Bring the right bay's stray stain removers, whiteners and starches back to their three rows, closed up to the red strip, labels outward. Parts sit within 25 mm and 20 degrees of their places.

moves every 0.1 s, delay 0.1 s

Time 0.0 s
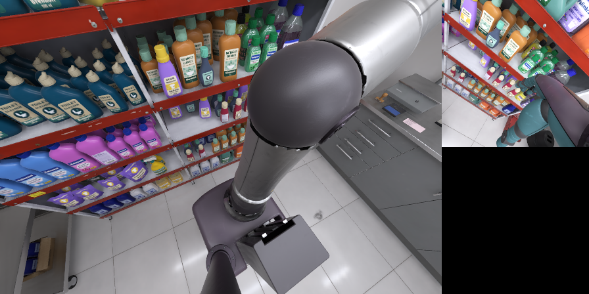C559 R573560357500600500453500588096t515488623i521606624m504606625r487607622l472604602e522526281 E472559

hold
E506490
E522464
E542432
E559405
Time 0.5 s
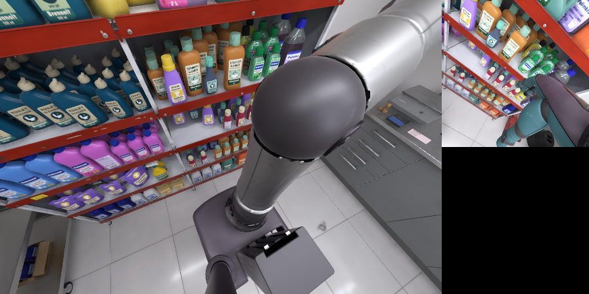C555 R579561352500600500457500590096t515488623i521606624m504606625r487607622l472604602e524528279 E475554

E564396
E556409
E537439
hold
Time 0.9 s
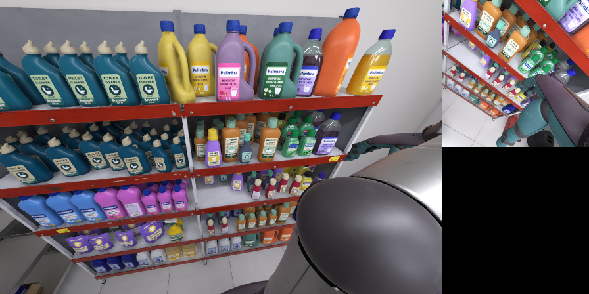C531 R606569325500600500481500598096t515488623i521606624m504606625r487607622l472604602e535536268 E489531

hold
hold
hold
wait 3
B501492498
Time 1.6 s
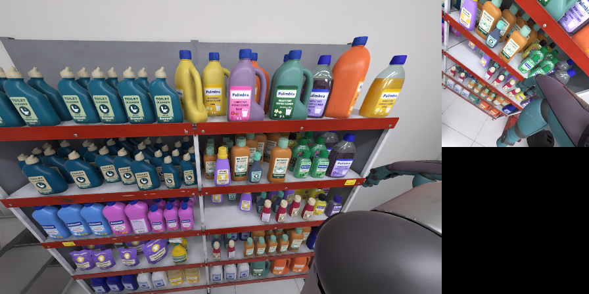C527 R610571320500600500485500599096t515488623i521606624m504606625r487607622l472604602e536537266 E492527

B502477494
B504461489
B505451486
B505448486
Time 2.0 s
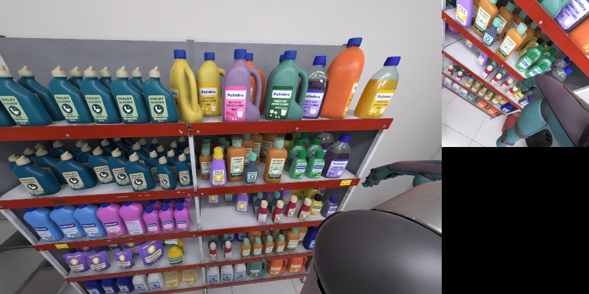C527 R611570320501600500485500599096t515488623i521606624m504606625r487607622l472604602e539537268 E492527

B504452487
R496498498 B503463490
B502480494
hold
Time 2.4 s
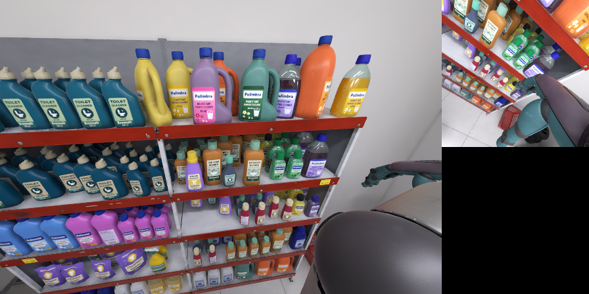C527 R610571320499600500485500599096t515488623i521606624m504606625r487607622l472604602e535537266 E492527

hold
hold
hold
hold
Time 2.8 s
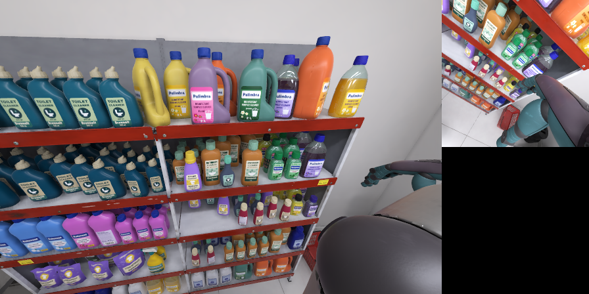C527 R610570320500600500485500599096t515488623i521606624m504606625r487607622l472604602e537537266 E492527

hold
hold
hold
hold
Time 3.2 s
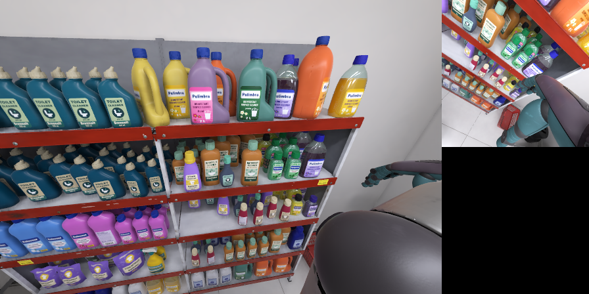C527 R610571320500600500485500599096t515488623i521606624m504606625r487607622l472604602e536537266 E492527

hold
Ri501500500r500492501l500499501
Ri502500500m501500500r500462496l502480507
Rm502500500r502437471l505448498
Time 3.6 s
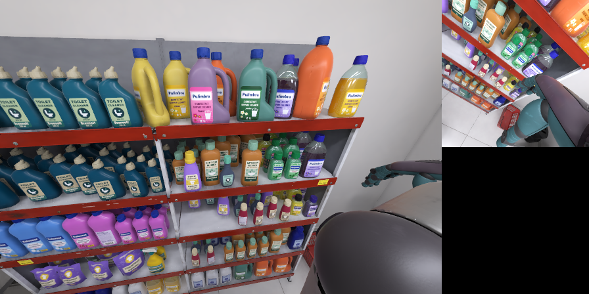C527 R610571320500600500485500599096t515488623i522605624m504606625r487602622l472603603e536537266 E492527

Ri502500500m502500500r502446450l507437471
Rr502473451l505458452
Rr501495472
Rl500500482
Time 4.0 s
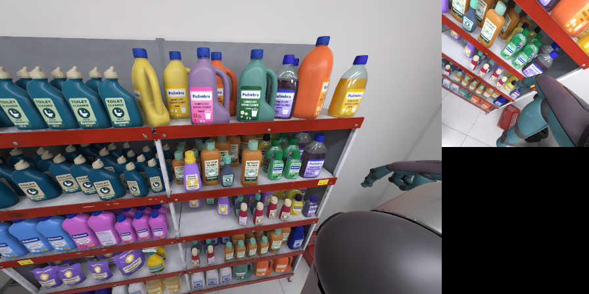C527 R610571320500600500485500599096t515488623i524605624m506606625r489540572l479538570e536537266 E492527

hold
R501501507500501502500t500511501i500485501m500488500r500500498l501500498
R504503520499503507500t500512501
R507508537499505513500t500513501i500487500m500488500r500500499
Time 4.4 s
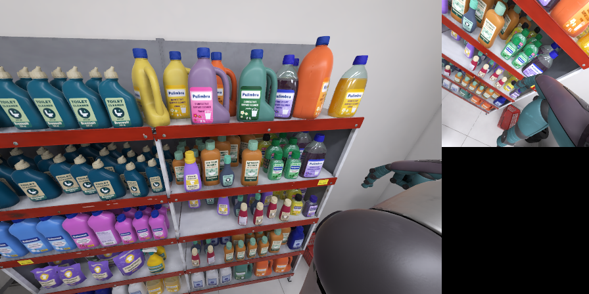C527 R610571321499600500486500599090t515493624i524597626m506600625r490540567l479539560e537537267 E492527

R511515553499506518500t500510500i500497500m500490500
R515525561500507522500t500506500i500497500m500495500
R519533562501508524500t500504500m500496500
R521540558503508524500t500506500i500495500m500498500r500500499l500500499
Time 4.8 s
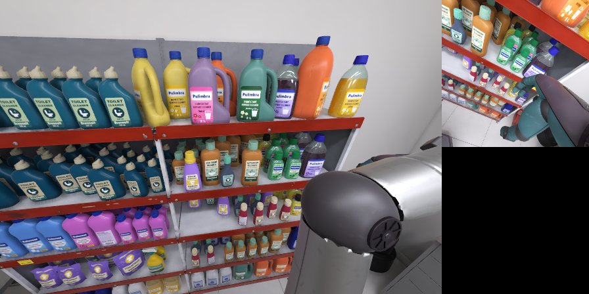C527 R613576337479598499492499600069t515505624i524589626m506589625r490540566l479539560e544541286 E492527

R521545553505507524500t500501500i500501500m500499500r500501500
R521549547507507524500i500501500m500499500r500501500
R521551542508506524500i500501500r500500501e544533534
R520552537508506525500
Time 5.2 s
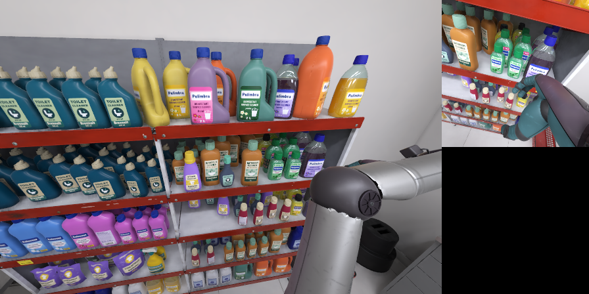C527 R618590355454589506501494600066t515507624i524588626m506588625r490541566l479539559e558550302 E492527

R518550533508505525500
R516546529508504525500
R513541525508503524500e543532507
R510534522507503524500
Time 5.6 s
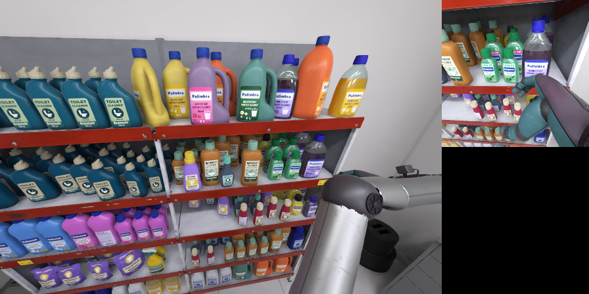C527 R623606367432572516509487599066t515506624i524587626m506587625r490540566l479539559e572561311 E492527

R507527519506503525500
R504518518505503525500
R500510517504503525500e525519495
R497500517502504525500
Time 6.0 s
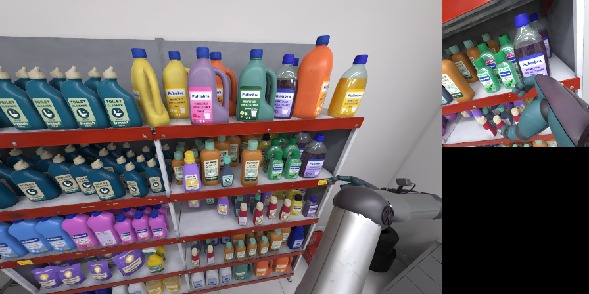C527 R625613374415549522516484597066t515506624i524587626m506587625r490540566l479539559e584571312 E492527

R494491515501504526500
R491483515499504525500
R488476515498504525500
R486471514497504524500
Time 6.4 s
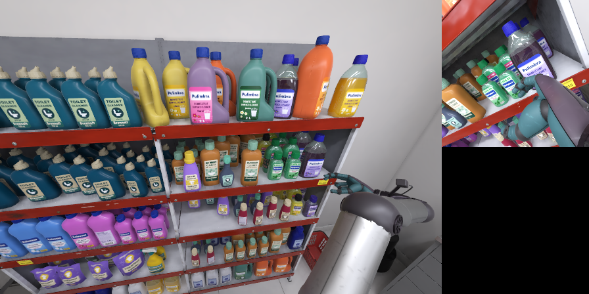C527 R623610380406523526524490597066t515506624i524587626m506587625r490540566l479539559e588574311 E492527

R485469512497505522500
R487473509498504517500
R491483505
hold
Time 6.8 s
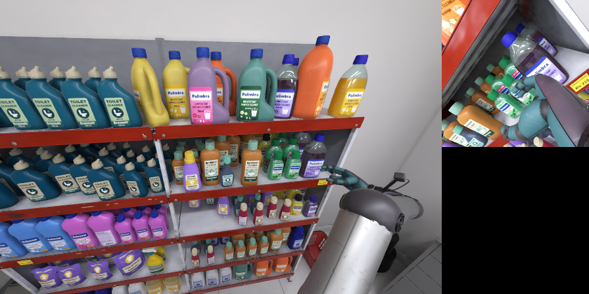C527 R619600384405502530530499595066t515506624i524587626m506587625r490540566l479539559e586570309 E492527

hold
hold
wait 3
R498498497
R497498496
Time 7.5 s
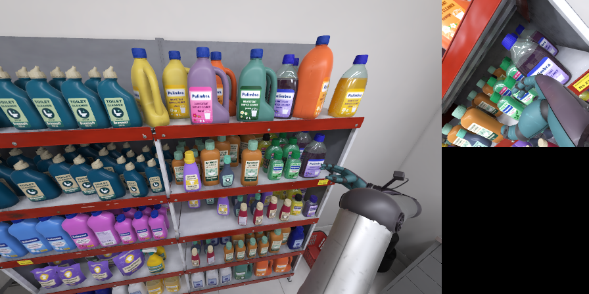C527 R619599385405500530530500595066t515506624i524587626m506587625r490540566l479539559e585569309 E492527

hold
hold
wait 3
R499501498
R499504498e499506501
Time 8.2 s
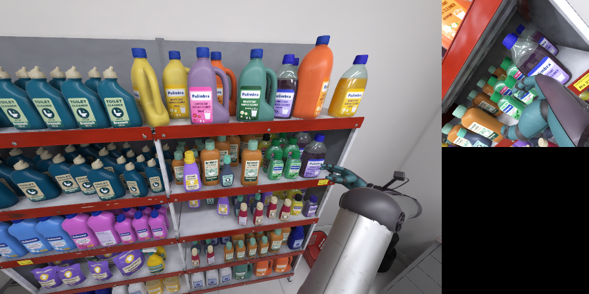C527 R618599384405500530530500595066t515506624i524587626m506587625r490540566l479539559e585568309 E492527

R499509498e499511501
R499513498e499516501
R499517499e500519500
R499522498e500523500
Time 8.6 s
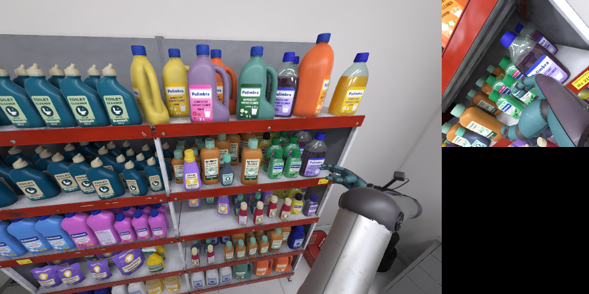C527 R618599384405500530530500595066t515506624i524587626m506587625r490540566l479539559e584569309 E492527

R499527498e500526500
R499531498e501529501
R498531499e501529501
R498530499e501529501
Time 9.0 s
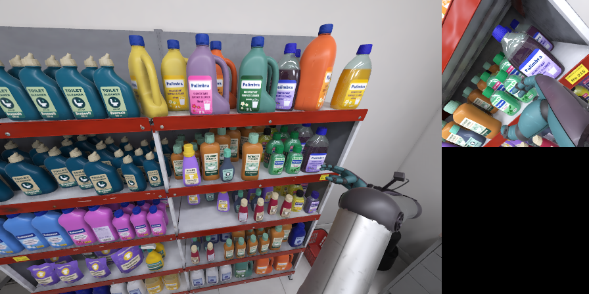C527 R618599384405500530530500595066t515506624i524587626m506587625r490540566l479539559e585569309 E492527

R498528499e500528500
R499527498e500528500
R499527498e500528500
R499527498e500528500
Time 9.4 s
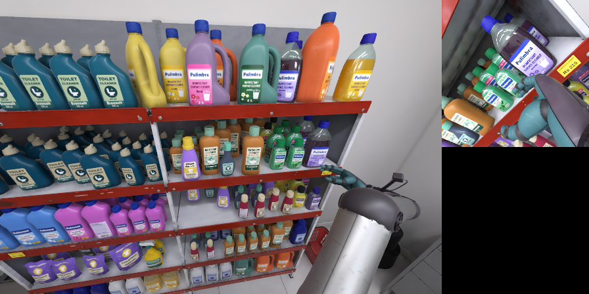C527 R618600385405500530530500595066t515506624i524587626m506587625r490540566l479539559e585569309 E492527

R499527498e500528500
R499526498e500528500
R499527498e500528500
R499526498e500528500
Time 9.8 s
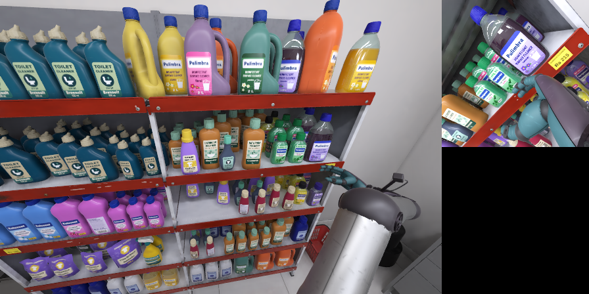C527 R618601384405500530530500595066t515506624i524587626m506587625r490540566l479539559e585569309 E492527

R498526499e500528500
R498527499e500528500
R498527499e500528500
R499527498e500528500
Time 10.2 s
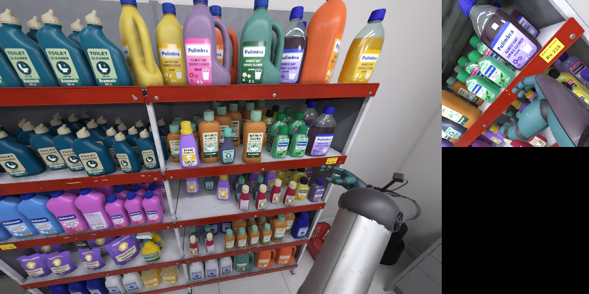C527 R618600384405500530530500595066t515506624i524587626m506587625r490540566l479539559e585569309 E492527

R499528498e500528500
R499527498e500528500
R499526498e500528500
R499527499e500528500
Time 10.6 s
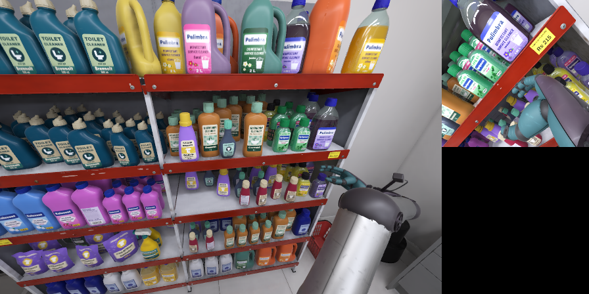C527 R618601384405500530530500595066t515506624i524587626m506587625r490540566l479539559e585569309 E492527

R499526499e500528500
R499526499e500528500
R499527498e500528500
R499527498e500528500
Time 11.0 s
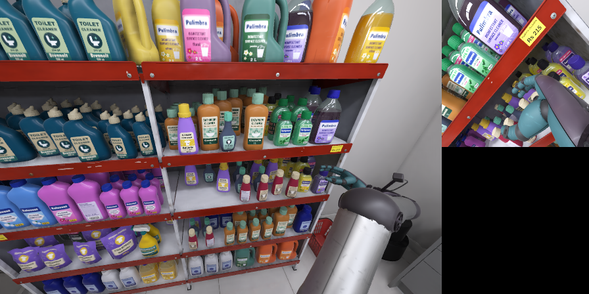C527 R618600384405500530530500595066t515506624i524587626m506587625r490540566l479539559e585569309 E492527

R499526498e500527500
R499526499e500527500
R499526499e500527500
R498526499e500527500
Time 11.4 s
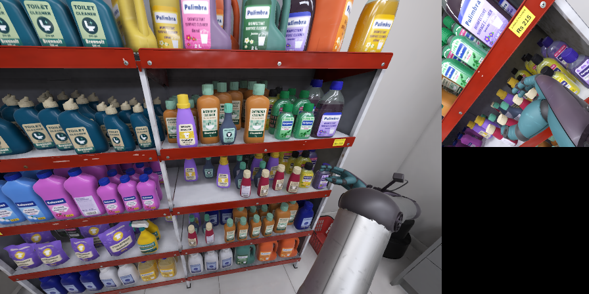C527 R618600384405500530530500595066t515506624i524587626m506587625r490540566l479539559e585569309 E492527

R498526498e500527500
R499526498e500527500
R499526498e500527500
R499525499e500527500
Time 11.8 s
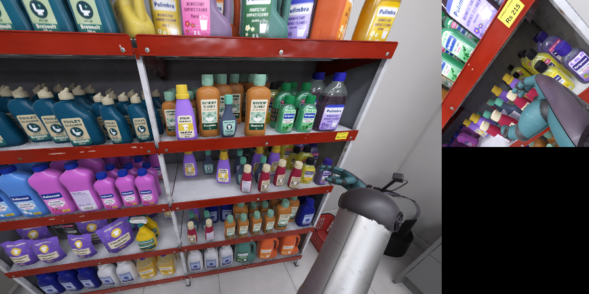C527 R618600384405500530530500595066t515506624i524587626m506587625r490540566l479539559e585569309 E492527

R499525499e500527500
R499525499e500527500
R499524499e500527500
R499522499e499526499
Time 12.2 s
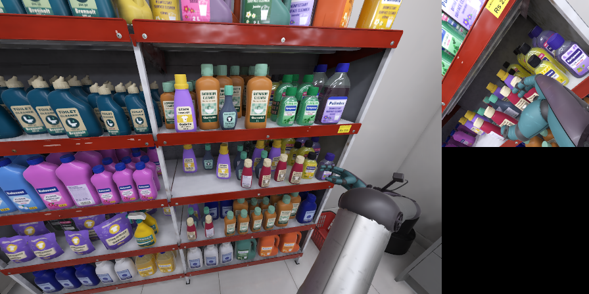C527 R618600384405500530530500595066t515506624i524587626m506587625r490540566l479539559e585569309 E492527

R499518498e499523499
R499513498e499517499
R499508498e499510499
hold
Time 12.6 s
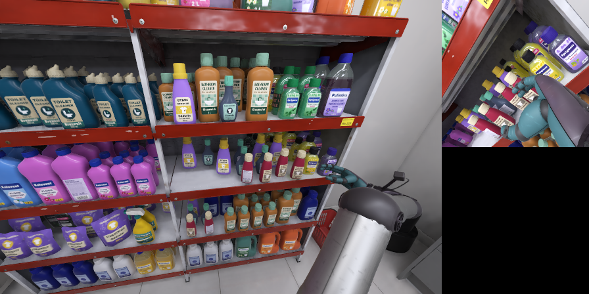C527 R618599384405500530530500595066t515506624i524587626m506587625r490540566l479539559e585569309 E492527

hold
hold
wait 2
R498500499500499500500
R496501500501498500500
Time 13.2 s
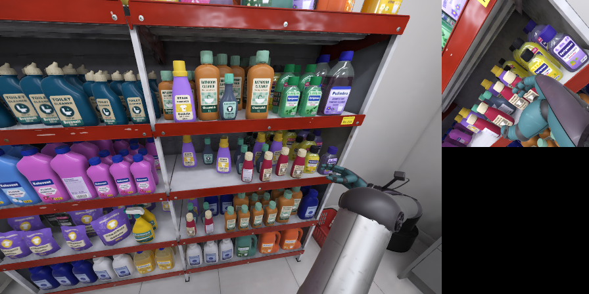C527 R618599384405500530530500595066t515506624i524587626m506587625r490540566l479539559e585569309 E492527

R492502501503497500500e505502497
R489503501504495500500e508503495
R486504501506493500500e510504493
R483503501508491500500e513506492
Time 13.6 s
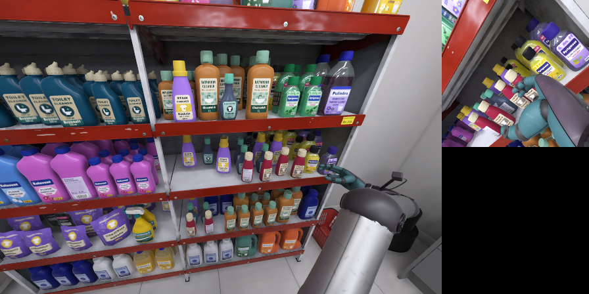C527 R617599385404499527527498596066t515506624i524587626m506587625r490540566l479539559e586569308 E492527

R481502501510490499500e515507491
R479500500512489499500e516507489
R478497498514489499500e518508487
R478494497514489499500e519509484
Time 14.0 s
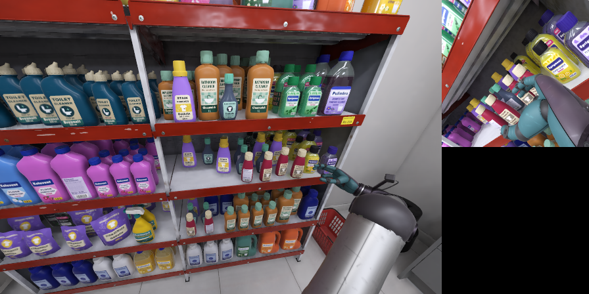C527 R611600385401497517517488598066t515506624i524587626m506587625r490540566l479539559e590571306 E492527

R481493497511490500500e521510481
R487494497505491501500e523512478
R494496497498494502500e525512474
R501498498491496502500e525513470
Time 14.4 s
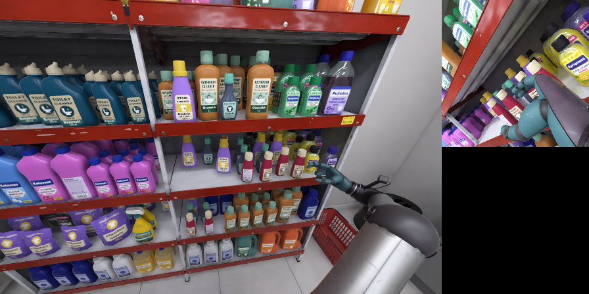C527 R605599384400496505505476597066t515506624i524587626m506587625r490540566l479539559e597574300 E492527

R506496498488499501500e524513467
R510492497487501500500e523513465
R513488495488504499500e521512464
R516484494490506499500e519512463
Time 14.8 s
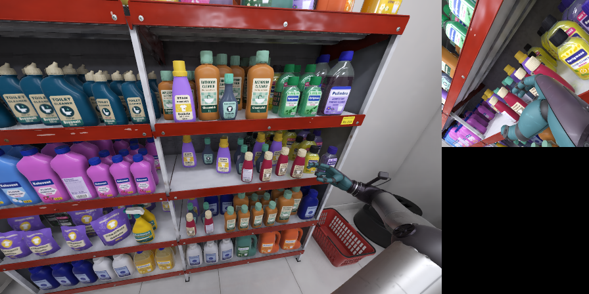C527 R606598384400494502503487599066t515506624i524587626m506587625r490540566l479539559e605578290 E492527

R519481492492507498500e517512464
R521478491494508498500e514511466
R523477490496509498500e512511468
R523476490497510498500e510509471
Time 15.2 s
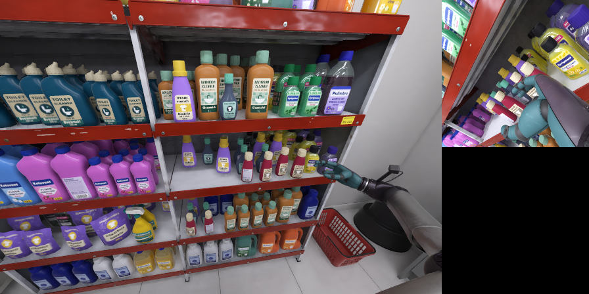C527 R612593382400496509509497600066t515506624i524587626m506587625r490540566l479539559e610582279 E492527

R522477489498510498500e508508474
R520479489498509498500e506507477
R517482490499508498500e504506481
R513486492500506499500e503505486
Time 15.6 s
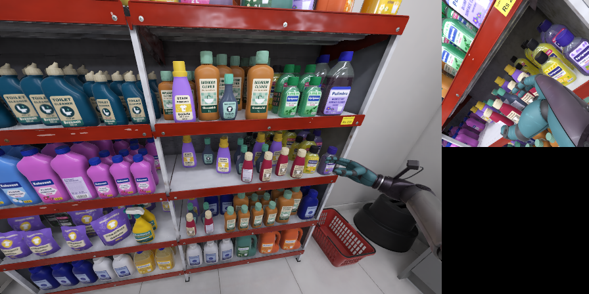C527 R619586380402499520520500598066t515506624i524587626m506587625r490540566l479539559e613585270 E492527

R508490495500504499500e502504491
R504494497500502500500e501502496
hold
hold
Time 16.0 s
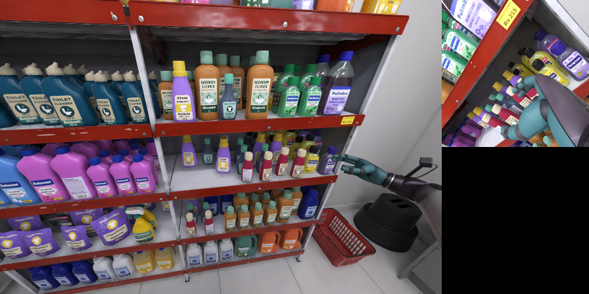C527 R623582378403500525525500597066t515506624i524587626m506587625r490540566l479539559e614586267 E492527

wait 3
R499500500
hold
hold
R488500503500501500500
R475499506500503500500
R458498509501505501500
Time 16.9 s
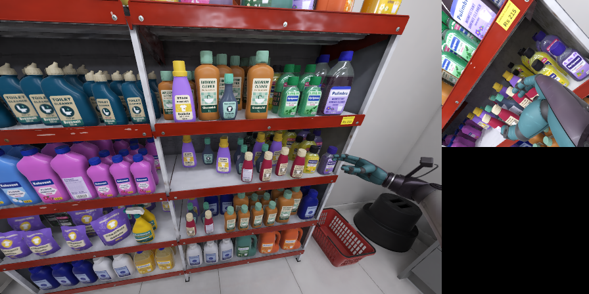C527 R623582378403500526526500597066t515506624i524587626m506587625r490540566l479539559e614586267 E492527

R446498512501507502500
R436498514501507502500
R432498515500508502500
R430498515500508501500
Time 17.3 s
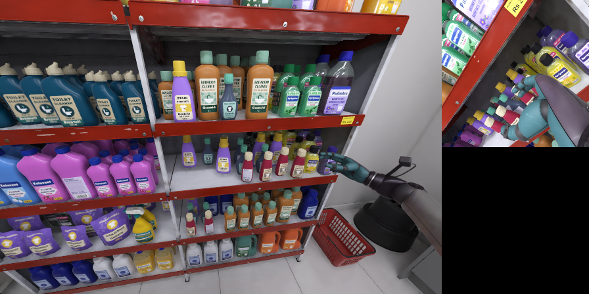C527 R608581382405498531531500595066t515506624i524587626m506587625r490540566l479539559e611581260 E492527

R429498515500509501500
R429499516500509501500
R429499516501509502500
R429499516501508502500
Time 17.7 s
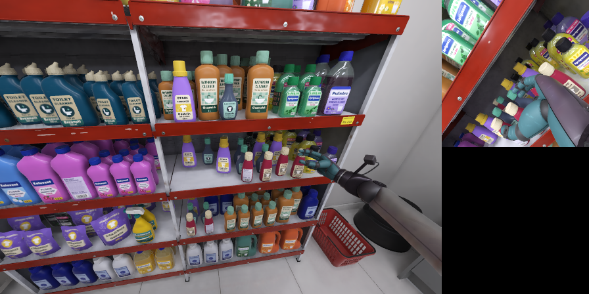C527 R586581388409496540540500592066t515506624i524587626m506587625r490540566l479539559e608576255 E492527

R429499516501508502500
R429498516500508501500
R429499516500508501500
R429499515500508501500e528580562
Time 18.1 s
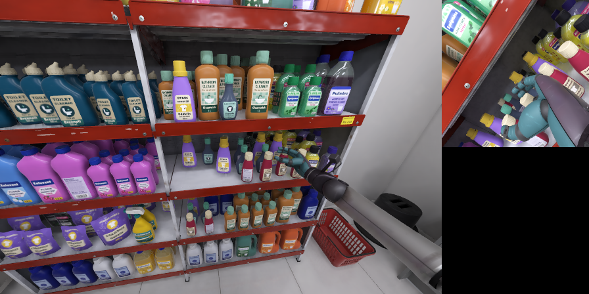C527 R563580394413493548548500588066t515506624i524587626m506587625r490540566l479539559e613584259 E492527

R430499515501509501500e517580577
R431498516501509502500e502565584
R432497516502510502500e487544586
R432497517502509502500e476526584
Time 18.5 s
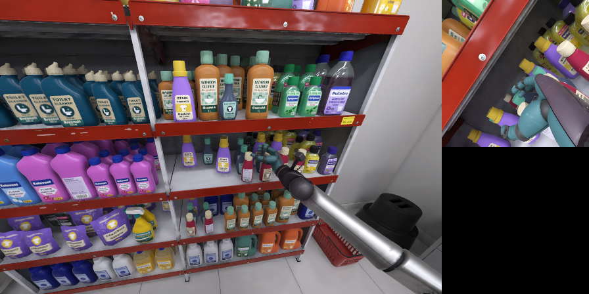C527 R540580399417493555556500583066t515506624i524587626m506587625r490540566l479539559e620608280 E492527

R431498517502509502500e467514582
R431499518501509502500e459505579
R430499519501509502500
R431500520501508502500
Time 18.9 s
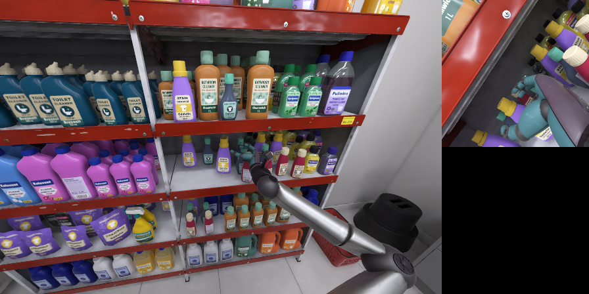C527 R518580405423490563563500577066t515506624i524587626m506587625r490540566l479539559e611614307 E492527

R431500521501508501500
R432501524501508501500e437489558
R434502527501507500500e432492553
R436503531501507500500
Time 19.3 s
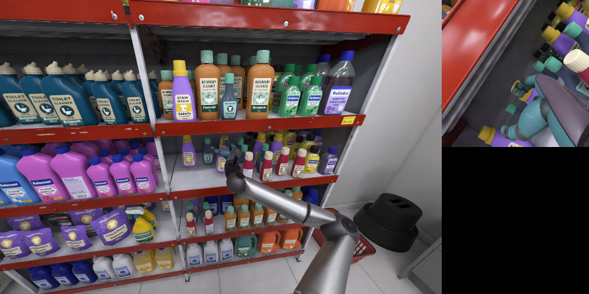C527 R496580413429489570570500571066t515506624i524587626m506587625r490540566l479539559e593611328 E492527

R439505535500506500500
R442506538500506500500
R446507540500505500500
R452507538500504500500e437503522
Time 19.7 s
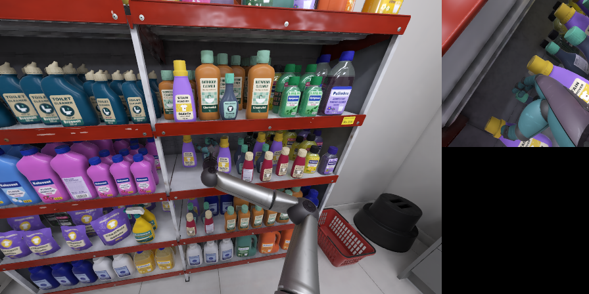C527 R476581424434488574575500566066t515506624i524587626m506587625r490540566l479539559e571609342 E492527

R460506533500504500500
R474504522
R487502511
hold
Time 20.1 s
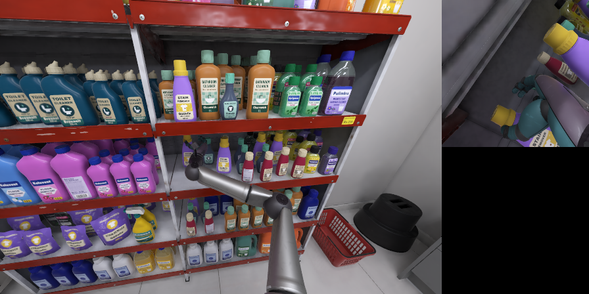C527 R462584435438488577578500563066t515506624i524587626m506587625r490540566l479539559e553609347 E492527

hold
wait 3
R502499499
R503499499
hold
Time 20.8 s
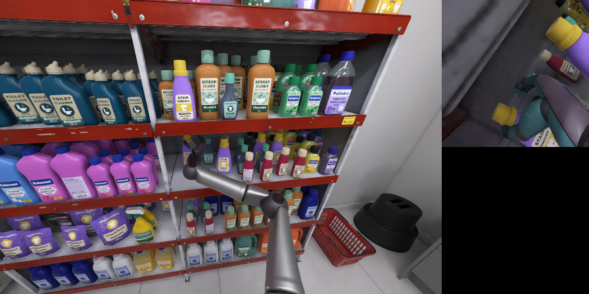C527 R461584436438488578578500562066t515506624i524587626m506587625r490540566l479539559e551610348 E492527

hold
hold
R495497507t500505500i500496500m500495500
R489495515
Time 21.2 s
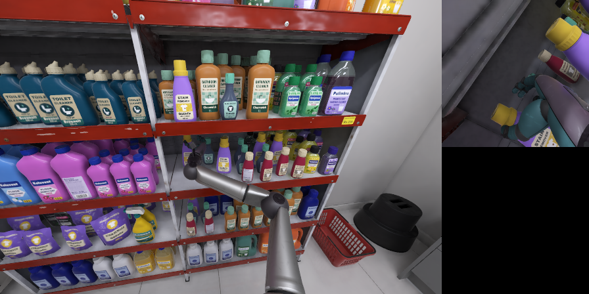C527 R462584437438488578578500562066t515507624i524587626m506587625r490540566l479539559e552610348 E492527

R483494522t500505500i500496500m500495500
R481494523t500505500i500495500m500495500
R484495520i500495500m500495500
R487496515t500504500i500495500m500495500
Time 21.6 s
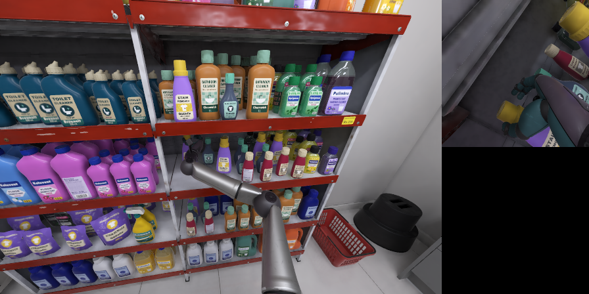C527 R456582443438488578578500562053t515513624i524581626m506581626r490540566l479539559e545609348 E492527

R493497509t500504500i500495500m500495500
Rt500504500i500495500m500495500
Rt500504500i500495500m500495500
Rt500504500i500494500m500495500
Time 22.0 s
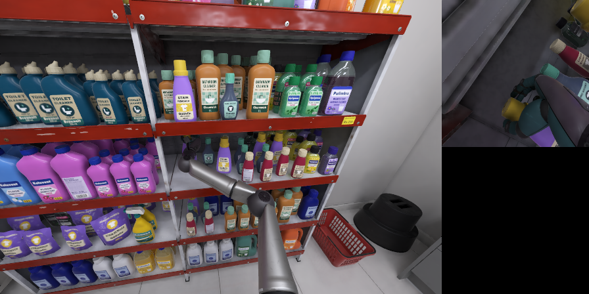C527 R453582447438488578578500562043t515517624i524575626m506574625r490540566l479539559e539608349 E492527

Rt500504500i500494500m500495500
Rt500499500i500494500m500495500
R502497499t500501500i500499500m500499500
R501495499t501515497i499494498m500494497r500500498l500500499
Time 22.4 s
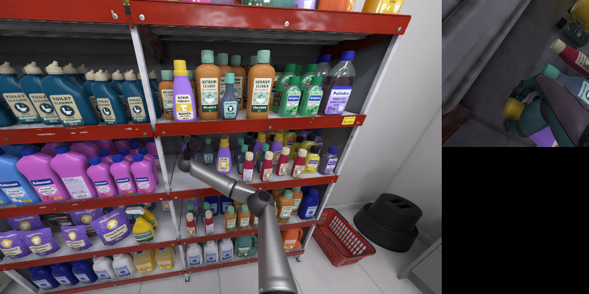C527 R453582447438488578578500562037t515518625i524570626m506570626r490540566l479539559e539608349 E492527

R501492499t502530492i498488496m500489495r500500497l500500498
R501489499t504538487i498483495m500484493l501500497
R502484499r500500497
R502482498t506537487i498482494m499482493r500500497l501501497e495495500
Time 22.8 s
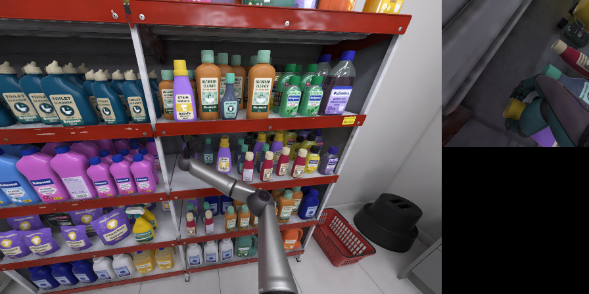C527 R453580447438488578578500562033t513521624i523569625m506569625r490540564l479539557e539607348 E492527

R501485498r500500497
Rr500500497l500501498
Ri499482495r500500497l500500498
hold
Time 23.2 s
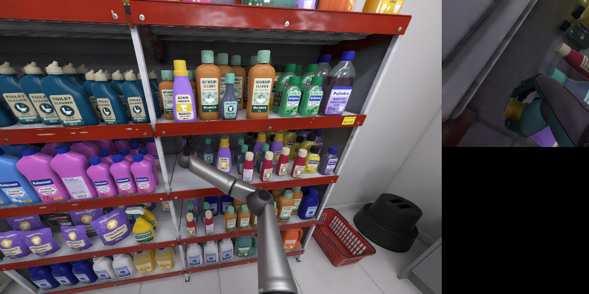C527 R453577447438488578578500562033t513521624i523569625m505569625r490540560l479540554e538606348 E492527

Rr500501497l500501498
hold
hold
hold
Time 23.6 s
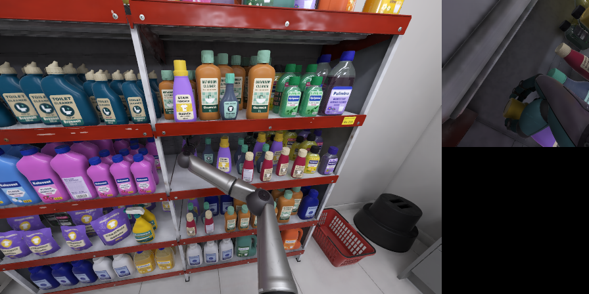C527 R453576447438488578578500562033t513521624i524568625m505569625r490541557l479541552e538606348 E492527

Rt507537487m500483494r499501499l500501499
hold
R501500502
R500503510500499500500r500502499
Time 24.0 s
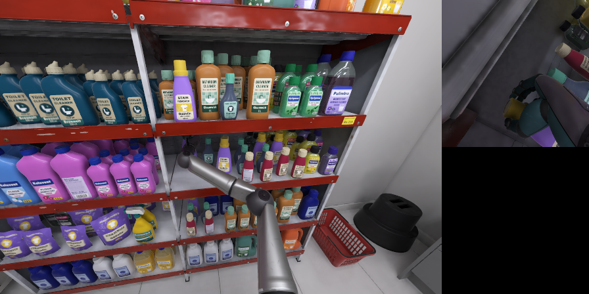C527 R453576447438488578578500562033t514521624i524569625m506569625r490542556l478542551e538606348 E492527

R499506520500498500500
R497505531500497501500
R496504538500496501500
R496503538
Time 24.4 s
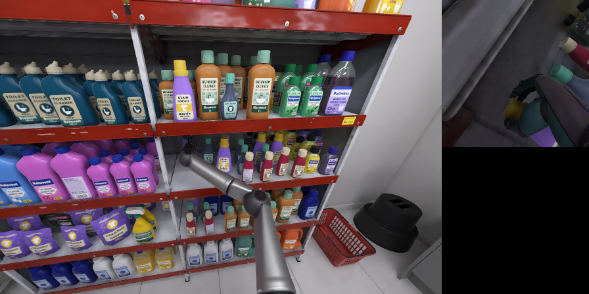C527 R452578454436488576577500564033t514521624i524569625m506569625r490543556l478542551e535607348 E492527

R497505533500497500500
R499508523
R500509514
R501506507t507537486m500483493
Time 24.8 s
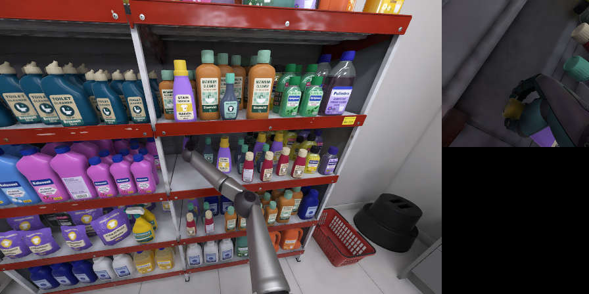C527 R451581464434488574575500566033t514521624i524569625m506569625r490543556l478542551e527608348 E492527

R501502502
hold
hold
R501499499t505532489i497484495m499485494
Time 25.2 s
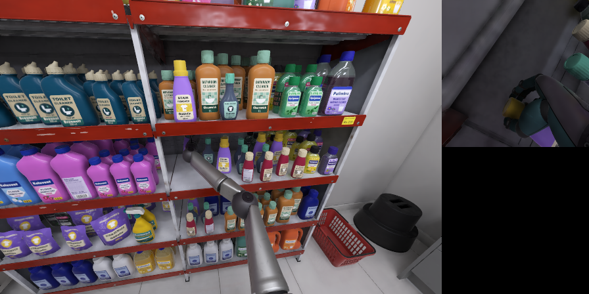C527 R451582466434488574575500567033t516521624i524569625m507569625r490543556l478542551e524609348 E492527

Rt502514497i499493498m499493498
Rt500499500i500501500m500501500
R502499498t500497500i501503500m500503500
R506500491t500496500i500504500m500504500
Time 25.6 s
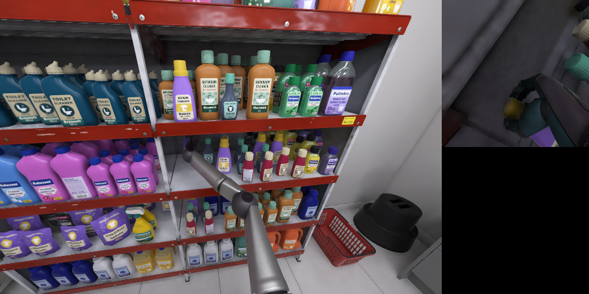C527 R451582466434488574575500566036t516520624i524571625m507571626r490543556l478542551e524609348 E492527

R511501483t500488500i500513500m500513500r500498504l500499503e526504503
R514499470500502500500t499486500i499516500m500516500e534504504
R515496459500505500500t499490500i499512500m500512500r500498507l501498506
R514495451501507500500t499496500i499505500m500505500r500500504l500499504
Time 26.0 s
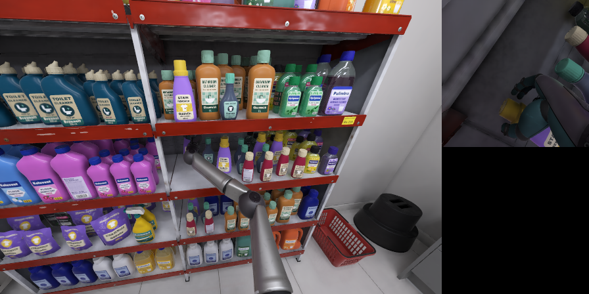C527 R453582460435489575575500566062t515508624i524585626m507585626r490541559l478541553e531610349 E492527

R517495448501508500500r500500504l500500503
R527497447500509500500t500501500r500500502l500500502e537497497
R539497446500509500500i500499500r500500502e543497495
R548497445500510501500r500500502e548497492
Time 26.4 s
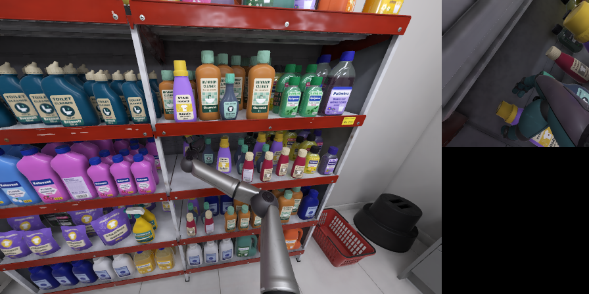C527 R460582444442488580581500559066t515506624i523587626m507587626r490541564l478540558e543609348 E492527

R553496446500510500500l501500501e550495489
R555495447500509500500r500499501e549495487
R557495449500509500500r500499501
R559497454500509500500l500499501
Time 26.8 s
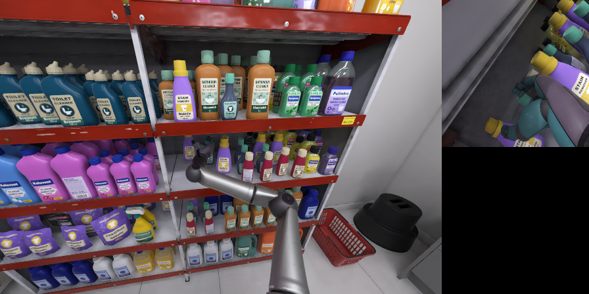C527 R477580427450488586587500550066t515507624i523587626m507587626r490541566l479540559e558607346 E492527

R561499462501508500500
R562502476501507500500
R563506489500505500500e548509476
R559508501e543513477
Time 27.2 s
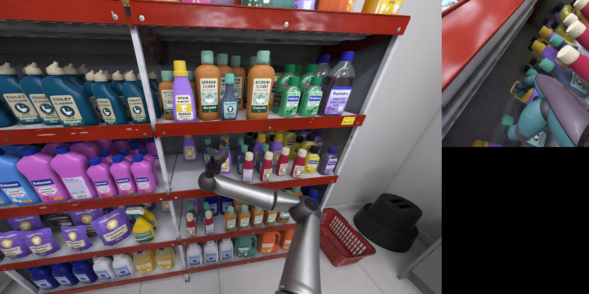C527 R496581417458488590591499542066t515507624i523587626m507587626r490540566l478539560e574606340 E492527

R552510508500502500500
R536507507
hold
hold
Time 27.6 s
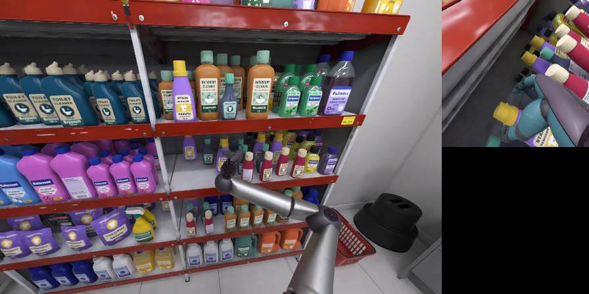C527 R511583419460488591591500540066t515507624i523587626m507587626r490540566l478539560e587610333 E492527

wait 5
R499499499
hold
hold
hold
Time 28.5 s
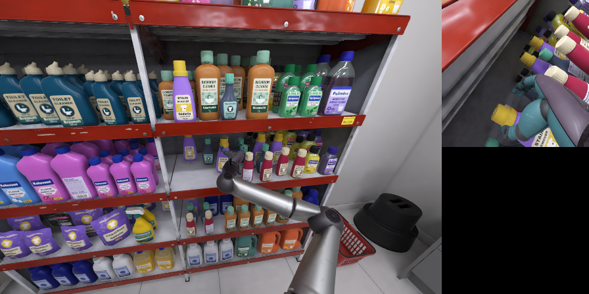C527 R512584419460488591592500540066t515507624i523587626m507587626r490540566l478539560e588610332 E492527

R496498509t500505500i500496500m500495500
R491497519
R487496527t500505500i500496500m500495500
R487495529t500504500i500496500m500495500
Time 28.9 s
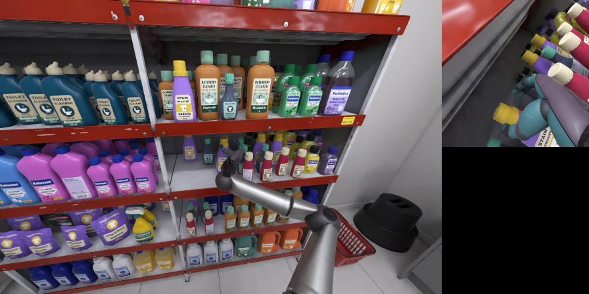C527 R511583423460488591591500540058t515511624i523583626m507583626r490540566l478539560e586610333 E492527

R489495525t500504500i500496500m500494500
R492496519t500504500i500495500m500494500e484501510
R495497512t500504500i500495500m500494500
Rt500504500i500495500m500494500
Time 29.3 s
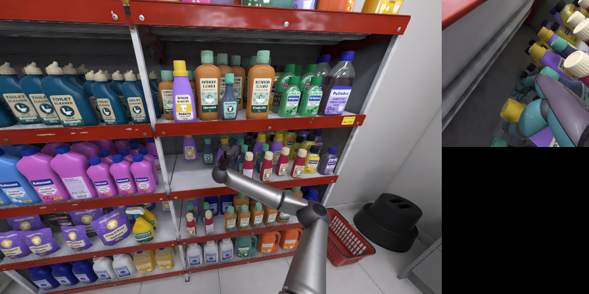C527 R507582431460488591592500540048t515515624i523578626m507576626r490540566l478539560e580609337 E492527

Rt500504500i500494500m500494500
Rt500504500i500494500m500494500
Rt500504500i500494500m500494500
Rt500499500i500494500m500499500
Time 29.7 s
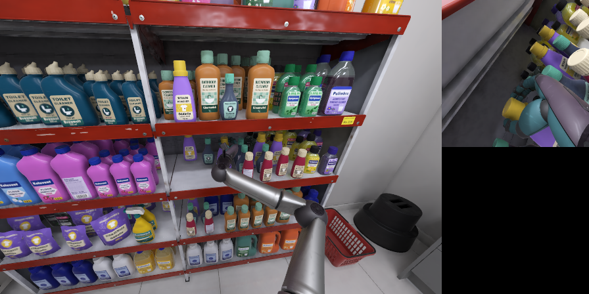C527 R507582432460488591592500540038t515518624i523571626m507570626r490540566l478539560e579609337 E492527

R500498499t500506499i500496499m500496498
R500496499t501521495i499491497m499490495r500500498l500501498
R500493499t503535489i498485495m499484493r500500497l501500497
R500489498t504538487i498483495m499482493l501501497
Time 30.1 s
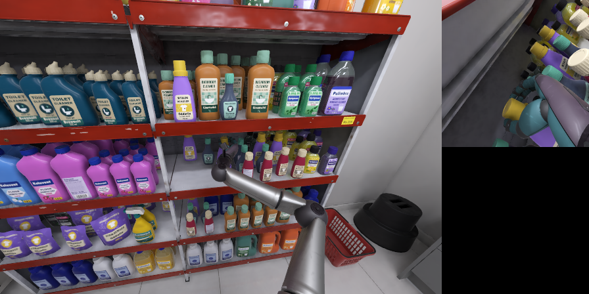C527 R507582432460488591592500540034t514519624i523569625m506568625r490540565l478539559e579609337 E492527

R500485498i498483495r500500497l501501497
R500482498r500500497
R500485498m499481493l500500498
Ri499482495r500500497l500500498
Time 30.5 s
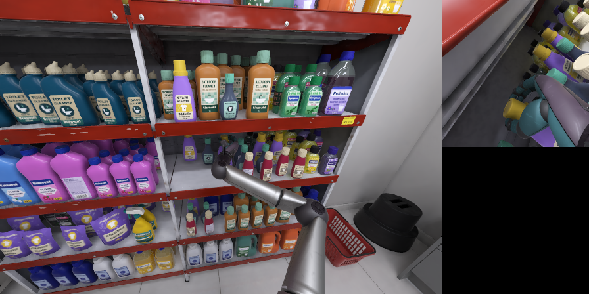C527 R507578432460488591592500540033t513521624i523568625m506569625r490540561l479540555e579607337 E492527

hold
Rt507537487r500501497l500501498
hold
hold
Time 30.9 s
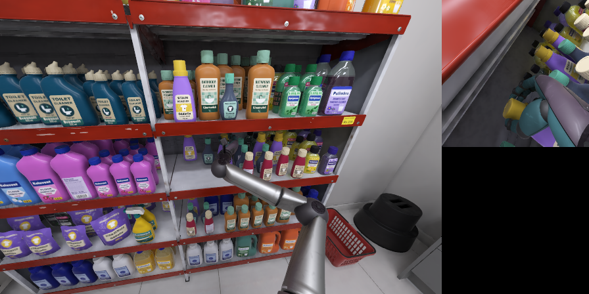C527 R507576431460488591592500540033t513520624i524568625m506568625r490540558l479541553e578606337 E492527

Rr500501498l500501498
hold
R499498499
R489498499500499500500m500482493r499502499
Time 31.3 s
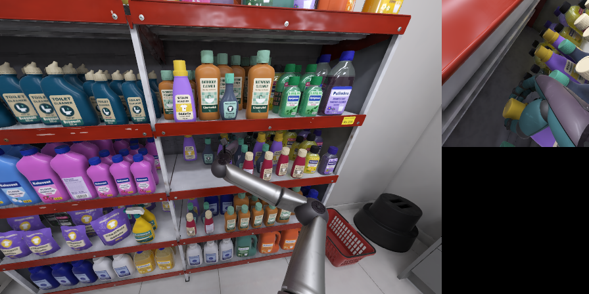C527 R507576431460488591592500540033t514520624i524568625m506568625r490541556l478542551e578606337 E492527

R477498500500497500500
R460498500500494500500e476502513
R447498501500492501500
R437499503500490501500
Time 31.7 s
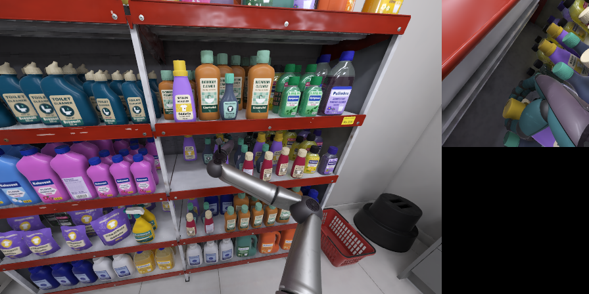C527 R498576432456488589590500544033t513520624i524568625m507568625r490543556l478542551e575606339 E492527

R433501506500490500500t508537487
R433502513500490500500
R435503520501490500500e451505515
R441503528501491500500e450507513
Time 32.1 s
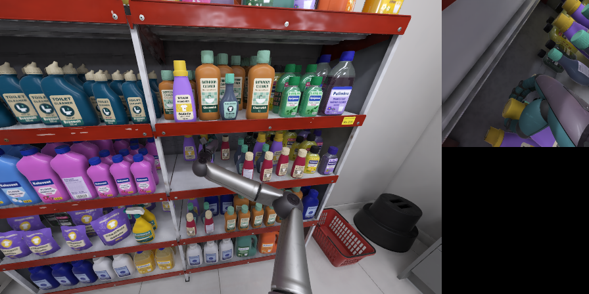C527 R477577435447488584585500553033t515520624i524568625m507568625r490543556l478542551e562606344 E492527

R447504534500492500500e449509511
R456505536500493500500
R463507535500494500500
R473509528
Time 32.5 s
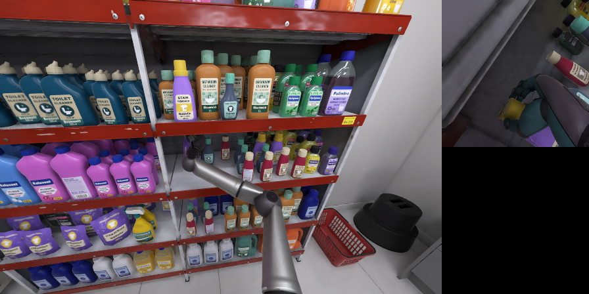C527 R459579445440488579579500561033t516520624i524568625m507568625r490543556l478542551e546608348 E492527

R482509520500497500500
R491507511
R497504505
hold
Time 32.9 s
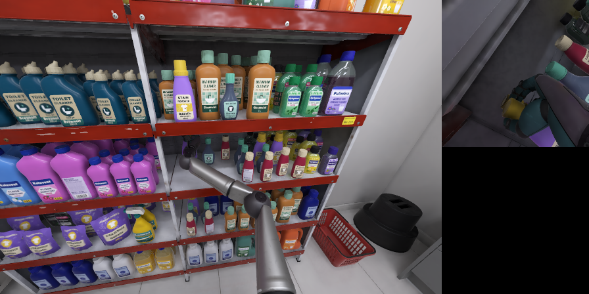C527 R452582451437488577577500563033t516520624i524568625m507568625r490543556l478542551e536610349 E492527

hold
hold
hold
R502500499t502520496i498491498m499491497
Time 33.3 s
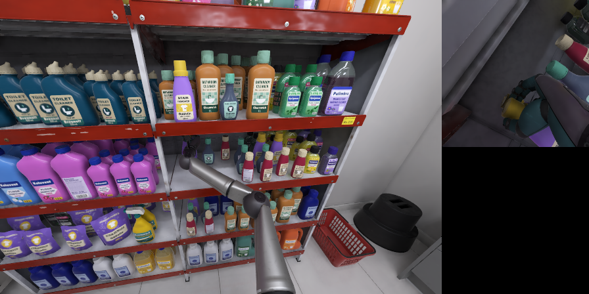C527 R452582452437488577577499564033t517520624i525568625m508568625r490543556l478542551e535610349 E492527

R502499499t499500500i500499500m500499500
Rt500498500i500502500m500502500
R503499498t500497500i500504500m500504500
R507500493t500493499i500511499m500512499r500499502l500499501
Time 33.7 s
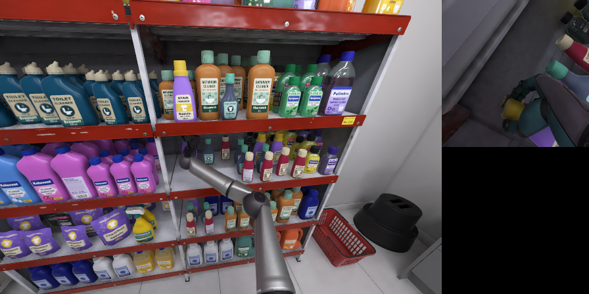C527 R452582452437488577577500564038t516517625i525570626m508569626r490543556l478542551e535610349 E492527

R512501487t499486499i499516499m499517499r501497503l501497503
R520502477500502500500t499491500i499513500m499513500r500499505l500499504
R527503468500505500500t499496500r500499503l500499503
R535504465500509500500t499502500r500501505l500499506e534504497
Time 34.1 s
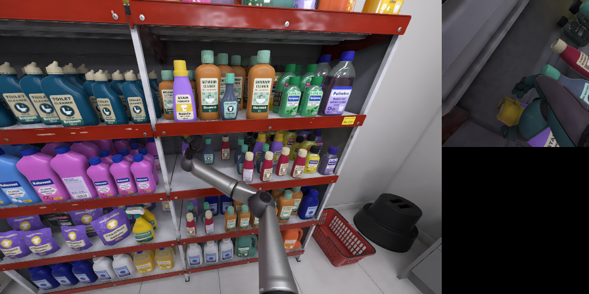C527 R456583448438488577578500563065t515506624i524585625m507585625r490541560l478540554e540610349 E492527

R541506466500512500500t500502500r500499505e530503497
R545508475500514500500r500499505e528504496
R548510485499514500500r500500502e525503496
R551511498495514498500r500500501e524502495
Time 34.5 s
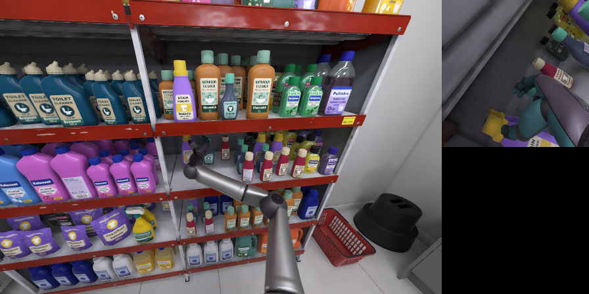C527 R469585438448489585585500552063t515508624i524586625m507586625r490540565l478539559e551610348 E492527

R554511508492513496500
R556511517491513496500
R557512522493513497500
R556514527496513498500
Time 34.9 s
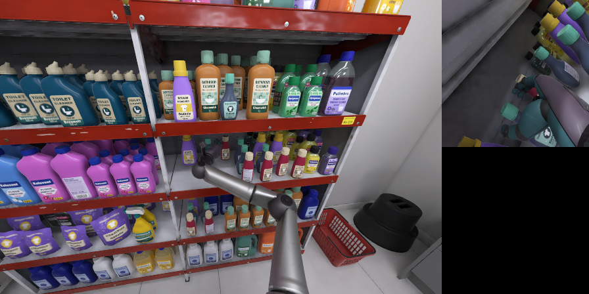C527 R487589442461497592592500539063t515508624i524586625m507586625r490540566l478539559e558610346 E492527

R553514530498512499500e508507499
R548512529499510500500e505508500
R540508525500508500500e502508501
R527504517500505500500
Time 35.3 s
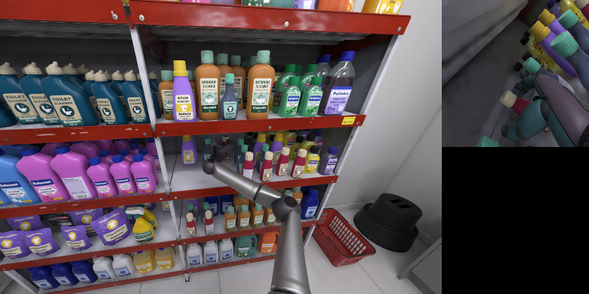C527 R504594451473500596596500527063t515508624i524586625m507586625r490540566l478539559e562611345 E492527

hold
hold
hold
hold
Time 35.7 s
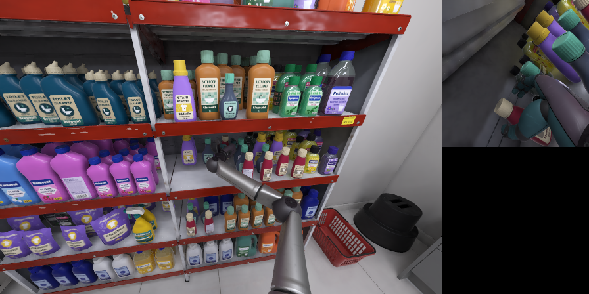C527 R509595455476500597597500524063t515508624i524586625m507586625r490540566l478539559e562612345 E492527

hold
R502500509t500506500i500495500m500495500
R503500519
R502500528i500495500m500495500
R501499529t500504500i500495500m500495500
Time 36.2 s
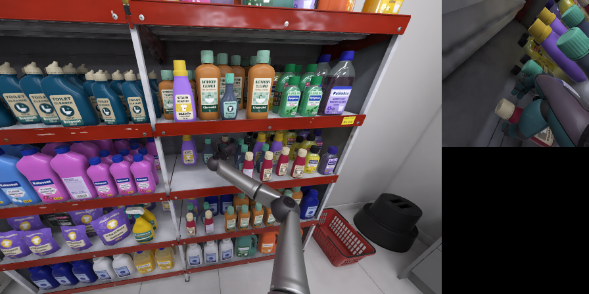C527 R509595459476500597597500524054t515512624i524582625m507582625r490540566l478539559e561612346 E492527

R500499525t500504500i500495500m500495500
R500499519t500504500i500495500m500495500
R500499511t500504500i500495500m500495500
Rt500504500i500495500m500495500
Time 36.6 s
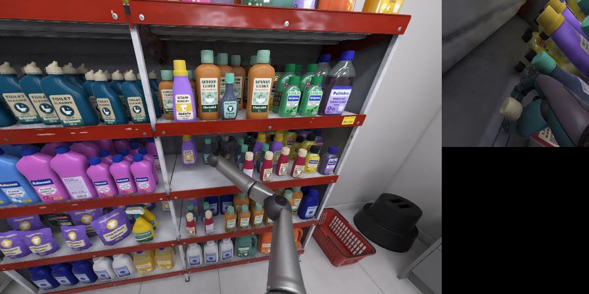C527 R509595467476500597597500524044t515517624i524576625m507576625r490540566l478539559e555612347 E492527

Rt500504500i500495500m500495500
Rt500504500i500495500m500495500
Rt500504500i500495500m500495500
Rt500499500i500495500m500499500
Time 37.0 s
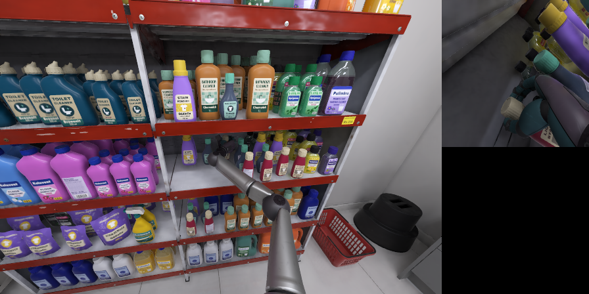C527 R509595468476500597597500524036t515520624i524570626m507571626r490540566l478539559e553612348 E492527

R500498499t500507499i500497499m500496498
R500496499t501522495i499491497m499490496r500500498l501501498
R500492499t503535489i498486495m499485494r500500497
R501489499t504537487i498483495m499483494l501501497
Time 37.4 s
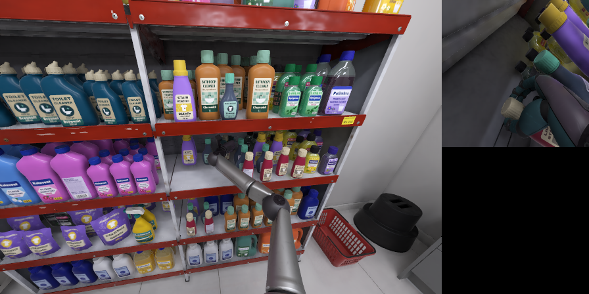C527 R509595468476500597597500524033t515521624i524568625m506569625r490540565l479539558e553612347 E492527

R501485498t505537487i498483495m499482493r500500497
R501483498i498482495r500500497l501500498
R501486499l500500498
R501491499r500500497l500500498
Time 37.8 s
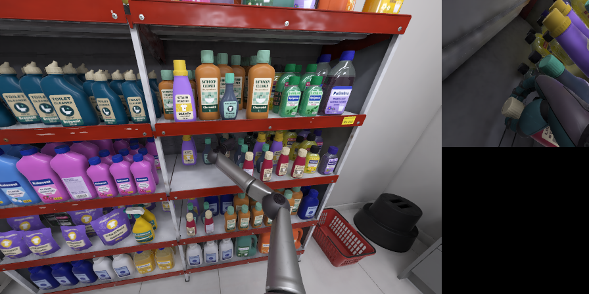C527 R509590468476500597597500524032t514522624i523568625m506569625r490540561l479540555e553610347 E492527

hold
Ri498482494r500501497l500501498
hold
hold
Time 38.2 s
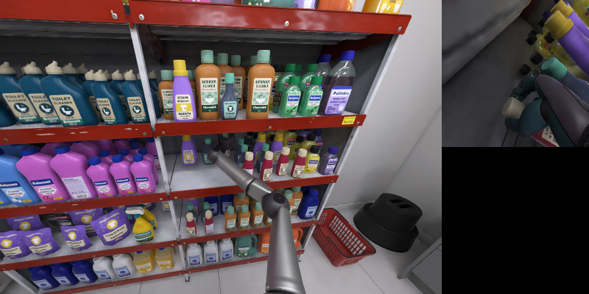C527 R509589468476500597597500524032t514522624i523568625m506569625r490541558l479540553e552609347 E492527

Rt506536487r500501498l500501498
R500499500
R499500506500499500500
R498502513500498500500r499502499
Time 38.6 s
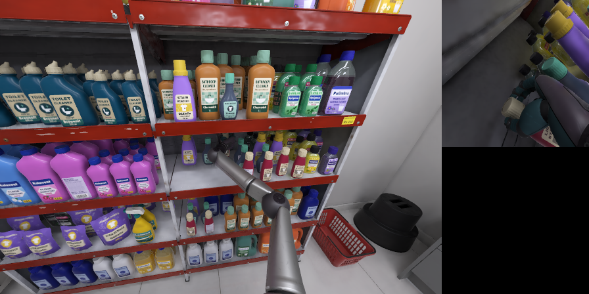C527 R509589468476500597597500524032t515522624i523568625m506569625r490542556l478542551e552609347 E492527

R498506517500497500500
R498510517500497500500
R499513513500497500500
R500514508
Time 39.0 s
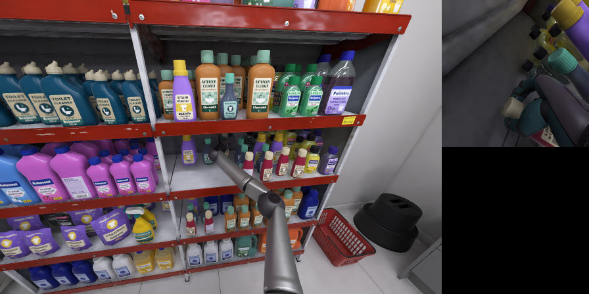C527 R508592473473500596596500527032t515522624i523568625m506569625r490543556l478542551e549610348 E492527

R500510503
hold
hold
hold
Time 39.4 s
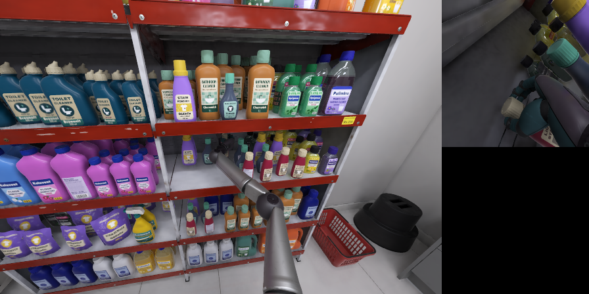C527 R508595475472500596596500528032t515522624i524568625m506569625r490543556l478542551e548612348 E492527

Rt503528491i498486496m500487495
R501499499t501510498i499495499m500495499
Rt500499500i500501500m500501500
R501499498t500497500i500503500m499503500e499503501
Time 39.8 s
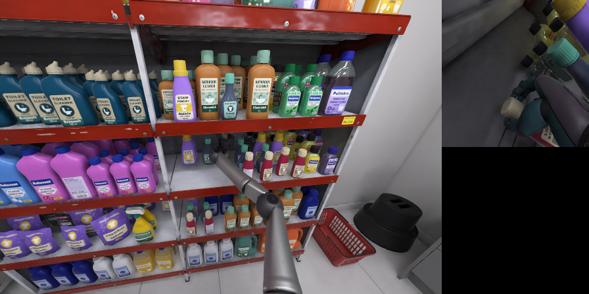C527 R508595475472500596596500528033t515521624i523568625m506569625r490543556l478542551e548612349 E492527

R502500491t500496500i500505500m499505500e508506500
R503500483t500488500i500515500m500515500r500498504l500498504e518505497
R501498470500499500500t500490500i500512500m501512500l500499503
R496496460501498500500t500494500m501508500r500498507l501498506
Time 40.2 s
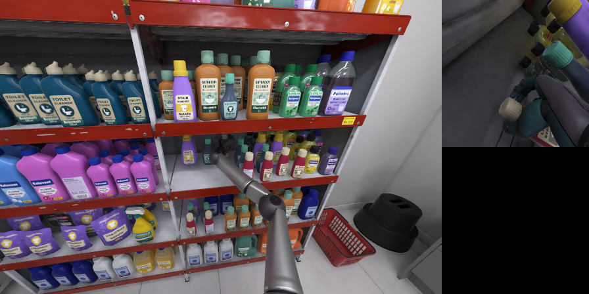C527 R508595472472501596596500528051t515513624i524579626m506579626r490542558l478540553e550613348 E492527

R485495451501496500500t500499500r500500504
R475495446500495500500t500501500r500500504l500500503
R465495445500493500500l500500502e516498495
R459495446500493500500t500501500r500500502e508498497
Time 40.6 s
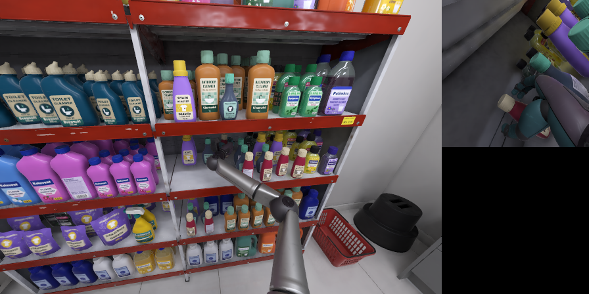C527 R503594457468500595595500532059t515510624i524583625m506583626r490541563l478540557e560612346 E492527

R459496453500493500500e500499500
R463496461500494500500r500500501l501500501
R475497474r500499501l501500501
R486498486
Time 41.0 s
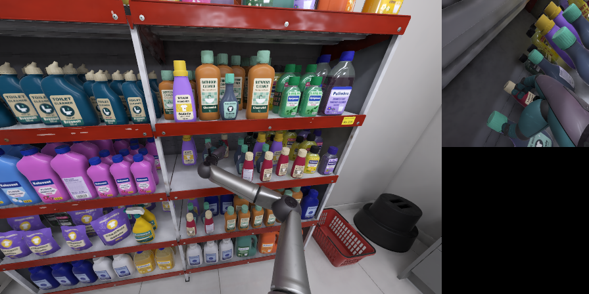C527 R490593443461500592592500539058t515510624i524583625m506583626r490541565l478539559e562611345 E492527

Rr500499501
hold
hold
hold
R496499509t500505500i500495500m500495500
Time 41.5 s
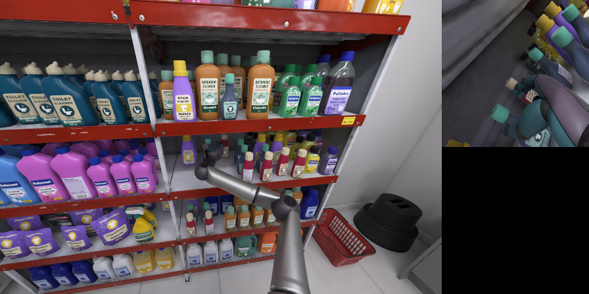C527 R488593440460500592592500540058t515510624i524583625m506583626r490540566l479539559e561611346 E492527

R492499519
R488499528t500505500i500495500m500495500
R487499530t500504500i500495500m500495500
R489498526t500504500i500495500m500494500
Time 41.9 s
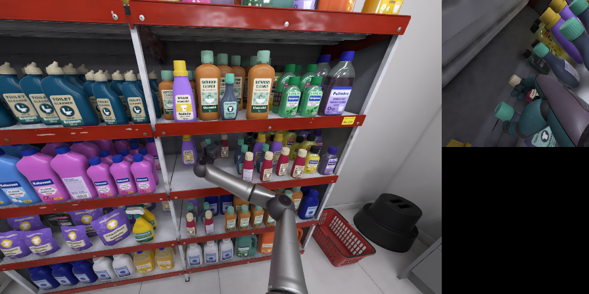C527 R485593447460500592592500540048t515515624i524578625m506578626r490540566l479539559e557611347 E492527

R492499520t500504500i500495500m500495500
R495499511t500504500i500495500m500494500
R498499505t500504500i500495500m500494500
Rt500504500i500495500m500494500
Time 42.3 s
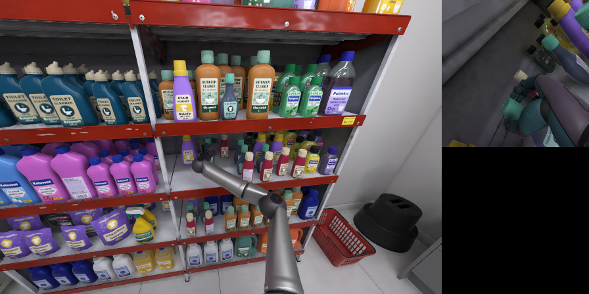C527 R482593453460500592592500540037t515520624i524571625m506571626r490540566l479539559e550610348 E492527

Rt500504500i500495500m500494500
Rt500505500i500495500m500500499
Rt499500500i500497500m500501499
R501498499t501514497i499494498m500492497r500500499l500500499
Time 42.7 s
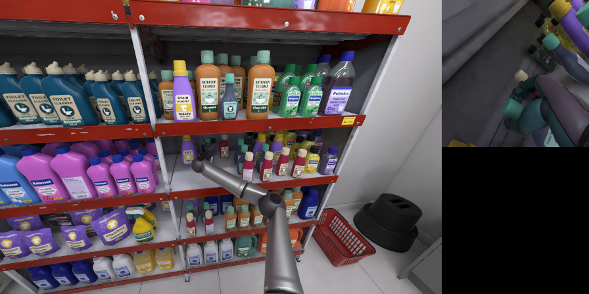C527 R482593453460500592592500540031t515522625i524567626m506568626r490540566l479539559e550610348 E492527

R501496499t502527492i498487496m499485495r500500497l500500497
R501492499t504537486i498482494m499481493
R501489499i498483494r500500497
R501485499t505537486i498482494m500482493r500500497l501501498e497498500
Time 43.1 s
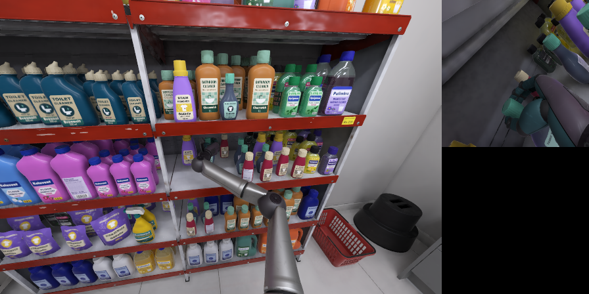C527 R482592453460500592592500540027t515524624i524566625m506566625r490540563l479539557e550610348 E492527

R501484499l501501498
R501487499r500500497l501501498
Rm498481492r500501497l500500498
R501495498
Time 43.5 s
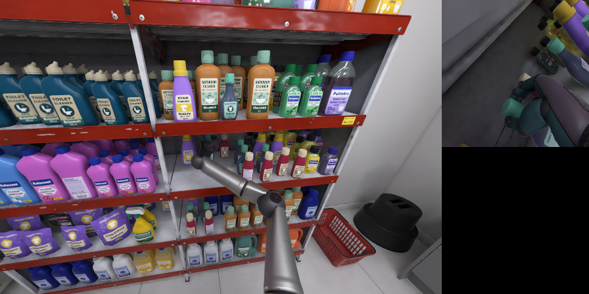C527 R482588454460500592592500540027t515524624i524565625m507566625r490540560l479540554e549609348 E492527

Rr500501497l500500498
hold
hold
Rm500482492r500501499l500501499
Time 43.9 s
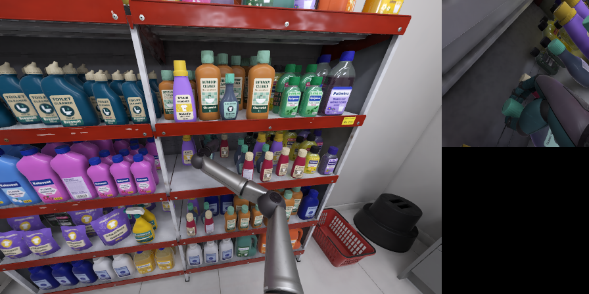C527 R482587453460500592592500540027t515524624i524565625m505566625r490541557l479540552e549609348 E492527

hold
hold
Rr499501499l500501499
R502499499
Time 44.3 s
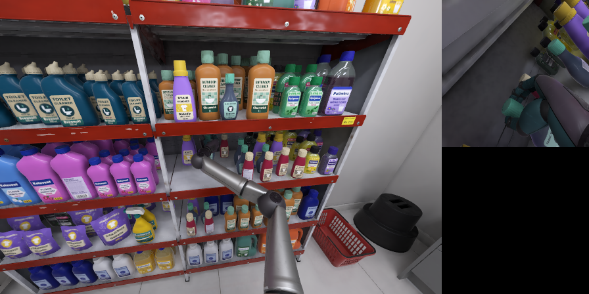C527 R482587453460500592592500540027t515524624i524565625m506566625r490542556l478541551e549609348 E492527

hold
hold
R501498499
R501498500
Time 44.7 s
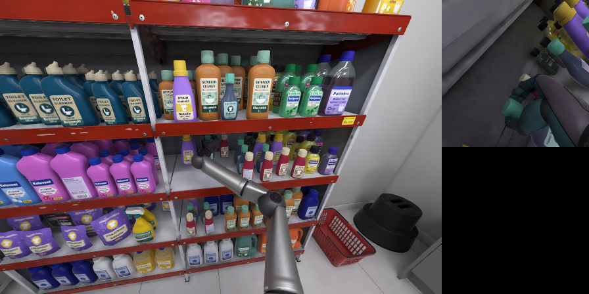C527 R482587453460500592592500540027t515524624i524565625m506566625r489542556l478542551e549609348 E492527

R501497507500499500500
R501497516500498500500
R500497529500496500500
R500499539500495500500
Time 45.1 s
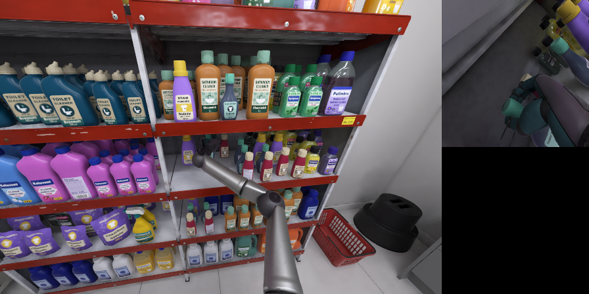C527 R482587457459500591591500541027t515524624i524565625m506566625r489542556l478542551e548609348 E492527

R500504543500495500500
R501510541500495500500
R501515532
R502517521500497501500
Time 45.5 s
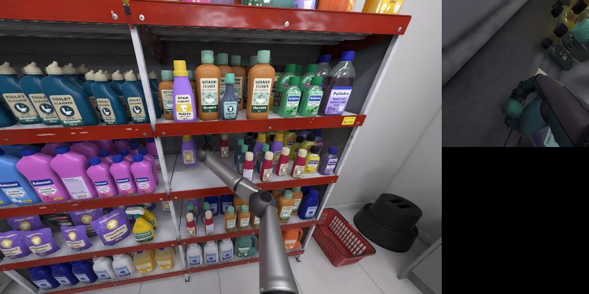C527 R482589470454501589589499546027t515524624i524565625m506566625r489542556l478542551e541609348 E492527

R501513511
R501507504t506537485r500501500
hold
hold
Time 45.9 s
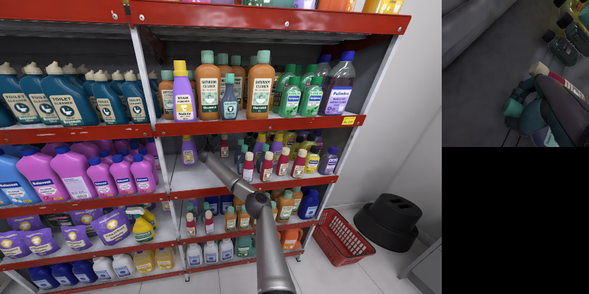C527 R482593474452500588588500548027t515524624i524565625m506566625r490543556l478542551e537611349 E492527

hold
R501500499500500500500t503523494i498489497m499488496
R501499499t500504499i500498499m500498499
Rt500498500i500502500m500502500
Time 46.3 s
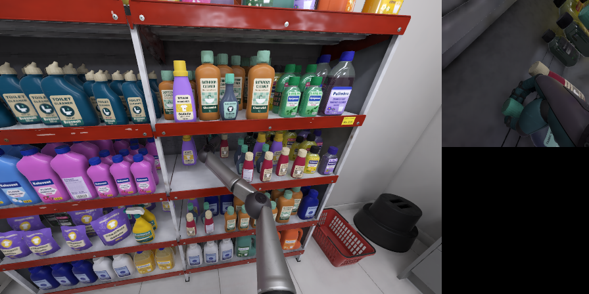C527 R482593475452500588588500548027t516524624i524566625m506566626r490543556l478542551e537611349 E492527

R501499498t500497500i500504500m500504500
R504499491t500494500i500507500m500507500r500499501l500499501e509504501
R509498482t500485499i500517499m500517499r500500503l501497503
R515496466500501500500t500489500i500513500m500513500r500499505l501498506
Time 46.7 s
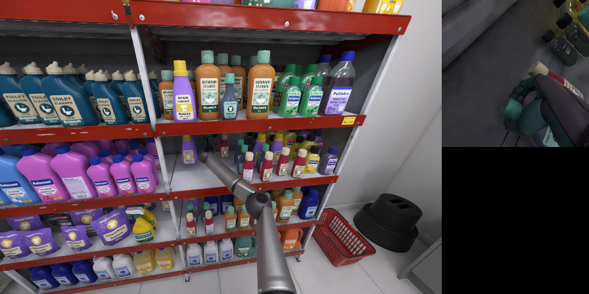C527 R482593473452500588588500548038t516519625i524572625m506572626r490543556l478542551e538611349 E492527

R519492453500502500500m500508500r501497505l501499504
R519489440500503500500t499499500r500498506l500500502e551494491
R519486433500504500500t499501500l500500502e548494489
R519484430500505500500r500501503
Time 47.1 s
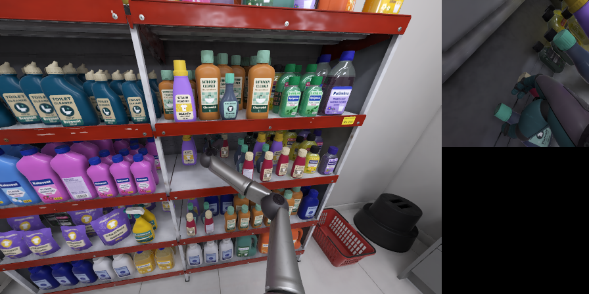C527 R487591459455500589589500545059t515510624i524583625m507583625r490540563l478540556e552611348 E492527

R519482429500505500500t500501500r500500502
R519479430500506500500l501500502e535486485
R519476431500506500500e529483485
R519473432500506500500e525482485
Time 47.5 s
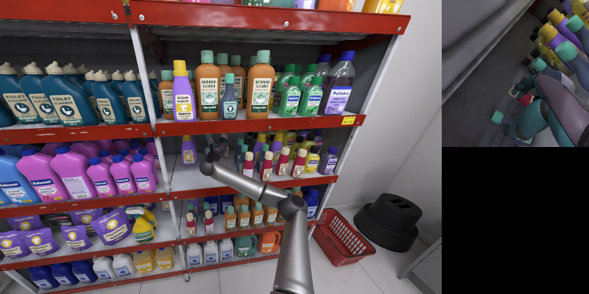C527 R494585437460500592592500540058t515511624i524583625m507583625r490540566l479540558e566607343 E492527

R519471432500506500500e522481485
R519470432500506500500
R519469433500506500500
R519467434500506500500
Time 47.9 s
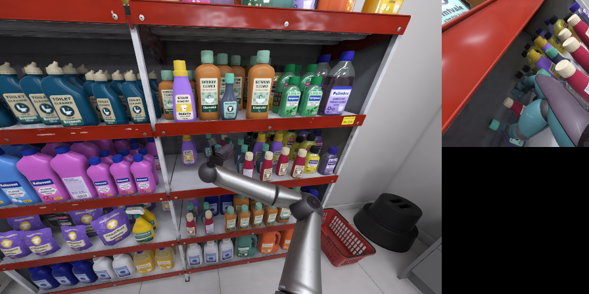C527 R500576415466500594594500534058t515511624i524583625m507583625r490540566l479540559e573601339 E492527

R519465436500505500500e512476484
R518460441500505500500e511467479
R517455449500504500500e511453469
R515447461e510440457
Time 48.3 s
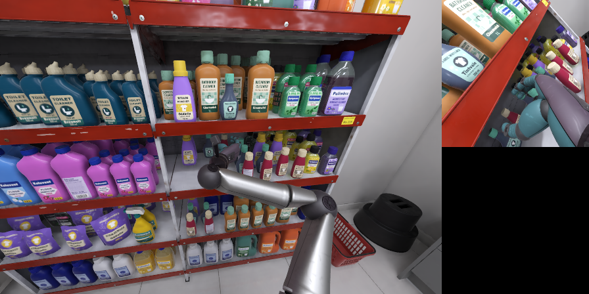C527 R506565396471500596596500529058t515511624i524583625m507583625r490540566l479540559e578593333 E492527

R513441472500502499500e508435448
R511433484e503436443
R510431495500500500500e498447450
R509428503500498500500
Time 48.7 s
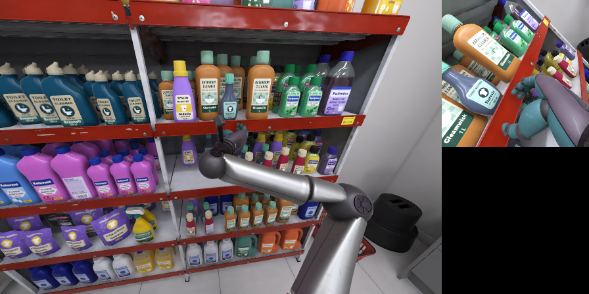C527 R511546388473501596596500527058t515511624i524583625m507583625r490540566l479540559e581574318 E492527

R509427507
R509427510501497500500
R509428511
R508434510501498500500
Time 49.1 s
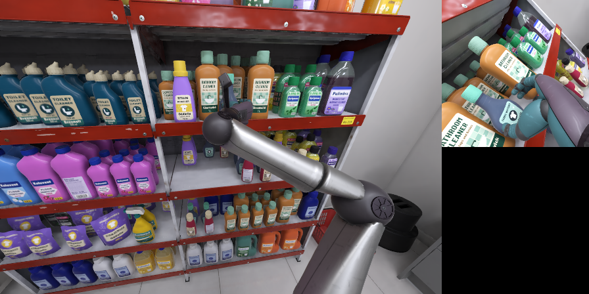C527 R513523391471501596596500529058t515511624i524583625m507583625r490540566l479540559e578563309 E492527

R507444508501498500500
R505462505
hold
hold
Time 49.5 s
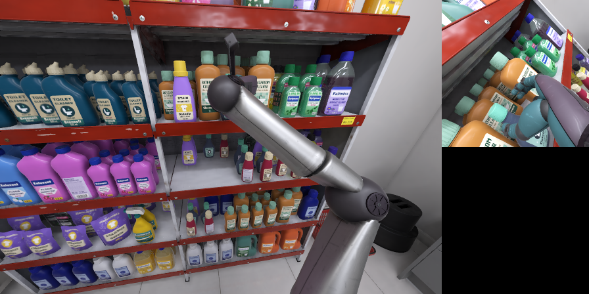C527 R515506394469501595595500531058t515511624i524583625m507583625r490540566l479540559e572558308 E492527

hold
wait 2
R497500509t500505500i500495500m500495500
R493500519
R490500528t500505500i500495500m500495500
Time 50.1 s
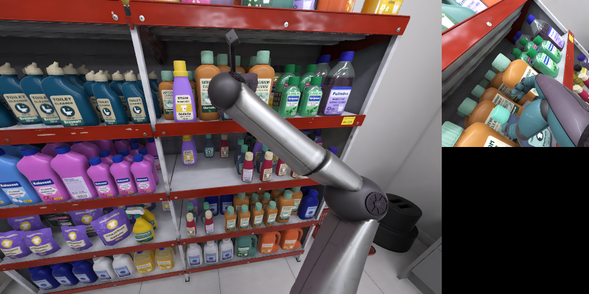C527 R515505394469500595595500531056t515511624i524582626m507582625r490540566l479540559e571558308 E492527

R489499530t500504500i500495500m500495500
R491499526t500504500i500495500m500495500
R493499520t500504500i500495500m500495500
Rt500504500i500494500m500495500
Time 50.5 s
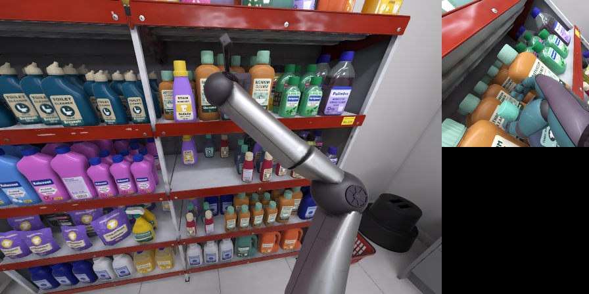C527 R512505404469500595595500531043t515517624i524575626m506575625r490540566l479540559e565558312 E492527

Rt500504500i500494500m500495500
Rt500504500i500494500m500495500
Rt500504500i500494500m500495500
Rt500499500i500494500m500495500
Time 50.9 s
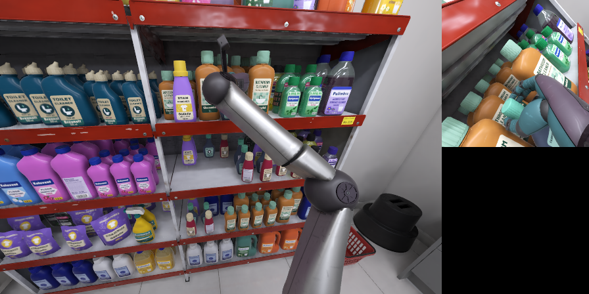C527 R511505407469500595595500531033t515521624i524568626m506569625r490540566l479540559e563558314 E492527

Ri500499500m500494500
R501498499t500509499i499496499m500497499
R500496499t502525494i498491497m499492496r500500498l500500498
R500493499t504537487i498484494m499487493r500500497
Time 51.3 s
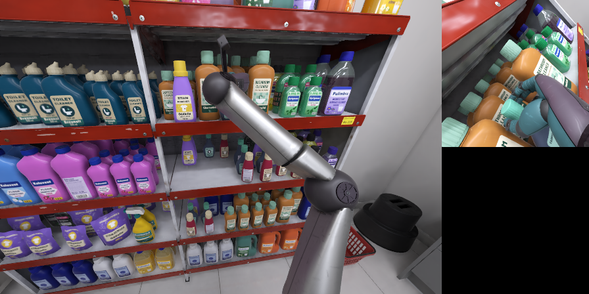C527 R511505407469500595595500531030t515520625i524565626m507565626r490540566l479540559e563558314 E492527

R500489499t504537485i498482493m499484492l501500497
R501486498t505537486i498480493m499482492r500500497
R501484498t505535486i497480493r500500497l501501498
R501487498l500500498
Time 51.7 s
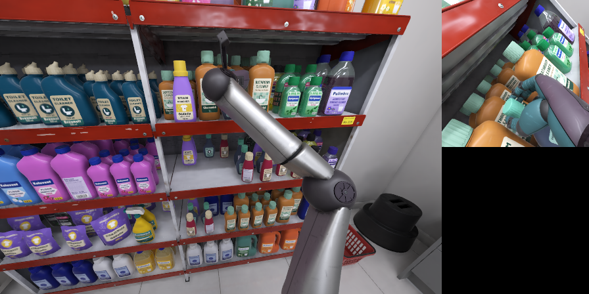C527 R511503407469500595595500531026t514525624i524565625m506566625r490540563l479540556e561558313 E492527

Rt506536486r500500497l500500498
hold
Rr500501497l500501498
hold
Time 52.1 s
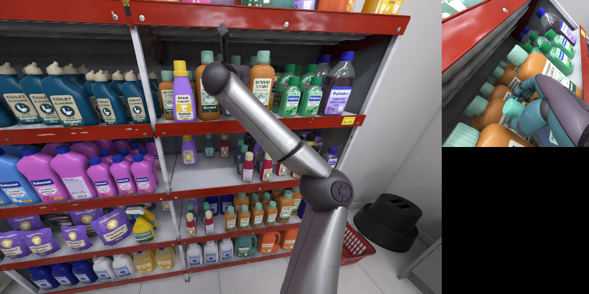C527 R511500407469500595595500531026t514524624i524565625m505566625r490540559l479540554e559557313 E492527

hold
R503495487r500501498l500501498
R505492475e508497491
R506492462
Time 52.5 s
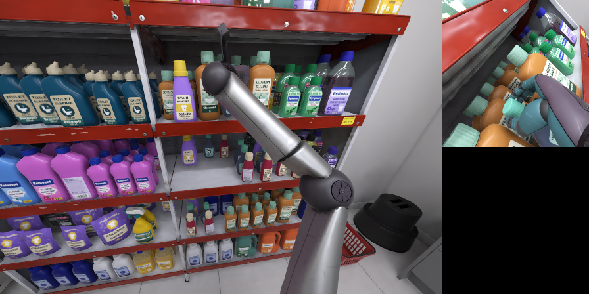C527 R511499406469500595595500531026t514524624i524564625m505566625r490541557l478541552e560557313 E492527

R506496455500501500500t507536486r499502499
R504507456
R502519461
R499537469500501500500
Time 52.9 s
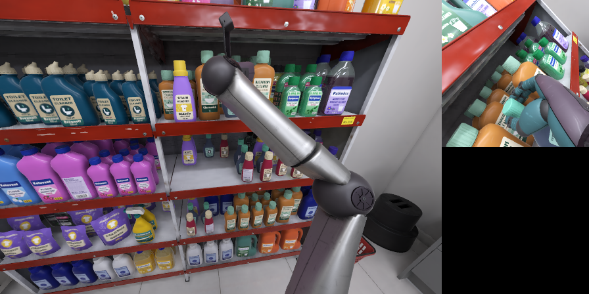C527 R512498394470500595595500530026t514524624i524565625m505566625r490543556l478542551e565555308 E492527

R497551477
R494563484500502500500
R493569490
R492572494e517518511
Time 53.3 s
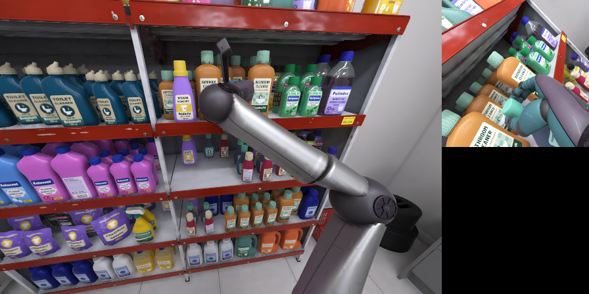C527 R511513386471500596596500529026t515524624i524565625m505566625r490543556l478542551e573558306 E492527

R492573497499501500500e513518514
R491573500499501500500e508510507
R490573502e503503501
R490570508500501500500
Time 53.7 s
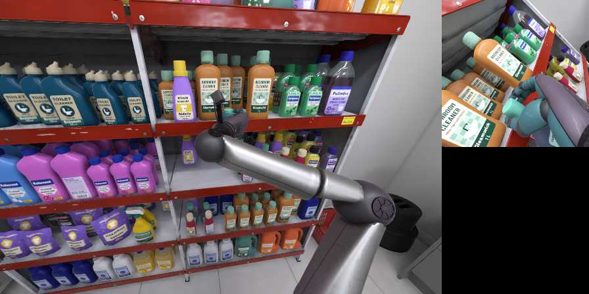C527 R509536385472500596596499528026t515524624i524565625m505566625r490543556l478542551e578563309 E492527

R489567515
R488560526499501500500
R486553535
R484545545
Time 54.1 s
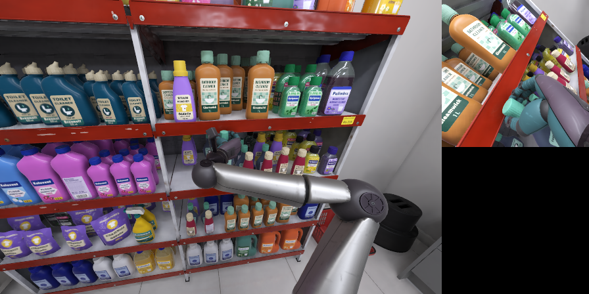C527 R505559389473500596596499527026t515524624i524565625m505566625r490543556l478542551e577565312 E492527

R483540553
R482536559e474524538
R481533562e473528539
R481531563
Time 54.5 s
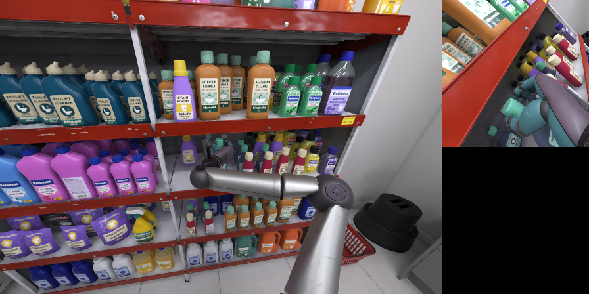C527 R499573405474500596596500526026t515524624i524565625m505566625r490543556l478542551e569570323 E492527

R481528565t504536486
R481524566
R481518568
R481512569
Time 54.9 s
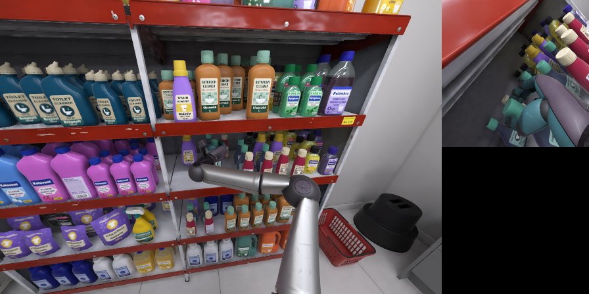C527 R493583427474500596596500526026t514524624i524564625m505566625r490543556l478542551e559579334 E492527

R481507569e454532525
R483508564
R485512557
R490516544
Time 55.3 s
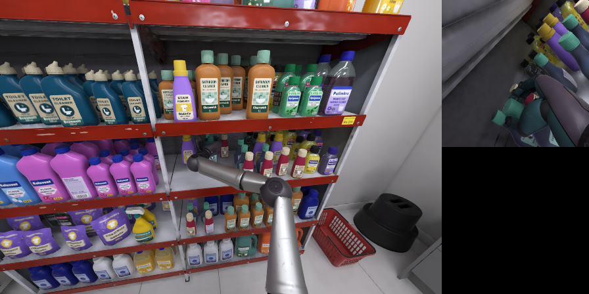C527 R486587449474500596596500526026t514524624i524564625m505566625r490543556l478542551e545589342 E492527

R493516530500501500500
R498511516
hold
hold
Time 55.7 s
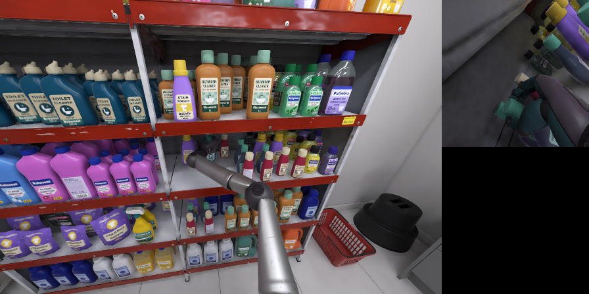C527 R483592461474500597597499526026t515524624i524564625m505566625r490543556l478542551e535596345 E492527

hold
hold
hold
R500502500t502519495i498489497m500491497
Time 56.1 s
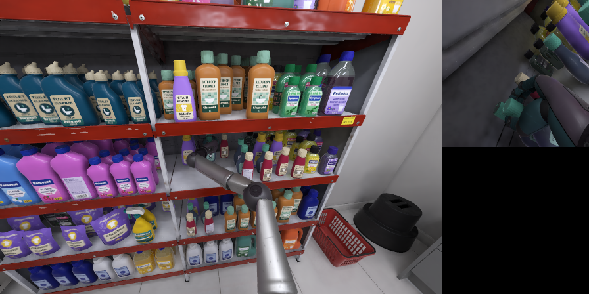C527 R483592462475500597597499525026t515524624i524565626m505566625r490543556l478542551e534596346 E492527

R500501500t499500500i500499500m500499500
Rt500498500i500502500m500502500
R501500497t500496500i500504500m499504500
R504501490t500492499i500511499m500510499r500499502l500499501
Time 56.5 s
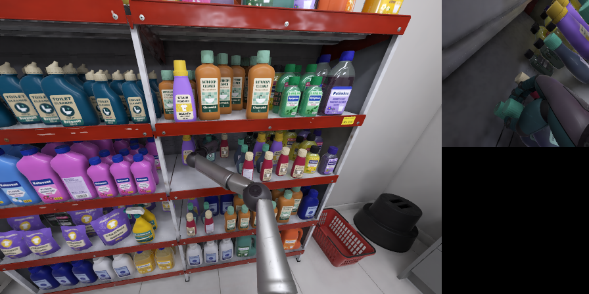C527 R483592462475500597597499525030t515522624i524566626m506567626r490543556l478542551e534597346 E492527

R508500480t500483499i499522499m500520499r501497503l501498505
R514499466t500487500i499516500m501516500r500499505l500499504
R521498453500501501500t500493500m501508500r500499503l501498504e543482490
R528498443500502501500r500501505l500499504e549479486
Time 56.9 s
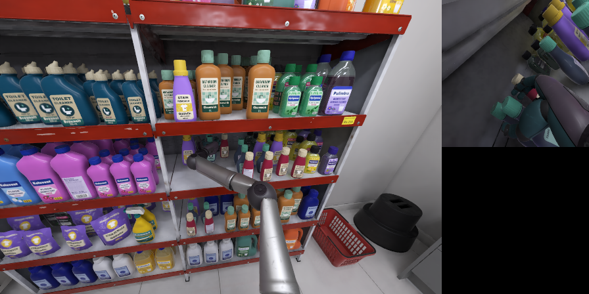C527 R484593457474501597597499526062t515508624i524585625m506585625r490541559l478540554e539594345 E492527

R534499437500503500500i500499500r500499505l501499504e551478482
R537500434500503500500r500499505e549477478
R538500434500504500500e547478476
R539501434500504500500l500500501e544479474
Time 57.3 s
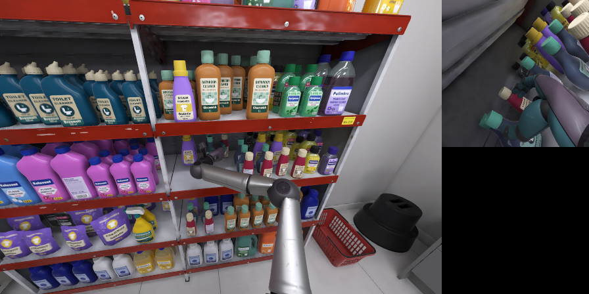C527 R494593438477500597597500523063t515507624i523586626m507586625r490540565l479539559e555587339 E492527

R539501434500504500500e542481472
R540501435500504500500e541482469
R542500437e541484467
R547500442500503500500
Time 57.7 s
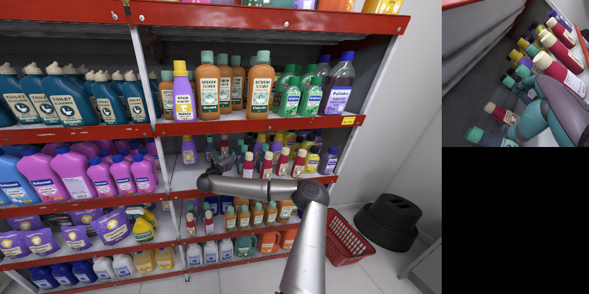C527 R506593417481500598598500519063t515507624i524585626m507586625r490540566l478539559e569580331 E492527

R552500449
R559501460
R565501472500500500500
R570501484500499500500e555506441
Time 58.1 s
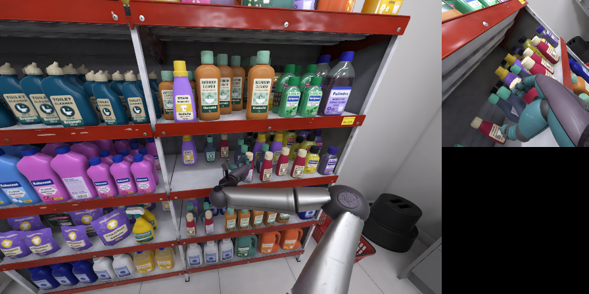C527 R522594401483501598598500517063t515507624i524585626m507586625r490540566l478539559e584576318 E492527

R573501493500497500500
R575501499500497500500
R574501501501496500500
R567501502
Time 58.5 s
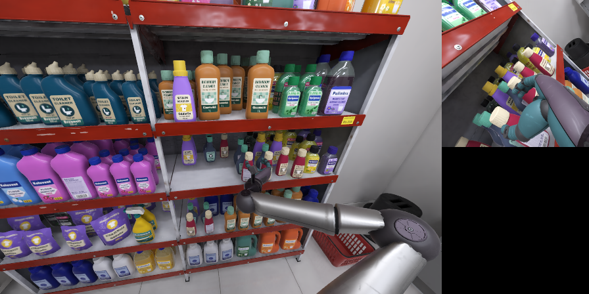C527 R545594398481501598598500519063t515507624i524585626m507586625r490540566l478539560e601578299 E492527

R557500502501497500500
R538500501
R520500500
hold
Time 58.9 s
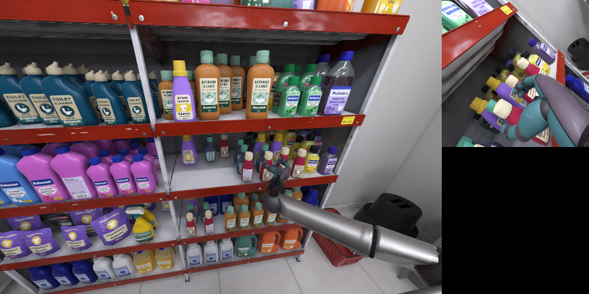C527 R564595399477500597597500523063t515507624i524585626m507586625r490540566l478539560e610583282 E492527

hold
R500499499
R500499499
R498499505t500507501i500496500m500495500
R496499515
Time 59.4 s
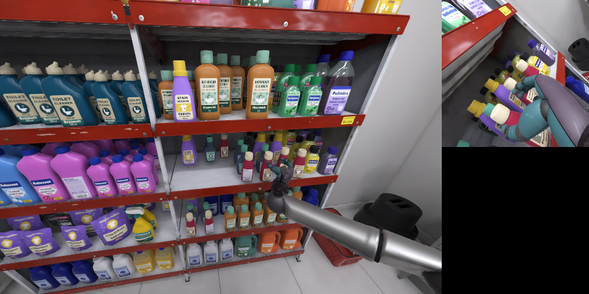C527 R566595399477500597597500523063t515508624i524585626m507586625r490540566l478539560e611583281 E492527

R493499525t500506500i500496500m500495500e495504526
R492499531t500504500i500495500m500495500e493505532
R492499531t500503500i500495500m500495500
R493499525t500504500i500495500m500495500
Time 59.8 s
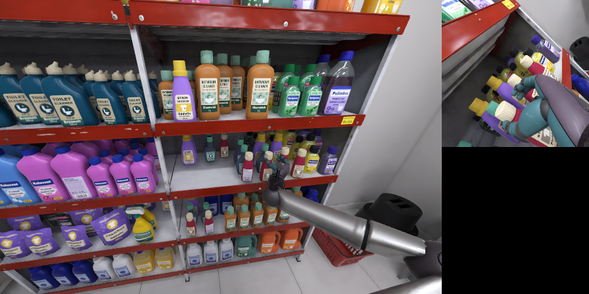C527 R564595407477500597597500523049t515515624i523579626m506579625r490540566l478539560e610584287 E492527

R495499517i500494500m500495500
Rt500504500i500494500m500495500
Rt500504500i500494500m500495500
Rt500504500i500494500m500495500
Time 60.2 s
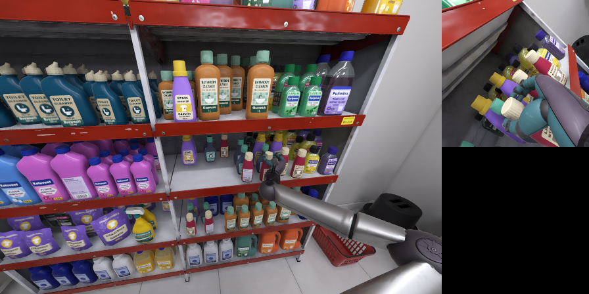C527 R563595413477500597597500523039t515519625i523572626m506573625r490540566l478539560e608585294 E492527

Rt500504500i500494500m499500500
Rt500507499i500496499m500497499
Rt501522495i499491497m500491497r500501498l501501498
R500497499t503534488i498484494m500484494r500500497
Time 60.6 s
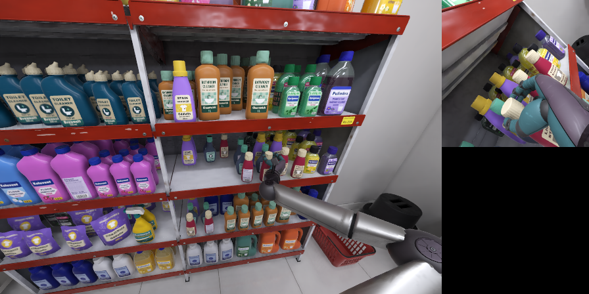C527 R563595413477500597597500523035t515520625i524570626m506571625r490540566l478539559e608585294 E492527

R500494499t503536486i498482494m499483493l501500497
R500491499t503536486i498480494m499482493r500500497l500500497
R500487498r500500497
R499484498t505535487r500500497l500500498
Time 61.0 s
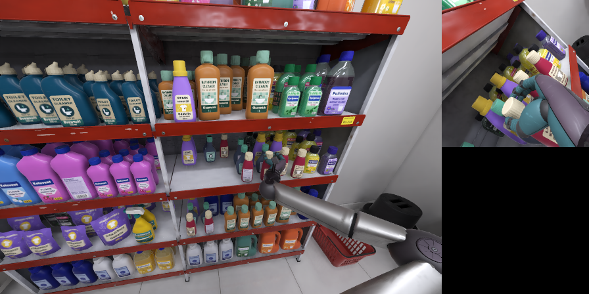C527 R563593413477500597597500523032t514523624i524569625m506570625r490540562l479539556e607585294 E492527

R499485499r500500497l501501498
R499489499
Rr500501497l500501498
hold
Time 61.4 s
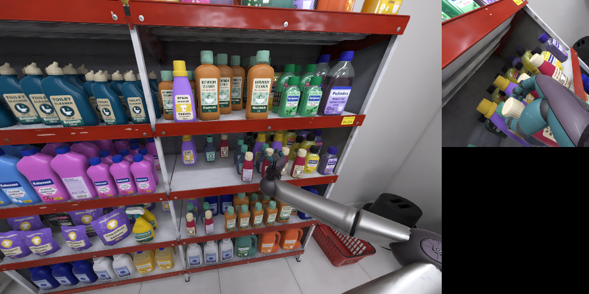C527 R563589413477500597597500523032t514523624i524568625m507570625r490540559l479540554e607582293 E492527

hold
Rt506536486r499501498l500501498
hold
hold
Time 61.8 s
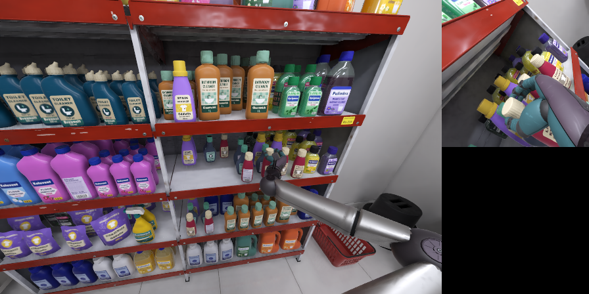C527 R563589413477500597597500523032t514523624i524569625m507570625r490541557l478541551e607582292 E492527

R499499499i497481494r500502499
R498499499
hold
hold
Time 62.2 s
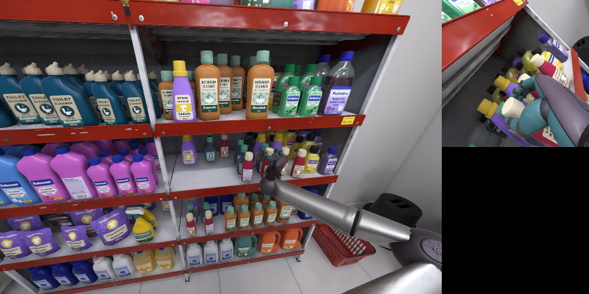C527 R563589413477500597597500523032t515523624i524569625m507570625r490543556l478542551e606582293 E492527

hold
hold
R493496490
R485493481500501500500
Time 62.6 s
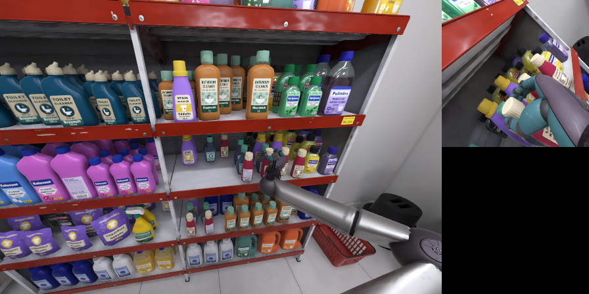C527 R563589413477500597597500523032t515523624i524569625m507570625r490543555l478542551e606582293 E492527

R472489469500502500500t506536487e492486497
R462488462500503500500e488482501
R451490461500503500500e481479510
R444493466500504500500e473478522
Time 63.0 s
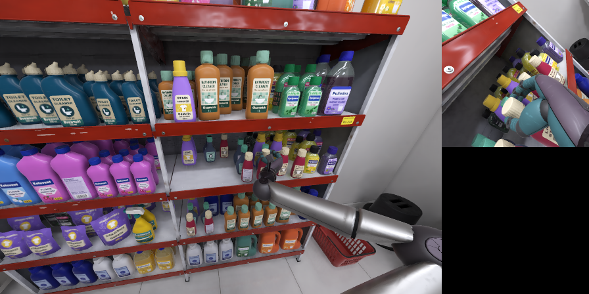C527 R554586404479500598598500521032t516523624i524569625m507570625r490543555l478542551e604578292 E492527

R439495476500504500500e464479535
R437496488500504500500e456481545
R439497502500504500500e452486550
R443498515500504500500
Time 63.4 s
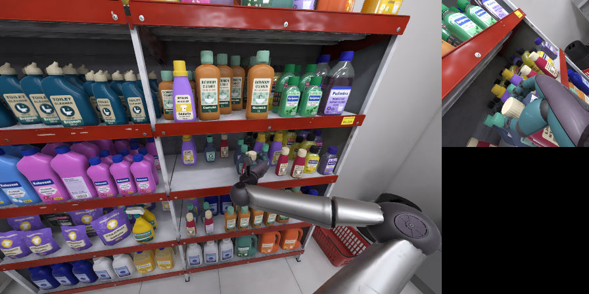C527 R535585397483500599599500517032t516523624i524569625m507570625r490543555l478542551e595572301 E492527

R449499529500504500500
R455500541500504500500
R462501552
R468503559500503500500e457519544
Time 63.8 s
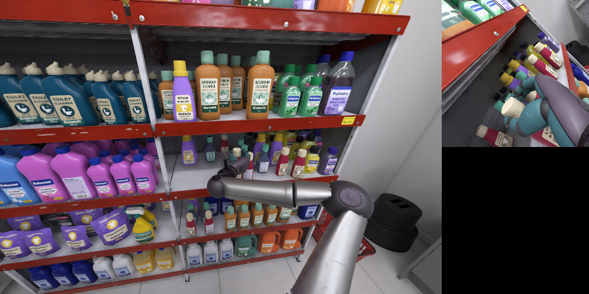C527 R519585407488501599599500512032t516523624i524569625m507570625r490543555l478542551e578570317 E492527

R474504563e460523540
R480505565500502500500e462526537
R485504567500502500500e463527533
R489503568
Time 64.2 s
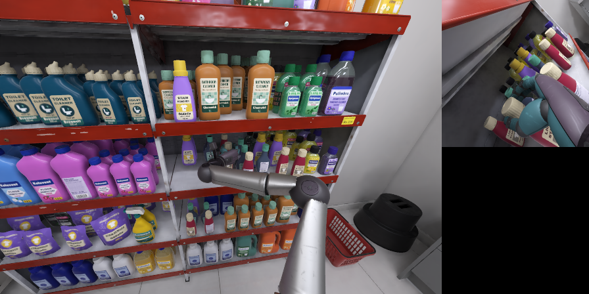C527 R511586427491501600600500509032t516522624i524569625m507570625r490543555l478542551e565576330 E492527

R494504568
R497507566
R501513561501500499500
R504518553
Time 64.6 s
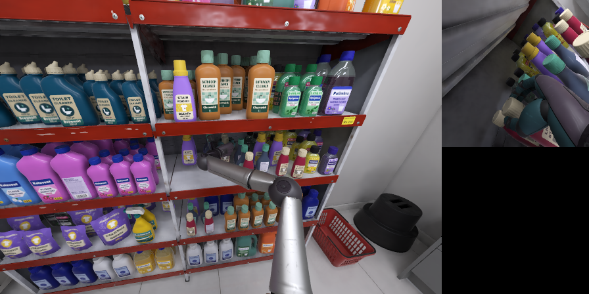C527 R508588449492501600600500508032t516522624i524569625m507570625r490543555l478542551e553585339 E492527

R505521540
R505520527
R504513514
hold
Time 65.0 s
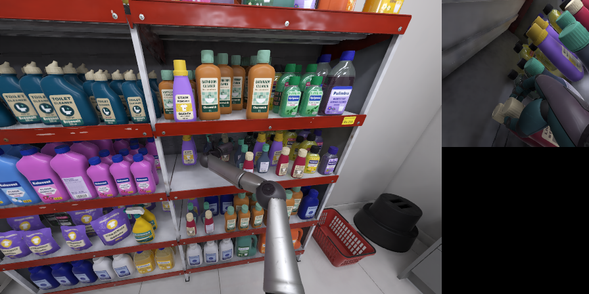C527 R508595462492500600600499508032t517522624i524569625m507570625r490543555l478542551e545593344 E492527

R502505502
R502505501
R502505500499500501500
hold
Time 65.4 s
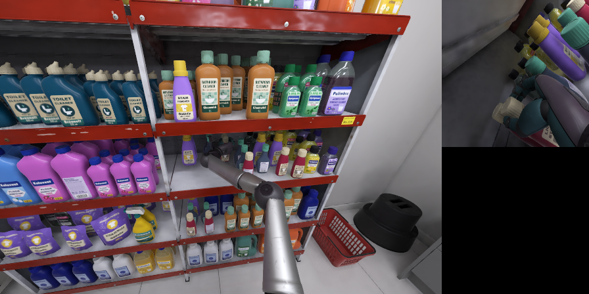C527 R508595463492499600600499508032t518522624i524569625m507569625r490543555l478542551e543595345 E492527

R502504500t501519495i498490497m499491497
R502503500t499500500i499500500m500499500
Rt500498500i500502500m500502500
Rt500496500i500504500m500504500
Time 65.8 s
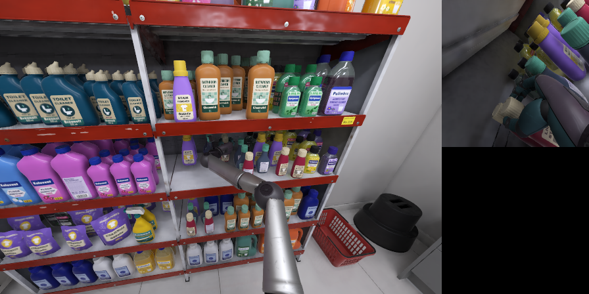C527 R508595463492500600600499508035t518520625i524570625m507570625r490543555l478542551e543595345 E492527

R502502495t499491500i500510500m500511500r500499502l500499501
R503500487t498485499i500515500m500516500r500496503l501498505
R501499473500499500500t498490500i500512500m499511500r500499505l500499504e521490493
R499498458500496500500t498495500r500499504l501498504e531484489
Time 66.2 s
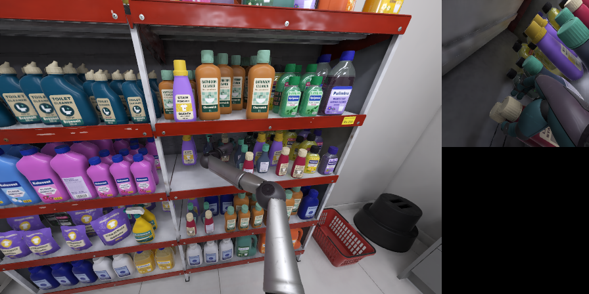C527 R509596461492500600600500508058t517509624i524582625m507583625r490541558l478540553e545594344 E492527

R496499445500493500500t499500500r500500506l500499505e540479483
R495498436500490500500e545474477
R496499431500487500500r500500504e548473472
R499499428500484500500e550473467
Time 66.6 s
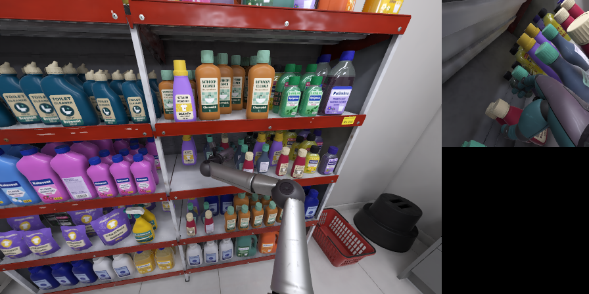C527 R507596444484500599599500516063t515508624i524586625m506585625r490540564l478539559e556588340 E492527

R503500427500483500500e553474461
R508500427500482500500r500500501e554476456
R514500429500481500500e556479449
R520500431500479500500e560484440
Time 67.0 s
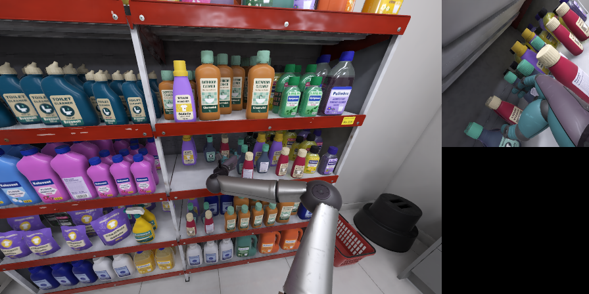C527 R507596421466500594594500534063t515508624i524586625m506585625r490540566l478539559e573579328 E492527

R528500436500478500500e565491430
R537500442500477500500e569501419
R545500452500476500500e570514410
R550499462500475500500e567528406
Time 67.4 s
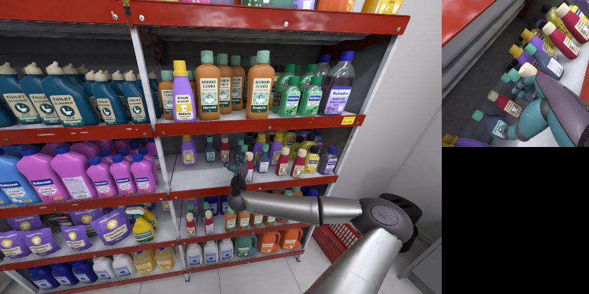C527 R516596402445500584584500555063t515508624i524586625m506585625r490540566l478539559e593575308 E492527

R553499474500474500500e558539410
R554498486501474500500
R552498497501474500500
R549498507501474499500
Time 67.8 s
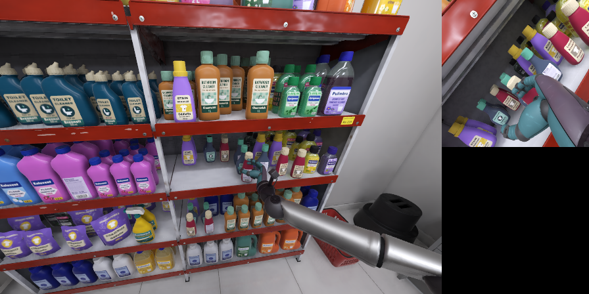C527 R531596394424500565565501576063t515508624i524586625m506585625r490540566l478539559e612586281 E492527

R543499516500474499500
R538500524500474499500
R531500530500475500500
R526501534500475500500
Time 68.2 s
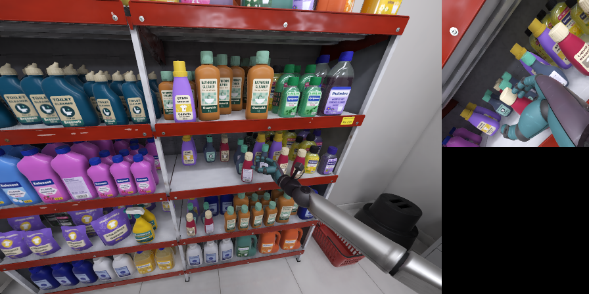C527 R544596399409500541541500591063t515508624i524586625m506585625r490540566l478539559e619598273 E492527

R521500534500477500500
R516501532500479500500
R511500524500484500500
hold
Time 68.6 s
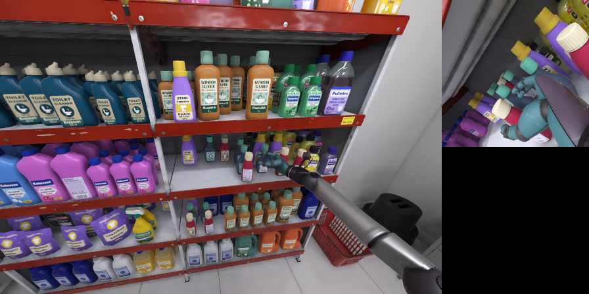C527 R551596409401500517517500599063t515508624i524586625m506585625r490540566l478539559e618605285 E492527

hold
hold
hold
hold
hold
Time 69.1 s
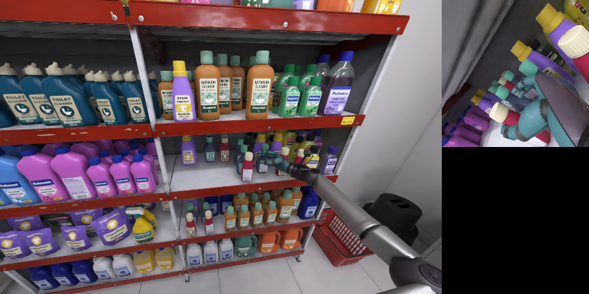C527 R552596411401500511511500599063t515508624i524586625m506585625r490540566l478539559e617606291 E492527

R499499499
R493499500t500506500i500495500m500495500
R482499501
R470499503i500495500m500495500
R464498503t499505500i500495500m500495500
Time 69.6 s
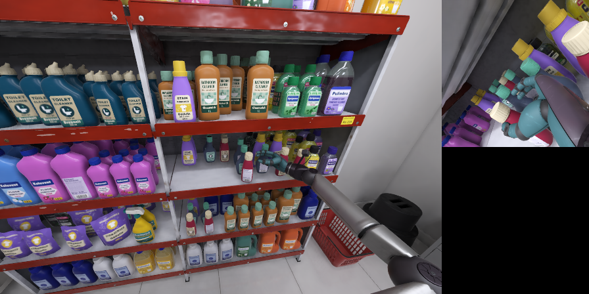C527 R549596412401500511511500599054t516512624i524582625m506581625r490540566l478539559e616606292 E492527

R465498503i500495500m500495500
R471499502t500504500i500495500m500495500
R480499501t500504500i500495500m500496500
Rt500504500i500495500m500496500
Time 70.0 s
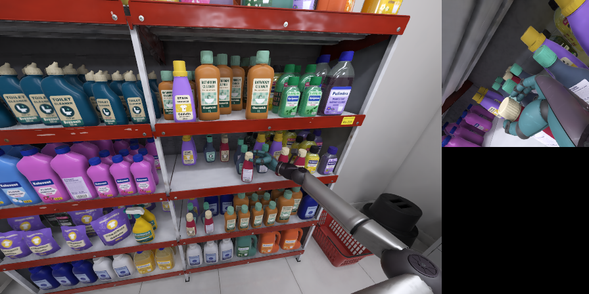C527 R539596413401500511511500599044t515517624i524576625m506576625r490540566l478539559e615605295 E492527

R494499499t500504500i500495500m500496500
Rt500504500i500495500m500496500
Rt500504500i500495500m500496500
Rt500499500i500495500m500496500
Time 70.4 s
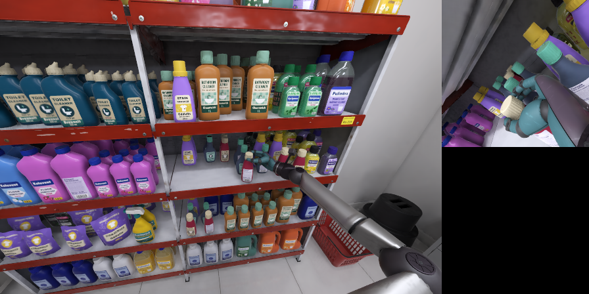C527 R537596413401500511511500599035t515520624i524570626m506571625r490540566l478539559e614605296 E492527

R499498499t501506499i499497499m500498499
R499497499t502521495i498491497m500492497r500500497l501500498
R499494499t503535489i498486496m500487495
R500491499t504536487i498483495m499485494r500500497l501501497
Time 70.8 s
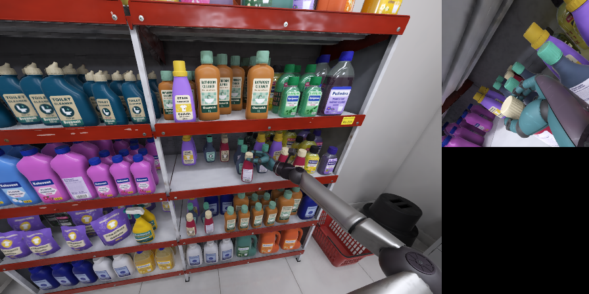C527 R537596413401500511511500599032t515522624i523568625m506569625r490540565l479539558e614605296 E492527

R500487499t504535487i498482494m499483493r500500497
R500484499i498481494m499482493r500500497l501501498
R499485499t505534487r500500497l500500498
Rr500500497l500500498
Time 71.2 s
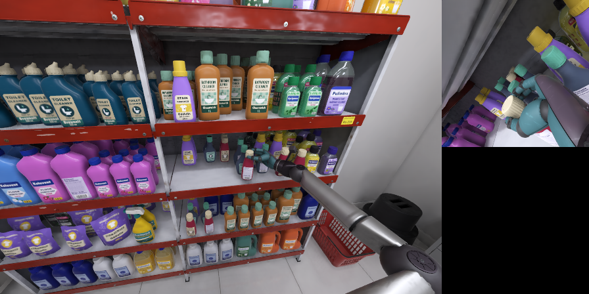C527 R537592413401500511511500599030t514524624i524568625m506569625r490540561l479540555e614602296 E492527

hold
Rr500501497l500501498
hold
hold
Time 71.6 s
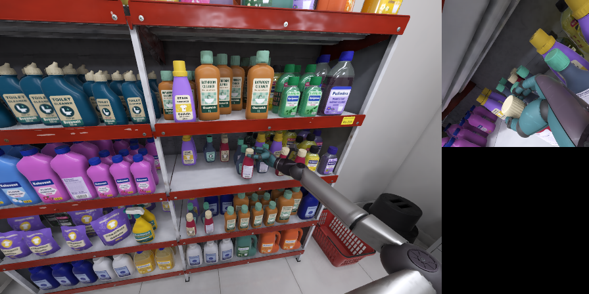C527 R537590413401500511511500599030t514524624i524568625m506569625r490541558l479541553e613601296 E492527

R496497496500503500500t506534487r499501499l500501498
R493497494500508500500
R488495491500514500500
R483495489500518500500r500501499
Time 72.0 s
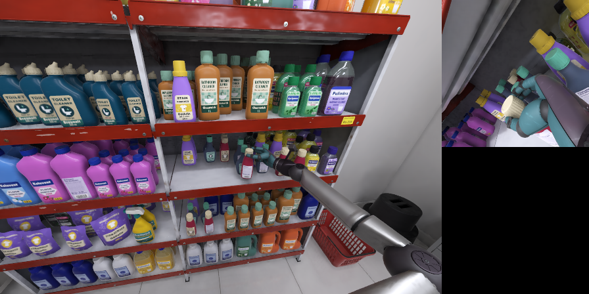C527 R536590412401500516516500599030t515524624i524568625m506569624r490542557l478542551e613600295 E492527

R479494488500522500500
R476495488501523500500
R475495490500524500500
R475496491500524500500
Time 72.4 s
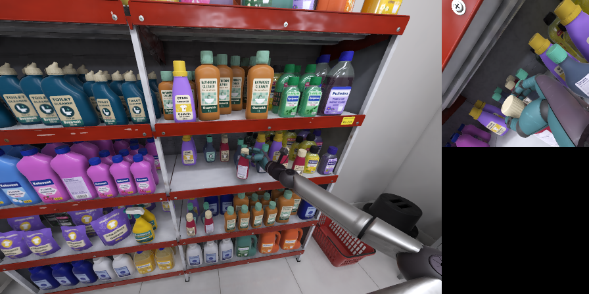C527 R530589410408500539539500592029t515524624i524568625m506569624r490542556l478542551e613593290 E492527

R474496493500525499500
R473497493500525499500
R473497494500525500500
R472498494500525500500
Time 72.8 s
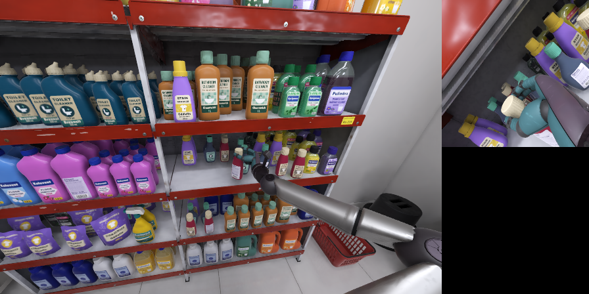C527 R522588409422500562562500578029t515524624i524568625m506569624r490542556l478542551e606580291 E492527

R473498494500525500500
R472498494501525500500
R473498495501525500500
R472500495500525500500
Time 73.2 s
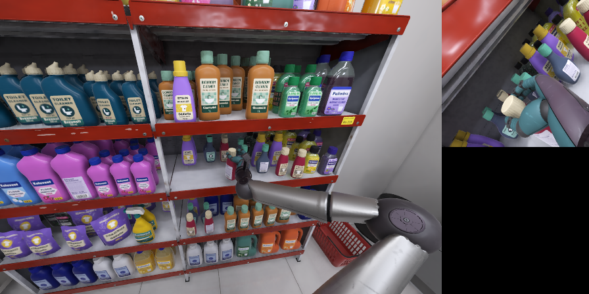C527 R514588409441500581581500559029t515524624i524567625m506569624r490542556l478542551e591567299 E492527

R472503496500525500500
R472506496500525499500
R473511496500523499500
R475515496500521500500
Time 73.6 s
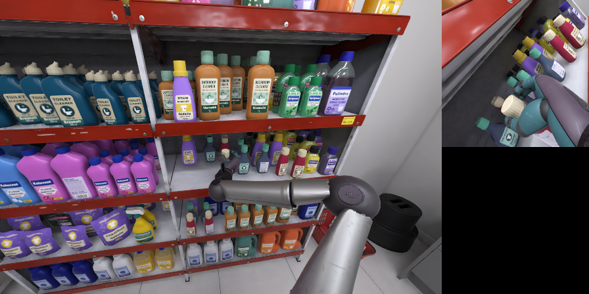C527 R506589408465500594594500535029t515524624i524567625m506569624r490542556l478542551e574562312 E492527

R481519496500517500500
R486519497500512500500
R493513498500507500500
hold
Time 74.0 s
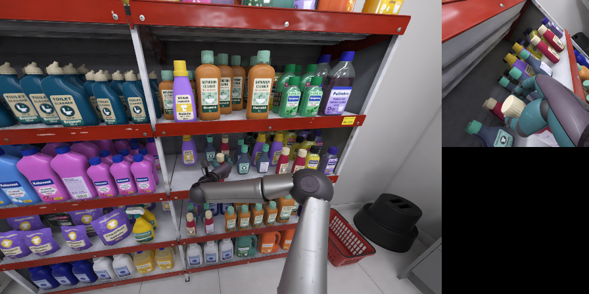C527 R500595407483500599599500517029t515524624i524567625m506568624r490542556l478542551e559566323 E492527

R500502499
hold
hold
R500501499t503527491i498486496m500488496
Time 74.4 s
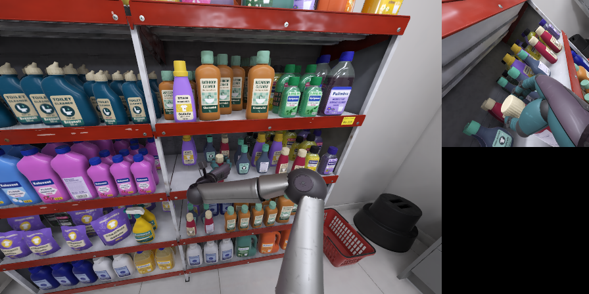C527 R500596407485500599599500515029t516524624i525567625m506569624r490542556l478542551e557567325 E492527

R501500499t501509498i499495499m500496499
R501499499t500499500i500501500m500501500
R501499498t500497500i500503500m499503500
R502500490500499500500t500496500i500505500m499505500
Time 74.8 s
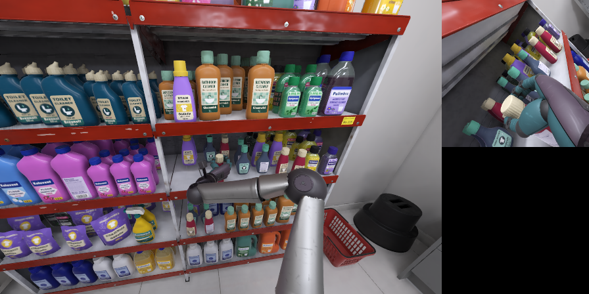C527 R500596407485500599599500515033t516522624i525569625m507570625r490542556l478542551e557567325 E492527

R504500482500498500500t500484500i500517500m500517500r500500503l500498504
R507499478500494500500t499485500i499516500r500499504l500499503
R509498479500489500500t499490500i499511500m500510500r500498507l501498506e526491479
R511498486500484500500t499498500i499503500m500502500r500499504l501499503
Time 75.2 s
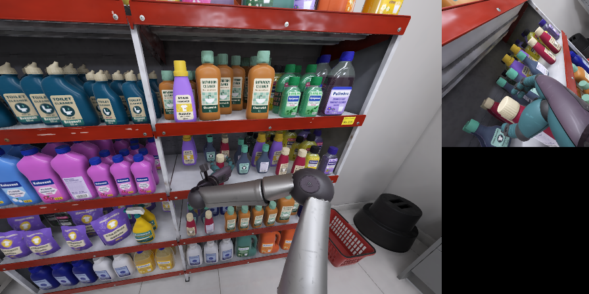C527 R501596402481500598598500519063t515508624i524585625m506586625r490542559l478540554e559565323 E492527

R512499492500479500500t500501500r500500504l500500502
R512499498500476500500r500500502l500500502
R512499501500475500500r500500502
R511499503500474500500r500500502
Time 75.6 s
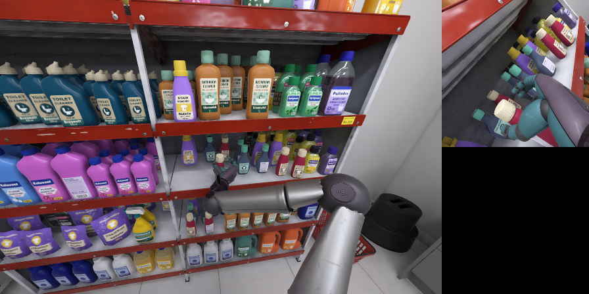C527 R504595400459500591591500541063t515508624i524586626m506586625r490541564l478540557e571562314 E492527

R511500505500474500500r500500502l500500502
R511500505500473500500r500499501
R511500506500473500500l501500501
R511500507500474500500
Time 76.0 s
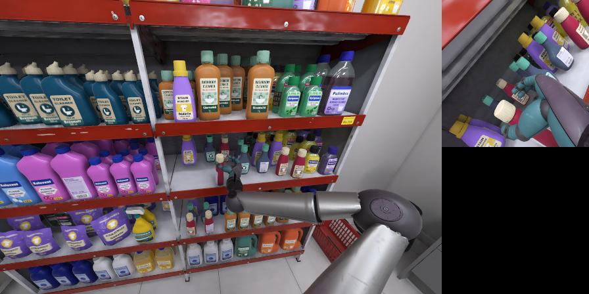C527 R506596402435500576576500565063t515508624i524586626m506586625r490540566l478539559e586565304 E492527

R511499508500474500500
R511499508501474500500
R511499508501474500500
R512500509501474500500
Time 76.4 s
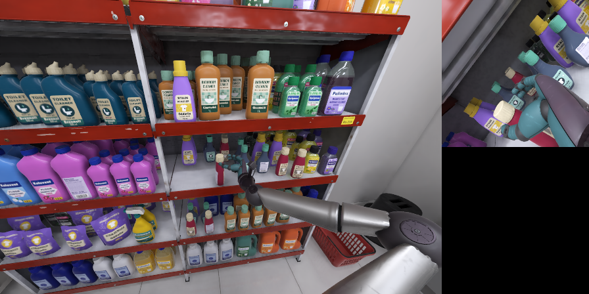C527 R508595403416500554554500584063t515508624i524586626m506586625r490540566l479539559e599575298 E492527

R511500510500474500500
R511500511500474500500
R510500511500474500500
R510500511500474500500
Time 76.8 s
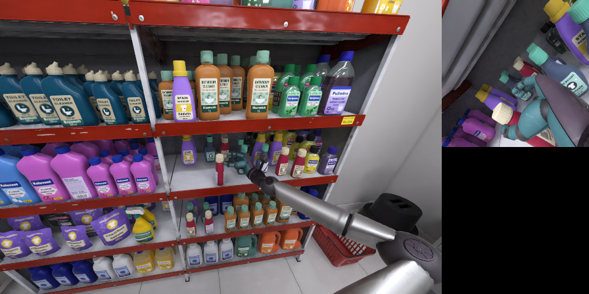C527 R510595406404500528528500596063t515508624i524586626m506586625r490540566l479539559e610593298 E492527

R509501511500474500500
R508501510500476500500
R507500508500480500500
R504500505500486500500
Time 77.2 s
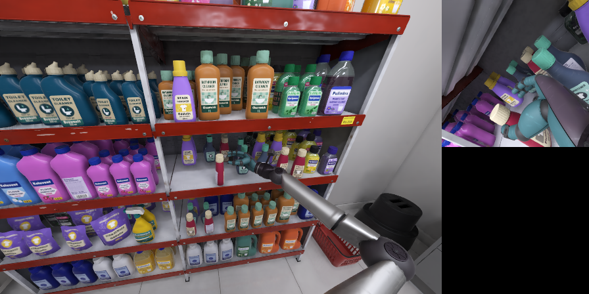C527 R513596409400500500500500600063t515508624i524586626m506586625r490540566l479539559e611609305 E492527

hold
hold
hold
hold
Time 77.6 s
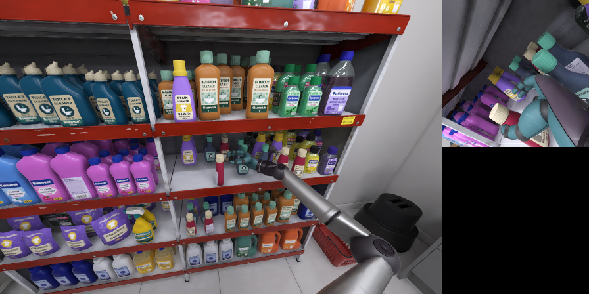C527 R514596410400500491491500600063t515508624i524586626m506586625r490540566l479539559e609613310 E492527

hold
R488499497t500506500i500496500m500495500
R477499496
R466499495i500495500m500495500
R464499495t500504500i500495500m500495500
R468499495t500504500i500495500m500495500
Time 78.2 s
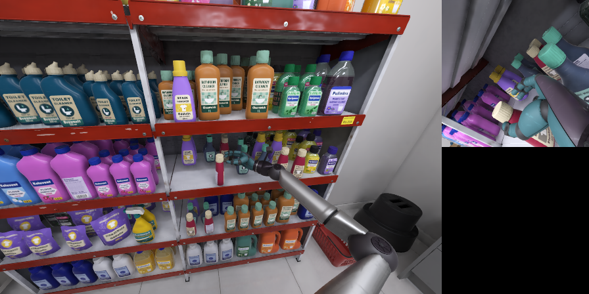C527 R509596409400500491491500600054t515513624i524582626m506581625r490540566l479539559e608612311 E492527

R476499496t500504500i500495500m500495500
R485499497t500504500i500495500m500495500
Rt500504500i500495500m500495500
R497500498t500504500i500494500m500495500
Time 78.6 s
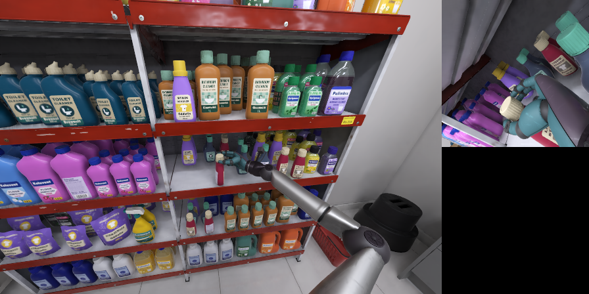C527 R500596408400500491491500600043t515517624i524576626m506575625r490540566l479539559e605610314 E492527

Rt500504500i500494500m500495500
Rt500504500i500494500m500495500
R500499499t500504500i500494500m500495500
R500498499t500501500i500499500m500499500
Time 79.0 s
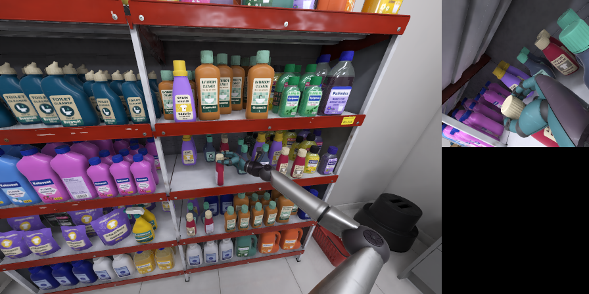C527 R499596408400500491491500600034t515521624i524569626m506570625r490540566l479539559e605610314 E492527

R500496499t501514497i499493498m500494498r500500499l500500499
R499493499t502528492i498487496m500488495r500500497l500500497
R499489499t504537486i498483494m499483493
R499485499t504535487i498483494r500500497
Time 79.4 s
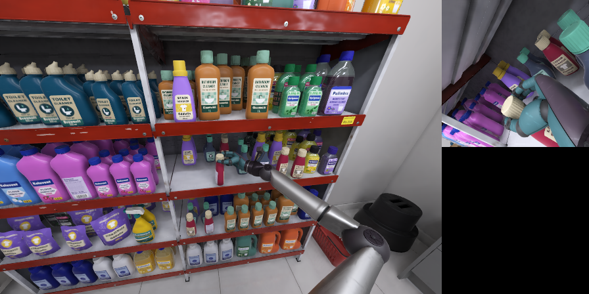C527 R499595408400500491491500600030t515523624i523567625m506568625r490540565l479539558e605610314 E492527

R500484498t505535487i498481494m499481492r500500497l501501498
R500487498l501501498
Rr500500497l501501498
R500496499r500500497l500500498
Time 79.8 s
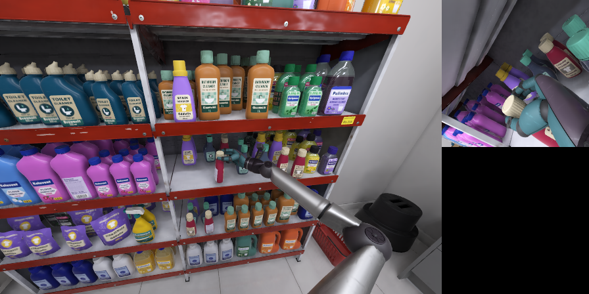C527 R499591408400500491491500600028t514525624i524567625m506568625r490540561l479540555e605606314 E492527

hold
Rr500501498l500500498
hold
R500498500501502500500
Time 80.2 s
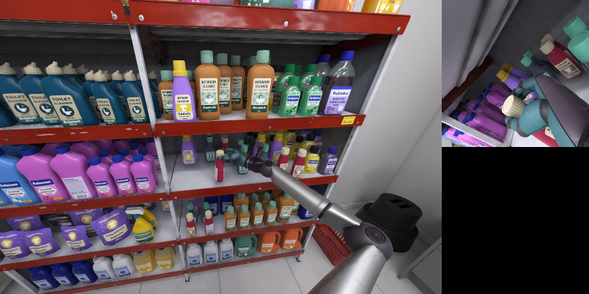C527 R499590408400500491491500600028t514524624i524567625m506568625r490540558l479540553e605606314 E492527

R501498503501506500500t506535487r500501499l500501499
R502498507500512500500
R503497510500517500500
R504497513500521500500r499501499l500501499
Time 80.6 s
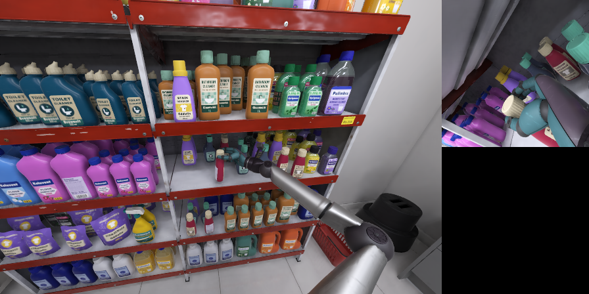C527 R500590409400500496496500600028t515524624i524567625m506568625r490541557l478541552e605605313 E492527

R504497515500524500500
R504497516500525500500
R504496516500525500500
R504496516500525500500
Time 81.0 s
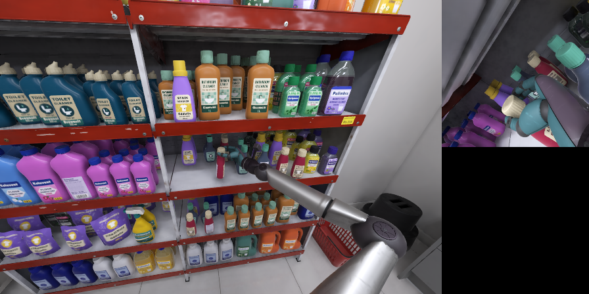C527 R501589415402500521521500598028t515524624i524567625m506568625r490542556l478542551e603593310 E492527

R504496516500525499500
R504497516500526499500
R504496516500526500500
R504496516500526500500
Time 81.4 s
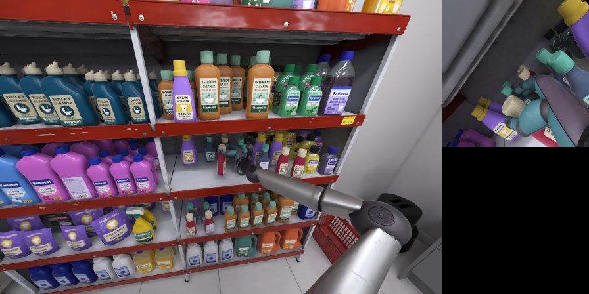C527 R502589422412500547547500588028t515524624i524567625m506568625r490542556l478542551e593577309 E492527

R504496517500526500500
R504495517500526499500
R503496517500526500500
R503496517500526500500
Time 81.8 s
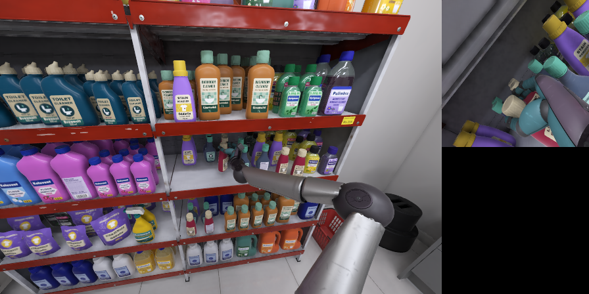C527 R505588428428500570570500572028t515524624i524567625m506568625r490542556l478542551e579565311 E492527

R503497518500526500500
R504497520500526500500
R504499521500525500500e466513532
R504502522500525500500
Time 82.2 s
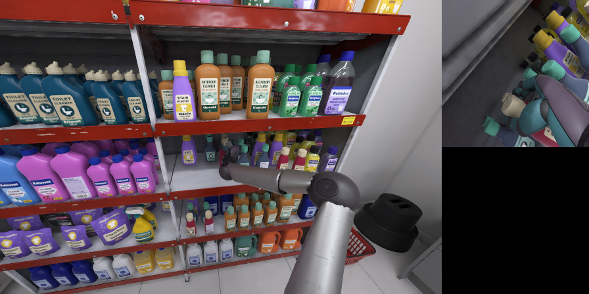C527 R507587435451500587587500549028t515524624i524567625m506568625r490542556l478542551e566563317 E492527

R505507524500525500500
R504511525500525500500
R504515526500523500500
R503518524500520500500
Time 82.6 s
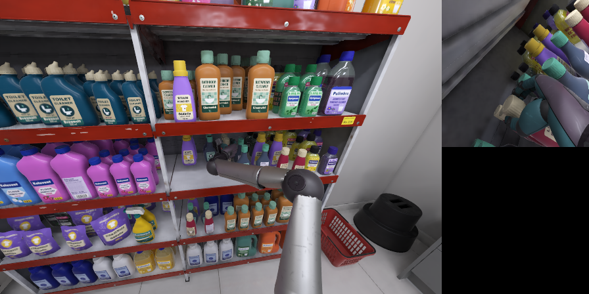C527 R509589444477500597597500523028t516524624i524567625m506568625r490542556l478542551e555569328 E492527

R502519519500515500500
R501516512500510500500
R501510505
hold
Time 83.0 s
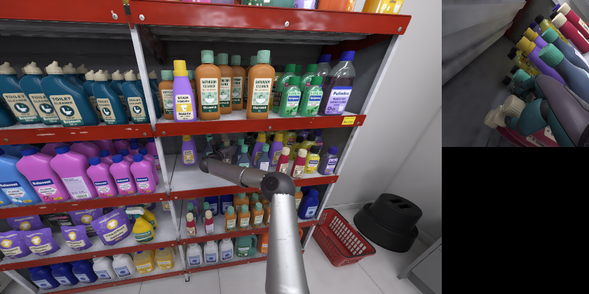C527 R510595451496500600600500504028t516524624i524567625m506568625r490542556l478542551e544578336 E492527

hold
hold
R501501500t503527492i498485496m499486495r500501500
R501500500t501509498i499495499m500495499
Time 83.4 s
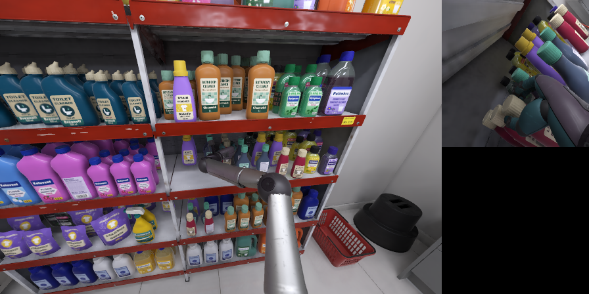C527 R511596452498500600600500502028t516524624i524567625m506568625r490542556l478542551e543580338 E492527

Rt500499500i500501500m500501500r500499500
R501499497t500497500i500503500m500503500r500499500
R501500490t500496500i500505500m500505500
R500500480t499486499i500516499m500515499r500499504l500498503
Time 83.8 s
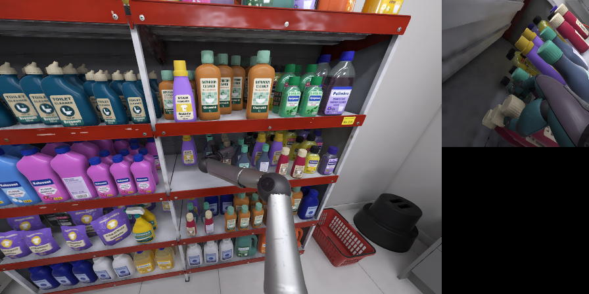C527 R511596452497500600600500503033t517521624i524569626m507570626r490542556l478542551e543580338 E492527

R497499465500498500500t499487500i499514500m500513500l500499503
R494498452500497500500t499492500i499509500m500508500r500499507l501498506
R496497444500494500500t499499500l500500504e523472475
R502497442500492500500r500500504
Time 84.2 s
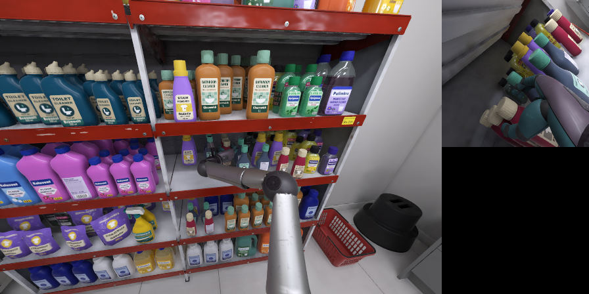C527 R510596443496500600600500504059t516509624i524583626m507583625r490540561l478541554e547574334 E492527

R516497442500488500500r500500502l500500502
R529496442500486500500r500500502
R541496449500484500500
R548497459500483500500l501500501e546468434
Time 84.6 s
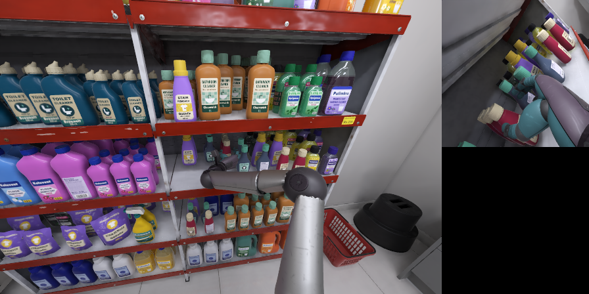C527 R513595424485500599599500515058t515510624i523583626m507583625r490540565l478540558e558563321 E492527

R555498475500481500500e546477435
R559498488500480500500l500499501e545487440
R558498499499480500500l500499501e544497449
R552498504499482500500
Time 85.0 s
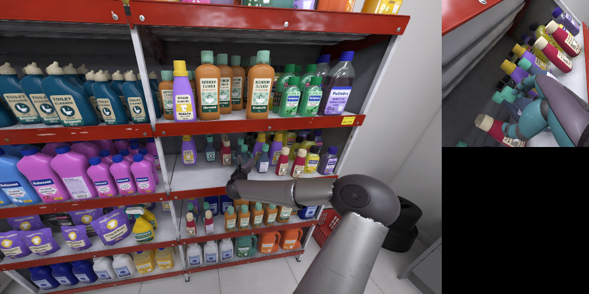C527 R528594415465499594594500535058t515510624i523583626m507583625r490540566l479540559e572555301 E492527

R536499504499487500500
R520499502
hold
hold
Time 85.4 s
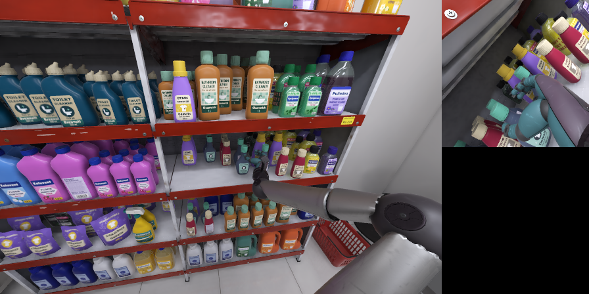C527 R541594416450500587587500550058t515510624i523583626m507583625r490540566l478539560e583556291 E492527

hold
hold
R495499508t500506501i500496500m500495500
R489499519
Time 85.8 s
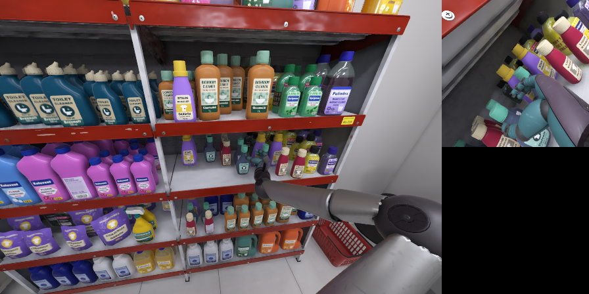C527 R541594416450500586586500550058t515510624i523583626m507583625r490540566l478539560e584557291 E492527

R484499527i500496500m500495500
R483499530t500504500i500495500m500495500
R485499526t500504500i500495500m500495500
R488499519t500504500i500494500m500495500
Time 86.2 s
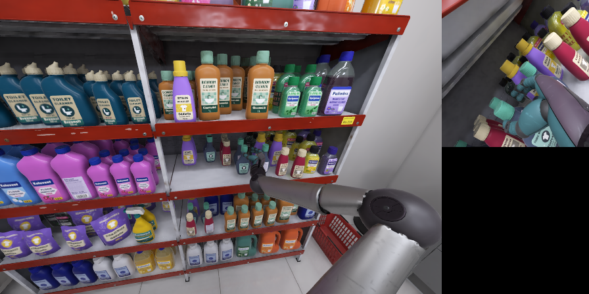C527 R537594423450500586586500550046t515516625i523578626m507577625r490540566l478539560e582559298 E492527

R492499511t500504500i500494500m500495500
Rt500505500i500494500m500495500
Rt500505500i500494500m500495500
Rt500505500i500494500m500494500
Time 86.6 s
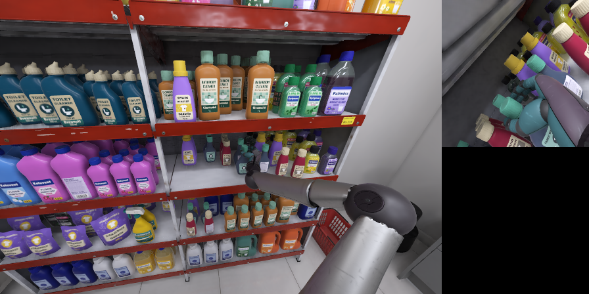C527 R534594429450500586586500550035t515521625i523571626m507570626r490540566l478539560e580561303 E492527

Rt500501500i500494500m500494500
Rt500508498i500496499m500497499
R500497499t501523494i499491497m499492496r500500498l501500498
R500496499t503536487i498485494m499486493r500500497
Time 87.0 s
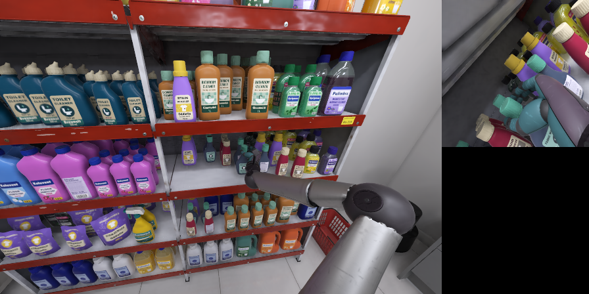C527 R534594429450500586586500550030t515522625i524566626m507566626r490540566l478539560e580561304 E492527

R500492499t504538484i498482493m499483492l501500497
R501488499t505537485i498481494m499482493r500500497l501500497
R500485499m499482492r500500497
R500484498l500500498
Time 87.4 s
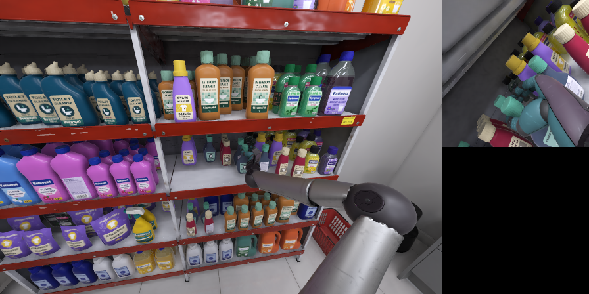C527 R534592429450500586586500550026t514525624i524566625m506567625r490540563l479539557e579560303 E492527

R499487498i497481493r500500497l500500498
hold
R500496499r500501497l500501498
hold
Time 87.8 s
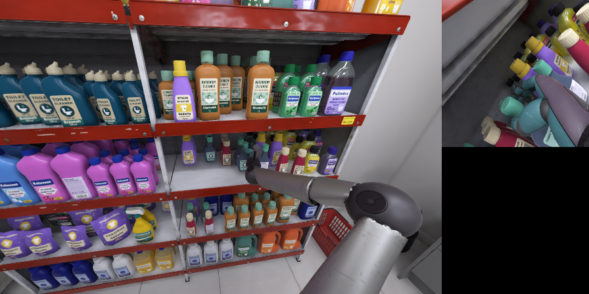C527 R534588429450500586586500550026t514525624i524565625m506567625r490540559l479539554e578558301 E492527

hold
Rt506537485r500501498l500501499
hold
R492499500
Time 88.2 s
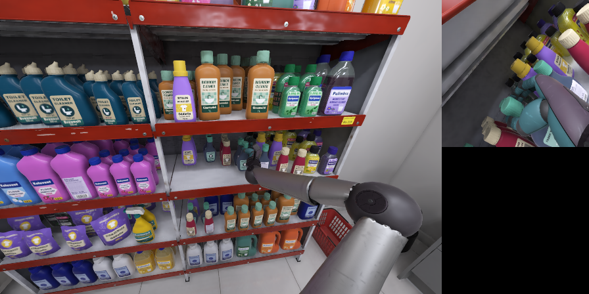C527 R534588429450500586586500550026t514525624i524565625m506567625r490541557l479540552e578558301 E492527

R482498502t507537485r499501499l500501499
R466497506
R454496508501499500500
R444495511
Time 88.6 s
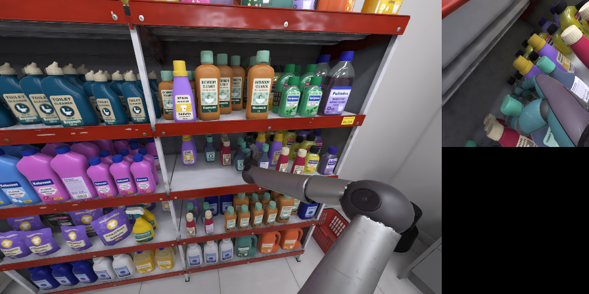C527 R529588430450500586586500550026t515525624i524566625m506567625r490542556l478542551e576558303 E492527

R439495512500499500500e474510533
R437495515500498500500
R437496517
R441500522500498500500
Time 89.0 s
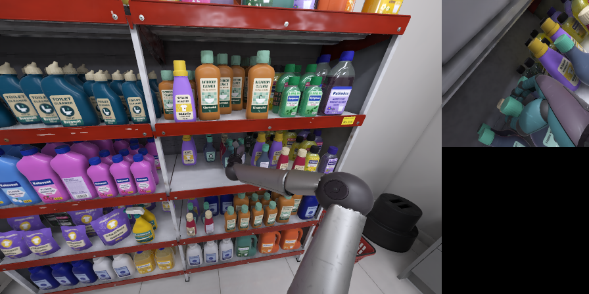C527 R511586434448500586586500552026t515525624i524566625m506567625r490542556l478542551e568560313 E492527

R447503527500498500500
R455510530500498500500
R464515531500498500500
R474517526500498500500
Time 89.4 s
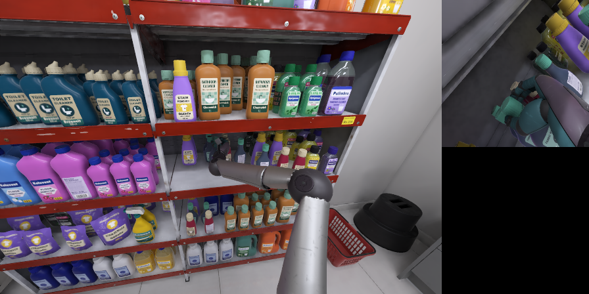C527 R493587442446500584584500554026t516525624i524566625m506567625r490542556l478542551e558567325 E492527

R483517519500498500500
R491512510
hold
hold
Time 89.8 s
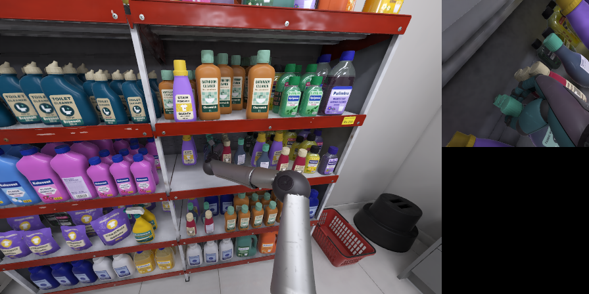C527 R485593449445500583583500555026t516525624i524566625m506567625r490542556l478542551e552574332 E492527

hold
R501499500t505532488i497483494m499485494r500501500
Rt502514497i499493498m500493498
Rt500499500i500501500m500501500r500499500
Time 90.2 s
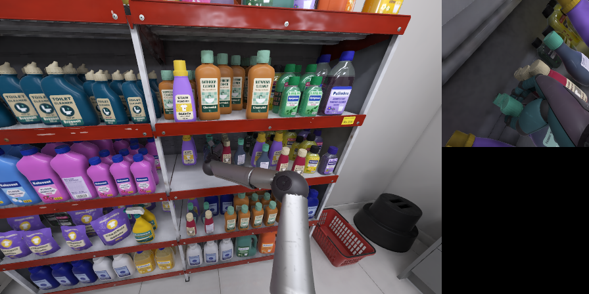C527 R485593450445500583583500555026t516525624i524566625m506567625r490542556l478542551e552574333 E492527

R501499498t500497500i500503500m500503500r500499500
R504499492t500496500i500504500m500505500
R510499484t500488500i500514500m500514500r500500503l501498502
R518499472500501500500t500488500i500514500m500513500r500499504l501498503
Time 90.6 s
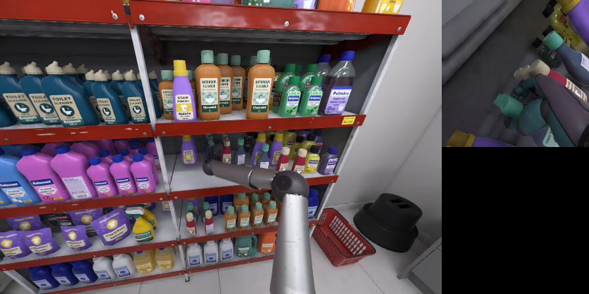C527 R485594449445500583583500555033t516522625i524569626m506570625r490542556l478542551e552574332 E492527

R526498463500503500500t499492500i499510500m500508500r500499507l501498506e523480477
R534498458500504500500
R542499458500505500500r500500503l500499503
R551500463501505500500t500501500r500500502l500500502
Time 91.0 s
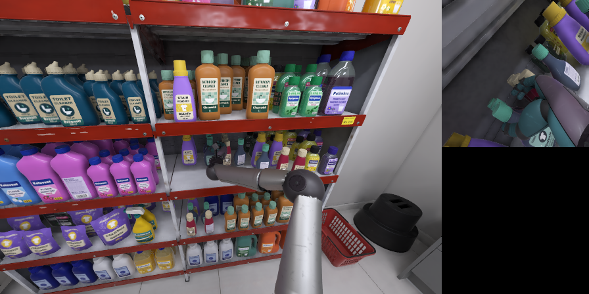C527 R492593439447500585585500553056t515511625i524582626m507582625r490541562l479539556e558568326 E492527

R558500468500505500500r500500502l500500502
R563500473500504500500r500500502
R566500476500504500500r500500502e529485461
R567501478500504500500
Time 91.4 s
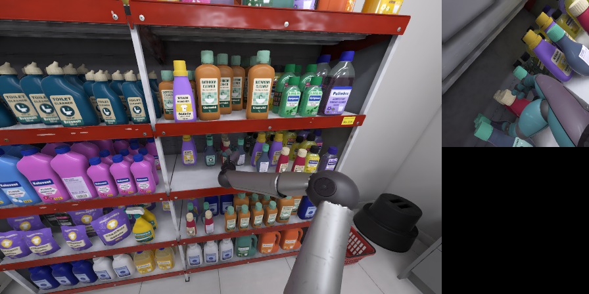C527 R510594429451500587587500549055t515512625i523582626m507581625r490541565l478539559e567560314 E492527

R567501479500504500500
R567501479500504500500
R566501479500504500500
R567501479
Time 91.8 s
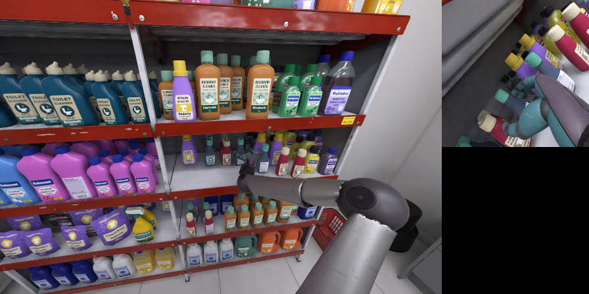C527 R532594423455500589589500545055t515512625i523582626m507581625r490541566l478539559e575556301 E492527

R567501479500504500500e521497462
R567500479500504500500
R566501479500504500500
R567501479500504500500
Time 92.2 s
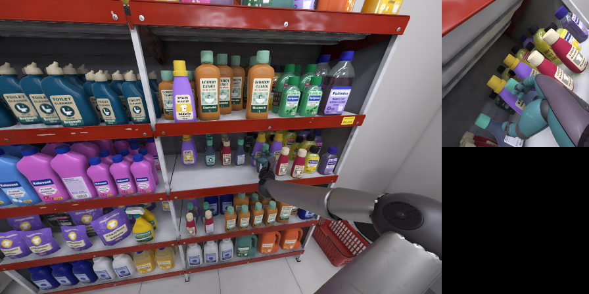C527 R553594417459500591591500541055t515512625i523582626m507581625r490541566l478539559e582555289 E492527

R566501479500503500500
R567501480500503500500
R567500481501504500500
R567500483
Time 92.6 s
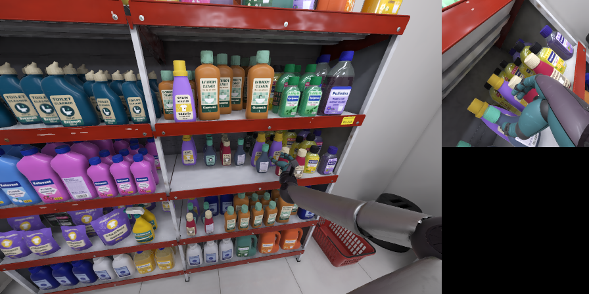C527 R575595411462501593593500538055t515512625i523582626m507581625r490541566l478539559e588556278 E492527

R566501486500503500500
R561501492500503500500
R551501498
R534500501
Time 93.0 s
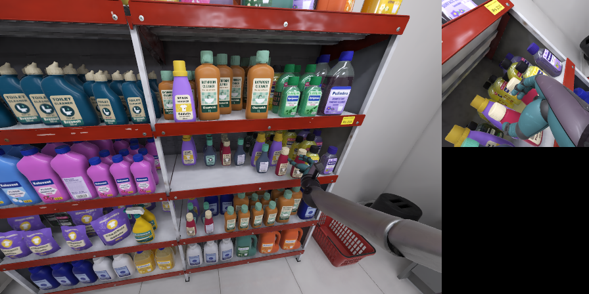C527 R596595407465500594594500535055t515512625i523582626m507581625r490541566l478539559e596561270 E492527

R518500501
hold
hold
hold
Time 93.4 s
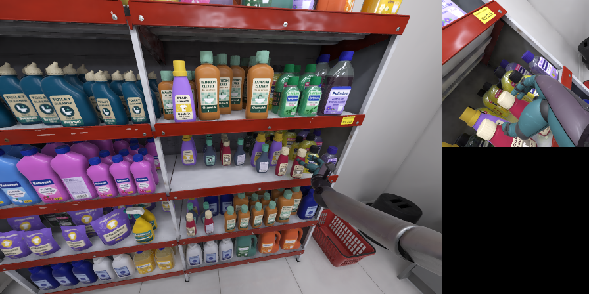C527 R605596407466500594594500534055t515512625i523582626m507581625r490541566l478539559e599565268 E492527

hold
hold
R498499500
hold
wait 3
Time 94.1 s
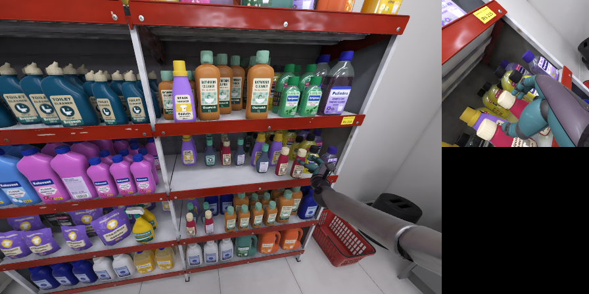C527 R605596407467500594594500533055t515512625i523582626m507581625r490541566l478539559e599564269 E492527

R505499506
R511499512
R516500518500499500500
R517500521
R511500523
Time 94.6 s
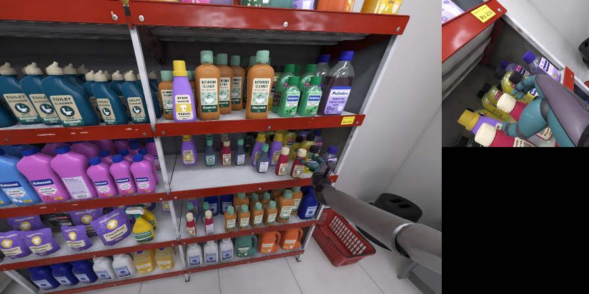C527 R608595410466500594594500534055t515512625i523582626m507581625r490541566l478539559e601566271 E492527

R504499524
R497499524
R494499521
R495499514
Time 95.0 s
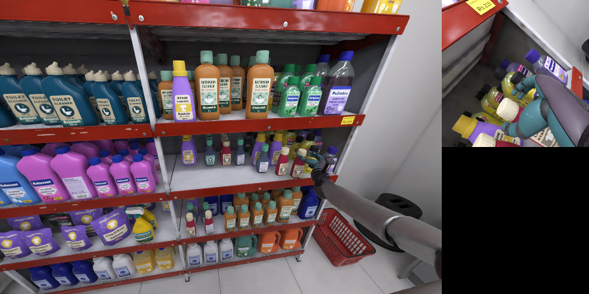C527 R610596418466500594594500534055t515512625i523582626m507581625r490541566l478539559e602570277 E492527

hold
hold
hold
hold
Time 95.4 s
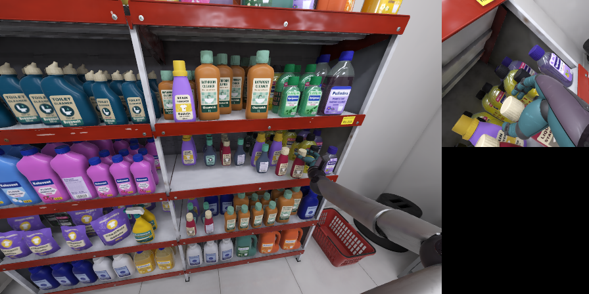C527 R609596422466500594594500534055t515512625i523582626m507581625r490541566l478539559e601570281 E492527

Rt500505500i500496500m500495500
hold
Ri500495500m500495500
Rt500504500i500495500m500495500
Rt500504500i500494500m500495500
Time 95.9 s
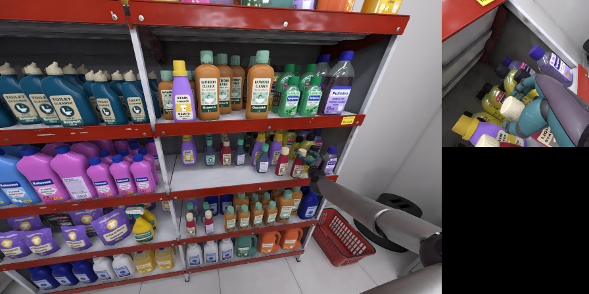C527 R609596422466500594594500534046t515516625i523578626m506577625r490541566l478539559e601570281 E492527

Rt500504500i500494500m500495500
Rt500505500i500494500m500495500
Rt500505500i500494500m500495500
Rt500500499i500494500m500495500
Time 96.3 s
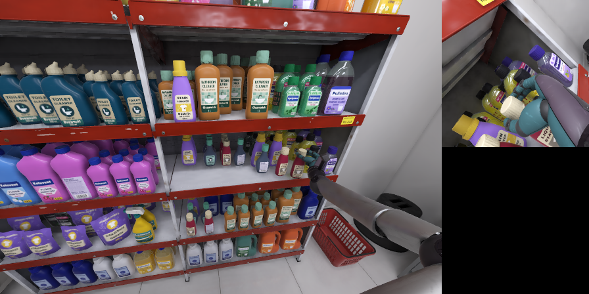C527 R609596422466500594594500534036t515520625i523571626m506571625r490541566l478539559e601570281 E492527

Ri500493500m500500499
Rt501516497i499494498m500494498r500500499
Rt502531492i499489496m499489496r500500497l501500498
Rt504541485i498484493m499483493
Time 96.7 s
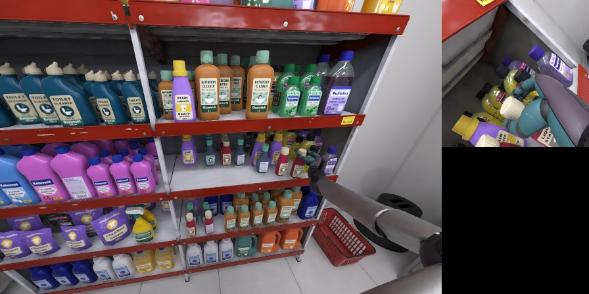C527 R609596422466500594594500534033t515519624i524566626m507568625r490541566l478539559e601570281 E492527

Rt504538486i498482494r500500497l501501497
Ri497481493m499482492r500500497
R499497499i497481494l501500498
R499494499t503536486m499482493r500500497l500500498
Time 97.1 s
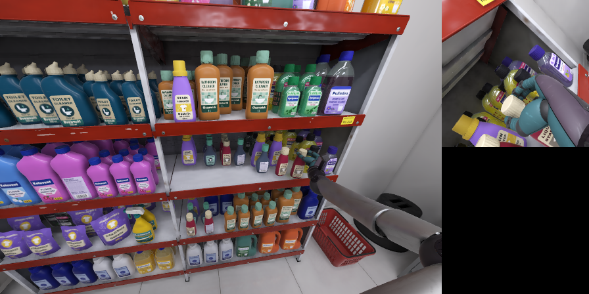C527 R609596422466500594594500534029t516524624i524567625m506568625r490541562l479540556e601570281 E492527

R499491499
R499487499r500501497l500500498
R499483498
R499485498r500501497l500501498
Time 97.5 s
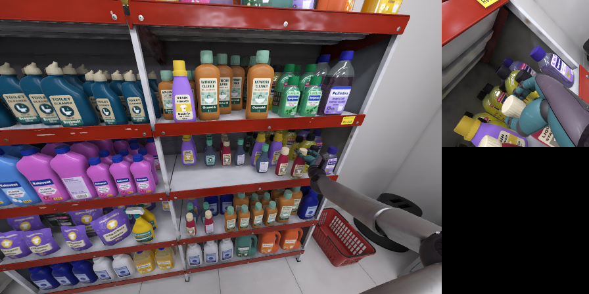C527 R609594422466500594594500534029t514524624i523567625m506568625r490541559l479540554e600569281 E492527

R499489498
hold
Rt505536486r500501499l500501499
hold
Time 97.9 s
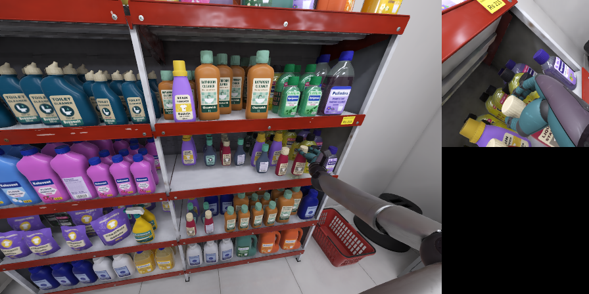C527 R609590422466500594594500534029t514524624i523567625m506568625r490541557l478541552e599567280 E492527

hold
hold
hold
R500498498
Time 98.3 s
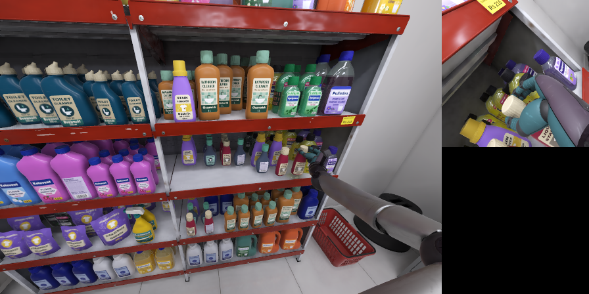C527 R609590422466500594594500534029t514524624i523567625m506568625r490542556l478542551e599566280 E492527

hold
hold
hold
hold
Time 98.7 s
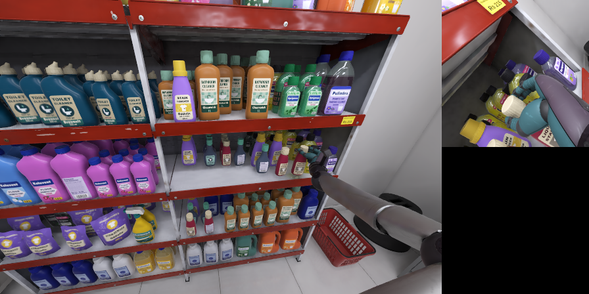C527 R609590422466500594594500534029t514524624i523567625m506568625r490542556l478542551e599567280 E492527

R492494490500499500500
R483490482500498500500
R470486473500497500500
R459485470500496500500
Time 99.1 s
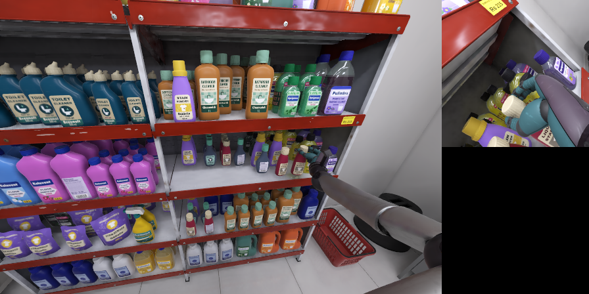C527 R607589420465500594594500535029t514524624i523567625m506568625r490542556l478542551e598565278 E492527

R448488474500496500500
R439492482500495500500
R432496492500495500500
R428497501500495500500
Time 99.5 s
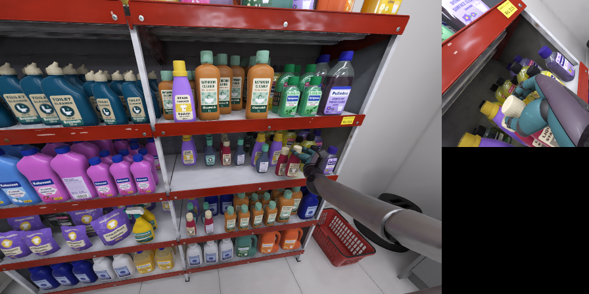C527 R593585412461500592592500539029t515524624i523568625m506568625r490542556l478542551e591557271 E492527

R427498508500496500500
R427498512500496499500
R428498515500496500500e476490529
R429498517500496500500m500481492r499501499
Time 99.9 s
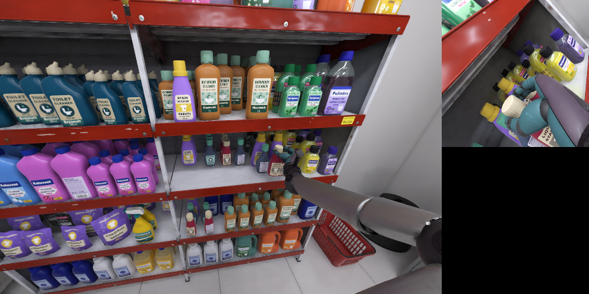C527 R569585413457500590590500543029t515524624i523568625m506568625r490542556l478542551e581551276 E492527

R430498521500496500500
R431499525500496500500
R432499528500496500500
R434500531500496500500
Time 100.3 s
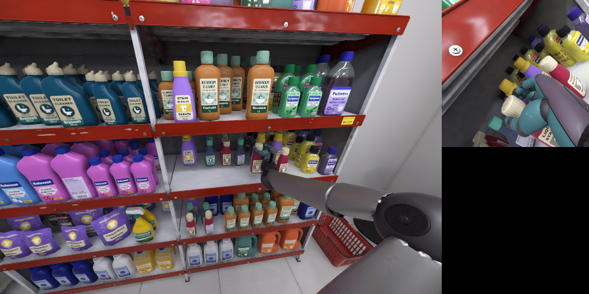C527 R547585420453500588588500547029t515524624i523567625m507568625r490543556l478542551e575550287 E492527

R438504533500496500500
R442509534500496500500
R449517534
R457524531500497500500
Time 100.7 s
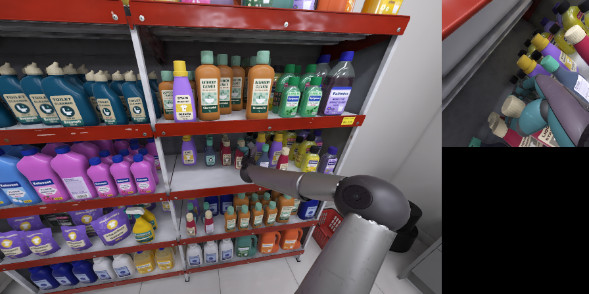C527 R526586430449500586586500551029t515524624i523567625m507568625r490543556l478542551e570554303 E492527

R469526525e494529542
R479523517
R489515509
hold
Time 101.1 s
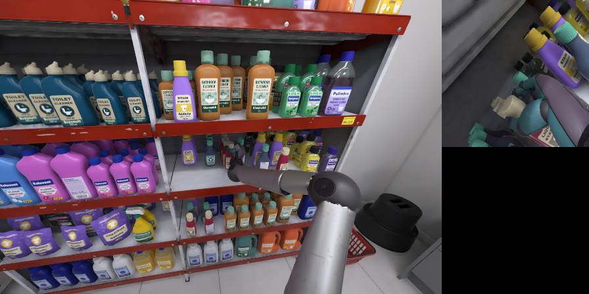C527 R514594439447500585585500553029t515524624i523567625m507568625r490543556l478542551e567563316 E492527

R499502500
hold
hold
hold
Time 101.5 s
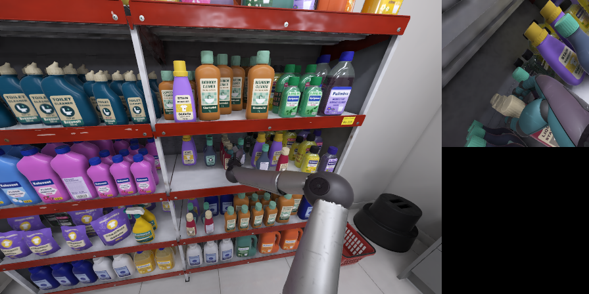C527 R513596440447500585585500553029t515524624i523567625m507568625r490543556l478542551e567565319 E492527

R500500499t502519495i499490497m499490496
R500499499t499500500i500499500m500499500
Rt500498500i500502500m500502500
R501499497t500496500i500504500m500504500
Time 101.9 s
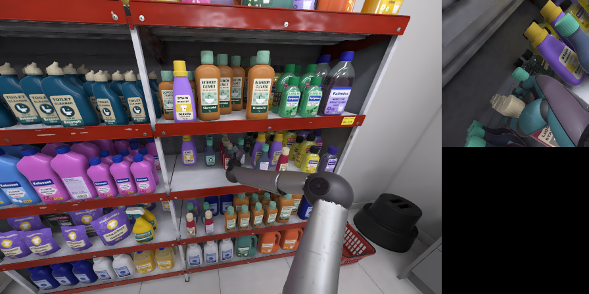C527 R513596441447500585585500553031t515523624i524568625m507569625r490543556l478542551e567565319 E492527

R505499491t500491500i499510500m500510500r500499502l500499501
R511500484t500484499i500518499m499519499r501497503l500500503
R524499474t500488500i500514500m499513500r500498506l500499503
R536499466t500494500i500507500m499506500r500499504l501498506
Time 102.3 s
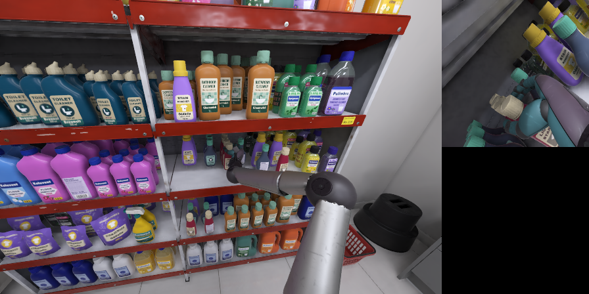C527 R514596439447500585585500553051t515514624i523578626m507580625r490542557l478541552e568563317 E492527

R548498461500501500500i500501500
R556499460r500500502l500500503
R561500462500501500500r500500502l500500502
R564500464500501500500r500500502e526491452
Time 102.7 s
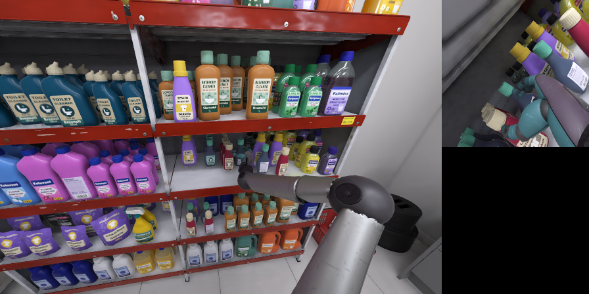C527 R527596428447500585585500553063t515507624i523586625m506586625r490541562l478539558e574558305 E492527

R566500467r500500502l501500501
R567500470500501500500r500500502l501500501
R568500473r500500502
R569500476r500500502
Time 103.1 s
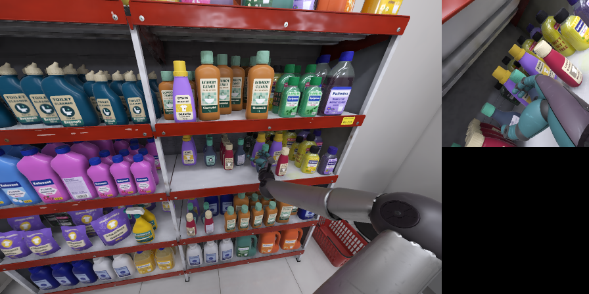C527 R548596417448500586586500552063t515507624i523586625m506586625r490540564l479539559e582555289 E492527

R571499480
R572499484
R572499492501499500500
R570499500501498500500
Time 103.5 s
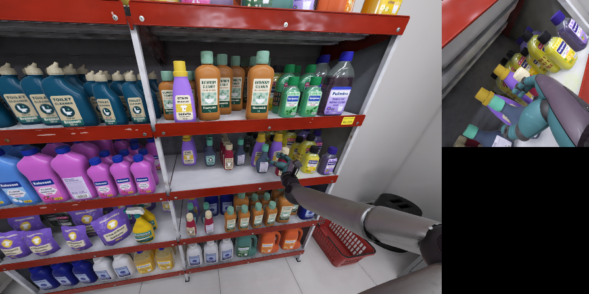C527 R571596411448501586586500552063t515507624i523586625m506586625r490540566l479539560e592559277 E492527

R563499509501497500500
R554499513
R536500510
R518500505500499499500
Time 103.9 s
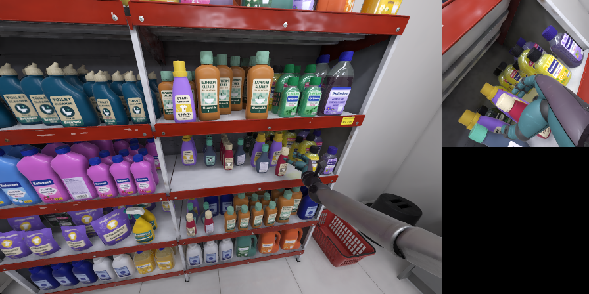C527 R592596413446500584584500554063t515507624i523586625m506586625r490540566l479539560e606573271 E492527

hold
hold
hold
hold
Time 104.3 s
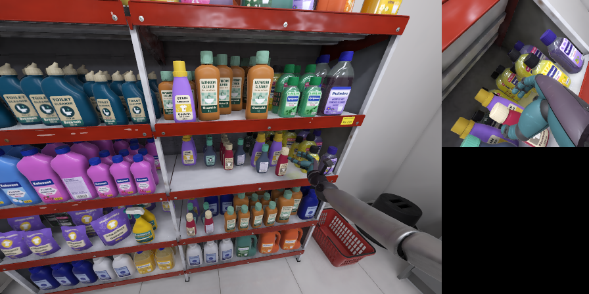C527 R597596414445500584584499555063t515507624i523586625m506586625r490540566l479539560e609577271 E492527

R493499509t500505500i500495500m500495500
R487499519
R481499528t500505500i500495500m500495500
R480499530t500504500i500495500m500495500
R482499525t500504500i500495500m500495500
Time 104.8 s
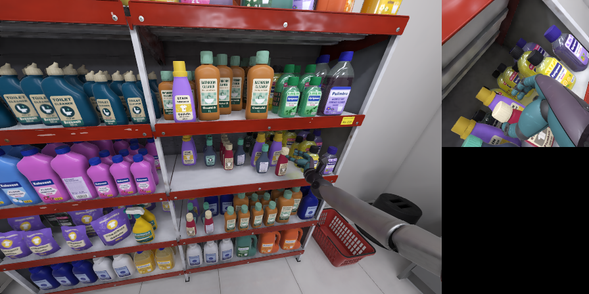C527 R594596419445500584584499555054t515512624i523581625m506581625r490540566l479539560e607576276 E492527

R486498519t500504500i500495500m500495500
R491498511t500504500i500495500m500495500
Rt500504500i500495500m500495500
Rt500504500i500495500m500495500
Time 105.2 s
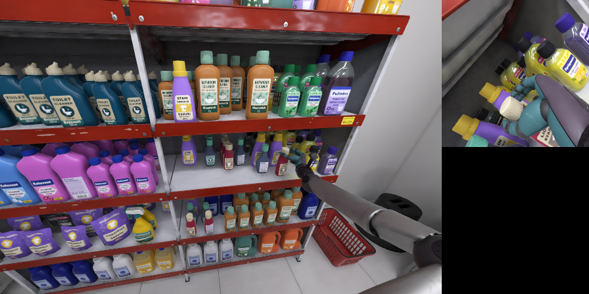C527 R589596426445500584584499555044t515516624i523575625m506575625r490540566l479539560e604574284 E492527

R499499499t500504500i500495500m500495500
Rt500504500i500495500m500495500
Rt500505500i500495500m500495500
R499498499t500506499i500498500m500497499
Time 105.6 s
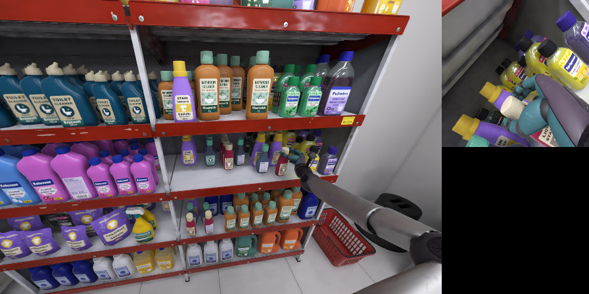C527 R588596427445500584584499555035t515520625i524569625m506570626r490540566l479539560e604574285 E492527

R499496499t501520495i499492497m500491496r500500498l500500498
R499492499t503533489i498486495m499485493r500500497
R500489498t504536487i498483495m499483493l501500497
R500485498t504536487i498483495m499482493r500500497
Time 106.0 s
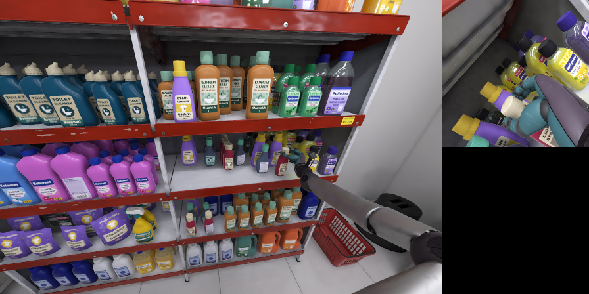C527 R588595427445500584584500555031t515522624i523567625m506568625r490540564l479539558e604574285 E492527

R499483498r500500497l501501497
R499486499
Rr500500497l500500498
Ri498482495l500500498
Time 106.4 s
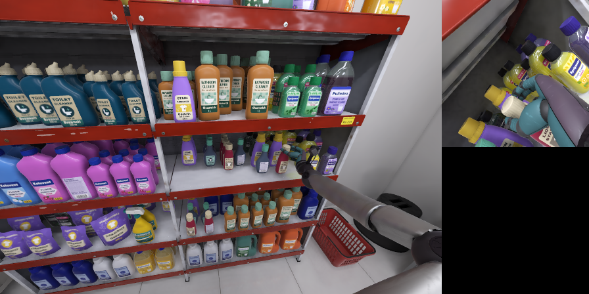C527 R589591427445500584584499555030t515523624i523567625m506568625r490540561l479540555e602571284 E492527

Rr500501497l500500498
hold
Rr500501498l500501498
hold
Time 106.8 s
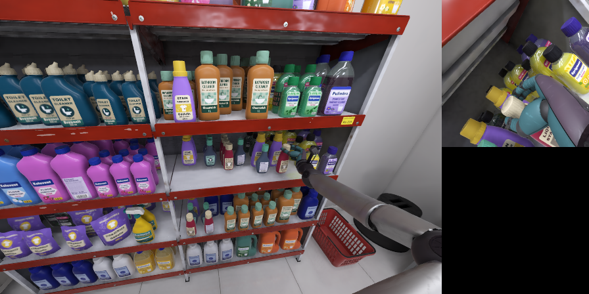C527 R589590427445500584584499555030t514523624i523567625m506568625r490541558l479540553e602571284 E492527

hold
Rt505536487r500501499l500501499e503504499
Re510512498
Re516520497
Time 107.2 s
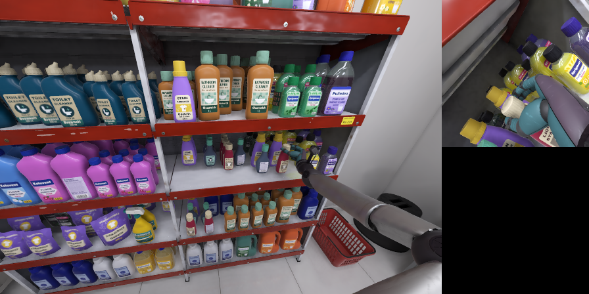C527 R589590427445500584584499555030t514523624i523567625m506568625r490541557l478541551e602571284 E492527

Rr499501499e519525497
Re519528498
Re518529498
Re517530499
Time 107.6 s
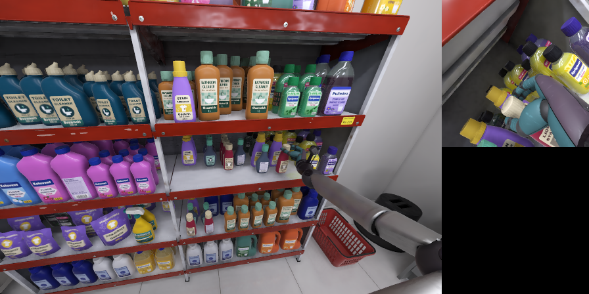C527 R589591427445500584584500555030t515523624i523567625m506568625r490543556l478542551e607578283 E492527

R499498498500500500500e516530500
Re515532501
Re515534502
Re514536503
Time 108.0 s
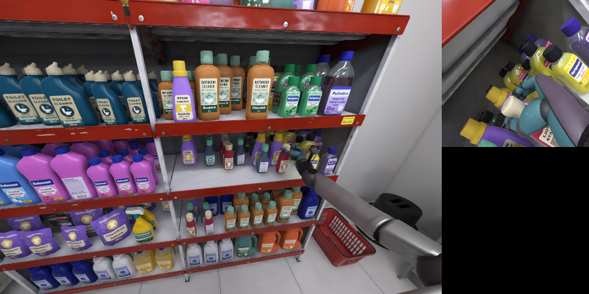C527 R589590427446500584584500554030t515523624i523567625m506568625r490543556l478542551e613588283 E492527

Re513538505
R499499499e511540507
Re508532505
hold
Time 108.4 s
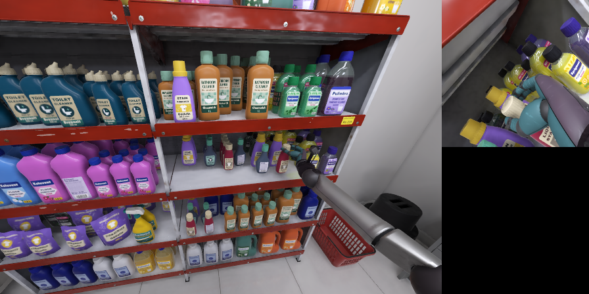C527 R589590427446500584584500554030t515523624i523567625m506568625r490543556l478542551e617600284 E492527

hold
hold
hold
hold
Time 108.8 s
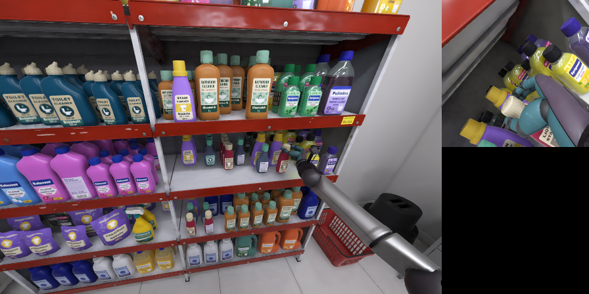C527 R589590427446500584584500554030t515523624i523567625m506568625r490543556l478542551e618604285 E492527

R490497493
R479496486
R463495477500501500500
R452494473
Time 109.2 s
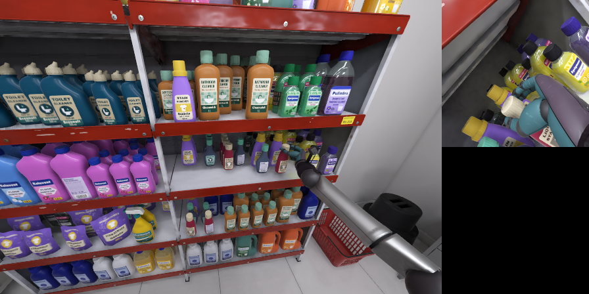C527 R586590425445500584584500555030t515523624i523567625m506568625r490543556l478542551e618605284 E492527

R441494474e499501505
R435493479500501500500
R431494487
R429494493500501500500
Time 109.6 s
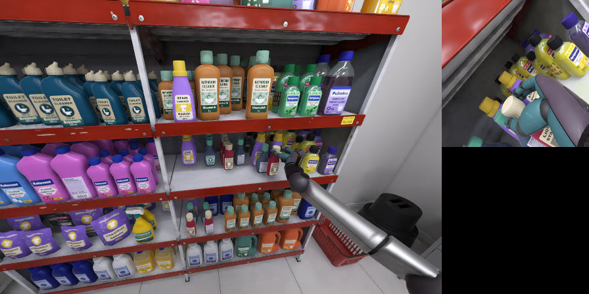C527 R570589418447500585585500553030t515523624i523567625m506568625r490543556l478542551e618605285 E492527

R428494500e480490546
R428494505501501500500
R429494509
R431496511500501500500
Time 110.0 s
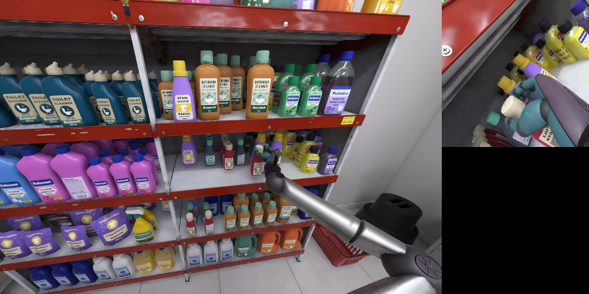C527 R547587417447500585585500553030t515523624i523567625m506568625r490543556l478542551e613601298 E492527

R437499513500501500500
R444505515500501500500e465496547
R453514519e467505543
R460521521e470511539
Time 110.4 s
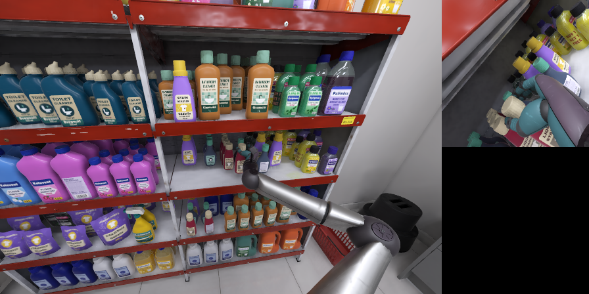C527 R526587421448500586586500552030t515523624i523567625m506568625r490543556l478542551e602598314 E492527

R471524519e476513530
R481521514e483512521
R490514507
hold
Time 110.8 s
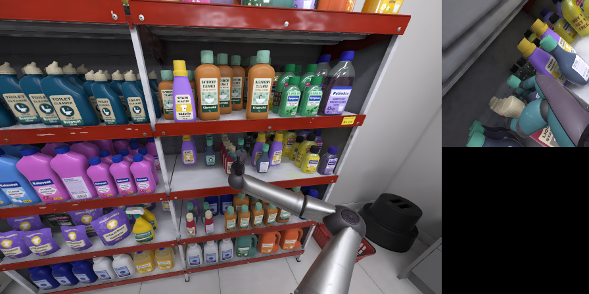C527 R515594428449500586586500551030t515523624i523567625m506568625r490543556l478542551e593601324 E492527

hold
hold
hold
Rt502519495i499491497m500491497
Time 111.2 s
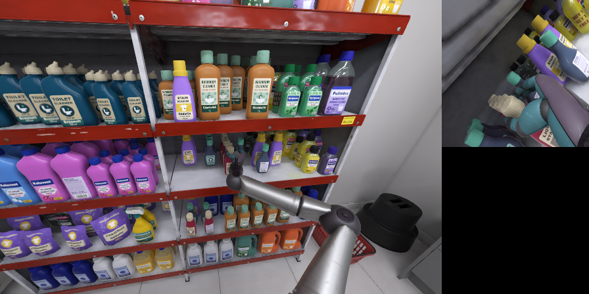C527 R514595429449500586586500551030t515523624i523567625m506568625r490543556l478542551e592602326 E492527

R500499499t499500500i500499500m500499500
Rt500498500i500502500m500502500
R501499498t500496500i500504500m500504500
R505500492t500492500i500511500m500510500r500499502l500499501
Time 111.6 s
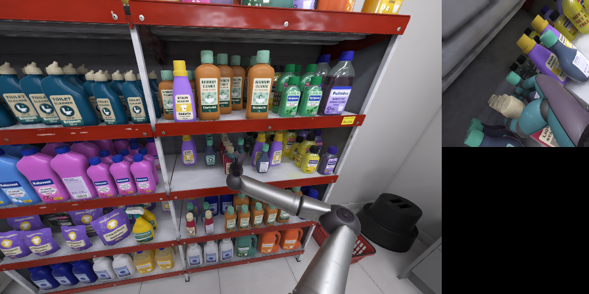C527 R514595429449500586586500551034t515520625i523568626m506569625r490543556l478542551e592602326 E492527

R511500485t500487500i500515500m500514500r501497503l501497503
R522499477500497500500t500491500i500511500m500510500r500498506l500499504
R534497473500494500500t500497500r500499504l500499503
R549497473500489500500r500500503l500501504e547509444
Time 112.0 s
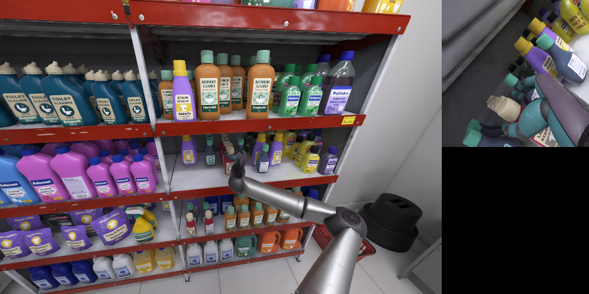C527 R517596425448500586586500552058t515510625i523582626m506582625r490540559l478540553e596602322 E492527

R560497476500485500500r500500502l501499504
R569497480500482500500r500500502l501499504
R572496482501480500500r500500502
R573497485501479500500r500500502
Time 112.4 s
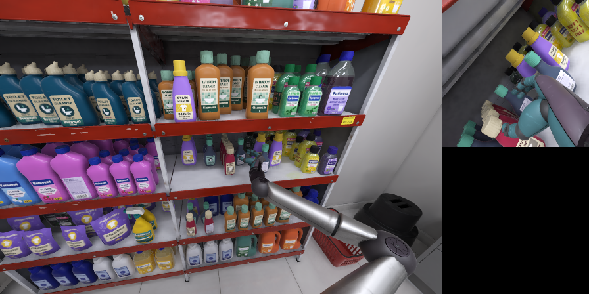C527 R534595418437501577577500563058t515510625i523583626m506583625r490540563l479539558e611604303 E492527

R572497490501478500500r500500502
R567496499500478500500r500500502
R561496508500478500500
R553495521500477500500
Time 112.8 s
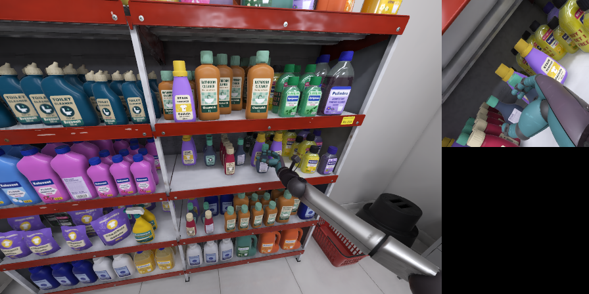C527 R557595415420500561561500580058t515510625i523583626m506583625r490540565l479539559e618601282 E492527

R547496532501477500500
R537496537501478500500
R528497534500481500500
R517498523500487499500
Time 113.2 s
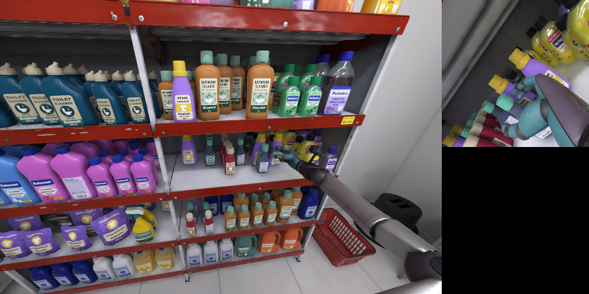C527 R572594423408500539539500592058t515510625i523583626m506583625r490540566l479539559e613593289 E492527

hold
hold
hold
hold
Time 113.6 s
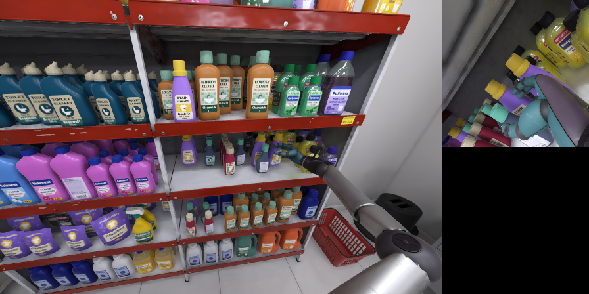C527 R577594428404500528528500596058t515510625i523583626m506583625r490540566l479539559e609594299 E492527

hold
R488499502t500505500i500495500m500495500
R477498506
R467498508m500495500
R465498509t500504500i500495500m500495500
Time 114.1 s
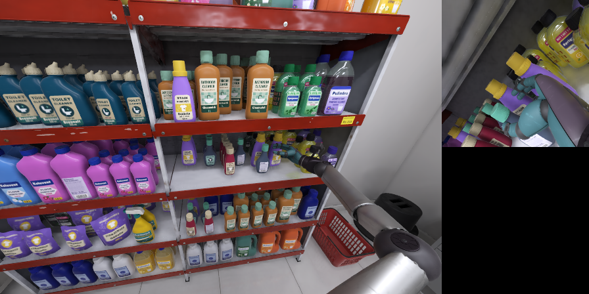C527 R574594430404500528528500596051t515514625i523580626m506580625r490540566l479539559e609594300 E492527

R470499507t500504500i500495500m500495500
R476499506t500504500i500495500m500495500
R485499503t500504500i500494500m500495500
R492499501t500505500i500494500m500495500
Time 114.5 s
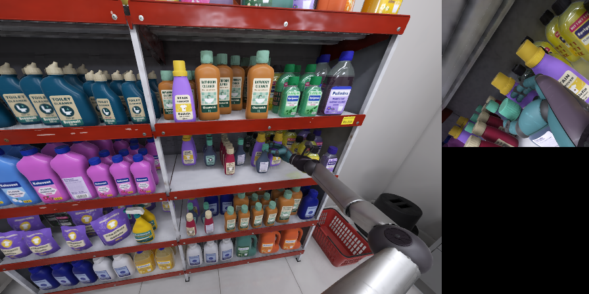C527 R564593432404500528528500596041t515518625i523574626m506574625r490540566l479539559e607593303 E492527

Rt500505500i500494500m500495500
Rt500505500i500494500m500495500
Rt500505500i500494500m500495500
Rt500501500i500494500m500494500
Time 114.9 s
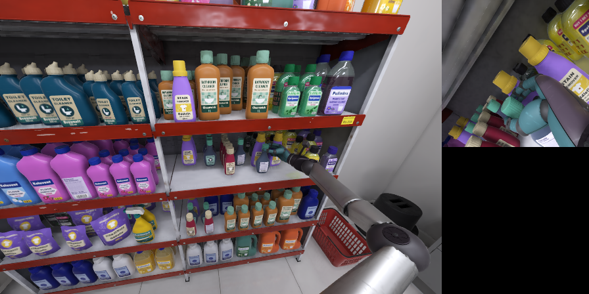C527 R563593433404500528528500596030t515523625i523567626m506568626r490540566l479539559e607593303 E492527

R499498499t501514497i499494498m500494498r500500499l500500499
R499496499t502529491i498488496m499489495r500500497l500500498
R499493499t504540484i498484493m499485492l501500497
R499489498t504537485r500500497
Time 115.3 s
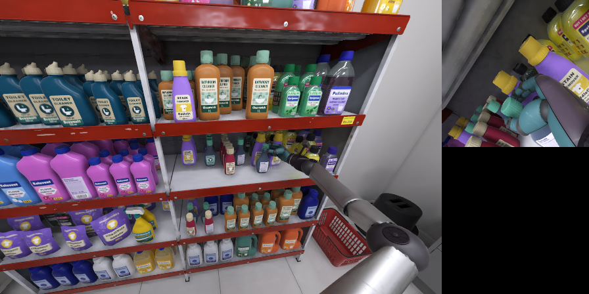C527 R563593433404500528528500596026t515524625i523565625m506565625r490540565l478539558e607593303 E492527

R499485498t505537485i498481493m500482492r500500497l501501497
R499483498
R499486499r500500497l500500498
Rr500501497l500500498
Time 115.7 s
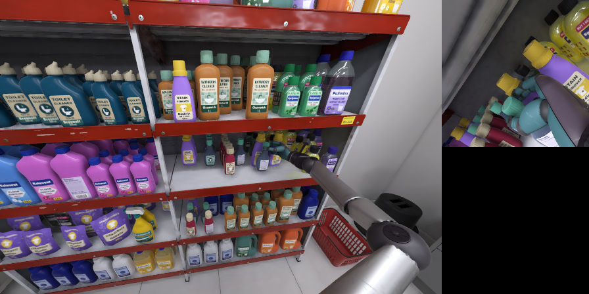C527 R563590433404500528528500596024t514526624i524564625m507566625r490540561l479540555e606591303 E492527

hold
Rt506536485r500501498l500501498
hold
Rr500501498
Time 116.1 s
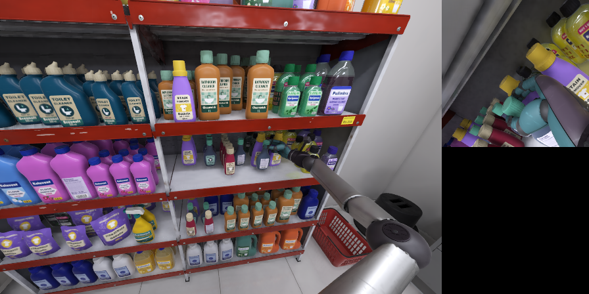C527 R563588433404500528528500596024t514526624i524564625m507566625r490541558l479540553e605590303 E492527

hold
Rt506536485l500501499
R496498497500503500500r499501499
R493497494500507500500
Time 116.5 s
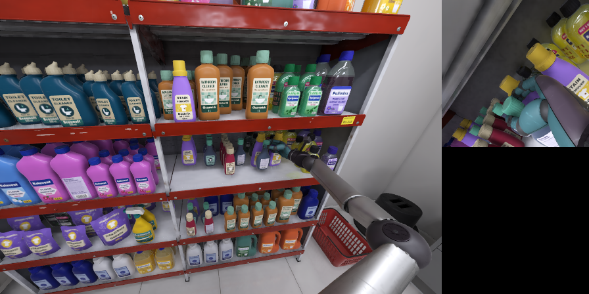C527 R563588433404500528528500596024t515526624i524564625m507566625r490541557l478541552e605590303 E492527

R488496490500513500500
R484496487500518500500
R480497485500521500500
R478497484500523500500
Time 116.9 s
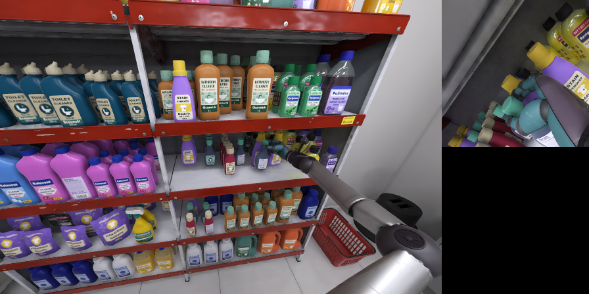C527 R560587431408500539539500592024t515526624i524565625m507566625r490542556l478542551e607588298 E492527

R477497483500524500500
R477496483500524500500
R477496483500524500500
R478496484500525500500
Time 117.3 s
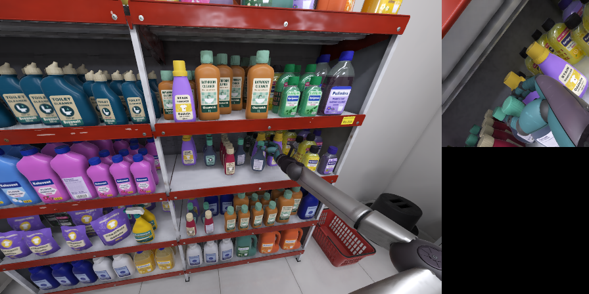C527 R553587428421500561561500579024t515526624i524565625m507566625r490542556l478542551e611592293 E492527

R477496484500525500500
R477495485500525500500
R476495485500525500500e481486528
R476496486501525500500
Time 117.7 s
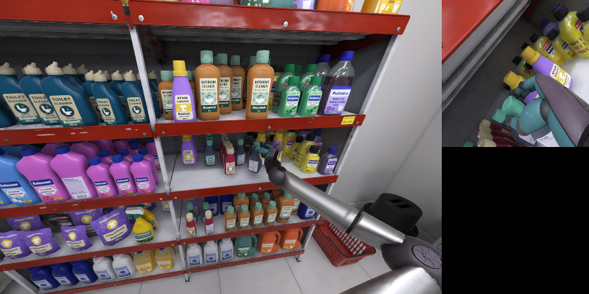C527 R547586423441501581581500559024t515526624i524565625m507566625r490542556l478542551e610594297 E492527

R476498486501525500500
R476499486500525500500
R476502486500525499500
R476505487500525499500t507536485r500501500
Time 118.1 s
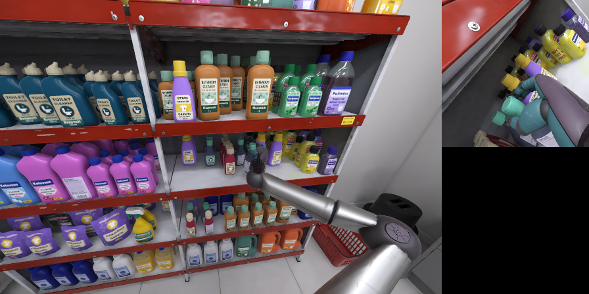C527 R541586420465500594594500535024t515526624i524565625m507566625r490542556l478542551e602588308 E492527

R477510488500524499500
R479514489500522500500
R482516491501518500500
R487517493501513500500
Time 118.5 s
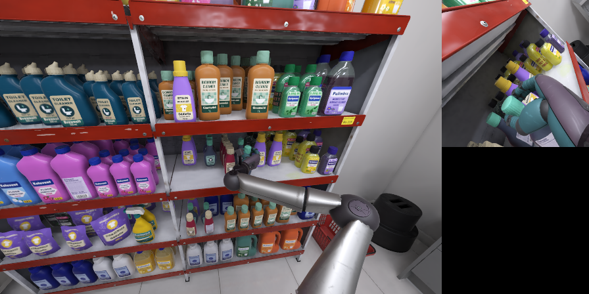C527 R535589416490501600600500510024t517526624i524565625m507565625r490543556l478542551e588583320 E492527

R492513495500508500500
R497508497500504500500
hold
hold
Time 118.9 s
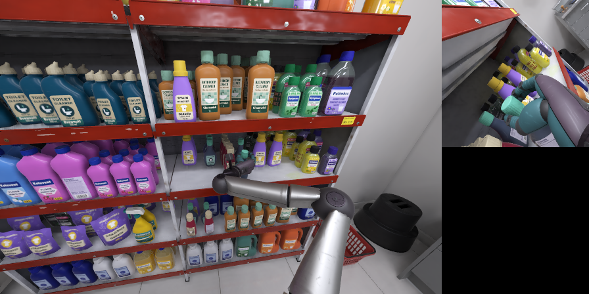C527 R532594414502500600600500498024t517526624i524565625m507565625r490543556l478542551e581584326 E492527

hold
R500500500t501523493i498488497m498489496
R500499500t500504499i500498499m500498499
Rt500498500i500502500m500502500
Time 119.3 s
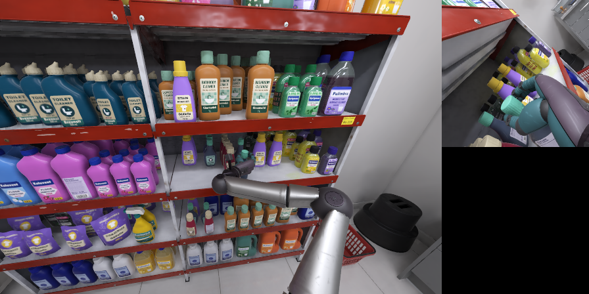C527 R532594414502500600600500498024t518526624i524565625m507565625r490543556l478542551e581584327 E492527

R500499498t500496500i500503500m501503500
R500499491500499500500t500494500i500507500m500507500r500499501l500499501e505502498
R501499483500498500500t499484499i500517499m500517499r500498504l500499504
R503499478500494500500t498484499i500514500m499514500r500499503l500499503
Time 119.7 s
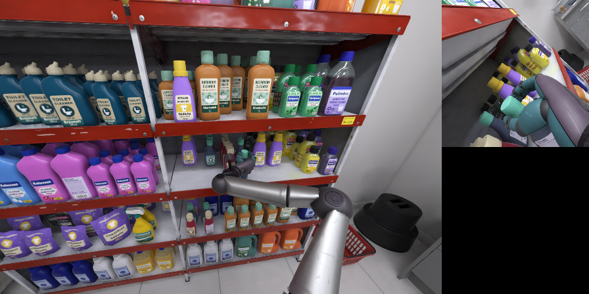C527 R532594414502500600600500498033t517521624i524569626m507569625r490543556l478541551e581584326 E492527

R505499479500490500500t498490500r500499507l501499505
R506498484500484500500t498499500r500499505l501499504
R507499490500480500500r500499505l501499504
R509499496500477500500t500503500r500500502
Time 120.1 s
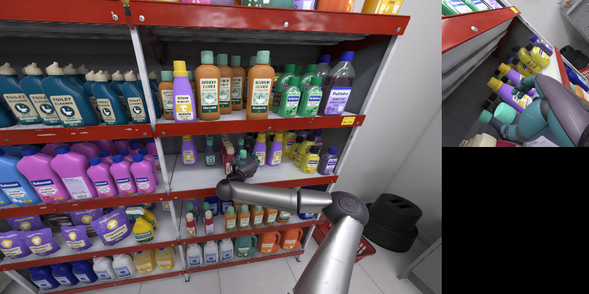C527 R532594408493500600600500507061t515507624i524583626m507583625r490541563l478540557e588584321 E492527

R509499499500476500500r500500502
R510499501500476500500l500500501
R509499502500475500500
R510500503500475500500e534524460
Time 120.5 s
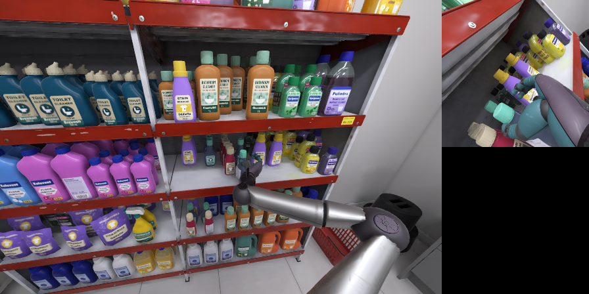C527 R534593407467501595595500533058t515510624i524583626m506583625r490540566l479539559e601587308 E492527

R510499504500475500500
R510499505501475500500
R510499505501475500500
R509499505500475500500
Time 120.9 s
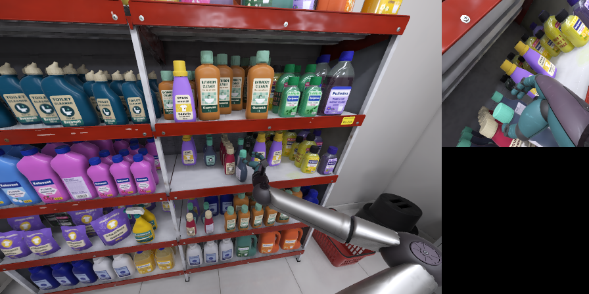C527 R536593409443501582582500557058t515510624i524583626m506583625r490540566l478539560e611594296 E492527

R509499506500475500500
R509499507500475500500
R509500508500475500500
R509499509500475500500
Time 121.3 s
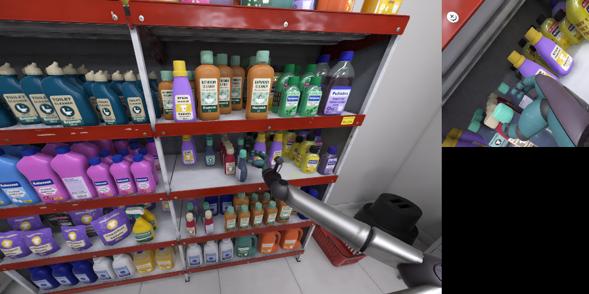C527 R538593410423500563563500577058t515510624i524583626m506583625r490540566l478539560e615598288 E492527

R508499509500475500500
R507499510501475500500
R506499510500475500500
R506499510500475500500
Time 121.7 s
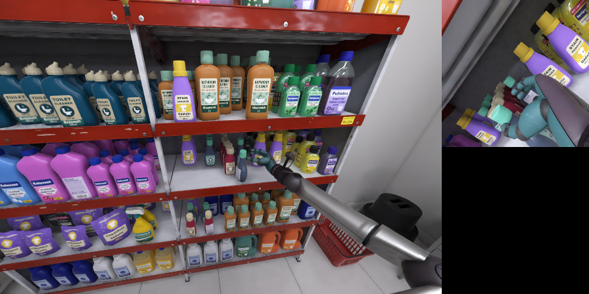C527 R540593413408500540540500592058t515510624i524583626m506583625r490540566l478539560e615596288 E492527

R506499510500475500500
R506499510500475500500
R505499511500475500500
R504499511500475500500
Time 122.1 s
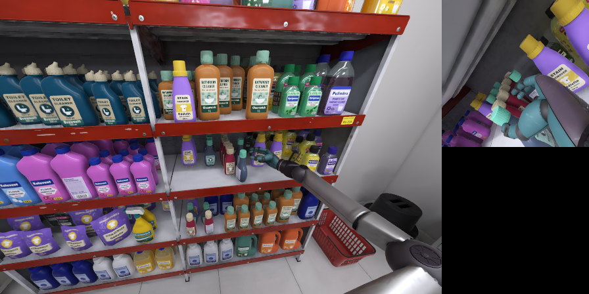C527 R542593416401500513513500599058t515510624i524583626m506583625r490540566l478539560e611595296 E492527

R504499511500475500500
R504500511500475500500
R504500511500476500500
R503500509501478500500
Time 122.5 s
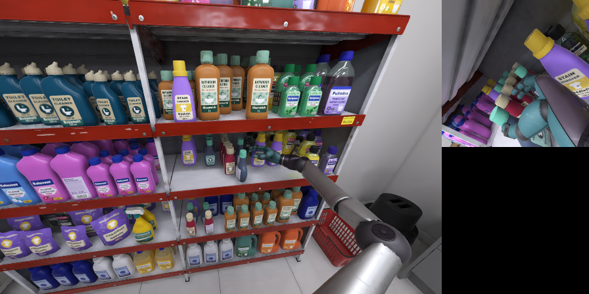C527 R544593419401500485485500599058t515510624i524583626m506583625r490540566l478539560e604599311 E492527

R502500507501481500500
R501500504500487500500
hold
hold
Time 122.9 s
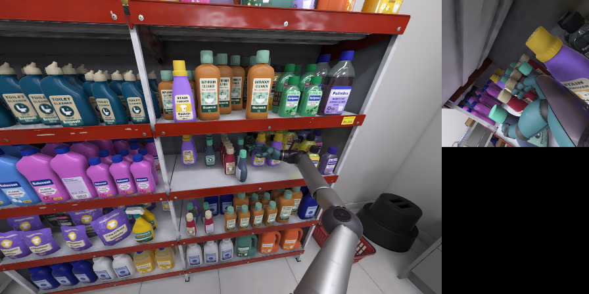C527 R545593421407500464464500593058t515510624i524583626m506583625r490540566l478539560e593604326 E492527

hold
hold
hold
R487499494t500506500i500495500m500495500
R475499489
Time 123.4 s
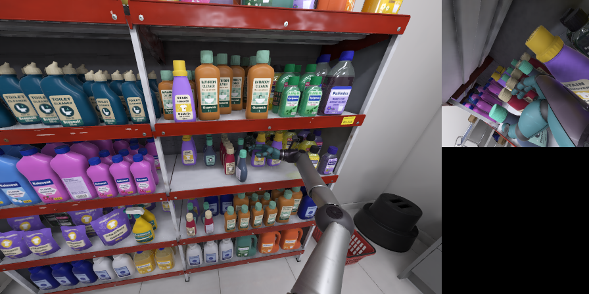C527 R545593421408500462462500592058t515510624i524583626m506583625r490540566l478539560e591605328 E492527

R465499485i500495500m500495500
R463499484t500504500i500495500m500495500
R467499486t500504500i500494500m500495500
R474499489i500494500m500495500
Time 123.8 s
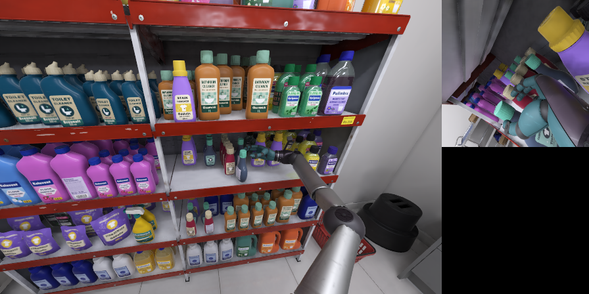C527 R536593418408499462462500592046t515516624i524577626m506577625r490540566l478539560e595602323 E492527

R485499492t500504500i500494500m500495500
R492499495t500504500i500494500m500495500
Ri500494500m500495500
Rt500504500i500494500m500495500
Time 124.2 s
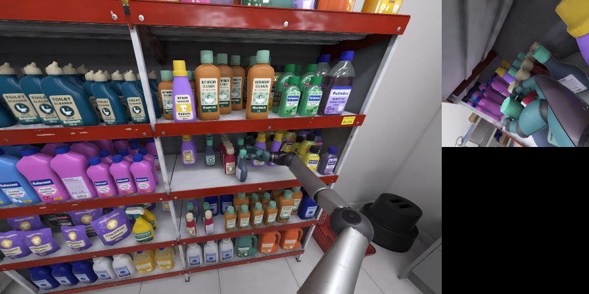C527 R530593415408500462462500592034t515521624i524569626m506571625r490540566l478539560e596600321 E492527

Rt500504500i499494500m500495500
Rt500499500i499499500m500494500
R500498499t501513498i499493498m500494498r500500499l501500499
R500496499t502527492i498487495m499489495r500500497l501500497
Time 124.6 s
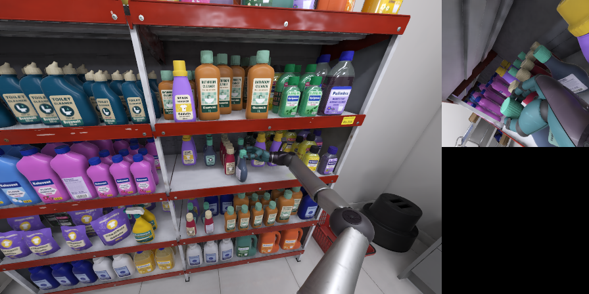C527 R530593415408500462462500592029t515521625i524565626m506566626r490540566l478539560e596600321 E492527

R500493499t504538485i498482493m499485492
R499489499t504536486r500500497
R499485498t505536486i497481493m499483492r500500497l501500497
R499484498m499482492
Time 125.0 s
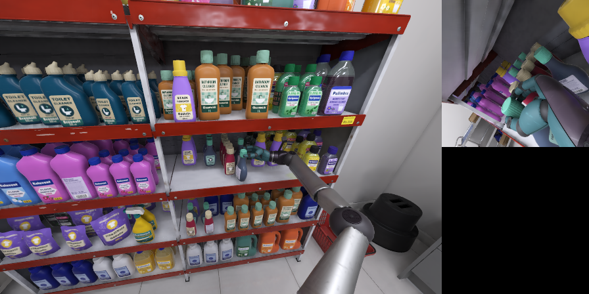C527 R530592415408500462462500592025t514525624i524564625m506566625r490540563l479539557e596599321 E492527

R499487498r500500497
Rr500500497l500500498
hold
hold
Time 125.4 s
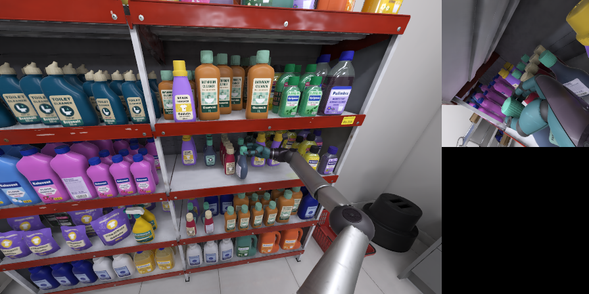C527 R530588415408500462462500592025t514525624i523564625m506565625r490540560l479539554e595597321 E492527

Rr500501498l500501499
hold
hold
R497498497501504500500r500501499l500501499
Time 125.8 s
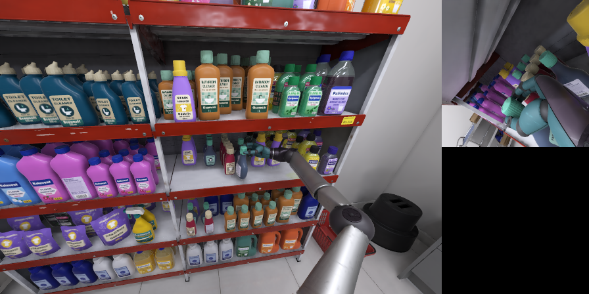C527 R530588415408500462462500592025t514525624i523564625m506565625r490541557l479540552e595597321 E492527

R494497493501508500500
R489495489500514500500
R485494485500520500500t505536486r499501499l500501499
R481493484500523500500
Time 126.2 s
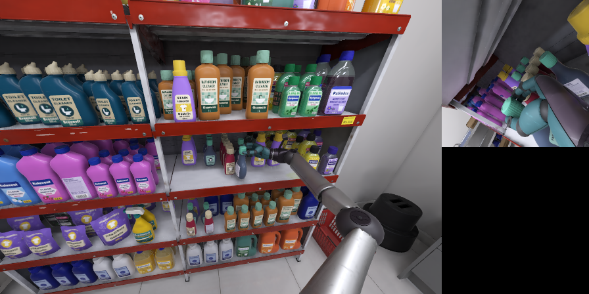C527 R528587414405500468468499595025t514525624i523564625m506565625r490541557l478541551e599595316 E492527

R479494483500525499500
R476495485500526499500
R475496487500526499500
R473496489500526500500
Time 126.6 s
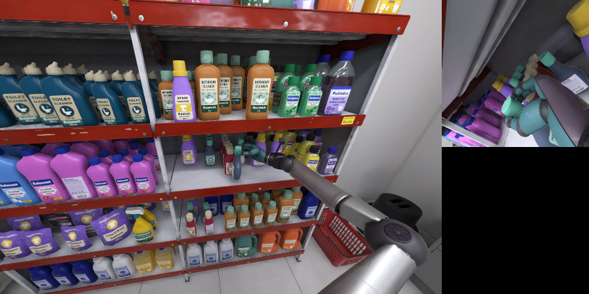C527 R521585410400500494494500600025t514525624i523564625m506565625r490542556l478542551e605589303 E492527

R472497491500526500500
R471497493500527500500
R471497496500527500500
R471496499499526500500e489499520
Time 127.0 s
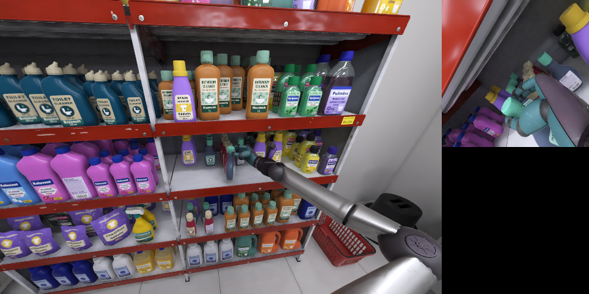C527 R513585409403500523523499597025t514525624i523564625m506565625r490542556l478542551e607588298 E492527

R471496502500526500500e480492527
R472496506500526500500e472485532
R473496509500527500500e464482537
R474496512500527500500e457479540
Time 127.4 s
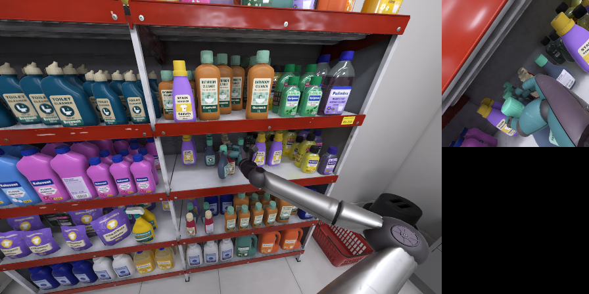C527 R504584411413500550550500587025t514525624i523564625m506565625r490542556l478542551e603587305 E492527

R476496515500527500500
R478496518501527500500
R480497520501527500500
R482497521500526500500
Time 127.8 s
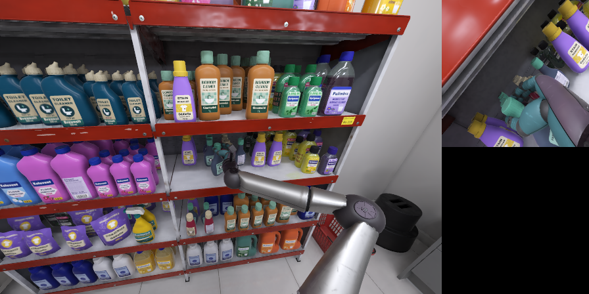C527 R496584416432500573573500568025t514525624i523564625m506565625r490542556l478542551e588581318 E492527

R483498523500526500500
R484501524500526500500
R483505526500525500500
R484514528500523500500
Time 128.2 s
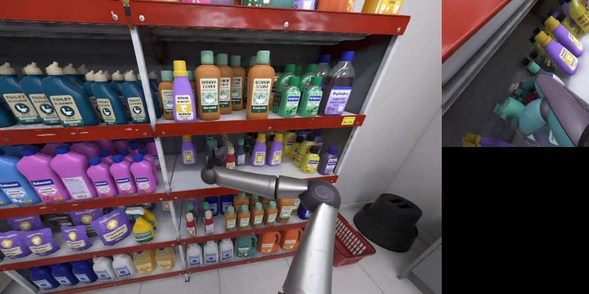C527 R492583425455500589589500545025t514525624i523564625m506565625r490542556l478542551e569578329 E492527

R485522530500521500500
R488526526500516500500e452527525
R492525519500511500500
R496517510
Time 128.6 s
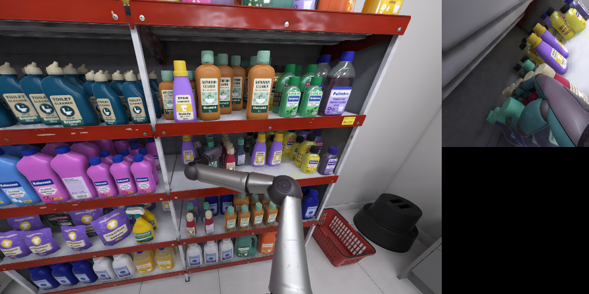C527 R487589434478500597597500522025t514525624i523564625m506565625r490542556l478542551e550584339 E492527

R499508504500503500500
hold
R500502500
R500502500500500500500
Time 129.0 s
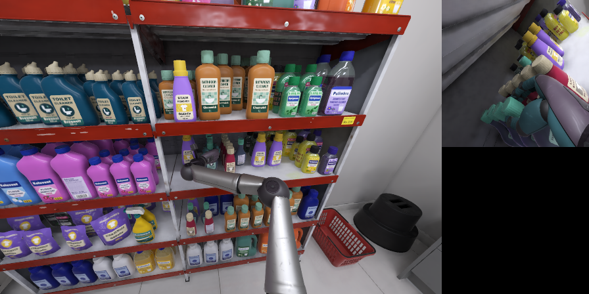C527 R486593437483500599599500517025t515525624i523564625m506565625r490542556l478542551e545587342 E492527

hold
hold
R500501499t502521494i499489497m499490496
R500500499t500502500i500499500m500499500
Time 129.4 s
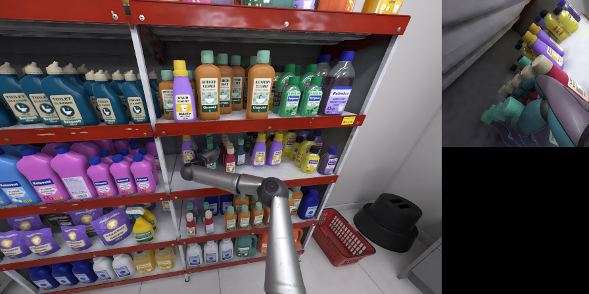C527 R486593438484500599599500516025t515525624i523564625m506565625r490542556l478542551e545588342 E492527

Rt500498500i500502500m500502500
R500500498t500496500i499504500m500504500
R502500490t500492499i499509499m500508499r500499502l500499501
R505499480t500481499i500521499m500520499r500499504l500498504
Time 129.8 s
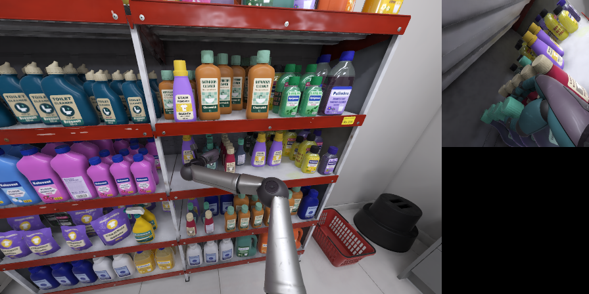C527 R486593437483500599599500517031t515522624i523567626m506568626r490542556l478542551e545588342 E492527

R510496465t500485500i500518500l501497504
R517494453t500491500i501511500m500511500r500499506l501499505
R526492449t500499500e535482483
R535491452r500500504l500500503
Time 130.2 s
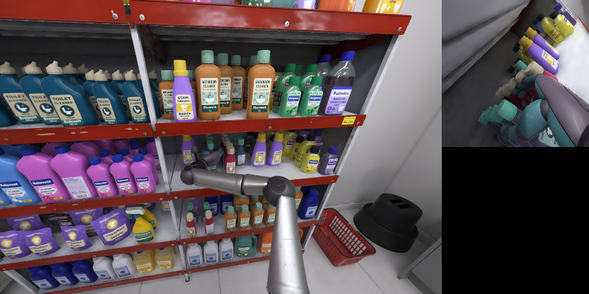C527 R489593429483500599599500517066t515506624i523587625m506587625r490541561l478539555e550584339 E492527

R544492462500498500500r500500502
R552492474500497500500r500500502l500500502
R562493488501495500500r500500502
R569494499502494500500l501500501e563496461
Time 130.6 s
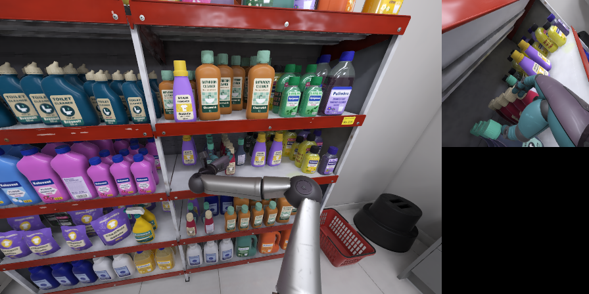C527 R501590416481500598598500519065t515507624i524587625m506587625r490540565l478539558e565578331 E492527

R573495508503492501500e564503458
R574495513504491501500e561508457
R574496516504491501500e556511456
R574495517504491501500e551514456
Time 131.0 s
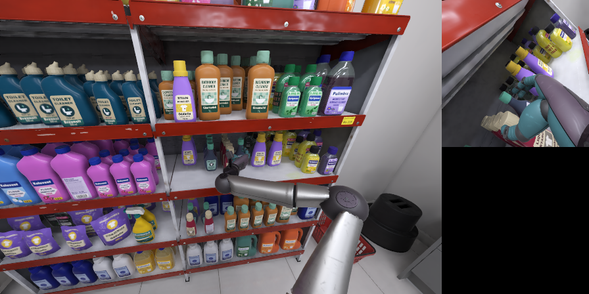C527 R523589417474497596597500526065t515507624i524587625m506587625r490540566l479539559e585578319 E492527

R574496518504491501500e546518458
R574495518504491501500e541521460
R574496518504491501500e536523464
R573496518503491501500e532526468
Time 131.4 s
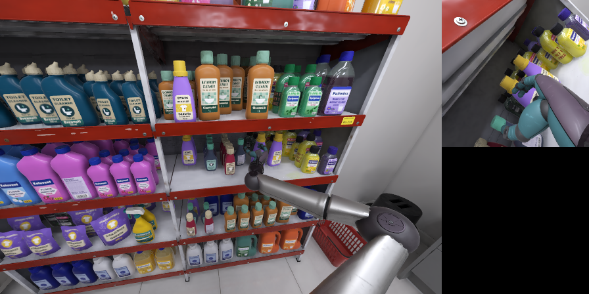C527 R546587424464493593593500536065t515507624i524587625m506587625r490540566l479539559e600583305 E492527

R573496518503491501500
R573496519503491501500
R573496521502491501500
R570496523501491501500
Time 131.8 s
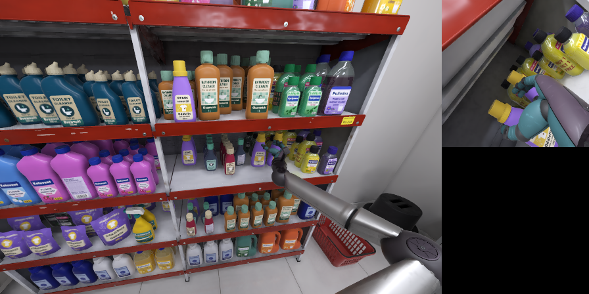C527 R569586431455489589589500545065t515507624i524587625m506587625r490540566l479539559e610591296 E492527

R563496523500492500500
R552497521500492500500
R534498514
R517498506
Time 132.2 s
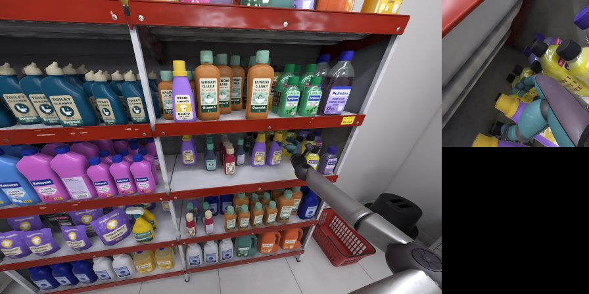C527 R590585438447488584585500553065t515507624i524587625m506587625r490540566l479539559e613598295 E492527

R505498501
hold
hold
hold
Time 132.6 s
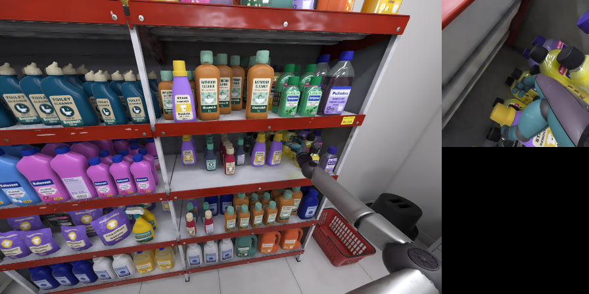C527 R595585440445488583583500556065t515507624i524587625m506587625r490540566l479539559e613599295 E492527

R499499499
R498499501t500507500i500495500m500495500
R493497508
R487496517i500495500m500495500
R482495524t500505500i500495500m500495500
R480495527i500495500m500495500
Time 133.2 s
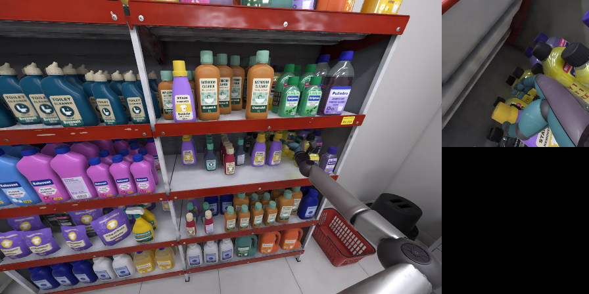C527 R593584444445488583583500556054t515513624i524582625m506582625r490540566l479539559e612599298 E492527

R482495523t500504500i500495500m500495500
R486495518t500503500i500495500m500495500
R491496510t500504500i500495500m500495500
Ri500495500m500495500
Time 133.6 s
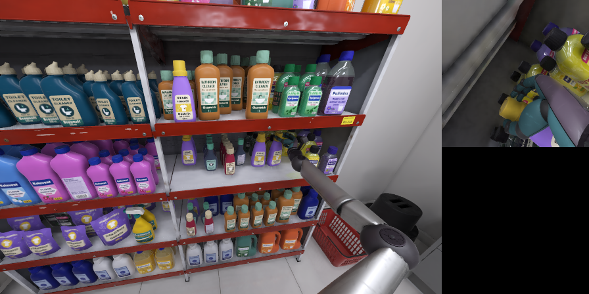C527 R587583451445488582583500556043t516517624i524575625m506576625r490540566l479539559e607598306 E492527

Rt499503500i500495500m500495500
Rt499503500i500495500m500495500
R499499499t500499500i499500500m500501500
Rt501512498i499494498m500495498r500500499l500500499
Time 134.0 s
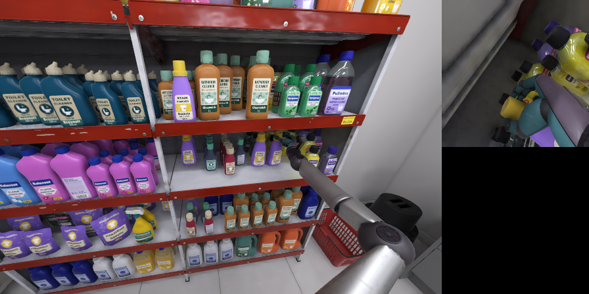C527 R587583452445488583583500555037t515519624i524571626m506571625r490540566l479539559e606597307 E492527

R499498499t502526494i498488497m499489496r500500497l500500497
R499496499t503536488i498482495m499483494
R499492499i498482495r500500497l501501497
R499489499t504535487i498480494m500482493r500500497l501501498
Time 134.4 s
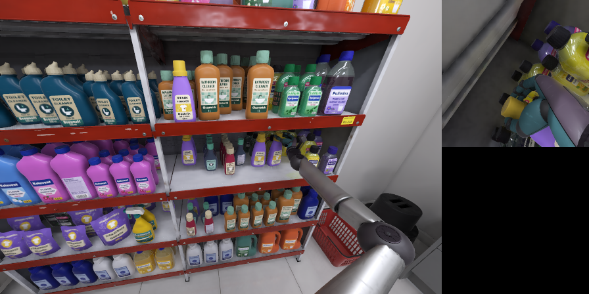C527 R587583452445488583583500556033t515522624i523570625m506570625r490540563l478539557e606597307 E492527

R499484498l501501498
R499482498r500500497l500500498
R499484498t506535487l500500498
Rr500501497l500500498
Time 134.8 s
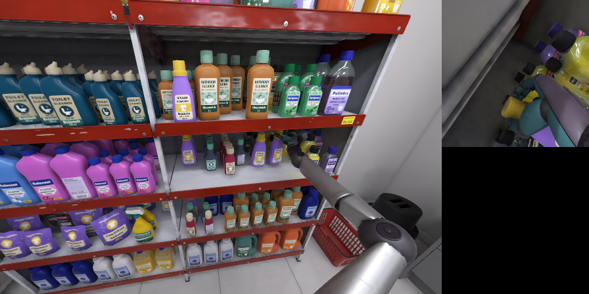C527 R587578452445488583583500556033t513522624i523570625m507571625r490540560l479540554e604594307 E492527

hold
Rt507535487r500501498l500501498
hold
Rr500501498
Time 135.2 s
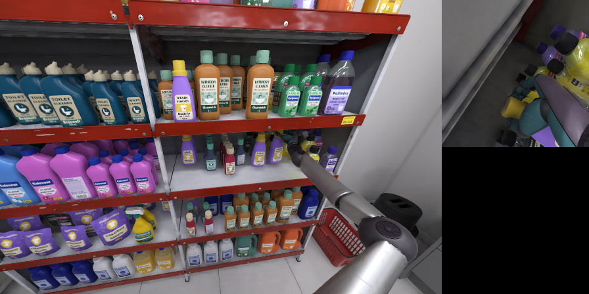C527 R587577452445488583583500556033t514522624i523570625m507570625r490541558l478541552e604592307 E492527

hold
hold
R495498487
R490498475
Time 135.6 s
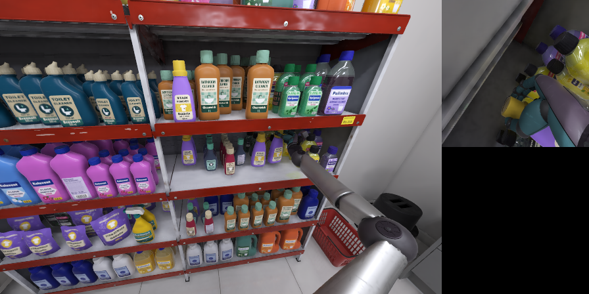C527 R587577452445488583583500555033t514522624i523570625m507570625r490542556l478541551e604592307 E492527

R482496462
R473495454500499500500
R460495454
R449495456500500500500e503484475
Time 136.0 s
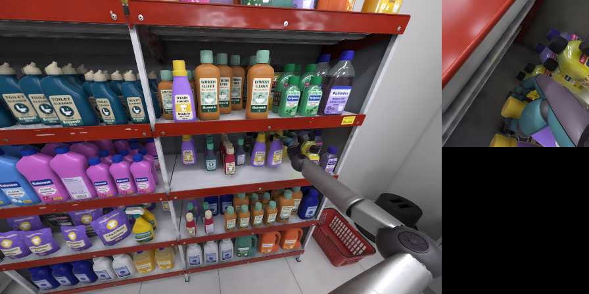C527 R581577440445488583583500555033t514522624i523570625m507570625r490542556l478541551e607589299 E492527

R439495462e497482485
R434495466
R432495469500501499500
R431495470
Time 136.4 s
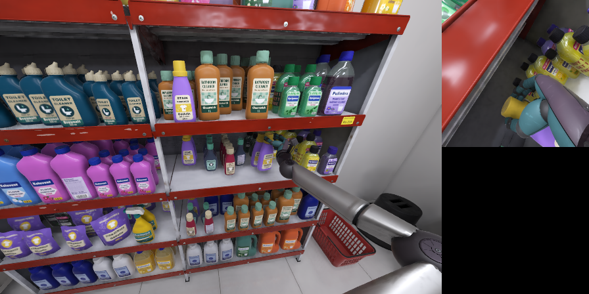C527 R563576428445488583584500555033t514522624i523570625m507570625r490542556l478541551e607583292 E492527

R431495470500501500500
R431495470500501500500
R431495471e476479515
R430495472501501500500e473480519
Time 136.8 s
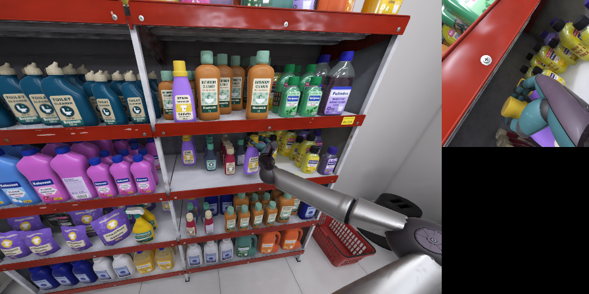C527 R541574419447488584584500554033t514522624i523570625m507570625r490542556l478541551e601575293 E492527

R430496476e468481524
R429496480500501500500e463481529
R428495487500501500500e458484535
R427495494e453489540
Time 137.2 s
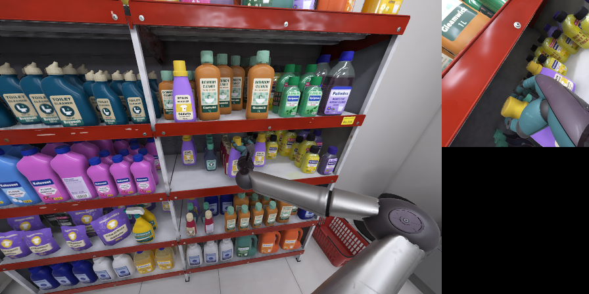C527 R518573412448488584585500553033t514522624i523570625m507570625r490542556l478541551e592568300 E492527

R428496503500501500500t507536487i499481495m499482494r499501500e449495544
R428496510e446500546
R429496515e444505546
R430497519e442510545
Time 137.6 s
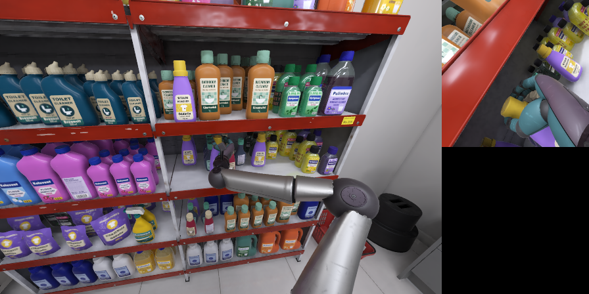C527 R495573413449488585586500552033t516522624i524570625m507570625r490543556l478541551e576566313 E492527

R431498523e440515543
R433500526e439519540
R438505532500501500500e440524537
R445511537
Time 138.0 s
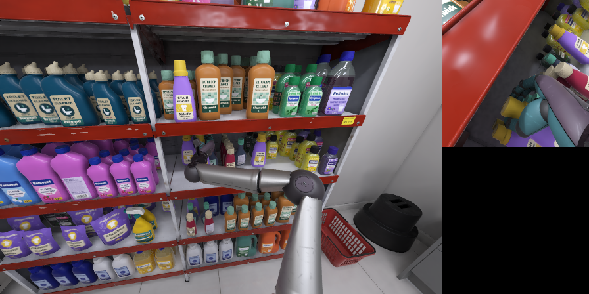C527 R473573421449488585586500552033t516522624i524570626m507570625r489543556l478541551e558570327 E492527

R453518540
R461522538
R472523530
R482520521501501500500
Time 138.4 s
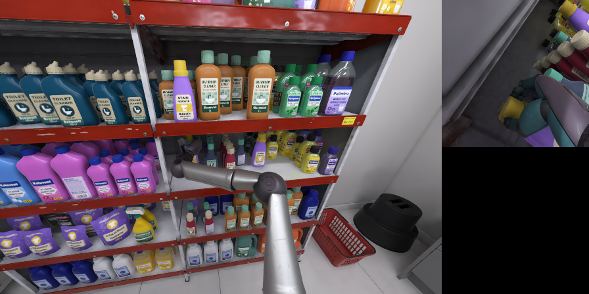C527 R457579433450488586586500551033t516522624i524570626m507570625r489543556l478541551e540579337 E492527

R492513512
hold
R501501501500500500500
hold
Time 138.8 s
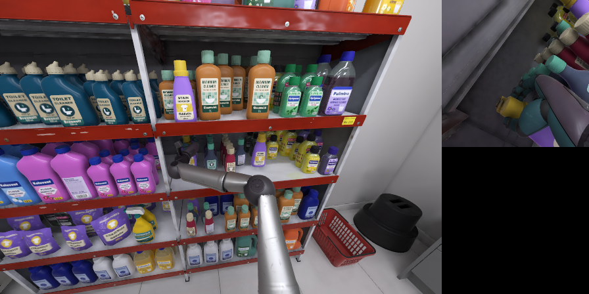C527 R454583438450488586587500550033t516522624i525570626m507570625r489543556l478541551e533584340 E492527

hold
Rt502519495i498491498m499491497
R501498499t499500500i499500500m500499500
Rt500498500i500502500m500502500
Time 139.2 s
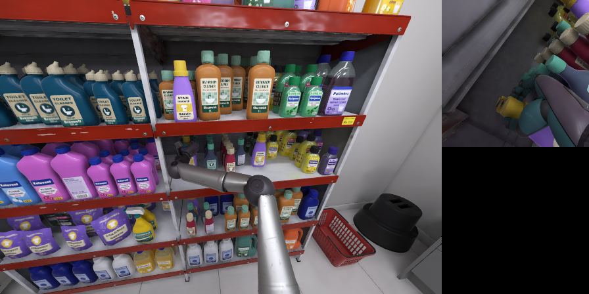C527 R454583438450488586586499550034t517521624i524570626m507570625r489543556l478541551e533584340 E492527

R502499498t500496500i501504500m500504500
R506500492t500492500i500510500m500510500r500499502l500499501
R511500486t499484499i500516499m500517499r500499504l501497503
R521498478t499488500i499512500m500513500l501498505
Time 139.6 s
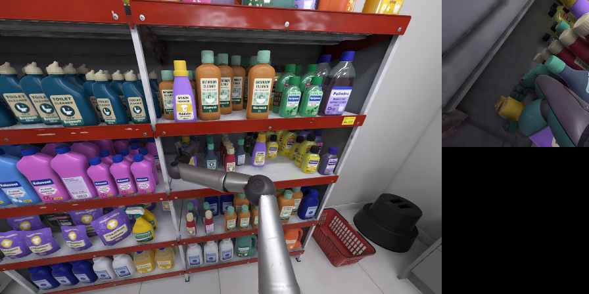C527 R454583437450488586586500550048t516515624i525577626m507577626r490542557l478541552e534584340 E492527

R531495473500501500500t499494500m500507500r500499506l501499503
R544491472l500500502e542481485
R554489475500502500500t500501500r500499505l500500502e548480481
R562489479500502500500t500501500r500500502e552481477
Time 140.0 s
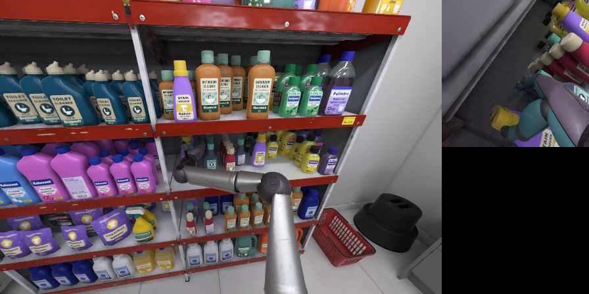C527 R464582429451488586587500550067t515506624i524587626m507588626r490541563l478539556e543579337 E492527

R566491483500502500500r500500502l501500502
R568493486500502500500l501500502
R569495489500502500500
R569497491500502500500
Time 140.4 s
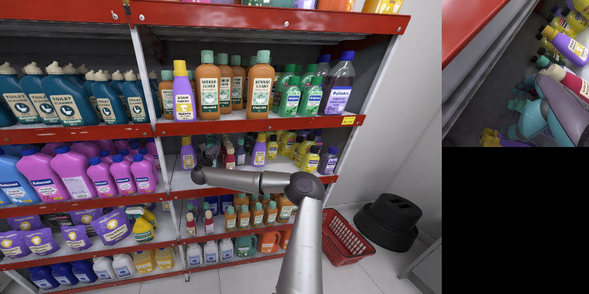C527 R485579424453488587588500547066t515506624i524587626m507588626r490541566l479539558e560572329 E492527

R569499493l500500501e547493467
R570500498500501500500
R570501502
R570503506
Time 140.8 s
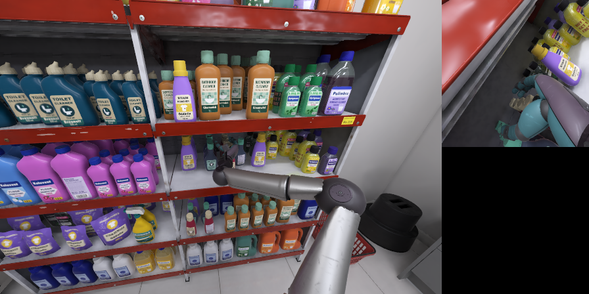C527 R508579423454488588589500546066t515506624i524587626m507588626r490541566l478539559e575569318 E492527

R569504509
R569505511e535511475
R569505512
R569506513
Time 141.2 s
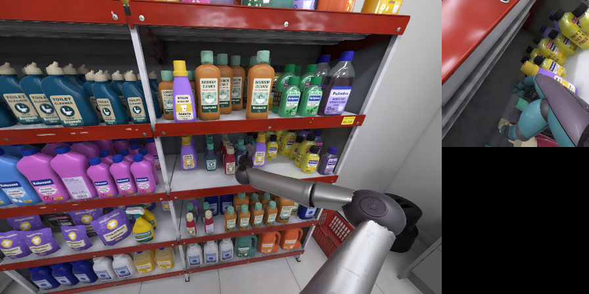C527 R530580427454488588589500546066t515506624i524587626m507588626r490541566l478539559e587570309 E492527

R568506513
R567506515500499500500
R565506516
R559507517500499500500
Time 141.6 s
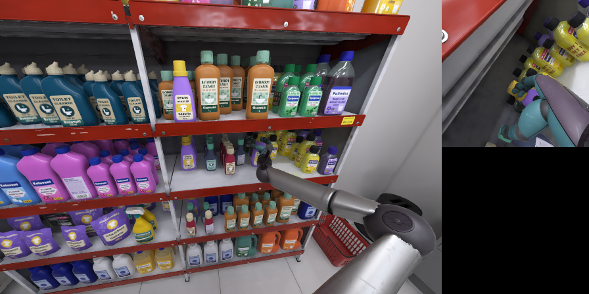C527 R551582432454488588588500547066t515506624i524587626m507588626r490541566l478539559e597575302 E492527

R549506516500499500500e518523496
R532504511e512517499
R517502505
hold
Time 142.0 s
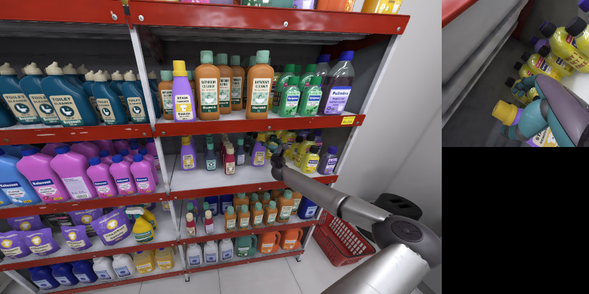C527 R566585437453488587588500548066t515506624i524587626m507588626r490541566l478539559e602582300 E492527

hold
hold
R494497509t500505500i500496500m499495500
R489496518
R484495526t500505500m500495500
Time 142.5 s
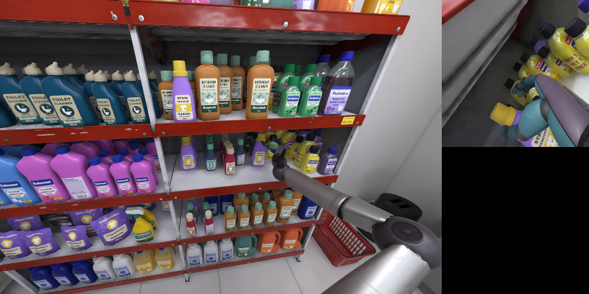C527 R567585438453488587588500548064t515507624i524586626m507587626r490541566l478539559e603583301 E492527

R483495528t500504500i500496500m500495500
R486495524t500504500i500495500m500495500
R489496519t500504500m500494500
R493497511t500504500i500495500m500494500
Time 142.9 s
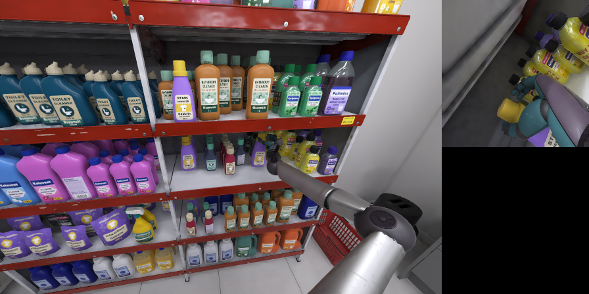C527 R562583446453488587588500548052t515513624i524581626m506580626r490541566l478539559e598583309 E492527

R496498505t500504500i500495500m500494500
Rt500504500i500494500m500494500
Rt500504500i500494500m500494500
Rt500504500i500494500m500494500
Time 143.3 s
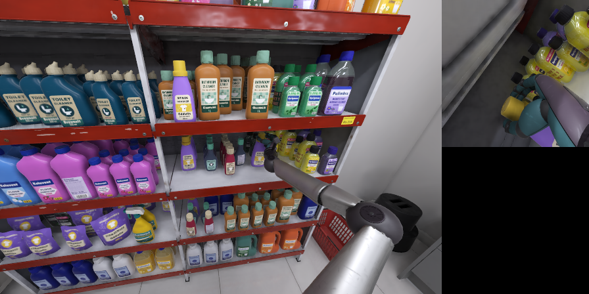C527 R561583449453488587588500548041t515518624i524574626m506572626r490541566l478539559e596583311 E492527

Rt500504500i500494500m500499500
R499498499t500506499i500496499m500496498
R499496499t501520495i499490497m500490496r500500498l501501498
R499492499t503533490i498484495m499483493r500500497
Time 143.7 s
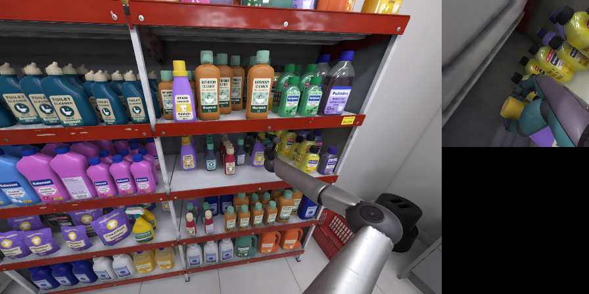C527 R561583449453488587588500547036t515519625i524570626m506570626r490541566l478539559e596583312 E492527

R499489498t504536487i498482494m499482492l501501497
R500484498t504537487i498481494m499481493r500500497
R500482498t506536487r500500497l500500498
R500485498l500500498
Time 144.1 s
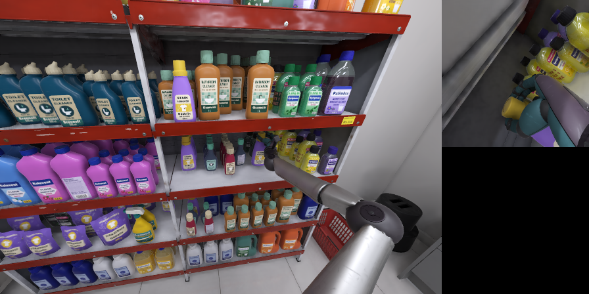C527 R561581449453488587588500548032t513521624i524569625m506569625r490541563l479540556e595582311 E492527

Rr500500497l500500498
hold
Rr500501497l500501498
hold
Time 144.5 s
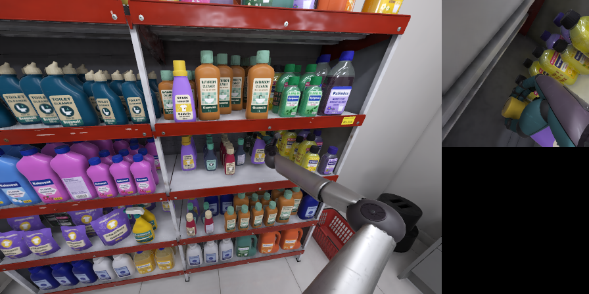C527 R561577449453488587588500548032t514521624i524569625m506569625r490540560l479540554e594579310 E492527

hold
R493498489501499500500r500501498l500501498
R485498477
R473497462500497500500
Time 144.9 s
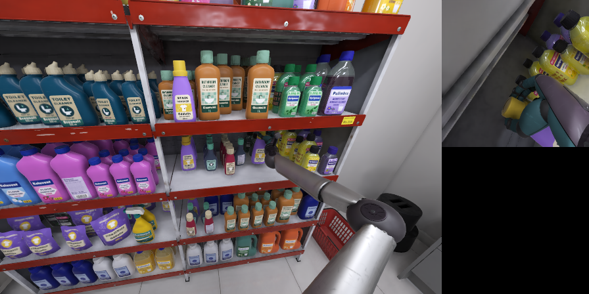C527 R560577449453488587588500548032t514521624i524569625m506569625r490542558l478541552e594579310 E492527

R464496452500497500500
R457496446500496500500e502480472
R452495444500496500500t507536486m500481492r500501499e499479473
R449494445500496500500
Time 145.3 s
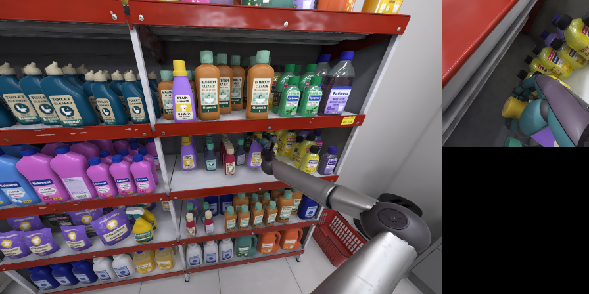C527 R551577435450488586586500550032t514521624i524569625m506569625r490542556l478542551e595574302 E492527

R446493447500496500500
R442494453500496500500
R437494460
R432494471500497500500
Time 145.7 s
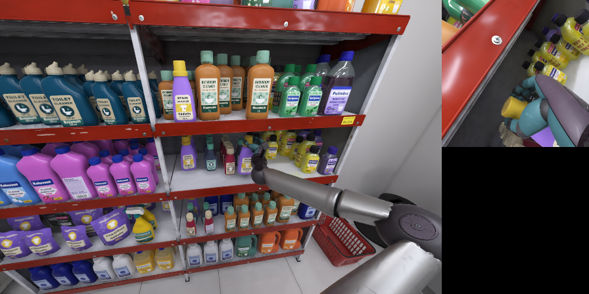C527 R534575418447488584584500554032t515521624i524569625m507569625r490543556l478542551e593566295 E492527

R427494482e467486524
R426494493500498500500e463492535
R426494500
R426494506501498500500
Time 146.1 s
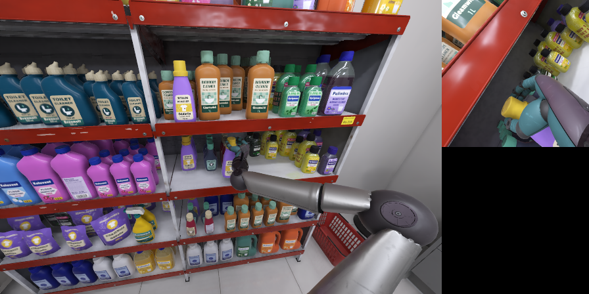C527 R512574411444488582583500556032t515521624i524569625m507568625r490543556l478542551e583561301 E492527

R426494509t507536487
R426495512500498500500
R427496513e449513544
R431500515500498500500
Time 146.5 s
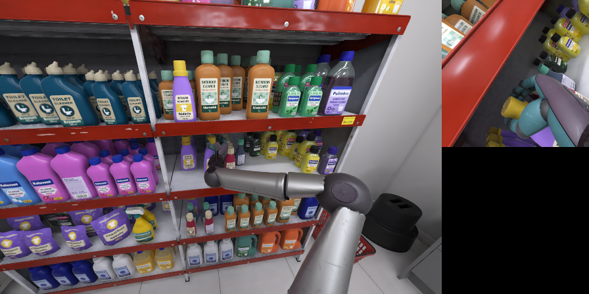C527 R488572414443488581582500557032t516521624i524569625m507568625r490543556l478542551e568561314 E492527

R437507516
R445516519
R452523520
R465526517
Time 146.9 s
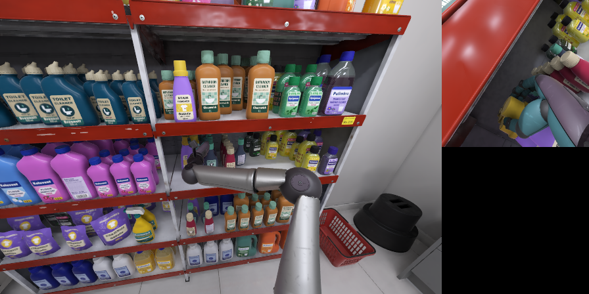C527 R466574419442488580581500559032t517521624i524569625m507568625r490543556l478542551e552567327 E492527

R476524512
R488515506
R496507502
hold
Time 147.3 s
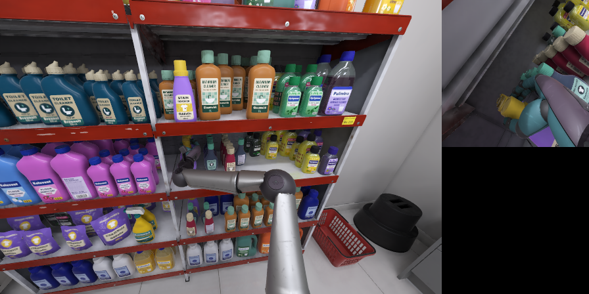C527 R456582424442488580581500559032t517521624i524569625m507568625r490543556l478542551e543574334 E492527

hold
Rt503528492i497486496m499487495
R501499499t501510498i499495499m499495499
Rt500499500i500501500m500501500
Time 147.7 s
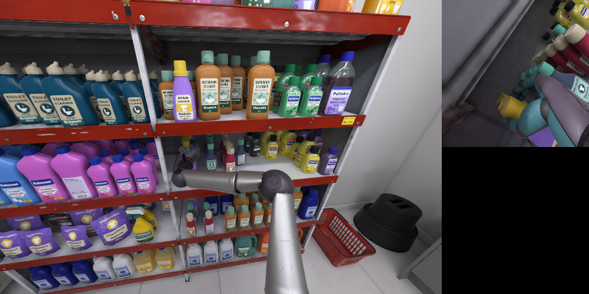C527 R456583425442487580581500559033t517521624i524569625m507568625r490543556l478542551e543575335 E492527

R502499498t500497500i501503500m500503500
R507501492t500496500i500505500m500505500
R515501486500499500500t499489500i500514500m500515500r500498504l500499504
R527500480500498500500t498489500i499511500m500512500r500499504l500499503e529490488
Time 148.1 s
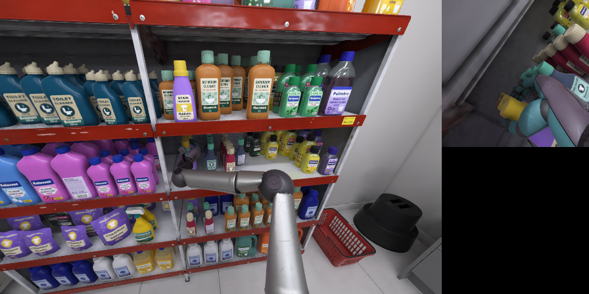C527 R456583424442488580581500559040t517517624i525572625m507571625r490543556l478542551e543574334 E492527

R539498478500496500500t499494500r500498507l501498506
R552496482500493500500t499500500l500500503
R564495488500490500500t499503500r500500504l500500503
R572494494499488499500r500500502l500500502e570487457
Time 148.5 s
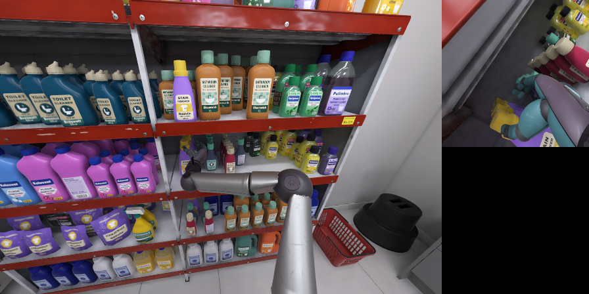C527 R467583418439488578579500562060t516508624i524583625m507583625r490541562l478540556e555570329 E492527

R576494498498487498500r500500502e570492452
R577494500497487497500e567498450
R577494503497487497500r500500502l501500501
R576498509497486496500
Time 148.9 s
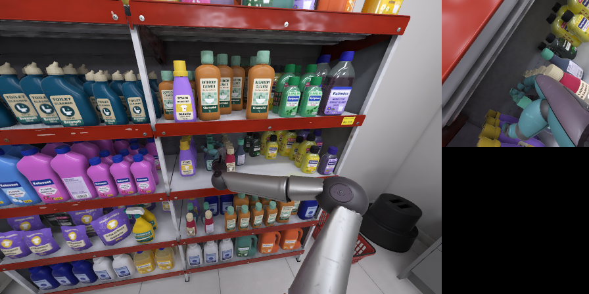C527 R489581417429490569570500572058t515510624i524583625m507583625r490541565l478540558e577567315 E492527

R575502516497485496500
R572508524497484496500l500499501
R569512530497483496500
R567516535498482496500
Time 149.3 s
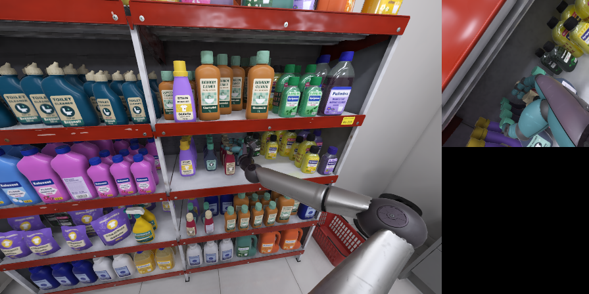C527 R512582422418495557557500582058t515510624i524583625m507583625r490541566l479540559e595574303 E492527

R565518539499482497500
R560519544500481498500
R553521548500480499500
R543521549500481499500
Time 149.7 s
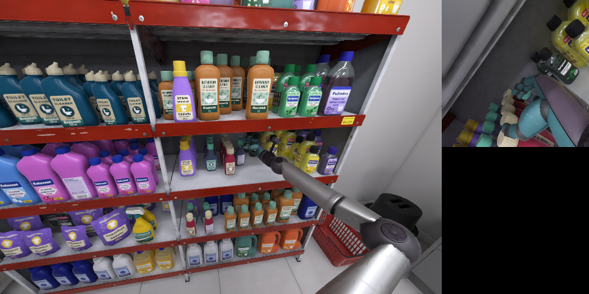C527 R533587434408499540540500592058t515510624i524583625m507583625r490541566l479539560e605595308 E492527

R533519544500484499500
R520513530500489500500
hold
hold
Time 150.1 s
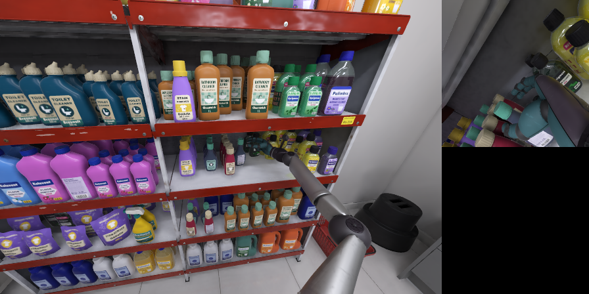C527 R545593448402500521521500598058t515510624i524583625m507583625r490541566l479539560e598609323 E492527

hold
hold
hold
R488499501t500505500i500495500m499495500
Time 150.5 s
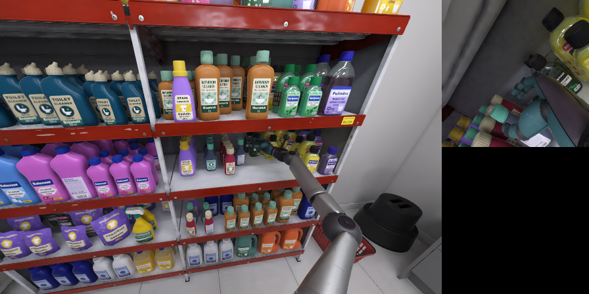C527 R546594449402500519519500598058t515510624i524583625m507583625r490541566l479539560e596610325 E492527

R476499503
R466499505t500505500i500495500m500495500
R464499505t500504500i500495500m500495500
R470499504t500504500i500495500m500495500
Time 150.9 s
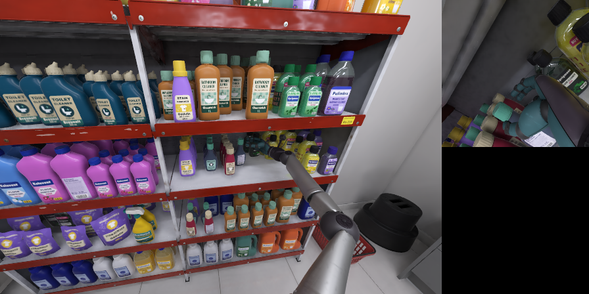C527 R540594450402500519519500598049t515515624i524578625m506578626r490541566l479539560e594610326 E492527

R476499503t500504500i500495500m500495500
R485499501t500504500i500495500m500495500
Rt500504500i500495500m500495500
R497499499t500504500i500495500m500495500
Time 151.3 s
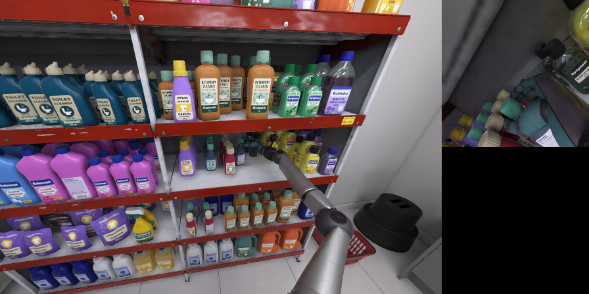C527 R532594452402500519519500598038t515519624i524572625m506572626r490541566l479539560e592609328 E492527

R499499499t500504500i500495500m500495500
Rt500504500i500495500m500494500
Rt500501500i499500500m500499500
R499498499t501514496i499495498m500494497r500500498l500500499
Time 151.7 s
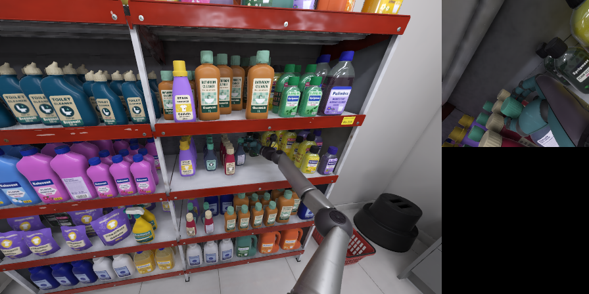C527 R531594452402500520520500598030t515522625i524567626m506567626r490541566l479539560e592609328 E492527

R499496499t502528491i498488496m499488494r500500497l501500497
R499492499t504536486i498482494m499483492
R500489498r500500497l501501497
R500485498i498482494m500482492r500500497l501501497
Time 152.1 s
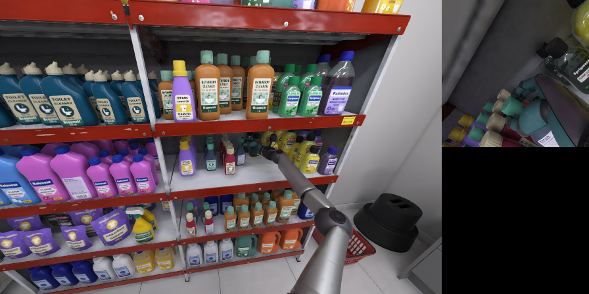C527 R531593452402500519519500598026t514525624i523566625m506567625r490540564l479539557e591609328 E492527

R500484498
R500486499r500500497l500500498
Rl500500498
Rr500500497l500500498
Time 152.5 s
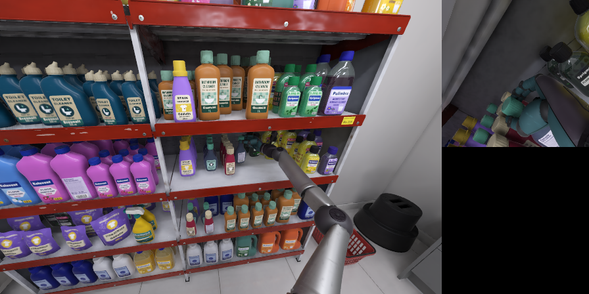C527 R531589452402500519519500598026t514526624i523566625m507566625r491540561l479540554e591606328 E492527

hold
Rr499501498l500501498
hold
R500498496500502500500
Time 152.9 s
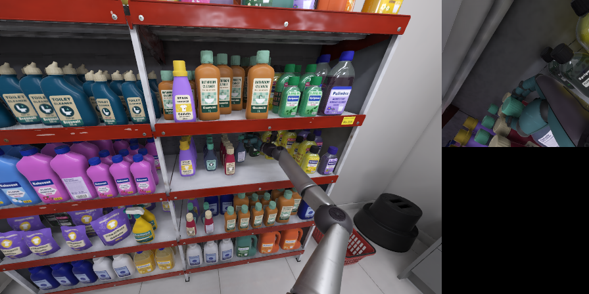C527 R531588452402500519519500598026t514526624i523566625m507566625r490541558l479540552e590605328 E492527

R502498492500506500500r500501499l500501499
R504497487500512499500
R506497481500518499500
R507497476500522500500t506534486r500501499
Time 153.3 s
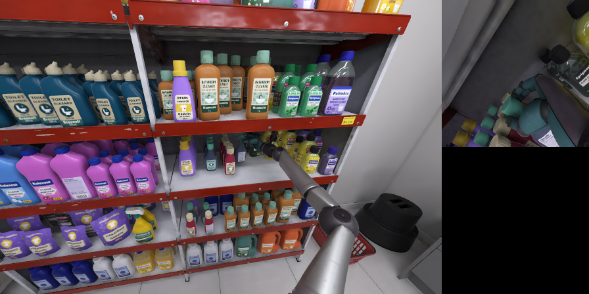C527 R532588451403500525525500597026t514526624i523566625m507566625r490542557l478541551e593604325 E492527

R506498473500524500500
R505497472500525500500
R503497472500525500500
R501497471500526500500
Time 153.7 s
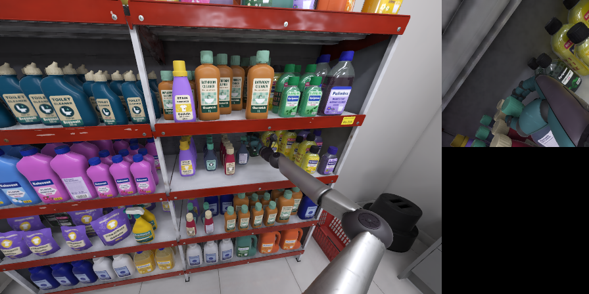C527 R534587444412500548548500588026t515526624i523566625m507566625r490542556l478542551e599591313 E492527

R500497471500526500500
R499496471500526500500
R499496472500527500500
R497495472500527499500
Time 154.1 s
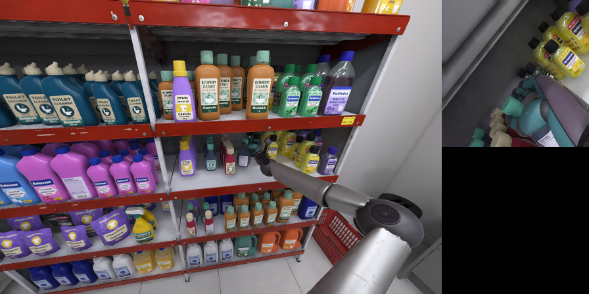C527 R535586436430500571571500570026t515526624i523566625m507566625r490543556l478542551e592572304 E492527

R496495472500527499500
R494496472500526499500
R493497473500526500500
R491500473500526500500
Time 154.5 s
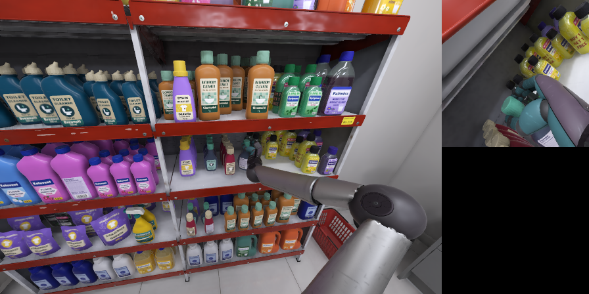C527 R535586428453500588588500547026t515526624i523566625m507566625r490543556l478542551e579558300 E492527

R489503474500526500500
R488508475500525500500
R488513477500524500500
R489517480500521500500
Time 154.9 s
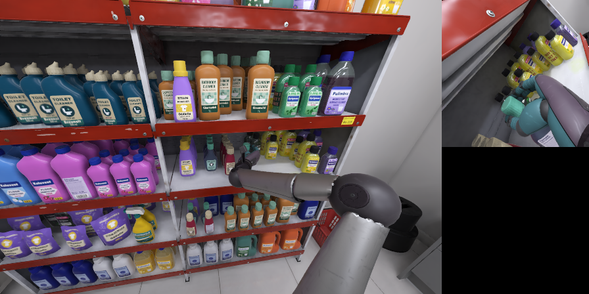C527 R534587420480500598598500520026t515526624i523566625m507566625r490543556l478542551e568554303 E492527

R491519485500516500500
R493516490500510500500
hold
hold
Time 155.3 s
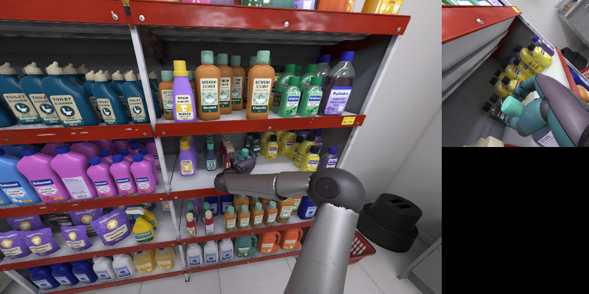C527 R532593415500500600600499500026t515526624i523566625m507566625r490543556l478542551e562556311 E492527

R500501499500501500500
hold
hold
R500500499t502526492i499487496m498486495
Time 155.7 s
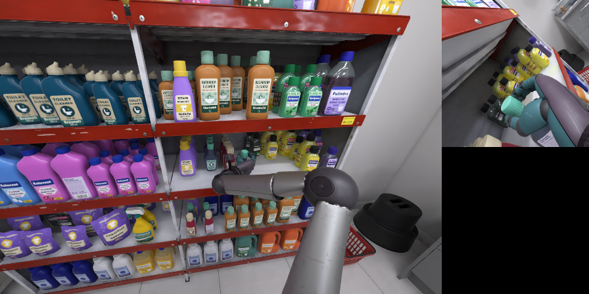C527 R532594414502500600600499498026t516526624i523566625m507566625r490543556l478542551e561557312 E492527

R500499499t500509498i500495499m499495499
Rt500499500i500501500m500501500
R500499498t500497500i499503500m501503500e503502500
R500499491500499501500t500496500i499505500m501505500
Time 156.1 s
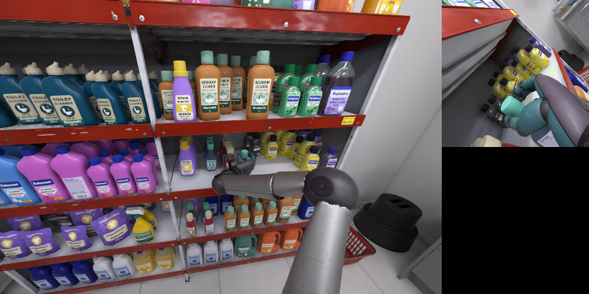C527 R532594414502500600600499498028t516524624i524567625m507567626r490543556l478542551e561557312 E492527

R501499483500497501500t500484500i500517500m500516500r500500503l500499503
R503498478500493500500t499486500i500515500r500499504
R504498479500488500500t499491500i500509500m499510499r500498507l501498506
R507498485500483500500m499502500r500499504l500499503
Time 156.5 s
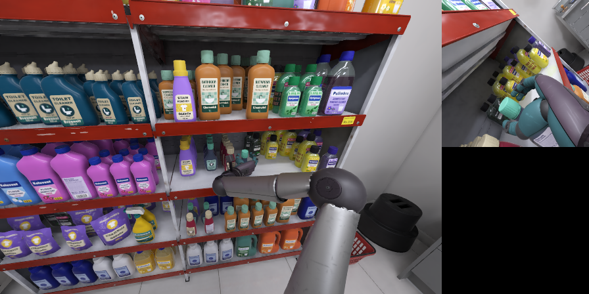C527 R532593410499500600600500501054t516512624i524581625m507581626r490542558l478541553e563555309 E492527

R508499491500479500500r500500504
R510500497500477500500t500501500r500500502l500500502
R510500500500475500500r500500502e524495465
R510500502500474500500r500500502e528500468
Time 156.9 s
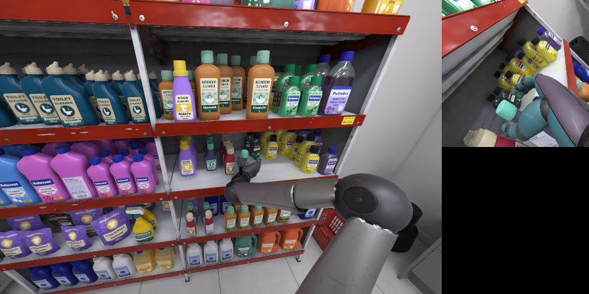C527 R533593407479500598598500521058t515510624i523583625m506583626r490541564l478540556e568550297 E492527

R510500502500474500500r500500502l500500502e534507472
R510501503500474500500r500499501
R510500504500474500500r500499501
R510500505500474500500l501500501
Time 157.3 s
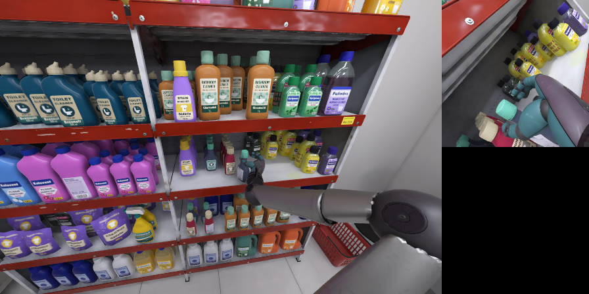C527 R535593408452500588588500548058t515510624i523583625m506583626r490541566l478539559e578552288 E492527

R510499506500474500500
R510499506500474500500
R509499507500474500500
R509499507501474500500
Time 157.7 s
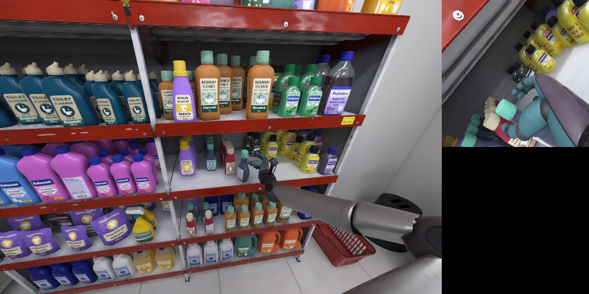C527 R536593410429500570570500571058t515510624i523583625m506583626r490540566l479539560e595563284 E492527

R509499508501475500500
R509499509501475500500
R508499510500475500500
R507500510500475500500
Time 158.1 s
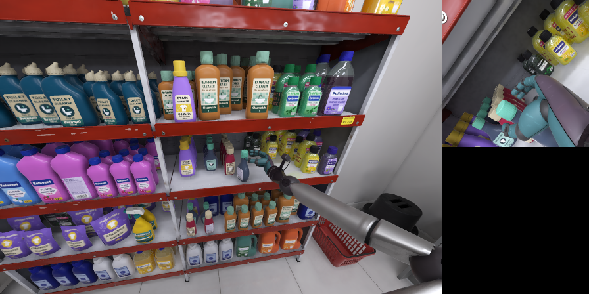C527 R538593411412500547547500588058t515510624i523583625m506583626r490540566l479539560e613590286 E492527

R506501510500474500500
R505501510500474500500
R504501511501474500500
R502500511501474500500
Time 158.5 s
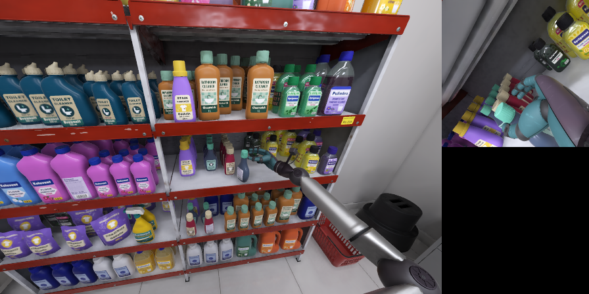C527 R540593414402500520520500598058t515510624i523583625m506583626r490540566l479539560e616617297 E492527

R501500511500474500500
R501500510500474500500
R501499510500474500500
R500499510501474500500
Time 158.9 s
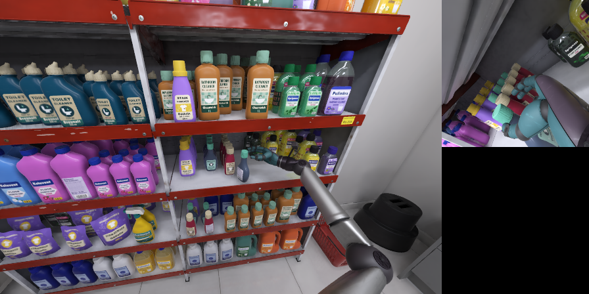C527 R540593417400500492492500600058t515510624i523583625m506583626r490540566l479539560e609625311 E492527

R500499511501474500500
R499499510500477500500
R500499508500480500500
R500498503500487500500
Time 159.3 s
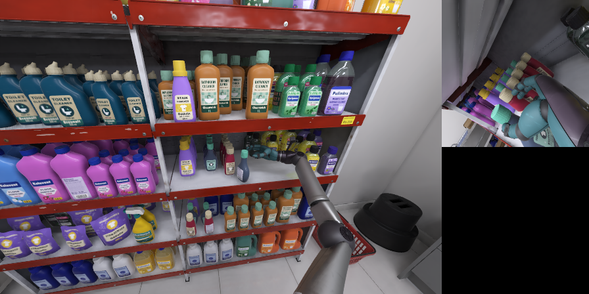C527 R541594420407500464464500593058t515510624i523583625m506583626r490540566l479539560e594621328 E492527

hold
R500499498500497500500
hold
hold
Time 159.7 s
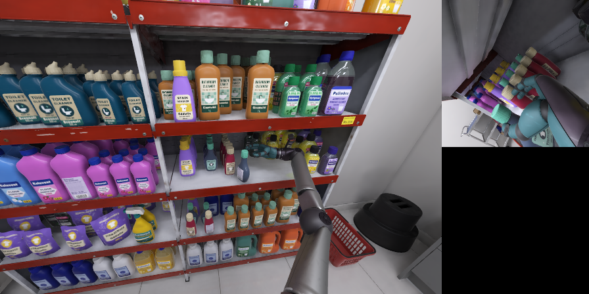C527 R541593421411500454454500589058t515510624i523583625m506583626r490540566l479539560e584617335 E492527

hold
hold
R491499494t500505500i500495500m500495499
R483499489
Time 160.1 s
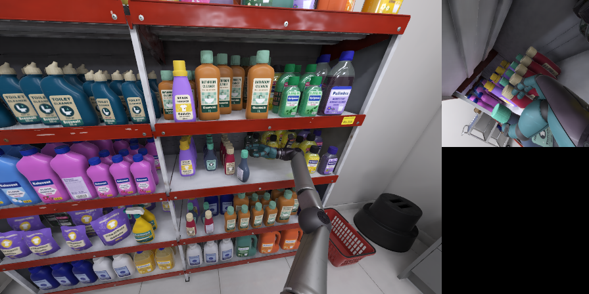C527 R541593421412500453453500588057t515511624i523583625m506583626r490540566l479539560e583617336 E492527

R477500485t500505500i500495500m500495500
R476500483t500504500i500495500m500495500
R478499486t500504500i500495500e515512488
R482499489t500504500i500495500m500495500
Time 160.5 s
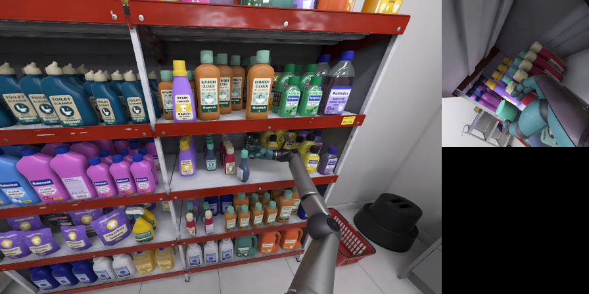C527 R535593417412500453453500588045t515516624i523576625m506576625r490540566l479539560e590620332 E492527

R489499493t500504500i500495500m500495500
Rt500504500i500495500m500495500
Rt500504500i500495500m500495500
Rt500504500i500495500m500495500
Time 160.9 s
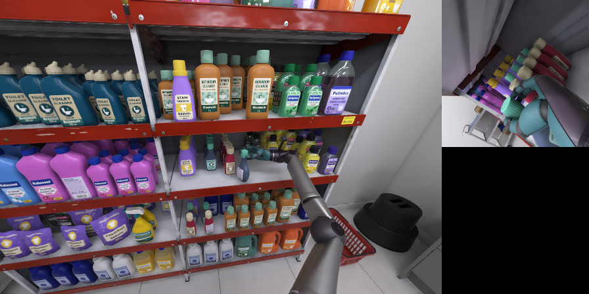C527 R531593415412500453453500588034t515521624i523570625m506570625r490540566l479539560e592622330 E492527

Rt500504500i500495500m500495500
Rt500499500i500495500m500495500
R499498499t500506499i500497499m500497499
R499496499t501521494i499491497m500492496r500500497l500500498
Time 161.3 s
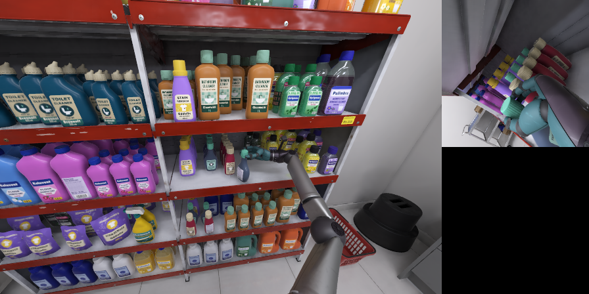C527 R531593415412500453453500588029t515521625i524565626m506566626r490540566l479539560e592622329 E492527

R499493498t503535488i498486495m499487494
R499489498t504537486i498484494m499485493r500500497l501500497
R499485498i498482494m499483493r500500497l501500497
R499484498t506534487r500500497
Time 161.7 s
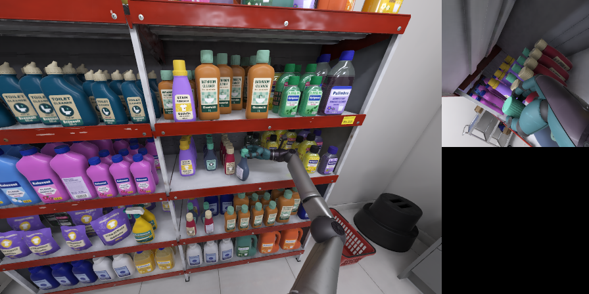C527 R531591415412500453453500588025t514526624i524565625m506566625r490540563l479539557e592621330 E492527

R499487499r500500497l500500498
Rr500500497l500500498
hold
Rr500501497l500501498
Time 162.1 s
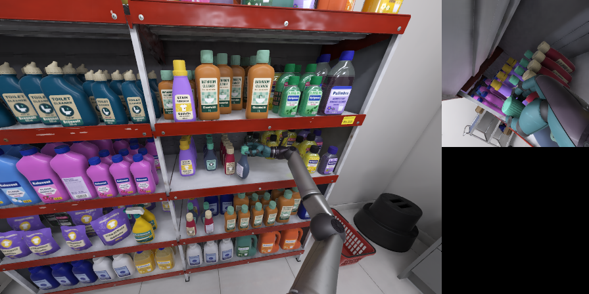C527 R531588415412500453453500588025t514526624i524564625m506566625r491540560l479540554e591619330 E492527

hold
hold
R498498497500504500500t506535486r499501499l500501498
R496498494500509500500
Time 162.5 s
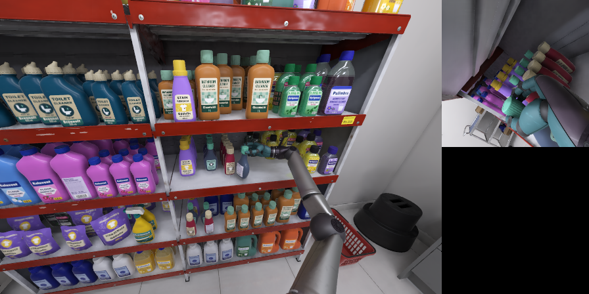C527 R531588415412500453453500588025t514526624i524564625m506566625r491541557l479541553e591618330 E492527

R493497491500516500500
R489496489500520500500r500501499e535510464
R487495488501524500500
R485494487501525500500
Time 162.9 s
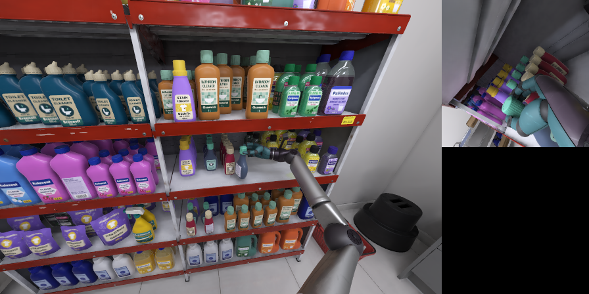C527 R528587413405500469469500595025t515526624i525564625m506566625r490542556l478541551e599620323 E492527

R485494487501526500500
R483495487500526500500
R482495488500526500500t506534487i496481493m500482492r500501499
R481495489500526500500
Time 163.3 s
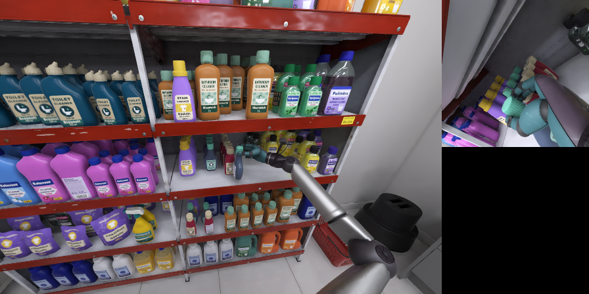C527 R523586411400500497497500600025t515526624i524564625m506566625r490542556l478541551e609618310 E492527

R480496490500526500500
R480497491500526500500
R479497492501527500500
R479497494501527500500
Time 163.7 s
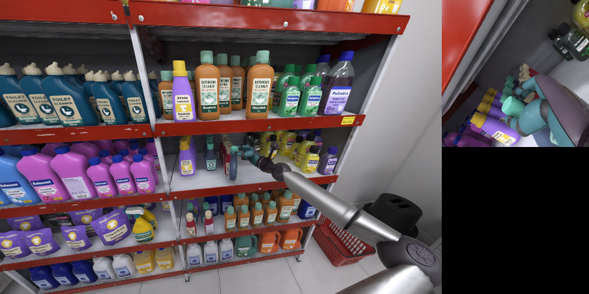C527 R517585409403501526526501597025t516526624i523565625m507565625r490543556l478541551e611596298 E492527

R478497496501527500500
R479497497500527500500
R479496499501527500500
R479494500501527500500
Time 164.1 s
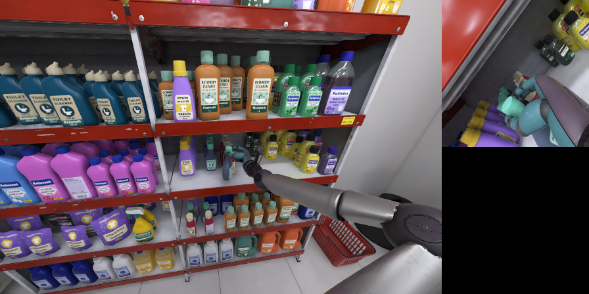C527 R510585409415501552552501585025t516526624i523565625m507565625r490543556l478541551e590562291 E492527

R478493502501527500500
R477492503501527500500
R476493504501527500500
R476494506500527500500
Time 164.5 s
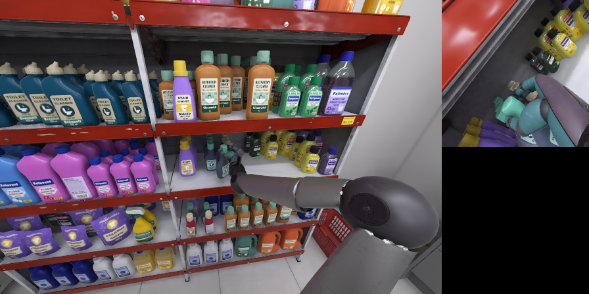C527 R504584411434499575575500566025t516526624i523565625m507565625r490543556l478541551e563546290 E492527

R475497508499527500500
R474500510499527500500
R474504513499526500500
R475508515499525499500
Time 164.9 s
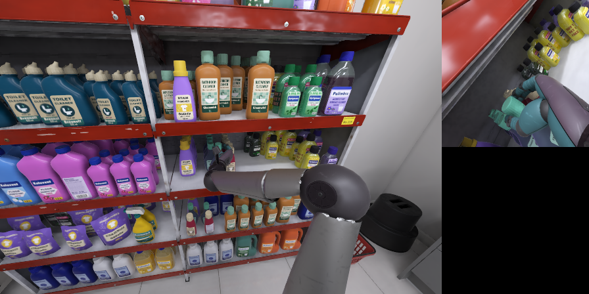C527 R497583415459499591591500541025t516526624i523565625m507565625r490543556l478541551e551546300 E492527

R476516519499523500500
R478523522500521500500
R483526520500517500500
R488525515500512500500
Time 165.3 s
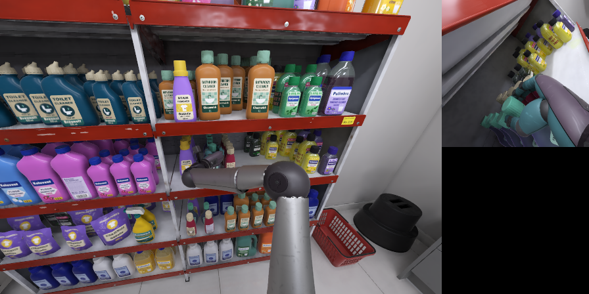C527 R490588421483500599599500517025t516525624i523565625m507565625r490543556l478541551e539556317 E492527

R494516508
R498508503
hold
R502502500500500500500
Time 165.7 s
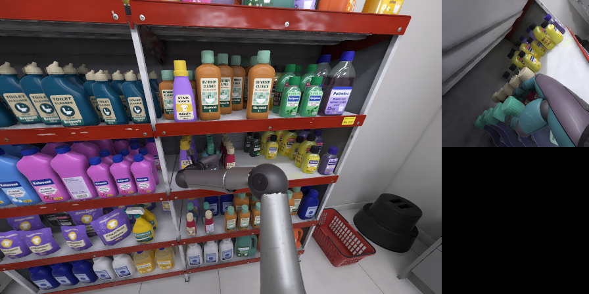C527 R488593425491500600600500509025t516525624i523565625m507565625r490543556l478541551e533563325 E492527

hold
hold
R501501499t501518495i499491497m499491497
R501500499t499500500i500499500m500499500
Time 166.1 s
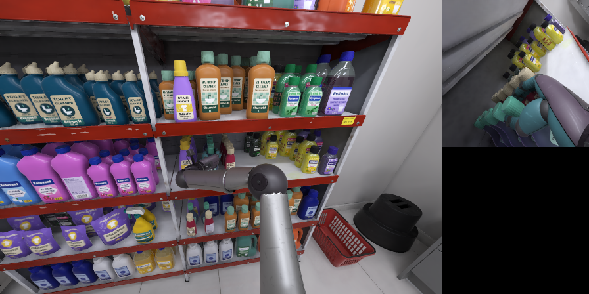C527 R488593425491500600600500509025t517525624i523565625m507565625r490543556l478541551e532564326 E492527

Rt500498500i500502500m500502500
R502499498t500497500i500504500m500504500
R502499491t500492500i500511500m500511500r500499502l500499501e505498499
R503497481t499480500i500521500m500521500r500498506l500498505
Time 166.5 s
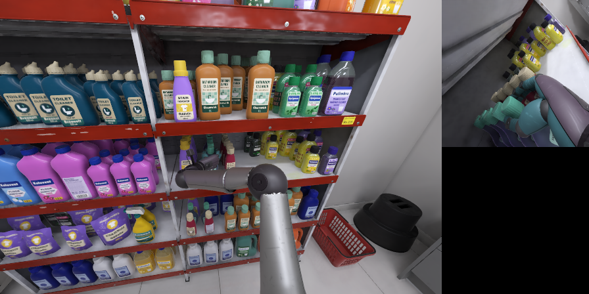C527 R488593424491500600600500509032t517521624i523568625m507568625r490543556l478541551e532563325 E492527

R502489468t499480499i500517500m499517500r500499505
R500479456500499500500t499490500r500499503
R498467449t499500500r500500502
R496458446500498500500r500500502l501500502
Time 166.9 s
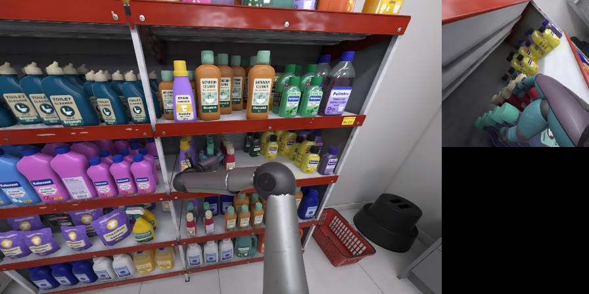C527 R488590414490500600600500510069t515503624i523586626m506587625r490541561l478539556e535559321 E492527

R495452446t500503500r500500502
R493449447501498500500r500500502
R493446450502498500500r500500502l500500502
R492443453502497500500r500500502
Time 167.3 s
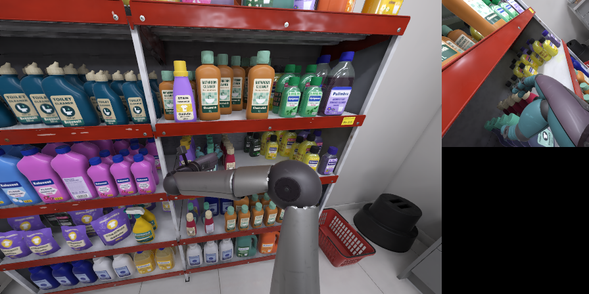C527 R486575397488500599599500512065t515507624i523587626m506587625r490541563l479539557e537549307 E492527

R491439460503497501500r500500502l500500502
R490436468503496501500e503485457
R488432478503496501500e502490467
R488430487503495500500e501494476
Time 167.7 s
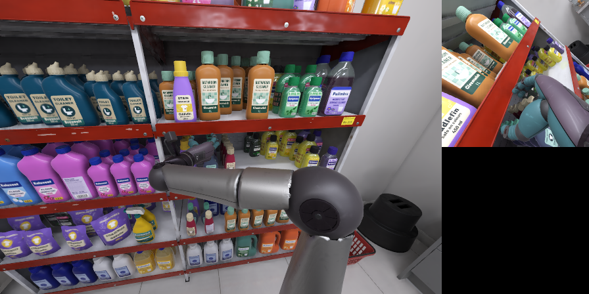C527 R483555385484497599599500516065t515507624i523587626m506587625r490541566l479539559e538541291 E492527

R486428494504495500500
R486427498504494501500
R486427501504494501500
R486427502504494501500
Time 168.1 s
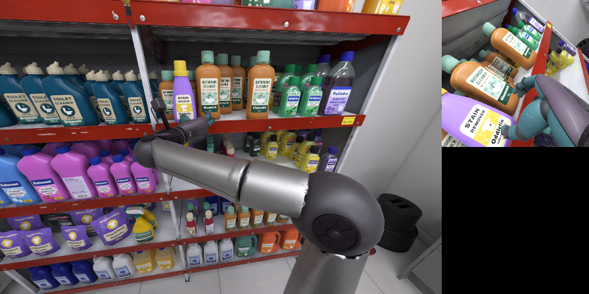C527 R478532383479494597598500521065t515507624i523587626m506587625r490541566l479539560e538540285 E492527

R487428502504494501500
R487429503504494501500
R489436502503495501500
R491445502503495500500
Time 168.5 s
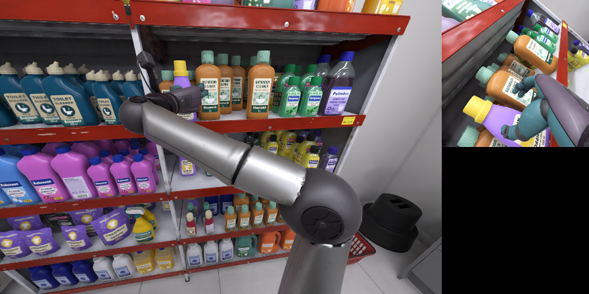C527 R472509384472490596596500528065t515507624i523587626m506587625r490541566l479539560e536541289 E492527

R494464501502497500500
R498480500
hold
hold
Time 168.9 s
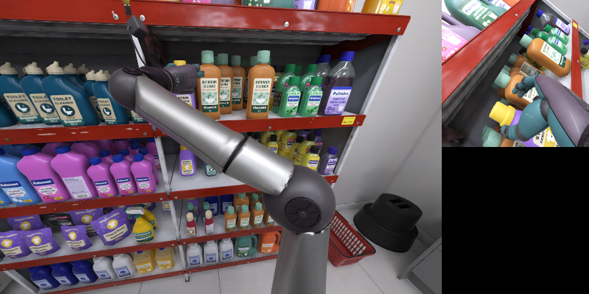C527 R470497385469488594595500531065t515507624i523587626m506587625r490541566l479539560e532542293 E492527

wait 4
R503499499
R504499499
hold
hold
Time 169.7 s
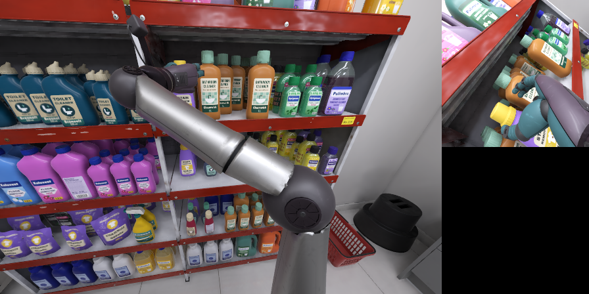C527 R470497385469488594595500531065t515507624i523587626m506587625r490541566l479539560e532542293 E492527

hold
R499497508t500504500i501497500m500496500
R495496519t500505500i501496500m500495500
R492495528t500505500i500496500m500495500
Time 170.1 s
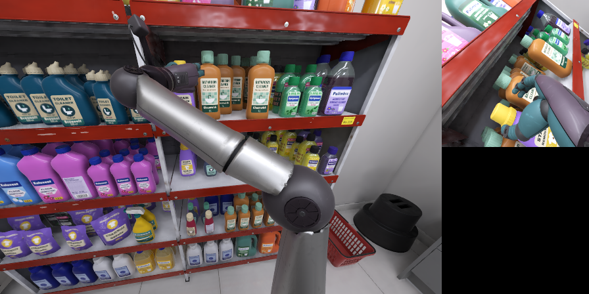C527 R470496386469488594595499531062t515508624i524585626m506585625r490541566l479539560e531543294 E492527

R491495531t500505500i500495500m500495500
R493495526t500504500i500495500m500495500
R495496519t500504500i500495500m500495500
R498497511t500504500i500495500m500495500
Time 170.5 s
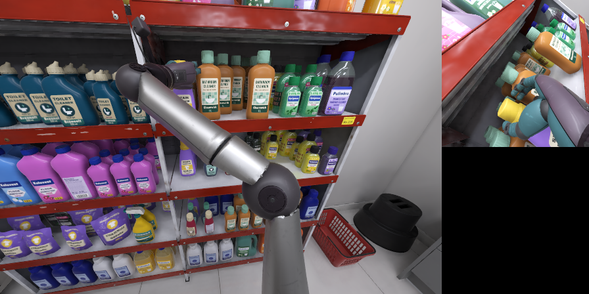C527 R467495396469488594595500531050t515514624i524579626m506579625r490541566l479539560e525547301 E492527

Rt500504500i500495500m500495500
Rt500504500i500495500m500495500
Rt500504500i500494500m500495500
Rt500504500i500494500m500495500
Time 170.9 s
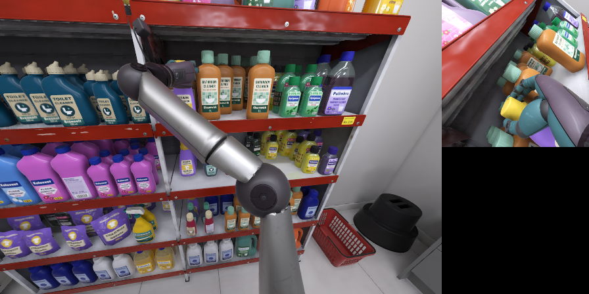C527 R466495398469488594595499531040t515519624i524573626m506573625r490541566l479539560e522548304 E492527

Rt500504500i500494500m500495500
R501498499t500507499i499496499m500497499
R501496499t501521495i499491497m500491496r500500498l500500498
R501493499t503534489i498485495m499486494r500500497l501500497
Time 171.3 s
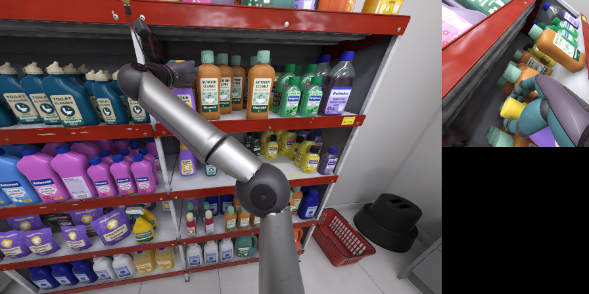C527 R466495398469488594595500531036t515520624i524570626m506570626r490541566l479539560e522548304 E492527

R502489498t504536487i498483494m499484493
R502485497t505537487i498482495m499483494r500500497l501501497
R503483497r500500497
R502486498l500500498
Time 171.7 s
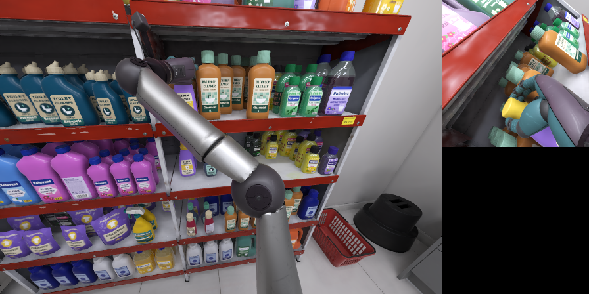C527 R466492398469488594595500531033t513522624i523569625m506570625r490541562l479540556e520549304 E492527

Rm500482493r500500497l500500498
hold
Rt507536487i498482495r499501497l500501498
hold
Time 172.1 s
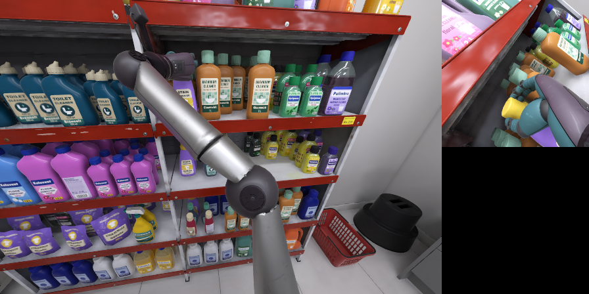C527 R466489398469488594595500531033t513522624i523569625m506570625r491541559l479540553e517550304 E492527

hold
R503494487r500501498l500501498
R504490476
R506489463
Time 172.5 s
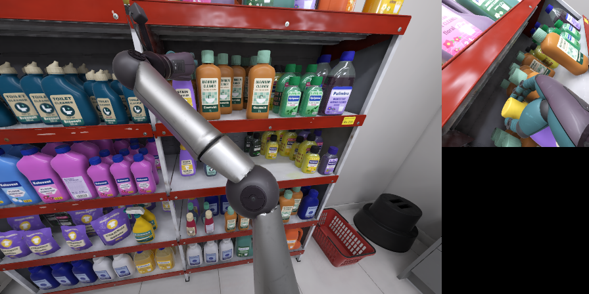C527 R466489396469488594595500531033t514522624i523569625m506569625r490542557l478541552e517550304 E492527

R506494457
R505506458500499500500
R505519463
R503536470e532486473
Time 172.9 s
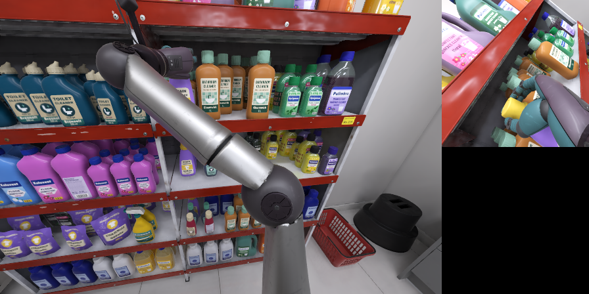C527 R468488384469488594595499531033t514522624i523569625m506569625r490542556l478542551e524545297 E492527

R502551477e529488473
R501563485
R500570491
R500573496
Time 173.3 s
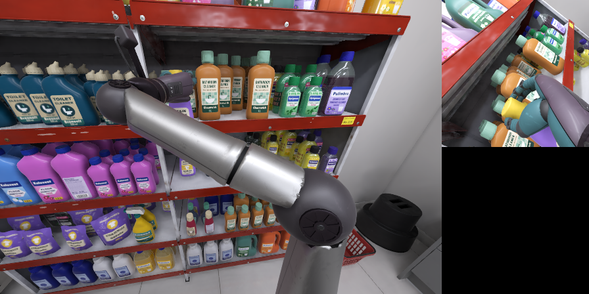C527 R467505377468487594595499532033t514522624i523569625m506569625r490542556l478542551e534541288 E492527

R499574499
R499573501
R499572501
R499572503499501500500
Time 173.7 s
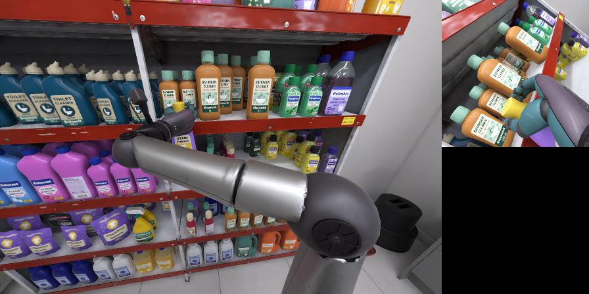C527 R467529377468487594595499532033t514522624i523569625m506569625r490542556l478542551e537540284 E492527

R498572505e496509530
R497568511t507537486r500501500
R495562518
R494553529
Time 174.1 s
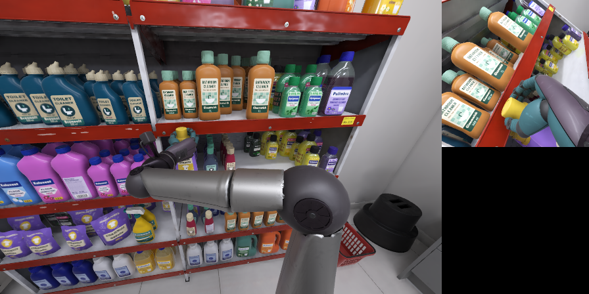C527 R466553380469488594595499531033t514522624i523569625m506569625r490542556l478542551e535542292 E492527

R492546539
R490540550500499500500
R489541563499499500500t503536487
R489537558
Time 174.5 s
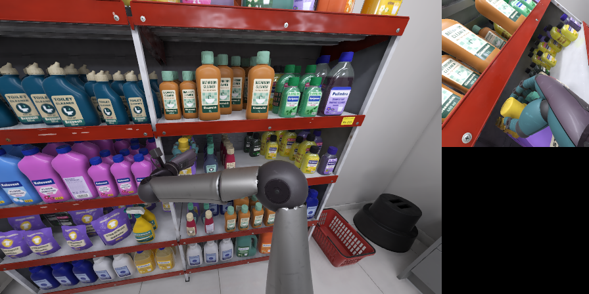C527 R462568393469488594595500531033t516522624i523570625m506569625r490543556l478542551e531549307 E492527

R492534549
R494530537
R496525525
R499516513500499500500
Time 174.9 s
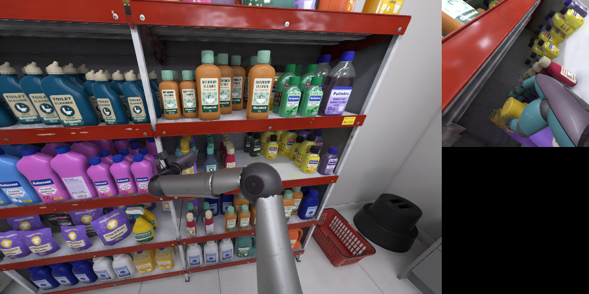C527 R459580408469488594595500532033t513522624i523569625m506570625r490543556l478542551e526558319 E492527

hold
hold
hold
Rt506536487i498481494
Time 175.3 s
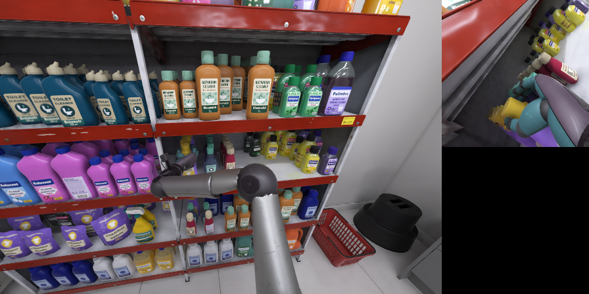C527 R459582411468488594595500532033t515522624i523569626m506570625r490543556l478542551e524561322 E492527

hold
hold
hold
R500501499t504528492i498485496m499486495
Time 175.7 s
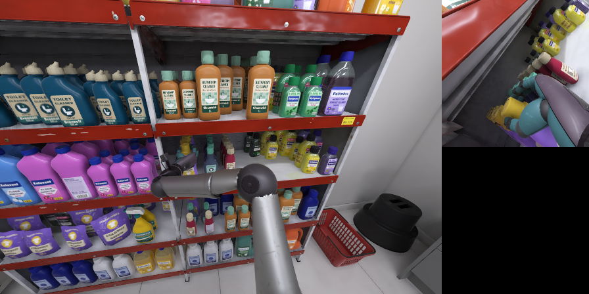C527 R459582411468488594595499532033t515522624i524569626m506569625r490543556l478542551e524561322 E492527

R500500499t501510498i499495499m500495499
Rt500499500i500501500m500501500
R501500498t500497500i500503500m500503500
R503502491t500495500i500505500m500505500
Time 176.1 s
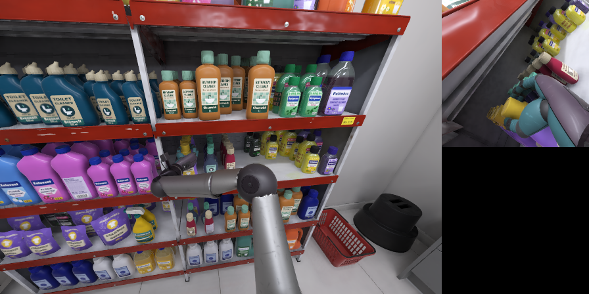C527 R459582411468488594595499532036t515520624i524571626m507571625r490543556l478542551e524561322 E492527

R506505483t500485499i500516499m500517499r500498504l500499504
R510511474500501500500t500488500i500516499m500518499r500499504l500499503e506496496
R513519468500503500500t500492500m499513499r500498507l501498506
R516533465500504500500t500499500i500502500m500501500l500500503
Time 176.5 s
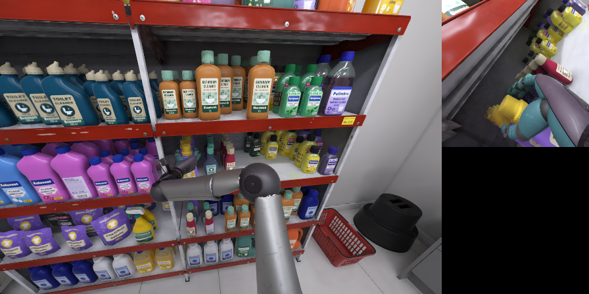C527 R460585405468488594595500532065t515507624i524587625m507588625r490541559l478541554e526560321 E492527

R516544465500506500500t500501500i500498501r500500504l500500503
R516554466500506500500m500496501r500500502l500500502
R516559468499507500500r500500502e479512509
R517561469499507500500e470509502
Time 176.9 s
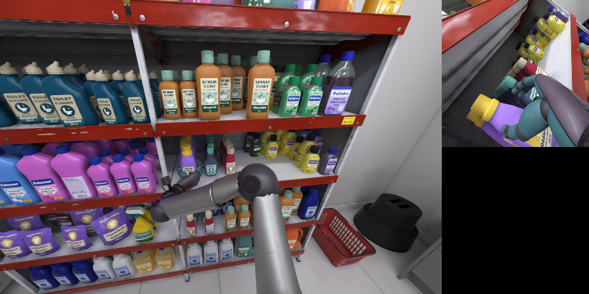C527 R465599394474489596596499527064t515508624i524586626m506586625r490541564l478540558e525561322 E492527

R517562470498508500500r500500502l500500501e461507496
R516562473498508500500e457509494
R516564477497508500500e454513495
R515565483497507500500l501499501e452519496
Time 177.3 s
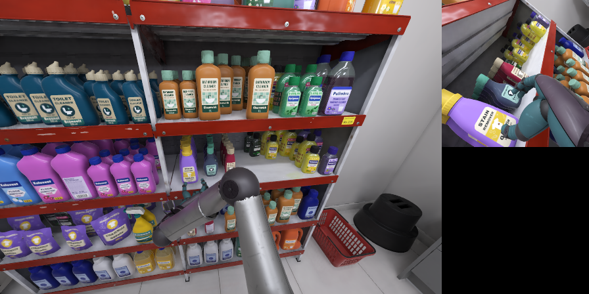C527 R471619386481490598598500519063t515508624i524586626m506586625r490541566l478540559e514564322 E492527

R514567489497506500500e450524497
R513567496497506500500e450531498
R513568501497506500500e458539506
R512568504497506500500e463545509
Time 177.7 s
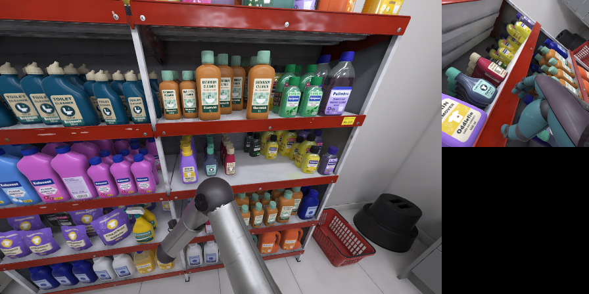C527 R475642383488494599599500512063t515508624i524586626m506586625r490541567l479539560e498571321 E492527

R512568506497506500500e467549511
R511568508497506500500e473552513
R510568508497506500500
R510568509497505500500
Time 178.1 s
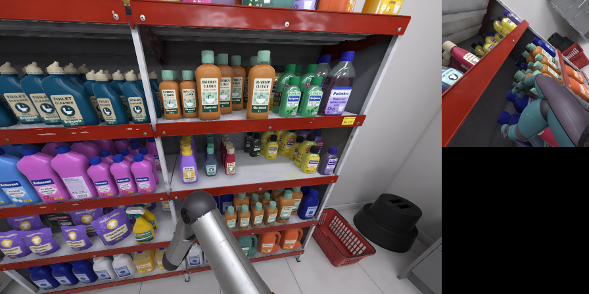C527 R479664385495496600600500505063t515508624i524586626m506586625r490541567l479539560e487586324 E492527

R511567508497505500500
R510561507497505500500
R509552506498504500500
R506534504
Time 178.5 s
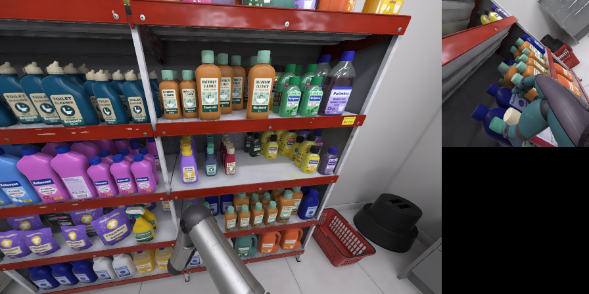C527 R482685388501499600600500499063t515508624i524586626m506586625r490541567l479539560e483605329 E492527

hold
hold
R501501499
hold
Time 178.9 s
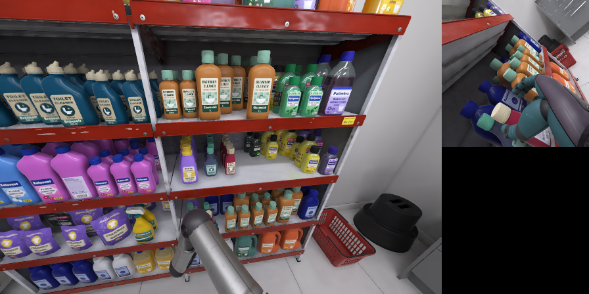C527 R483692389502500600600500498063t515508624i524586626m506586625r490541567l479539560e482613331 E492527

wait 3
R500499500
hold
hold
R500499500
hold
hold
R502499511t500506500i500497500m500495500
R502499522
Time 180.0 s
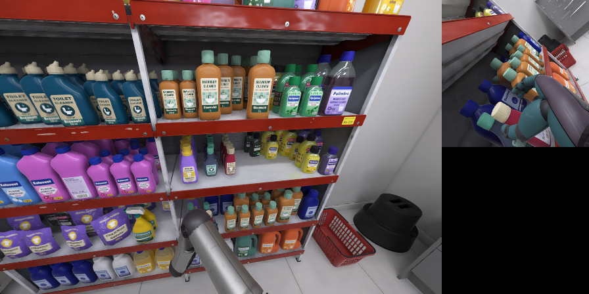C527 R483692389502500600600500498063t515508624i524586626m506585625r490541567l479539560e482613331 E492527

R503499531i500497500m500495500
R503499533t500504500i500496500m500495500
R503499529t500504500i500496500m500495500
R502499523t500504500i500496500m500495500
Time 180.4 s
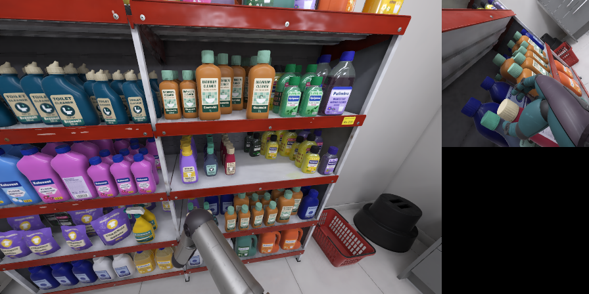C527 R483692398502500600600500498051t515514624i524581626m506579625r490541567l479539560e484614332 E492527

Rt500504500i500494500m500495500
R501499506t500504500m500495500
Ri500494500m500495500
Rt500504500i500493500m500495500
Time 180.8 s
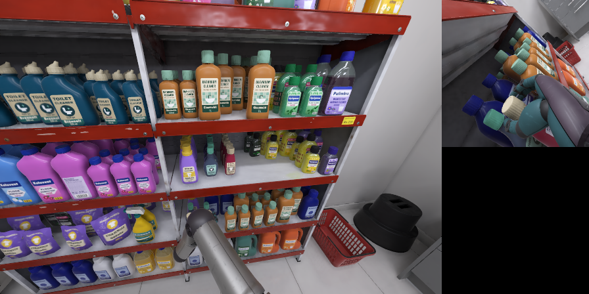C527 R483692403502500600600500498040t515519624i524575626m506572625r490541567l479539560e485616333 E492527

R501499500t500504500i500493500m500495500
Rt500504500i500493499m500500499
R500498500t500499500m500500499
R500496499t501513497i499493498m500493497r500500498l500500499
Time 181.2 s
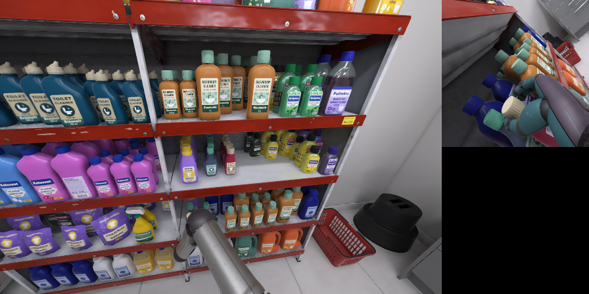C527 R484692403502500600600500498034t515521625i524569626m506570625r490541567l479539560e485616333 E492527

R501493499t502527492i498487496m500486495r500500497l500500497
R501489499t504538486i498482494m499482493l501500497
R501486500r500500497
R501484499t505535487i498483495r500500497l501501497
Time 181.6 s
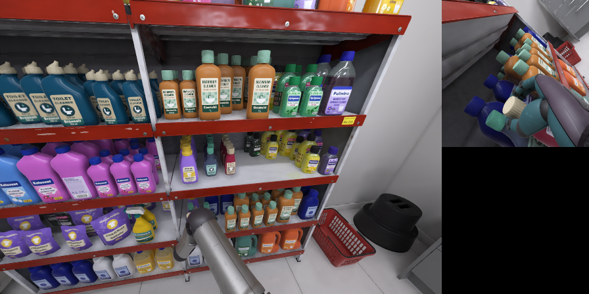C527 R483690403502500600600500498029t514523624i524566625m506568624r490540564l479539557e486614333 E492527

R501487500
Rr500500497
R501496499m500482493r500500497l500500498
hold
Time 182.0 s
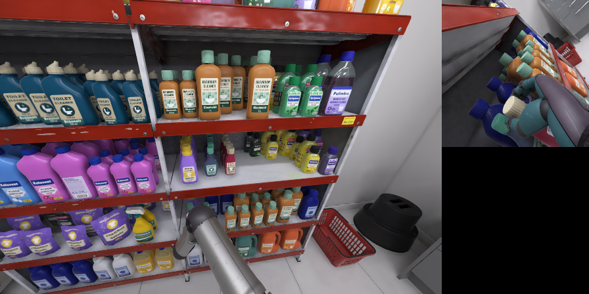C527 R484687403502500600600500498029t514523624i524566625m506568624r491540560l479540554e486611333 E492527

Rr499501497l500500498
hold
hold
Rr500501499l500501499e509503507
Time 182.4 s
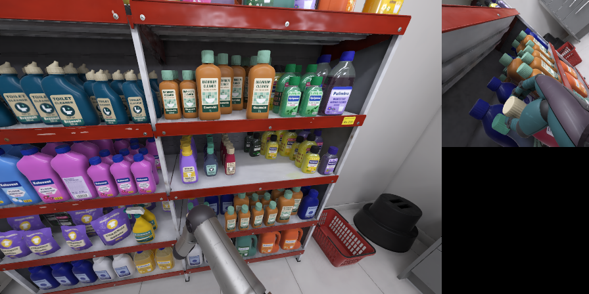C527 R483686403502500600600500498029t514523624i524566625m507568625r490541557l479540552e486611333 E492527

R501499500e522508516
Re532512522
Rt506535487r500501499l500501499e538516524
R501499499500500500500e540519523
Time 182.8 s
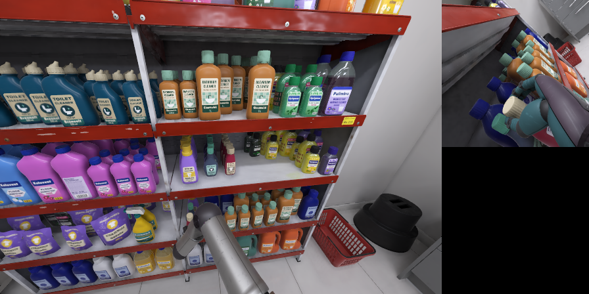C527 R483687403502500600600500498029t514523624i524566625m507568625r490542557l478541551e491612337 E492527

Re540522521
Re538524518
R501498500
Re529522511
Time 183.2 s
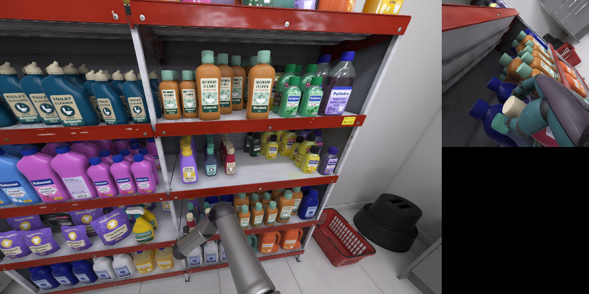C527 R483687403502501600600500498029t516523624i524566625m507567624r490542556l478542551e504619344 E492527

hold
hold
hold
hold
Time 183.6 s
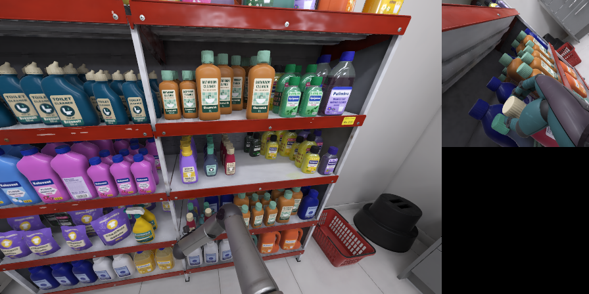C527 R483687403502500600600500498029t516523624i524566625m507567624r490542556l478542551e511624346 E492527

hold
hold
R506490495500496500500
R511480490500491500500e504464499
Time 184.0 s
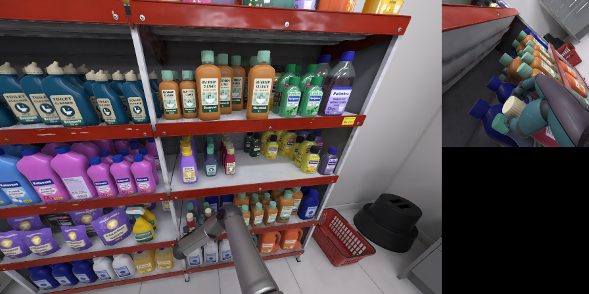C527 R483687403502500600600499498029t516523624i524566625m507567624r490542556l478542551e511624346 E492527

R519467483500485500500e505439495
R525457479500480500500e501422487
R530451476500477500500e512419484
R533448476500476500500
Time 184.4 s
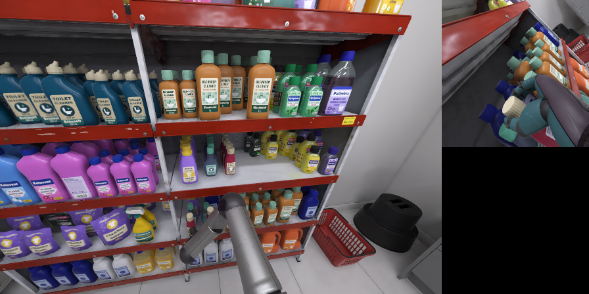C527 R488676398484500599599499516029t516523624i524566625m507567624r490542556l478542551e513609345 E492527

R533447476500476501500
R532447476500475501500
R531446477500475500500
R530446479500474500500
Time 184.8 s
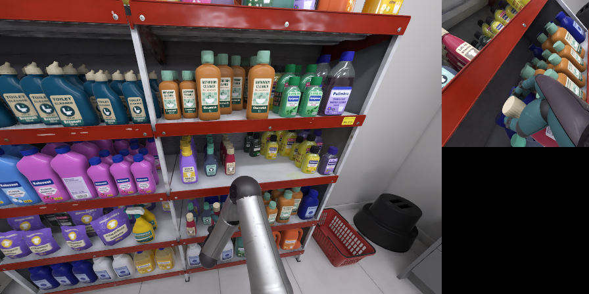C527 R497660391458500591591500542029t516523624i524566625m507567624r490542556l478542551e522584339 E492527

R529446482500474500500
R528445486500474500500
R527445491500474500500e543444438
R526444495500474500500
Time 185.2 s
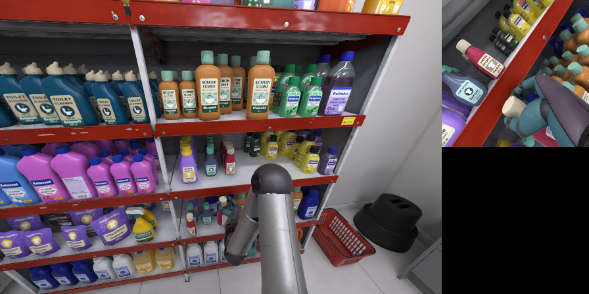C527 R505642385434500575575500566029t516523624i524566625m507567624r490542556l478542551e535563325 E492527

R525445498500474500500
R524445500500474499500
R524445502500474499500
R524445504500474499500
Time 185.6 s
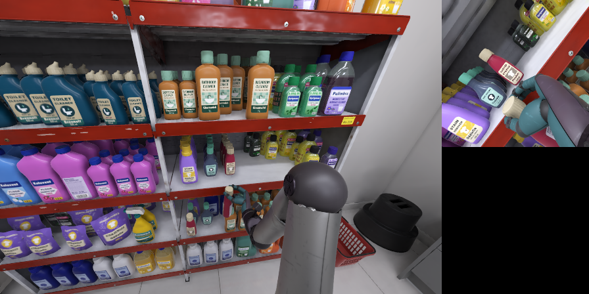C527 R512624384415499553553500585029t516523624i524566625m507567624r490542556l478542551e546548304 E492527

R524445505500474499500
R523446506500474499500
R522447508500474499500
R521448511500474499500
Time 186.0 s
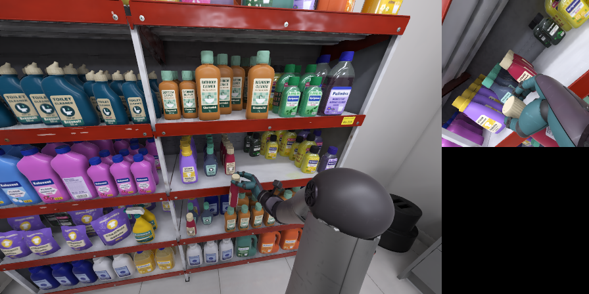C527 R519607386403499526526499597029t516523624i524566625m507567624r490542556l478542551e549543292 E492527

R520451517499474499500t503535487
R519455523499474499500
R517463532499474500500
R516471539500474500500
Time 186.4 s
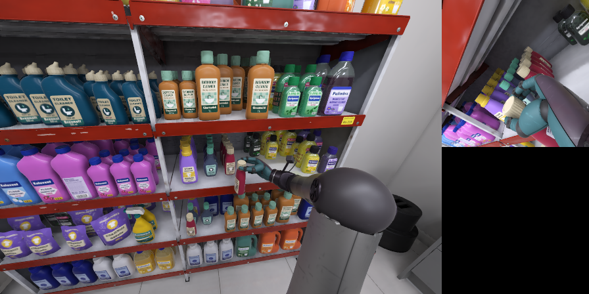C527 R525591391400500497497500600029t515523624i524566625m507567624r490542556l478542551e553544294 E492527

R514483544500475500500
R513494545500476500500
R511508543500478500500
R510520539500480500500
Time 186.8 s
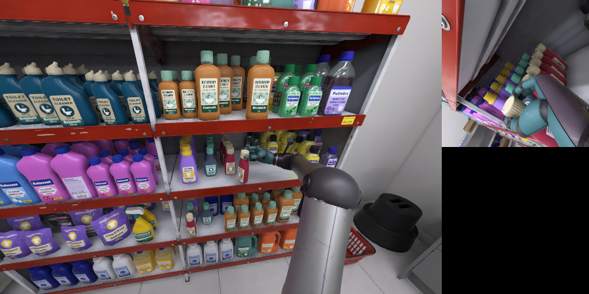C527 R529586404405500469469500595029t515523624i524566625m507567624r490542556l478542551e561556312 E492527

R507526530501484500500
R505525520501489501500
R502516510
hold
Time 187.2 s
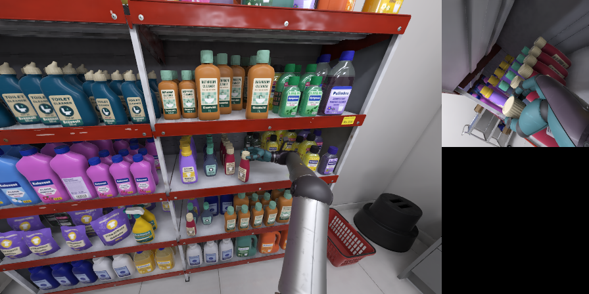C527 R532594413412500453453500588029t515523624i524566625m507567624r490542556l478542551e565576329 E492527

R500502500
hold
hold
hold
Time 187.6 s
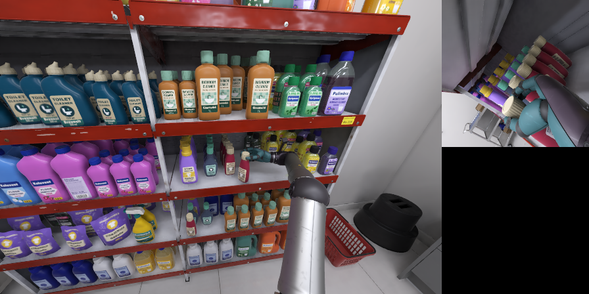C527 R532595414412500452452499588029t516523624i524566625m507567624r490542556l478542551e566579332 E492527

Re507503499
Re514505497
Re519506495
Re521507495
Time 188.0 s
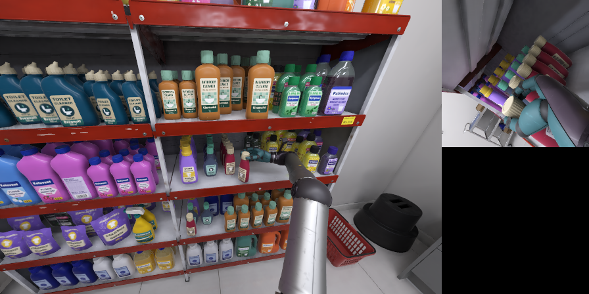C527 R532595414412500452452499588029t516523624i524566625m507567624r490542556l478542551e567580331 E492527

Re521508494
Re521509495
Re521511495
hold
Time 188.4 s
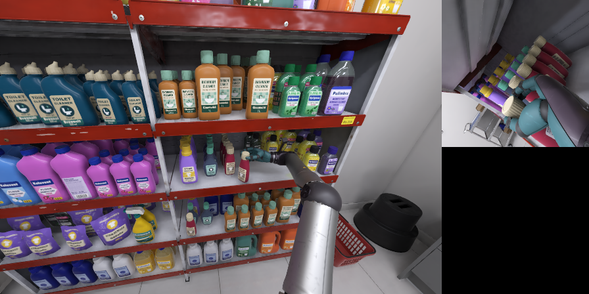C527 R532595414412500452452499588029t516523624i524566625m507567624r490542556l478542551e574582329 E492527

hold
hold
hold
hold
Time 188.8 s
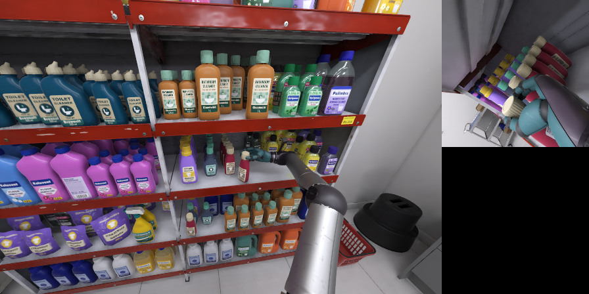C527 R532595414412500452452499588029t516523624i524566625m507567624r490542556l478542551e577584328 E492527

R500500499t501522493i498490497m499489496
R500499499t500504500i500498500m500498500
Rt500498500i500502500m500502500
R502499500t500497500i500504500m500504500
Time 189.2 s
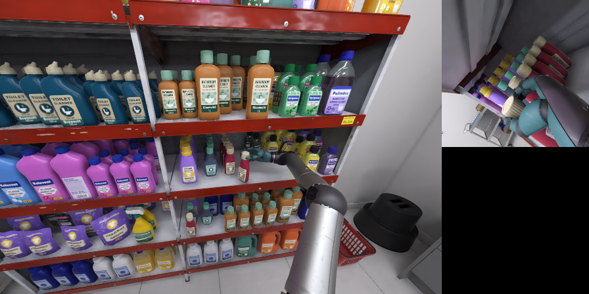C527 R532595414412500452452499588031t516521624i524567625m507568625r490542556l478542551e577584328 E492527

R508500502500501499500t500494500i500509500m500508500r500499501l500499501
R515500505500502499500t499484500i500519500m500518500r500497503
R519500505500506500500t499488500i500515500m500514500r500498506l500499504
R520498504500511500500t499493500l501499504e512493487
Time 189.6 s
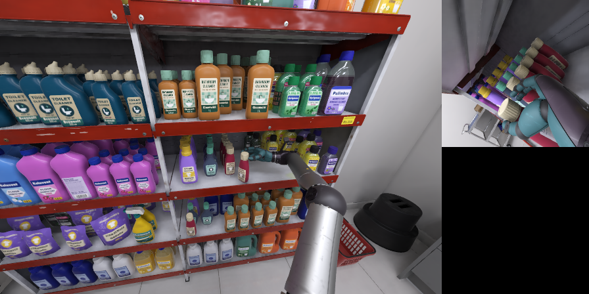C527 R535595415412500453453500588055t516511625i524581626m507581625r490540558l478541552e578584328 E492527

R516497499500517500500l501499506
R511497494500521500500r500500502
R507499490500523500500r500500502l500499504
R504499488500525500500r500500502l500500502
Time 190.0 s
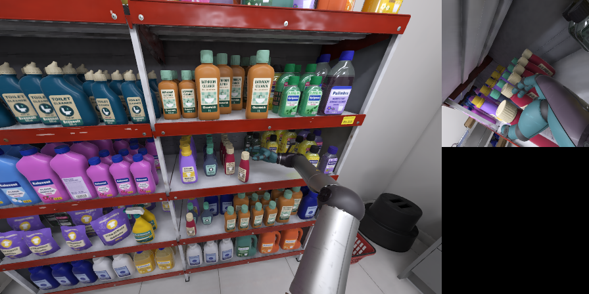C527 R540594416405500470470500595064t515507624i524586625m507586625r490540563l479540558e581579322 E492527

R502500487500525500500r500500502
R500500487500526499500r500500502e498462456
R499501487500526499500
R498500487500526499500
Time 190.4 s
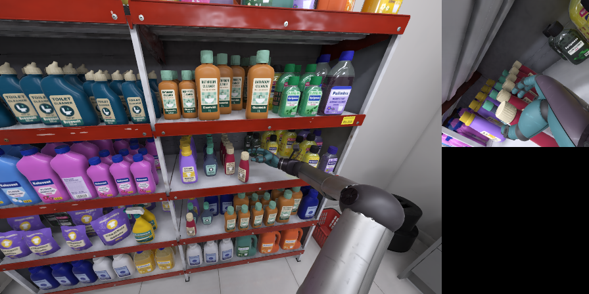C527 R540594414400500498498499600064t515507624i524586625m507586625r490540565l478539559e582566308 E492527

R498501487499525500500
R497500487499525500500
R496500487500525500500
R496500487500525500500
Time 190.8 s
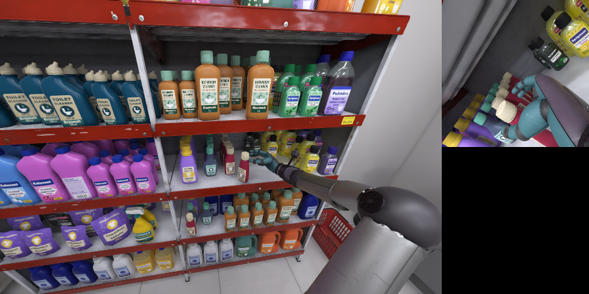C527 R540595411404500527527500596064t515507624i524586625m507586625r490540566l479539559e579556295 E492527

R495501487500526500500
R494501488499526500500
R494501488499526500500
R494500488499525500500
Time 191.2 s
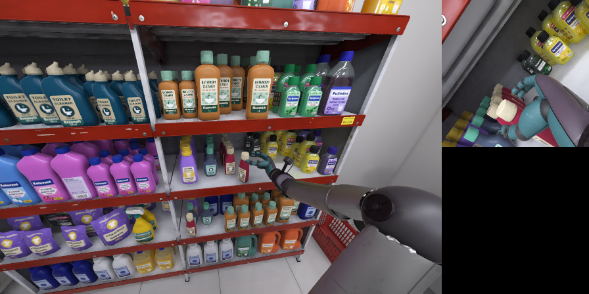C527 R539595408415500553553500585064t515507624i524586625m507586625r490540566l479539559e571548287 E492527

R493500488500526500500
R493499488500526500500
R492499489500526500500
R492499489500526500500
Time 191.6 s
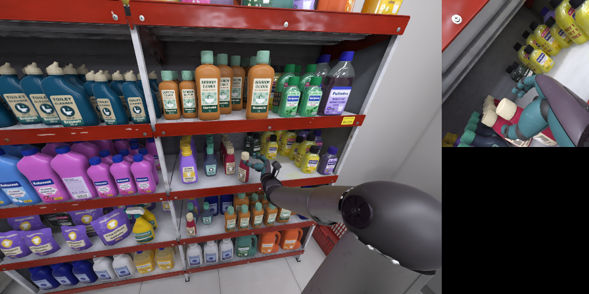C527 R537595406433500574574500567064t515507624i524586625m507586625r490540566l479539559e557542283 E492527

R491499489500526500500
R491500489500526500500
R490500489500526500500
R490500490500527501500
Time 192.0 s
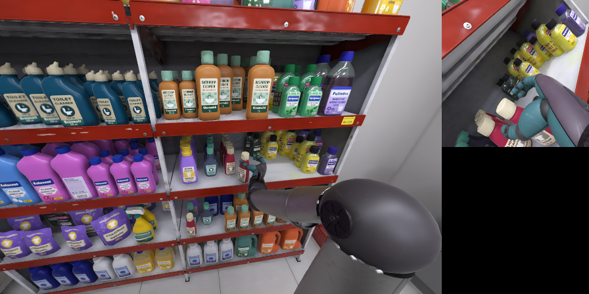C527 R535595403456500590590499544064t515507624i524586625m507586625r490540566l479539559e547540281 E492527

R490501490500527501500
R490501491499527501500
R489501491499526500500
R489500491500525500500
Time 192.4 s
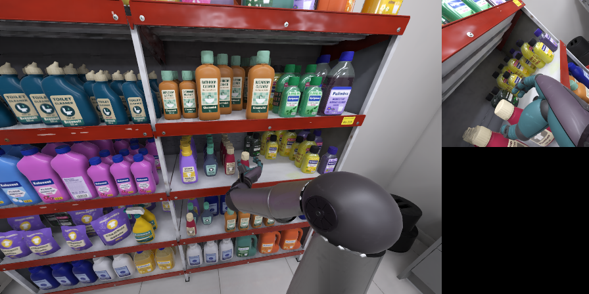C527 R533595401484500599599500516064t515507624i524586625m507586625r490540566l479539559e544540286 E492527

R490501492500523500500
R492500493500520500500
R495500495500514500500
hold
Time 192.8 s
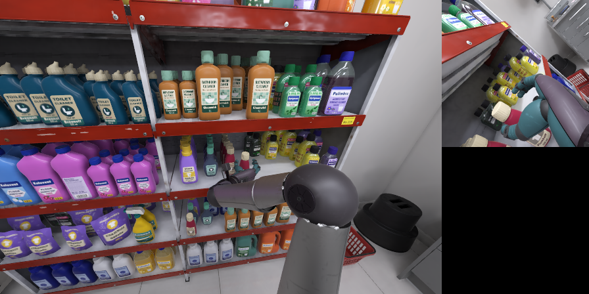C527 R530595398509500600600499491064t515507624i524586625m507586625r490540566l479539559e542543295 E492527

hold
hold
hold
R503500511t500505500i500495500m499495500
R505500522
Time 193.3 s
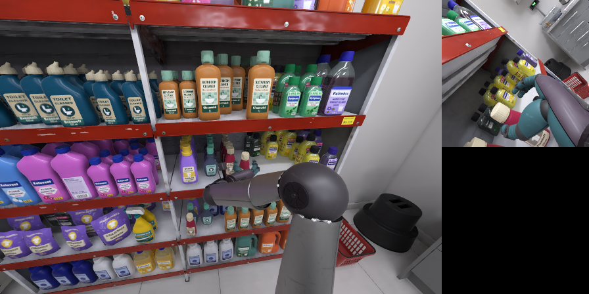C527 R530595398513500599599499487064t515507624i524586625m507586625r490540566l479539559e541545298 E492527

R507500532i500495500m500495500
R507499534t500504500i500495500m500495500
R507499529t500504500i500495500m500496500
R505499522t500504500i500495500m500495500e505509515
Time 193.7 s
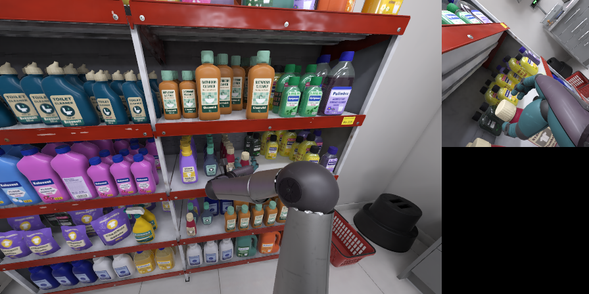C527 R532595406514500599599499486053t515512624i524580625m506580625r490540566l479539559e541547304 E492527

R503499513t500504500i500495500m500496500
Rt500504500i500495500m500496500
Rt500504500i500495500m500496500
Rt500504500i500495500m500496500
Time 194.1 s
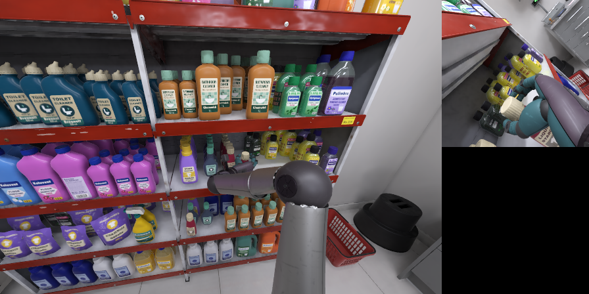C527 R533595412513500599599499487042t515517625i524574625m506575625r490540566l479539559e542549307 E492527

Rt500505500i500495500m500496500
R501499499t500505500i500494500m500496501
R501498499t500500499i499500500m500499501
R501496499t501514497i499493498m500495498r500500499l500500499
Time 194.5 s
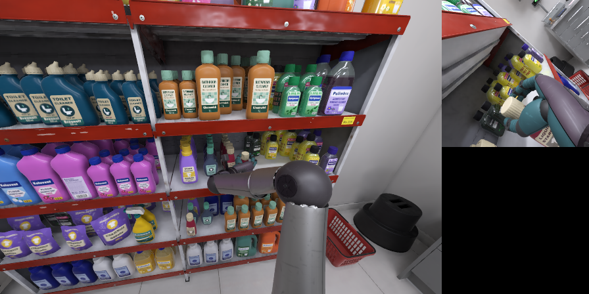C527 R533595413513500599599499487035t515520625i524569626m506571625r490540566l479539559e542550308 E492527

R501493499t502528492i498487496m500489495r500500497l500500497
R500489499t504537487i498481494m499484493l501500497
R501485499r500500497
R500484499t506536487i497481494m499483493r500500497l501501498
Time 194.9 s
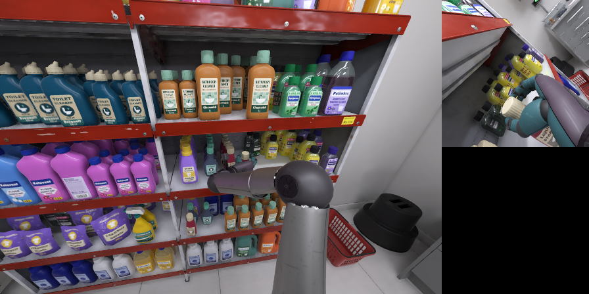C527 R533594412513500599599499487032t513523624i524568625m506570625r490540563l479540557e542549307 E492527

R501487499l500500498
Rr500500497l500500498
Rr500500497l500500498
hold
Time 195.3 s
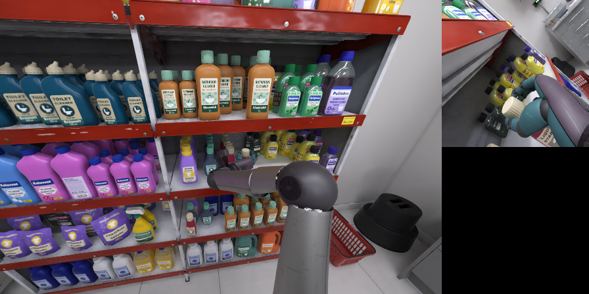C527 R533590413513500599599499487031t514523624i523569625m506569625r490540560l479540555e542548305 E492527

Rr500501498l500501498
hold
R500498499500498500500
R499498498500495500500r499501499l500501499
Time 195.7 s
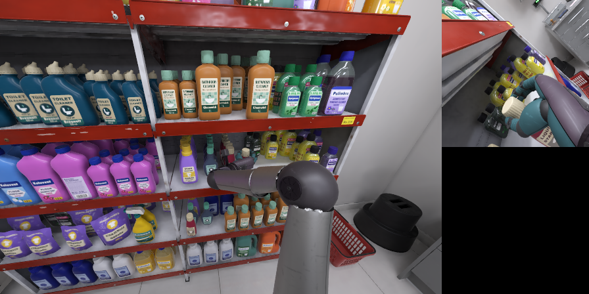C527 R533589413513500599599499487031t514523624i523569625m506569625r490541558l479541552e542548304 E492527

R497497497500490501500
R496496497500485501500
R495495496500480500500r500501499
R494495496500478500500
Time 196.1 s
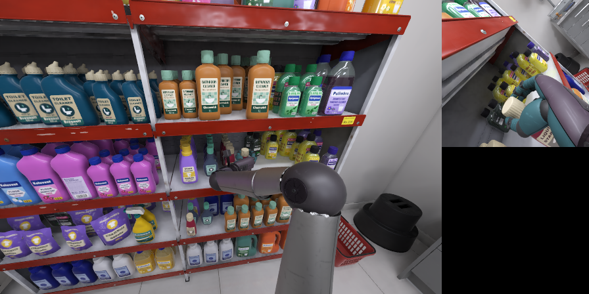C527 R531589412504500600600500496031t514523624i523569625m506569625r490541557l478542551e543546301 E492527

R493495496500477500500
R492495497500476500500
R492495497500476500500
R492496498500476500500
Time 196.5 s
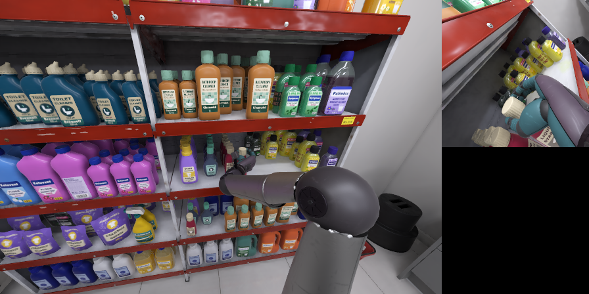C527 R528587412479500598598500521031t514523624i523569625m506569625r490542556l478542551e545542291 E492527

R492498499500477500500
R492500500499476500500
R491503503499476500500
R490506507499476500500
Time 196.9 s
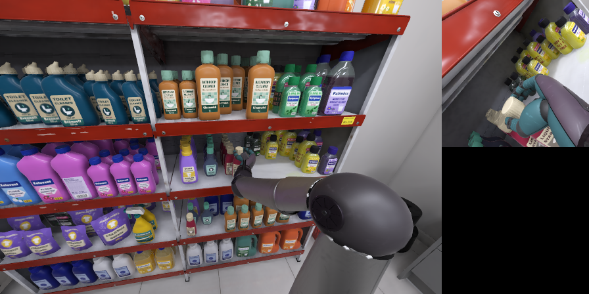C527 R524587411454499589589500546031t514523624i523569625m506569625r490542556l478542551e547540285 E492527

R489511511500478500500
R489515515500479500500
R490517514500482500500e536517527
R492518511500486500500
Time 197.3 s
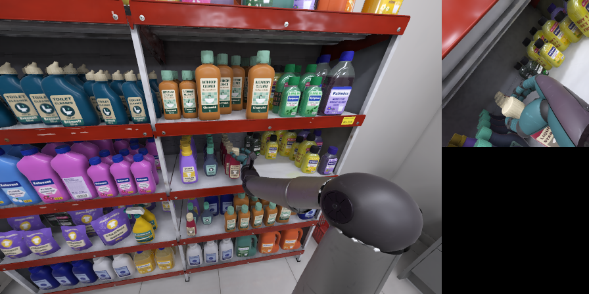C527 R519590414433500575575500567031t514523624i523569625m506569625r490542556l478542551e554543288 E492527

R495514507
hold
R499502501501498500500
hold
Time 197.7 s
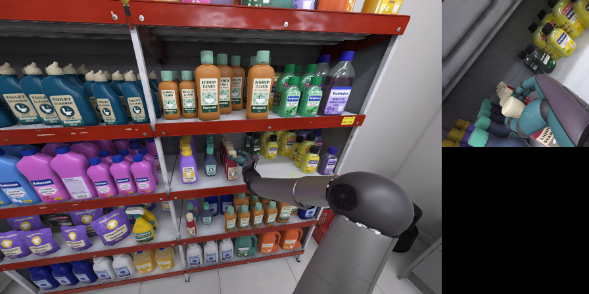C527 R517595417425500566566500575031t515523624i523569625m506569625r490542556l478542551e561547295 E492527

hold
hold
Rt503528492i499485496m500487496r500501500
R499500498t501510498i500495499m500496499
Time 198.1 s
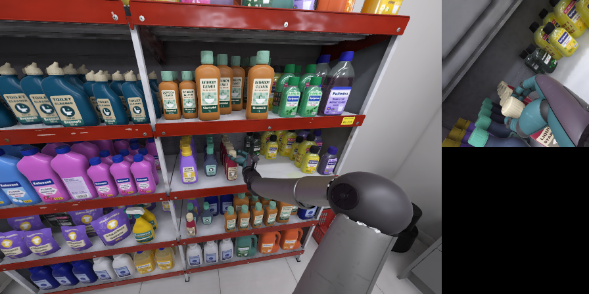C527 R517595418424499565565500576031t515523624i523569625m506569624r490542556l478542551e562548296 E492527

Rt500499500i500501500m500501500r500499500
R500499498t500497500i499503500m500503500r500499500
R505501493t500496500i499505500m500505500
R511503487t500487500i500514500m500514500r500500503l501498502
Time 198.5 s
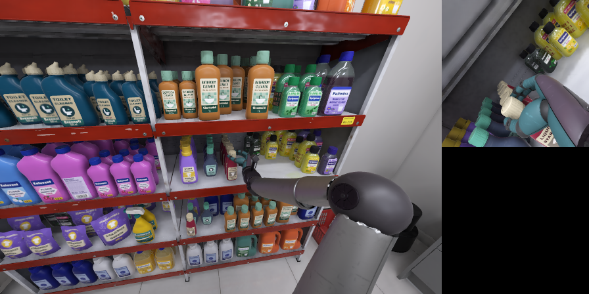C527 R517595417424500565565500576036t516520624i523571626m506571625r490542556l478542551e562548295 E492527

R516506477500502500500t500489500i500512500m500511500r500499504l501498503
R516512470500503500500t500493500i501508500m500507500r500499508l500498506
R510523463500505500500t500499500r500499506l500499505
R503533458500506500500
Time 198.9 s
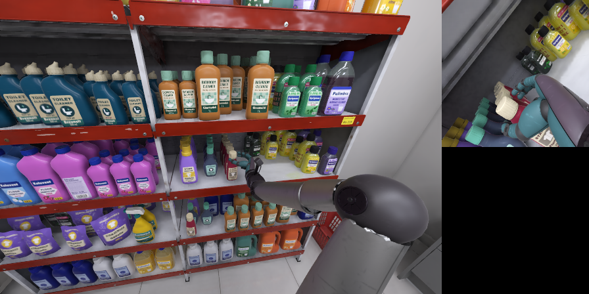C527 R521597412425500567567500575059t515509624i523583626m506583625r490541561l479540555e562546291 E492527

R495543454500508500500t500501500r500500502
R488548453500508500500l500500502
R483552455500509500500r500500501
R481555458500508499500
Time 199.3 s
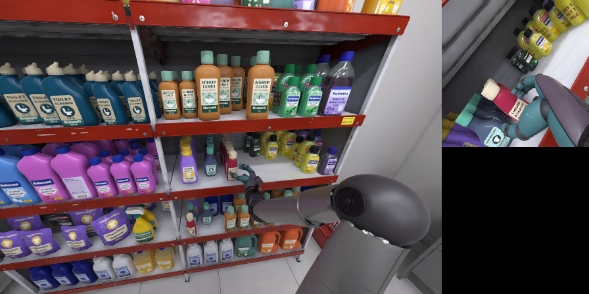C527 R520609398431500572572500569058t515510624i524583626m506583625r490540565l478539558e560545291 E492527

R479559465500508499500
R477562472500507500500
R475564483500506500500
R474565493500505500500
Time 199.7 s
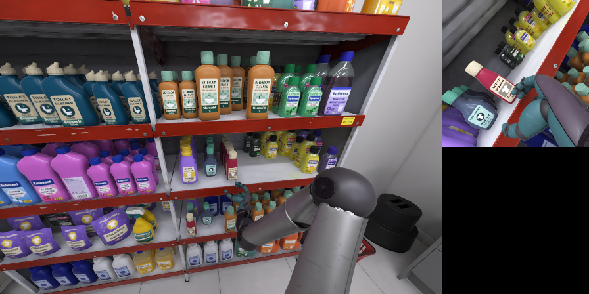C527 R514628387437500578578500563058t515510624i524583626m506583625r490540566l478539560e562555309 E492527

R472565503500504500500
R471564511500504500500
R471562517
R471561522500502500500
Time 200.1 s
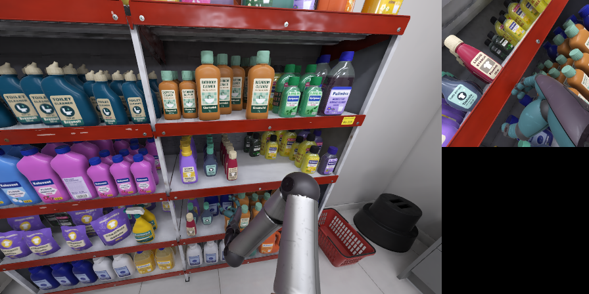C527 R506649386442500581581500558058t515510624i524583626m506583625r490540566l478539560e557577333 E492527

R471559525500502500500
R471559527500502500500
R472558528500502500500
R474557528
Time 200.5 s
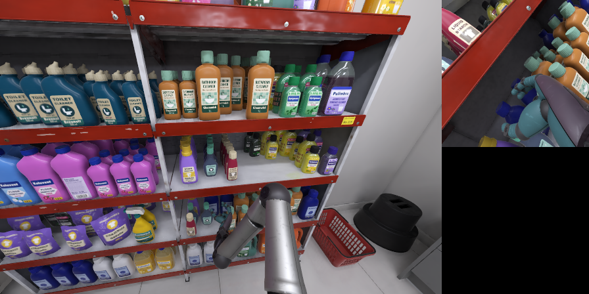C527 R496668394444500583583500556058t515510624i524583626m506583625r490540566l478539560e548598346 E492527

R477552526499502500500
R481544522
R488529515
hold
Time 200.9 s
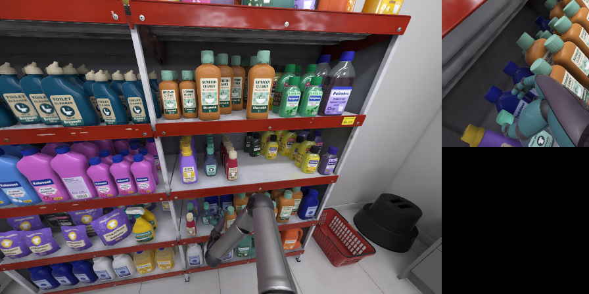C527 R488686403445500584584500555058t515510624i524583626m506583625r490540566l478539560e539615350 E492527

R499505502
hold
hold
hold
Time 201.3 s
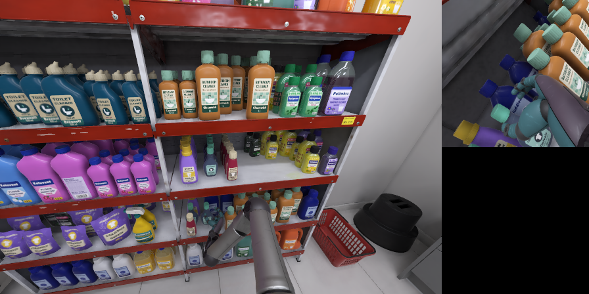C527 R487690405446500584584500554058t515510624i524583626m506583625r490540566l478539560e537619350 E492527

R495499509t500505500i500495500m500495500
R489499518
R484499525t500505500m500495500
R483499527t500504500i500495500m500495500
R485498523t500504500i500495500m500495500
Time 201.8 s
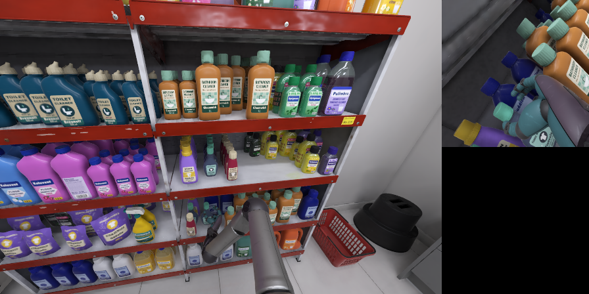C527 R484690410446500584584500554049t515515624i524579626m506578625r490540566l478539560e536620350 E492527

R488498518t500504500i500494500m500495500
R493499510t499504500i500494500m500496500
R497499505t499504500i500494500m500496500
Rt500504500i500494500m500496500
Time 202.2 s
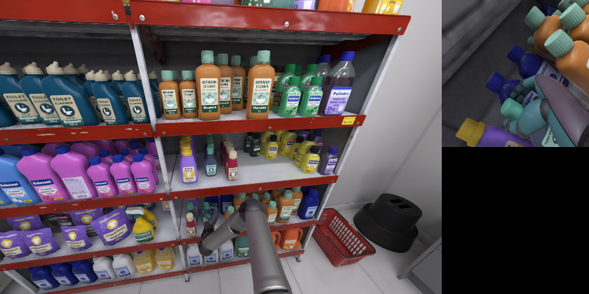C527 R479690416446500584584500554038t515519624i524572626m506572625r490540566l478539560e533621350 E492527

Rt500505500i500494500m500496500
Rt500505500i500494500m500496500
Rt500500499i500499500m500495500
R501498499t501508498i499495498m500497499
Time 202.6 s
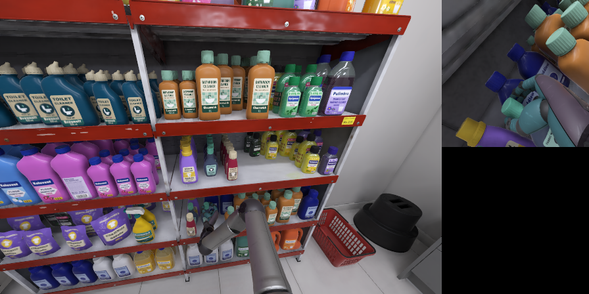C527 R479690417446500584584500554030t515522625i524567626m506568625r490540566l478539560e533621350 E492527

R501496499t502522494i498489496m500492497r500500498l501500498
R501493500t504535488i498483494m499487494r500500497
R501489500501500500500t504537486i498482494m499485493l501501497
R501485500i498481493m499484493r500500497
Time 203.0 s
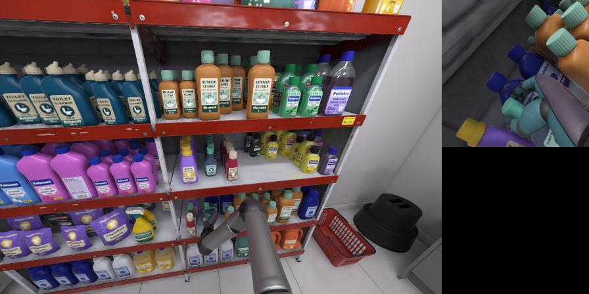C527 R479689417446501584584500554027t514524624i524565625m506567625r490540564l479539558e533620350 E492527

R501484499r500500497l501500498
R501487499t506535486l500500498
Rr500500497l500500498
hold
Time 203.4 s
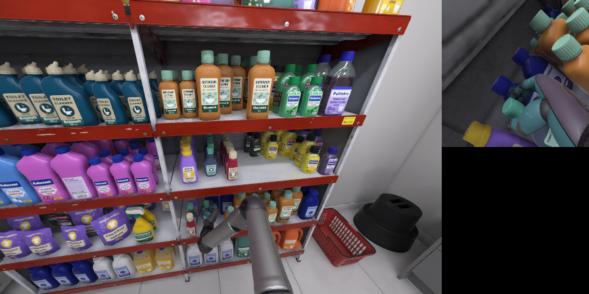C527 R479685417445500584584500555026t514525624i525565625m506567625r490540561l479540555e533617350 E492527

Rr500501497l500501498
hold
hold
R502490491r499501498l500501498
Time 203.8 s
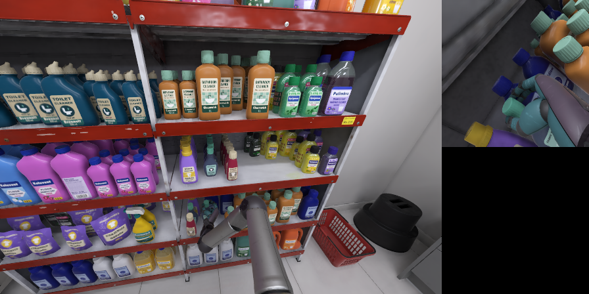C527 R479685417446500584584500554026t514525624i525565625m506567625r490541558l479541553e534617350 E492527

R505480482
R508467470
R511458460500501500500r500502499
R513452454
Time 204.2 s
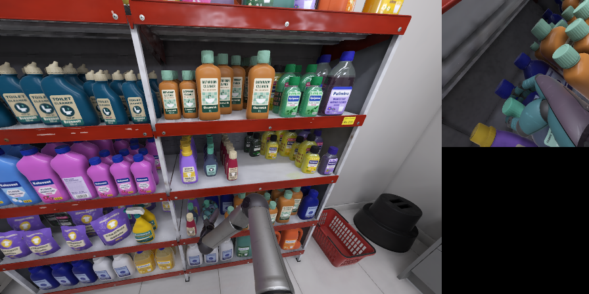C527 R480680412446500584584500554026t514525624i525565625m506567625r490542556l478542551e535612349 E492527

R514448451
R514446450
R514444451
R513441456
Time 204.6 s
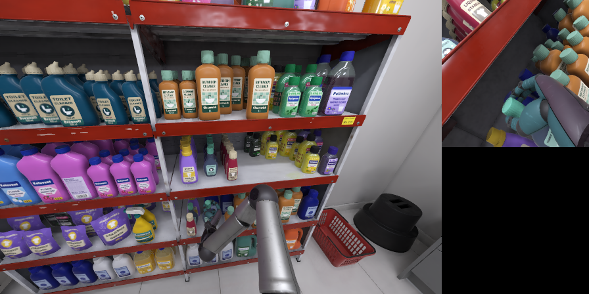C527 R484664397446500584584500554026t514525624i525565625m506567625r490543556l478542551e541598346 E492527

R512437462
R510432471t507535486i496481493e523445466
R509429480
R508427488
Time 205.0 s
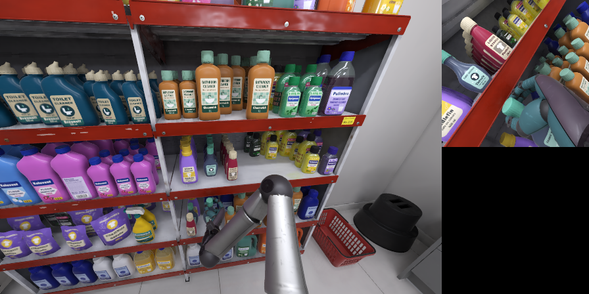C527 R488645385446501584584500554026t514525624i524565625m506567625r490543556l478542551e547581338 E492527

R508426493501499500500
R507425497
R507425499500498500500
R506425502e515451421
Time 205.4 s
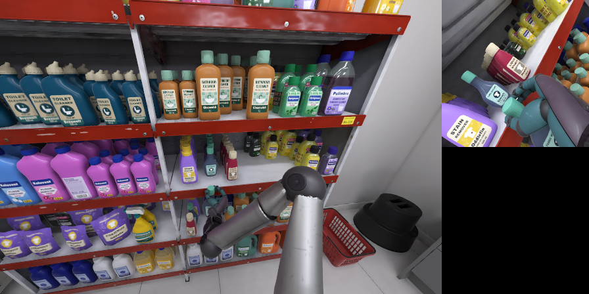C527 R491621382446500584584500554026t516525624i523565625m505566625r490543556l478542551e555561320 E492527

R505426504500498500500
R504432510
R502440516501498500500
R501452525
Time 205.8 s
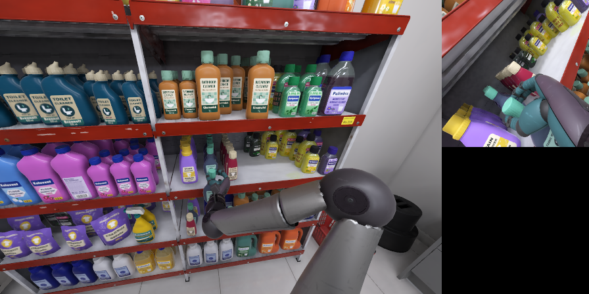C527 R492598384445500583583500555026t516525624i523565625m505566625r490543556l478542551e559546295 E492527

R500464533t504535486
R500479541
R499493546500499500500
R498509549e511525551
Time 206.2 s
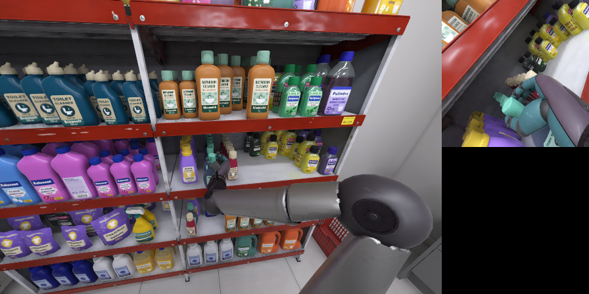C527 R492585394444500583583500556026t515525624i523565625m505566625r490543556l478542551e559544290 E492527

R498520548
R499524539
R499523527
R499515513
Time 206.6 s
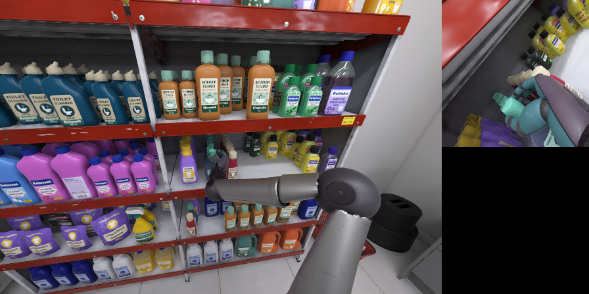C527 R491589409443500582582500557026t515525624i523565625m505566625r490543556l478542551e562553306 E492527

hold
hold
hold
hold
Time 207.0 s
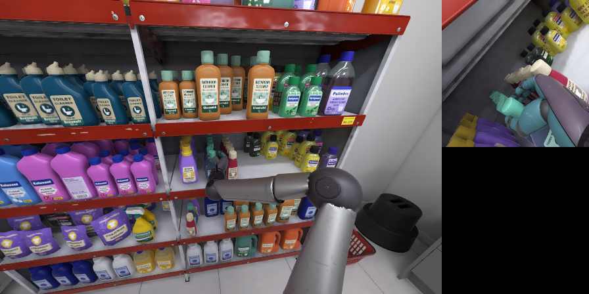C527 R491593413443500582582499557026t515525624i523565625m505566625r490543556l478542551e562556311 E492527

R501501499t501519495i499490497m500492497
R501500499t499500500i500499500m500499500
Rt500498500i500502500m500502500
R502500498t500496500i500504500m500504500
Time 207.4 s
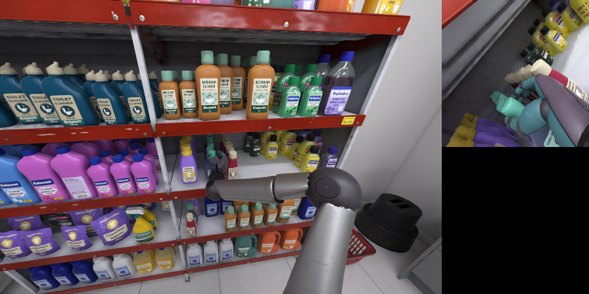C527 R491593413443500582582499557028t515524624i523566625m506567625r490543556l478542551e562556311 E492527

R505501492t500491500i500511500m500511500r500499502l500499501
R508503485t500482499i500519500m500519500r500496503l500499503
R510507476t500486500i500515500m500514500r500499505l500499503
R508513469500501500500t500493500r500499504l501498506
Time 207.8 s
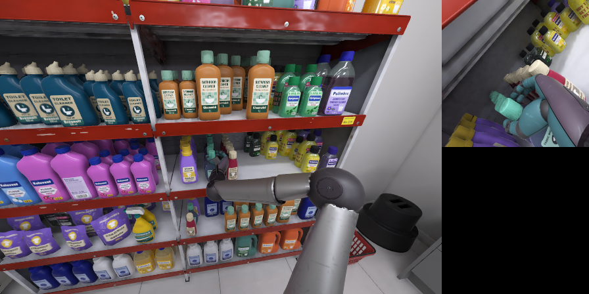C527 R492593411443500582582500557049t515514624i523577626m506578625r490542557l478541552e562555310 E492527

R502524463500502500500r500500507l501500503
R496534460500503500500t500502500r500499505l500500503
R490544459500503500500m501500500r500500504l500500502e490513525
R487550459500503500500l500500502e486521536
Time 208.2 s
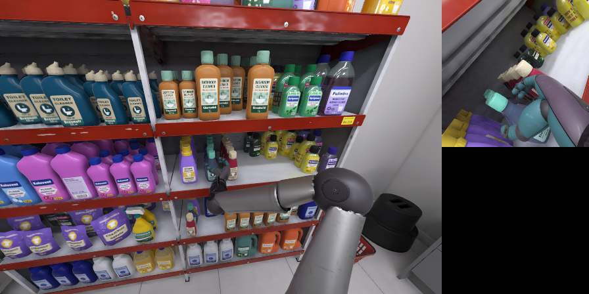C527 R493600401444500583583500556064t515507624i523585625m506585625r490540564l478540557e562554308 E492527

R485554460500503500500r500500501
R484555462500503500500l501500501
R482557466500503500500
R481560472
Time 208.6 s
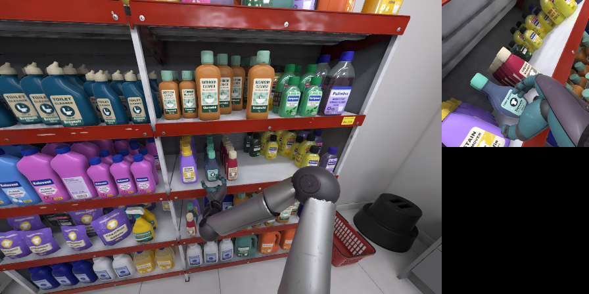C527 R489617388447500585585500553063t515508624i523585625m507585625r490540566l478540559e556561320 E492527

R480563480
R480564487
R479565494
R478565499
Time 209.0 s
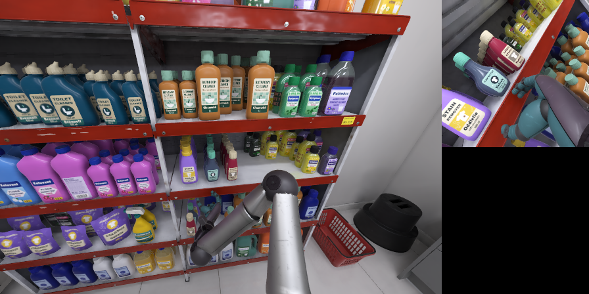C527 R483637381449500586586500551063t515508624i523585625m507585625r490540566l479540559e544577336 E492527

R478565503
R478565506500499500500
R478565507
R479565508500498500500e472560512
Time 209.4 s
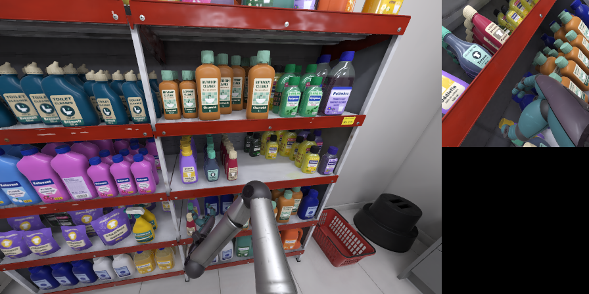C527 R475658382449500586586500551063t515508624i523585625m507585625r490540566l479540559e531596345 E492527

R479564508
R479563508
R481557507500499500500
R484548506500499500500
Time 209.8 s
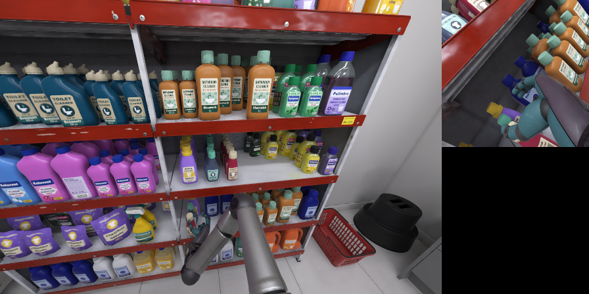C527 R468679385447500585585500553063t515508624i523585625m507585625r490540566l479540559e522615349 E492527

R490532503
hold
hold
hold
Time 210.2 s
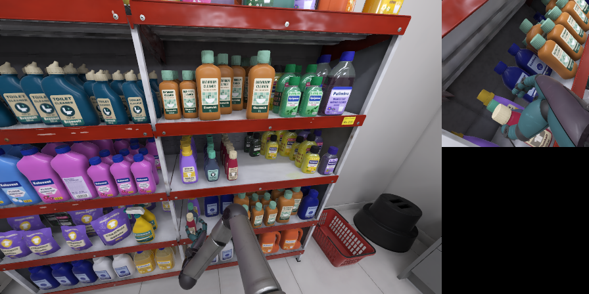C527 R464692386447500585585499553063t515508624i523585625m507585625r490540566l479540559e517626348 E492527

hold
hold
R495499509t500506500i501495500m500495500
R489499518
R484499525i500495500m500495500
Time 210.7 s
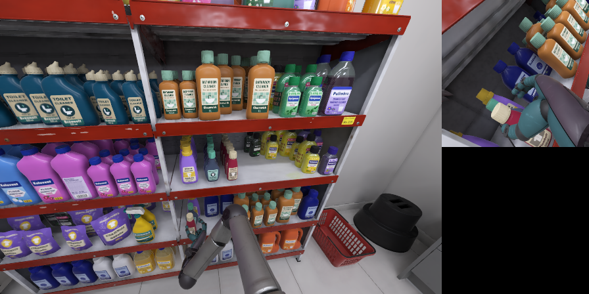C527 R463692388447500585585500553058t515510624i524583625m507583625r490540566l479540559e516626348 E492527

R483499527t500504500i500495500m500495500
R486499523t500504500i500495500m500495500
R490499518t500504500i500495500m500495500
R494499511t500504500i500495500m500496500
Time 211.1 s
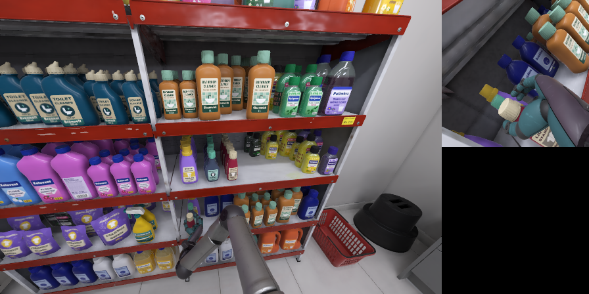C527 R457692396447500585585500553046t515516624i524577625m507577625r490540566l479540559e514627347 E492527

Rt500504500i500495500m500496500
Rt500504500i500495500m500496500
Rt500504500i500495500m500496500
Rt500504500i500495500m500496500
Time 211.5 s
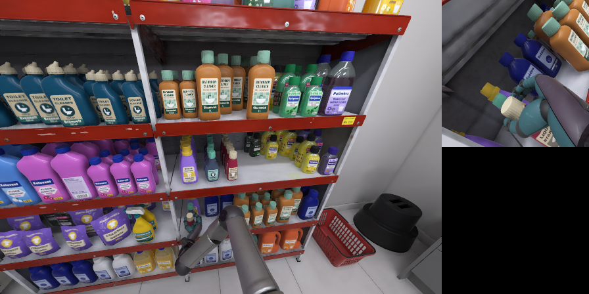C527 R456692398447500585585500553037t515520624i524571626m507572625r490540566l479540559e513627347 E492527

Rt500505499i500497499m500498499
R501497499t501519495i499491497m499492497r500500498l500500498
R501495499t503532490i498485496m499486495r500500497
R501492499t504535487i498483495m499484494l500500497
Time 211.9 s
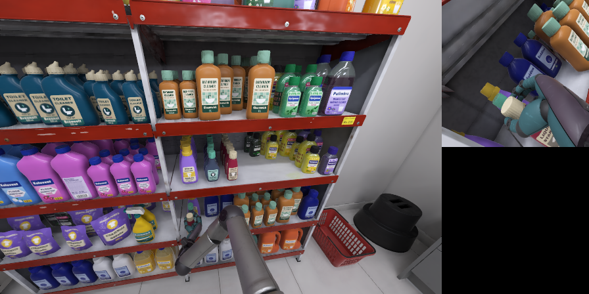C527 R456692398447500585585500553033t515522624i524569625m506570625r490540565l479540558e513627347 E492527

R501489500t504535488i498481495m499483494r500500497
R500486500t505535487r500500497l501501498
R501484500i497481494r500500497l501501498
R501487499i497482494m500483494r500500497l500501498
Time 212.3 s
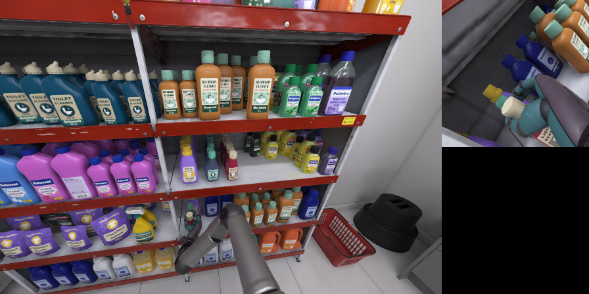C527 R456689398447500585585500553031t514523624i524568625m505570625r490540562l479540556e514625347 E492527

hold
R501496499r500501497l500500498
hold
Rl500501498
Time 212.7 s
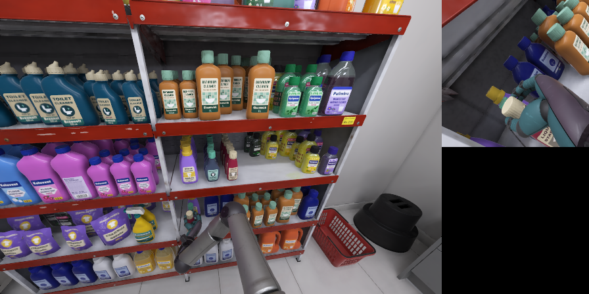C527 R456687398447500585585500553031t514523624i523568625m506570625r490541558l479541553e515622347 E492527

Rr499501498l500501498
Re504503501
hold
Rt506535487r500502499
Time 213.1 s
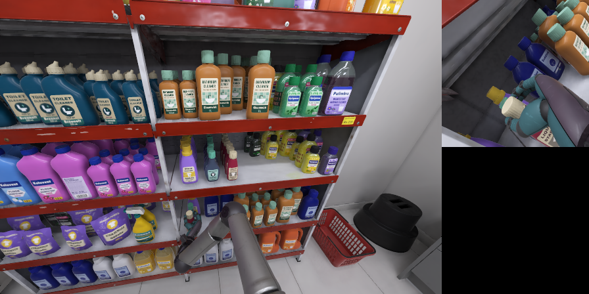C527 R456686398447500585585500553031t514523624i523568625m506570625r490542556l478542551e515622347 E492527

hold
hold
hold
R507489496500499500500e524507506
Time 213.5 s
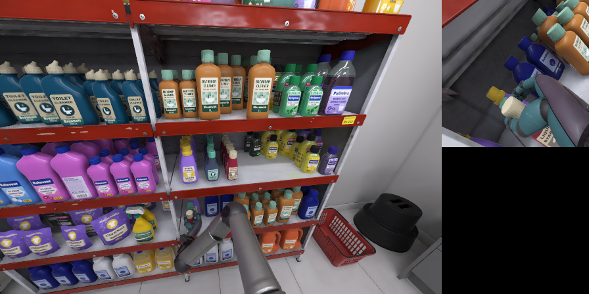C527 R456686398447500585585500553031t515523624i523568625m506569625r490543556l478542551e516623348 E492527

R514478491
R524463485
R531451480500498500500
R535444476
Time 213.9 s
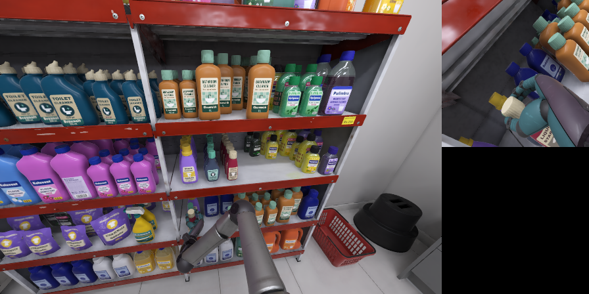C527 R461679395446500584584500554031t515523624i523568625m506569625r490543556l478542551e523622349 E492527

R538441475500498500500
R539439475501498501500
R539438476501498501500
R539437479501498501500
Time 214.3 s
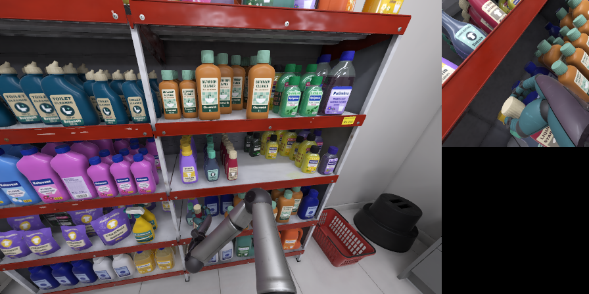C527 R472661387444501583583500556031t515523624i523568625m506569625r490543556l478542551e536605348 E492527

R538436483500498500500
R538434489501497500500e550438462
R537433494501497500500e552436452
R536432498501497500500e551436442
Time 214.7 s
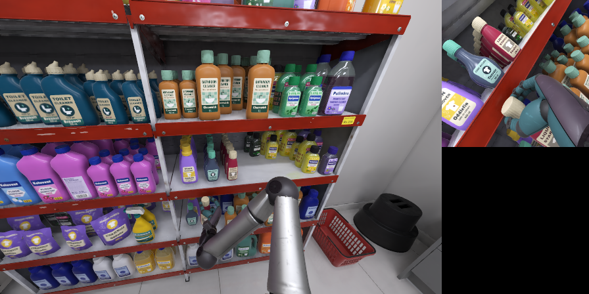C527 R484640382442500581581500558031t515523624i523568625m506569625r490543556l478542551e551585340 E492527

R536432501500497500500
R535431503500497500500
R535432504501497500500
R534432505501496500500
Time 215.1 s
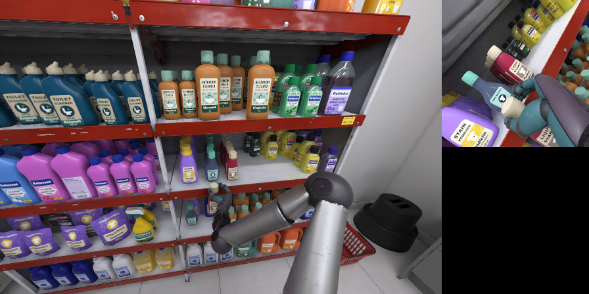C527 R496618383439500579579500561031t515523624i523568625m506569625r490543556l478542551e567565319 E492527

R534433507e517459406
R534435512500496499500e513471414
R533440517e512483430
R530450523500497499500e512494453
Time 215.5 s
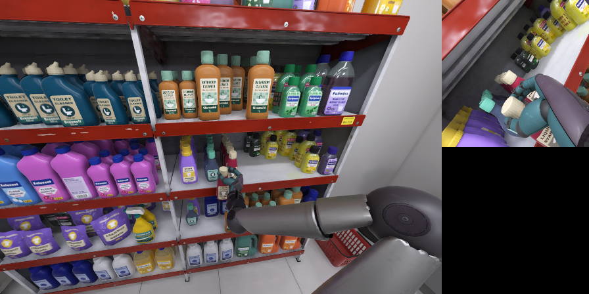C527 R506597387436500577577500564031t515523624i523568625m506569625r490543556l478542551e574550290 E492527

R526463526500497500500e513502476
R522480529
R519496531500498501500
R516511531501498500500
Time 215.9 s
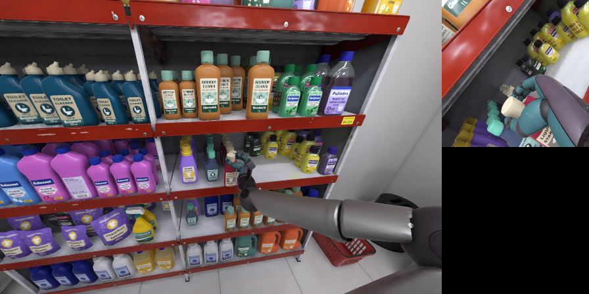C527 R514586395434500575575500566031t515523624i523568625m506569625r490543556l478542551e578549278 E492527

R512521528
R509525522500499500500
R505524515
R503516508
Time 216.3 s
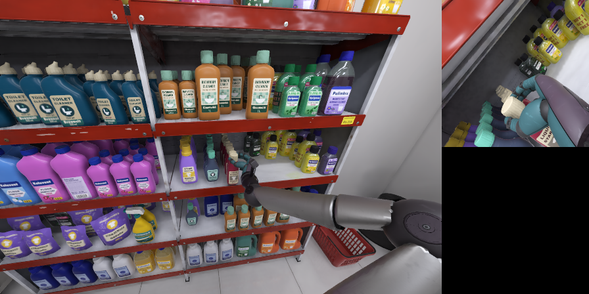C527 R518592404432500574574500568031t515523624i523568625m506569625r490543556l478542551e584556288 E492527

hold
Rt504536487
hold
hold
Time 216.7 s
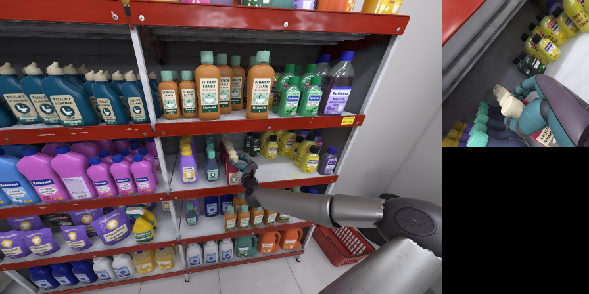C527 R518595406432500574574500568031t516523624i523568625m506569625r490543556l478542551e586559292 E492527

R501500499t501519495i499491497m500492497
R501499499t500500499i500499500m500499500
Rt500498500i500502500m500502500
R501499498t500496500i500504500m500504500
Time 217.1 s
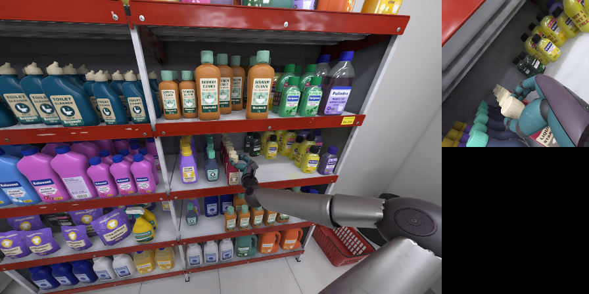C527 R518595406432500574574500568034t516520624i524569625m506570625r490543556l478542551e586559292 E492527

R505500492t500492500i500511500m500511500r500499502l500499501
R510503485t500488500i500513500m500513500r500496503l501497503
R513509476500501500500t499489500m500509500r500499505l501498505
R512516469500502500500t499496500r500499504l500499503
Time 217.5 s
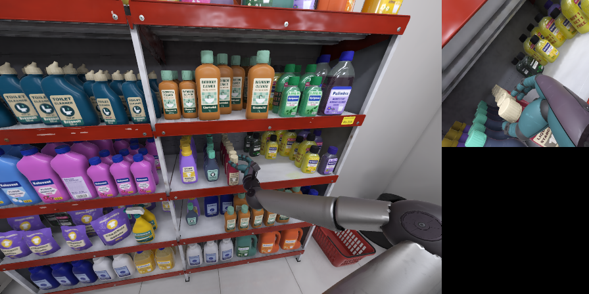C527 R520596403433500574574500567055t516511624i524581625m506581625r490541558l479540553e587559290 E492527

R505529465500504500500t500501500i500501500r500501505l500500502
R496541464500506500500t500503500r500499505l500500502
R484552466500507500500
R474558470500507500500r500500502
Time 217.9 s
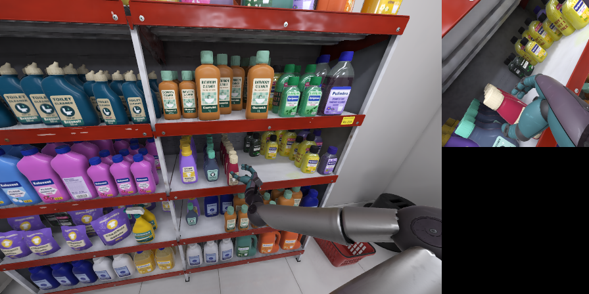C527 R522605393436500577577500564058t515510624i524583625m506583625r490540564l478539556e589560288 E492527

R466561476500506500500r500500501l500500502e487540581
R462562481500506500500
R459563486500505500500
R458563490500505500500l501500501
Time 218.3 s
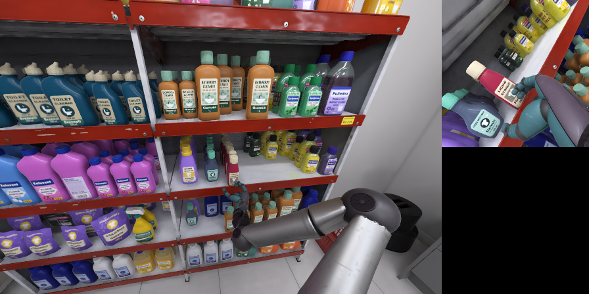C527 R512625386442500581581500558058t515510624i524583625m506583625r490540566l478539558e586570310 E492527

R457562495500504499500l501500501
R456561500500504499500
R455560507
R454558513500502500500
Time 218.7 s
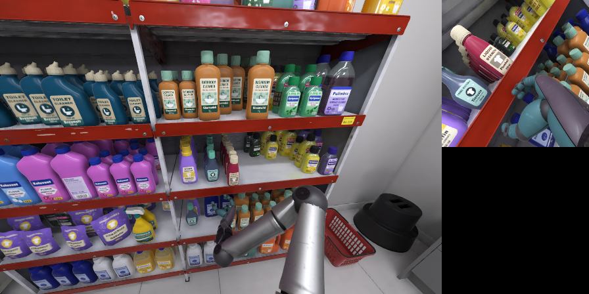C527 R498645385446500584584500554058t515510624i524583625m506583625r490540566l479539559e571590335 E492527

R454557518500502500500
R454555521e452556524
R455554523500502500500
R455553524
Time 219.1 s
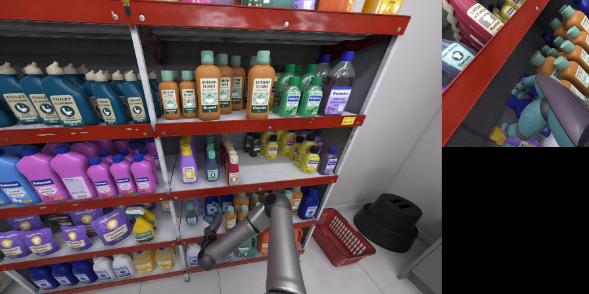C527 R483664391447500585585500553058t515510624i524583625m506583625r490540566l479539559e554610347 E492527

R455553524
R456552524500501500500
R460548522
R466541519499501500500
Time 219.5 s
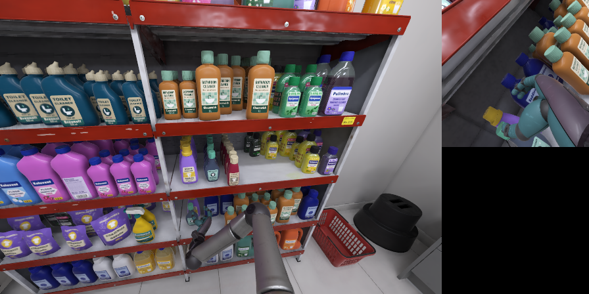C527 R469681399449499586586500551058t515510624i524583625m506583625r490540566l479539559e539626350 E492527

R478527512
R489513506
hold
hold
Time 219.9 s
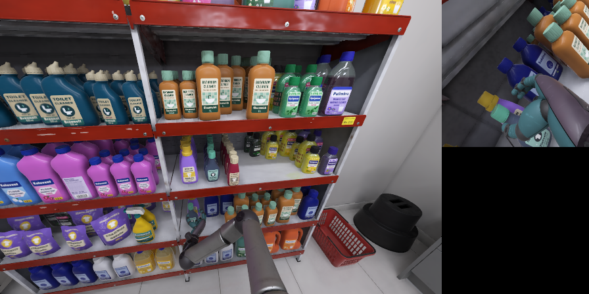C527 R461690403449500586586500551058t515510624i524583625m506583625r490540566l479539559e529636349 E492527

hold
R495499509t500506500i500495500m500495500
R490498519
R485498527i500495500m500495500
R484499529t500504500i500495500m500495500
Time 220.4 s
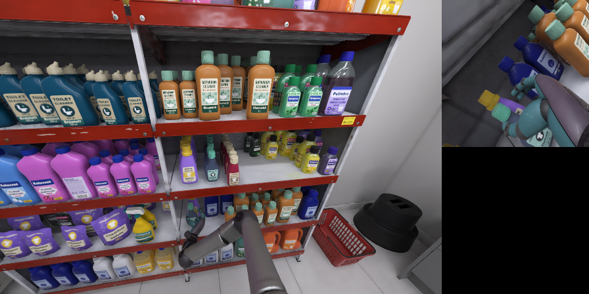C527 R460690405449500586586500551051t515514624i524579625m506580625r490540566l479539559e528636349 E492527

R486499525t500504500i500495500m500495500
R490499519i500495500m500495500
R494499511t500504500i500495500m500495500
Rt500504500i500495500m500495500
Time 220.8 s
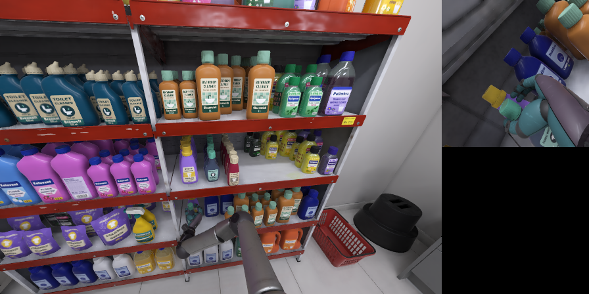C527 R455690414449500586586500551040t515519624i523574625m506574625r490540566l479539559e524637348 E492527

Rt500504500i500495500m500495500
R501499500t500504500i500495500m500495500
Rt500504500i500495500m500495500
Rt500505499i500497499m500498499
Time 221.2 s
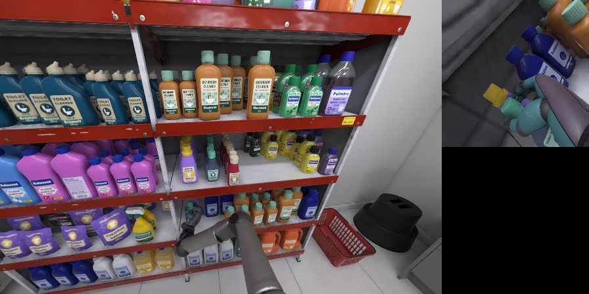C527 R454690415449500586586500551031t515522624i524568626m506569625r490540566l479539559e523637348 E492527

R501497500t501519495i499492498m500492497r500500498l500500498
R501496500t503532489i498486495m499486494r500500497
R501492500t504535486i498483494m499484493l501500497
R501489499t504535487i498481494m499482493r500500497
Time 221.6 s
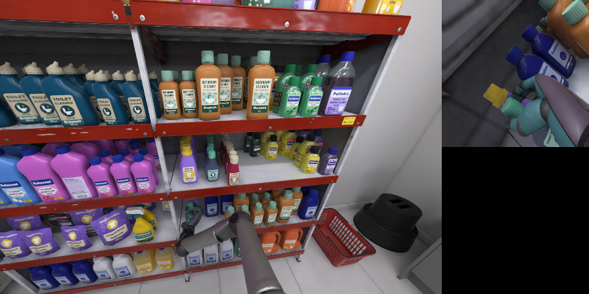C527 R454690415449501586586500551028t515525624i524567625m506567625r490540564l479539558e523637348 E492527

R501485499r500500497l501501498
R501484499l500500498
R500486499t505535486i497483494r500500497l500500498
hold
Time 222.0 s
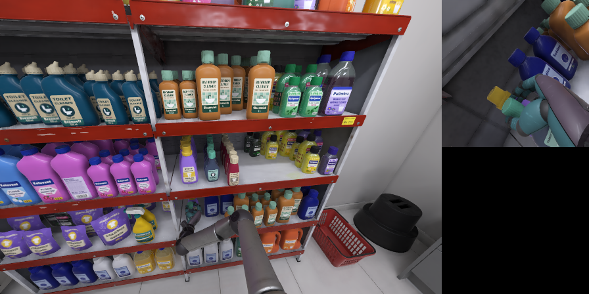C527 R454686415449501586586500551027t514525624i524566625m506567625r490540561l479540555e524634349 E492527

Rr500501497l500501498
hold
R501498500
Rr499501498l500501498
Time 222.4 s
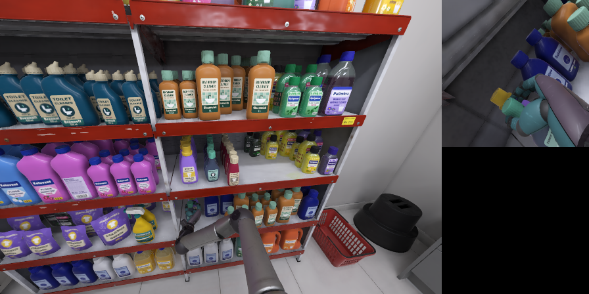C527 R454684415449500586586500551027t514525624i523566625m506567625r490541558l479540553e524633349 E492527

hold
hold
Rt506535486r500502499
R501498500
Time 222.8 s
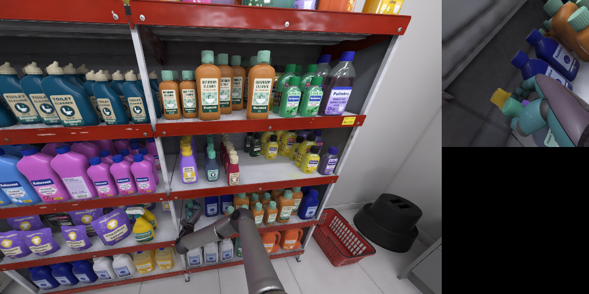C527 R454684415449500586586500551027t514525624i523566625m506567625r490541556l478541551e524633349 E492527

hold
hold
hold
R506490491
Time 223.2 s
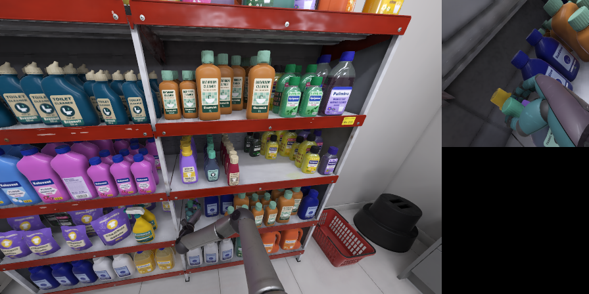C527 R454684415449500586586500551027t515525624i523566625m506567625r490543556l478541551e524633349 E492527

R510481482
R517469470e520478504
R522461461500501500500e526475504
R525454455
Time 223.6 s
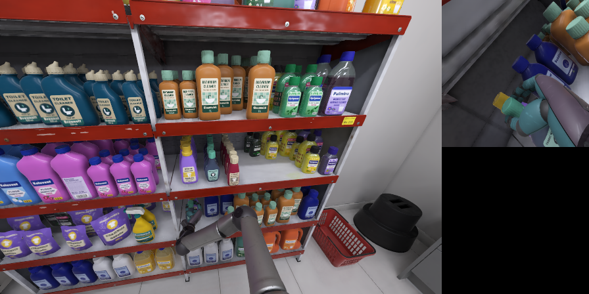C527 R456680411449500586586500551027t515525624i523566625m506567625r490543556l478541551e527629350 E492527

R526449452
R527448452501501500500
R527447453
R527445456
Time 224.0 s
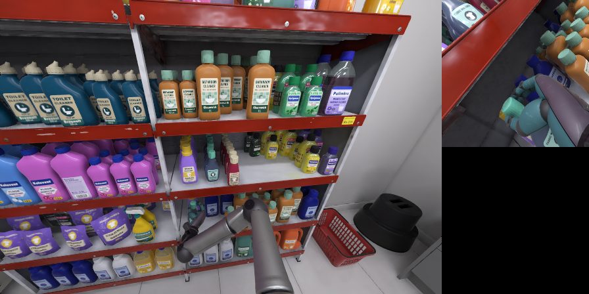C527 R464665396450501586587500550027t515525624i523566625m506567625r490543556l478541551e537618350 E492527

R526441460
R525436469
R524432478
R523429487501499501500
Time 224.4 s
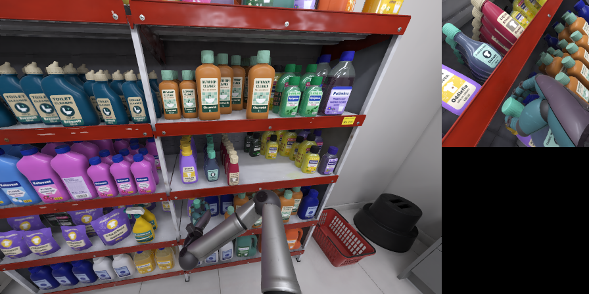C527 R472647384450501587587500550027t515525624i523566625m506567625r490543556l478541551e545605348 E492527

R521428493e542453475
R521427497501498500500e543454469
R520427500e543458466
R520426501500498500500e542461462
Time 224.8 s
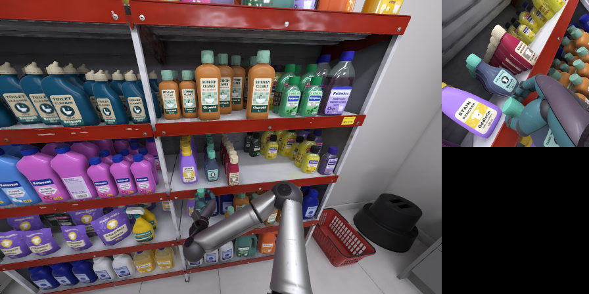C527 R479624381449500586586500551027t516525624i523566625m506567625r490543556l478541551e558590340 E492527

R519427504t504535486m499483492e541466461
R519428508e538471461
R518431513501498500500e534478464
R516440519e528486471
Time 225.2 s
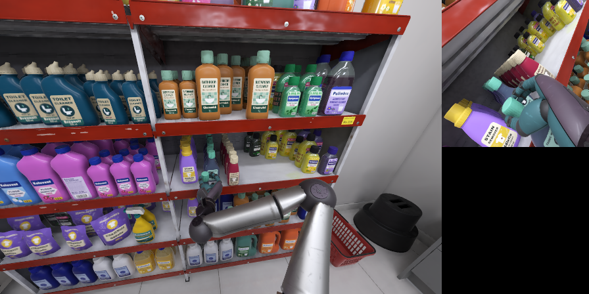C527 R485601383448501586586500552026t515525624i523566625m506566625r490543556l478541551e571578328 E492527

R514452524
R512471527
R510487529501499500500
R508506530
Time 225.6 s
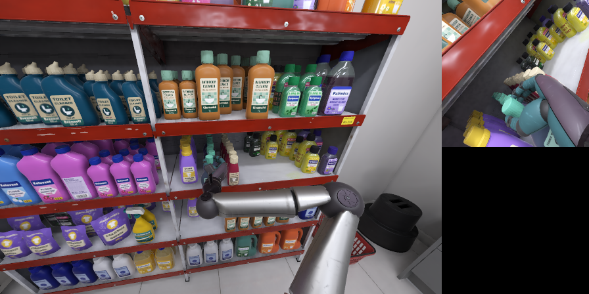C527 R490585390447500585585500553026t515525624i523566625m505566625r490543556l478541551e579574320 E492527

R507519529500499500500
R505525524
R504524517
R502517509
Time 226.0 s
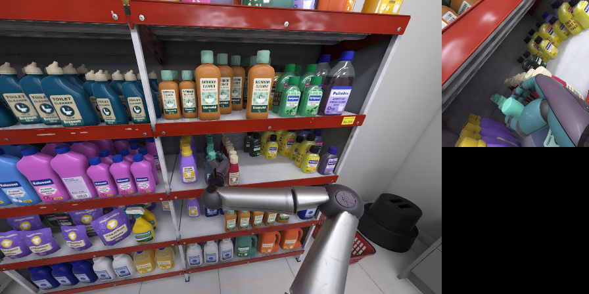C527 R492589399446500584584500554026t515525624i523566625m505566625r490543556l478541551e580578322 E492527

hold
hold
hold
Rt503535486m500483493
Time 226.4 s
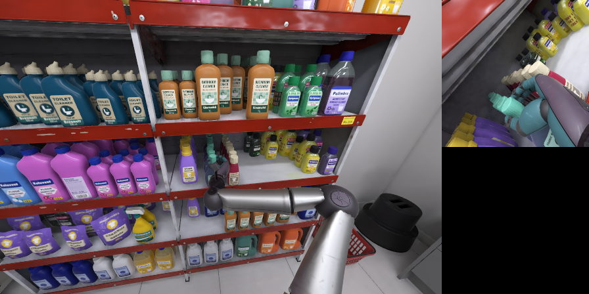C527 R492593402446500584584500554026t516525624i523566625m506566625r490543556l478541551e580580324 E492527

hold
Rt501519495i499491498m500491497
R501499499t500501500i499500500m499500500
Rt500498500i500502500m499502500
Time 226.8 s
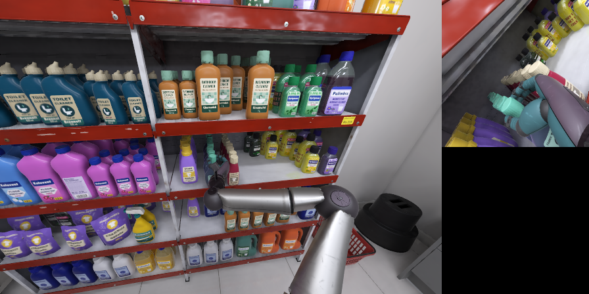C527 R492593402446500584584500554027t516525624i523566625m506566625r490543556l478541551e580580324 E492527

Rt500496500i500504500m499504500
R503500496t500491500i500510500m500510500r500499502l500499501
R506501489t500481499i500519500m500519500r500497503l501497503
R509505481t499481499i501516500m501516500r500499505l500498505e510502494
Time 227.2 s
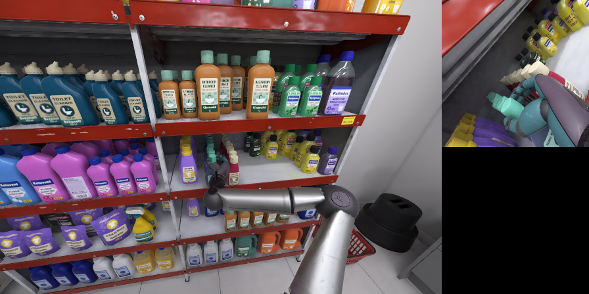C527 R492593402446501584584500554037t516519624i523571626m505571625r490543556l478541551e581580324 E492527

R509511473t499491500m501509500r500499503
R506521470501501500500t499500500r500501505l500500503
R500534468501502501500r500499505
R494547470501503501500r500499505l501500502
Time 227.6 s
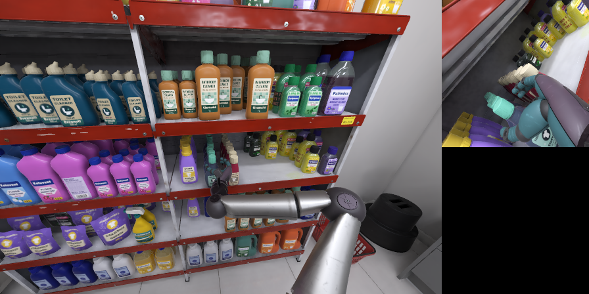C527 R495596395446500584584500554068t515504624i524587626m506587625r490541561l478539556e583580322 E492527

R490556472502503502500
R487562475503502502500l501500502e469530538
R485565478503502502500e464539541
R484567483503501501500l500500502
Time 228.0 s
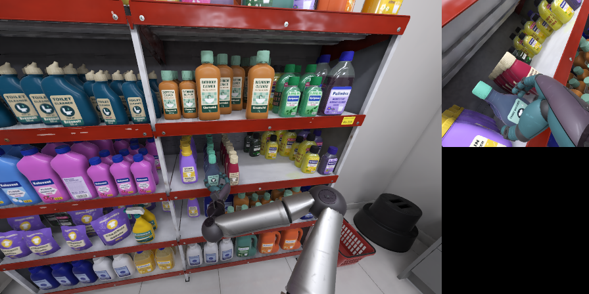C527 R493613386449498586586500551066t515506624i524587626m506587625r490540566l479539558e577586330 E492527

R483568487503501501500
R481567495503500502500
R480566503503499502500
R479562514503498502500
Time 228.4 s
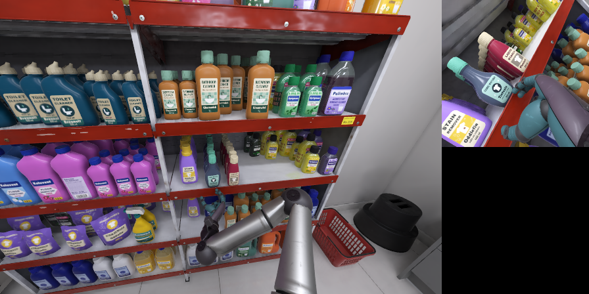C527 R488634382450494586587500550066t515506624i524587626m506587625r490540566l479539560e564600342 E492527

R478558525503497501500
R476552535502496501500
R476548543502495501500
R475544548501495501500
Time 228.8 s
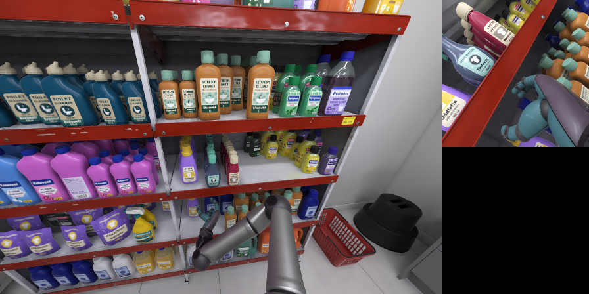C527 R480654389448490585585499552066t515506624i524587626m506587625r490540566l479539560e554614348 E492527

R476542550501495501500
R476540551500494501500
R476539551500494500500
R478536549499494500500
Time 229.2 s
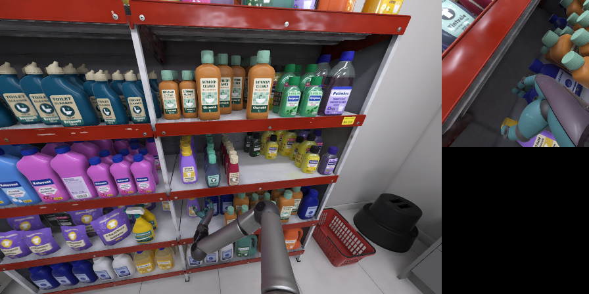C527 R471668404443487581582500557066t515506624i524587626m506587625r490540566l479539560e546624350 E492527

R480532544499495500500
R485524533
R492514520
R497505509
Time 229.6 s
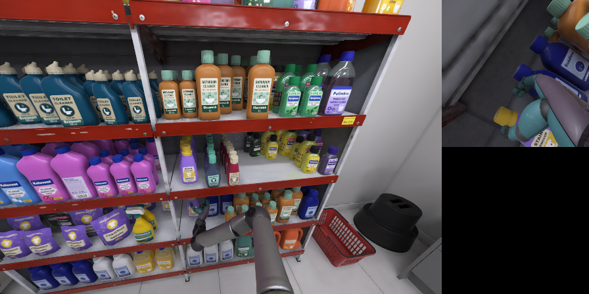C527 R464679418438487578578500562066t515506624i524587626m506587625r490540566l479539560e539632350 E492527

hold
hold
hold
R494497508t500506500i500496500m500495500
R487496516
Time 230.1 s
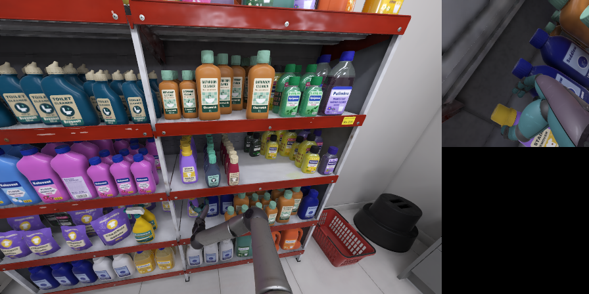C527 R463681421438488578578500562066t515506624i524587626m506587625r490540566l479539560e537633350 E492527

R481495523t500506500i500496500m500495500
R480495525t500505500i500495500m500495500
R482495522t500505500i500495500m500495500
R487496517i500495500m500495500
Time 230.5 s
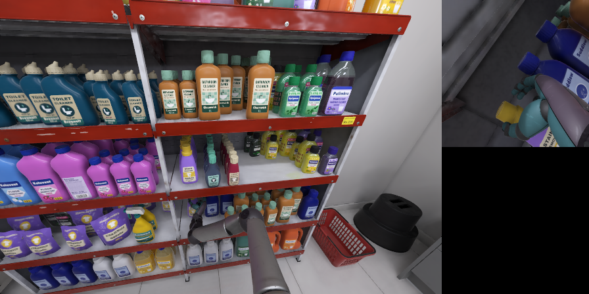C527 R458680427438488578578500562054t515513624i524582626m506581625r490540566l479539560e532634350 E492527

R492497510t500504500i500495500m500495500
Rt500503500i500495500m500495500
Rt500504500i500495500m500495500
Ri500494500m500495500
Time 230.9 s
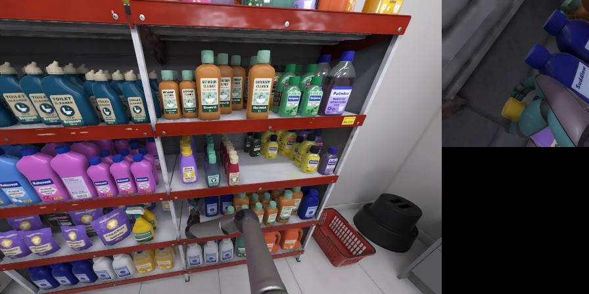C527 R454679432438488578578500562043t515518624i524576626m506574625r490540566l479539560e529635349 E492527

Rt500504500i500494500m500495500
Rt500500501i500494500m500499500
R501498499t501506499i500497499m500497499l500500499
R501496499t502521495i499491497m500491496r500500497l500500498
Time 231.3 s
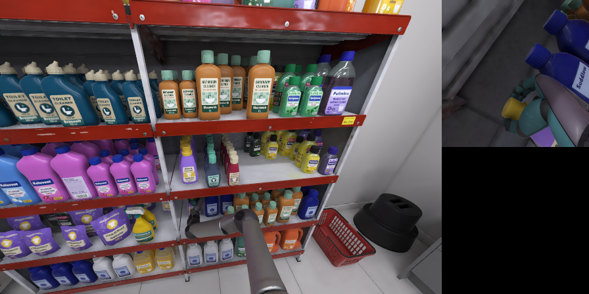C527 R454679432438488578578500562037t515519624i524570626m506571626r490540566l479539560e528635349 E492527

R501493499t503534489i498485495m499484494l501500497
R501489500t504536488i498483495m499483493r500500497
R501484500501500500500t504536487i498481495m499482493r500500497l501501497e505495501
R501482500r500500497
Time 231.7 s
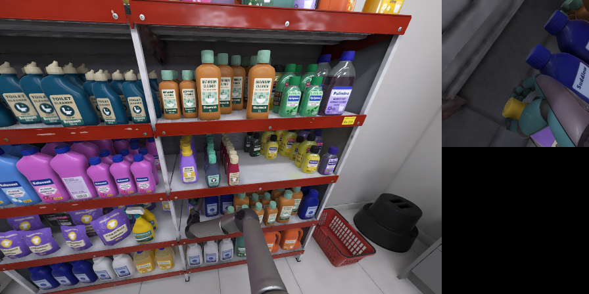C527 R454678431438488578578500562033t514522624i524570625m506570625r490540563l479539557e529634349 E492527

R500485499t506536487i498482495r500500497l501500498
Rt507536487r500500497l500500498
hold
Rr500501497l500500498
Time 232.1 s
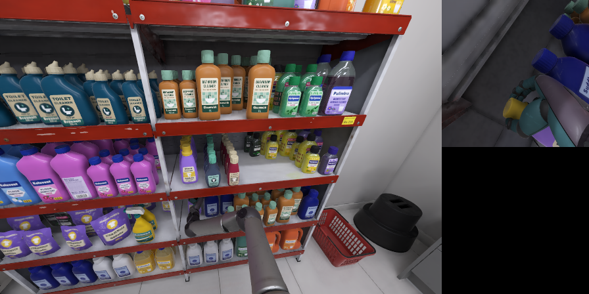C527 R454674431438488578578500562033t513522624i524569625m506570625r490540560l479539554e531632350 E492527

hold
Rl500501498
hold
Rt507536487r499501499
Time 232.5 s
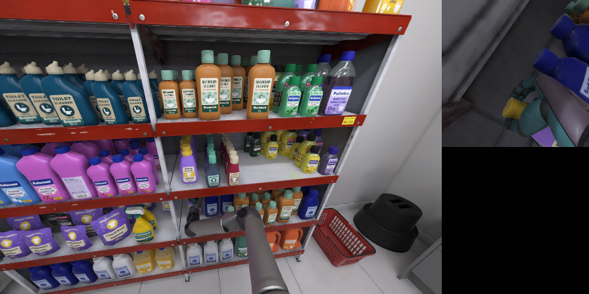C527 R454674431438488578578500562033t513522624i524569625m506570625r491541557l479540552e531632349 E492527

R502497497
R503493488
R505488475r500502499l500501499
R507481459
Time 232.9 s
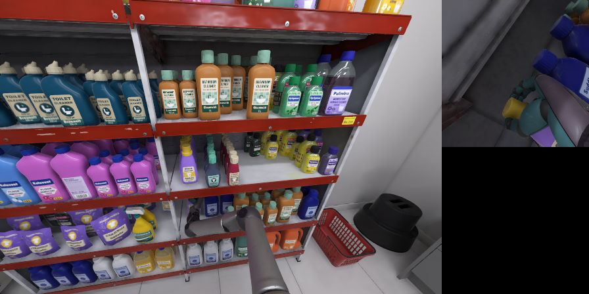C527 R454673431438488578578500562033t514522624i524569625m506570625r490541557l478541551e531631350 E492527

R509476447
R510472439
R510471435
R510470433500501500500
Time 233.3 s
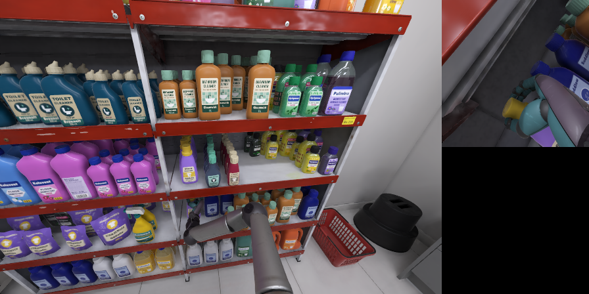C527 R457667416438488578578500562033t514522624i524569625m506569625r490543556l478542550e537625350 E492527

R510469433
R511465434
R511462438e509481498
R509456446
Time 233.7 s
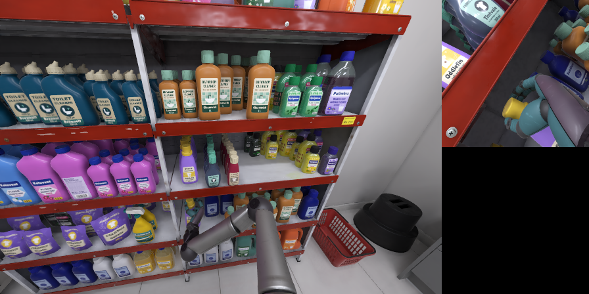C527 R460658395439489578579500562033t514522624i524569625m506569625r490543556l478542550e541618350 E492527

R507450456501499501500
R506442468501498501500
R504434478
R503428487501497500500
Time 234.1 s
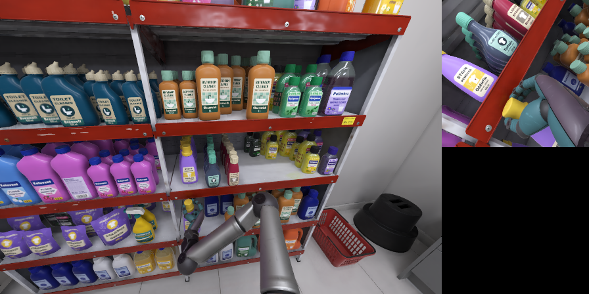C527 R463643380438489578578500562033t514521624i524569625m506569625r490543556l478542550e544610349 E492527

R502426493501497500500
R502425496501496500500e529459481
R502425498501496500500e527461478
R502425499500496500500e527463476
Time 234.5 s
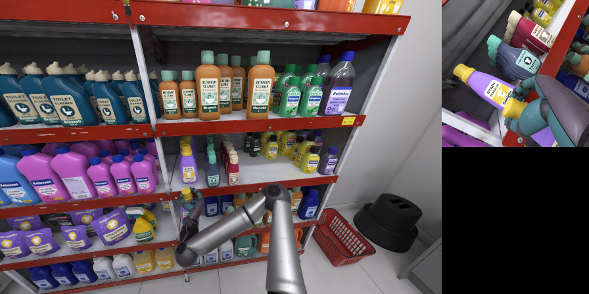C527 R463620377436488576576500564033t514521624i524569625m506569625r490543556l478542550e551595344 E492527

R501425500500496500500e526465476
R501425502
R501426504501496501500
R500431510
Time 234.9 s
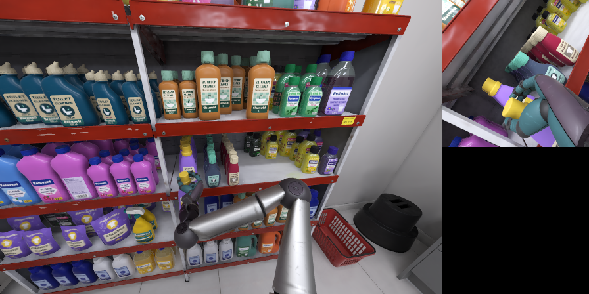C527 R463597377433489573574500567033t514521624i524569625m506569625r490543556l478542550e560584337 E492527

R500439515501496500500
R499453520
R499469525
R497487529500498500500e502508504
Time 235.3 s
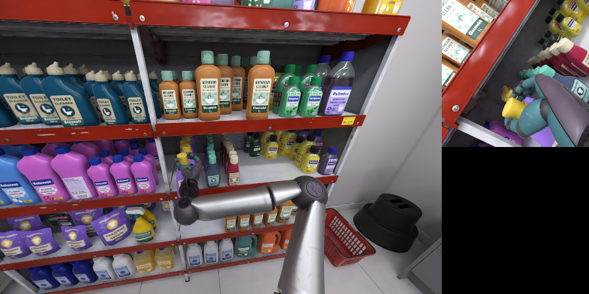C527 R463577382430488571571500570033t514521624i524569625m506569625r490543556l478542550e565577331 E492527

R497502532e500514509
R498513531500498501500e499517511
R498518526
R499521520
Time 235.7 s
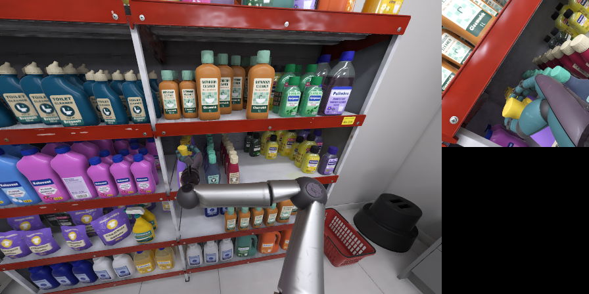C527 R461575391429489569570500571033t514521624i524569625m506569625r490543556l478542550e565580332 E492527

R499519514
R500513508
hold
Rt506537486m499483494
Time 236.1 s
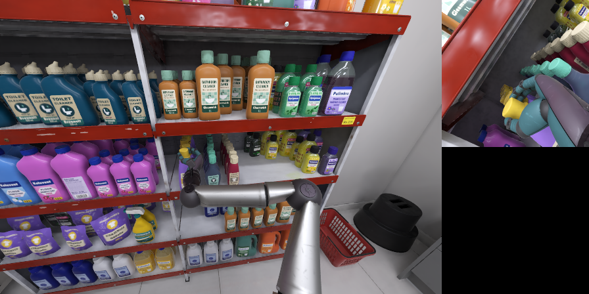C527 R461582397429488569569500572033t515521624i524569625m506569625r490543556l478542550e565584335 E492527

hold
hold
Rt504526492i498487496m500488496
R500500499t501508499i499496499m500496499
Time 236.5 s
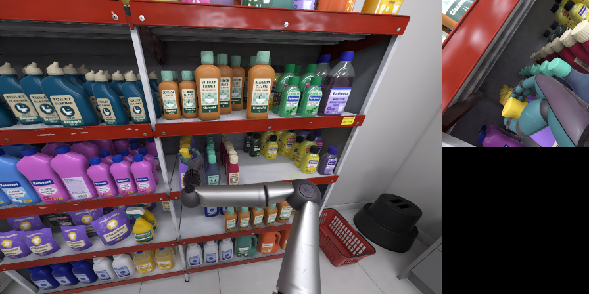C527 R461582398429488569570500572033t516522624i524570625m506569625r490543556l478542550e564584335 E492527

Rt500499500i500501500m500501500
R501500498t500497500i500503500m500503500
R506501494t500495500i500505500m500505500
R513501489t499486500i500516500m500516500r500499502l500499503
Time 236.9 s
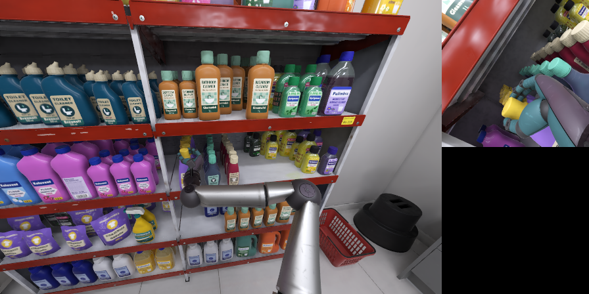C527 R461582398429488569569500572037t516519624i524572626m506571625r490543556l478542550e564584335 E492527

R525499481500501499500i500513500m500513500r500498506l501497504
R537497474t499492500i500508500m500508500r500498504l501498506
R549494472499502499500t500499500r500498506l500499503e544494471
R558493473498503498500t500502500r500499505l500500502e550496464
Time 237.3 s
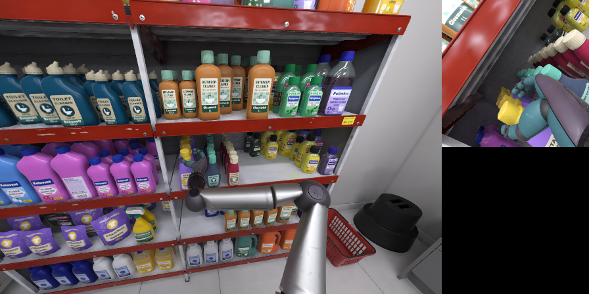C527 R467582393429489569570500572064t515507624i524585626m506585625r490541560l479539555e571582331 E492527

R563493478498504498500l500500502e555500459
R566495482498504498500e556505454
R567498485498504498500r500500501e556510451
R567500487498503498500r500500501l501500502
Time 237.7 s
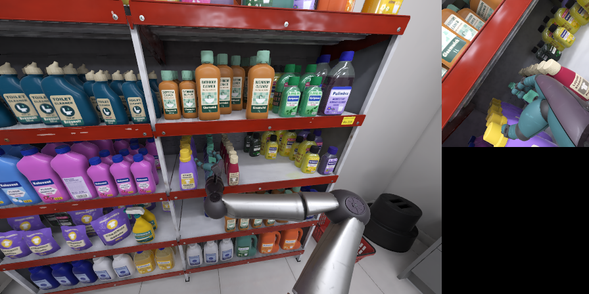C527 R486580386431492572573500569062t515508624i524585626m506585625r490540565l478539557e588582319 E492527

R567501488498503498500
R568501490498503498500
R568501490498503498500
R568501490498503498500
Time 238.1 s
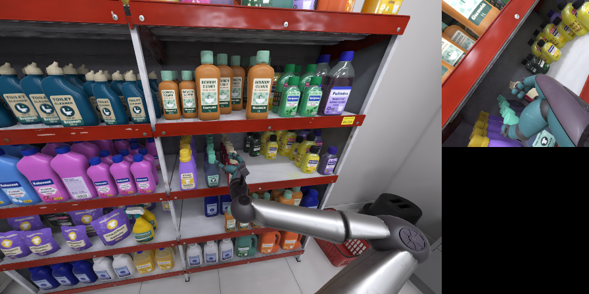C527 R508581383434495575575500566062t515509624i524585626m506585625r490540566l479539559e605587301 E492527

R566502490498503498500
R563502490
R556502492499502499500e518524442
R547501493499502499500e511519452
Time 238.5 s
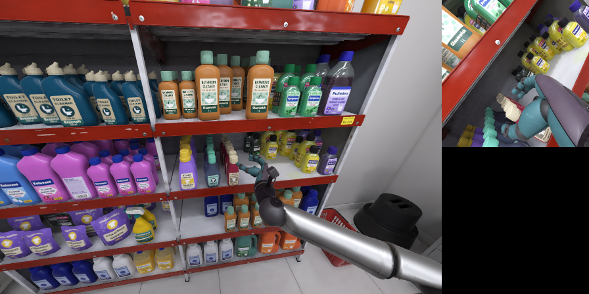C527 R530582380436498577577500564062t515509624i524585626m506585625r490540566l479539559e617595280 E492527

R530500496499502499500e506511470
R516500497e503507484
hold
hold
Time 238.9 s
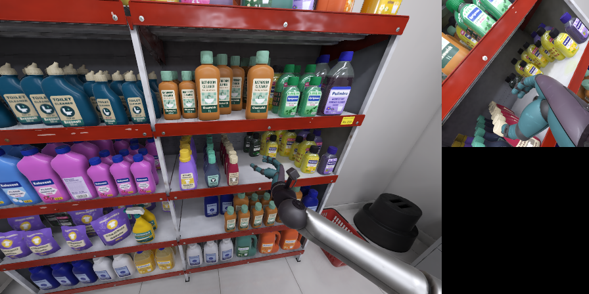C527 R542582379438500578578500562062t515509624i524585626m506585625r490540566l479539559e620600267 E492527

hold
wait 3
R497500500
hold
hold
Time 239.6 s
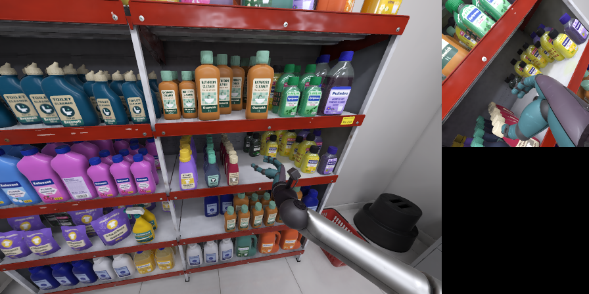C527 R542582379438500578578500562062t515509624i524585626m506585625r490540566l479539559e620600267 E492527

R499500499
hold
hold
hold
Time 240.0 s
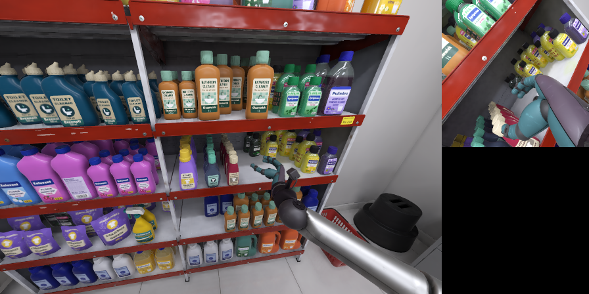C527 R542583379438500578578500562062t515509624i524585626m506585625r490540566l479539559e620600267 E492527

hold
hold
hold
hold
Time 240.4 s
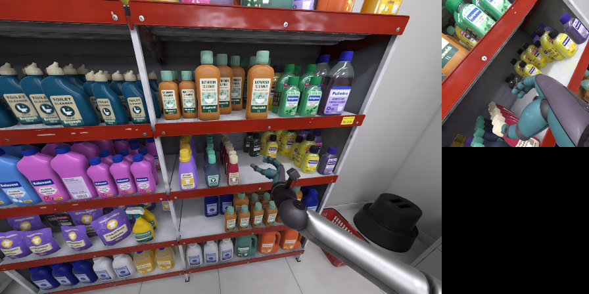C527 R542583379438500578578500562062t515509624i524585626m506585625r490540566l479539559e620600267 E492527

done
